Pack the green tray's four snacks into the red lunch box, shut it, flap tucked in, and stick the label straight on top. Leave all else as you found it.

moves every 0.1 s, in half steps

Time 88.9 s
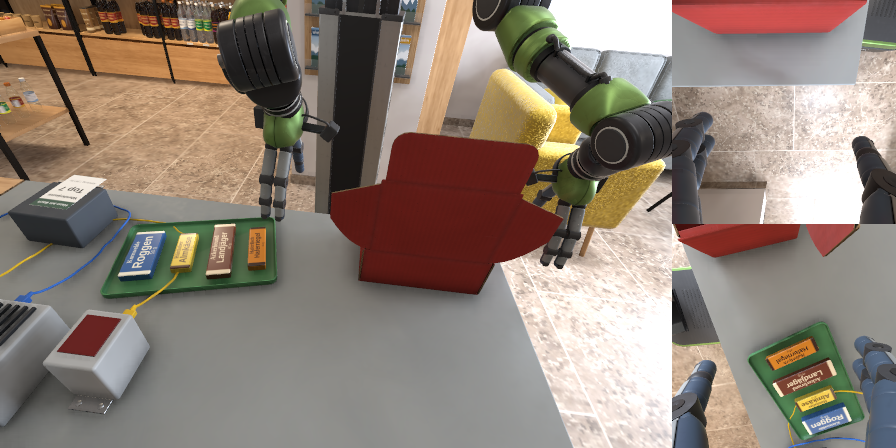C540 R481578368500600500479500402126t500425646i512574647m488574647e466495433 L602594365500600500521500598126t500575645i512426647m488426647e578509427

R499498504t500501500i500499500m500499500 L499498504t500499500i500501500m500501500
R490504499494494498500t500509500i500491500m500491500 L496500499494492498500t500491500i500509500m500509500
R475514491487486495500t500512500i500488500m500488500 L496502493485480496500t500488500i500512500m500512500
R451530481475472491500t500511499i500489499m500489499 L491502485472462495500t500489500i500511500m500511500
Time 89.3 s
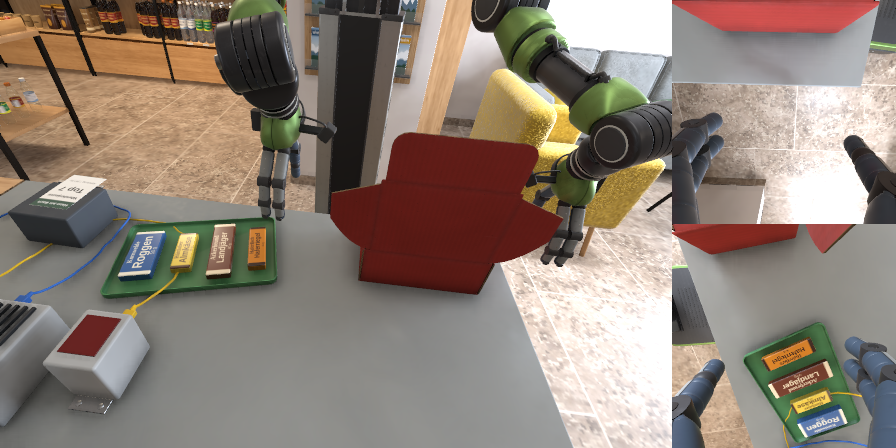C540 R480579367501600497483497402111t500435646i512563647m488563647e465496434 L602595364501600496516504599111t500565646i512436647m488436647e577510428

R427544472466456489500t500510499i500490499m500490499 L490498483462448494500t500489500i500511500m500511500
R410552474459442491500t500511500i500489500m500489500 L488490482458436495500t500489500i500511500m500511500
R398552478458432493500t500512500i500488500m500488500 L487480486457430499500t500489500i500511500m500511500
R396548487461428498500t500512500i500488500m500488500 L486468492458426501500t500489500i500511500m500511500
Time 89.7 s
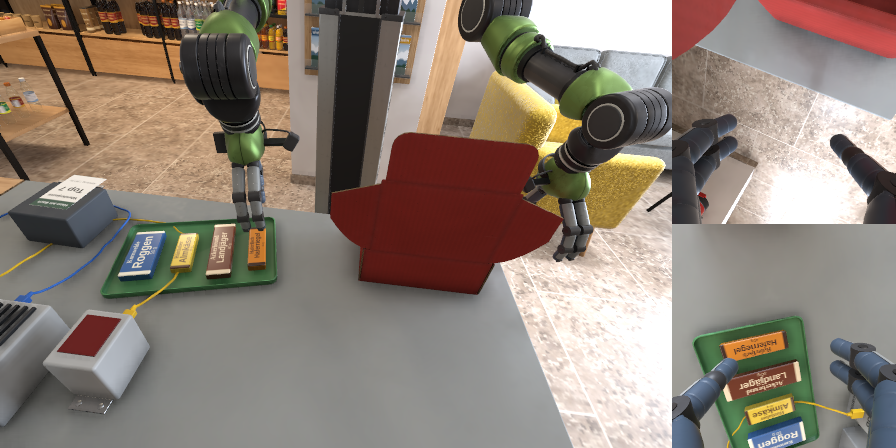C540 R466587362511597478512477403084t500449645i512550647m488550647e460502439 L600594360509597476483525595085t500552646i512449647m488449647e576516437

R395542499466424503500t500512500i500488500m500488500 L484458498461424506500t500489500i500511500m500511500
R396538512471422507500t500512500i500488500m500488500 L482448506464422509500t500489500i500511500m500511500
R396534525476420512500t500512500i500488500m500488500 L479440511467422514500t500489500i500512500m500512500
R395532537483418516500t500504500i500497500m500497500 L474434520470422519500t500489500i500512500m500512500
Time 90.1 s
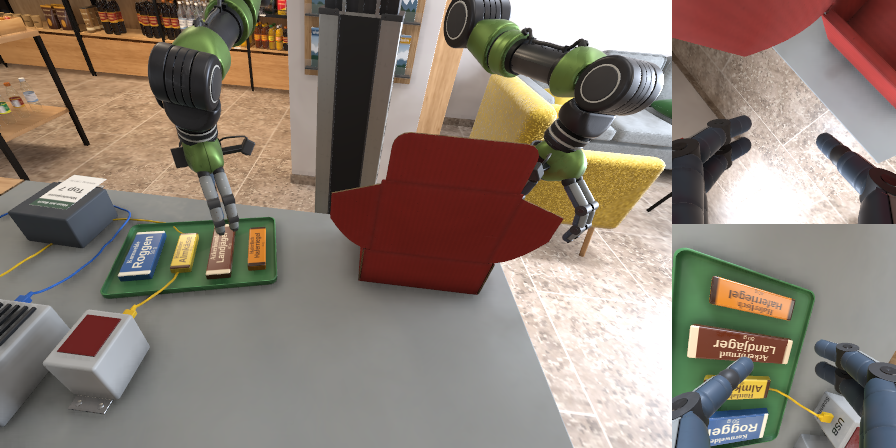C540 R450593363520593470551464422055t500463646i512536647m488536647e454509448 L598586360518591463445540573058t500538646i512463647m488463647e573521449

R395530547489418520500t500515497i500489498m500489498 L470428527473422524500t500488500i500512500m500512500
R394526557496420524500t500503500i500498500m500498500 L466426535476422527500t500494499i500504499m500504499
R394524565501420527500t500514497i500489498m500489498 L463428540479424532500t500484495i500513497m500513497
R392520573506422531500t500497501i500500501m500500501 L455432544484426537500t500495499i500504499m500504499
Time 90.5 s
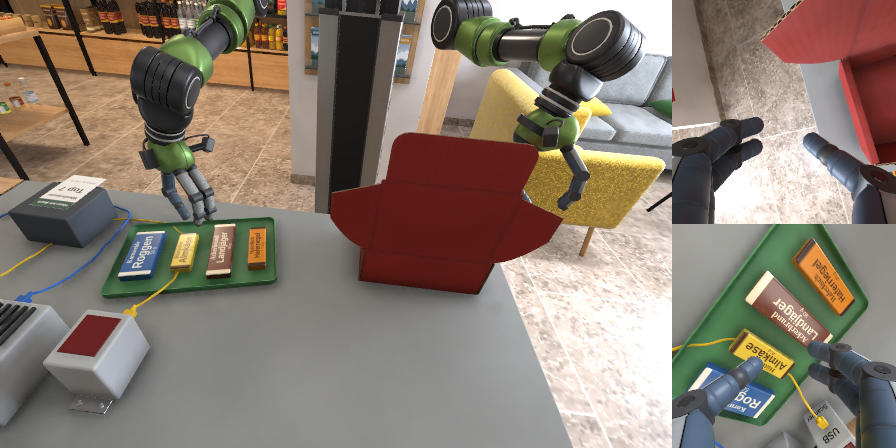C540 R434598371521595477583470453037t500474644i512528645m488528645e450514457 L592574365521589460415537538031t500524643i512475645m488475645e570525462

R390516579510424532500i500501501m500501501 L450440549487428542500t500487497i500510498m500510498
R391510583516426533500 L443450553490430547500t500505502i500497501m500497501
R392506588520428534500 L437462558493432552500
R404502580522438533500 L437472558495440552500
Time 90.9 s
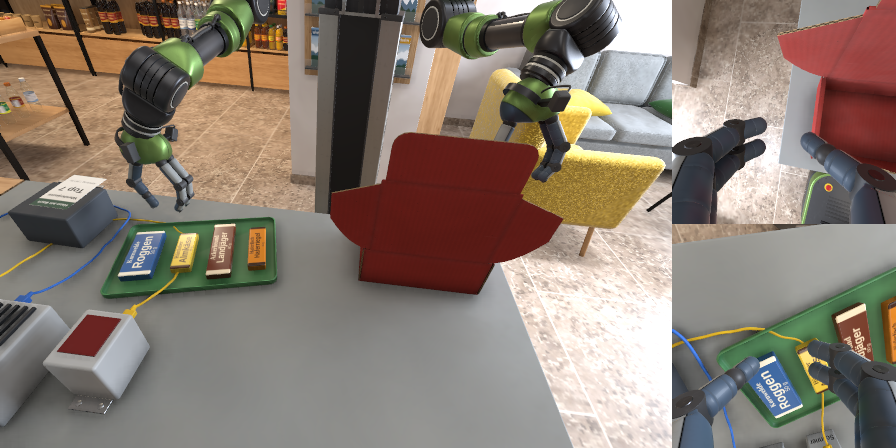C540 R416600384510599491599489488046t500468645i512531647m488531647e448519467 L583567373513591462401515500034t500526645i512475646m488475646e566526474

R422500568520450528500 L441482553496448547500i500498501m500498501
R447498546515468521500 L454488540499464537500
R470498527509482513500 L473494524
L489498512
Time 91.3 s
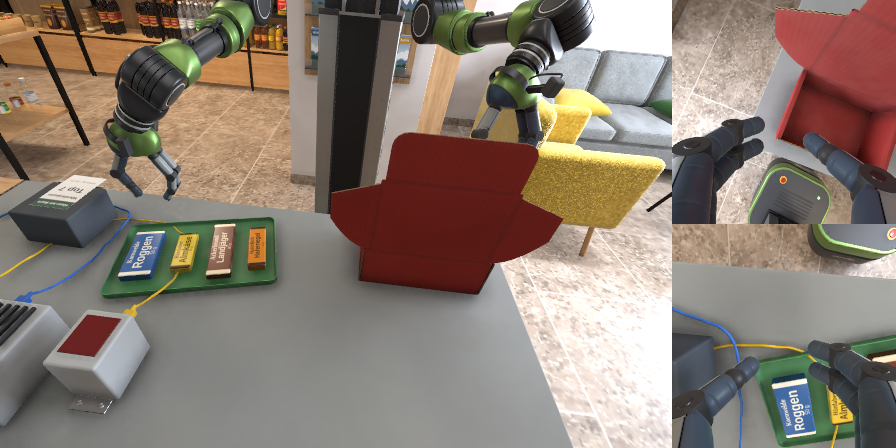C540 R408600392501600500600499506046t500468645i512531647m488531647e448521473 L576565379504593462402496481037t500527645i512473647m488473647e563526483

hold
hold
hold
hold
hold
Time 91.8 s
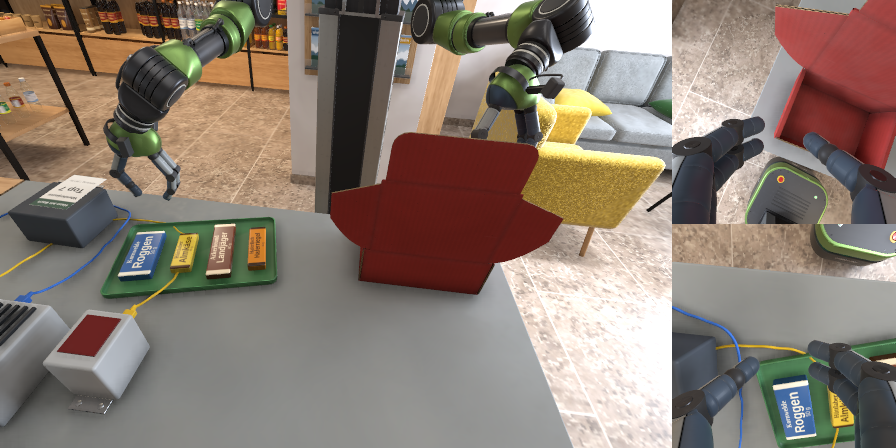C540 R407600392500600501600500507046t500468645i512531647m488531647e448521473 L576565379503593462402495481037t500527645i512473647m488473647e563526484

hold
L499498504
R501498502
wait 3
R499498502 E497501
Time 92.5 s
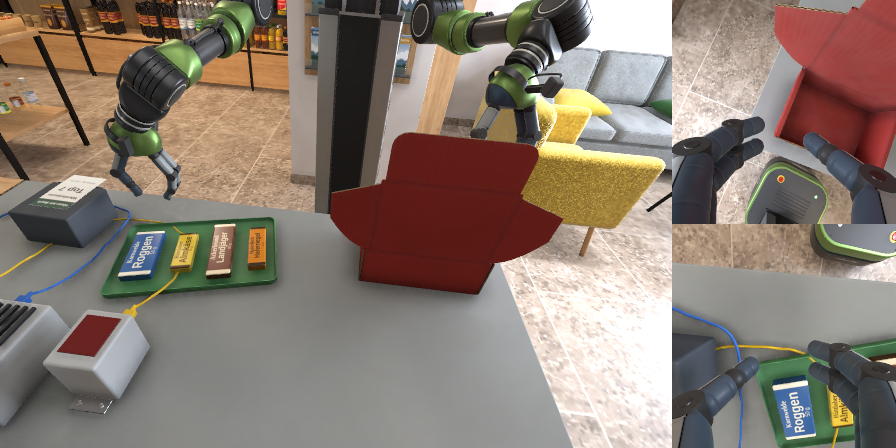C540 R408599392500600501600500507046t500468645i512531647m488531647e448521473 L576565379503593462402495481037t500527645i512473647m488473647e562526484

L501498502 E479505
E450511
E420517
E405520
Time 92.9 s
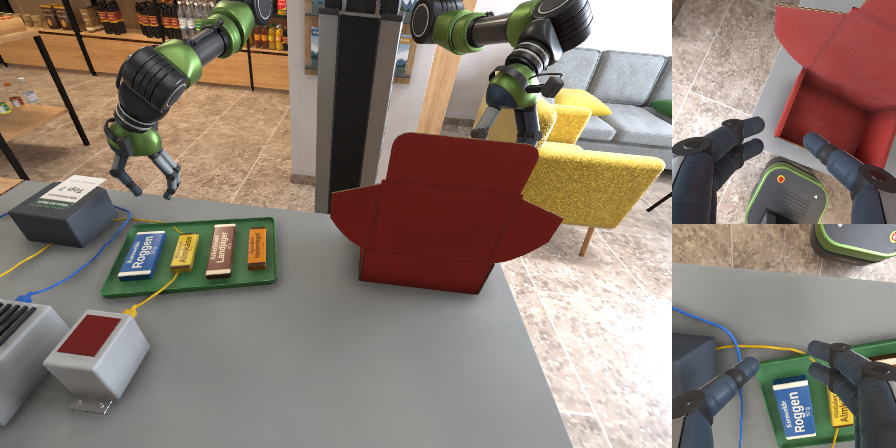C540 R407599392500600501600500507046t500468645i512531647m488531647e448521473 L576565379503593462402495481037t500527645i512473647m488473647e562526484

E412518
E439513
hold
hold
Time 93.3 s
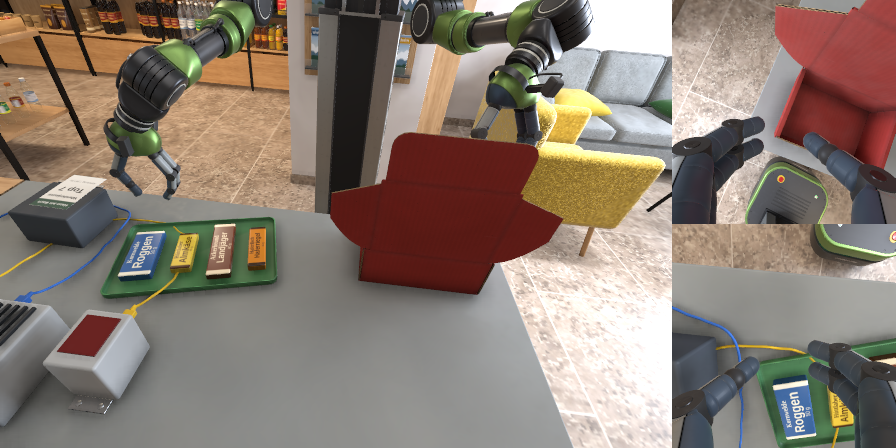C540 R407599392500600501600500507046t500468645i512531647m488531647e448521473 L576565379503593462402495481037t500527645i512473647m488473647e562526484

hold
hold
hold
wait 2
B506506507
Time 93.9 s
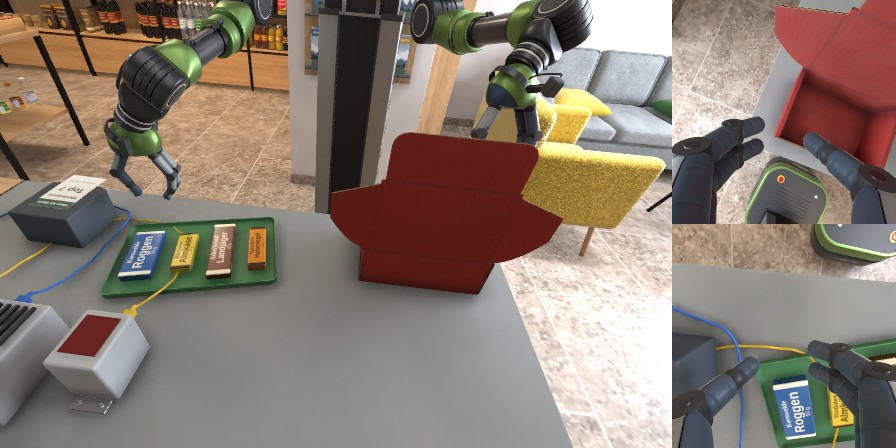C540 R408599392500600501600500507046t500468645i512531647m488531647e448521473 L576565379503593462402495481037t500527645i512473647m488473647e562526484

B517516519
B528526530
B532530535
B529527531
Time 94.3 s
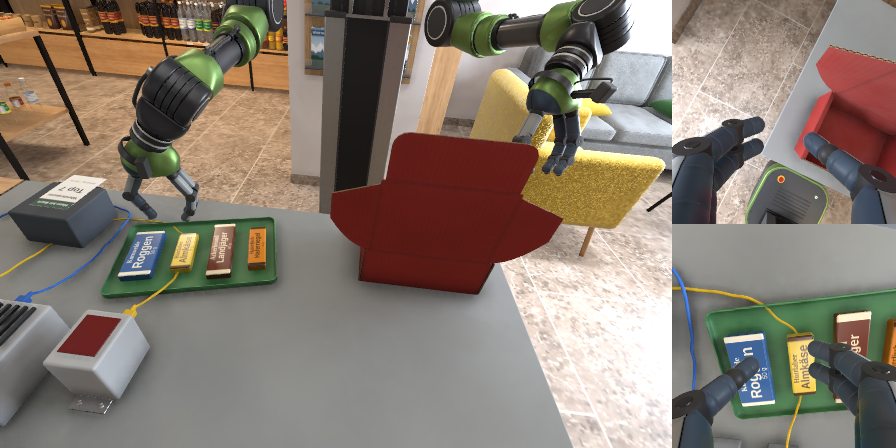C540 R426599370500600501599500515046t500468645i512531647m488531647e458521457 L595565372506593463404495472037t500527645i512473647m488473647e571526476

R504500497500500500500 B519517520
hold
hold
hold
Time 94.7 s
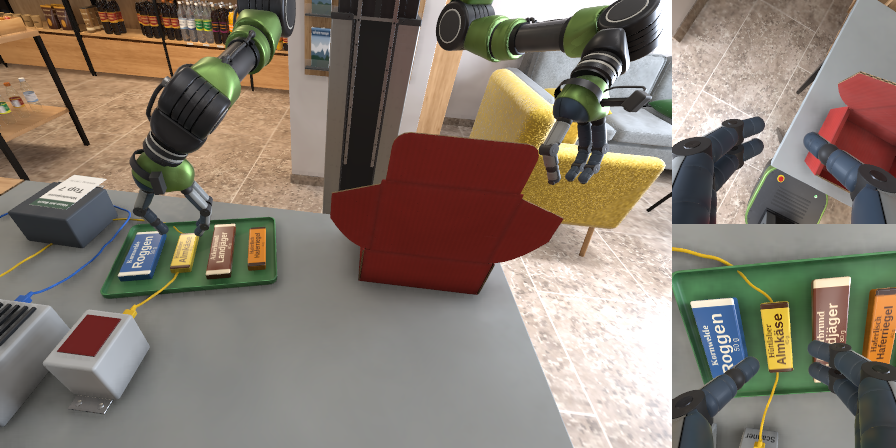C540 R431599365500600500598500517046t500468645i512531647m488531647e463522451 L600565371507593463405495470037t500527645i512473647m488473647e575526474

hold
L507506489500498500500
R509502487
hold
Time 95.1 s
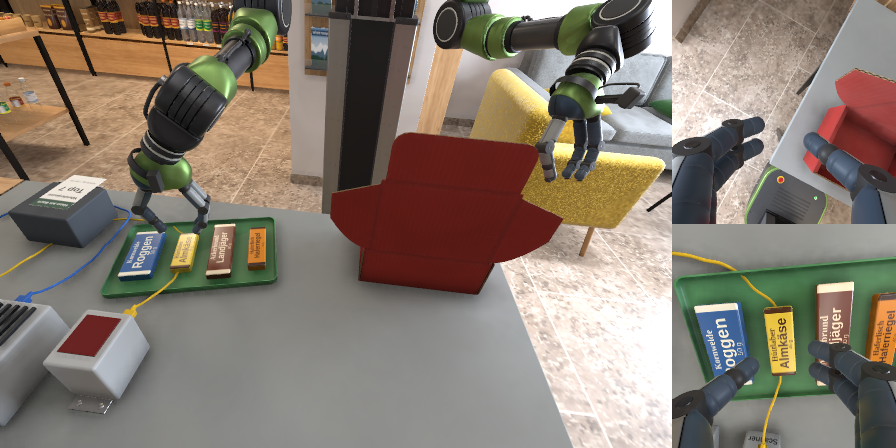C540 R431600364500600500598500517046t500468645i512531647m488531647e462521450 L600565370507593463405495470037t500527645i512473647m488473647e575526473

hold
hold
hold
hold
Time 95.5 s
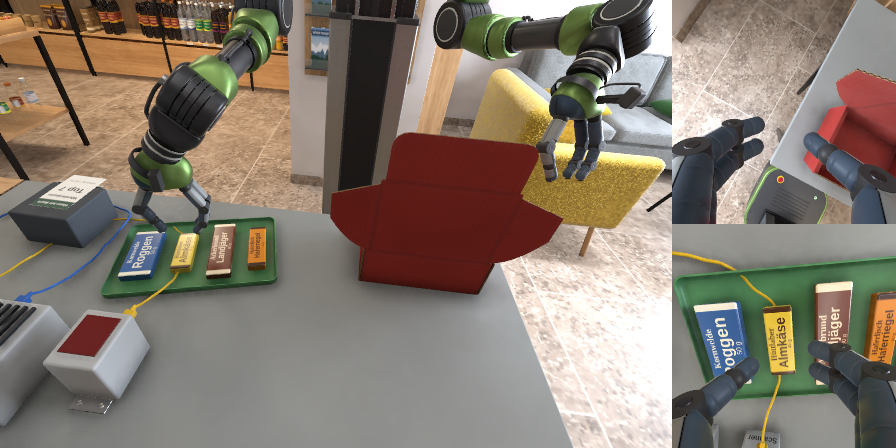C540 R431599365500600500598500517046t500468645i512531647m488531647e463521450 L600565371507592462405495470037t500527645i512473647m488473647e575526474

hold
hold
R502514496
R498528496
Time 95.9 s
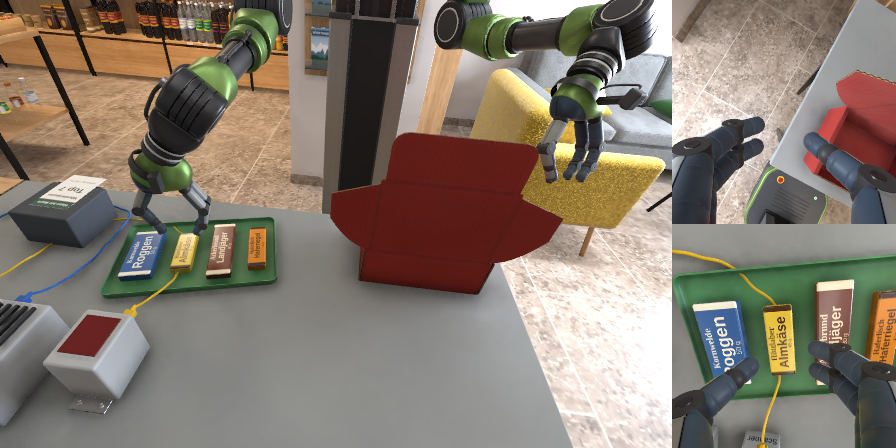C540 R431600364500600500598500517046t500468645i512531647m488531647e462521450 L600565370507592463405495470037t500527645i512473647m488473647e575526474

R496548496500502500500
R493560495
R495562494
R500556496
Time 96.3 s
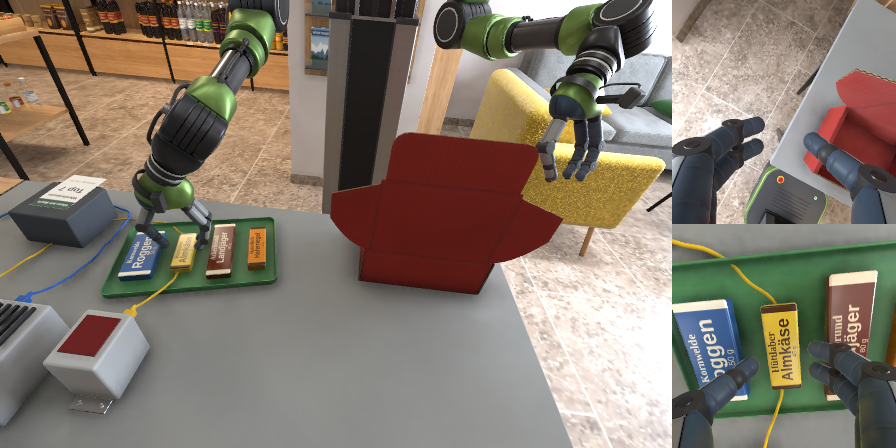C540 R430610363500600501599500517046t500468645i512531647m488531647e461519445 L600565371507592463405495470037t500527645i512473647m488473647e575526474

R500546500
R502536502
hold
R500510502
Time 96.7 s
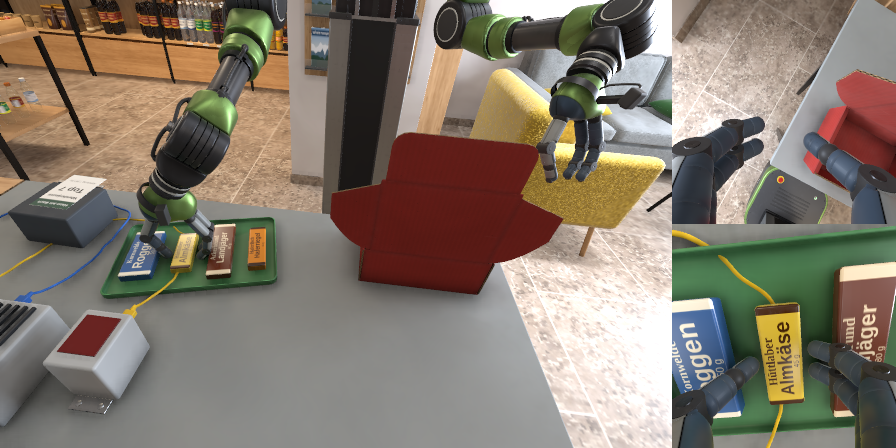C540 R431614363500600500599500517046t500468645i512530646m488530646e461517441 L600565370507592463405495470037t500527645i512473647m488473647e575526474

Ri500501500m500501500
Rt500504500i500495500m500495500
hold
Rt500504500
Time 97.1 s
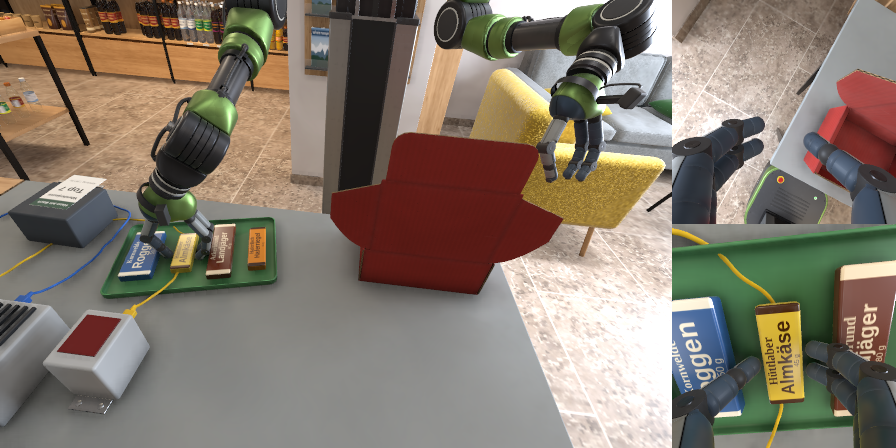C540 R430614363500600500599500517041t500470645i512528646m488527646e461517440 L600565370507592463405495470037t500527645i512473647m488473647e575526473

Rt500504500i500496500m500496500
Rt500504500i500496500m500496500
Rt500504500i500496500m500496500
Rt500504500i500496500m500496500
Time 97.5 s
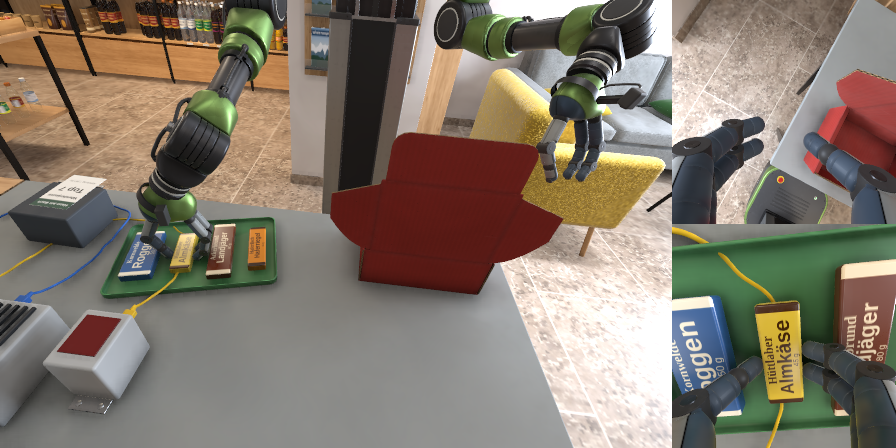C540 R430614363500600500599500517035t500472645i512525646m488524646e461517440 L600565370507592463405495470037t500527645i512473647m488473647e575526474

Rt500504500i500496500m500496500
Rt500499500i500496500
Rt500501500i500499500m500499500
Rt500507498i500496499m500496499
Rt500512497i500493498m500493498
Rt500514496i500492498m500492498
Ri500492498m500491498
Ri500491498
hold
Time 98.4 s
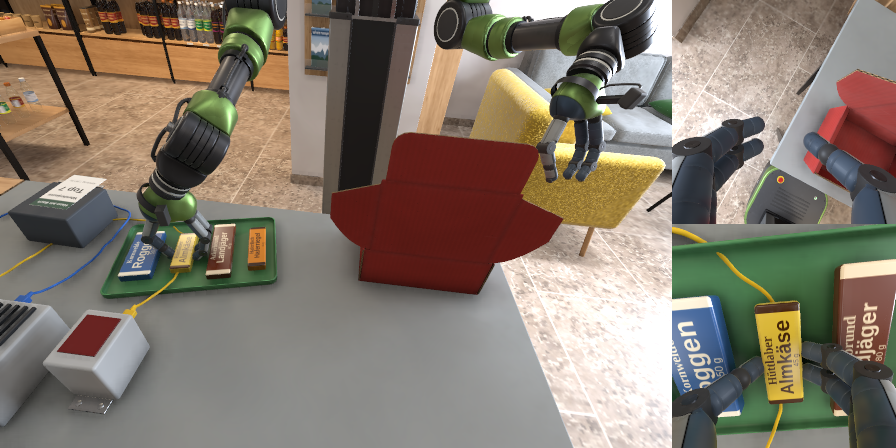C540 R431614363500600500599500517031t500474644i512523646m488522646e461517440 L600565370507592463405495470037t500527645i512473647m488473647e575526474

hold
R499486506
R501464506
R505422506500492500500
R515384504498482500500
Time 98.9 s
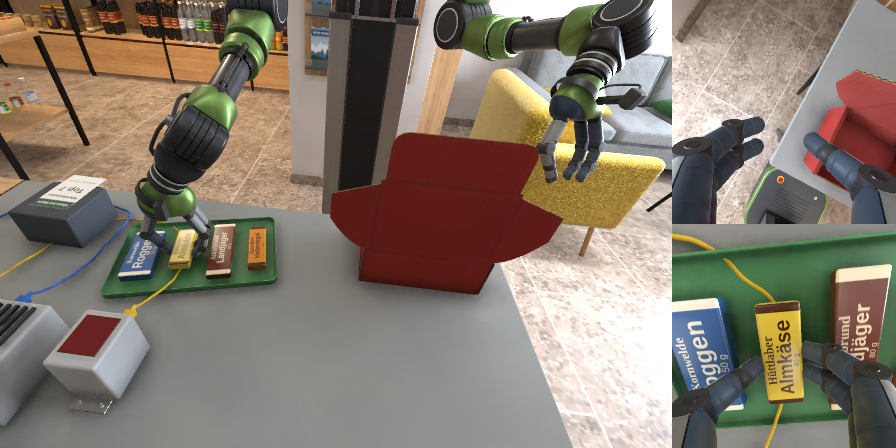C540 R430610363500600500599500517031t500474644i512523646m488523646e461519444 L600565370507592463405495470037t500527645i512473647m488473647e575526474

R542364513500470500500
R573366522500460500500
R608392530500452500500
R635426535500446500500
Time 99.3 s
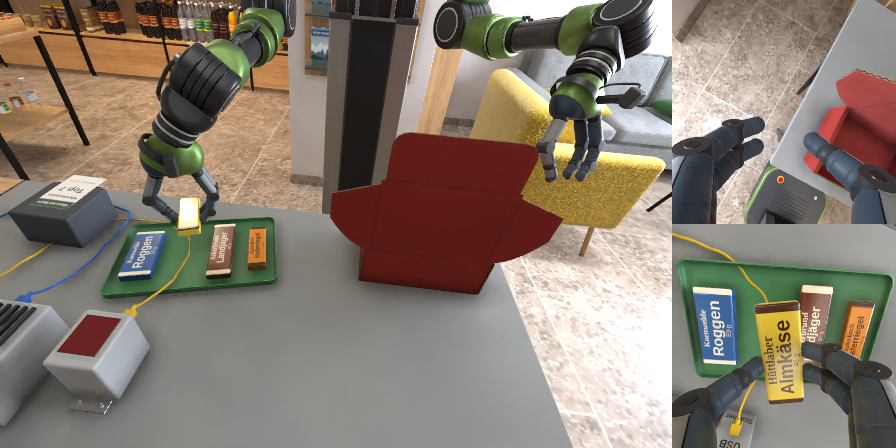C540 R439590365500600500594500535031t500475644i512523646m488523646e465523457 L600565371507592463405495469037t500527645i512473647m488473647e575526474

R653458539502440500500
R663478540502438500500
R667488538502434500500
R671494533500434498500
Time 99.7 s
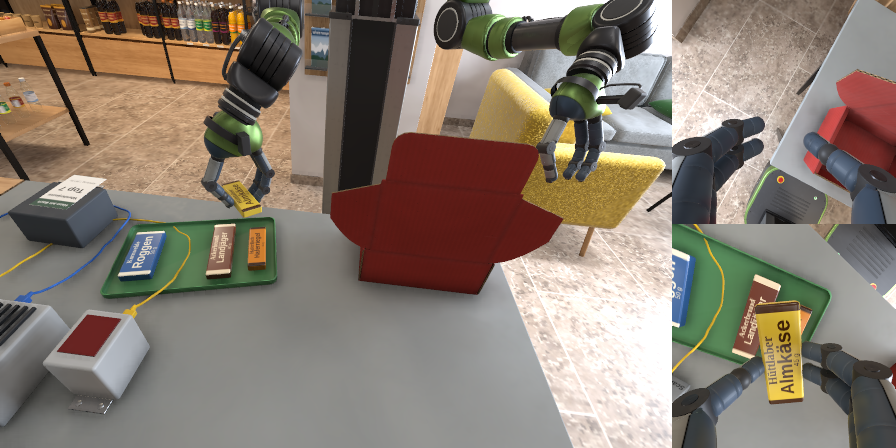C540 R461585370499600500580501560031t500475644i512523646m488523646e469526468 L600565370507592463405495469037t500527645i512473647m488473647e575526474

R672498525500434498500
R673502519500434498500
R672502509500436498500
R673504501500438498500
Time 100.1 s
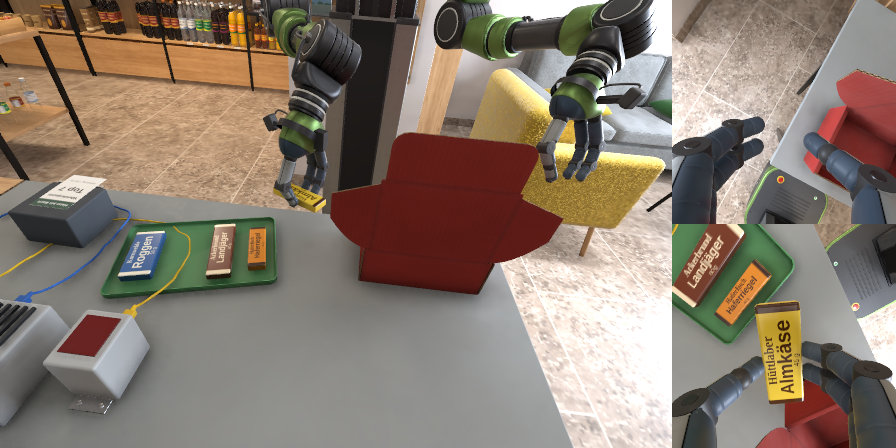C540 R490585374499600500551501586031t500475644i512523646m488523646e471526471 L600565370507592463405495469037t500527645i512473647m488473647e575526474

R674506493500442498500
R673508485500444498500t500511497m500490497
R673510481502450498500
R671510477502458498500
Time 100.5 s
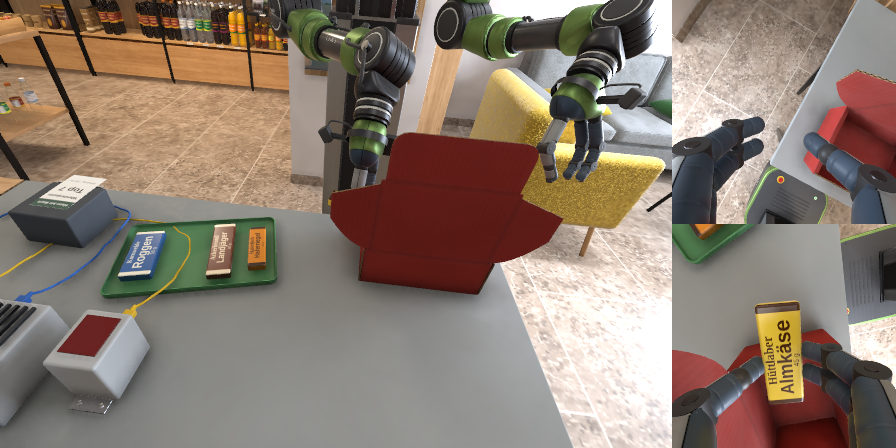C540 R517586372499600500523500597031t500474644i512523646m488523646e478524464 L600565370507592463405495469037t500527645i512473647m488473647e575526473

R658510476500472498500
R642508478
R615506483
R587504488
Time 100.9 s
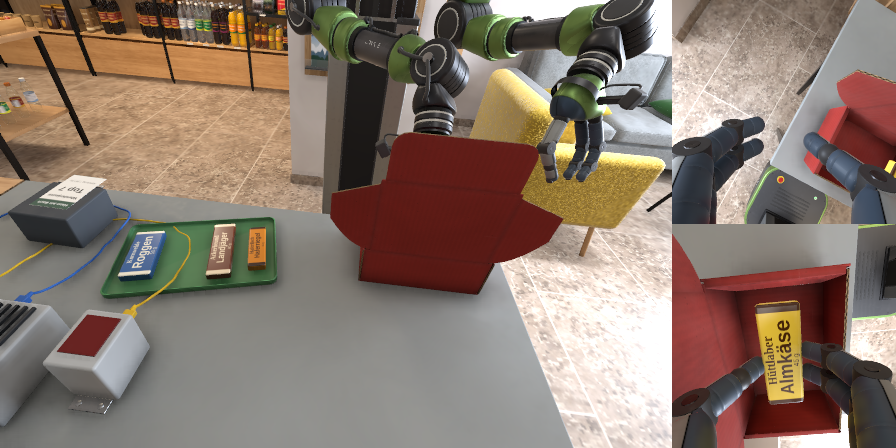C540 R541588368499600500511500599031t500474644i512523646m488523646e490520453 L600565370507592463405495469037t500527645i512473647m488473647e575526474

R554502494
hold
hold
R500498502500500498500
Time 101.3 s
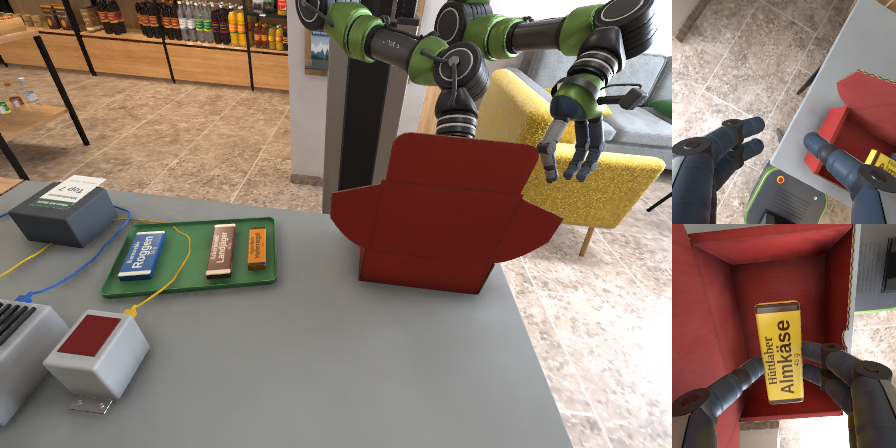C540 R547589367499600500511500599031t500474644i512523646m488523646e494517450 L600565370507592463405495470037t500527645i512473647m488473647e575526474

hold
hold
R500516498
R502534496
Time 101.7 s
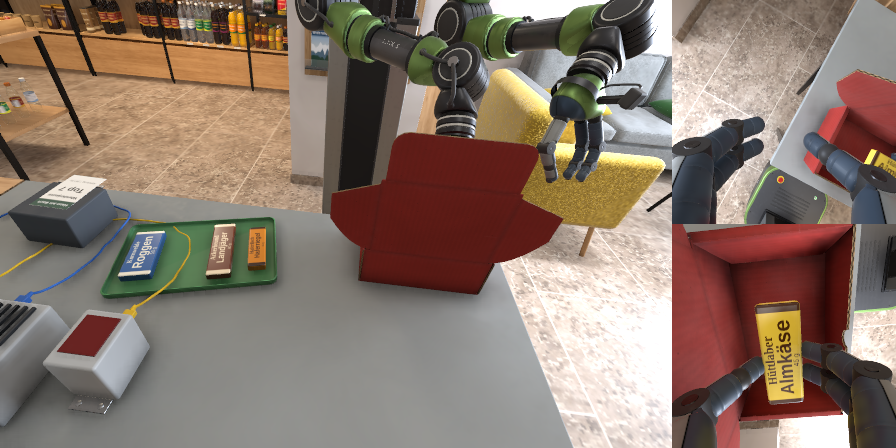C540 R548589367500600500511500599031t500474644i512523646m488523646e494517450 L600565370507592463405495470037t500527645i512473647m488473647e575526474

R500558496500502500500
R500574498
R500586500
R498588502
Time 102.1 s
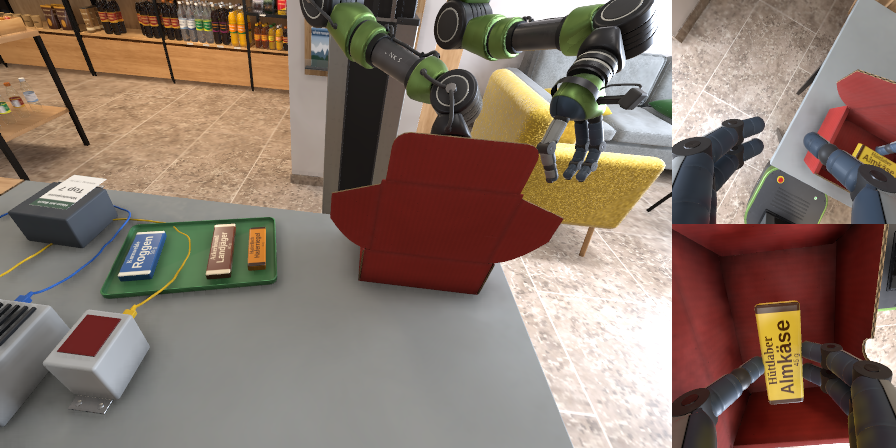C540 R548598367500600500511500599031t500474644i512523646m488523646e497515446 L600565370507592463405495469037t500527645i512473647m488473647e575526474

R498578502
R498566504
R498552502
R498538504t500508499i500492498m500492498
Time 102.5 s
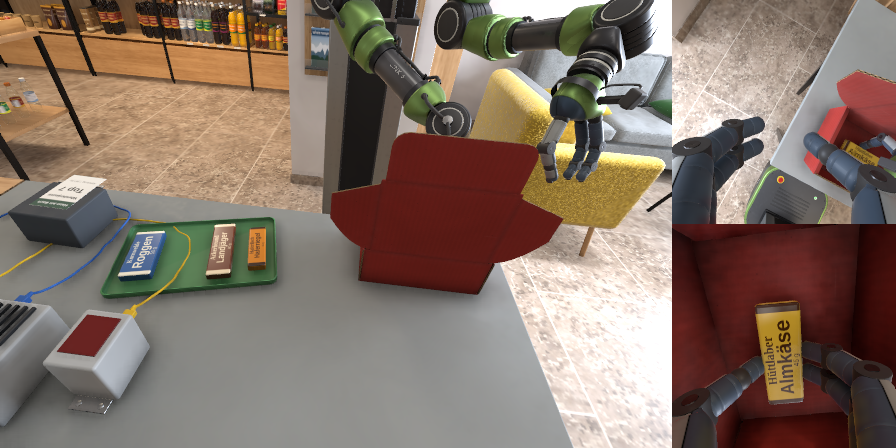C540 R548612366500600500512500599031t500474644i512523646m488523646e502510440 L600565370507592463405495470037t500527645i512473647m488473647e575526474

R498522502t500503499i500497499m500497499
Rt500499500i500501500m500501500
R498502502t500498500i500503500m500502500
Rt500497500i500504500m500504500
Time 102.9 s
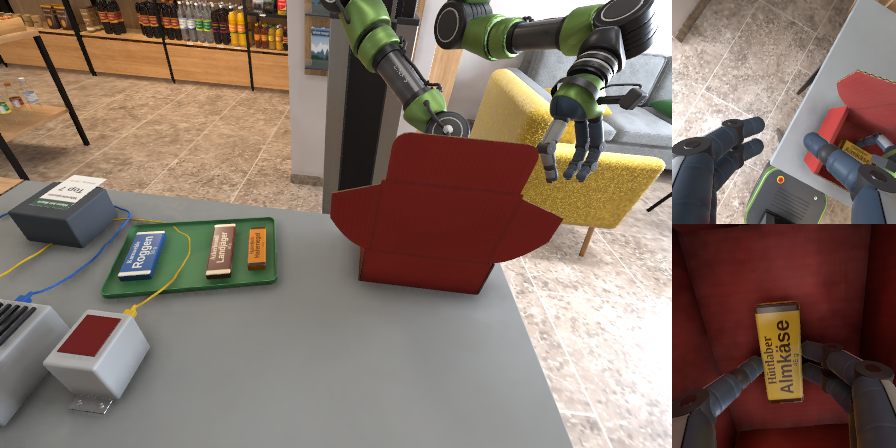C540 R548615366500600500511500599035t500472645i512524646m488523646e505507437 L600565370507592463405495470037t500527645i512473647m488473647e575526474

Rt500496500i500505500m500505500
Rt500493500i500510500m500511500
Rt500495500i500511500m500512500
Ri500510500m500511500
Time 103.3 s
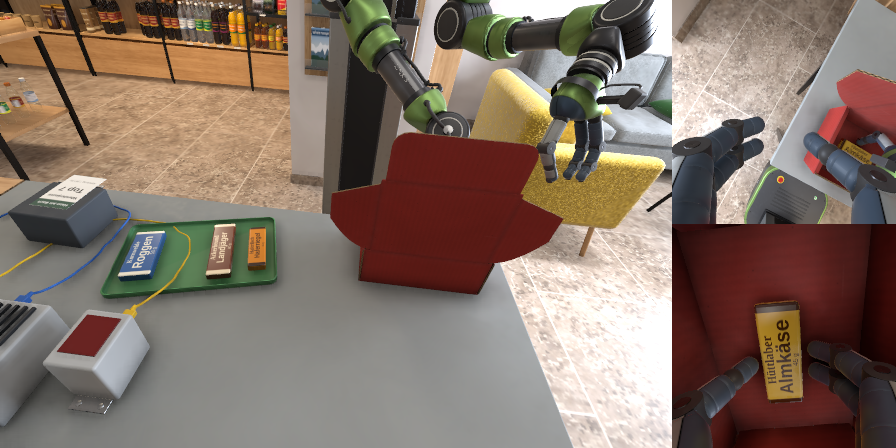C540 R548615366500600500511500599049t500466645i512532646m488532646e505507437 L600565370507592463405495470037t500527645i512473647m488473647e575526474

Ri500507500
Rt500499501m500505501
Ri500502501m500502501
Rt500501500
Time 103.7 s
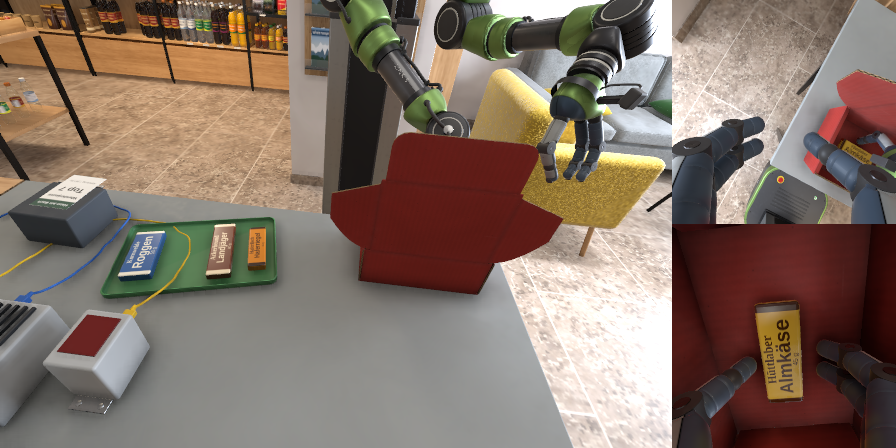C540 R548614366500600500511500599057t500465646i512539647m488538647e505507437 L600565370507592463405495470037t500527645i512473647m488473647e575526474

Rt500507499i500495500m500495500
Rt500512498i500490499m500491499
Rt500512497i500488498m500488498
Rt500493501i500499500m500498500
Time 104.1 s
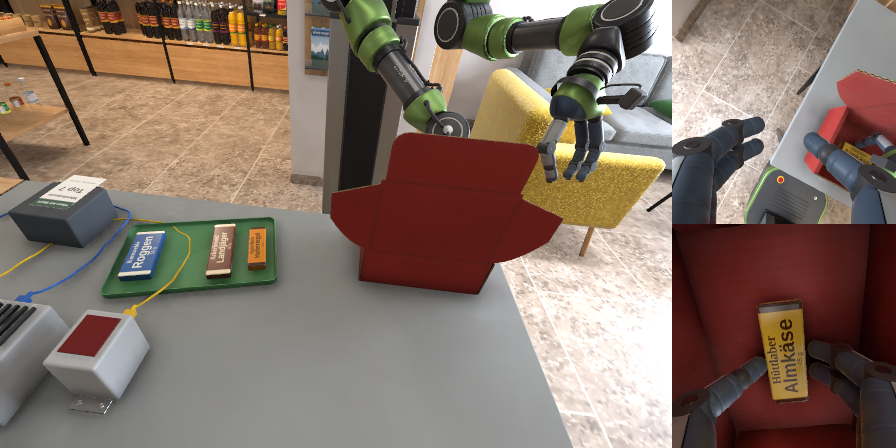C540 R548615367500600500511500599036t500476643i512529645m488529645e505507437 L600565370507592463405495470037t500527645i512473647m488473647e575526474

R498498502m500503501
Rt500490502
R498496504i500503501m500504501
R498482502m500504501
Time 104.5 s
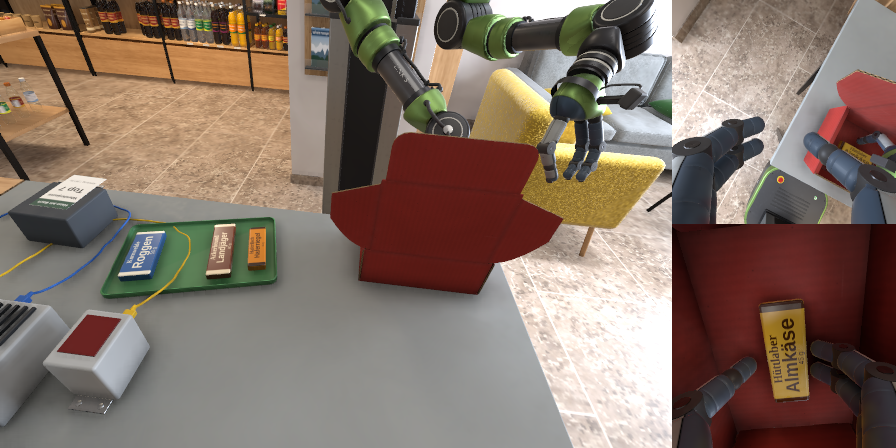C540 R548614367500600500511500599051t500465646i512534647m488533647e505507437 L600565370507592463405495470037t500527645i512473647m488473647e575526474

R498458502
R498418500m500501500
R494382503t500497500i500502500m500502500
R481358508500504500500
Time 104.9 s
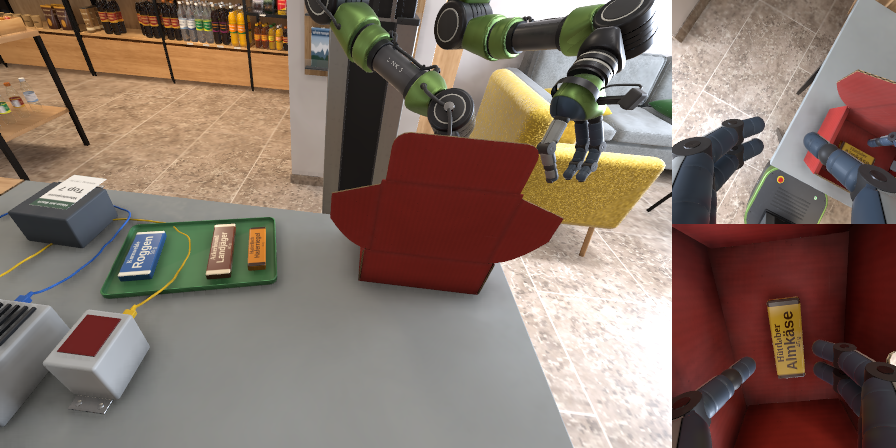C540 R548602366500600500512500599055t500463646i512535647m488536647e499513444 L600565370507592463405495470037t500527645i512473647m488473647e575526474

R461352512500510500500t500498500
R420380519500518500500
R378420526502526500500i500501500
R347458531502534500500
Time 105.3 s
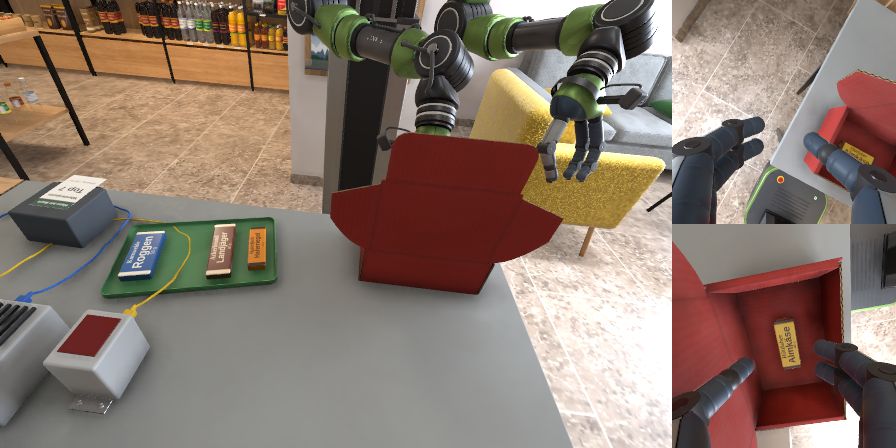C540 R536584369500600500521500598057t500462646i512536647m488537647e489520454 L600565370507592463405495470037t500527645i512473647m488473647e575526474

R331480533502540502500
R326492531500546502500
R324496530500548502500
R323498522500550502500
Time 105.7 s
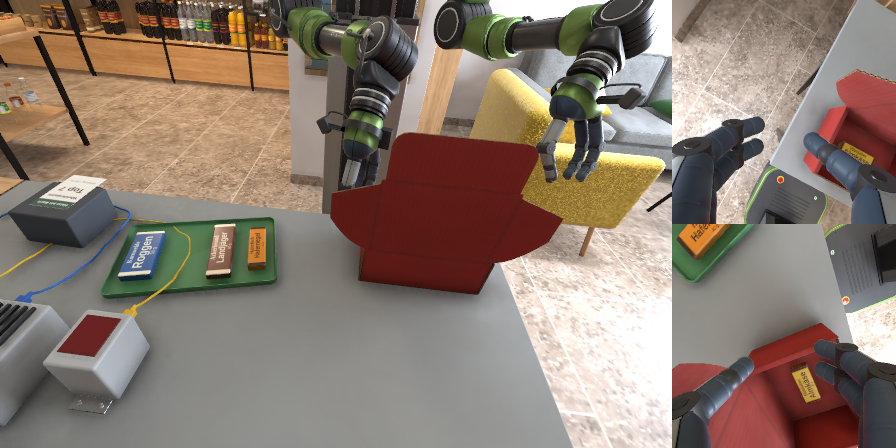C540 R509583373501600500544500590057t500462646i512536647m488537647e477525464 L600565370507592463405495470037t500527645i512473647m488473647e575526474

R324500513500552502500
R325502501500554502500
R324504493500554502500
R325506483500554502500
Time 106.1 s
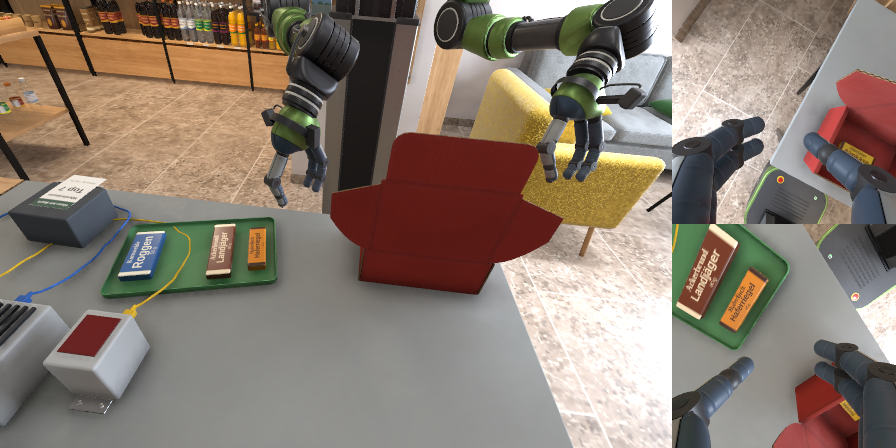C540 R482583373501600500567499574057t500462646i512536647m488537647e471526469 L600565370507592463405495470037t500527645i512473647m488473647e575526473

R326508473500554502500
R327508467500554502500
R327508463500552502500
R327508461500552502500
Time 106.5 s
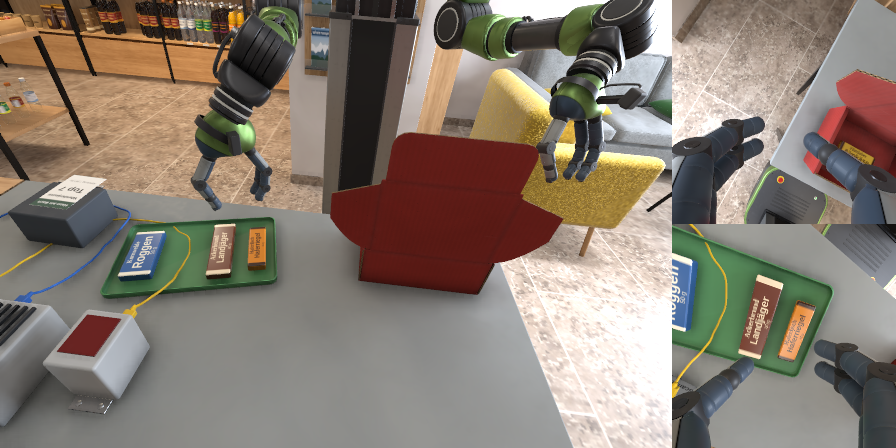C540 R455585368501600501585499552057t500462646i512536647m488537647e468525464 L600565370507592463405495470037t500527645i512473647m488473647e575526473

R327510461500550502500
R327514461498546502500
R331524464498542502500
R348542473498538502500
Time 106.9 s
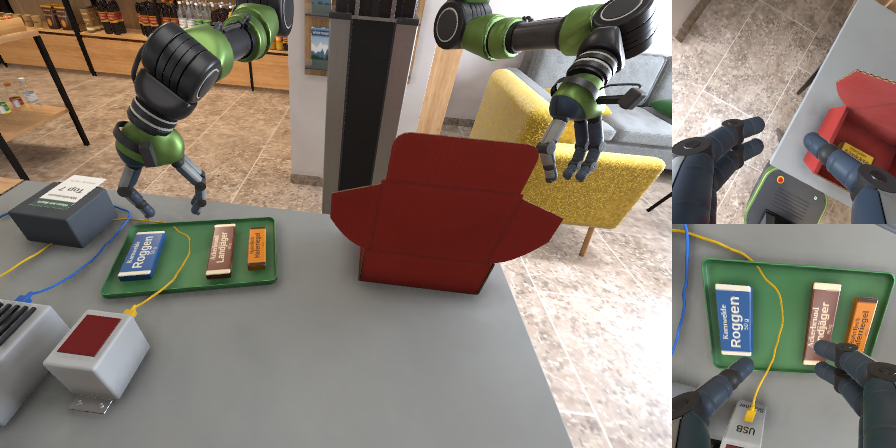C540 R429587361501600500596499529057t500462646i512536647m488537647e463522452 L600565370507592463405495470037t500527645i512473647m488473647e575526474

R371560482500532502500
R406566490500522502500
R435562497500514502500
R464542500498508502500
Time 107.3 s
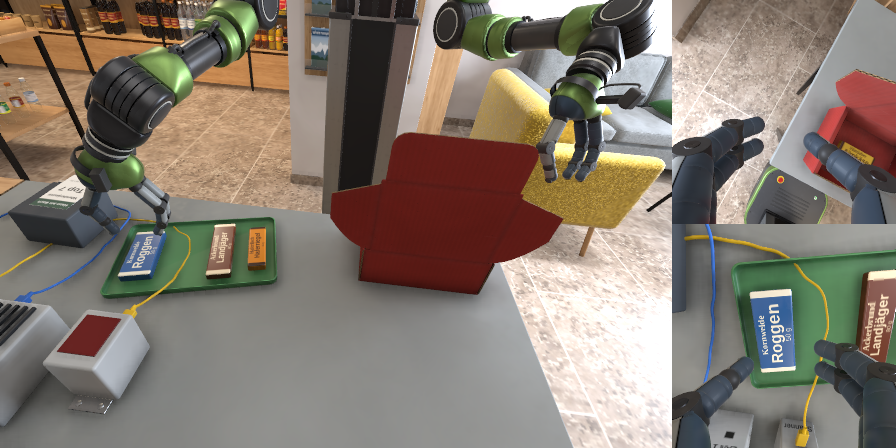C540 R414597359501600501598499517057t500462646i512536647m488537647e456518442 L600565370507592463405495470037t500527645i512473647m488473647e575526474

R484522502
hold
hold
hold
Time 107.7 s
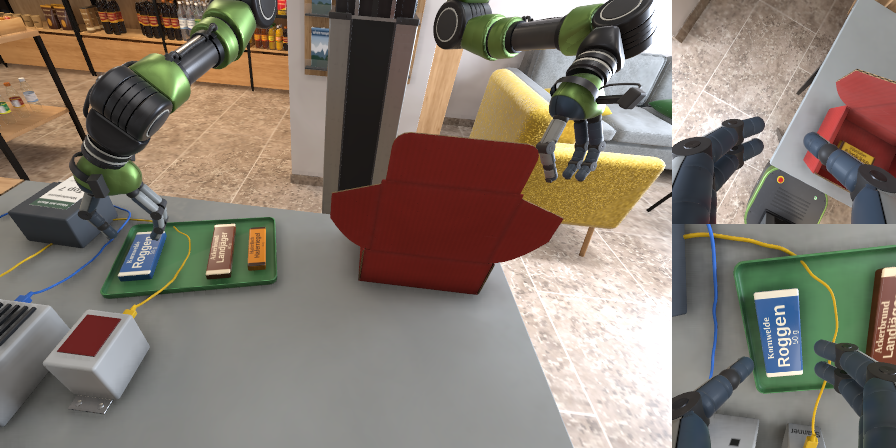C540 R413599360500600500599500516057t500462646i512536647m488537647e455517441 L600565370507592463405495470037t500527645i512473647m488473647e575526474

R500514504t500498500i500502500m500501500
R498528504
R499546506t500499500i500501500
R499556506
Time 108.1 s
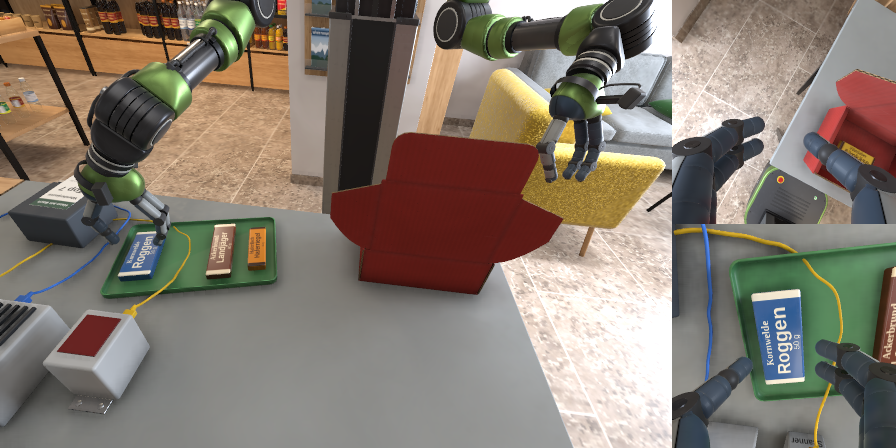C540 R413604360500600500599500516060t500461646i512538647m488537647e455516440 L600565370507592463405495470037t500527645i512473647m488473647e575526474

R501558506
R500552504
R500542502
R500532502
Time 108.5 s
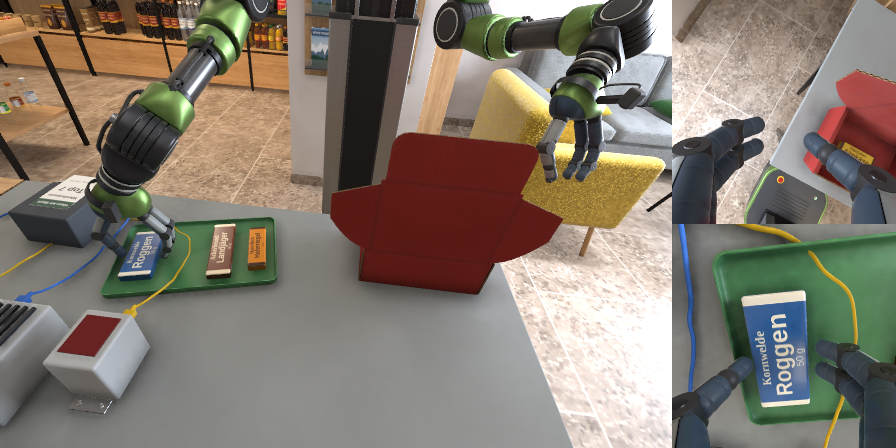C540 R412612360500600500599500516060t500461646i512538647m488537647e453513435 L600565370507592463405495470037t500527645i512473647m488473647e575526474

R500520502
hold
hold
Rt500504500i500496500m500496500
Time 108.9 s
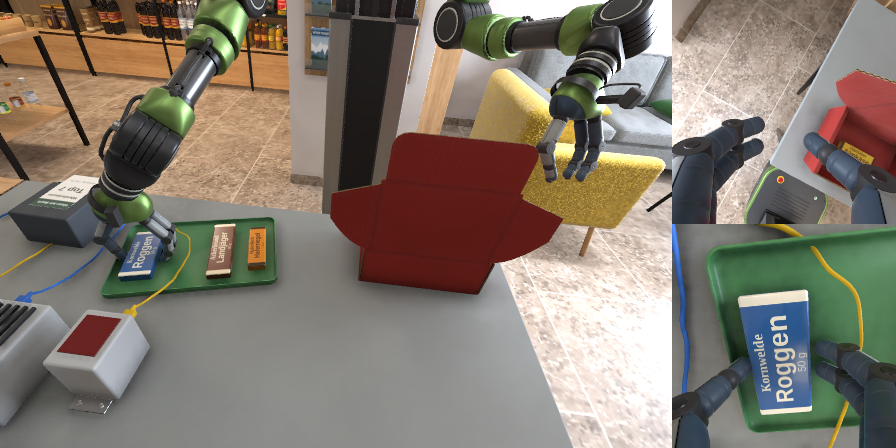C540 R412614360500600500599500516059t500461646i512538647m488537647e452512433 L600565371507592463405495470037t500527645i512473647m488473647e575526474

Rt500505500i500495500m500495500
Rt500505500i500495500
Rt500505500i500495500m500495500
Rt500501500i500495500m500499500
Rt500503499i500498499m500498499
Rt500508498i500494499m500494499
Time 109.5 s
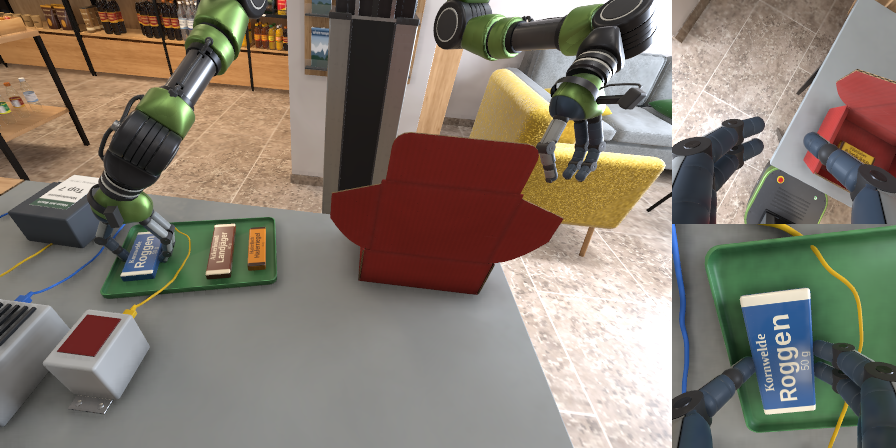C540 R412614360500600500599500516051t500466645i512534647m488534647e452512432 L600565370507592463405495470037t500527645i512473647m488473647e575526474

Rt500514497i500491498m500490498
Ri500490498m500489498
Rt500513497i500489498m500488498
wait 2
R500480504
R500454504
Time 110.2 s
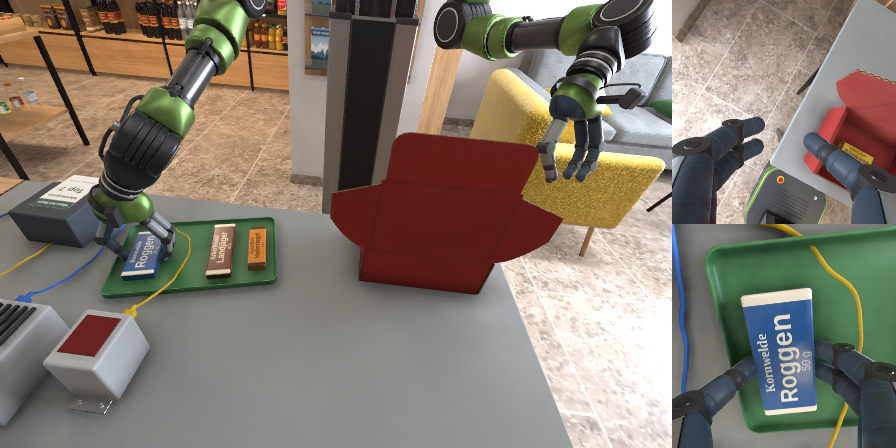C540 R413614360500600500599500516049t500468645i512533646m488534646e452512433 L600565370507592463405495470037t500527645i512473647m488473647e575526474

R506414503500492502500
R519380506500484500500
R550366513500472500500
R585370521500464500500
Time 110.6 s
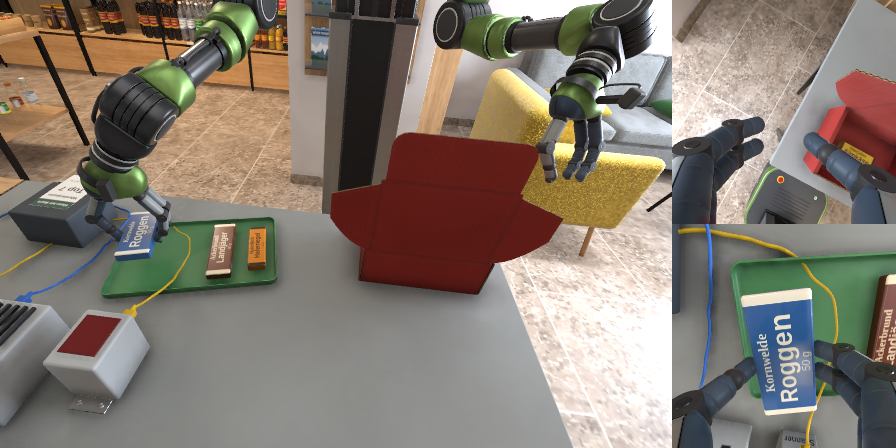C540 R415599361500600500597500522049t500468645i512533646m488534646e456519444 L600565370507592463405495470037t500527645i512473647m488473647e575526474

R622402529500456500500
R646434532500452500500
R663464536502448500500
R669482538502444500500
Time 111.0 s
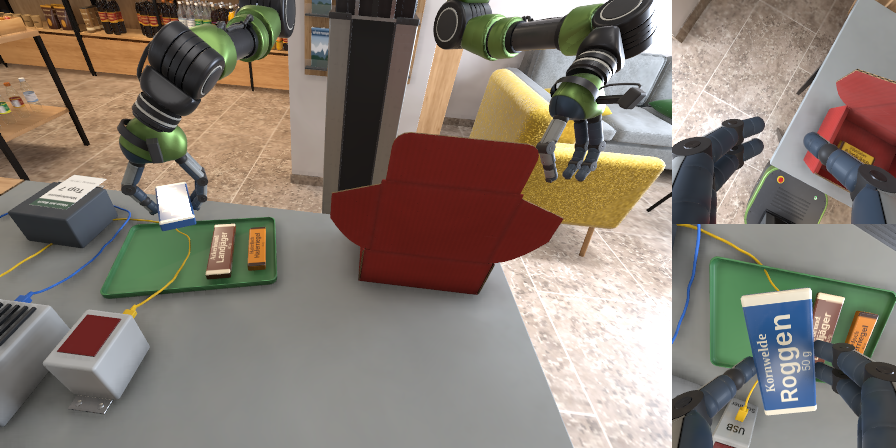C540 R432587364499600500591501542049t500468645i512533646m488534646e464524458 L600565370507592463405495469037t500527645i512473647m488473647e575526474

R673490537502442498500
R673494537500442498500
R673496533500440498500
R674498529500440498500
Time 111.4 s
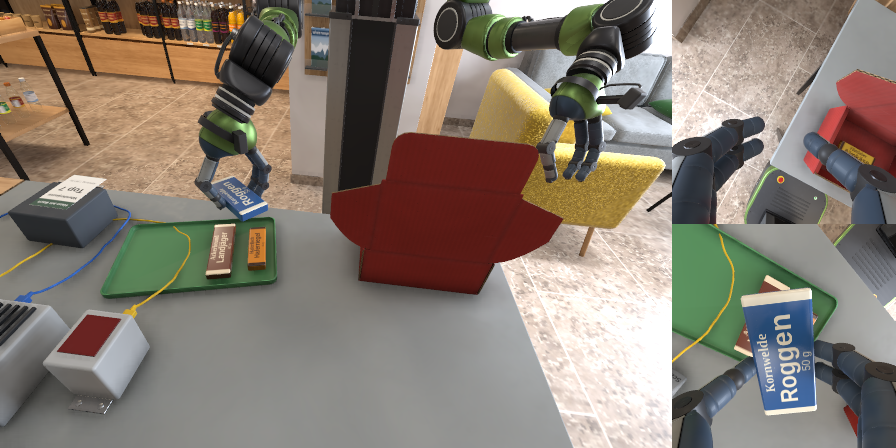C540 R462585371499600500571501570049t500468645i512533646m488534646e468526469 L600565370507592463405495469037t500527645i512473647m488473647e575526474

R676500523500440498500
R677502515500442498500
R676504509502444498500
R677506500502446498500
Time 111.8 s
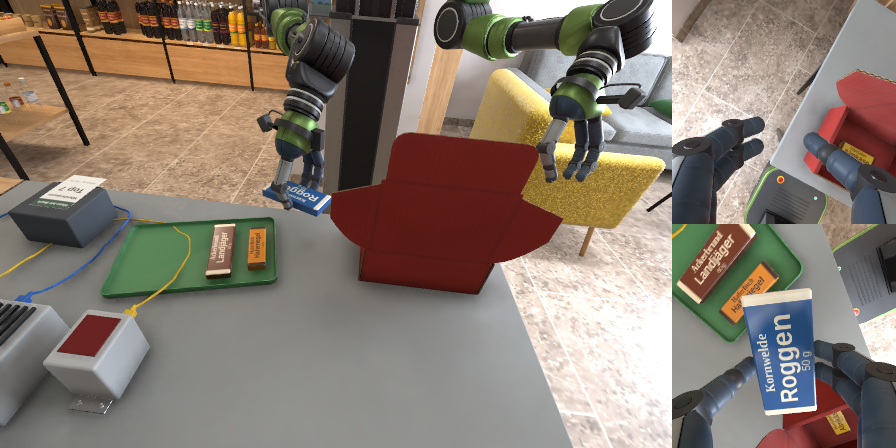C540 R489585373499600500546501589049t500468645i512533646m488534646e471526471 L600565370507592463405495469037t500527645i512473647m488473647e575526474

R678508492500448498500
R678508486500452498500
R677510480500458498500
R674510477500466498500
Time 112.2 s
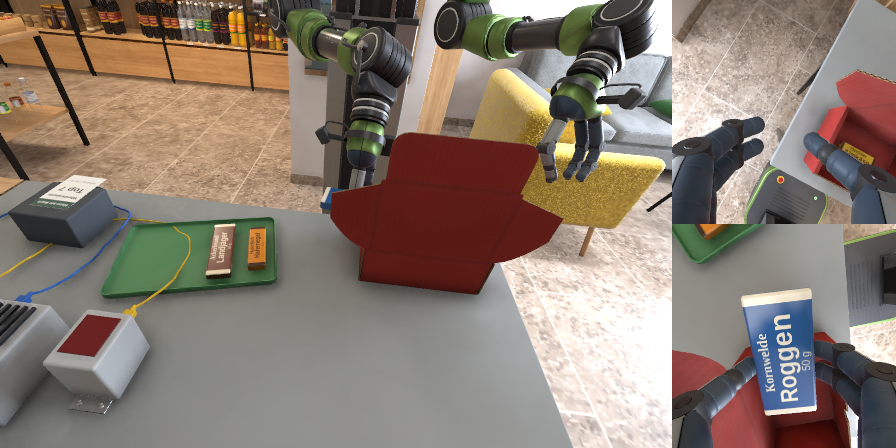C540 R516586372499600500521500598049t500468645i512533646m488534646e477524464 L600565370507592463405495469037t500527645i512473647m488473647e575526474

R662510476500478498500
R646508476
R619506481
R591504486
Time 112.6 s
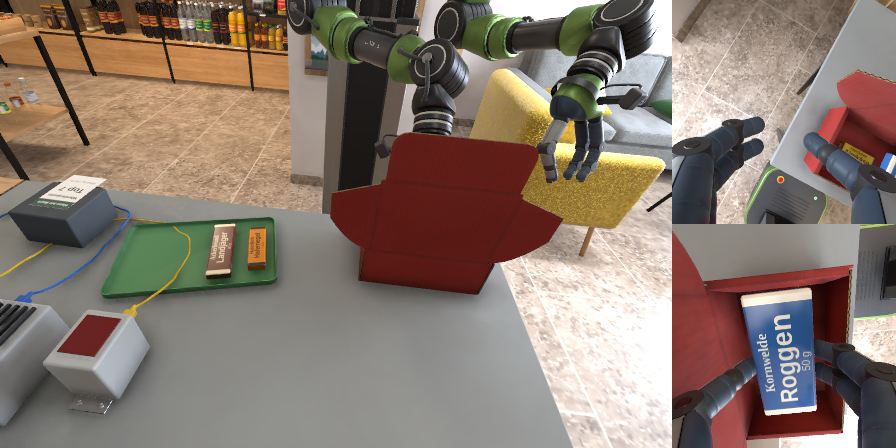C540 R540588368499600500511500599049t500468645i512533646m488534646e490519452 L600565370507592463405495469037t500527645i512473647m488473647e575526474

R556502494
hold
R508498501500500498500
hold
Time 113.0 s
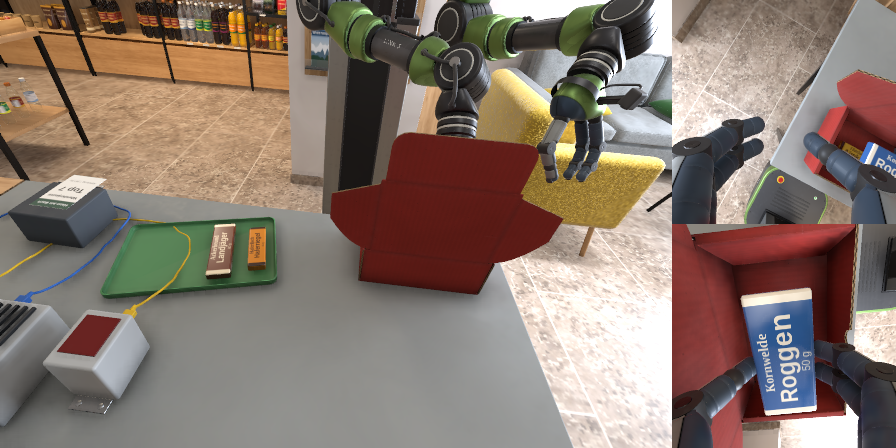C540 R547589367499600500511500599049t500468645i512533646m488534646e494517449 L600565370507592463405495470037t500527645i512473647m488473647e575526474

hold
hold
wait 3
R496498502
hold
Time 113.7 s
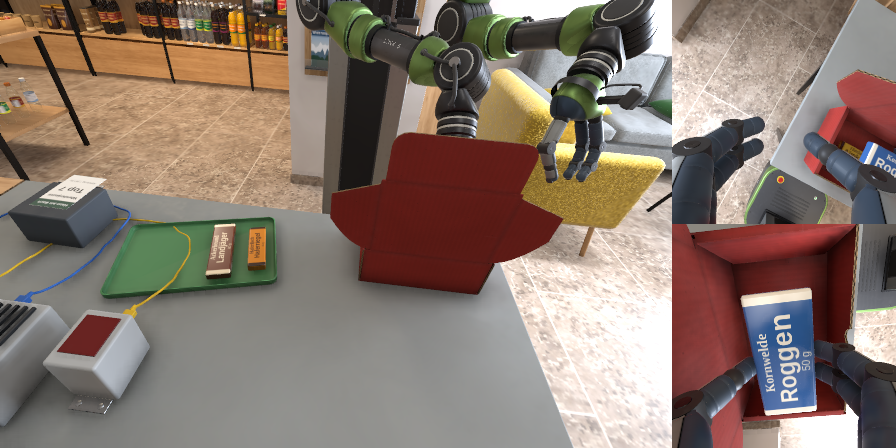C540 R547589367500600500511500599049t500468645i512533646m488534646e494517449 L600565370507592463405495470037t500527645i512473647m488473647e575526474

hold
hold
R498518502
R498542502
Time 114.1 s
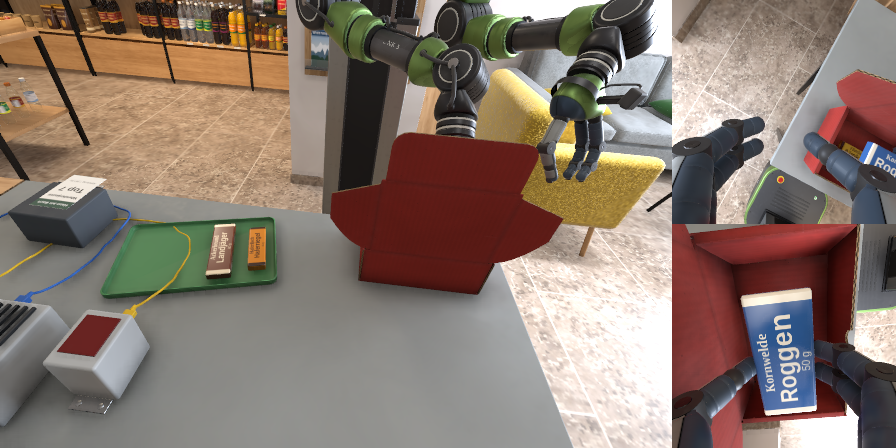C540 R547590367500600500511500599049t500468645i512533646m488534646e494517449 L600565370507592463405495470037t500527645i512473647m488473647e575526474

R498568502
R498584502
R498586502
R498580502
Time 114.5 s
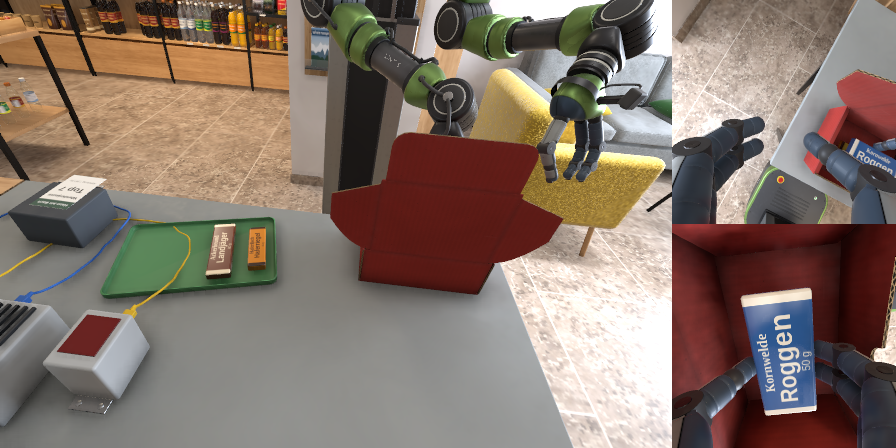C540 R547603366499600500511500599049t500468645i512533646m488534646e497515446 L600565370507592463405495470037t500527645i512473647m488473647e575526474

R500564502
R498548504t500509499i500491499m500491499
R498528504t500503500i500497500m500497500
Rt500499500i500501500m500501500
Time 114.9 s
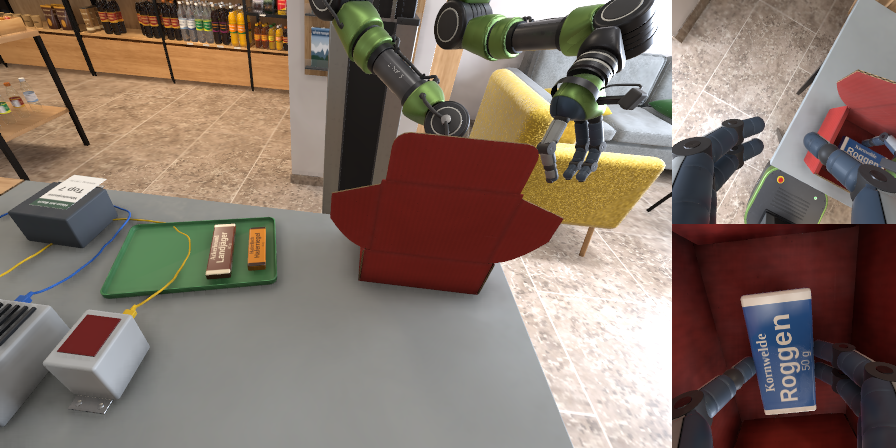C540 R547611367499600500511500599050t500466645i512534647m488534647e501511441 L600565370507592463405495470037t500527645i512473647m488473647e575526474

Rt500498500i500502500m500502500
Rt500497500i500503500m500503500
Rt500496500i500504500m500504500
Rt500491500i500508500m500507500
hold
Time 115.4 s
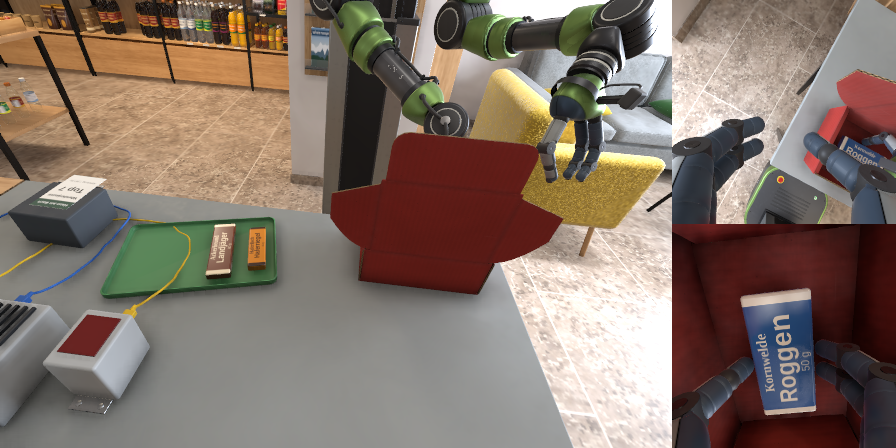C540 R547611367500600500511500599061t500461645i512539647m488539647e501511441 L600565370507592463405495470037t500527645i512473647m488473647e575526474

hold
Rm500502500
hold
hold
R498478502
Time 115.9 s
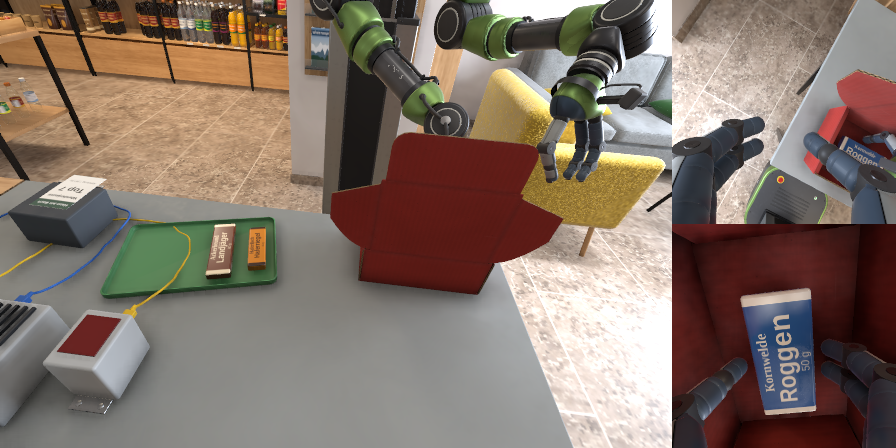C540 R547611367500600500511500599070t500456645i512543647m488543647e501511441 L600565370507592463405495470037t500527645i512473647m488473647e575526474

R498454502
R498412502
R492380503500502500500t500504500i500496500m500496500
R465366508500512500500t500505500i500495500m500495500
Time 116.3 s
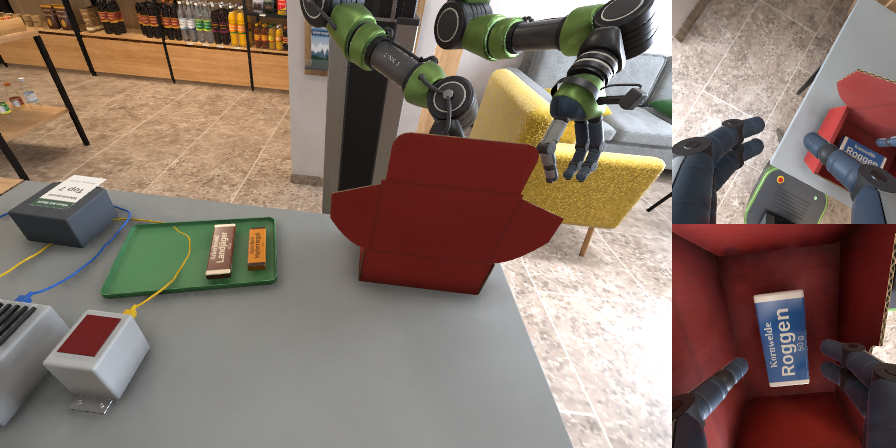C540 R547598366500600500512500599066t500458645i512541647m488541647e497515446 L600565370507592463405495470037t500527645i512473647m488473647e575526474

R429374516500524500500t500505500i500495500m500495500
R386408525502536500500t500505500i500495500m500495500
R354446530502548500500i500497500m500497500
R335476532502556500500i500497500m500498500
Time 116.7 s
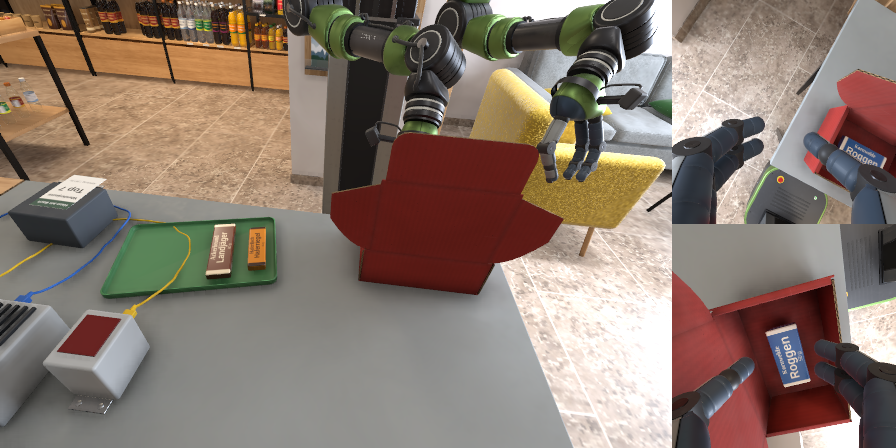C540 R530584370500600500530500595056t500463645i512536647m488536647e486521455 L600565370507592463405495470037t500527645i512473647m488473647e575526474

R327490533500562502500t500505500i500496500m500496500
R324496532500568502500t500501500i500499500m500499500
R324498526500570502500t500499500
R323502516500572502500t500498500
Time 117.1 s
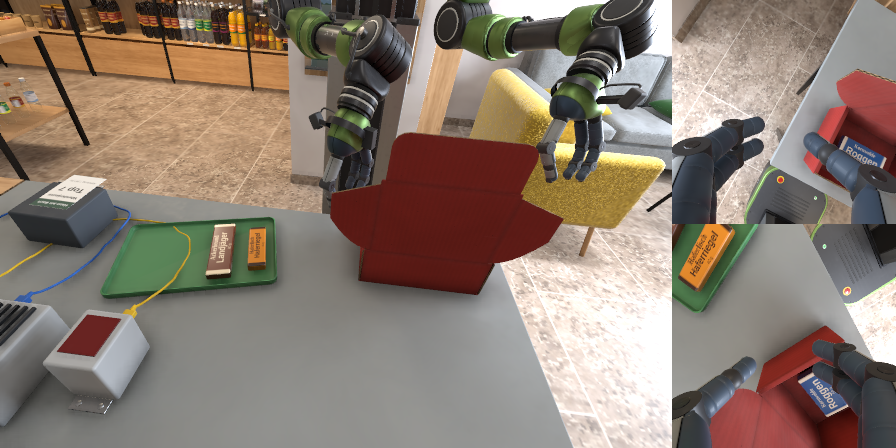C540 R503583374501600500562500579053t500464645i512535647m488535647e476525464 L600565370507592463405495470037t500527645i512473647m488473647e575526474

R321504502500572502500
R323510485500572502500
R324514473500570502500
R327522463500568502500
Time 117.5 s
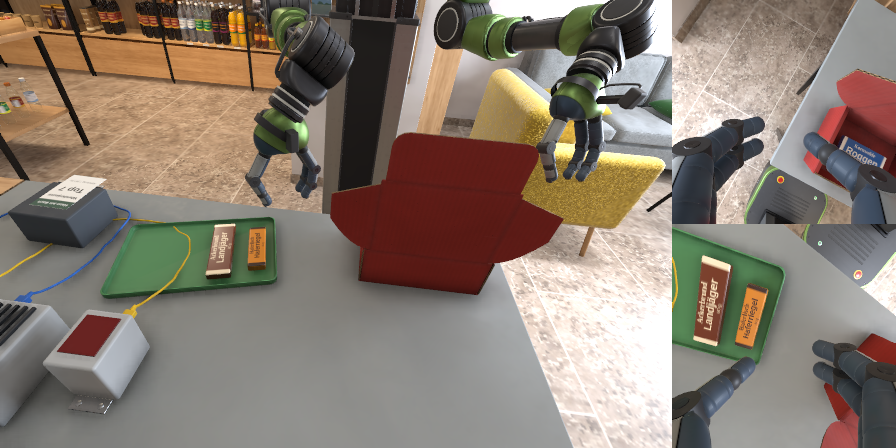C540 R476584371501600500587499550054t500464645i512535647m488535647e472525465 L600565370507592463405495470037t500527645i512473647m488473647e575526473

R333532460500564502500
R351550466500554502500
R377568476500544502500
R408572488500532502500
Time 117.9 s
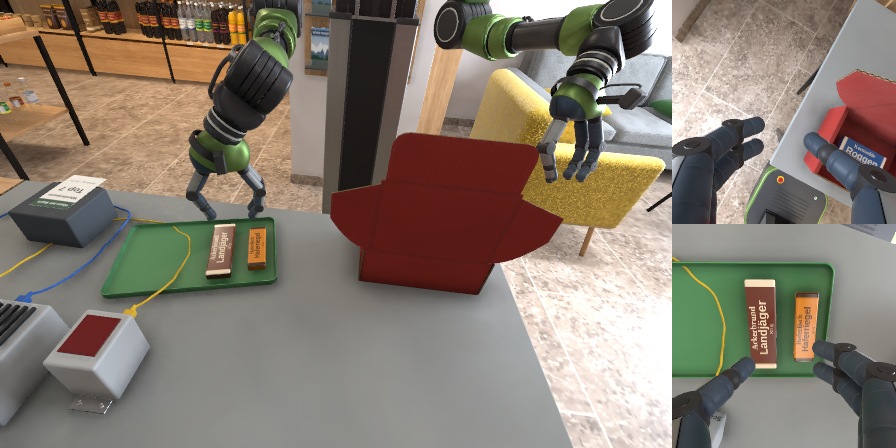C540 R454592366501600501597499523054t500464645i512535647m488535647e469523456 L600565370507592463405495470037t500527645i512473647m488473647e575526474

R437564497498520502500
R464544502
hold
hold
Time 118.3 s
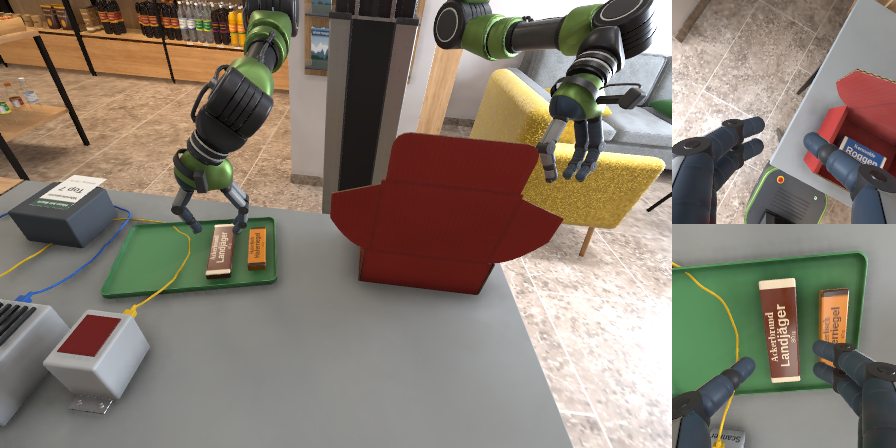C540 R448599365500600500598500517054t500464645i512535647m488535647e467522452 L600565370507592463405495470037t500527645i512473647m488473647e575526474

hold
R500498502500502500500
hold
hold
hold
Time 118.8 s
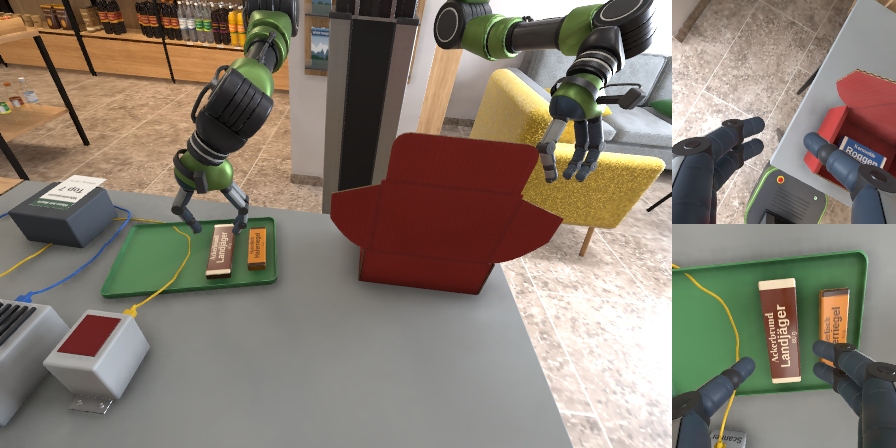C540 R448599366500600500599500516054t500464645i512535647m488535647e467522452 L600565370507592463405495470037t500527645i512473647m488473647e575526474

R498512502
R496528504
R497546506
R497558508
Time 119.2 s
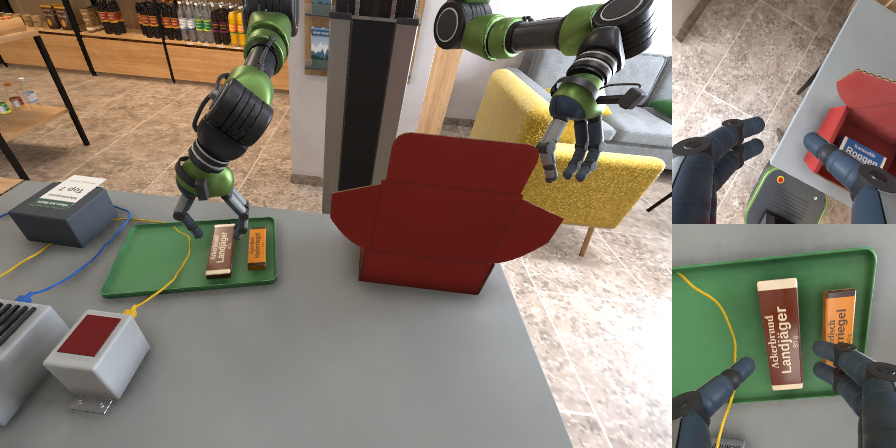C540 R448604366500600500599500516054t500464645i512535647m488535647e467522451 L600565370507592463405495470037t500527645i512473647m488473647e575526474

R497558506
R498554504
R498542502
R500532502
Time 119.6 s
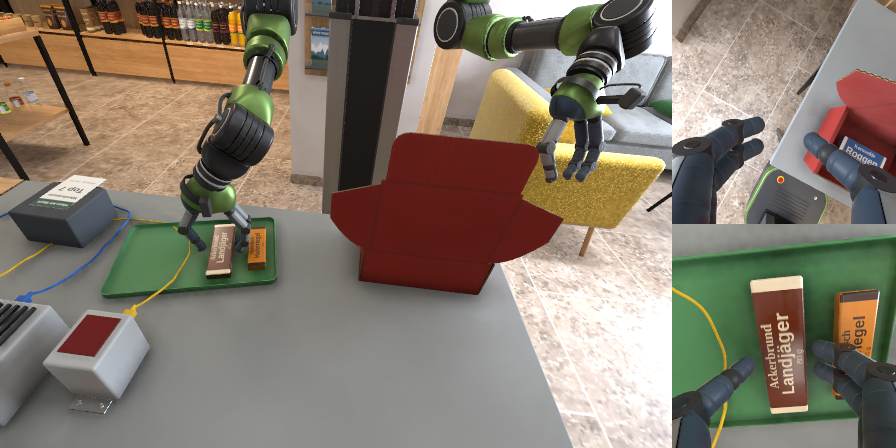C540 R447612366500600500599500516054t500464645i512535647m488535647e467521448 L600565370507592463405495470037t500527645i512473647m488473647e575526474

R500520504
hold
hold
Rt500504500i500496500m500496500
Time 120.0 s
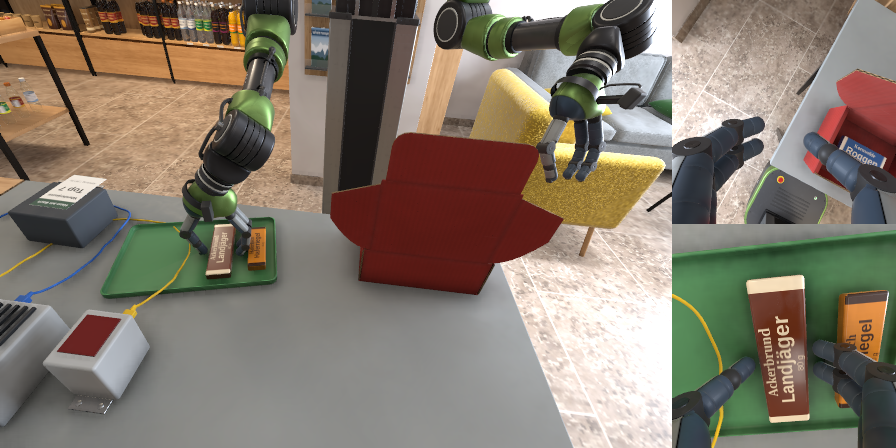C540 R447614366500600500599500516054t500464645i512535647m488535647e467520447 L600565370507592463405495470037t500527645i512473647m488473647e575526474

Rt500505500i500495500m500495500
Rt500505500i500495500m500495500
Rt500505500i500495500m500495500
Rt500505500i500495500m500495500
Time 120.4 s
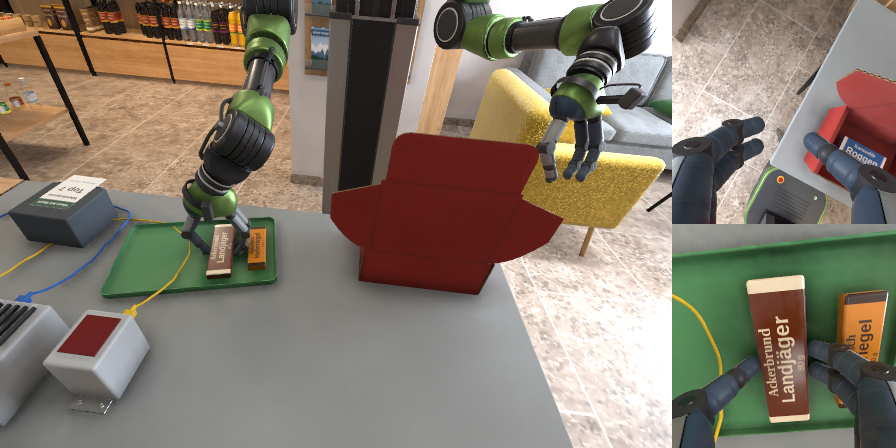C540 R447614366500600500599500516043t500470645i512529647m488530647e467520447 L600565370507592463405495470037t500527645i512473647m488473647e575526474

Rt500505500i500495500m500495500
Rt500502500i500498500m500498500
Rt500507498i500495498m500495498
Rt500512496i500491497m500491497
Rt500514496i500490497m500490497
Ri500489498m500490498
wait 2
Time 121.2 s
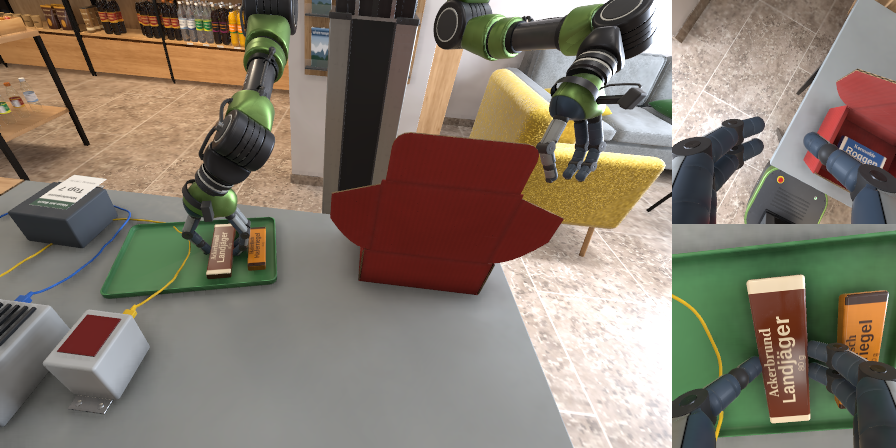C540 R447614366500600500599500516039t500472645i512528646m488528646e467520447 L600565370507592463405495470037t500527645i512473647m488473647e575526474

R500478500m500489498
R500452502500498500500
R506408503500488500500
R521376508500474500500
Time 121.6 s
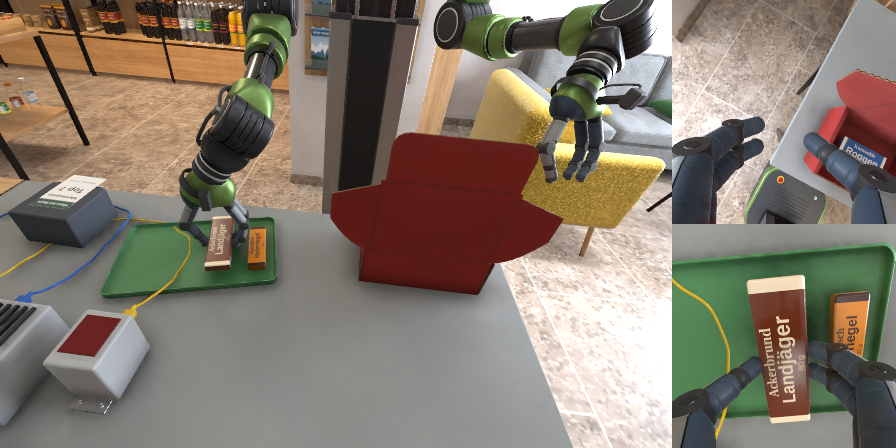C540 R448606366500600500598500519039t500472645i512528647m488528647e467522450 L600565370507592463405495470037t500527645i512473647m488473647e575526474

R554362516500458500500
R589372526500446500500
R627404534500436500500
R653438539500428500500
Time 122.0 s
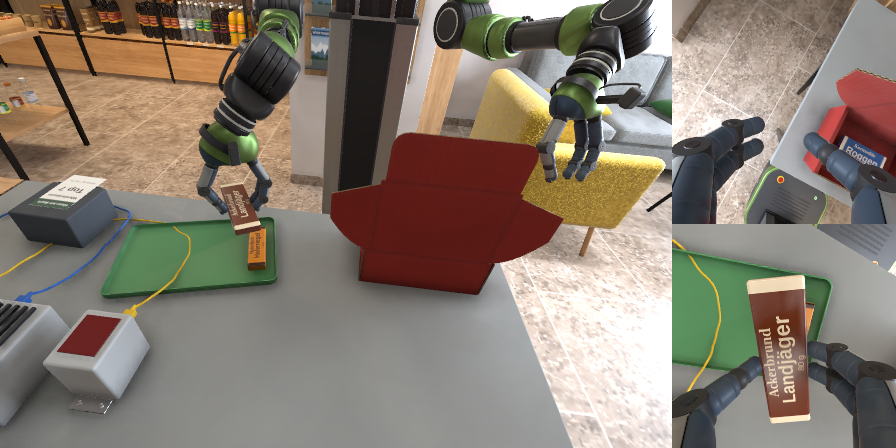C540 R462587370500600500589500546039t500472645i512528647m488528647e469525463 L600565371507592463405495469037t500527645i512473647m488473647e575526474

R669468536500422500500
R678484530500420500500
R681494518500418500500
R682502508500420498500
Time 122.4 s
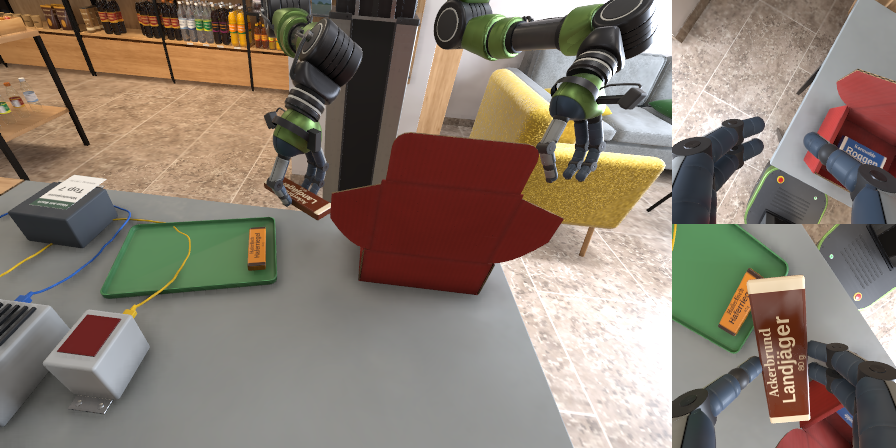C540 R489585374499600500562501579039t500472645i512528647m488528647e471526470 L600565370507592463405495469037t500527645i512473647m488473647e575526474

R683506496500422498500
R681510484500426498500
R683512478500432498500
R680512472500440498500
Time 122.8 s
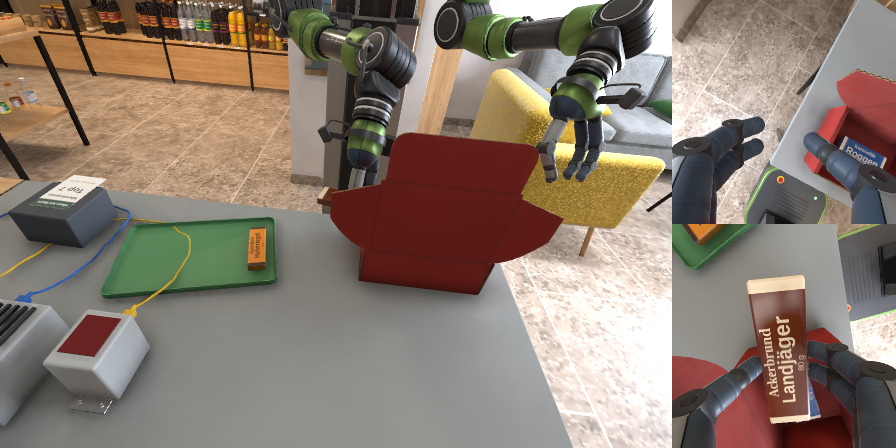C540 R517586372499600500527501596039t500472645i512528647m488528647e477525464 L600565370507592463405495469037t500527645i512473647m488473647e575526474

R672512473500456498500
R656510475500472498500
R629508480
R597504487
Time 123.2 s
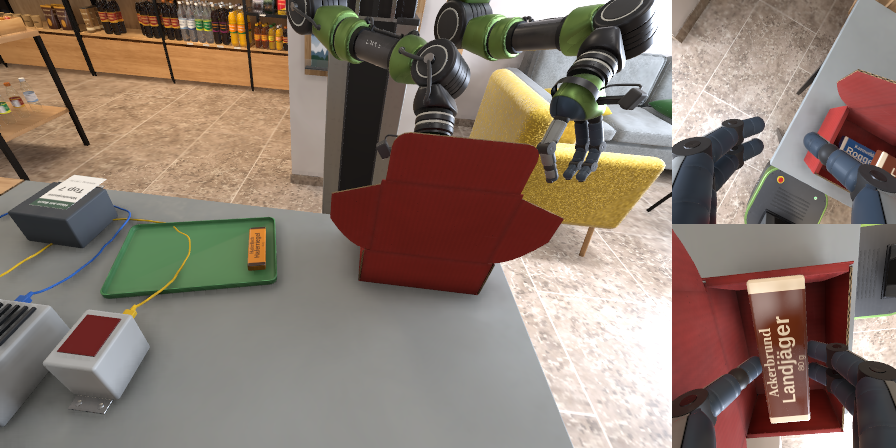C540 R541588368499600500511500599039t500472645i512528647m488528647e489520453 L600565370507592463405495469037t500527645i512473647m488473647e575526474

R560502493
hold
R510498501500500498500
hold
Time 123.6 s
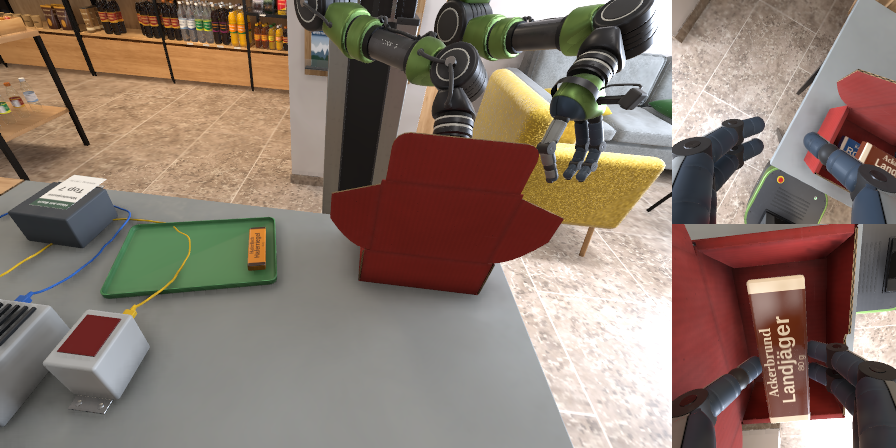C540 R546589367500600500511500599039t500472645i512528647m488528647e493518450 L600565370507592463405495470037t500527645i512473647m488473647e575526474

R500498502500500498500
hold
R498502502
R498514502
R498532502
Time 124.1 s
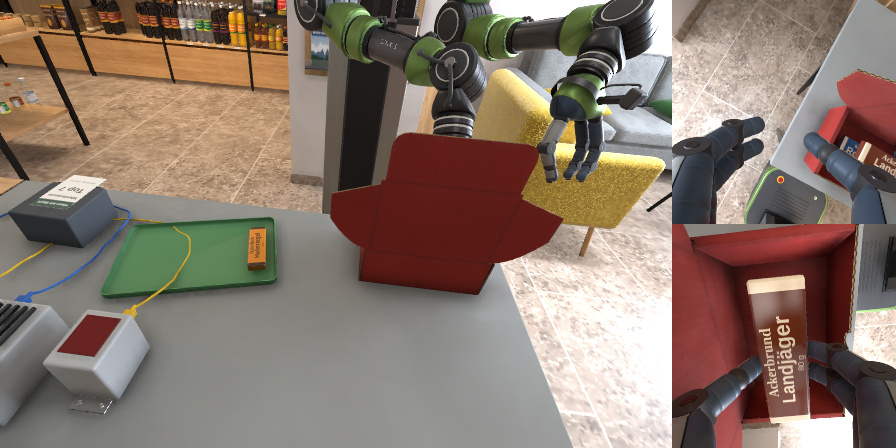C540 R546589367500600500511500599039t500472645i512528647m488528647e493518450 L600565370507592463405495470037t500527645i512473647m488473647e575526474

R498554502
R498570502
R498572502
R498562502
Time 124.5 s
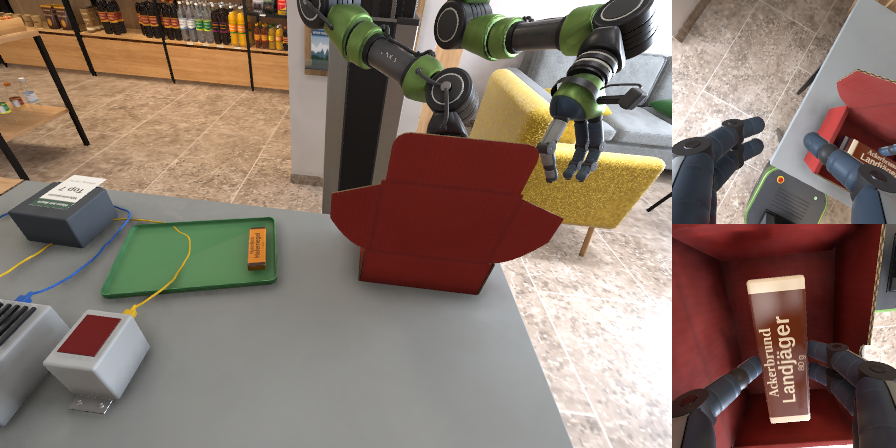C540 R546599367500600500511500599039t500472645i512528647m488528647e495516447 L600565370507592463405495470037t500527645i512473647m488473647e575526474

R498548502
R498536504t500509498i500492498m500492498
R498520502t500503499i500497499m500497499
Rt500499500i500501500m500501500
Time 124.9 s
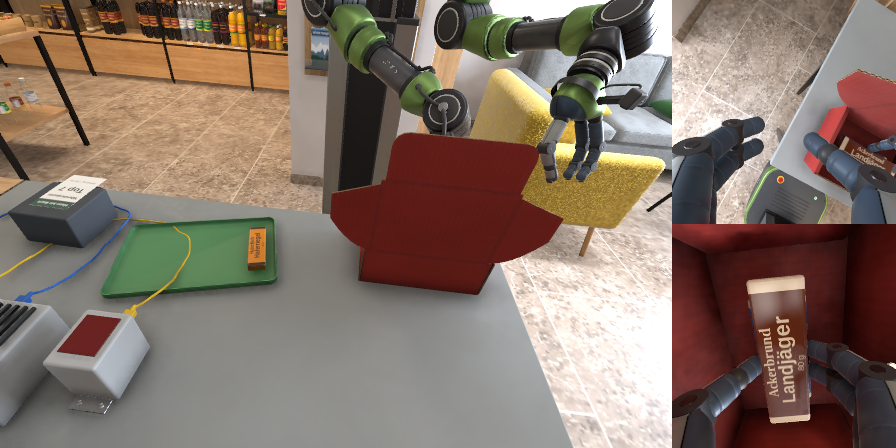C540 R546606367500600500511500599039t500472645i512528647m488528647e497514445 L600565370507592463405495470037t500527645i512473647m488473647e575526474

R498502502t500498500i500502500m500502500
Rt500497500i500503500m500503500
Rt500496500i500504500m500504500
Rt500492500i500508500m500508500
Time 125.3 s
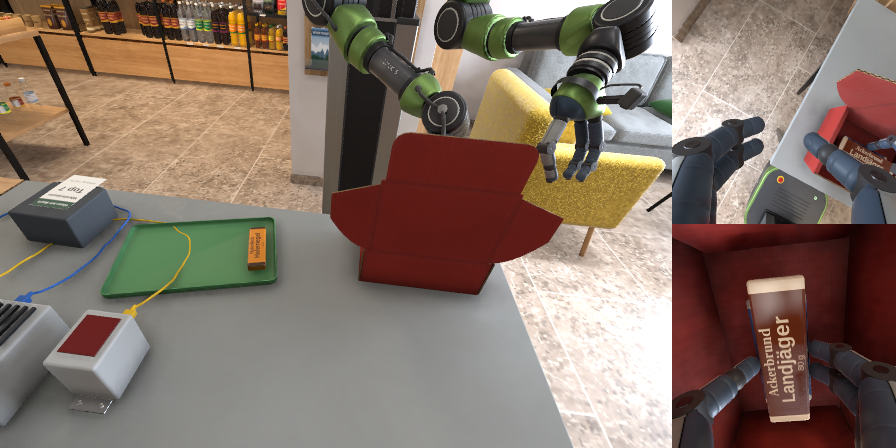C540 R546606367500600500511500599046t500468645i512531647m488531647e498514445 L600565370507592463405495470037t500527645i512473647m488473647e575526474

hold
hold
Rt500498500
hold
hold
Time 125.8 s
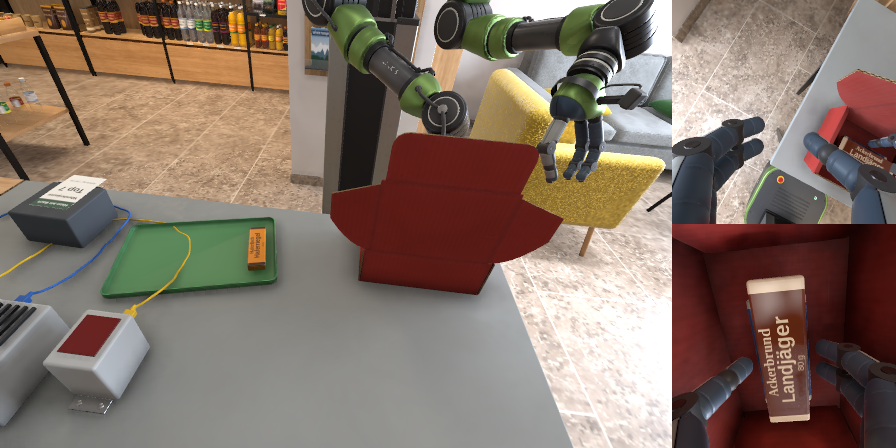C540 R546606367500600500511500599060t500461645i512538647m488538647e498514445 L600565370507592463405495470037t500527645i512473647m488473647e575526474

R498480502
R498458502t500504500i500496500m500496500
R496420502500502500500t500505500i500495500m500495500
R486390504500506500500i500495500m500495500
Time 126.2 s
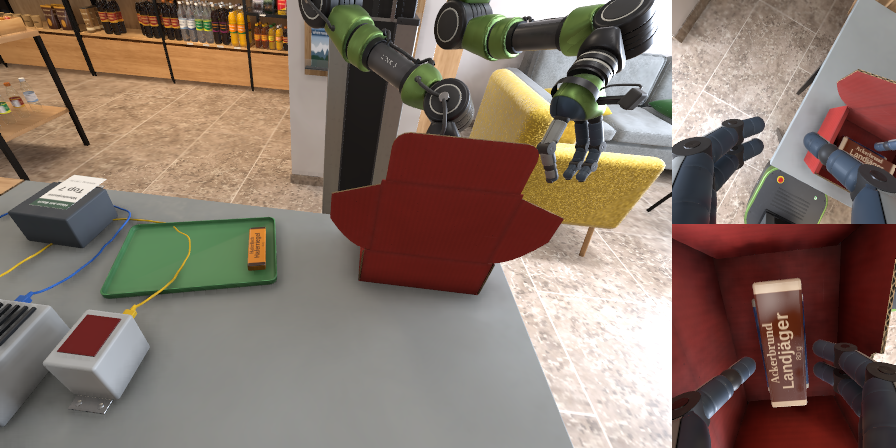C540 R546599367500600499511501599053t500465645i512535647m488535647e496516447 L600565370507592463405495470037t500527645i512473647m488473647e575526474

R455384509500518500500t500505500i500495500m500495500
R415398517502532500500t500504500i500495500m500495500
R378430526502548500500t500504500i500495500m500495500
R352460529502560500500t500503499i500497499m500497499
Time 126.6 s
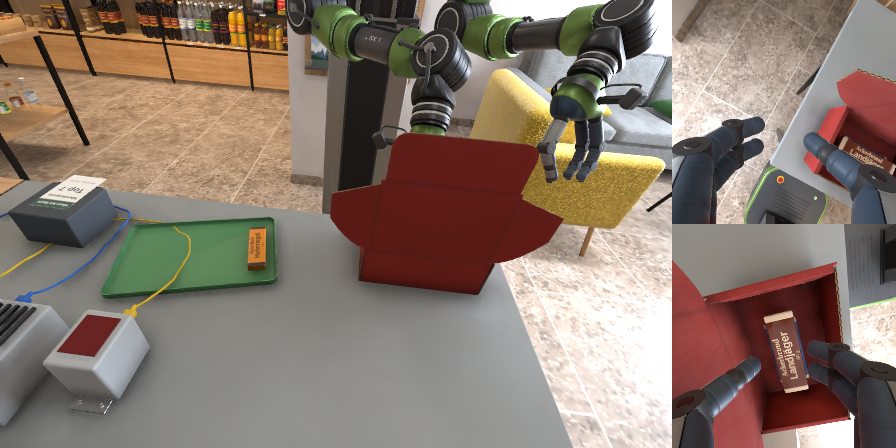C540 R534584369501600500528500596043t500470645i512529647m488529647e488520454 L600565370507592463405495470037t500527645i512473647m488473647e575526474

R339482532500570500500t500502500i500498500m500498500
R335492532500576502500t500504500i500497500m500497500
R334496531500580502500t500500501i500500501m500500501
R334498527502580502500
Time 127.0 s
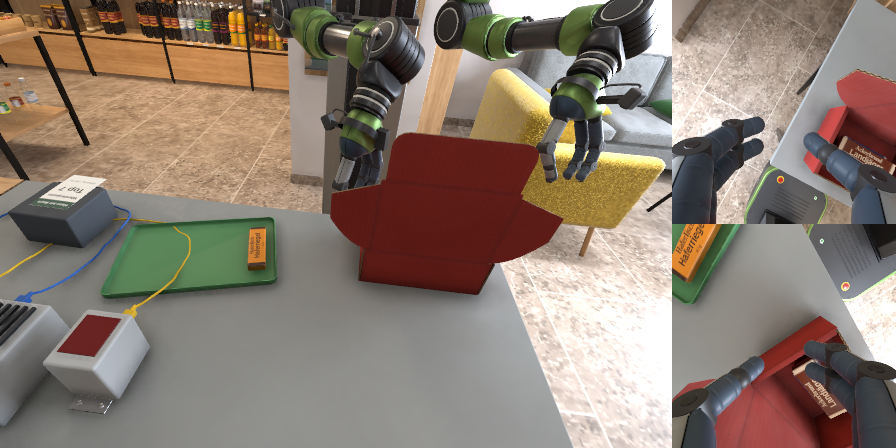C540 R509583373501600500564500577039t500472645i512528647m488528647e478524462 L600565370507592463405495470037t500527645i512473647m488473647e575526474

R332504513502580502500i500501500m500501500
R333510496500580502500
R338524476500576502500
R347540463500572502500
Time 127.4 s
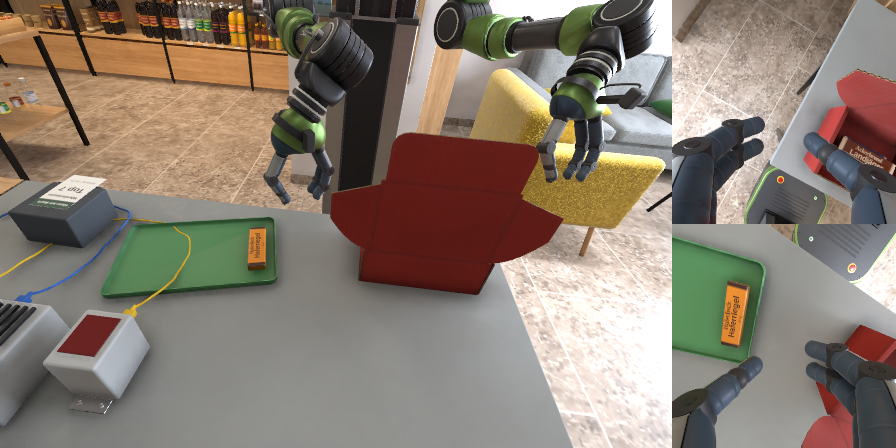C540 R483585372501600500589499545040t500471646i512528647m488528647e473525464 L600565370507592463405495470037t500527645i512473647m488473647e575526474

R367558462500562502500
R392572474500550502500
R422572487500536502500
R447562498500522502500
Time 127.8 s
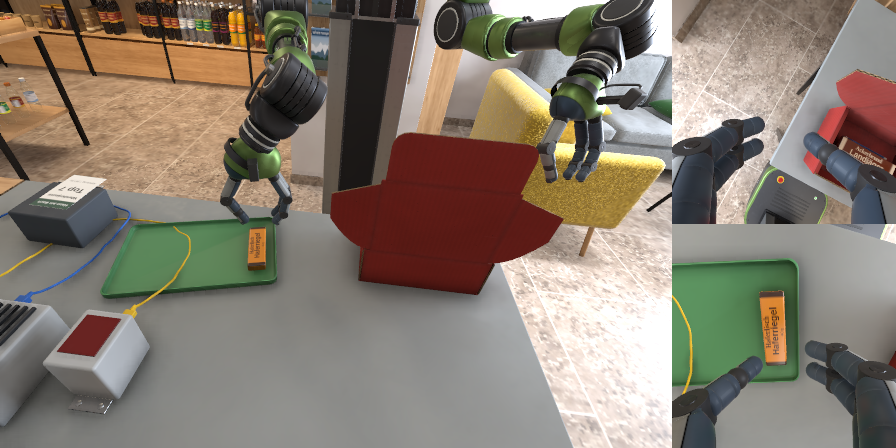C540 R467595368501600501598499519040t500471646i512528647m488528647e472523456 L600565370507592463405495470037t500527645i512473647m488473647e575526474

R470542501
hold
R494508503
hold
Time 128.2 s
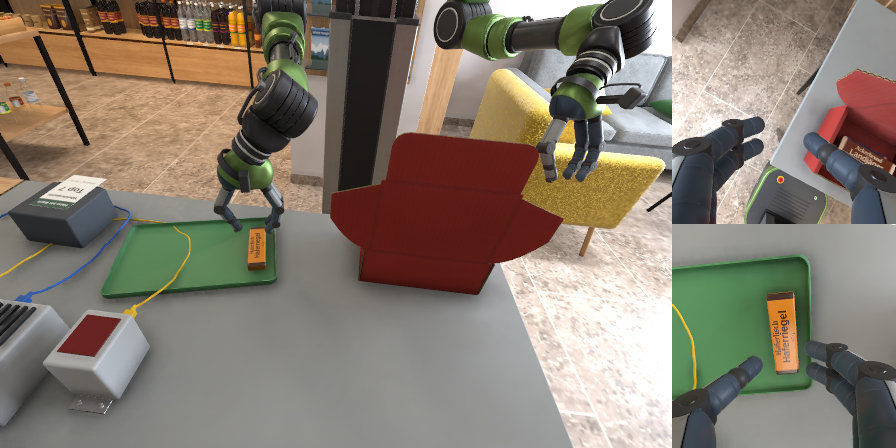C540 R464599368500600500599500516040t500471646i512528647m488528647e471523454 L600565370507592463405495470037t500527645i512473647m488473647e575526474

hold
R500520504
R501540506
R501554506
R499554506
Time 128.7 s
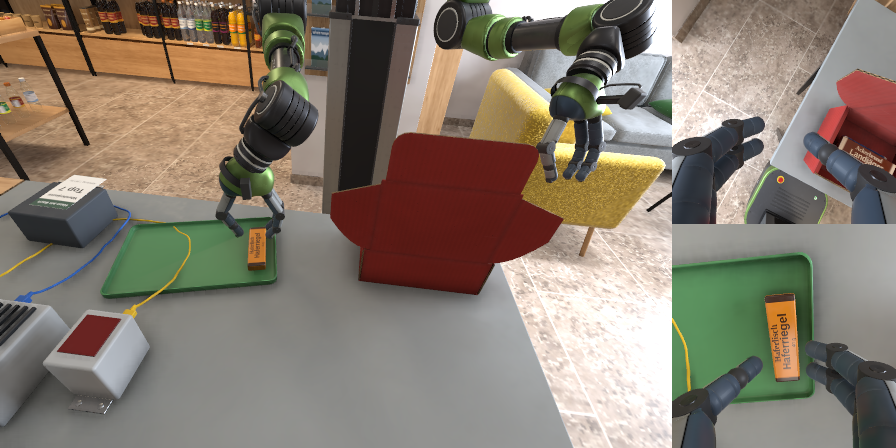C540 R464603368500600501599500516040t500471646i512528647m488528647e471522453 L600565370507592463405495470037t500527645i512473647m488473647e575526474

R496548502
R492540503
R490528501
R488518501
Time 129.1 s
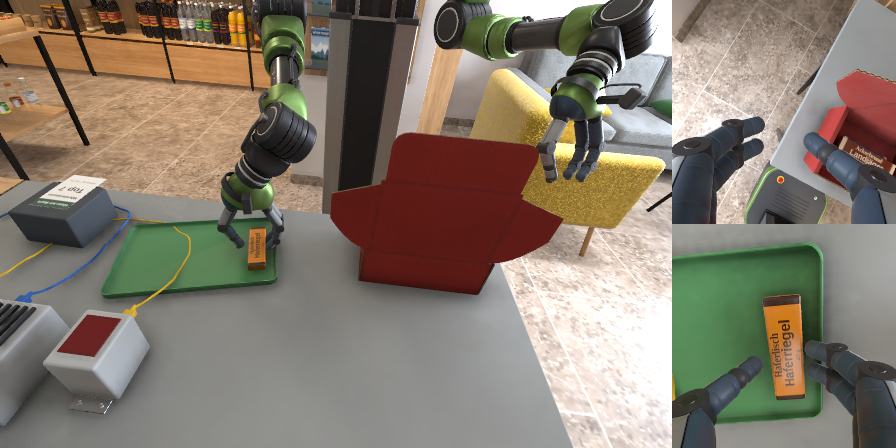C540 R464611368500600501599500516040t500471646i512528647m488528647e471521450 L600565370507592463405495470037t500527645i512473647m488473647e575526474

R494516501
R500516502
R502514502
hold
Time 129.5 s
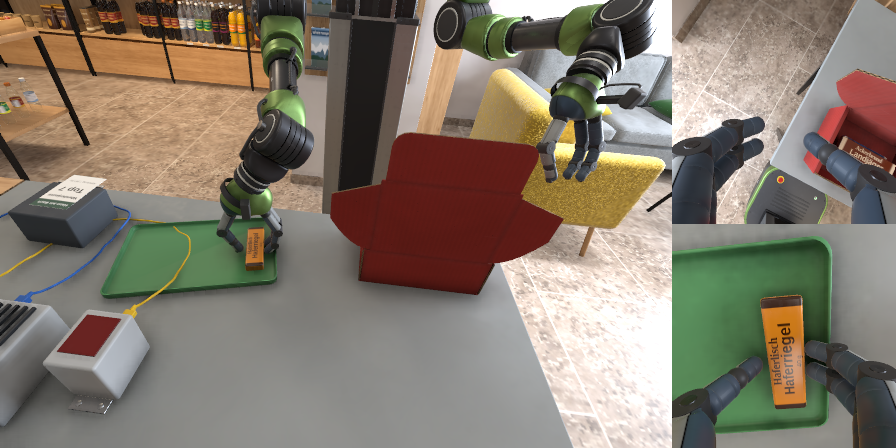C540 R463614368500600501599500516040t500471646i512528647m488528647e471521448 L600565370507592463405495470037t500527645i512473647m488473647e575526474

hold
Rt500505500i500495500m500495500
hold
Rt500505500i500495500m500495500
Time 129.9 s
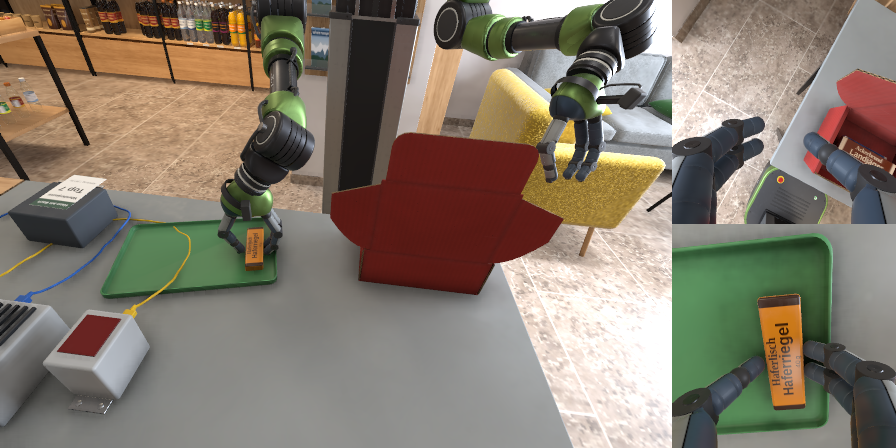C540 R463614368500600500599500516034t500474646i512525647m488525647e471521448 L600565370507592463405495470037t500527645i512473647m488473647e575526474

Rt500505500i500495500m500495500
Rt500501500i500498500m500499500
Rt500505498i500496499m500496499
Rt500510496i500493497m500493497
Rt500514495i500490497m500490497
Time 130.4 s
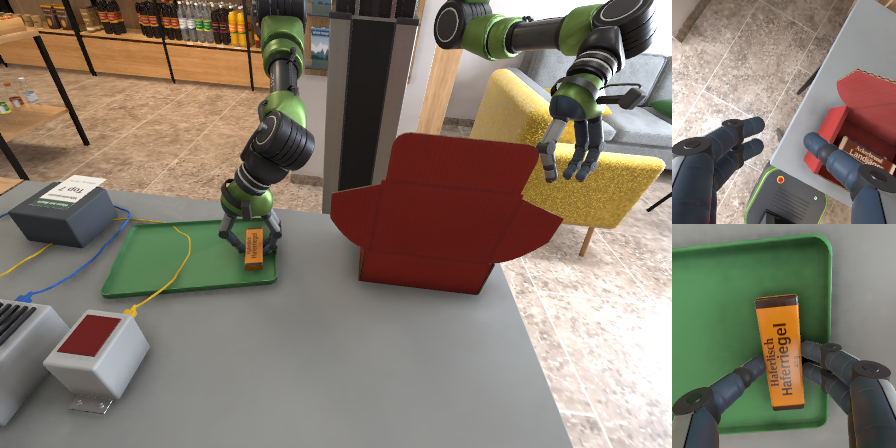C540 R463614368500600500599500516031t500475645i512523647m488523647e471521448 L600565370507592463405495470037t500527645i512473647m488473647e575526474

Ri500490497
Rm500490497
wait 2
R500480502
R500458502
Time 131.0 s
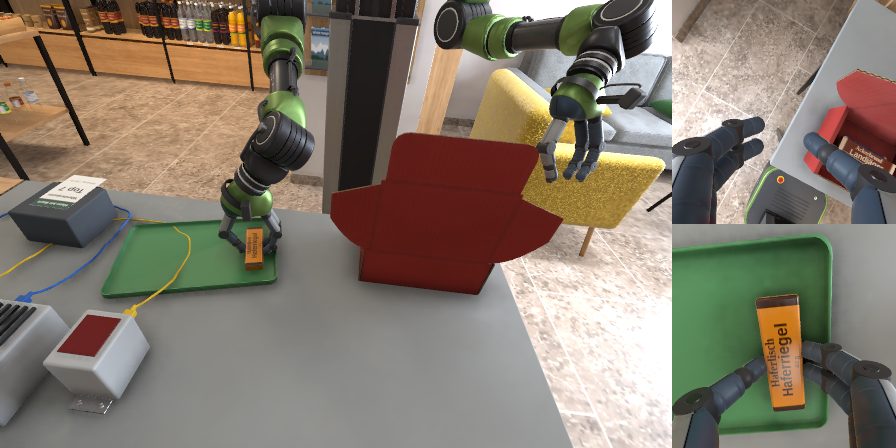C540 R463614368500600501599500516029t500477645i512523646m488523646e471521448 L600565370507592463405495470037t500527645i512473647m488473647e575526474

R500418502500490500500
R504386504500478500500
R523366509500460500500
R550366519500446500500
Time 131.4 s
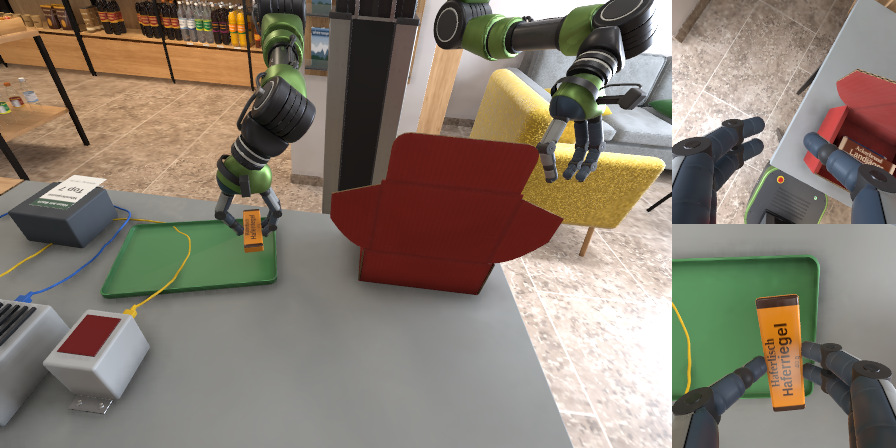C540 R464599368500600500597500525029t500477645i512523646m488523646e471523456 L600565370507592463405495470037t500527645i512473647m488473647e575526474

R588394530500434500500
R621428539500426500500
R643462534500422500500
R654482525500420500500
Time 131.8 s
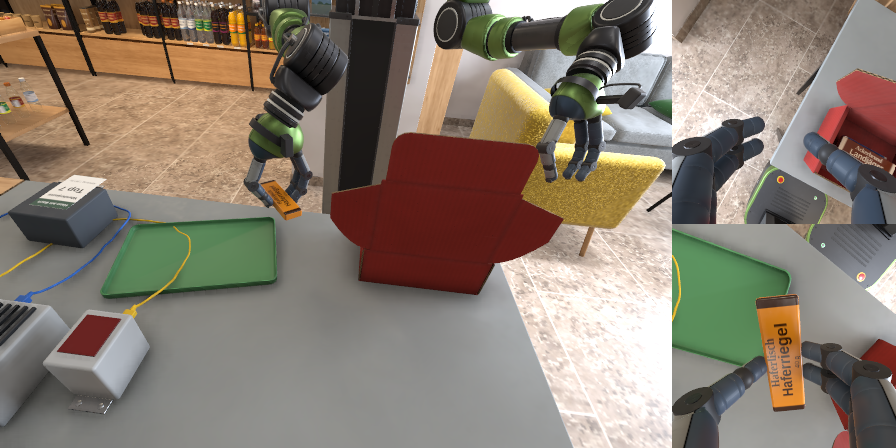C540 R480585373500600500581500559029t500477645i512523646m488523646e471525467 L600565370507592463405495469037t500527645i512473647m488473647e575526474

R658496509500418500500
R663504496500418498500
R663508484500420498500
R665510478500424498500
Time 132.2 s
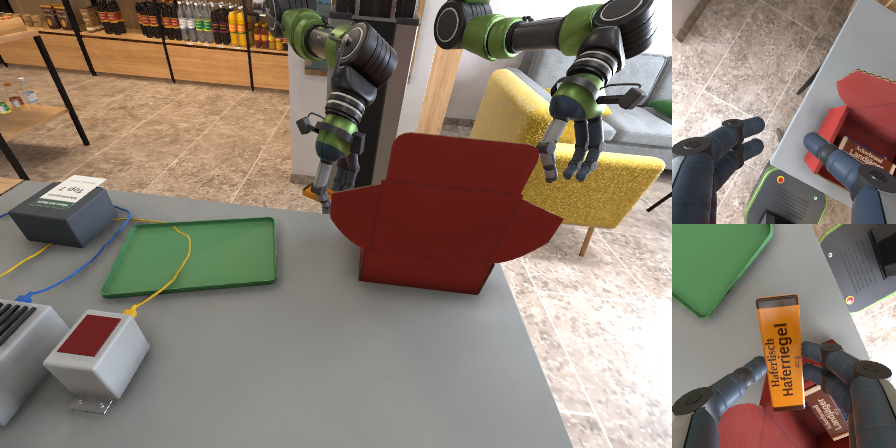C540 R505586373499600500548500588029t500477645i512523646m488523646e475525466 L600565370507592463405495469037t500527645i512473647m488473647e575526473

R666510473500430498500
R664510474500440498500
R654510475500458498500
R638508477500474498500
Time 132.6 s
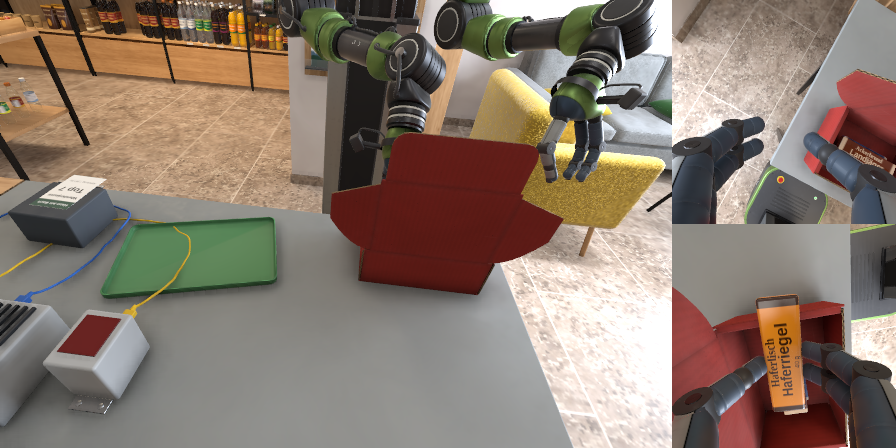C540 R530587369499600500516500599029t500477645i512523646m488523646e484522457 L600565370507592463405495469037t500527645i512473647m488473647e575526474

R611506482
R583504487
R550502494
R526500499
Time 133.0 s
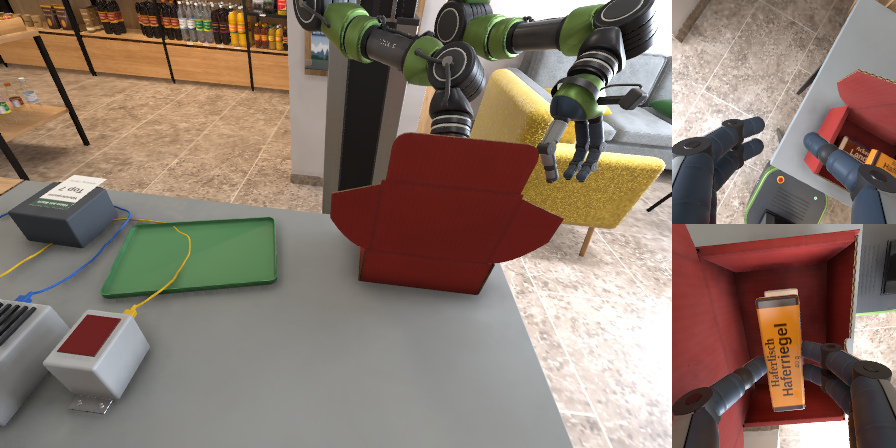C540 R546589367499600500511500599029t500477645i512523646m488523646e493517449 L600565370507592463405495469037t500527645i512473647m488473647e575526474

R508498501
hold
hold
hold
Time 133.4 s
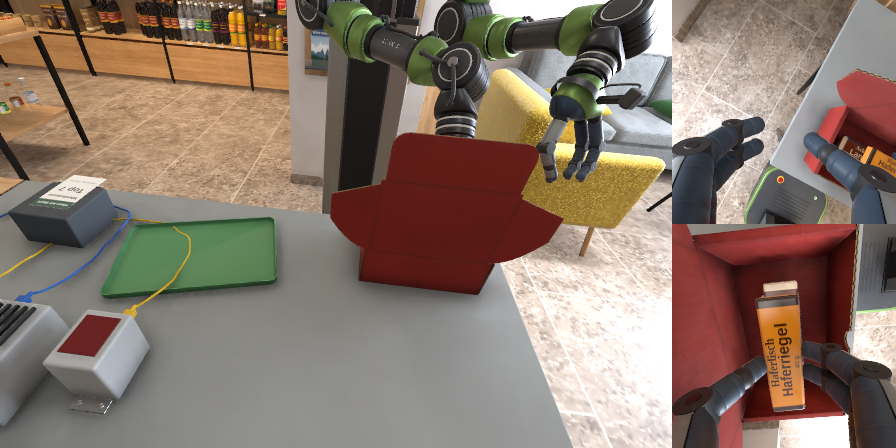C540 R547589366500600500511500599029t500477645i512523646m488523646e494517449 L600565370507592463405495470037t500527645i512473647m488473647e575526474

R498520502t500511497i500489497
R498540502
R498560504
R500564502
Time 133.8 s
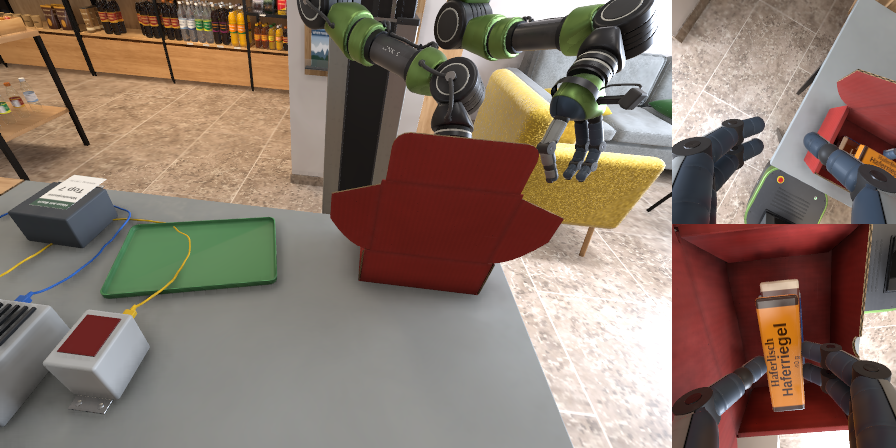C540 R547595366499600500511500599029t500477645i512523646m488523646e495516448 L600565370507592463405495470037t500527645i512473647m488473647e575526474

R500558502
R498546502t500509498i500492498m500492498
R498528502t500503499i500497499m500497499
Rt500499500i500501500m500501500
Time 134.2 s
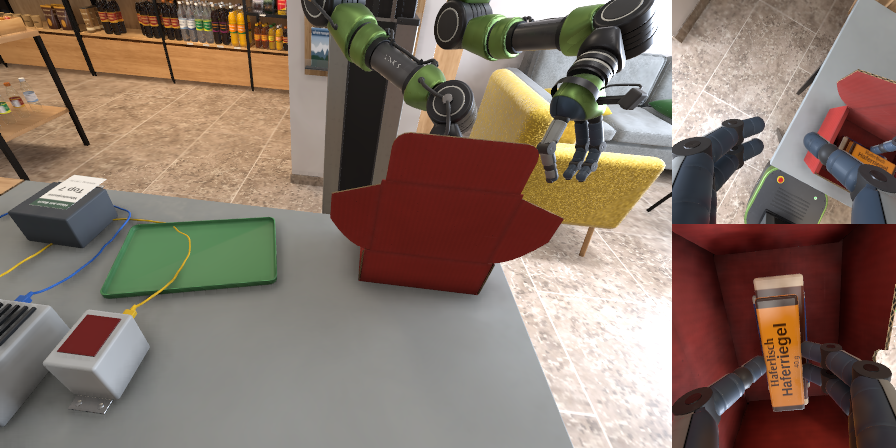C540 R547602366500600500511500599030t500476645i512523646m488523646e497515446 L600565370507592463405495470037t500527645i512473647m488473647e575526474

Rt500498500i500502500m500502500
Rt500497500i500503500m500503500
Rt500496500i500504500m500504500
Rt500493500i500508500m500508500
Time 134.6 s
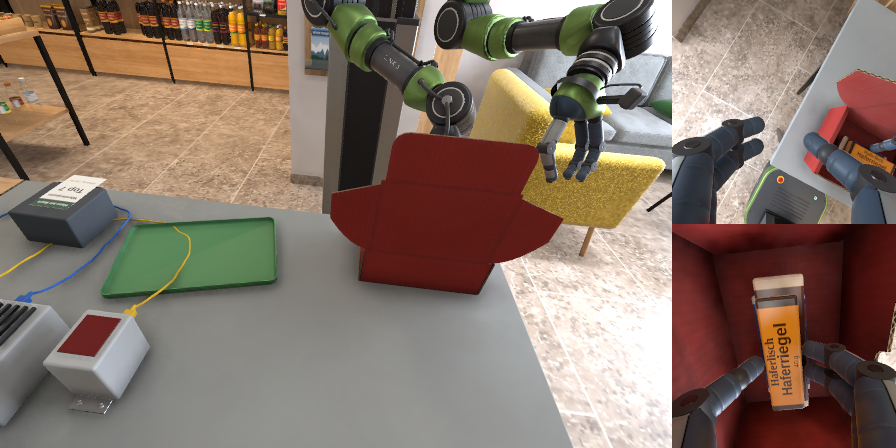C540 R547603366500600500511500599038t500472645i512527647m488527646e497515445 L600565370507592463405495470037t500527645i512473647m488473647e575526474

R498500502t500494500i500507500
Rt500495500i500505500
hold
R498498502m500501500
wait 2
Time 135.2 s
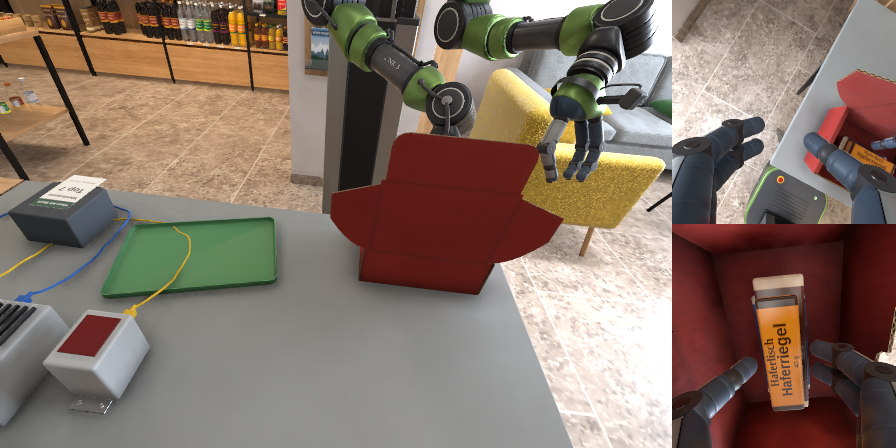C540 R547603367500600500511500599050t500466645i512533647m488533646e497515445 L600565370507592463405495470037t500527645i512473647m488473647e575526474

R498478502
R498454502498502498500t500504500i500496500m500496500
R494426505493512495500i500495500m500495500
R489408509487526489500t500505500i500495500m500495500
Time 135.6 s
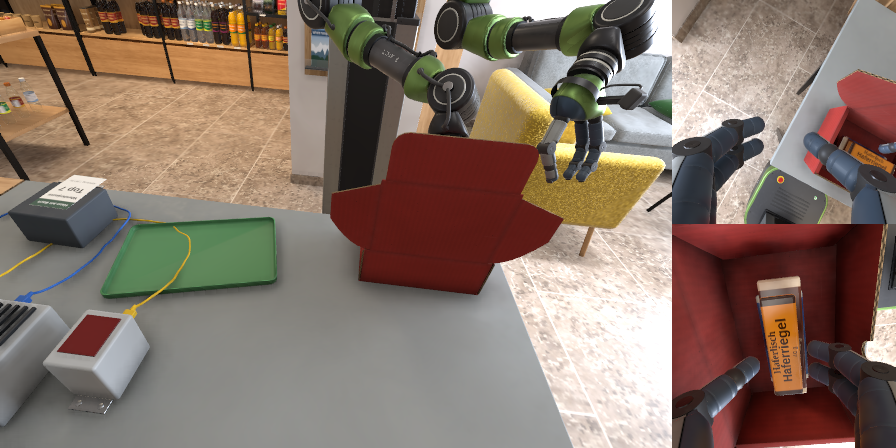C540 R547596366501600498514501599044t500469645i512529647m488529647e495516448 L600565370507592463405495470037t500527645i512473647m488473647e575526474

R479412514482544486500t500501500i500499500m500499500
R470428517480562480500t500504499i500497499m500497499
R464448520483574478500t500502500i500498500m500498500
R458464521489580475500t500503500i500497500m500497500
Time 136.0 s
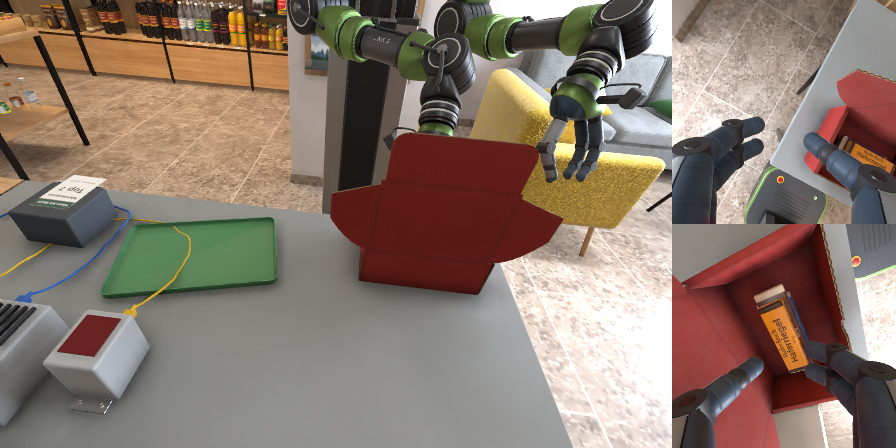C540 R543585369509599487545507589038t500472645i512527646m488527646e489521456 L600565371507592463405495470037t500527645i512473647m488473647e575526474

R456474523495582474500t500508499i500493499m500494499
R454484523501580474500t500502500i500498500m500499500
R454488523505580473500t500498501i500502501m500502501
R454490523509580471500i500504501m500503501
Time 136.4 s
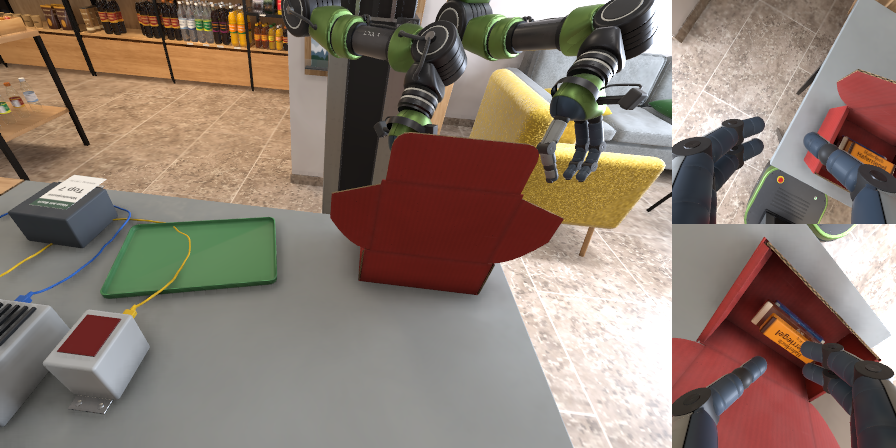C540 R536582372517597481579498561034t500474645i512525647m488525647e486522459 L600565370507592463405495470037t500527645i512473647m488473647e575526473

R456490521513578468500
R456492521515578468500
R458492521518576466500
R458492519518574464500
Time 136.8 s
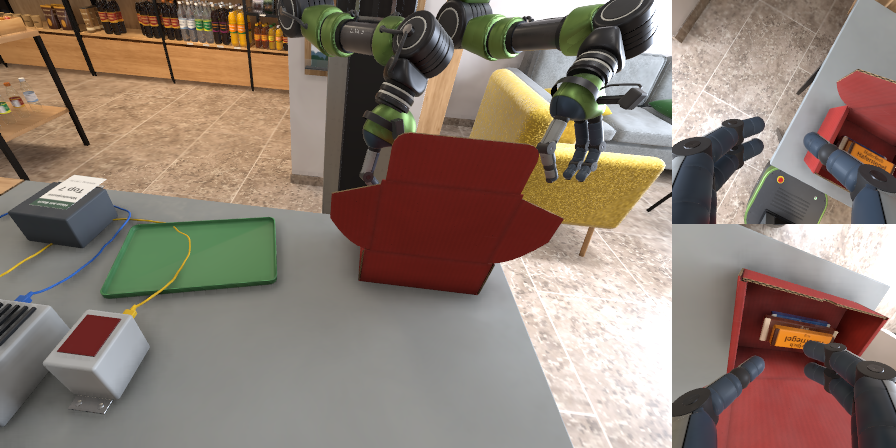C540 R530581375526594480595478523037t500473646i512527647m488526647e482523460 L600565370507592463405495470037t500527645i512473647m488473647e575526474

R458492519520572462500
R458492519522572461500
R458492519522572461500
R458492519524572459500
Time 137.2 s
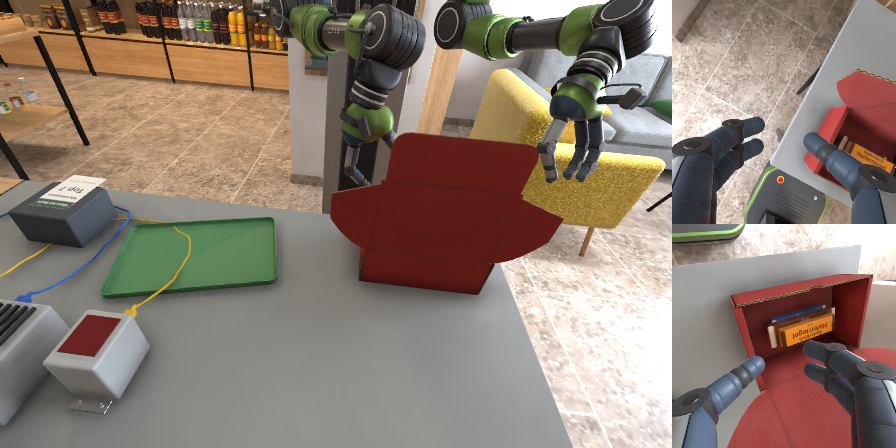C540 R524580377537590477589458482037t500473646i512527647m488526647e478524462 L600565370507592463405495470037t500527645i512473647m488473647e575526474

R458492519524572459500
R460492517522570459500
R460492517522570459500
R459492515522570459500
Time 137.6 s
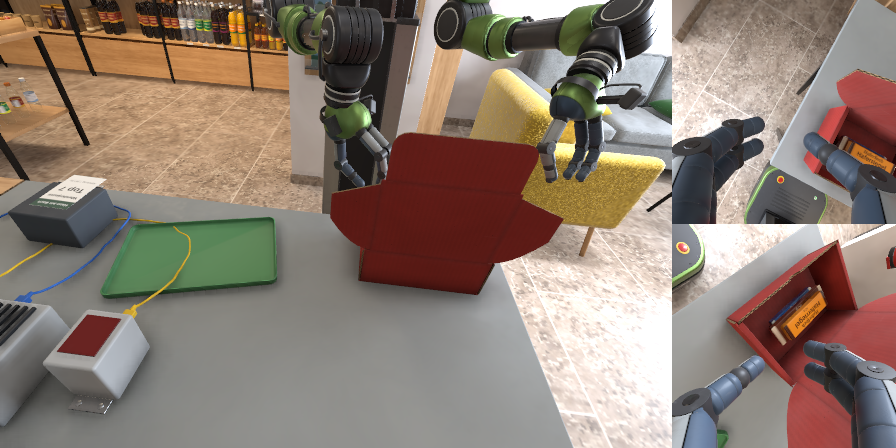C540 R518578380547584471564446446037t500473646i512527647m488526647e473525466 L600565370507592463405495470037t500527645i512473647m488473647e575526474

R459492515521572457500
R459490515521572457500
R460490517520572460500
R459488515520574462500
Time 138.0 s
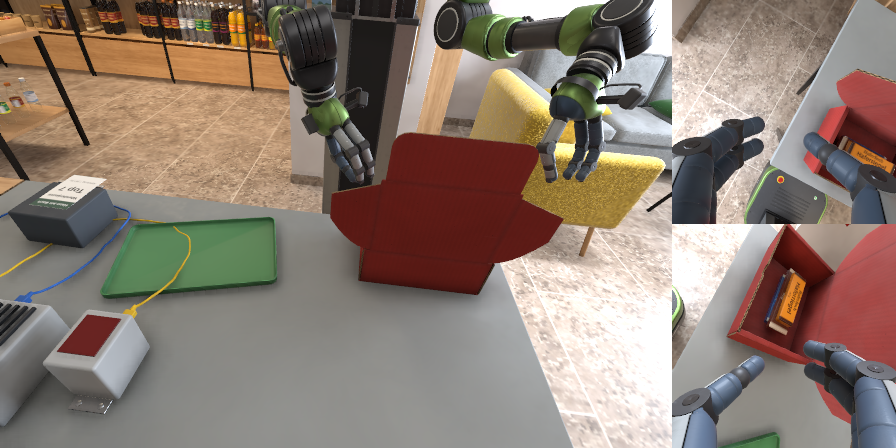C540 R512577381552576461524443421037t500473646i512527647m488526647e469526473 L600565370507592463405495470037t500527645i512473647m488473647e575526474

R459488515520574464500
R459488513520576464500
R459488513518576466500
R457486511519578470500
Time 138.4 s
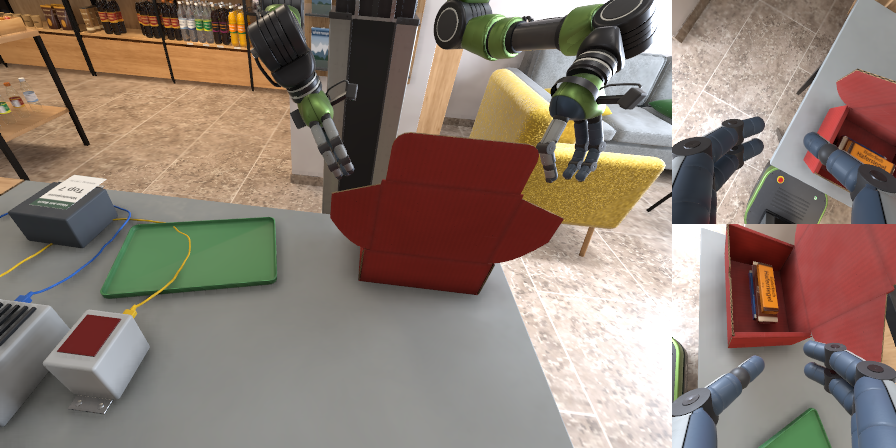C540 R505575383547572448479452415037t500473646i512527647m488526647e468526481 L600565370507592463405495470037t500527645i512473647m488473647e575526473

R457486511519578474500
R457484511519580476500
R455484511520580480500
R455482509520580484500
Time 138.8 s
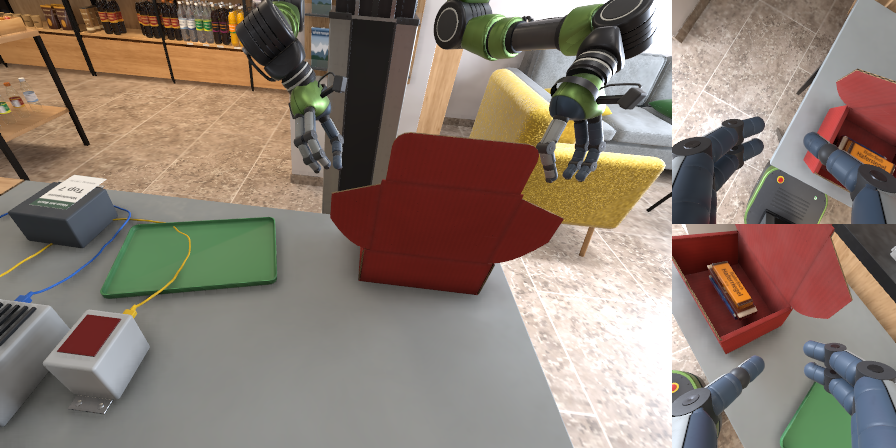C540 R499573383533573440444464425037t500473646i512527647m488526647e467526490 L600565370507592463405495470037t500527645i512473647m488473647e575526473

R451482510525580489500
R451480509528578495500
R449478508528566499500
R451480508524550501500
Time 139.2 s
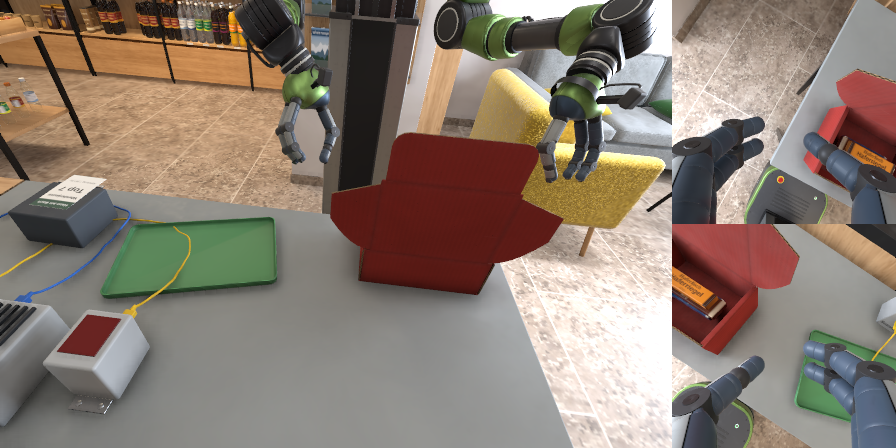C540 R489570385509581443415477454037t500473646i512527647m488526647e467525495 L600565370507592463405495470037t500527645i512473647m488473647e575526473

R462484506516530502500
hold
R490496503
R496498502
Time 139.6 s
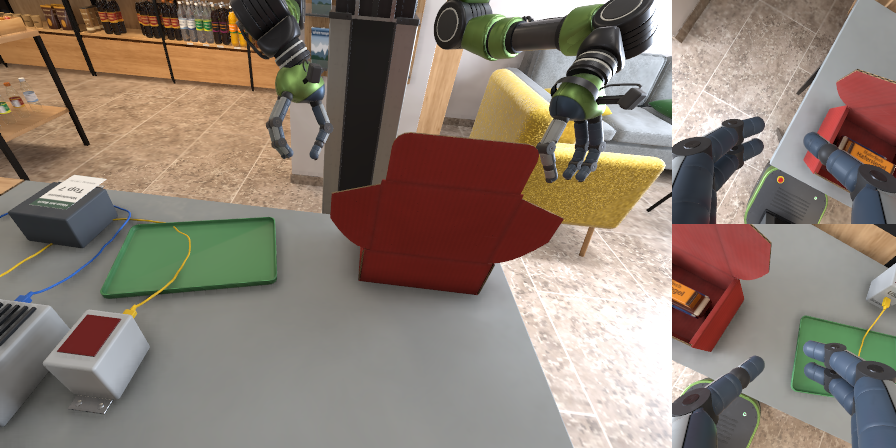C540 R486569385503584446411478461037t500473646i512527647m488526647e468526494 L600565370507592463405495470037t500527645i512473647m488473647e575526473

hold
hold
B500501500
B497508500
B492521500
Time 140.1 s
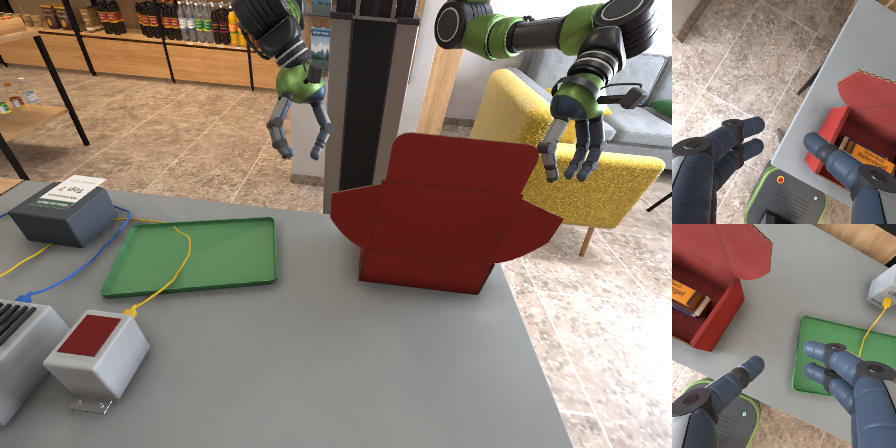C540 R487569385503584447411479461037t500473646i512527647m488526647e469526494 L601565371508592463405496469037t500527645i512473647m488473647e576526474

B487535499
B484546499
B482553499
B481554499
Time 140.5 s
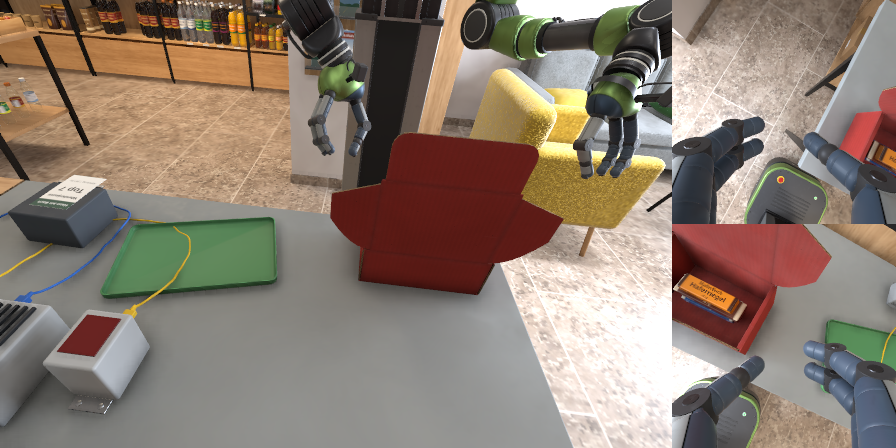C540 R508568391503584446411478461037t500473646i512527647m488526647e486525499 L622565376507592462405495470037t500527645i512473647m488473647e594526478

B483549499
B486539500
B491525500
hold
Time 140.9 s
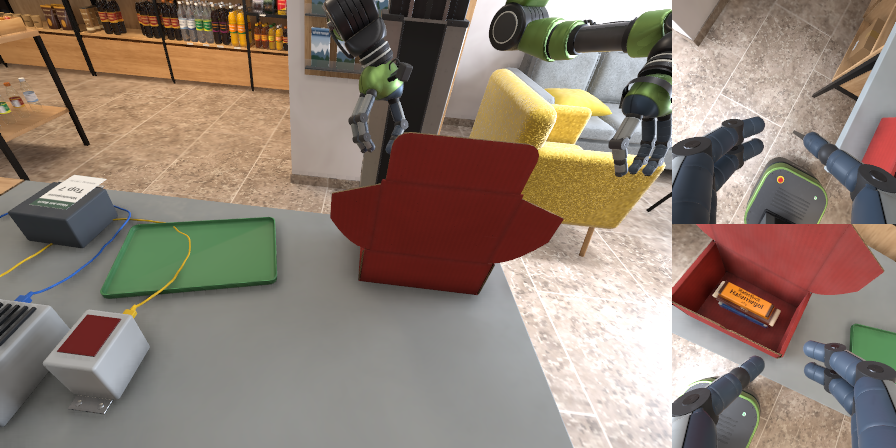C540 R523568394502584446411478461037t500473646i512527647m488526647e504526503 L638565379507592462405495470037t500527645i512473647m488473647e611526482

hold
hold
hold
hold
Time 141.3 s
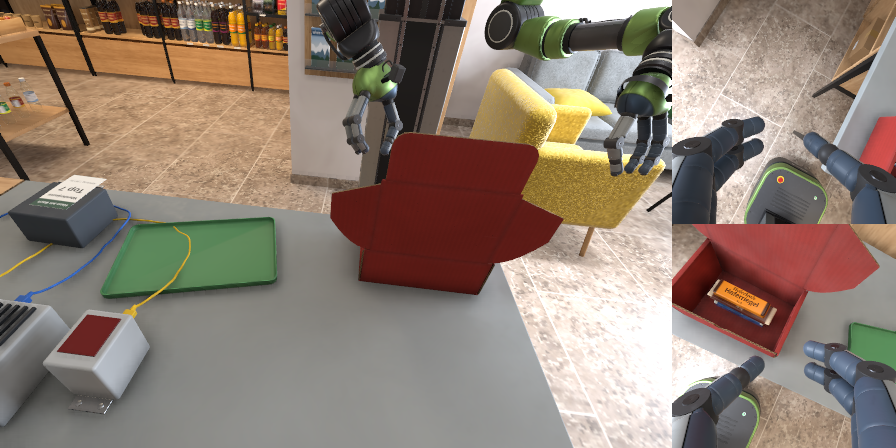C540 R520569394503584447410479461037t500473646i512527647m488526647e504526503 L635565379508592463405496470037t500527645i512473647m488473647e611526482

hold
hold
hold
hold
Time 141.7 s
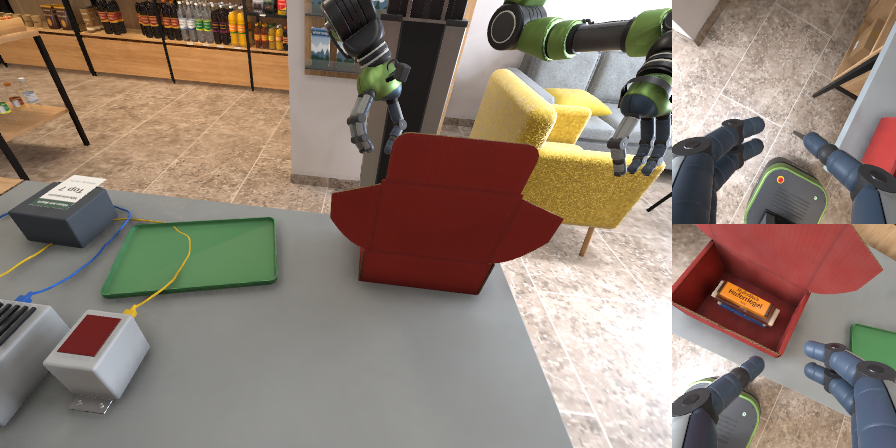C540 R522569394503584446411478461037t500473646i512527647m488526647e504526503 L636565379507592463405495470037t500527645i512473647m488473647e612526482

R494500499 L494498499t500501500i500499500m500499500
R490498487498498500500t500498500i500502500m500502500 L483498492498508498500t500502500i500498500m500498500
R484494470498494498500 L470498481497516494500
R469490441494488499500i500501500 L443498462493534491500i500499500m500499500
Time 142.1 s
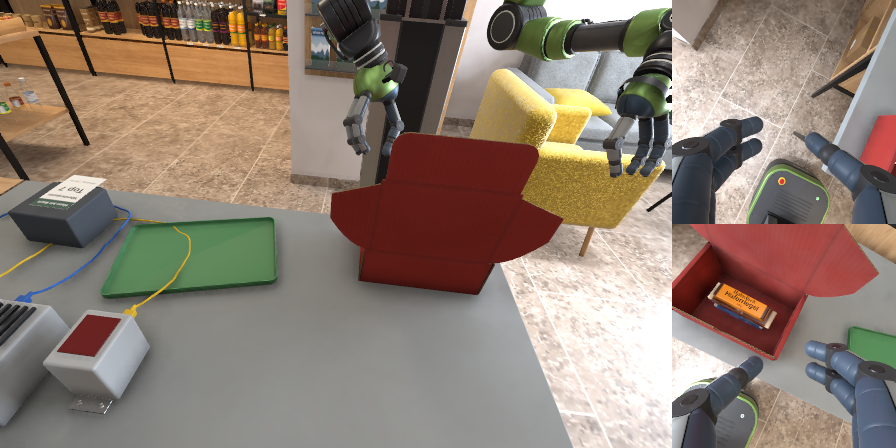C540 R520568391504584446411478460040t500471646i512528647m488528647e504526501 L633565377507592461403497474040t500529645i512472647m488472647e612526481

R454488413492482497500 L421496447490550487500
R441486390487476495500 L408496436486562485500
R433486377485470494500 L404496435482570484500
R431484377485470494500 L406496436480574484500
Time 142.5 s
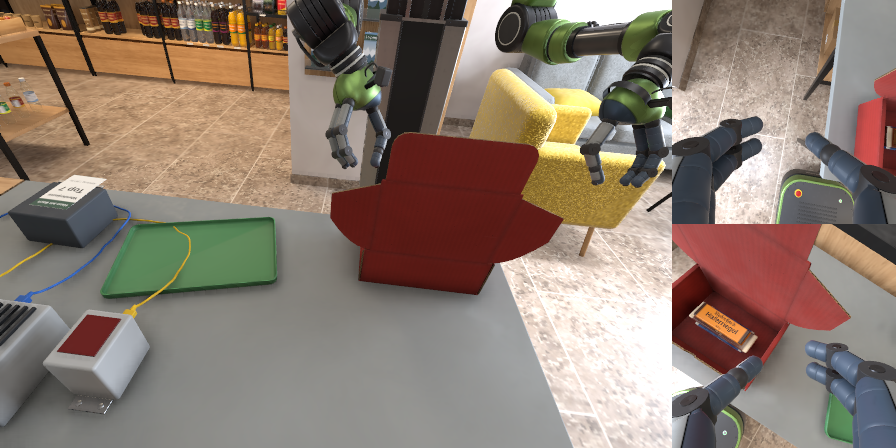C540 R512567374514580442417478450040t500471646i512528647m488528647e503526485 L620565367501589454400504507040t500529645i512472647m488472647e614526475

R436484385487472493500 L410496438478576486500
R444484402489476495500 L413496442479576488500
R454486417492480497500 L413496442477574493500
R464488434494486497500 L413494440475574495500
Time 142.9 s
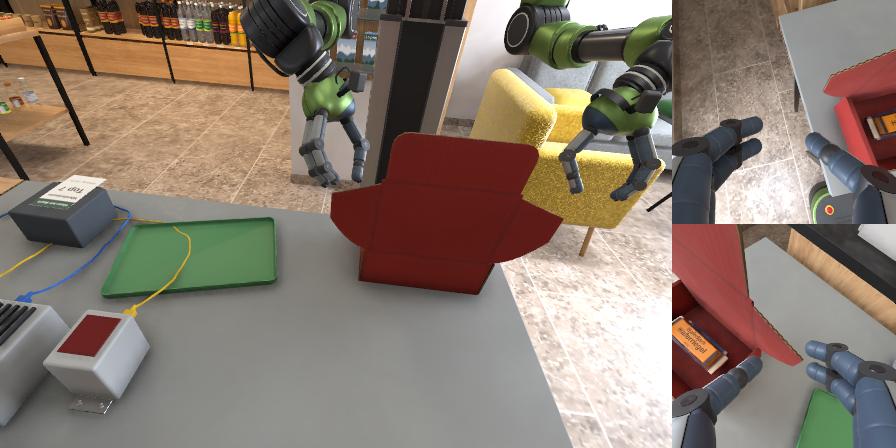C540 R504565358524576440423477440040t500471646i512528647m488528647e498524466 L605564357486583446412514545040t500529645i512472647m488472647e616526465

R472490447496490498500 L412494438475570497500
R480494466 L417494441480564498500
R488496483498498500500 L425496446482554500500
L436496455486542502500
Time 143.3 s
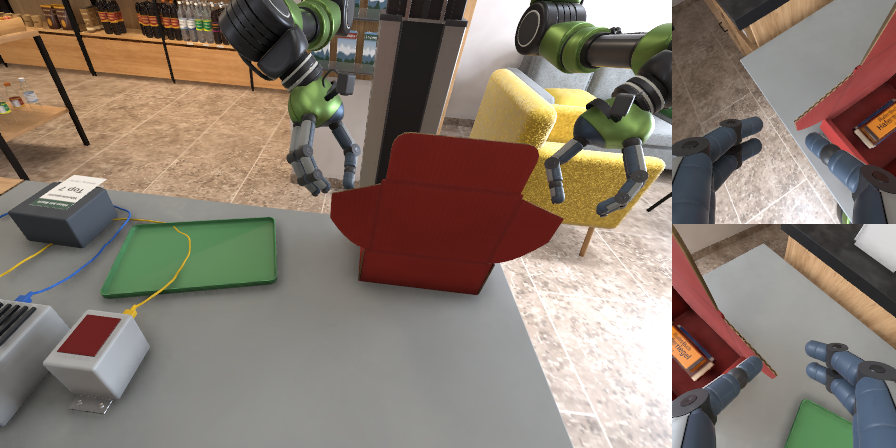C540 R500564352527575440425477438040t500471646i512528647m488528647e496521459 L592564347468577445432521570040t500529645i512472647m488472647e616523453

L448496464490530501500
L465496478494518501500
R502498502
L494498497498504500500
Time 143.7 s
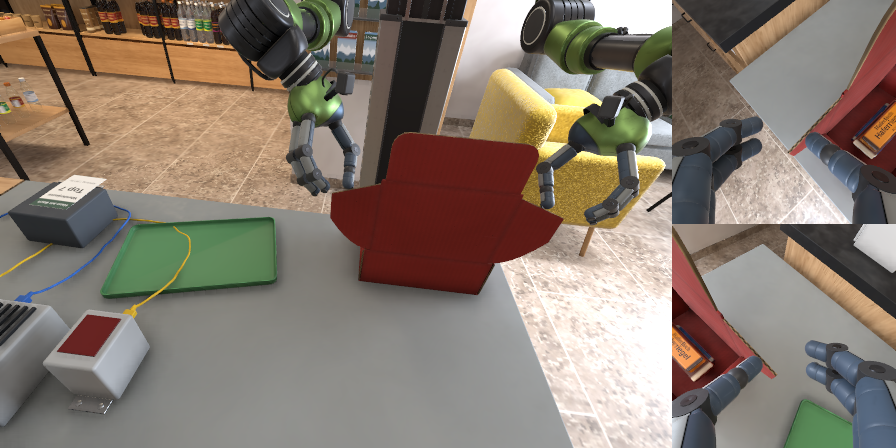C540 R500564352526575439425476438040t500471646i512528647m488528647e496521459 L586563343462575446439524576040t500529645i512472647m488472647e615521446

hold
R500498502
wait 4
R502498502 L502498502
hold
hold
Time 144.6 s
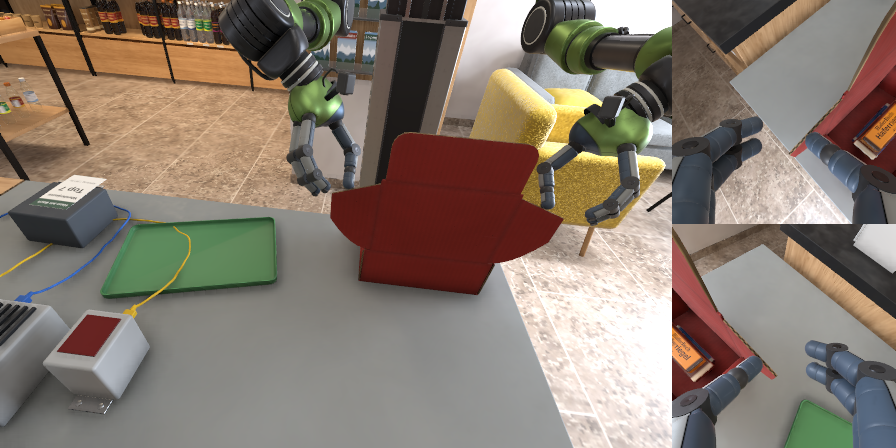C540 R501564352526575439425476438040t500471646i512528647m488528647e496521458 L587563343462575446440524576040t500529645i512472647m488472647e615521446

R505508506500498498500 L495508509500500502500
R509516509501496494500 L487516514502502504500
R517530508507494491500 L478530517509504507500
R525536505515496486500t500504500i500496500m500496500 L473536513517504510500t500496500i500504500m500504500
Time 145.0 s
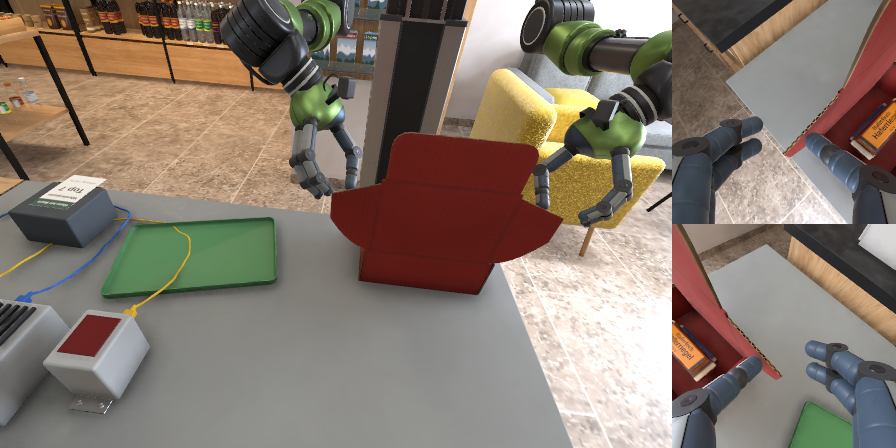C540 R502566353529575440425479437040t500471646i512528647m488528647e495521458 L585565344460575447440522577040t500529645i512472647m488472647e615521446

R530542501524500483500t500507498i500495499m500495499 L469542508527500511500t500493499i500506499m500506499
R532544496534504482500t500503500i500497500m500497500 L468542502537496510500t500498500i500503500m500503500
R529540493542508483500t500507498i500494499m500494499 L470542501545490509500t500493498i500507498m500507498
R527536493549512484500t500499501i500500501m500500501 L472536499551488506500t500501500i500499500m500499500
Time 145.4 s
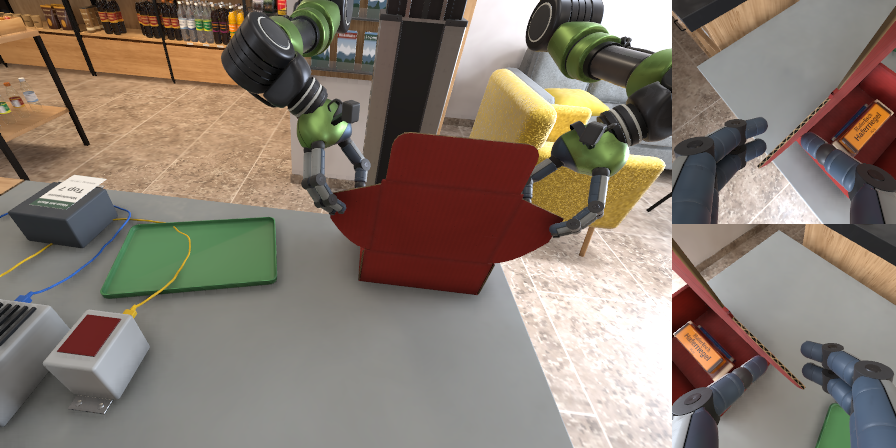C540 R507573352535581452424496436030t500476645i512523646m488523646e494518451 L580573345456581460438505578030t500524645i512477646m488477646e614518439

R523532493553514486500i500501500m500501500 L474532499555486504500t500502501
R522528495551514486500 L478528499553486502500i500497501m500497501
R518522496545514489500 L482522500546486501500t500501501
R514516496535512492500 L486518500536488500500
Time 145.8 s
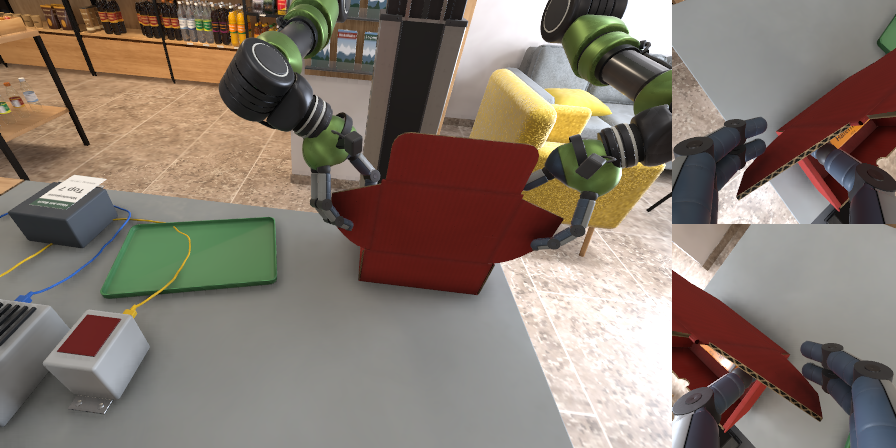C540 R510578351539588473420518443032t500475646i512524647m488524646e493511439 L576578344457588481432482572033t500526646i512476646m488476646e613512427

R510510501526514495500 L490510503526486501500
R506504503516518496500 L495504507516482500500
R503502508510526497500 L499500510510474501500
R501498512506534497500 L501498512506466501500
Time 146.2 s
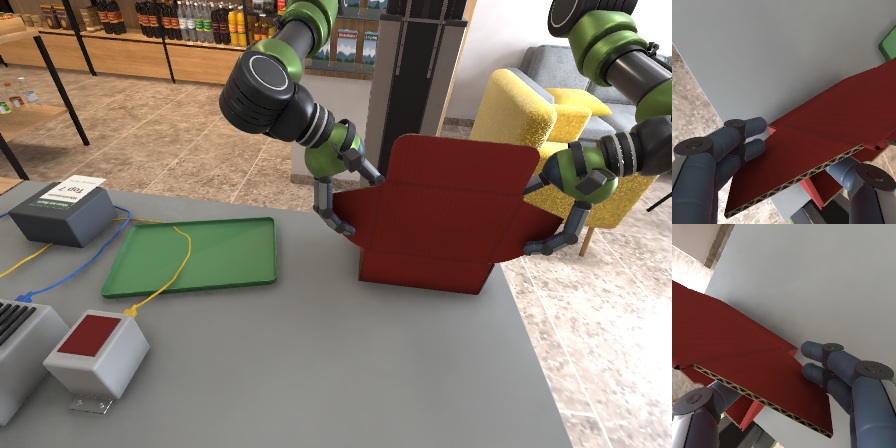C540 R512580351539590480415527454033t500475646i512524647m488524646e492509436 L575580345458590488426474562033t500525646i512475647m488475647e613510424

R502498514506544495500 L502498514506458503500
R502496516506550495500 L502498514506450503500m500501500
R504496516505556493500t500500499 L502498516507444505500
R504496518505560491500m500499500 L500496518507440507500
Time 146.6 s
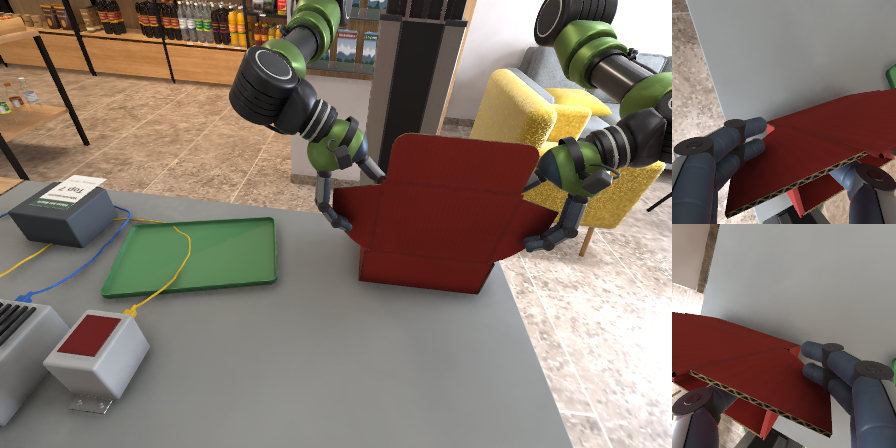C540 R512580353535590474407530477034t500474646i512524647m488525647e494516446 L575579346461590481414471541033t500525646i512475647m488475647e613516434

R506496519503564492500 L498496520505436509500m500502500
R508496519503566490500 L494496521505434509500
R510496519498566486500i500499500 L492496521501434512500
R512496519496564484500t500504499i500497499m500496499 L490496521500436516500m500502499
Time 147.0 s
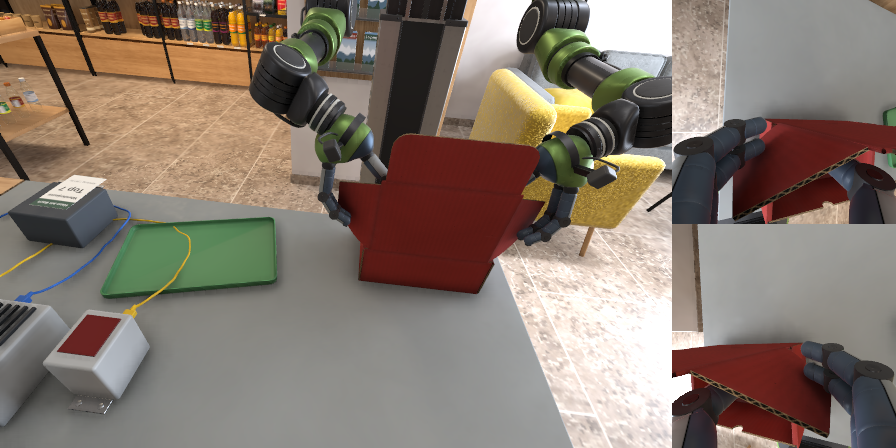C540 R512580355529589464407534510034t500474645i512524647m488526647e498522461 L575579349465589471406466509033t500525646i512475647m488475647e613522449

R514496518490560481500t500507498i500494498m500493498 L490496519494440519500m500503499
R516496516486554482500t500509498i500493498m500491498 L488496519490446521500
R518496516480544484500t500506498i500496499 L486496520484456520500
R520496518477532489500t500503500i500498500m500493499 L484496522480468516500t500496500i500504500m500501500
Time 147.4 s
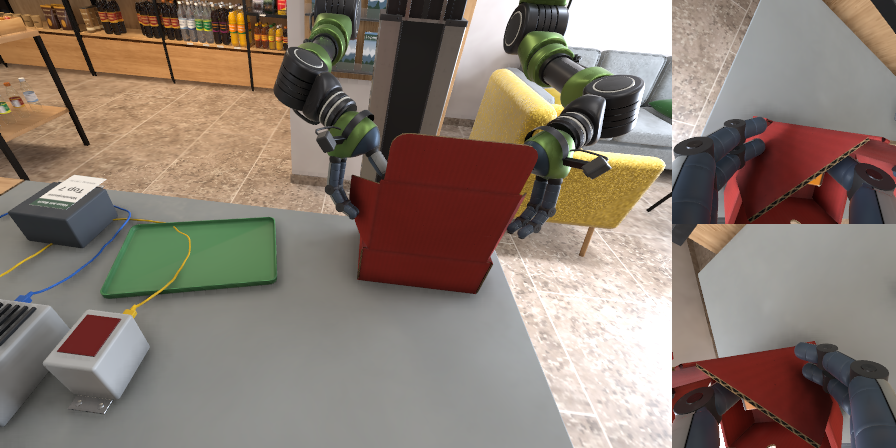C540 R515579357524584451417544535024t500480644i512518645m488524646e501525474 L573579351467584457412456483032t500525646i512475647m488475647e613525463

R522496520471516497500t500500501i500500501m500495499 L482496522473484509500t500495500i500505500
R524498519470500505500i500501501m500496500 L479498525470500501500t500495500i500505500m500501500
R526498515473488513500t500494501i500507501m500501500 L478500523471512493500t500495500i500505500
R526500513478482517500t500495501i500506501 L478500519475518489500t500495500i500505500
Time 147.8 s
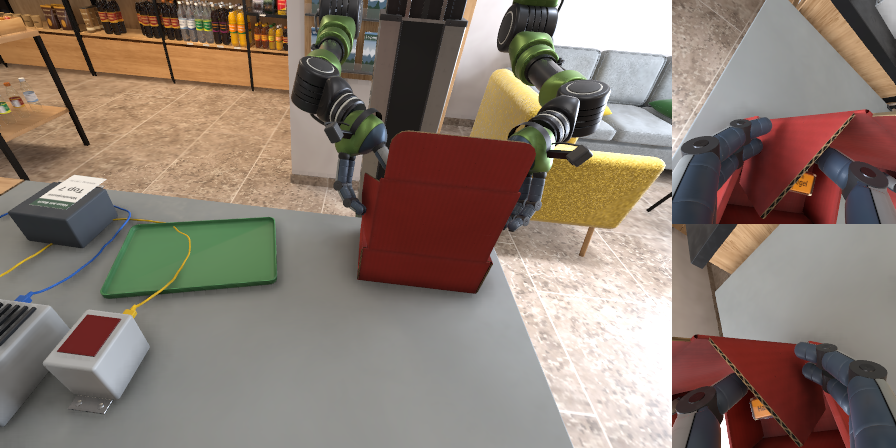C540 R518578359521576439419549532027t500479645i512520646m488525647e503526483 L570578354467576444414452485025t500519646i512481647m488473647e613526472

R523500509484482516500 L482500514479518488500t500495500i500505500m500502499
R517500508487484514500m500497500 L485500510485516490500t500495500i500505500
R511500505491488509500m500496499 L491500507491512493500t500495500i500505500m500502499
Rm500495499 L494500505495506494500t500495500i500501500m500501500
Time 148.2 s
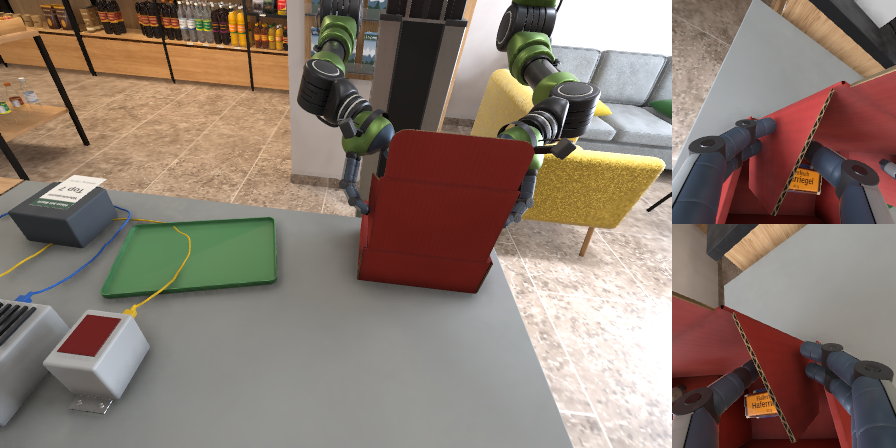C540 R521579360521573435412544521034t500475645i512524646m488527647e503526484 L568578356466573440410456497017t500513646i512484647m488472647e613526473

R504500504 Lt500495500i500501499m500501500
Rm500495499 Lt500495500i500501499
Rm500494499 Lt500495498i500507498m500505499
Lt500485491i500516494m500514496
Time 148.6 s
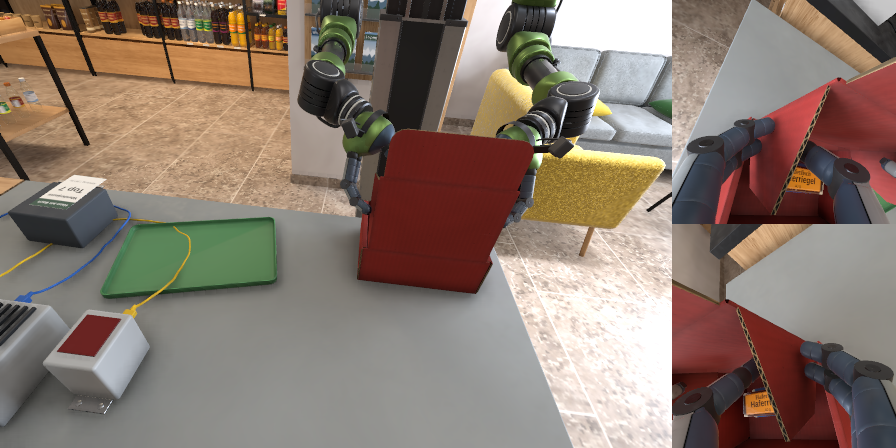C540 R521579361521572434412543519033t500475645i512524646m488526647e503526485 L568578356467573440409458499012t500507645i512483647m488472647e613526473

Lt500477484i500524489m500523492
R500498502m500494499 Lt500479485i500524489m500522492
Lt500481487m500521493
hold
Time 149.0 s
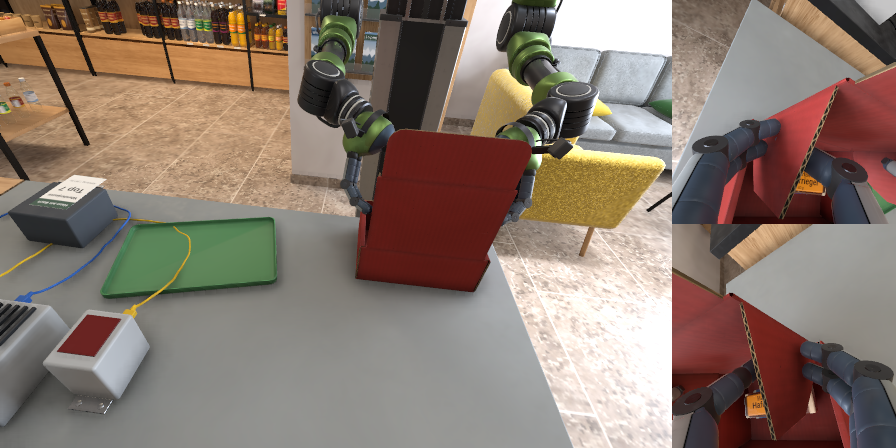C540 R521579361521572434412543519032t500475645i512524646m488524646e503526485 L568579356467573440409458499000t500500641i512489645m488478645e613526473

hold
Li500522489
L498496502
Rm500497500e500514500 Le500514502
Re500526502 Le500526504
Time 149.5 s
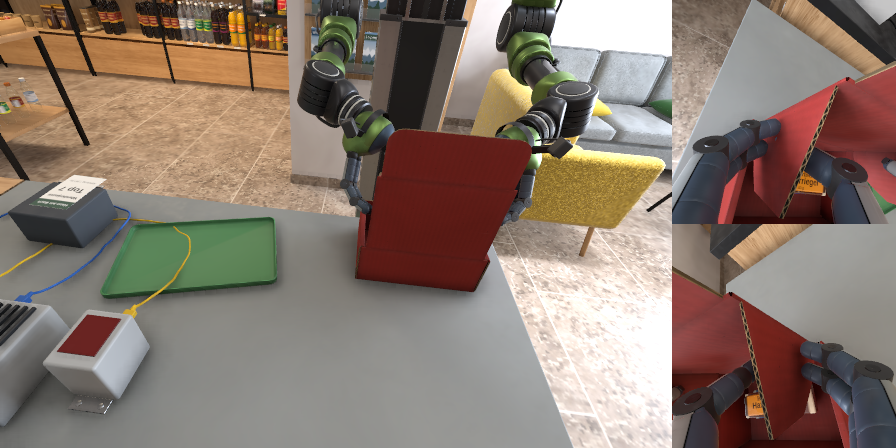C540 R521579361521572434412543519032t500475645i512524646m488523647e503527485 L568578356467573440409458499000t500500641i512489646m488478645e613527473

Re500536504 Le500536504
Re500534504 Le500534504
L498496502
hold
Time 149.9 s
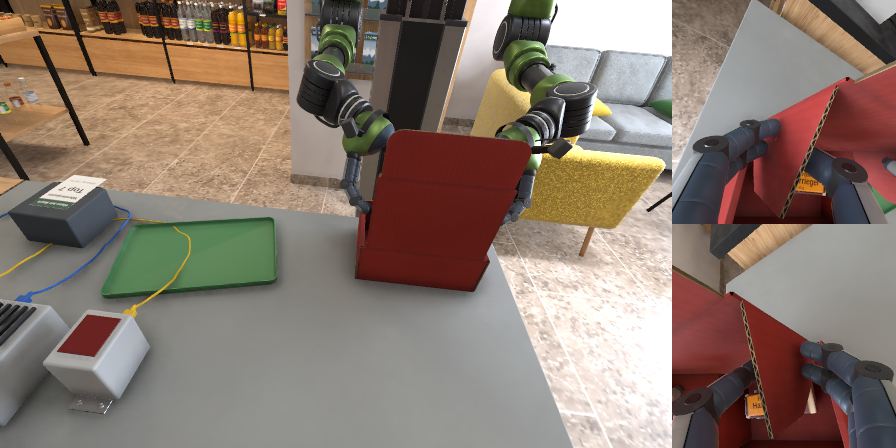C540 R521579361521572434412543519032t500475645i512524646m488524647e504532486 L568579356467573440409458499000t500500641i512489646m488478645e613532474

Rm500498499
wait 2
R500500504498500500500 L498498504496496502500t500483490i500521490m500518494
R501502506494500501500 L497500506494492503500t500487492i500518492m500515495
R499504510488500501500 L495502511489484505500t500489494i500515493m500513496
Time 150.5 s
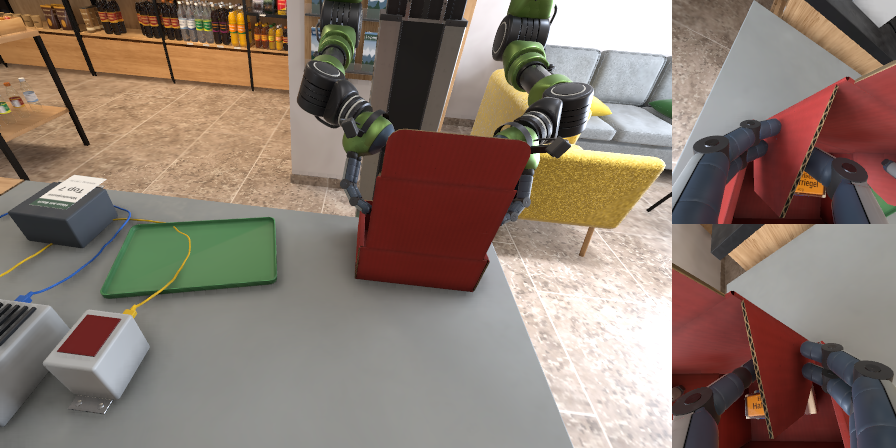C540 R521579361521571433412543518032t500475645i512524646m488524646e504532486 L568579356469572438409458497000t500501641i512489646m488478645e613532475

R500506516482500502500 L494504517483480506500t500491495i500513494m500511497
R498508520476500503500 L492506521475478507500t500492496i500512495m500510497
R499512524470500503500m500498500 L493508525469478508500m500509498
R501516526464500502500 L495514529463480508500t500493497i500511496m500508498
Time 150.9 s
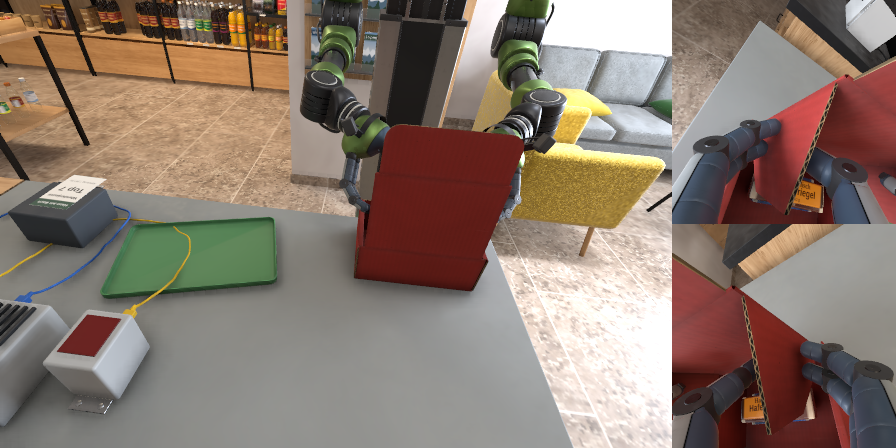C540 R521580364520562425411544512032t500475645i512524646m488524646e504532490 L566579358474562426411454493001t500502642i512489646m488478645e615532482

R501520528460500503500 L497518530460484507500i500510496m500507498
R501524528456500503500 L501524530459490507500t500493497
R501526528454502503500 L503528530456494505500
R501528528452502504500 L505530530452498505500
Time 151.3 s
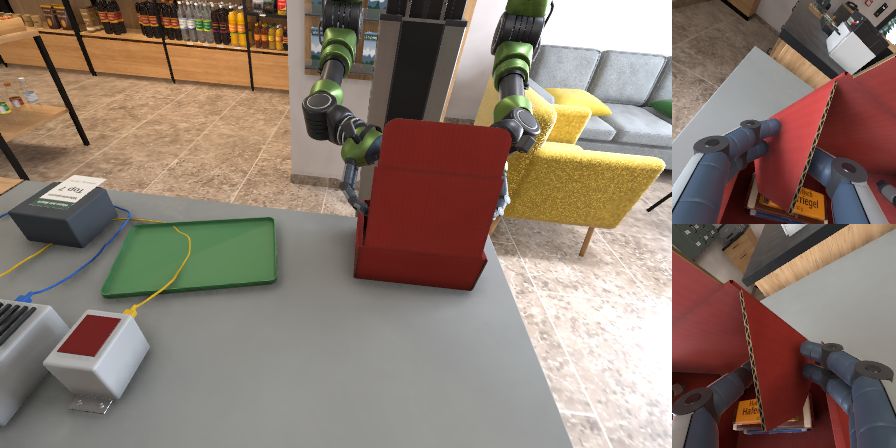C540 R521583367519544412410544502032t500475645i512524646m488524647e505532495 L566582363476543413413450499001t500502643i512489646m488479645e616532487

R503528526452502505500 L505532528452498505500m500507499
R503528524452500505500 L505532524452498505500
R502528520454500505500 L504532520454498505500m500506499
R500530518456500505500 L504532518456498505500
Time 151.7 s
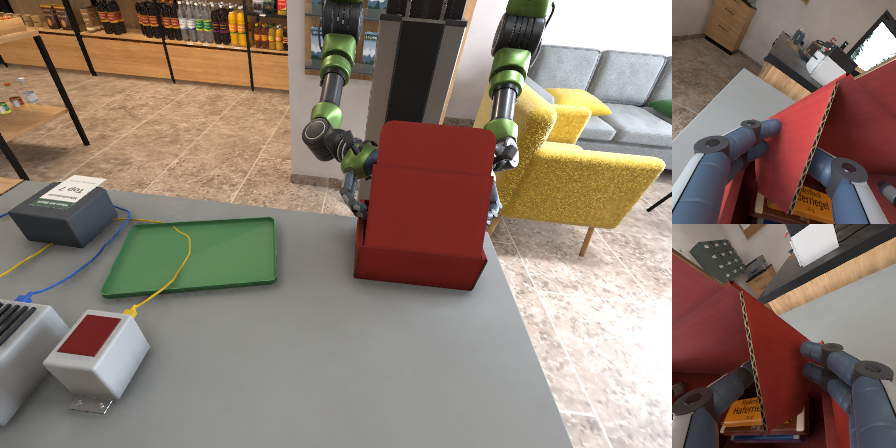C540 R522587371519521404409541491032t500475645i512524646m488524647e504532493 L567586366476519405414450512001t500502643i512489646m488479645e616532483

R500526514460500505500m500498500 L504530514458500505500
R493520511470500503500 L505528511464502500500e477504426
R489510505480500502500 L507522507469506495500
R482502500 L509518507475510491500
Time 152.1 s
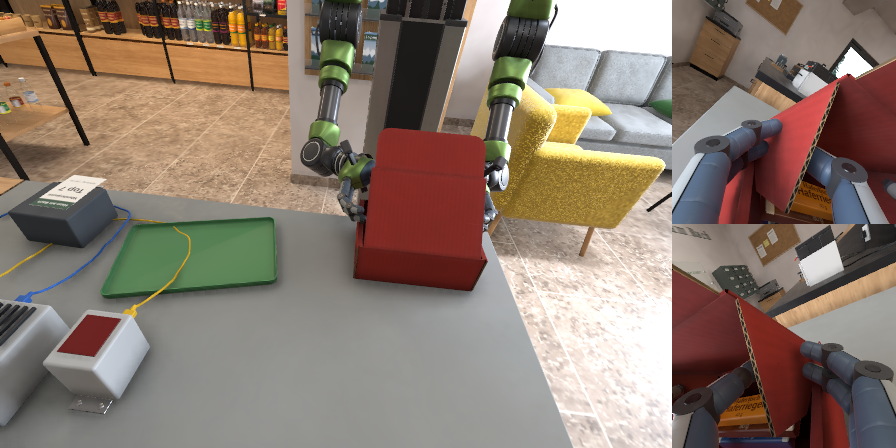C540 R520590372518506402409538485032t500475645i512524646m488525647e503532485 L567590368474501403414454523001t500502643i512490646m488479645e613532473

R482494502m500498499 L509514505481514488500
R488484516
R496476537m500500499
R503462562m500501500 Lt500491495i500508497
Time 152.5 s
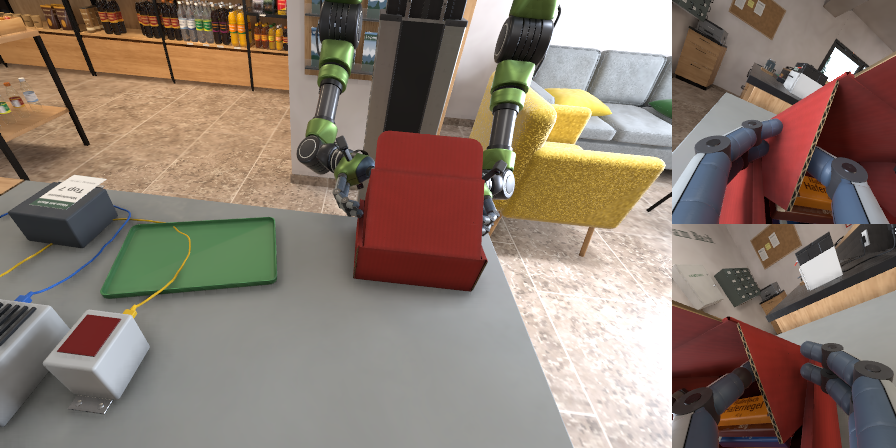C540 R518588375518505402408537485031t500475645i512524646m488523646e504533487 L568591368469495405414460530001t500503643i512490646m488479645e612532467

R506450584
R511438597510500499500m500501501
R518432601522496499500
R524436588538494500500
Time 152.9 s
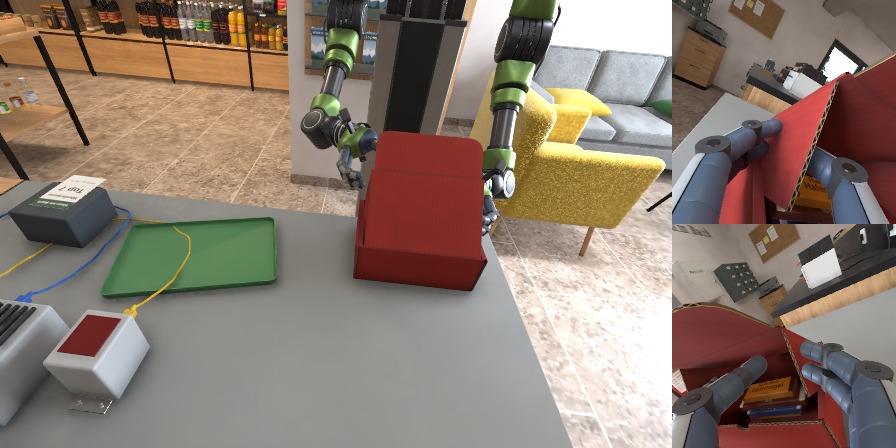C540 R520579389519512403409538486032t500475645i512524646m488524647e508531507 L568591368469495405414460530001t500503643i512490646m488479645e611532467

R528444571550492500500
R530452555557490502500
R529458545561490501500
R529462541563490501500
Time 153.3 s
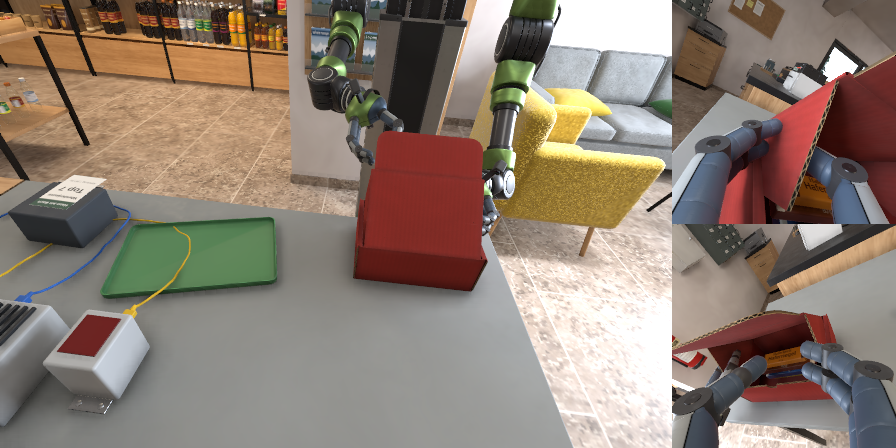C540 R525573398524541412409541493032t500475645i512524646m488524647e511526524 L568591368469495405414460530001t500503643i512490646m488479645e611532467

R531464539564490501500
R530464537564490501500
R532462535564490501500
R533460528564490501500
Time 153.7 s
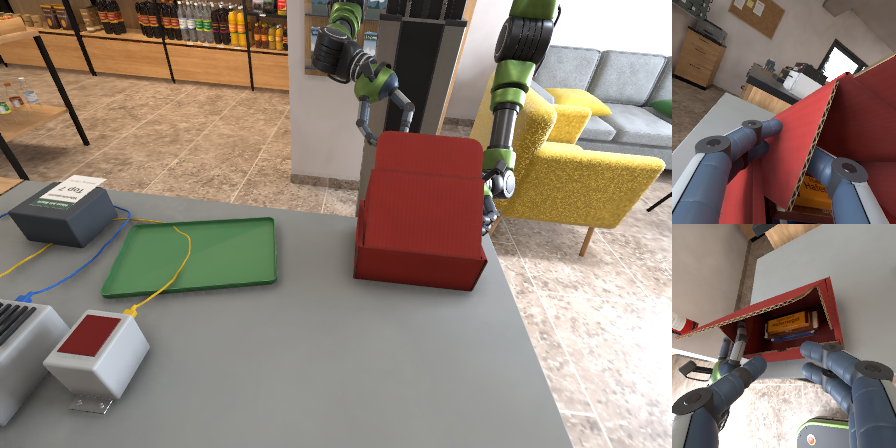C540 R530568405528568432409541502032t500475645i512524646m488524647e509524528 L568591368469495405414460530001t500503643i512490646m488479645e611532467

R539456520566492500500
R547450503566494498500
R556440483566494498500
R568430460562496497500
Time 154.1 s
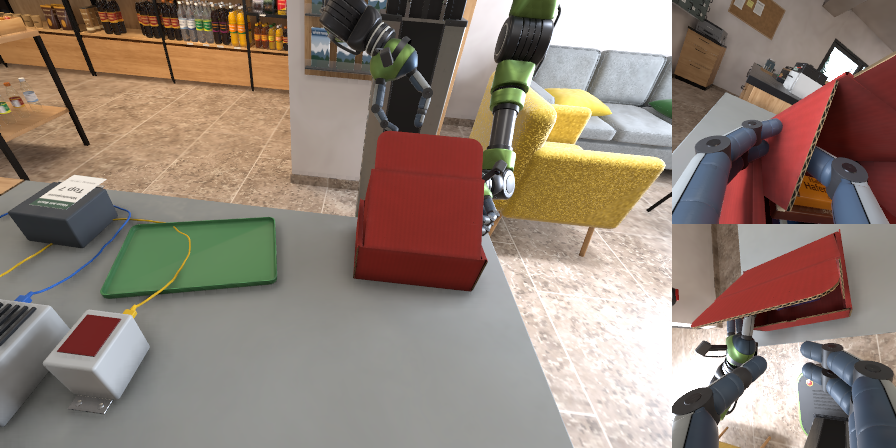C540 R538560405531587461408538512032t500475645i512524646m488524647e504528517 L568591368469495405414460530001t500503643i512490646m488479645e611532467

R574424441556498496500
R568432440548500496500
R555444449536500496500
R533464470522500497500
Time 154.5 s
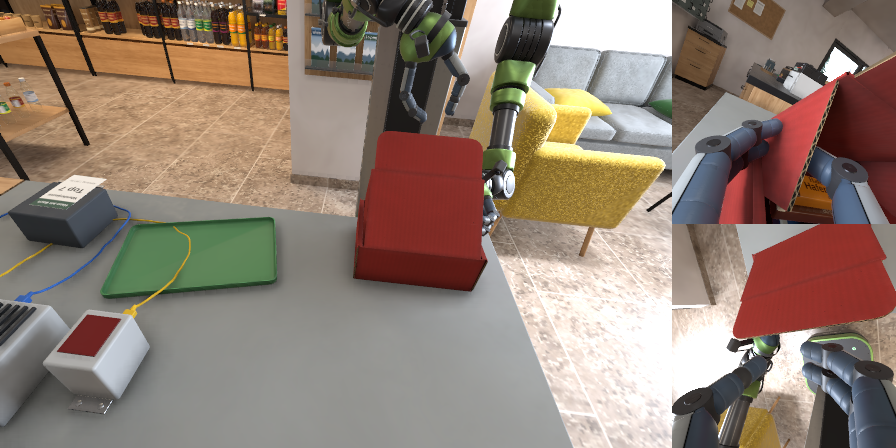C540 R548550397532593484409535521032t500475645i512524646m488524647e504533493 L568591368469495405414460530001t500503643i512490646m488479645e611532467

Lt500490495
R506492497 L500502504
hold
hold
hold
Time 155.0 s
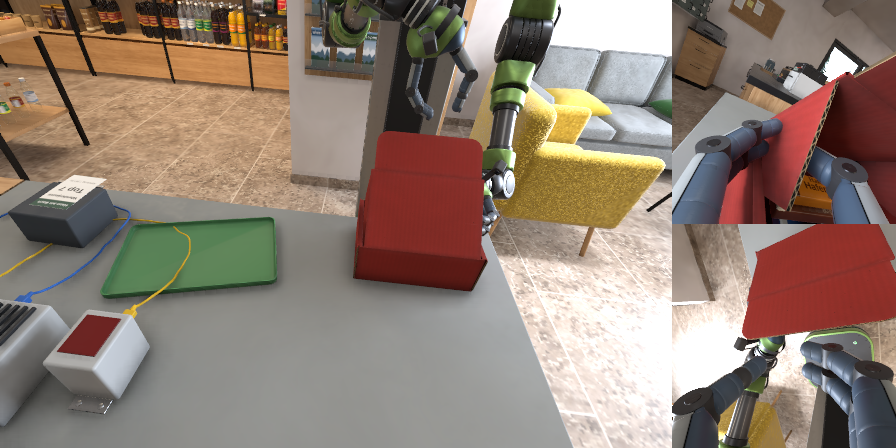C540 R549549396533594487409535522032t500475645i512524646m488524647e504533487 L568591368469495405414460530001t500503643i512490646m488479645e611532467

hold
R513506490 L500506502496502500500
R526516481 L500508504494500501500
R539528471 L502508502494500501500
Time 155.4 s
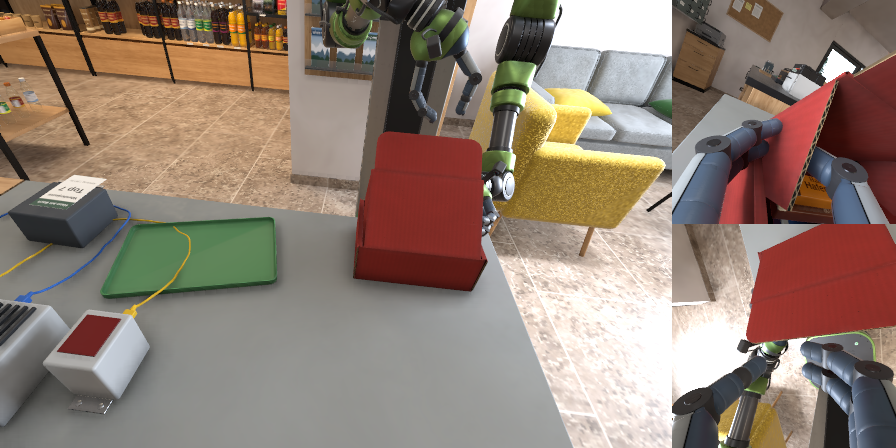C540 R551550394533594487409535522032t500475645i512524646m488524647e504533486 L568591368469493405414460531001t500503643i512490646m488479645e611532465

R543538471
R534542484 L502504502
R524542501
R512540517490500499500 Lt500489494m500504499
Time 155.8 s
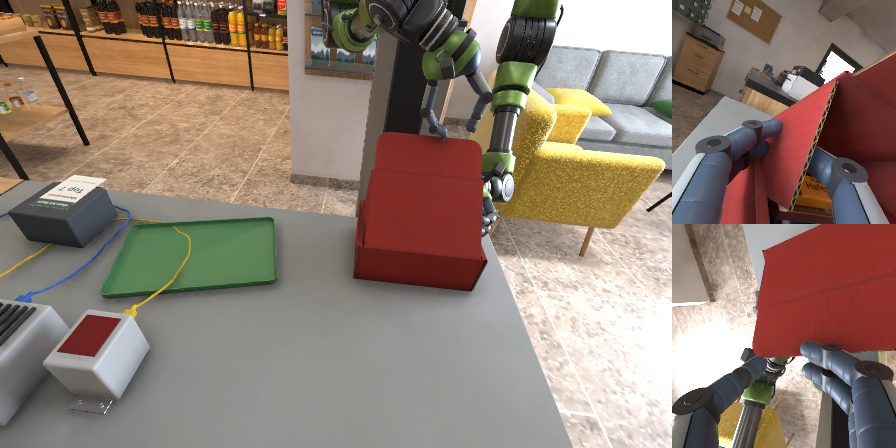C540 R556557391533594487409535522032t500475645i512524646m488524647e505533484 L568592368469492405414461532001t500503643i512490646m488480645e611532463

R507536525478500501500
R503536530464500502500
R504542534454500503500
R504550534446500504500
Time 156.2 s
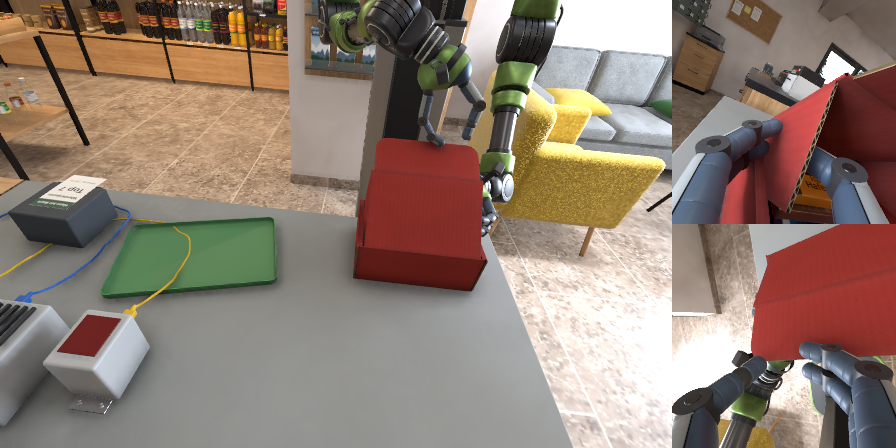C540 R557562395532590469409538515031t500475645i512523646m488524647e503532495 L568592369469492405413461532000t500503643i512490646m488480645e611532463

R504558532440500505500i500502501 L500502502
R503562526438500507500
R500566520436500507500i500504502
R499564512438500505500
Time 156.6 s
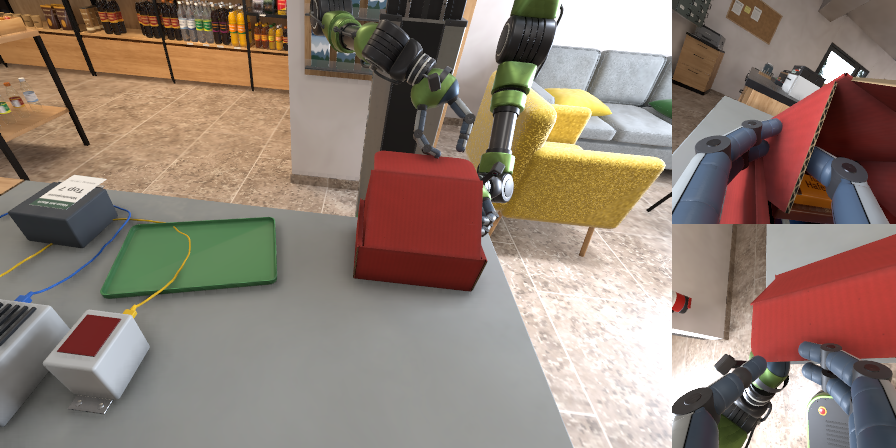C540 R558571398529576442407538502031t500475645i512522646m488524647e497530510 L568592369469492405413461531000t500502643i512490646m488480645e611531463

R499564506440500505500
R498558500446502504500i500505502
R496550496454502505500
R495540494466502504500
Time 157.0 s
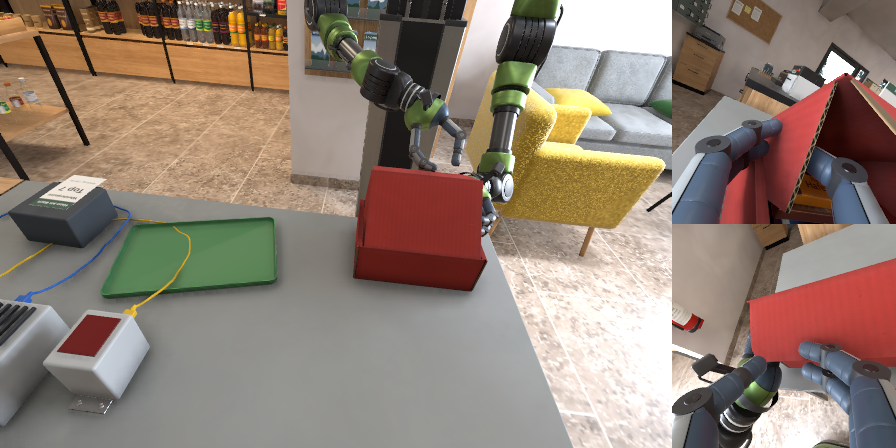C540 R558579398528557422407534492031t500475645i512522647m488524647e493528515 L568592369469492405413461531000t500502643i512490646m488480645e611531463

R495528494476502503500i500506501
R498518496486500502500
Ri500507501
R500498500502500500500
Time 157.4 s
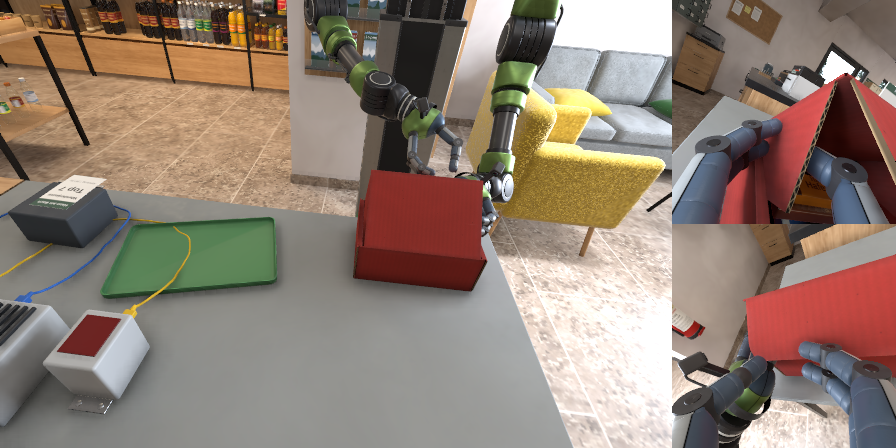C540 R557582397527550418406533489031t500475645i512523646m488524647e493529514 L568592369469492405413461531001t500502643i512490646m488480645e611531463

R500490502512500499500i500508502 Lt500492496i500506498m500503500
R500478504526500497500 Lt500497499i500502500m500501500
R500468504536500496500 Lt500501500i500499500m500499500
R500460502546500495500i500506501 Lt500502500i500498500m500498500
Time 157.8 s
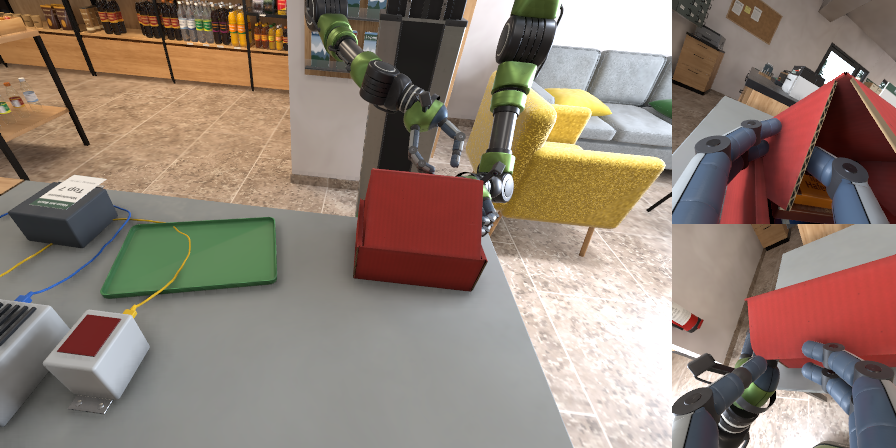C540 R557578398528560425407535493033t500475645i512526647m488524647e493528515 L568592369469492405414461532003t500504644i512489646m488479646e611532463

R500456498552502494500 Lt500503500i500497500m500496500
R500454496554502496500 L502504502t500504500i500496500m500495500
R497456494550502496500i500503500 Lt500521501i500488500m500484501
R497464494542500497500i500501500 L504504502t500523502i500485500m500477501
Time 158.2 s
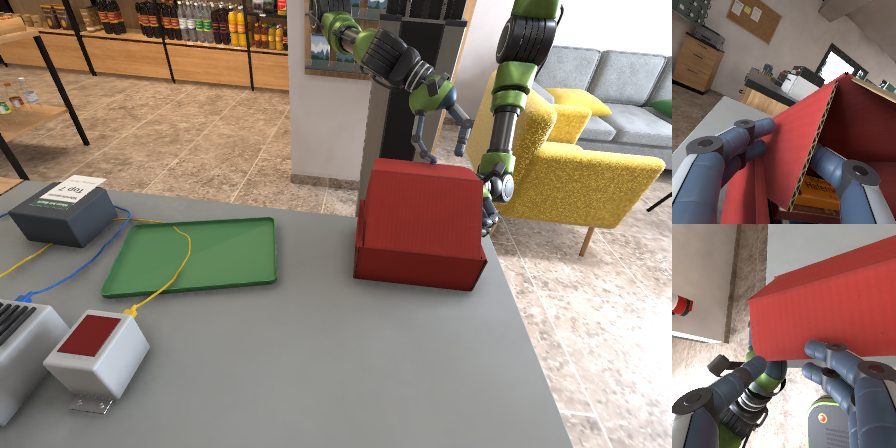C540 R558572398530577444408538504034t500475645i512528647m488524647e496530512 L568592369469492405414461532022t500517644i512481646m488474646e611531462

R497474494532500498500 Li500487500m500474500
R498484498520500498500i500499500 L506504499m500478499
L506500497t500503500m500497500
Ri500498500 L508502499t500502500m500509501
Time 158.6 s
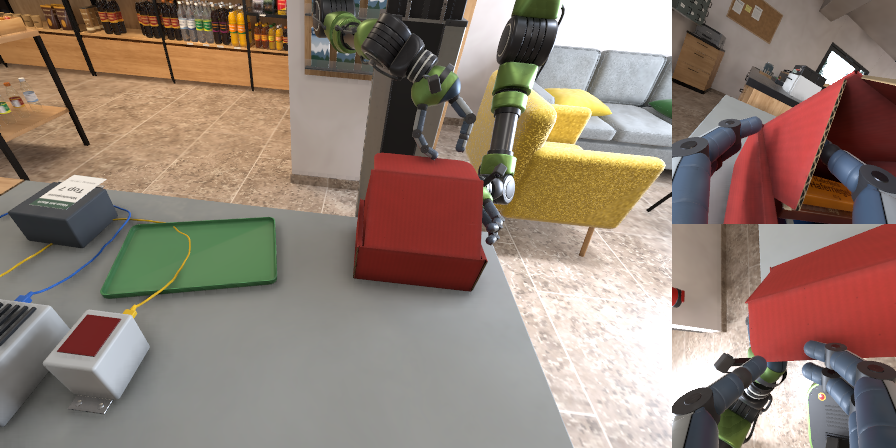C540 R557569397530583453408538508034t500475645i512527647m488524647e498531507 L569592368469492405414460531050t500529645i512471646m488454646e611531462

Ri500498500 L508502501m500513501
Ri500498500 L510502499m500512500
Ri500498500 L510500499m500510500
L510500497m500507500
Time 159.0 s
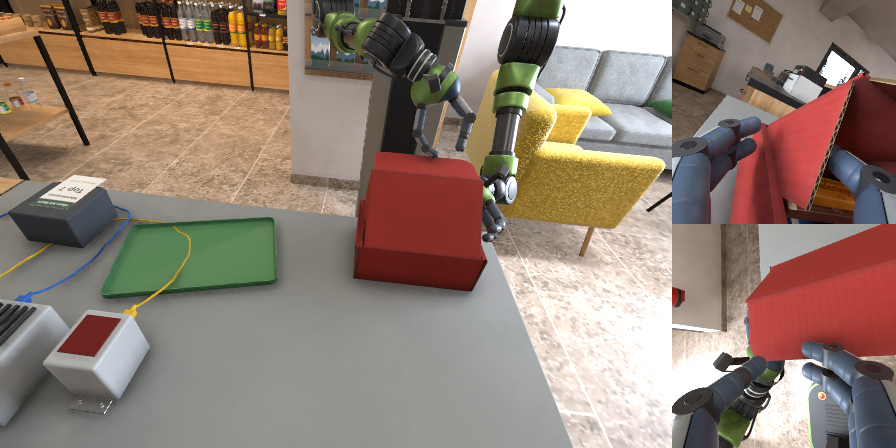C540 R557569397530583453408538508032t500475645i512525647m488524647e498531507 L570593368469492405414460532044t500530645i512471646m488468647e611531460

L508500501
Ri500499499 L506500515
L506498536
R500500502 L507498560
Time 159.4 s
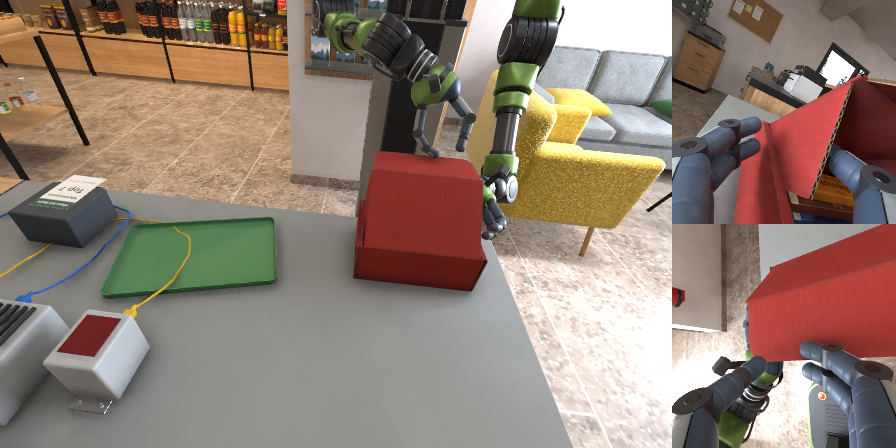C540 R557569397531583453408538508032t500475645i512523646m488524647e498531507 L571593370469493405414460531042t500530645i512471646m488470647e611531462

L509498577
L512498589
Ri500501501 L524496590
L558490566
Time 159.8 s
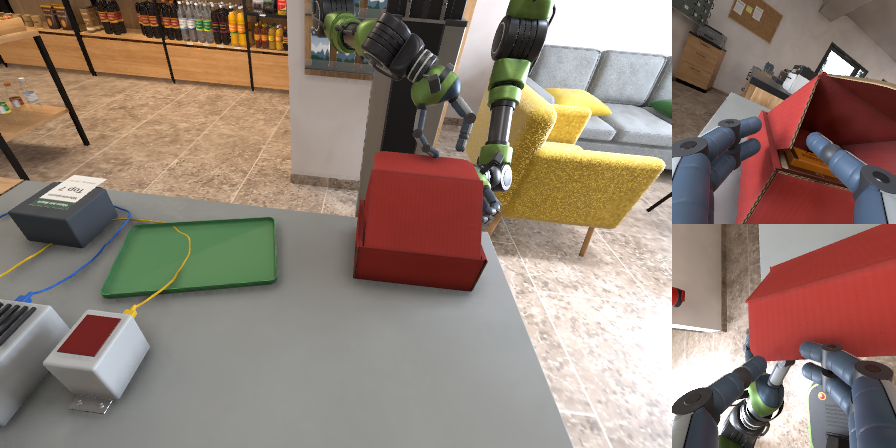C540 R557569397531583453408538508032t500475645i512523646m488524647e498531507 L573593382469493405414460531042t500530645i512471646m488471647e614533477

L590482534496502498500t500504500i500496500m500496500
Ri500502501 L601474500488506487500t500513500i500487500m500487500
Ri500502500 L592472481481510472500t500517500i500483500m500483500
L569470468471514455500
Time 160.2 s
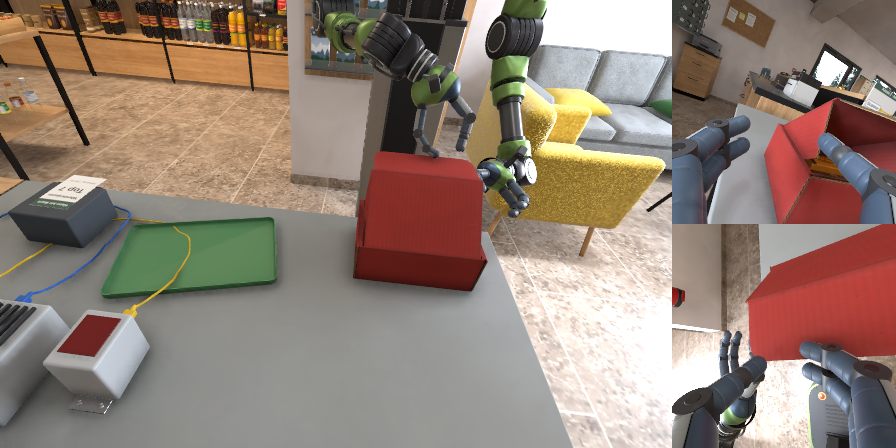C540 R557569397531583453408538508032t500475645i512523646m488524647e499531507 L588589384465489407412469537069t500544646i512458647m488457647e613533483

Ri500502500 L548470462463518444500t500507500
L529472456459522438500i500497500
Ri500502501 L519472454454526437500
L510474450452528437500
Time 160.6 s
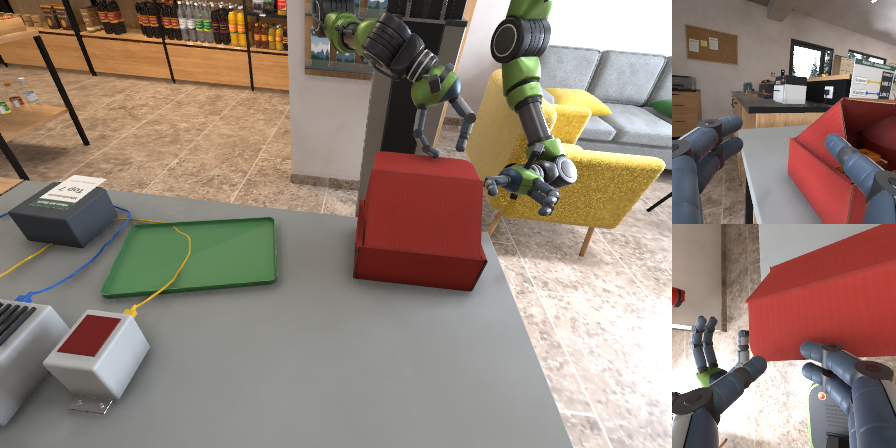C540 R557569397530583453408538508032t500475645i512524646m488524647e498531507 L593584378449483415414508550078t500548646i512453647m488453647e614533476

Ri500503501 L506476447449528439500
L500478444449530441500
L493478438447530444500
L484478433447532444500
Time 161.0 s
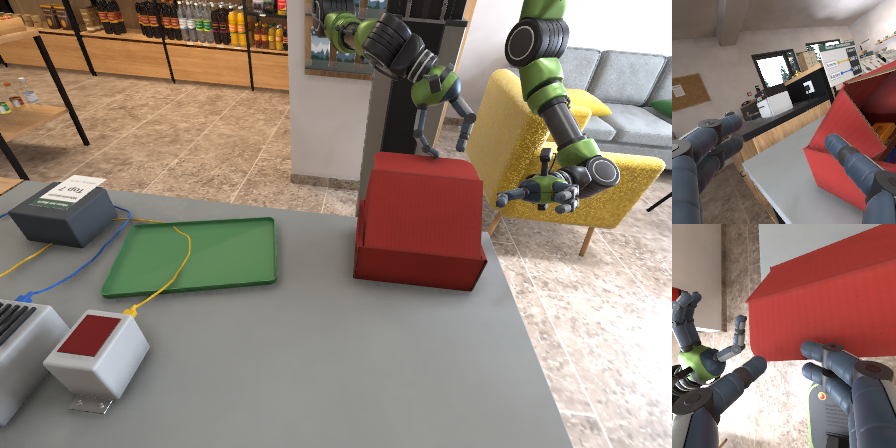C540 R557569397530583453408538508032t500475645i512524647m488524647e498531507 L592581369431480430431549554078t500548646i512453647m488453647e619532465

L478478430445534446500
L470482429446536448500
L464484430446538448500
Ri500502500 L460486434446538450500
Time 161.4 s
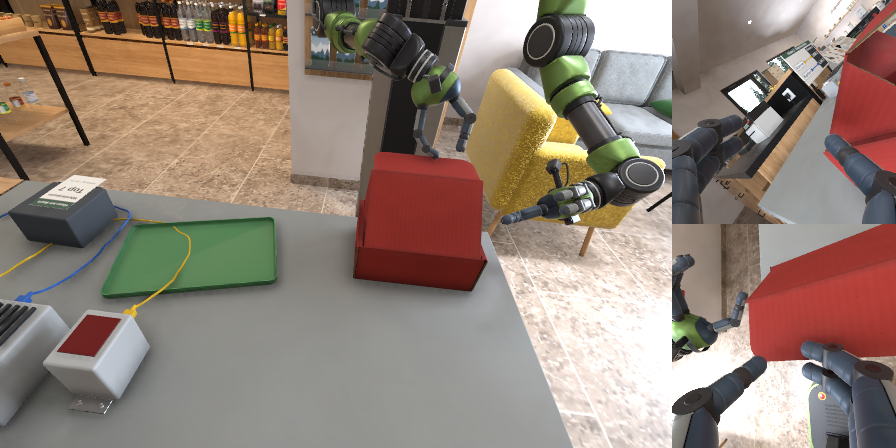C540 R557569397530583453408538508032t500475645i512524647m488524647e498531507 L588579359416484448456576547078t500548646i512453647m488453647e622528450

L457490441446540450500
L454494447446540452500
L450498451446542452500
L445502458446544452500
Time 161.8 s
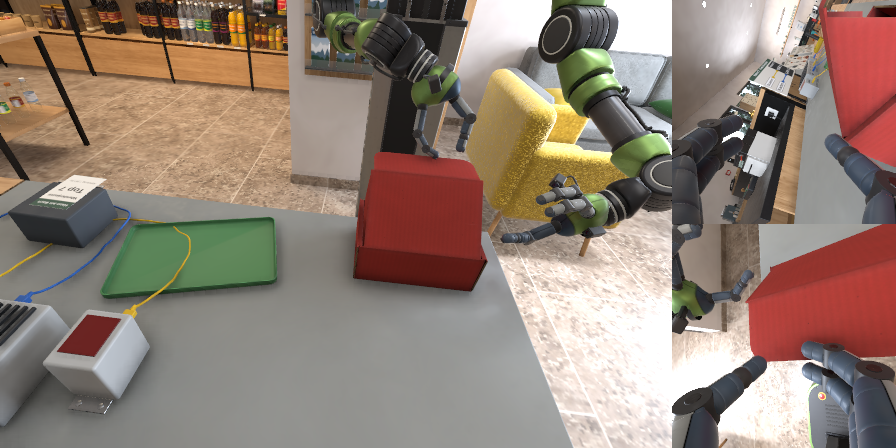C540 R557569397530583453408538508033t500475645i512525646m488524647e498531507 L580578350403498474491597524078t500548646i512453647m488453647e622523437

L439506463446544452500
L434506471448546454500
L431508478448546454500
Ri500501501 L428508488450548453500
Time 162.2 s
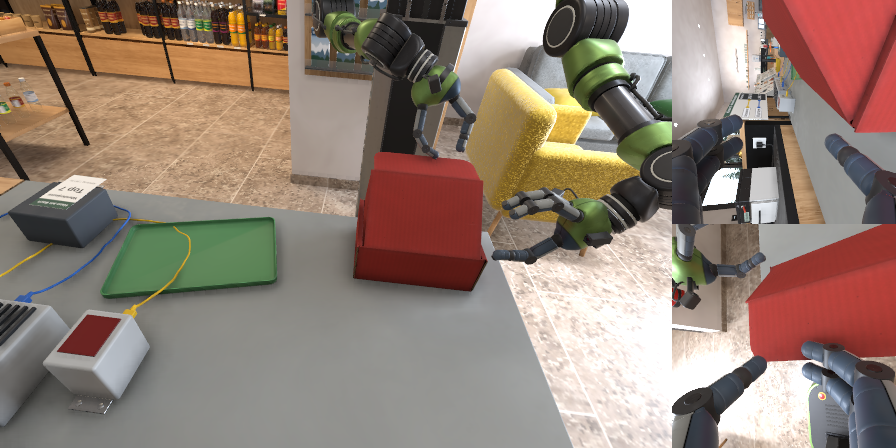C540 R557569397530583453408538508033t500475645i512525646m488524647e498531507 L570580345402518497519598495078t500548646i512453647m488453647e618519428

L425510499450548453500
L420510505450550453500
Ri500501500 L417512514452550453500
L414514520455548455500
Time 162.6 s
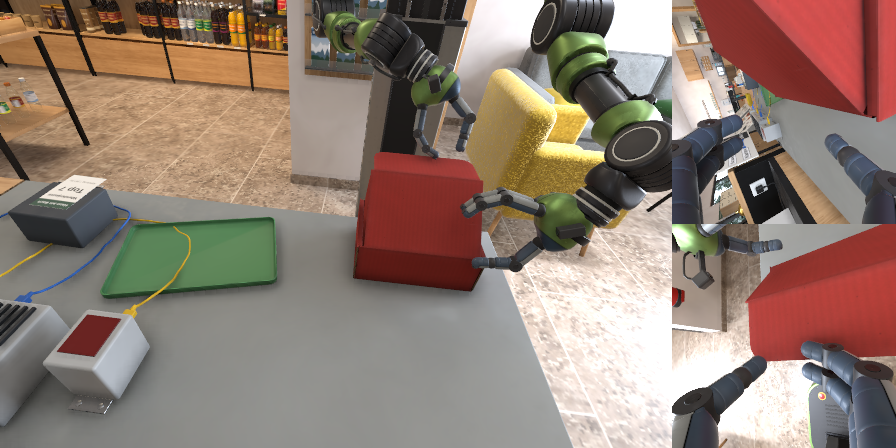C540 R557569397530583453408538508032t500475645i512525647m488524647e498531507 L558583346411544514536585462078t500548646i512453647m488453647e610518427

L414516526459544458500
Ri500501500 L429522530470534469500
L446526534480522480500
L462532537
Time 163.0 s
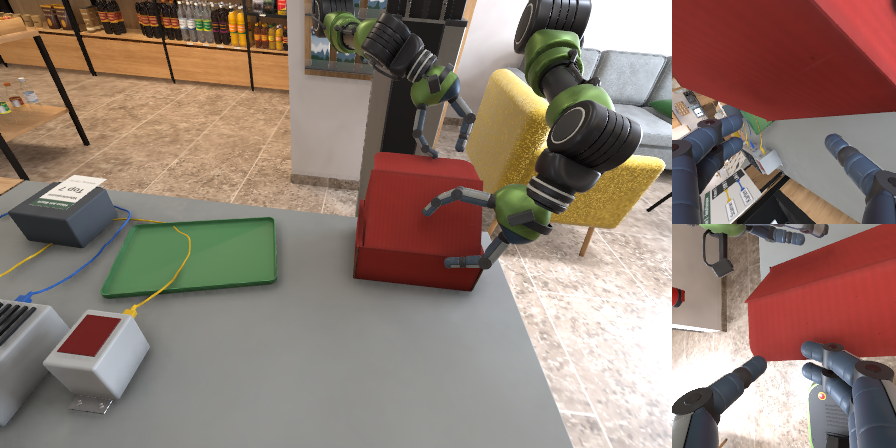C540 R557569397531583453408538508032t500475645i512525647m488524647e498531507 L547587351424561521541571443078t500548646i512453647m488453647e603519430

L474530535
L485522526
hold
L497504506
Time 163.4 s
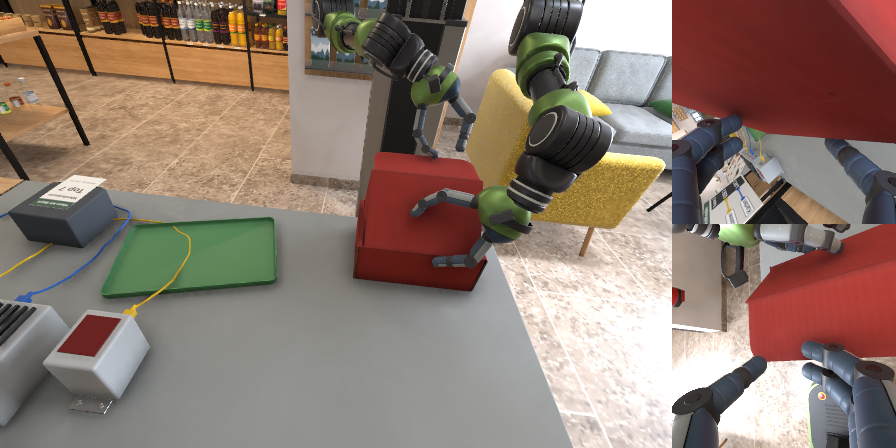C540 R557569397530583453408538508033t500475645i512525647m488524647e498531507 L545590354424562521541570441078t500548646i512453647m488453647e602521434

Ri500500501
Ri500499500
hold
R500500502498500500500
R500506504490502503500 L496500504502502500500
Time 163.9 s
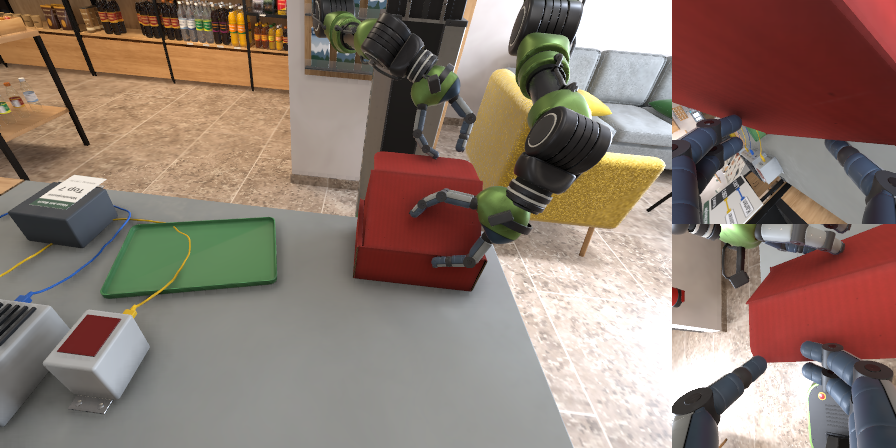C540 R557569397530583453408538508032t500475645i512524647m488524647e498531507 L544591354424562521541570442078t500548646i512453646m488453647e602521433

R503512506482504504500 L494500505504504500500
R501518508476504505500i500501500
R501522508472502503500 L496500504502504500500
R501524506468500502500
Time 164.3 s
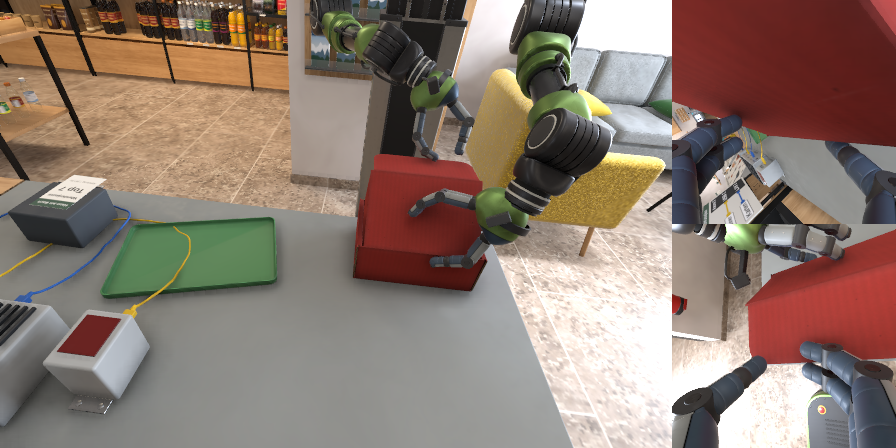C540 R557572397528578444407537505032t500475645i512524646m488524647e496530511 L544591355425561524540571442078t500548646i512453647m488453647e601520432

R501528506464500502500
R502532504460500505500 L500498502
R500536502456500505500
R500538500454500505500i500502501
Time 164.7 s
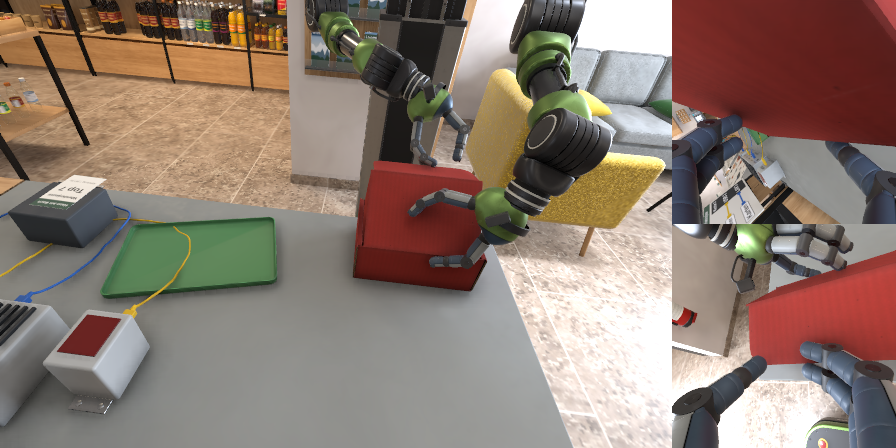C540 R558576398527565429407536498032t500475645i512524646m488524647e493529515 L544591355425561524539571442078t500549646i512453647m488453647e601520432

R498540496458500505500
R497534492474502503500m500500499
R496528486496502500500
R498520482520500498500i500503501 L500500502498500500500
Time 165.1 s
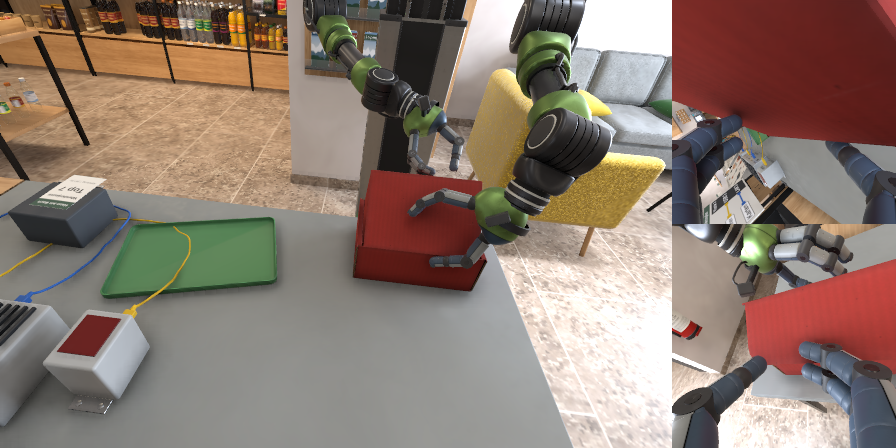C540 R557581397525553419406533492031t500475645i512522646m488524646e493529514 L544591355425561524539571442079t500549646i512453647m488453647e601520432

R498516480536500496500i500504501
R498512480i500505501
R498510480514500498500 L500500502496500500500
R497498476494500501500i500505502m500500501 L500500504494500501500
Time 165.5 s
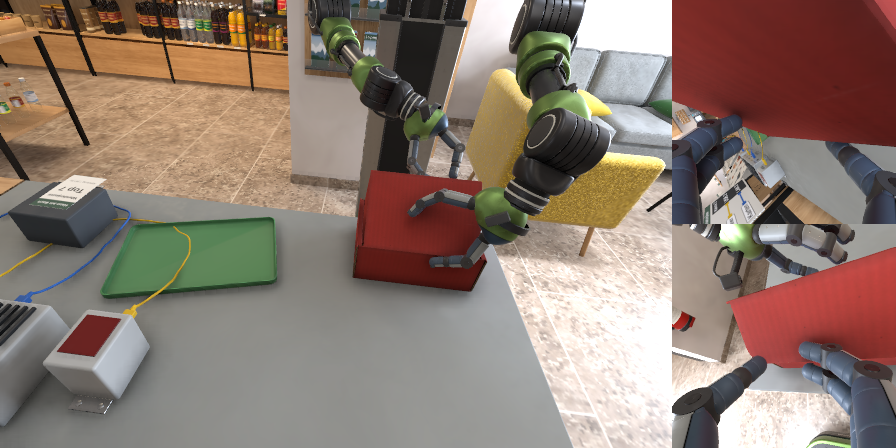C540 R557584394527564428407536497031t500475645i512523646m488524646e496530511 L544591355425562523539571441079t500549646i512453647m488453647e601520432

R497488472480500502500i500505502 L501500506492500501500t500499500
R497484472466500504500i500506502
R499488474452500505500
R500498482442500507500 L501502506498500500500
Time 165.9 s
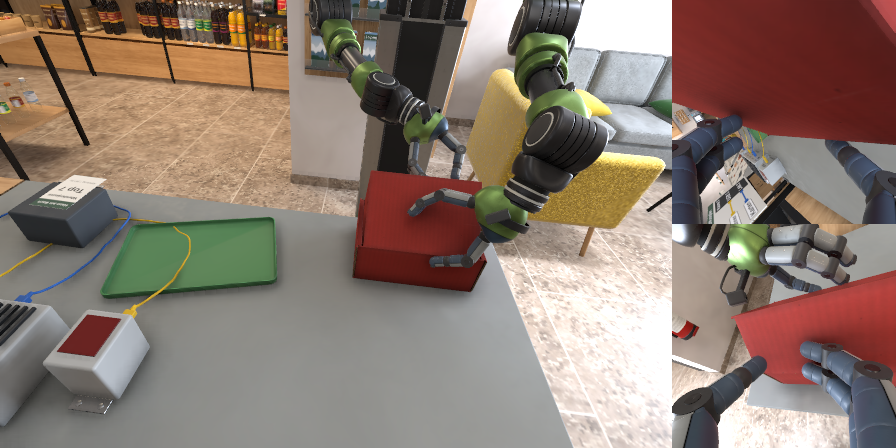C540 R556582390526553419406534492032t500475645i512524646m488524647e496530510 L544591355424562521539569439078t500548646i512453646m488453647e602521434

R500504484434500508500
R499510488432500508500
R497514488434500508500m500501500 Li500499500
R497518492442502507500 L501504506496502500500
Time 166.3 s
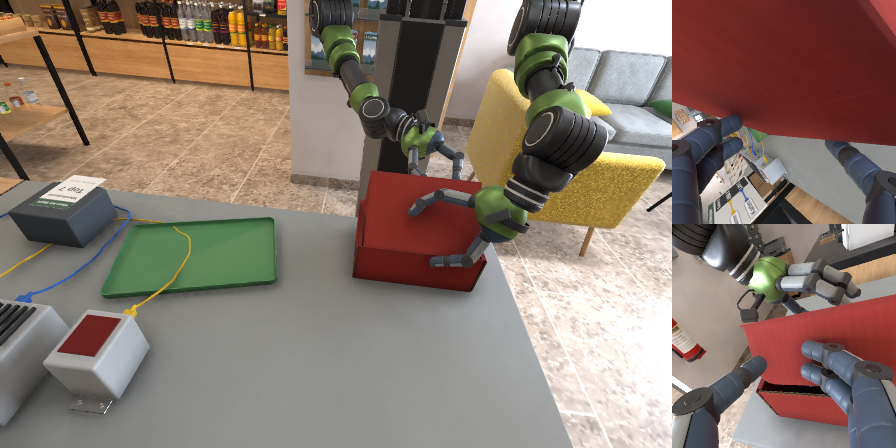C540 R557583388525528407405527483032t500475645i512525647m488523647e497531506 L544591355424562521539569439078t500548646i512453646m488453647e602521434

R498518496456502505500 L501504508492502501500
R498520500466502504500m500503500 L501504510488500499500
R498522504476500503500 L501506512484500500500
R501524506480500502500m500504501 L502506514482500500500
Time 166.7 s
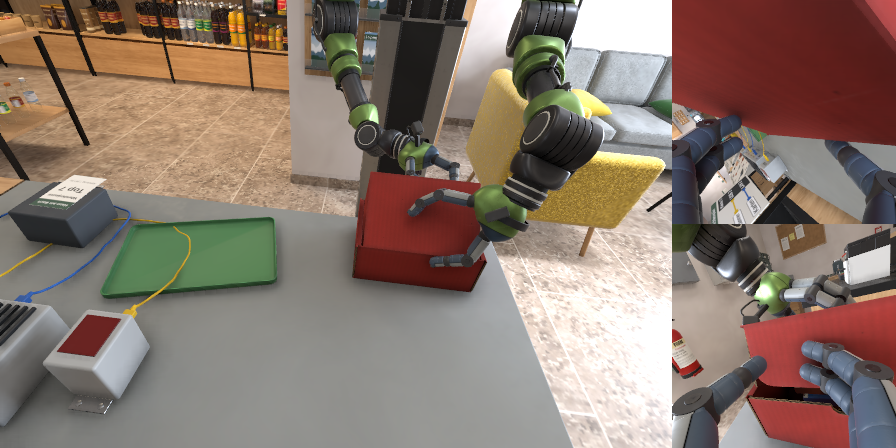C540 R556586387524504403404519478032t500475645i512525647m488522646e500532499 L544591355424562518539566436078t500548646i512452646m488453647e602523437

R501524508484500502500i500503500m500504501 L502508514480502502500i500500501
R501520508m500504501 L502508514480502502500
R501516508 L501508512482502502500
R501510508500500500500m500505502 L501508512484500502500
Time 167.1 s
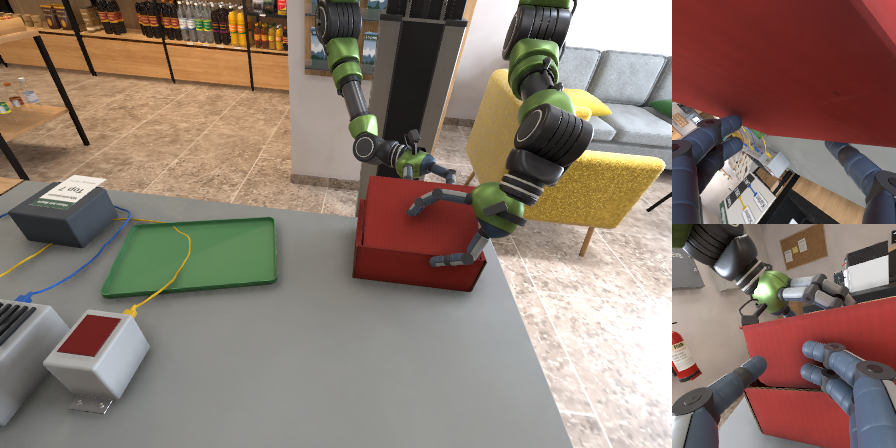C540 R556590389523498403404516477032t500475645i512526647m488523646e502532495 L544592356423563512538560430078t500548646i512452647m488453647e604525443

R503506508504500498500i500502501 L501506510486500500500
R503504508506500497500i500501501 L501506510488500499500
hold
Ri500499500
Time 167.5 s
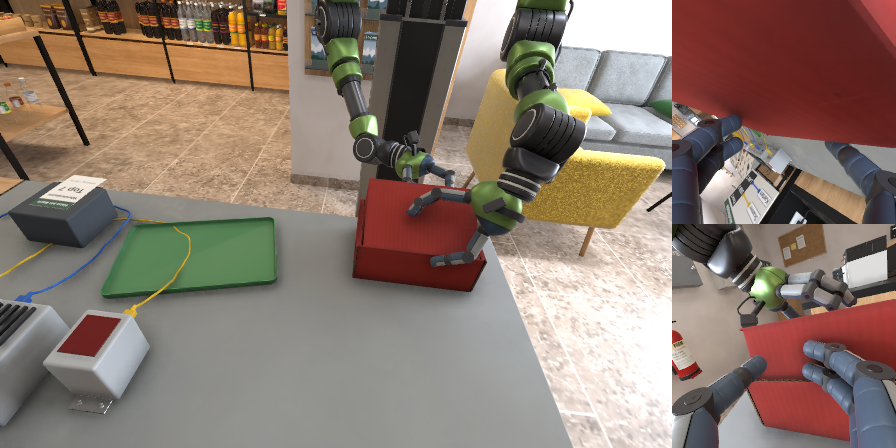C540 R556591390523501403404518478034t500475645i512527647m488525647e501532495 L544592356423563507538556426078t500548646i512453647m488453647e604527446

hold
R502498500500498500500i500498499
hold
Li500500499
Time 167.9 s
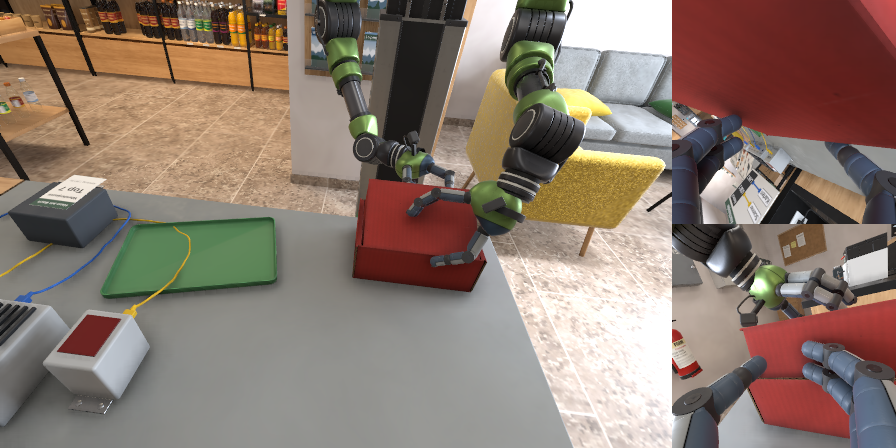C540 R556592390523501403404518477033t500475645i512525647m488525647e501532495 L544592356423563507538555426078t500548646i512453647m488453647e604527446

Ri500499500
R499494506500500502500
R497488525501500506500 L498502504
R491482543501498512500t500505500i500495500m500495500 L498502504498500498500
R479476559505498522500 L497504506492500497500i500501501
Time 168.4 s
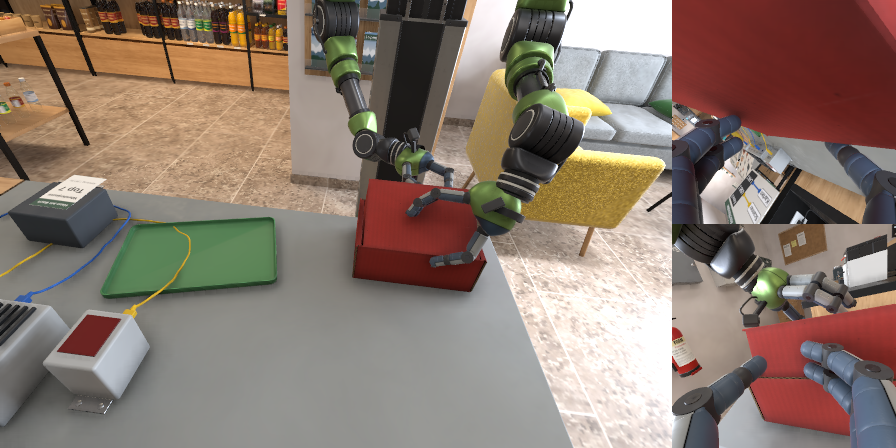C540 R556590393523502403404515477031t500476645i512523647m488525647e499532499 L544592356423563507538555426078t500548646i512452646m488453647e604527446

R460470557508498531500t500502500i500499500m500497499 L497506510484500498500i500501501
R438464539509498543500t500504499i500497499m500496499 L497510512475500497500
R417460518512498553500t500501500i500498500 L497510512471500495500
R403460499513498559500t500504499i500496499m500496499 L497512512469498495500
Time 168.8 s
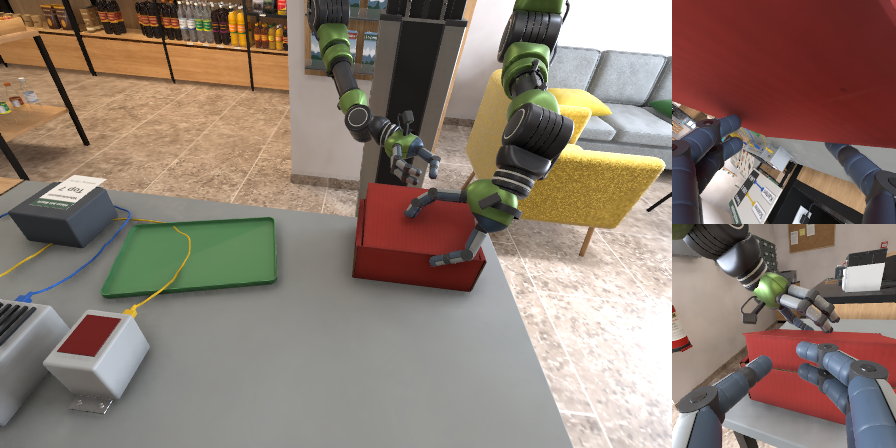C540 R548586400524511404403497475022t500481645i512520646m488520646e495529515 L544593357424565501539547421078t500548646i512452646m488453647e605528451

R392464488513500561500t500508497i500493498m500493498 L497512512469498495500
R383470481515500561500t500499500i500500501m500500501 L499514512469498495500i500502501
R372476476515500559500i500502501m500502501 L499514510470498497500
R364482469514500555500t500495502 L499514508472498499500
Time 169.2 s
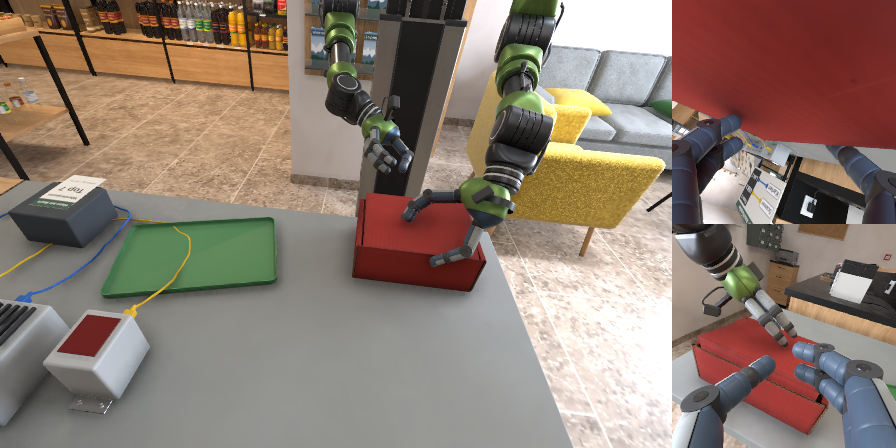C540 R531580397519525405409468473018t500482644i512517646m488517646e504526524 L543595358425566490541533415078t500548646i512452647m488453647e606530457

R357488464514500549500 L499512508474500501500t500501500
R354494456511500541500 L499510506480500500500i500502500
R354498454510500535500 L499508506486500500500
R354500454510500531500
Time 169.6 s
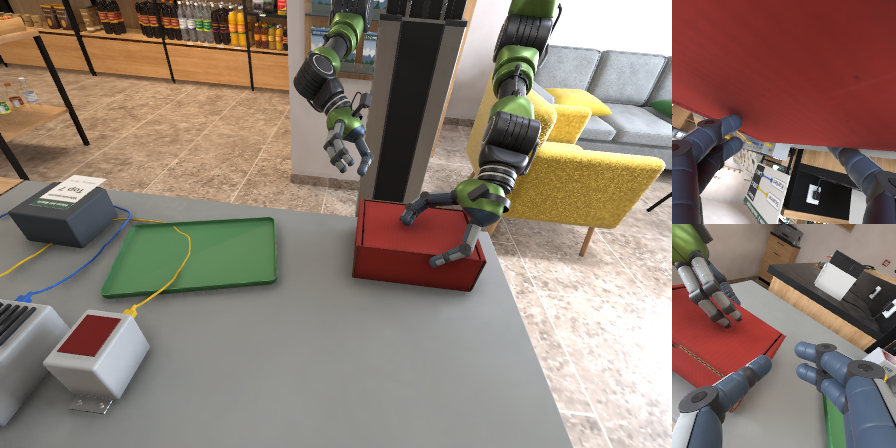C540 R508579390513534407419449470022t500480645i512519647m488519647e513528516 L543596359425564482541524412079t500549646i512453647m488453647e608531461

R355502460510500531500 L502496500i500502500
R353502469507500529500 L507480491t500499500
R353502479508500531500 L512460484500496504500
R352502491508500531500 L518444478508490513500i500501500
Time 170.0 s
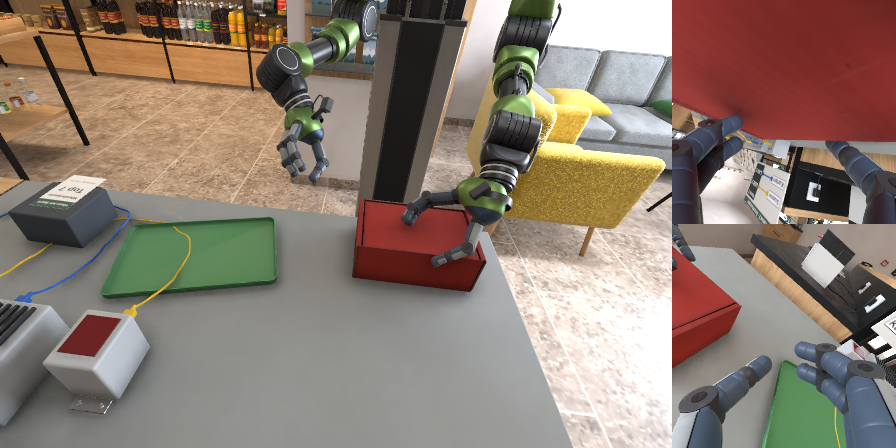C540 R485580385507540408428438468022t500480645i512519647m488519647e512531503 L544594357425563481541523412078t500549646i512454647m488453647e608531462

R353502503508500531500 L520442482519478526500i500499500
R355504515508498531500 L523452487531466543500
R356504525508498531500 L523462493540458554500t500493500i500507500m500508500
R357504533510498531500 L522470497545452561500t500488500i500512500m500512500
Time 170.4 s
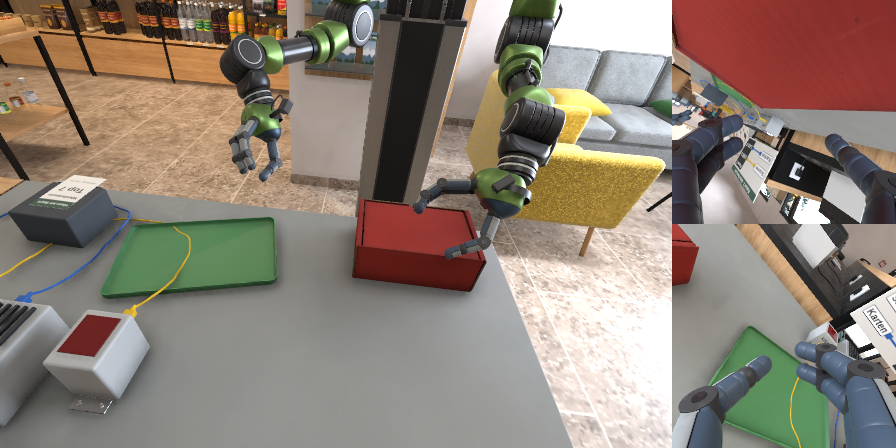C540 R461580386500544410439428465022t500480645i512519647m488519647e508533494 L547586355417551477548542423075t500547646i512455647m488455647e609531462

R357504537509498529500 L522474497550450563500t500488500i500512500m500512500
R358504541509498529500 L520476500551448561500t500488500i500512500m500512500
R358504543507498529500 L520476500551448561500t500488500i500512500m500512500
R358506543508498531500 L520478500553446558500t500488500i500512500m500512500
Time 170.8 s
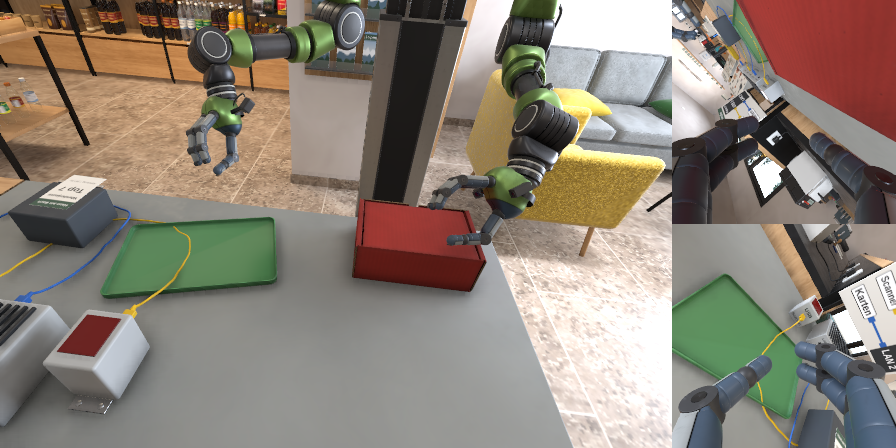C540 R441581391494547412450422462022t500480645i512519647m488519647e501533487 L549582354412532466546572448048t500533646i512468647m488468647e611532465

R358506543508500531500 L520480500555446558500t500488500i500513500m500512500
R358504543508500531500 L520480500555446556500t500497499i500502499m500502499
R358504543508500531500 L520480500557446556500t500493498i500506499m500505499
R358504543508500531500 L520482500557446554500t500498500i500501500m500502500
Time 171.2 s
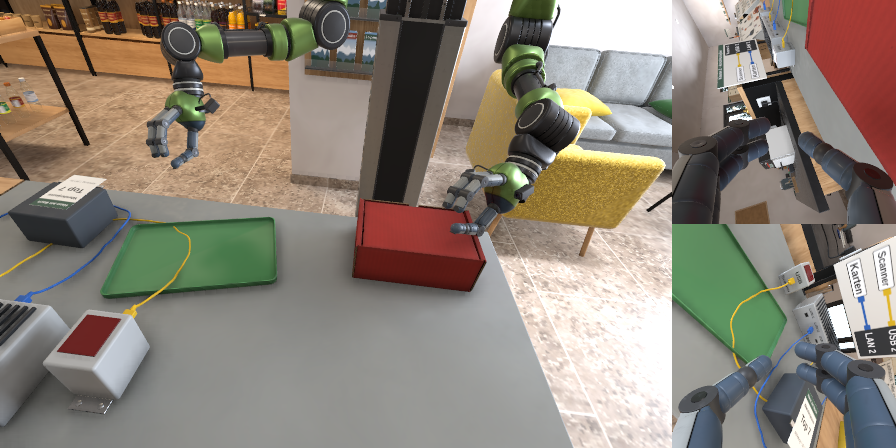C540 R415582399486549414465416458022t500480645i512519647m488519647e492532482 L553578353418517445527596489026t500522645i512479646m488479646e612532468

R358504543510500531500 L520484500558446552500t500495499i500505499m500504499
R358504545509500529500 L518488500560448551500t500491497i500508498m500507498
R358504545509500529500 L518488498562448549500t500501500i500500501m500499500
R360504544507500529500 L518492500564448549500t500498500i500502500m500502500
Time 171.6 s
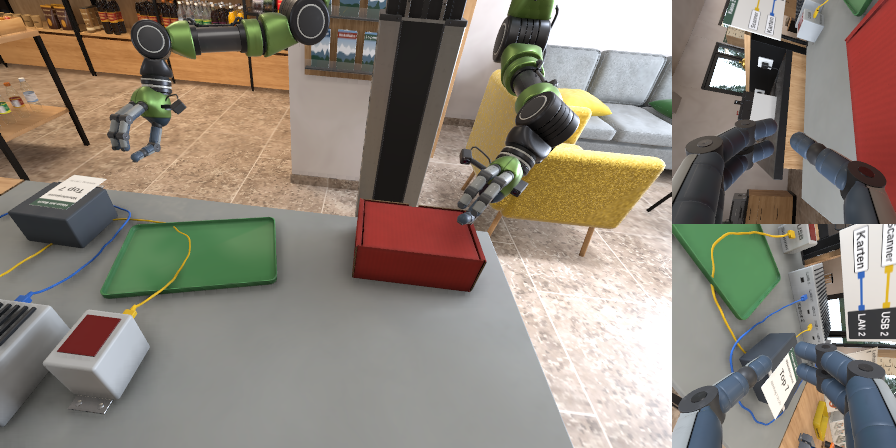C540 R392583405478549416479413454022t500480645i512519647m488519647e479529478 L556576353433516428497597525013t500515643i512485646m488484645e612532471

R372502541507500527500 L518492498564448547500t500503502i500498501m500499501
R393502534507500523500 L520494498566448545500t500499500i500502499m500501500
R425500527506500517500 L520494498567448543500t500502501i500499500m500500501
R457498515 L520496496569450542500t500498500i500502500m500501500
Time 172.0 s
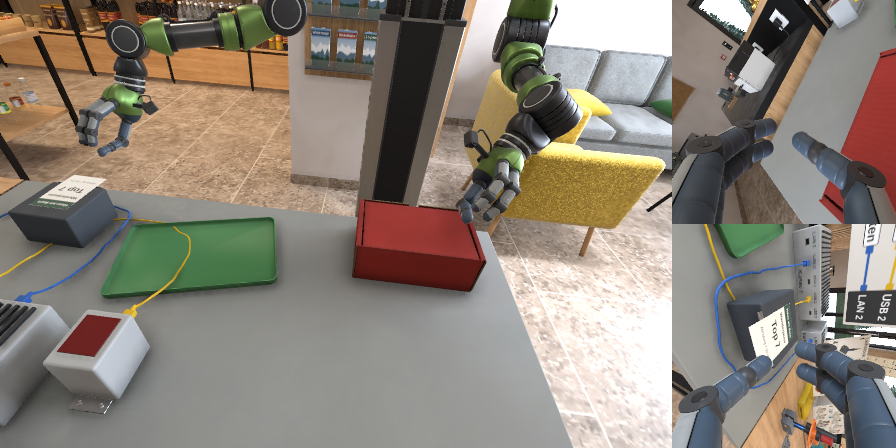C540 R374584410473549417491413452022t500480645i512519647m488519647e467524476 L559575352449529419464578551015t500516644i512485646m488483646e612533472

L522496495571450540500t500494498i500505499m500505499
L521496494571452540500t500501501i500499501m500500501
L521496494573452538500m500499501
R502498502 L521496494575454536500
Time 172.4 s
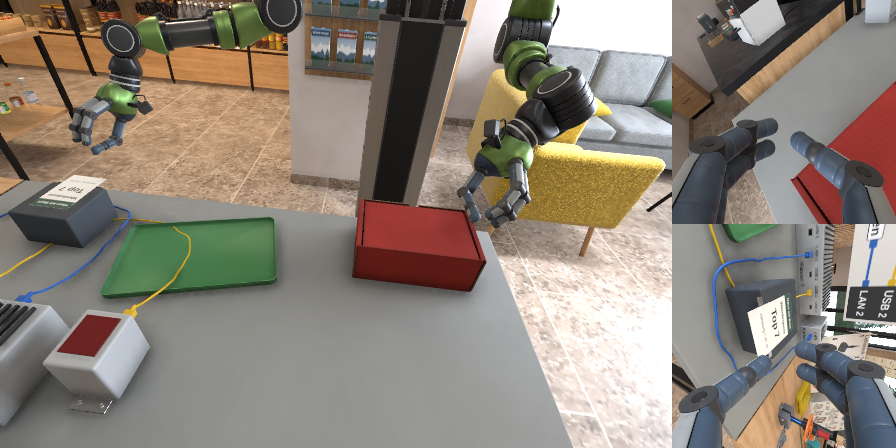C540 R371584411471549418493413451022t500480645i512519647m488519647e466524476 L562575351462550422434545561014t500516645i512485646m488484647e612532468

L521496494578456533500
L521496494580458533500i500499500
L523498491580460531500
L523498491582460529500
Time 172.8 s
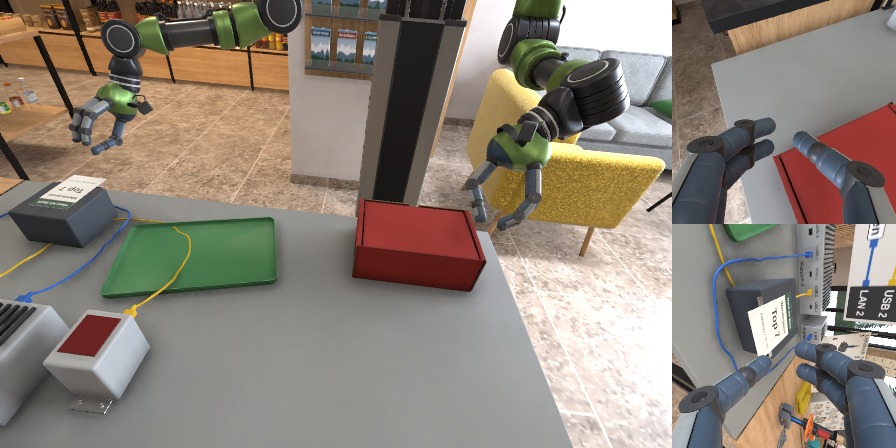C540 R371584411471549418493413451022t500480645i512519647m488519647e466524476 L565575350468574441416506554017t500517646i512483647m488484647e611531459

L525500489584462527500
L525500489586464526500
L525502489581468523500
L521502492573474520500
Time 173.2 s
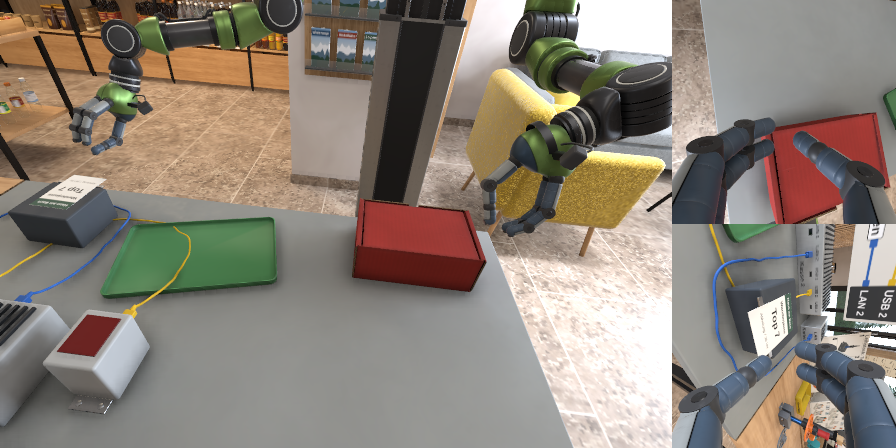C540 R371584411471549418493413451022t500480645i512519647m488519647e466524476 L569576348464589472409473531017t500517646i512483647m488484647e611527445

L517502494556480514500
L512500499535488508500
hold
hold
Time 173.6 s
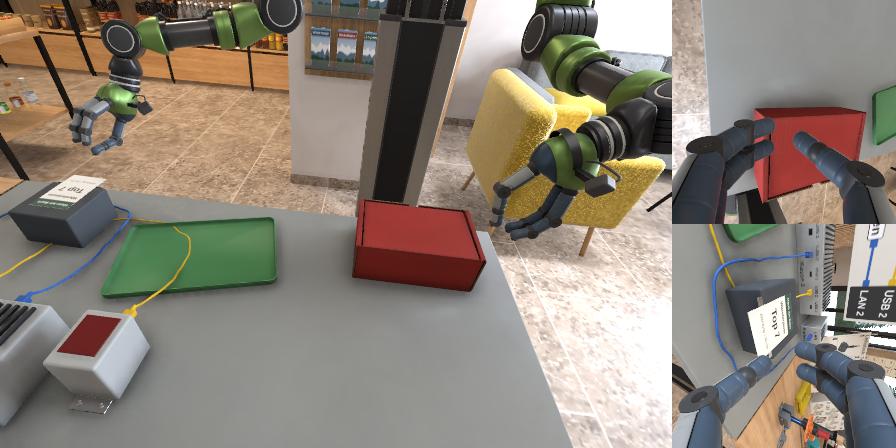C540 R371584411471549418493413451022t500480645i512519647m488519647e466524476 L571577348461591490409462515017t500517646i512483647m488484647e612523437

hold
hold
hold
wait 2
R504496500
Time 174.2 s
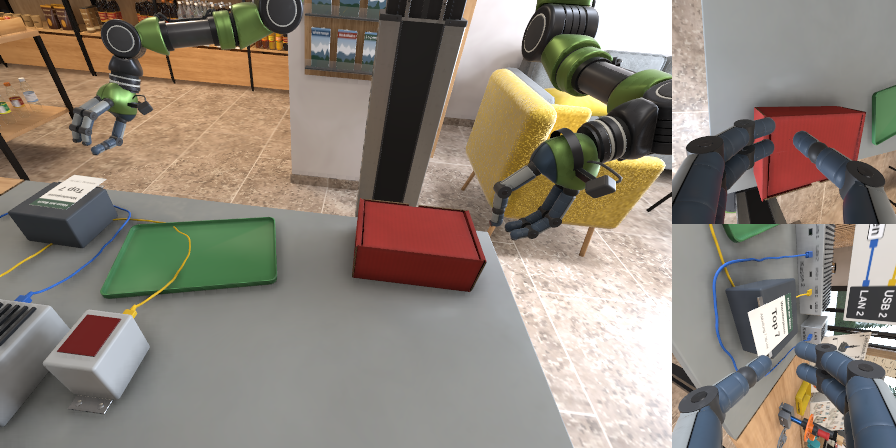C540 R371584411471549418493413451022t500480645i512519647m488519647e466524476 L571577348460591491409462514017t500517646i512483647m488484647e612523437

L502500502
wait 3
R500512498
R499530492
R496548486500502502500 L502498502
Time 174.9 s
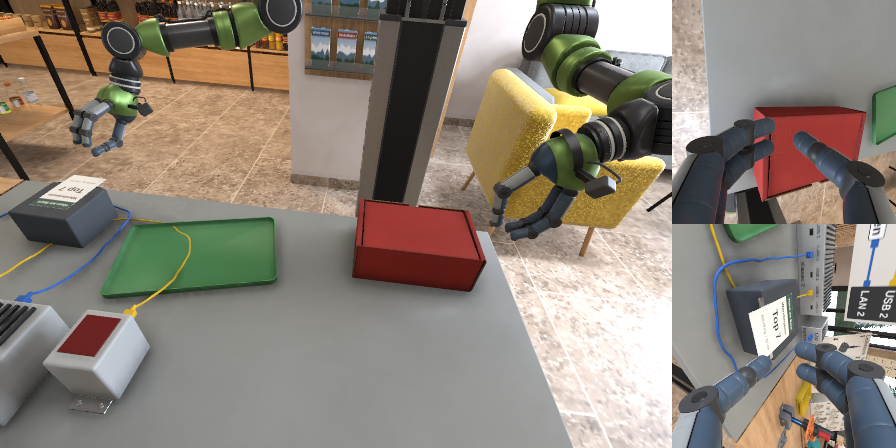C540 R371586410471549418493413451022t500480645i512519647m488519647e465523476 L571577348460591491409462514017t500517646i512483647m488484647e612523436

R494562483
R494560483
R496554482
R498540480
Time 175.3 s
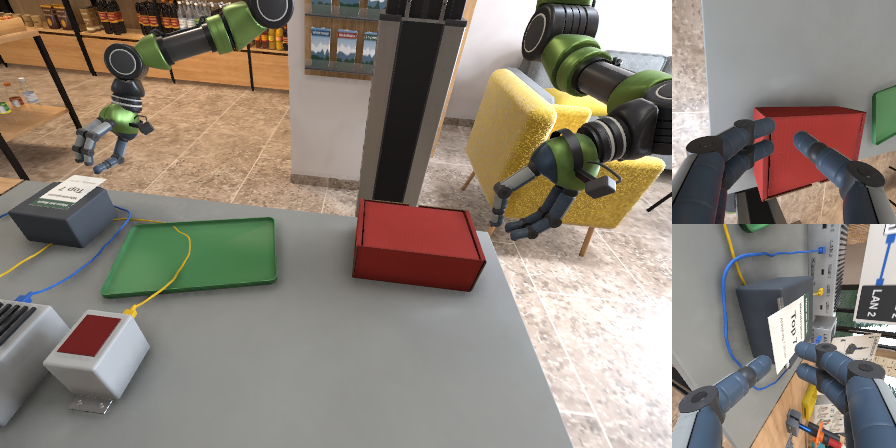C540 R370595407470549418493413451022t500480645i512519647m488519647e460520473 L571577348460591491409462514017t500517646i512483647m488484647e612523436

R497528478
R497514476
R499508478
R500502484
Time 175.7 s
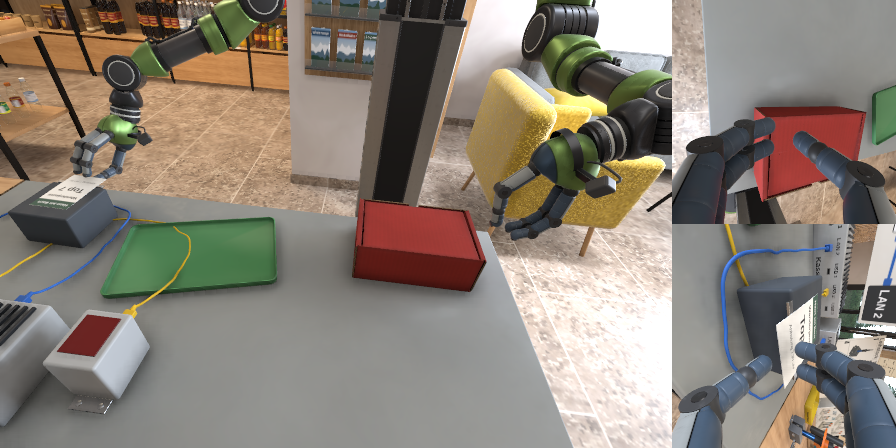C540 R369599404470549418493413451022t500480645i512519647m488519647e456517470 L571577348460591491409462514017t500517646i512483647m488484647e612523436

hold
hold
Rt500504500i500496500m500496500
Rt500505500i500495500m500495500
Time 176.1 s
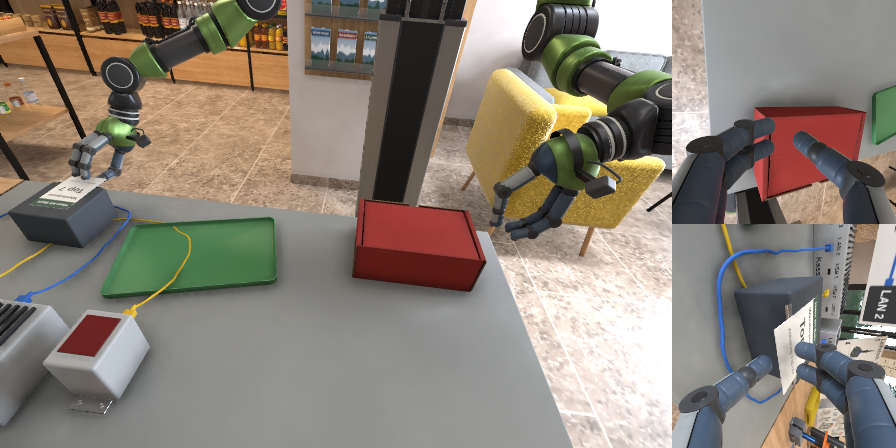C540 R369600402470549418493413451020t500481646i512518647m488518647e455517469 L571577348460591491409462514017t500517646i512483647m488484647e612523436

Rt500505500i500495500m500495500
Rt500505500i500495500m500495500
Rt500505500i500495500m500495500
Rt500505500i500495500m500495500
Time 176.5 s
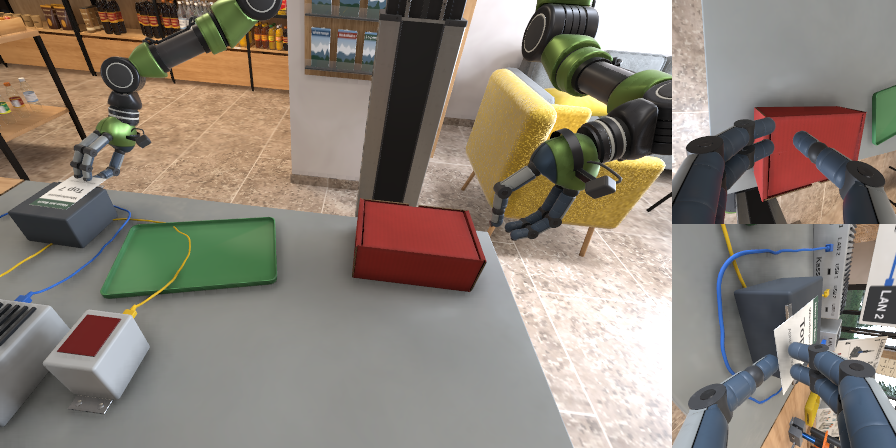C540 R369600402470549418493413450008t500487646i512512647m488512647e455517469 L571577348460591491409462514017t500517646i512483647m488484647e612523436

Rt500505500i500495500m500495500
Rt500505500i500495500m500495500
Rt500501499i500498499m500499499
Rt500504497i500495497m500497498
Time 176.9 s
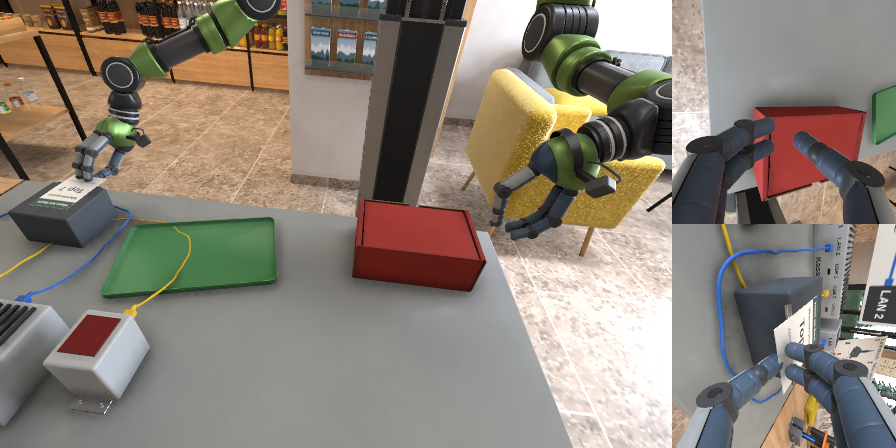C540 R369600402470549418493413451001t500490646i512509647m488508647e455517469 L571577348460591491409462514017t500517646i512483647m488484647e612523436

Rt500508495i500492496m500495497
Rt500510495i500491496m500493497
Rt500509496
Rm500494498
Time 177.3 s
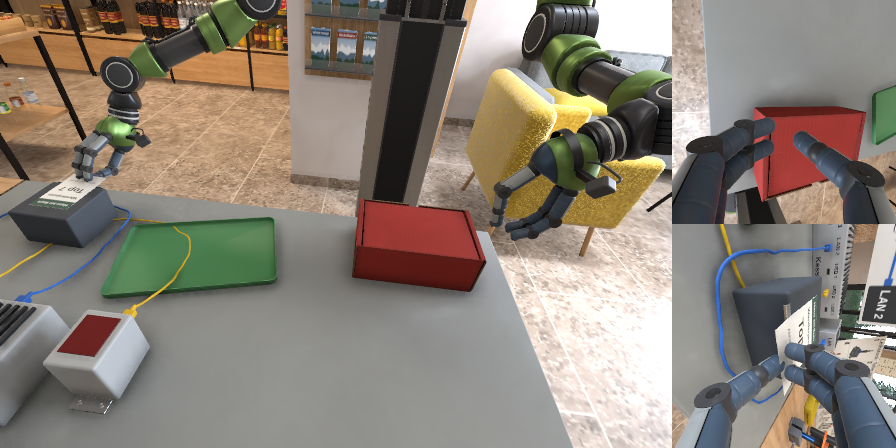C540 R369600402470549418493413451000t500492644i512509646m488507646e455516469 L571577348460591491409462514017t500517646i512483647m488484647e612523436

Ri500491496
Rt500508497
hold
hold
R502486498
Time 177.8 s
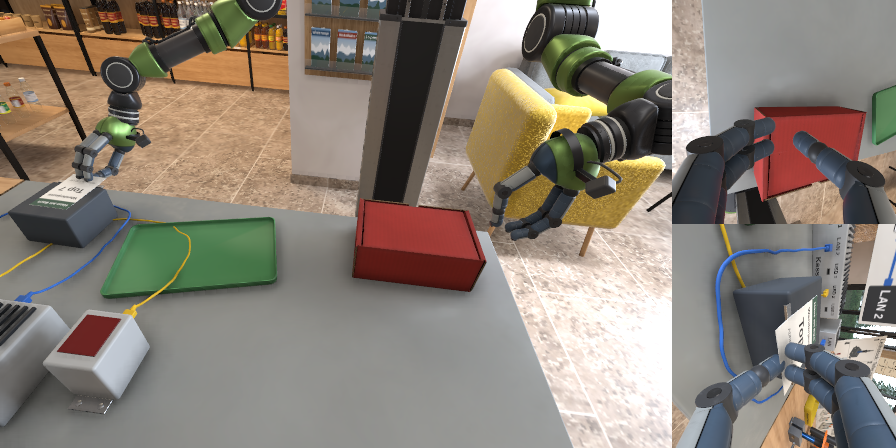C540 R369600402470549418493413451000t500492645i512509646m488507646e455516469 L571577348460591491409462514017t500517646i512483647m488484647e612523436

R501472494
R501456490
R498444486
R498438486m500493497
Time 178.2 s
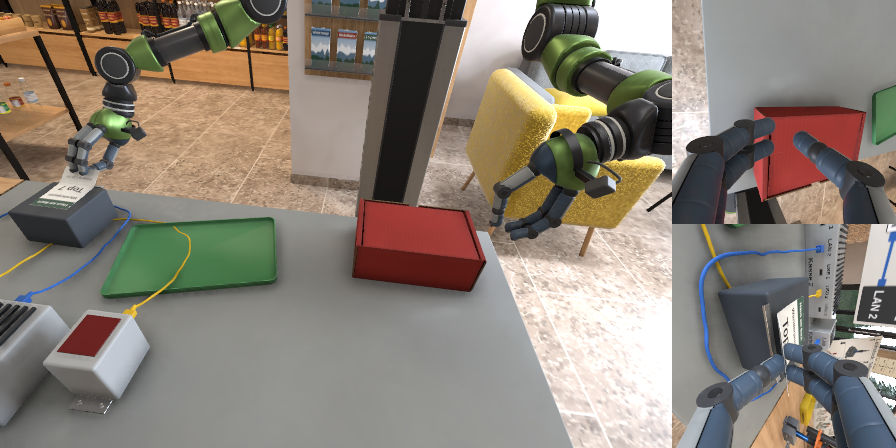C540 R369594401470549418493414450000t500494644i512507646m488507646e458518469 L571577348460591491409462514017t500517646i512483647m488484647e612523436

R500432486
R501426490
R504420496500500498500
R518420502
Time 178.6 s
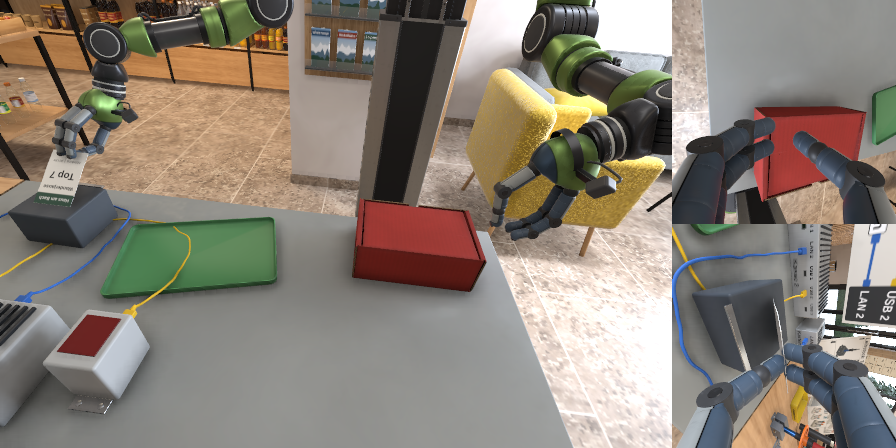C540 R369582399470550418493414450000t500494644i512507646m488507646e461520470 L571577348460591491409462514017t500517646i512483647m488484647e612523436

R541424503
R580446497
R615468489
R641484482
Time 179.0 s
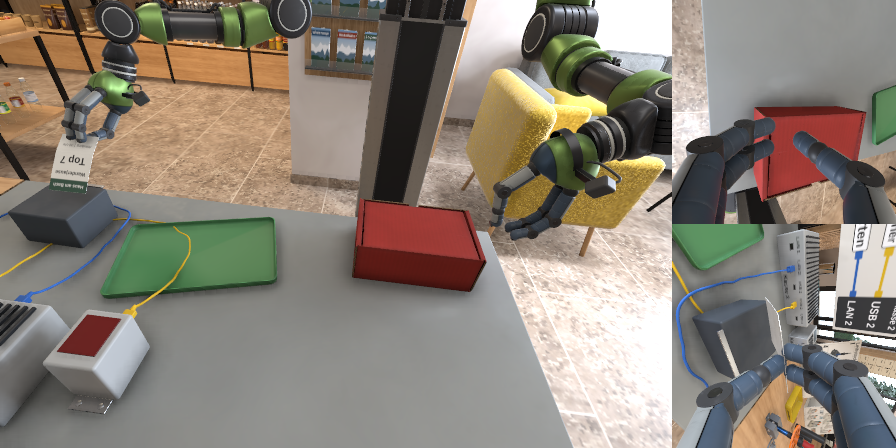C540 R381574398470550419492414450000t500494644i512507646m488507646e471525473 L571577348461591491409462514017t500517646i512483647m488484647e612523436

R653492478
R657494478498498500500
R657496478
R657496478
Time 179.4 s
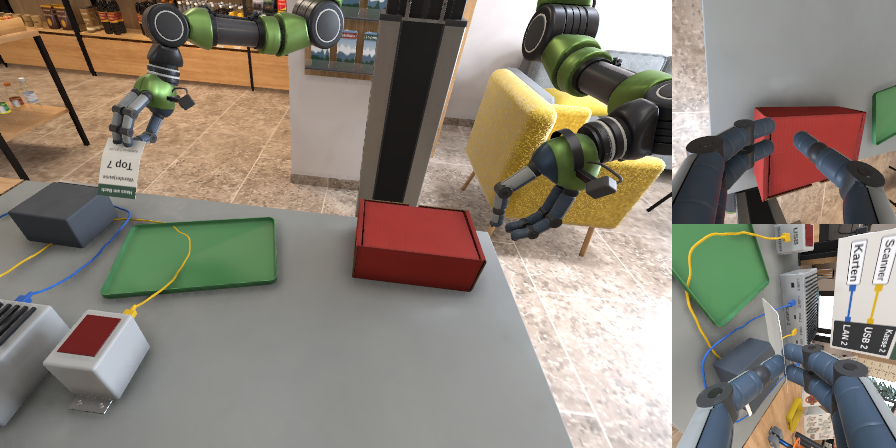C540 R405574394470550419492414450000t500494644i512507646m488507646e489531479 L571577348460591491409462514017t500517646i512483647m488484647e612523436

R655496478
R655496478
R655496478
R657496478498496500500m500492496
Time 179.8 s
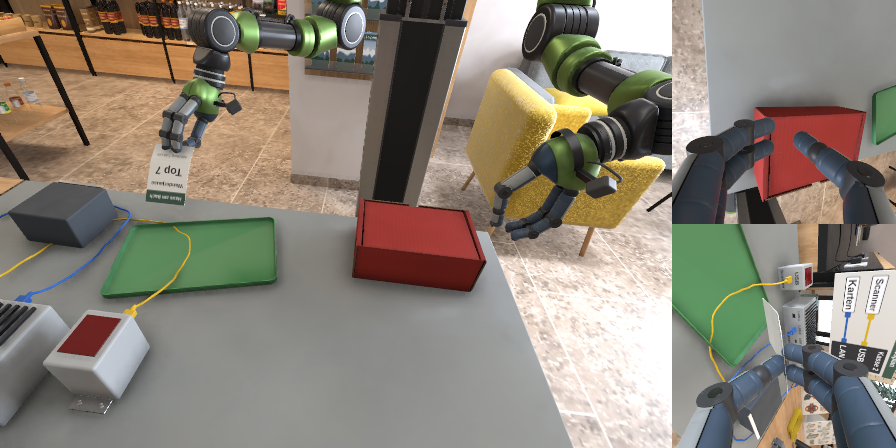C540 R429573391470550418492414450000t500494644i512507646m488507646e503533488 L571577348460591491409462514017t500517646i512483647m488484647e612523436

R655496478
R655496480
R655496480
R655496480500498500500
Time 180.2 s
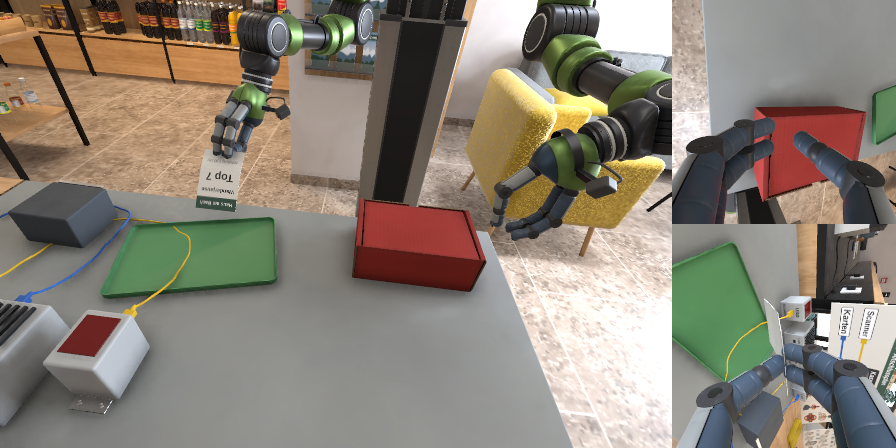C540 R453573387471549418493413450000t500494644i512507646m488506646e510532499 L571577348460591491409462514017t500517646i512483647m488484647e612523436

R655496478
R653498478
R655498478
R653498478
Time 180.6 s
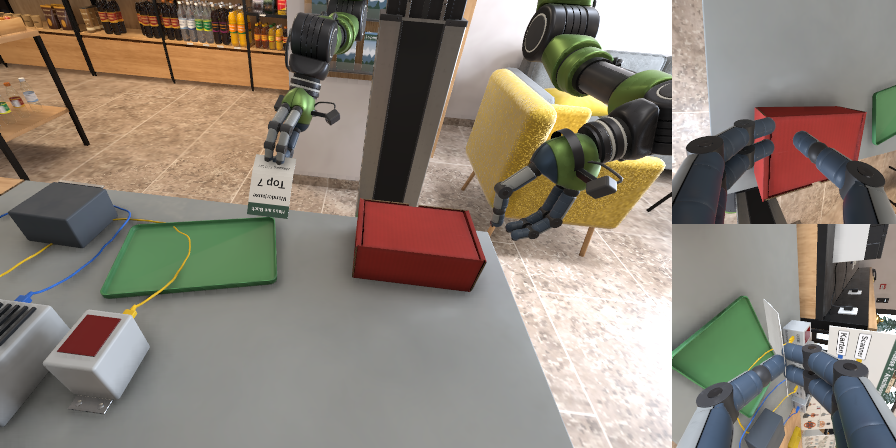C540 R478573384471550418494414450000t500494644i512507646m488506646e507531505 L571577348460591491409462514017t500517646i512483647m488484647e612523436

R655496478
R655496478
R655496478500496498500
R655496478
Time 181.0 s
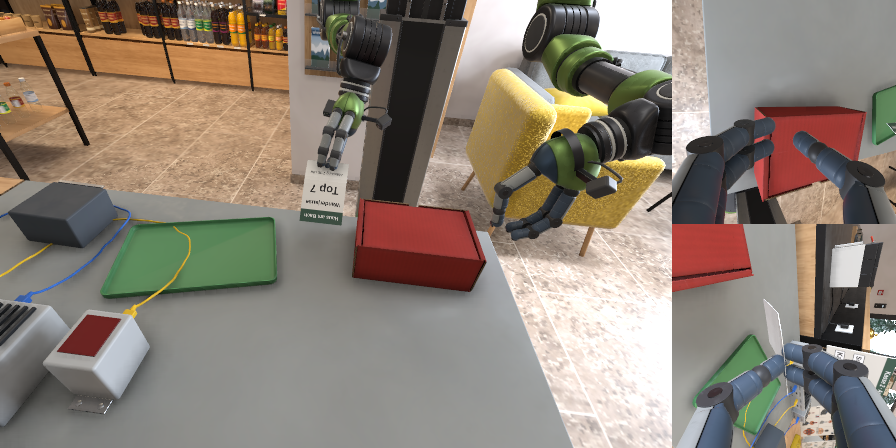C540 R502572380471549418494414450000t500494644i512507646m488506646e502532503 L571577348460591491409462514017t500517646i512483647m488484647e612523436

R655498478
R654496476
R655498478 L498498502
R653496478500498500500 L480500504
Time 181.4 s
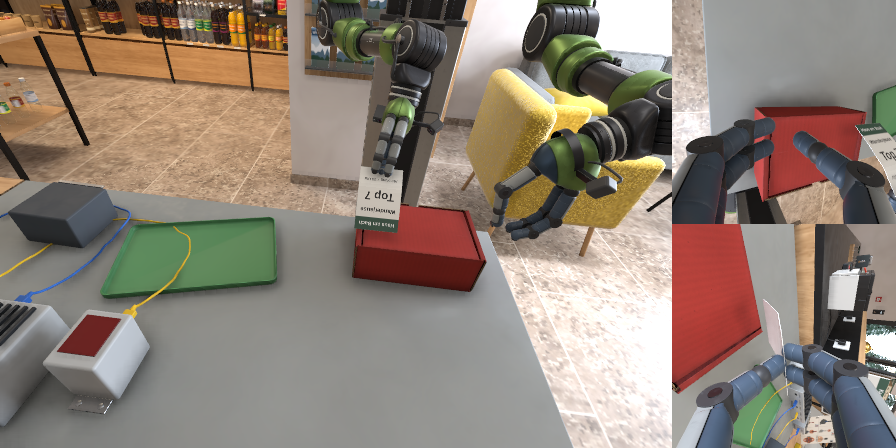C540 R526572376472549418494414450000t500494644i512507646m488506646e502533493 L571577348460591491409462514017t500517646i512483647m488484647e612523436

R643500482 L455504507
R613516487 L417508514498502498500
R576534497 L387514519
R541550509500498498500 L368522527
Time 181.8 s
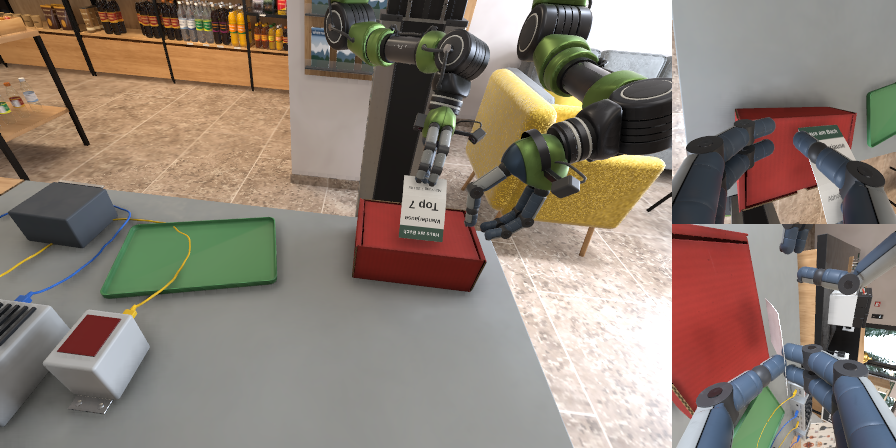C540 R544575374472549418494413450000t500494644i512507646m488506646e508532483 L559578349461592491409462515017t500517646i512483647m488484647e609523437

R518556520 L365530534
R507556525 L385532535
R503552530 L411530532
R503548530 L448520522
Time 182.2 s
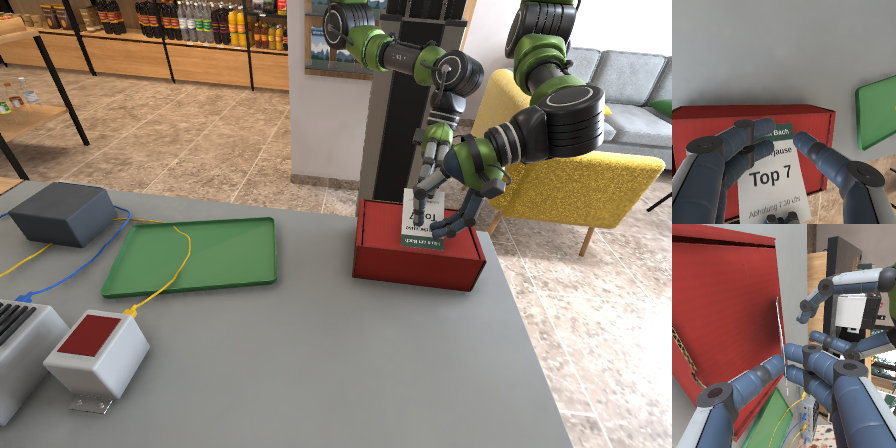C540 R545584378473549417494413450000t500494644i512507646m488506646e508532484 L541584354461592491408463515017t500517646i512483647m488484647e603523438

R503544528 L475510513
R503530522
R501516512 L498500504500502500500
hold
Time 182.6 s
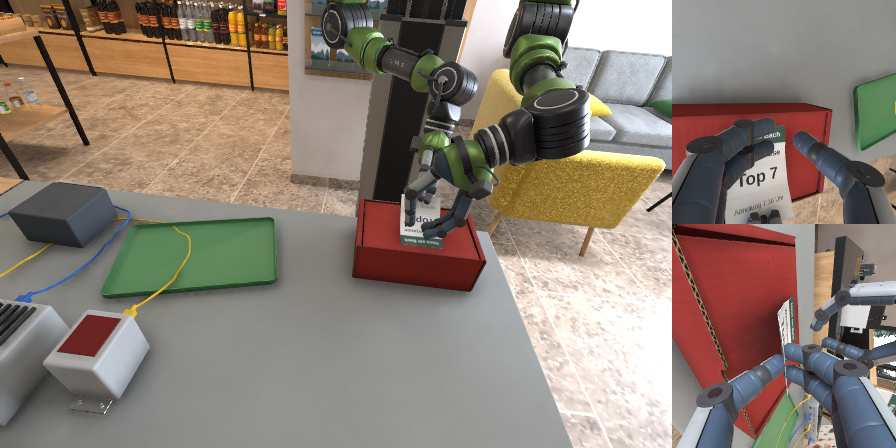C540 R545589381473549417494413450000t500494644i512507646m488506646e507533486 L539584355461592491408463516017t500517646i512483647m488484647e602524439

hold
hold
hold
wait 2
R498500504 L498498502
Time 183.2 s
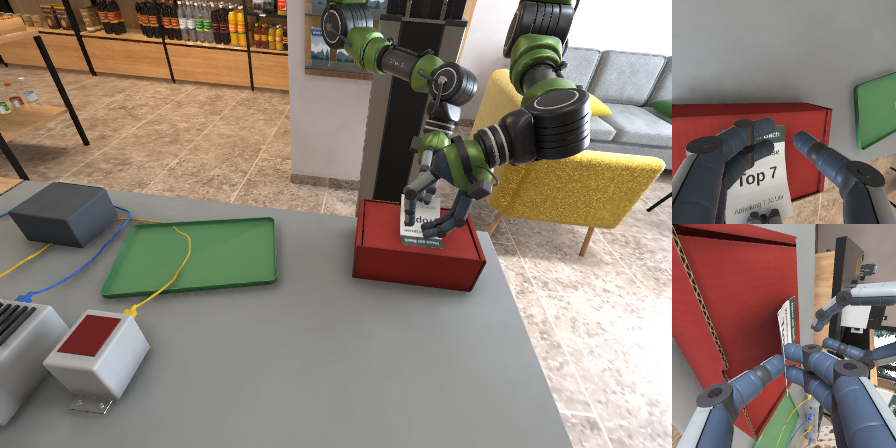C540 R545589381473549417494414450000t500494644i512507646m488506646e507533486 L539584355461592491409463516017t500517646i512483647m488484647e602523438

hold
hold
hold
hold
L501512506
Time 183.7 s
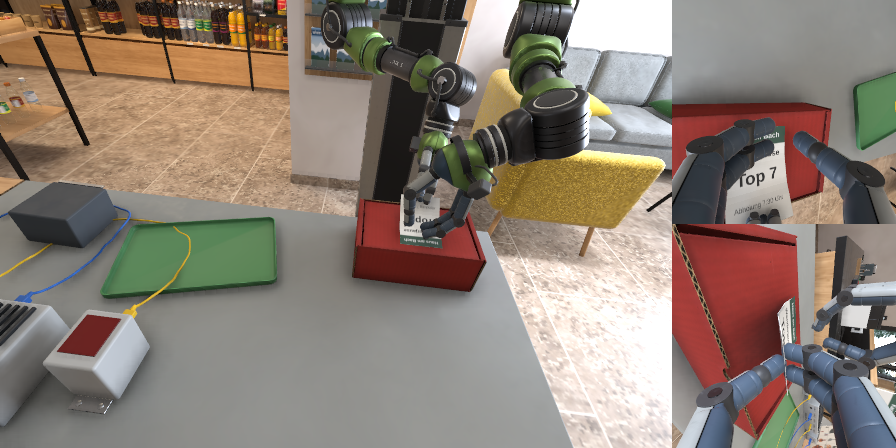C540 R545589381473549417494413450000t500494644i512507646m488506646e507533486 L539584355461592491409463516017t500517646i512483647m488484647e602523438

L503526510500498500500
L504536514
L503536512
L503532510
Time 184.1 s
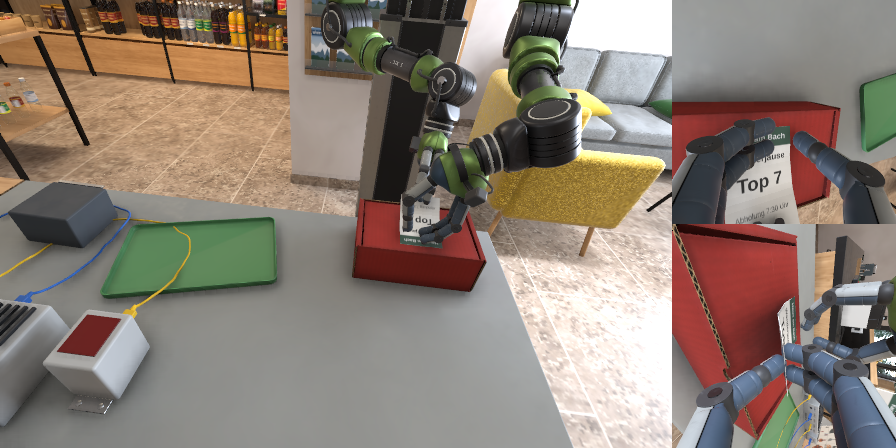C540 R545589381473549417494414450000t500494644i512507646m488506646e507533486 L539589356461592491408463515017t500517646i512483647m488484647e602524439

L501528506
L500524504
L500520502
L500516502
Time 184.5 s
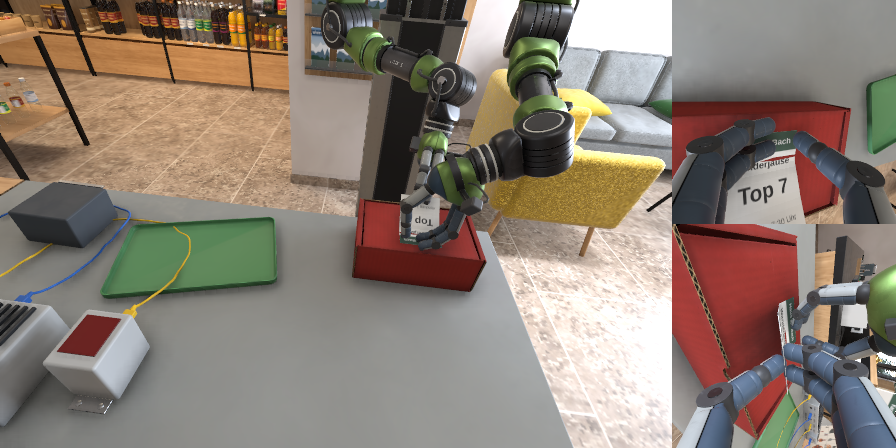C540 R545589381473549417494413450000t500494644i512507646m488507646e507533486 L539593357461592491408463515016t500517646i512483647m488486645e602523438

Lm500496502
hold
Lm500493503
Li500498501m500492503
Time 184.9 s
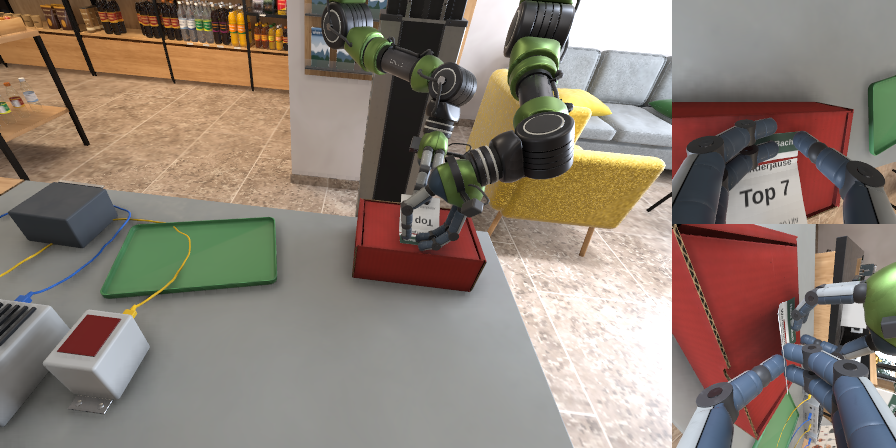C540 R545589381473549417494413450000t500494644i512507646m488507646e507533486 L540593357461592491408463515014t500517646i512485646m488488644e602523438

Li500497501m500490504
R500498500t500504498i500495498m500493497 Lm500489504
R500494498506500499500t500501499i500498499m500498499 Lm500488505
R500492496512500499500t500499500i500501500m500501500 Li500497502m500487505
R499490492520500498500t500498500i500503500m500503500 Li500497502m500486505
R497490490526500497500t500497500i500504500m500504500 Li500497502m500486505
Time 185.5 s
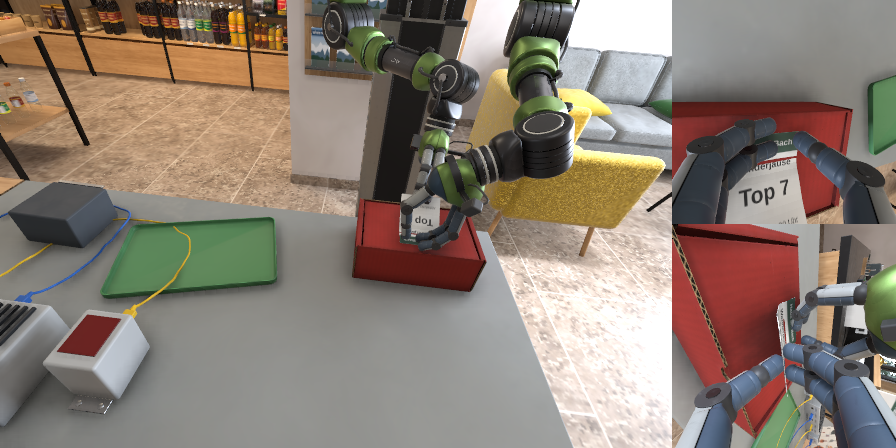C540 R545588380473553420494416446000t500492644i512508646m488508646e508532484 L539593357461592491408463515015t500517646i512484646m488487645e601523438

R497492490532500496500t500496500i500505500m500505500 Lm500485505
R497494488536500496500t500486501i500512501m500512501 Li500496501m500484505
R498498486540500495500t500481501i500513501m500513501 Lm500483505
R496500484542500495500t500481501
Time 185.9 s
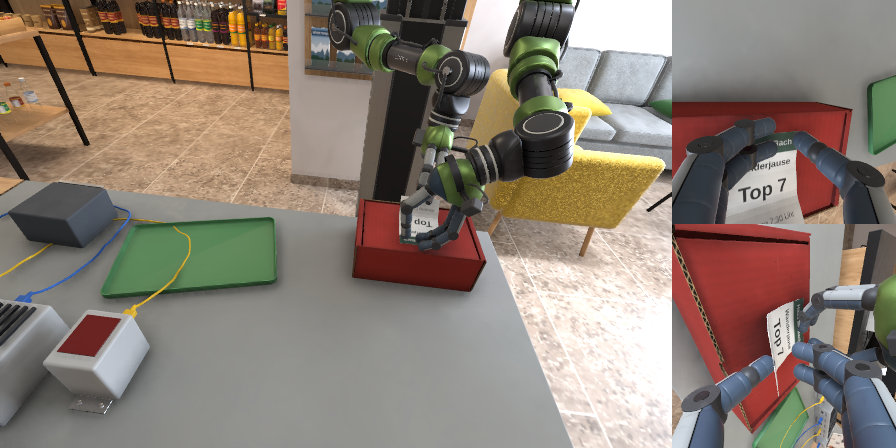C540 R545587379475567431492427432022t500479645i512518646m488518647e511532478 L539593357461592491408463515015t500517646i512484646m488487645e601523438

R496500482544500495500t500487500i500506500m500506500 Lm500482505
R496500484542500495500t500493500 Lm500481505
R496502486540500495500 Lm500480505
R499506490536500496500t500501500
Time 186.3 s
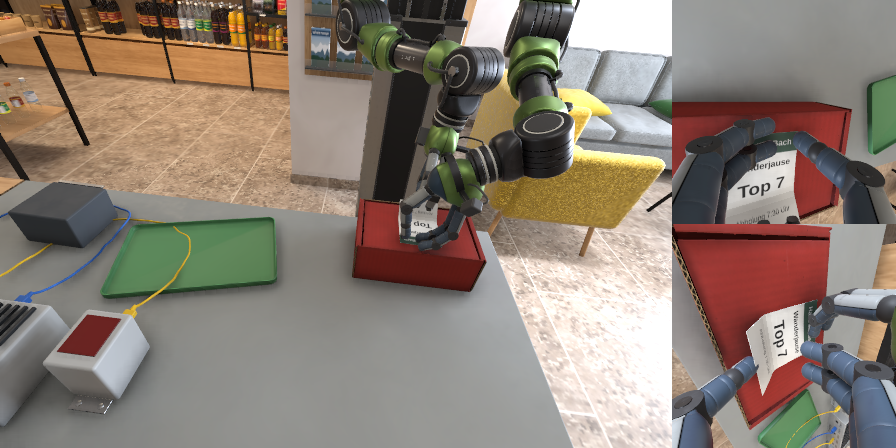C540 R545588377477582448491445417040t500467645i512524646m488524647e516529467 L539593357461592491408463515015t500517646i512483647m488487645e601523438

R499506494532500496500t500502500 Lm500479506
R500506498526500497500t500504500
R498504504t500505500 Lm500478506
R499502510t500505500
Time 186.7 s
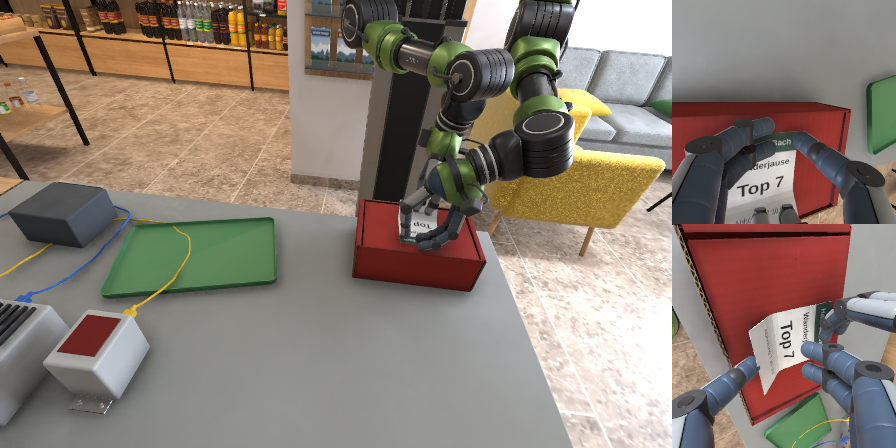C540 R545589376478589461490458410037t500470645i512524646m488524647e518527460 L539593357461592491408463515016t500517646i512483647m488486645e601523438

R502500518504500500500t500504500 Lm500477506
R503496524t500503500 Li500498501m500476506
R503494530t500502500
R504492532 Lm500475506
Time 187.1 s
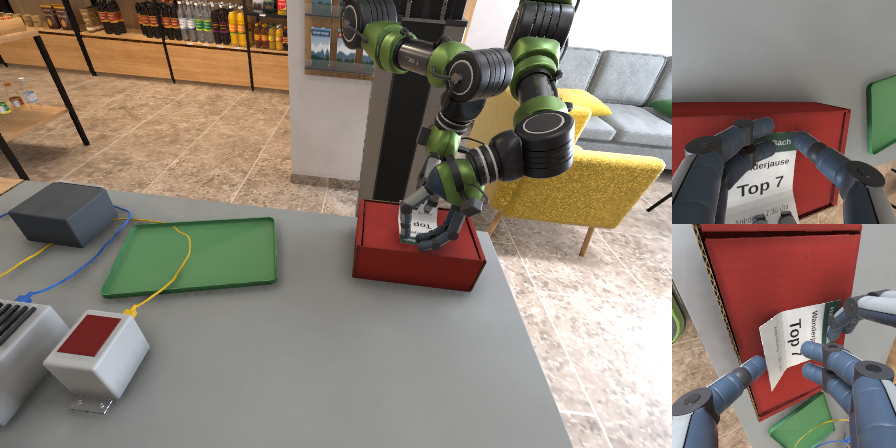C540 R545589379478590462490460409033t500475645i512524646m488524647e518528462 L539593357461592491408463515016t500517646i512482647m488486646e601523438

R503494528t500500501
R503496522t500499500 Lm500474506
R502498514 Li500499500m500474505
hold
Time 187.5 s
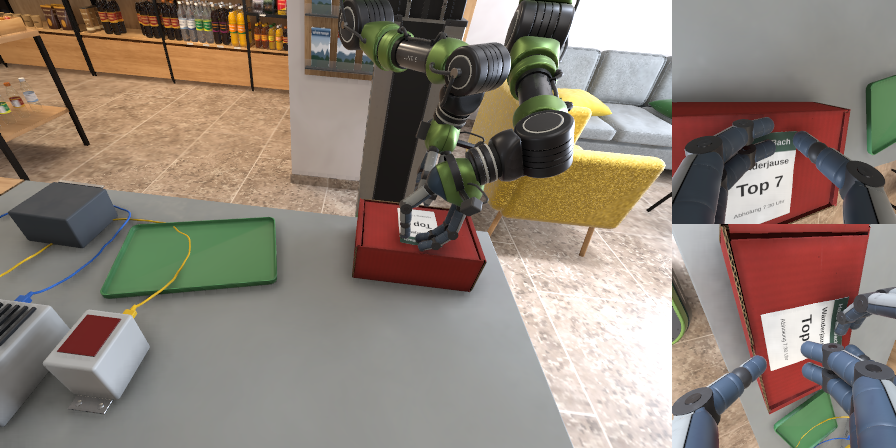C540 R546588383478590462490459409033t500474646i512524646m488524647e517529465 L539593357461592491408463515017t500517646i512482647m488485646e601523438

Li500500501m500473505
Li500500501
Li500501500m500472505
hold
Lm500471505
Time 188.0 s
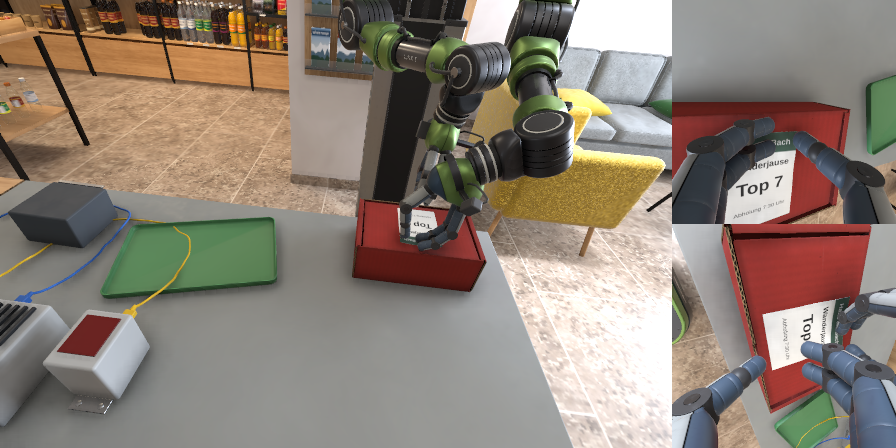C540 R546588384478590462490460409033t500474645i512524646m488524647e517529465 L539593357461592491408463515016t500517646i512483647m488485646e601523438

hold
Li500500499m500470505
R500500500
hold
Lm500469505
hold
R500500500
Lm500468505
hold
R501502510494500499500t500501500m500499500 L504512504
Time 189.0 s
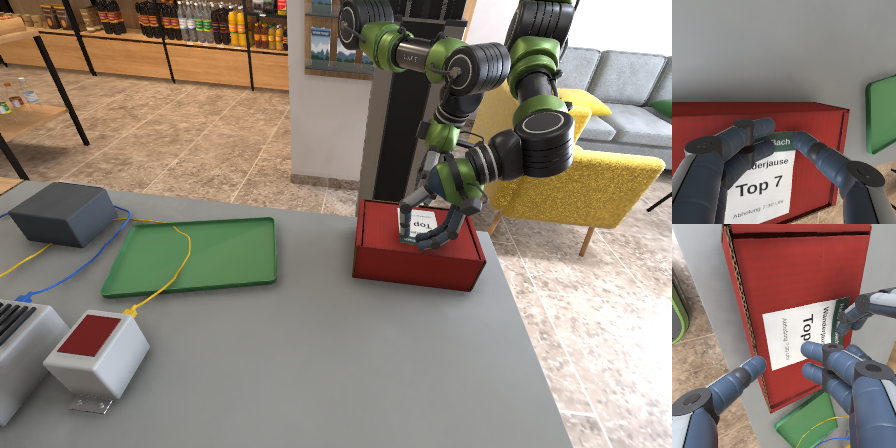C540 R546589383478590462490460409033t500474645i512524646m488524647e517529465 L539593357461592491409463515016t500517646i512483646m488485646e601523438

R501504528484498498500t500508498i500494499m500493499 L504506504m500467505
R502506552470494497500t500503500i500497500m500497500 L504504504
R504508572455492495500t500507498i500494499m500494499
R503518580445490494500t500517494i500487496m500487496
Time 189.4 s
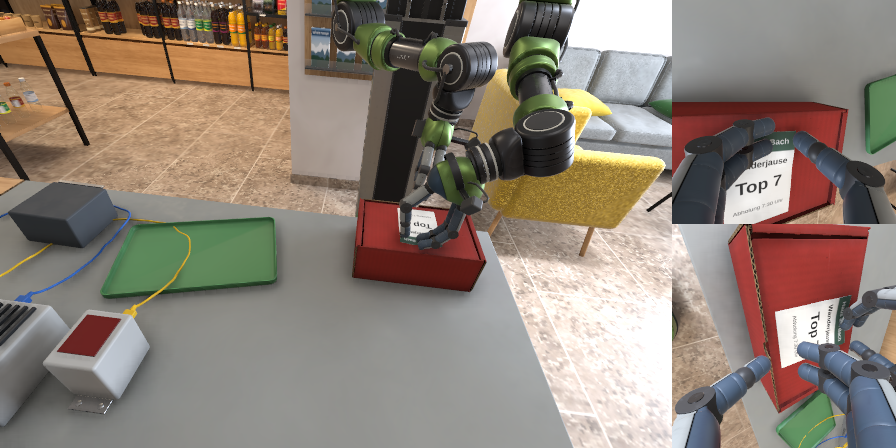C540 R546589389480585451491448415024t500479645i512520646m488520646e512531476 L539592356461592491409462515018t500517646i512483646m488482647e601523438

R503536574439488495500t500502500i500498500m500497500 L505508506
R502556556437488495500t500494503i500504502m500504502 Lm500471503
R503576540437486493500 Lm500473503
R502580520445488494500
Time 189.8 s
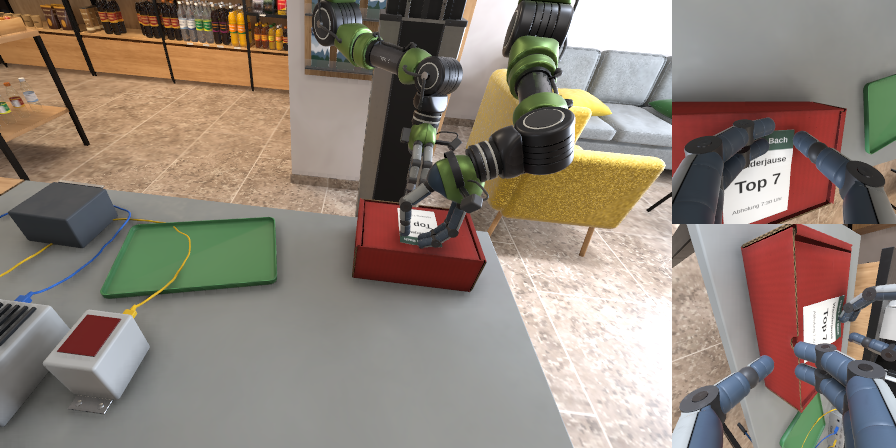C540 R546596398486564425494424436021t500481645i512519646m488518647e500532494 L539591357461592491409463515019t500517646i512483646m488479648e601523438

R500576498459490495500m500502500 Lm500476503
R498556480 L503512508500500500500
R497536472 L498512518500500502500m500477503
R499518476496498498500 L498512532m500478503
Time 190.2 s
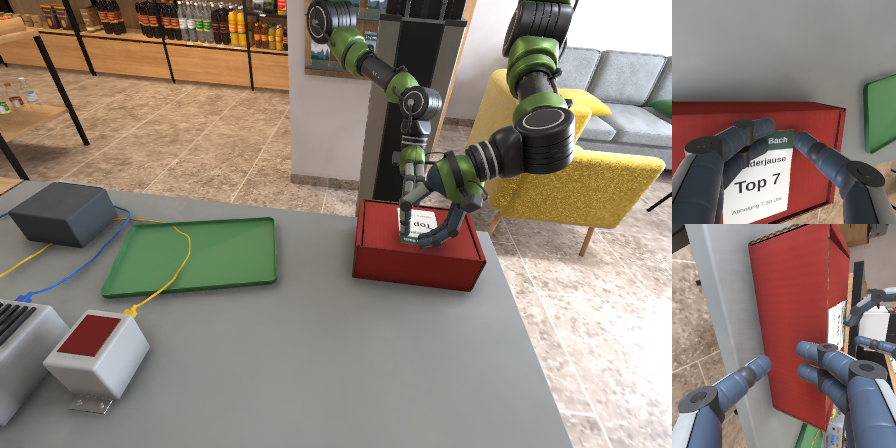C540 R546606396490551414494414450024t500479646i512520647m488520647e498532496 L538591357461592491409462515020t500517646i512483646m488478648e601523438

L502514548m500480503
R500502496 L505516562m500483503
L506516568m500484503
L506516570m500486503
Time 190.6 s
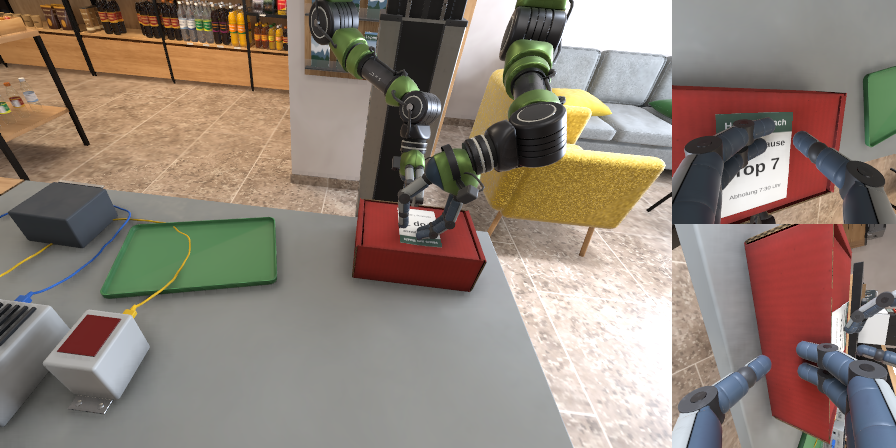C540 R546607395491550414494413450024t500479646i512520647m488520647e499532496 L539591363461591490409462515020t500517646i512483646m488477648e603527446

L506516568m500487503
L508516566m500488502
L508516566m500489502
L508514566m500490502
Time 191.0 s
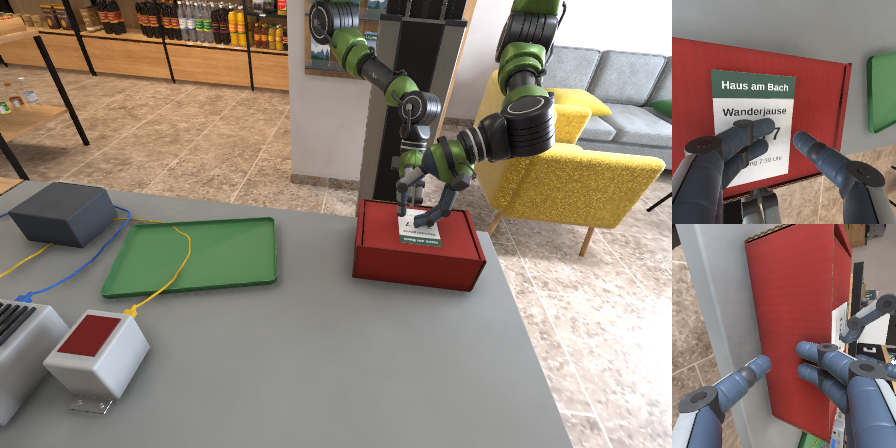C540 R546607395491550414494413450024t500479646i512520647m488520647e499532496 L540592372461591491409462515020t500517646i512483646m488478647e606530455

L507512562m500490503
L506512552m500491503
Lm500491503
L500502518m500491503
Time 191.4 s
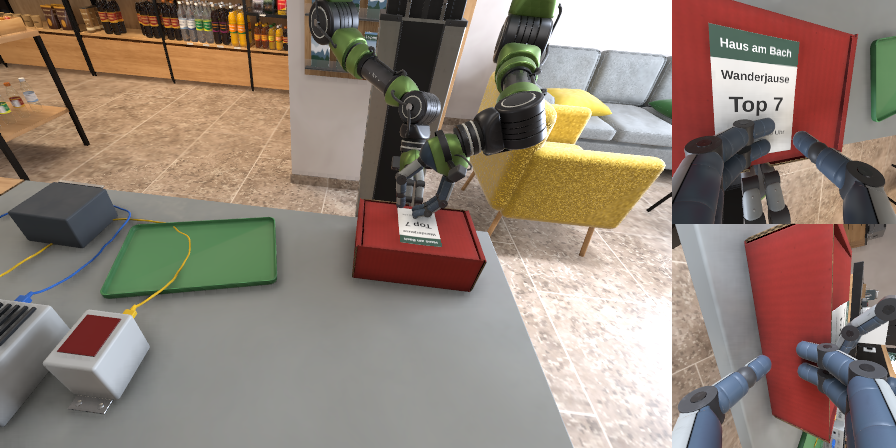C540 R546607395491550414494413450024t500479646i512520647m488520647e499532496 L541593380461591491409462515018t500517646i512483646m488481647e608531462

L498488504m500491503
L496480484506500499500m500492503
L495480452510500499500
L491486425512500499500m500498501
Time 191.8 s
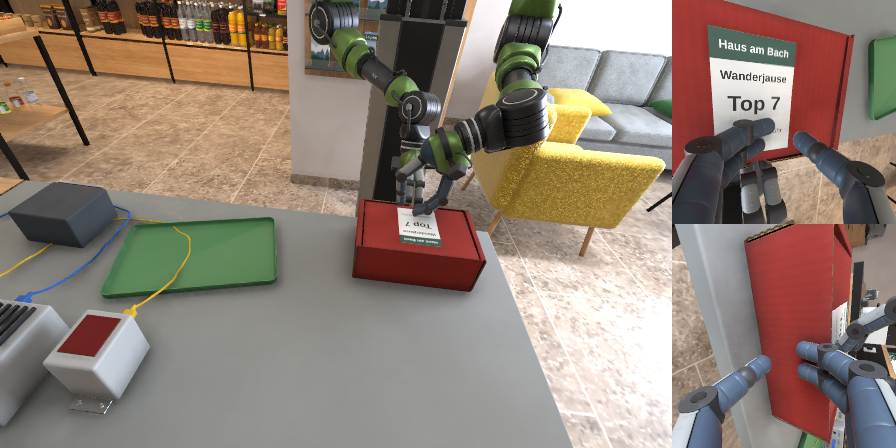C540 R546607395491550414494413450024t500479646i512520647m488520647e499532496 L540591378461592493409462514022t500517646i512483646m488474650e607531459

L489494409514500498500m500507498
L490500415514500498500m500509497
L493506436m500508497
L496514464506500499500
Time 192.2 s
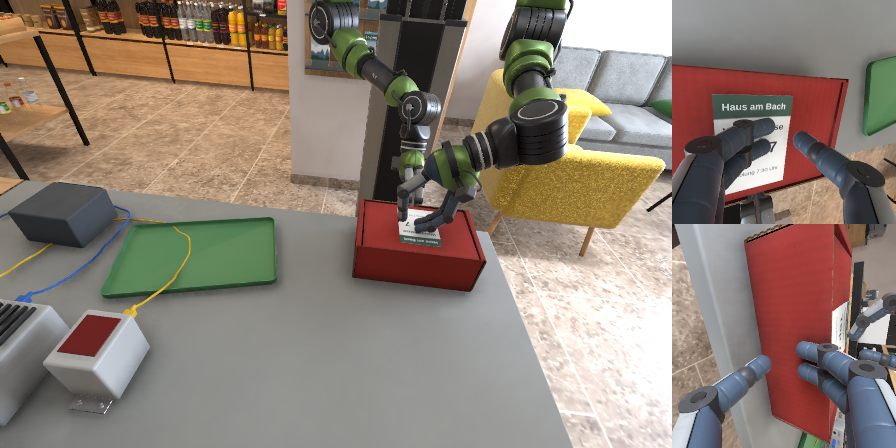C540 R546607394491550414494413450024t500479646i512520647m488520647e499532496 L539591364461592500408462511018t500517646i512483646m488481647e602525443

L498522486
L500522496
hold
Li500499501
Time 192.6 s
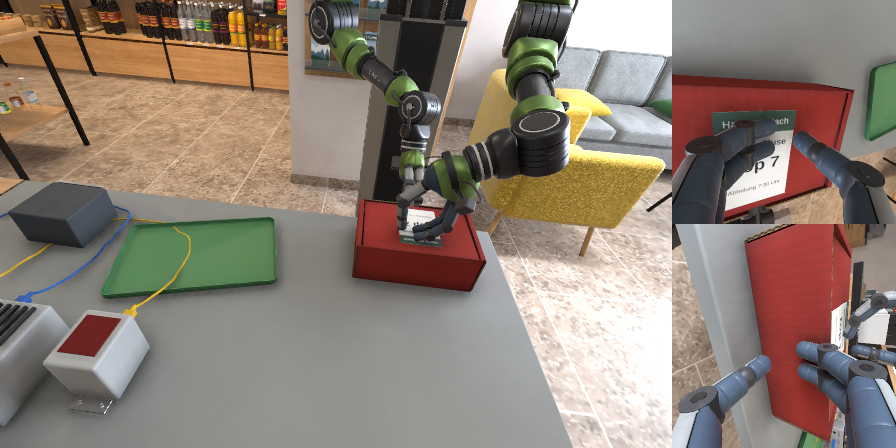C540 R546607395491550414494413450024t500479646i512520647m488520647e499532496 L538593362461592501408461511015t500517646i512485645m488485646e601523439

hold
Li500497502
Lm500497502
Li500496502m500496502
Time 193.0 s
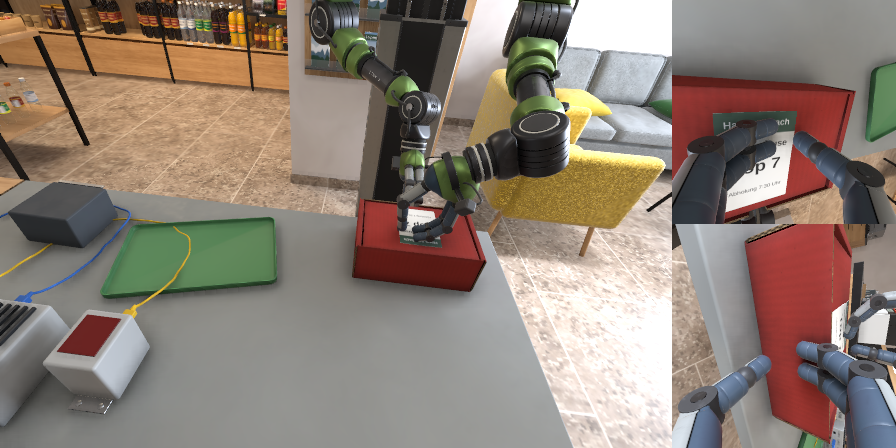C540 R546607395491550414494413450024t500479646i512520647m488520647e499532496 L538593362461592501408462511014t500517646i512486646m488486646e601523438

Li500495503m500495503
hold
R501494508 L502498504t500508500i500486502m500486502
R501488522 L505480506t500517500i500474501m500474501
R497476541 L515460508t500523500i500462499m500462499
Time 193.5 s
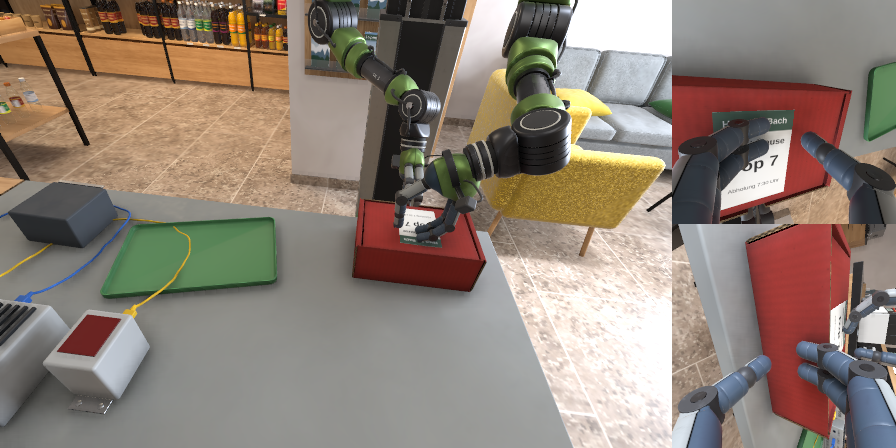C540 R546606396491550414494413450024t500479646i512520647m488520647e498532496 L538592362461592501408462511039t500529646i512473647m488473647e601524439

R492466555 L528444513496498500500t500524500i500457497m500457497
R477454561502500500500t500492500i500508500m500508500 L549438525490498499500i500465494m500465494
R454444558504500500500t500483500i500516500m500516500 L577442537480496498500i500495499m500495499
R432434552506500499500t500477500i500523500m500523500 L602454549471494497500i500510502m500510502
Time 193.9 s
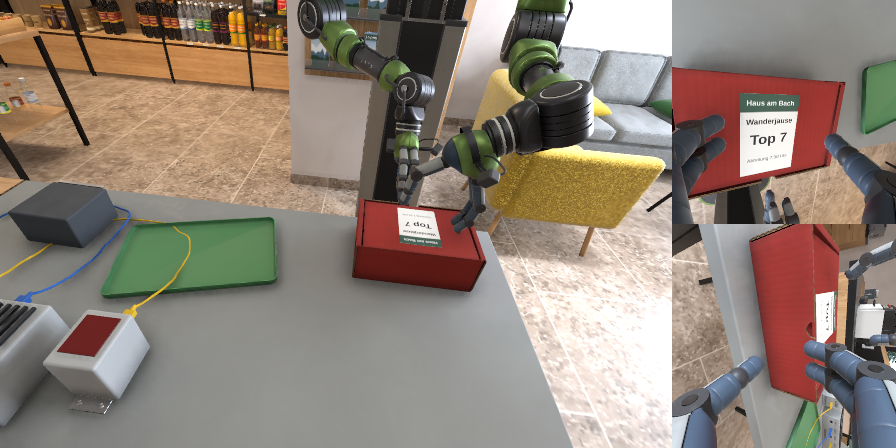C540 R542599405491551415494414449046t500468646i512531647m488530647e491531503 L547583365462592494408463512091t500548646i512440644m488441644e605527447

R411428545508502501500t500479500i500521500m500521500 L619466555468492498500i500514503m500514503
R402424541508502501500 L627472558464490498500
R400424538508502501500 L630474560463490496500
R409430535506500499500 L632476559463490496500
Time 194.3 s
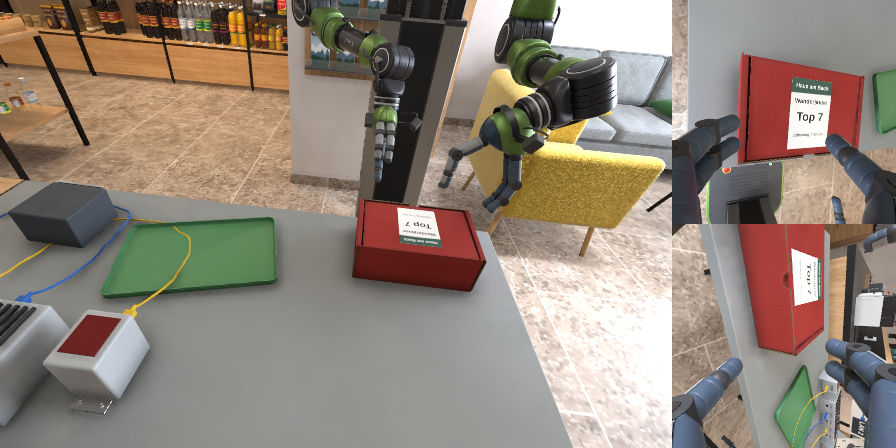C540 R526588411491556417494417445079t500451646i512547647m488547647e485526517 L566578374464590475407466514080t500549646i512451647m488451646e613532468

R427442527506500499500 L629476558463492496500
R448460520 L617480553465492496500
L596484543471494495500
R487490506 L566488531481494496500
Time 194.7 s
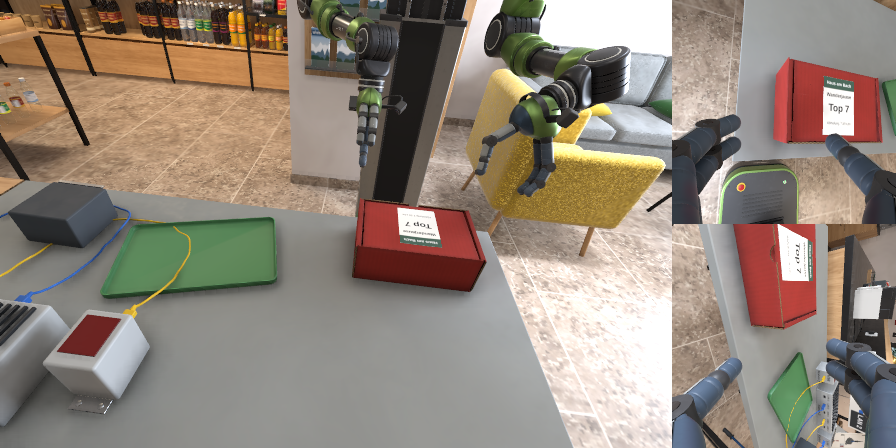C540 R518581414491558419494418443080t500451646i512548647m488548647e487523527 L584575381467584458406471516080t500549646i512451647m488451646e613532487

L536494516490496497500
hold
hold
hold
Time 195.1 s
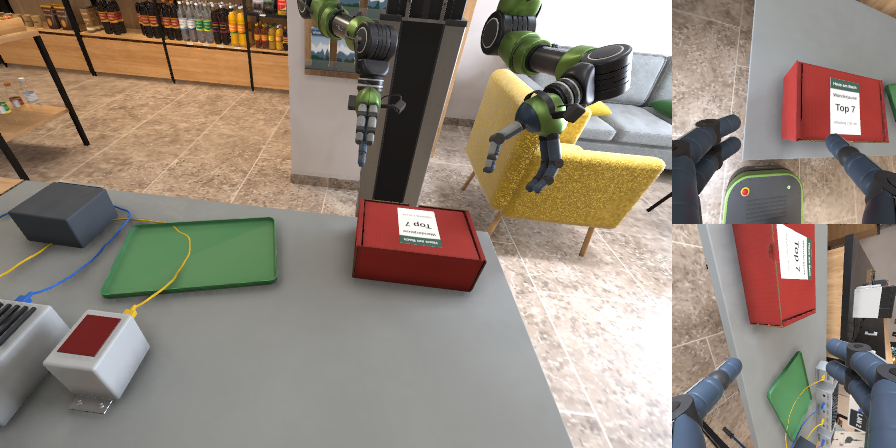C540 R518581414491558419494418443080t500451646i512548647m488548647e487523527 L587575383468583455405472516080t500549646i512451647m488451646e612532491

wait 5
L502500502
hold
hold
hold
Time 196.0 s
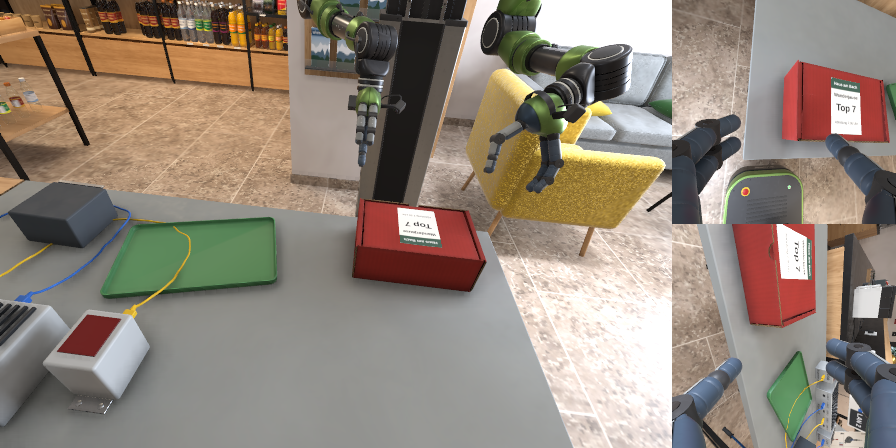C540 R518581414491557419494418443080t500451646i512548647m488548647e487523527 L587575383468583455405472515080t500549646i512451647m488451646e612532491

L500500500
hold
hold
hold
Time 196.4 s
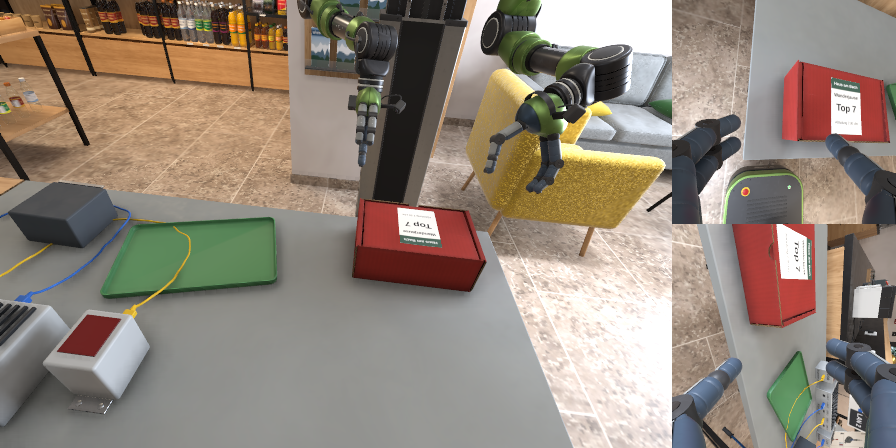C540 R518581414491557419494418443080t500451646i512548647m488548647e487523527 L587575383468583455405472515080t500549646i512451647m488451646e612532491

hold
hold
hold
hold
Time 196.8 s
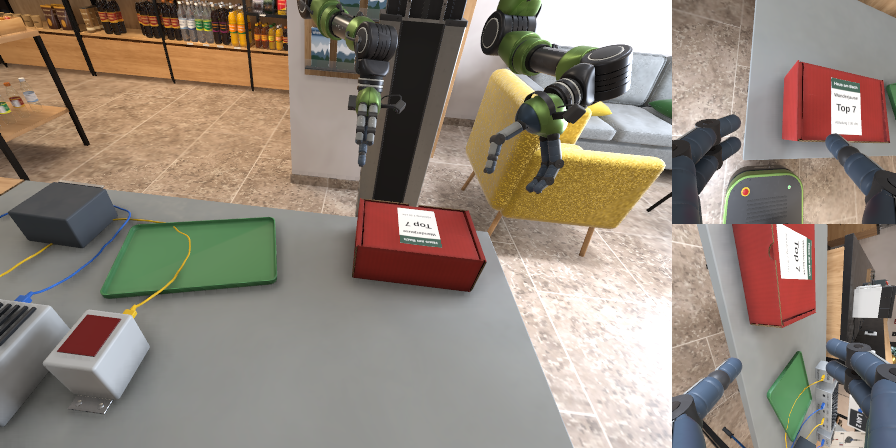C540 R518581414491557419494418443080t500451646i512548647m488548647e487523527 L587575383468583455405472515080t500549646i512451647m488451646e612532491

done
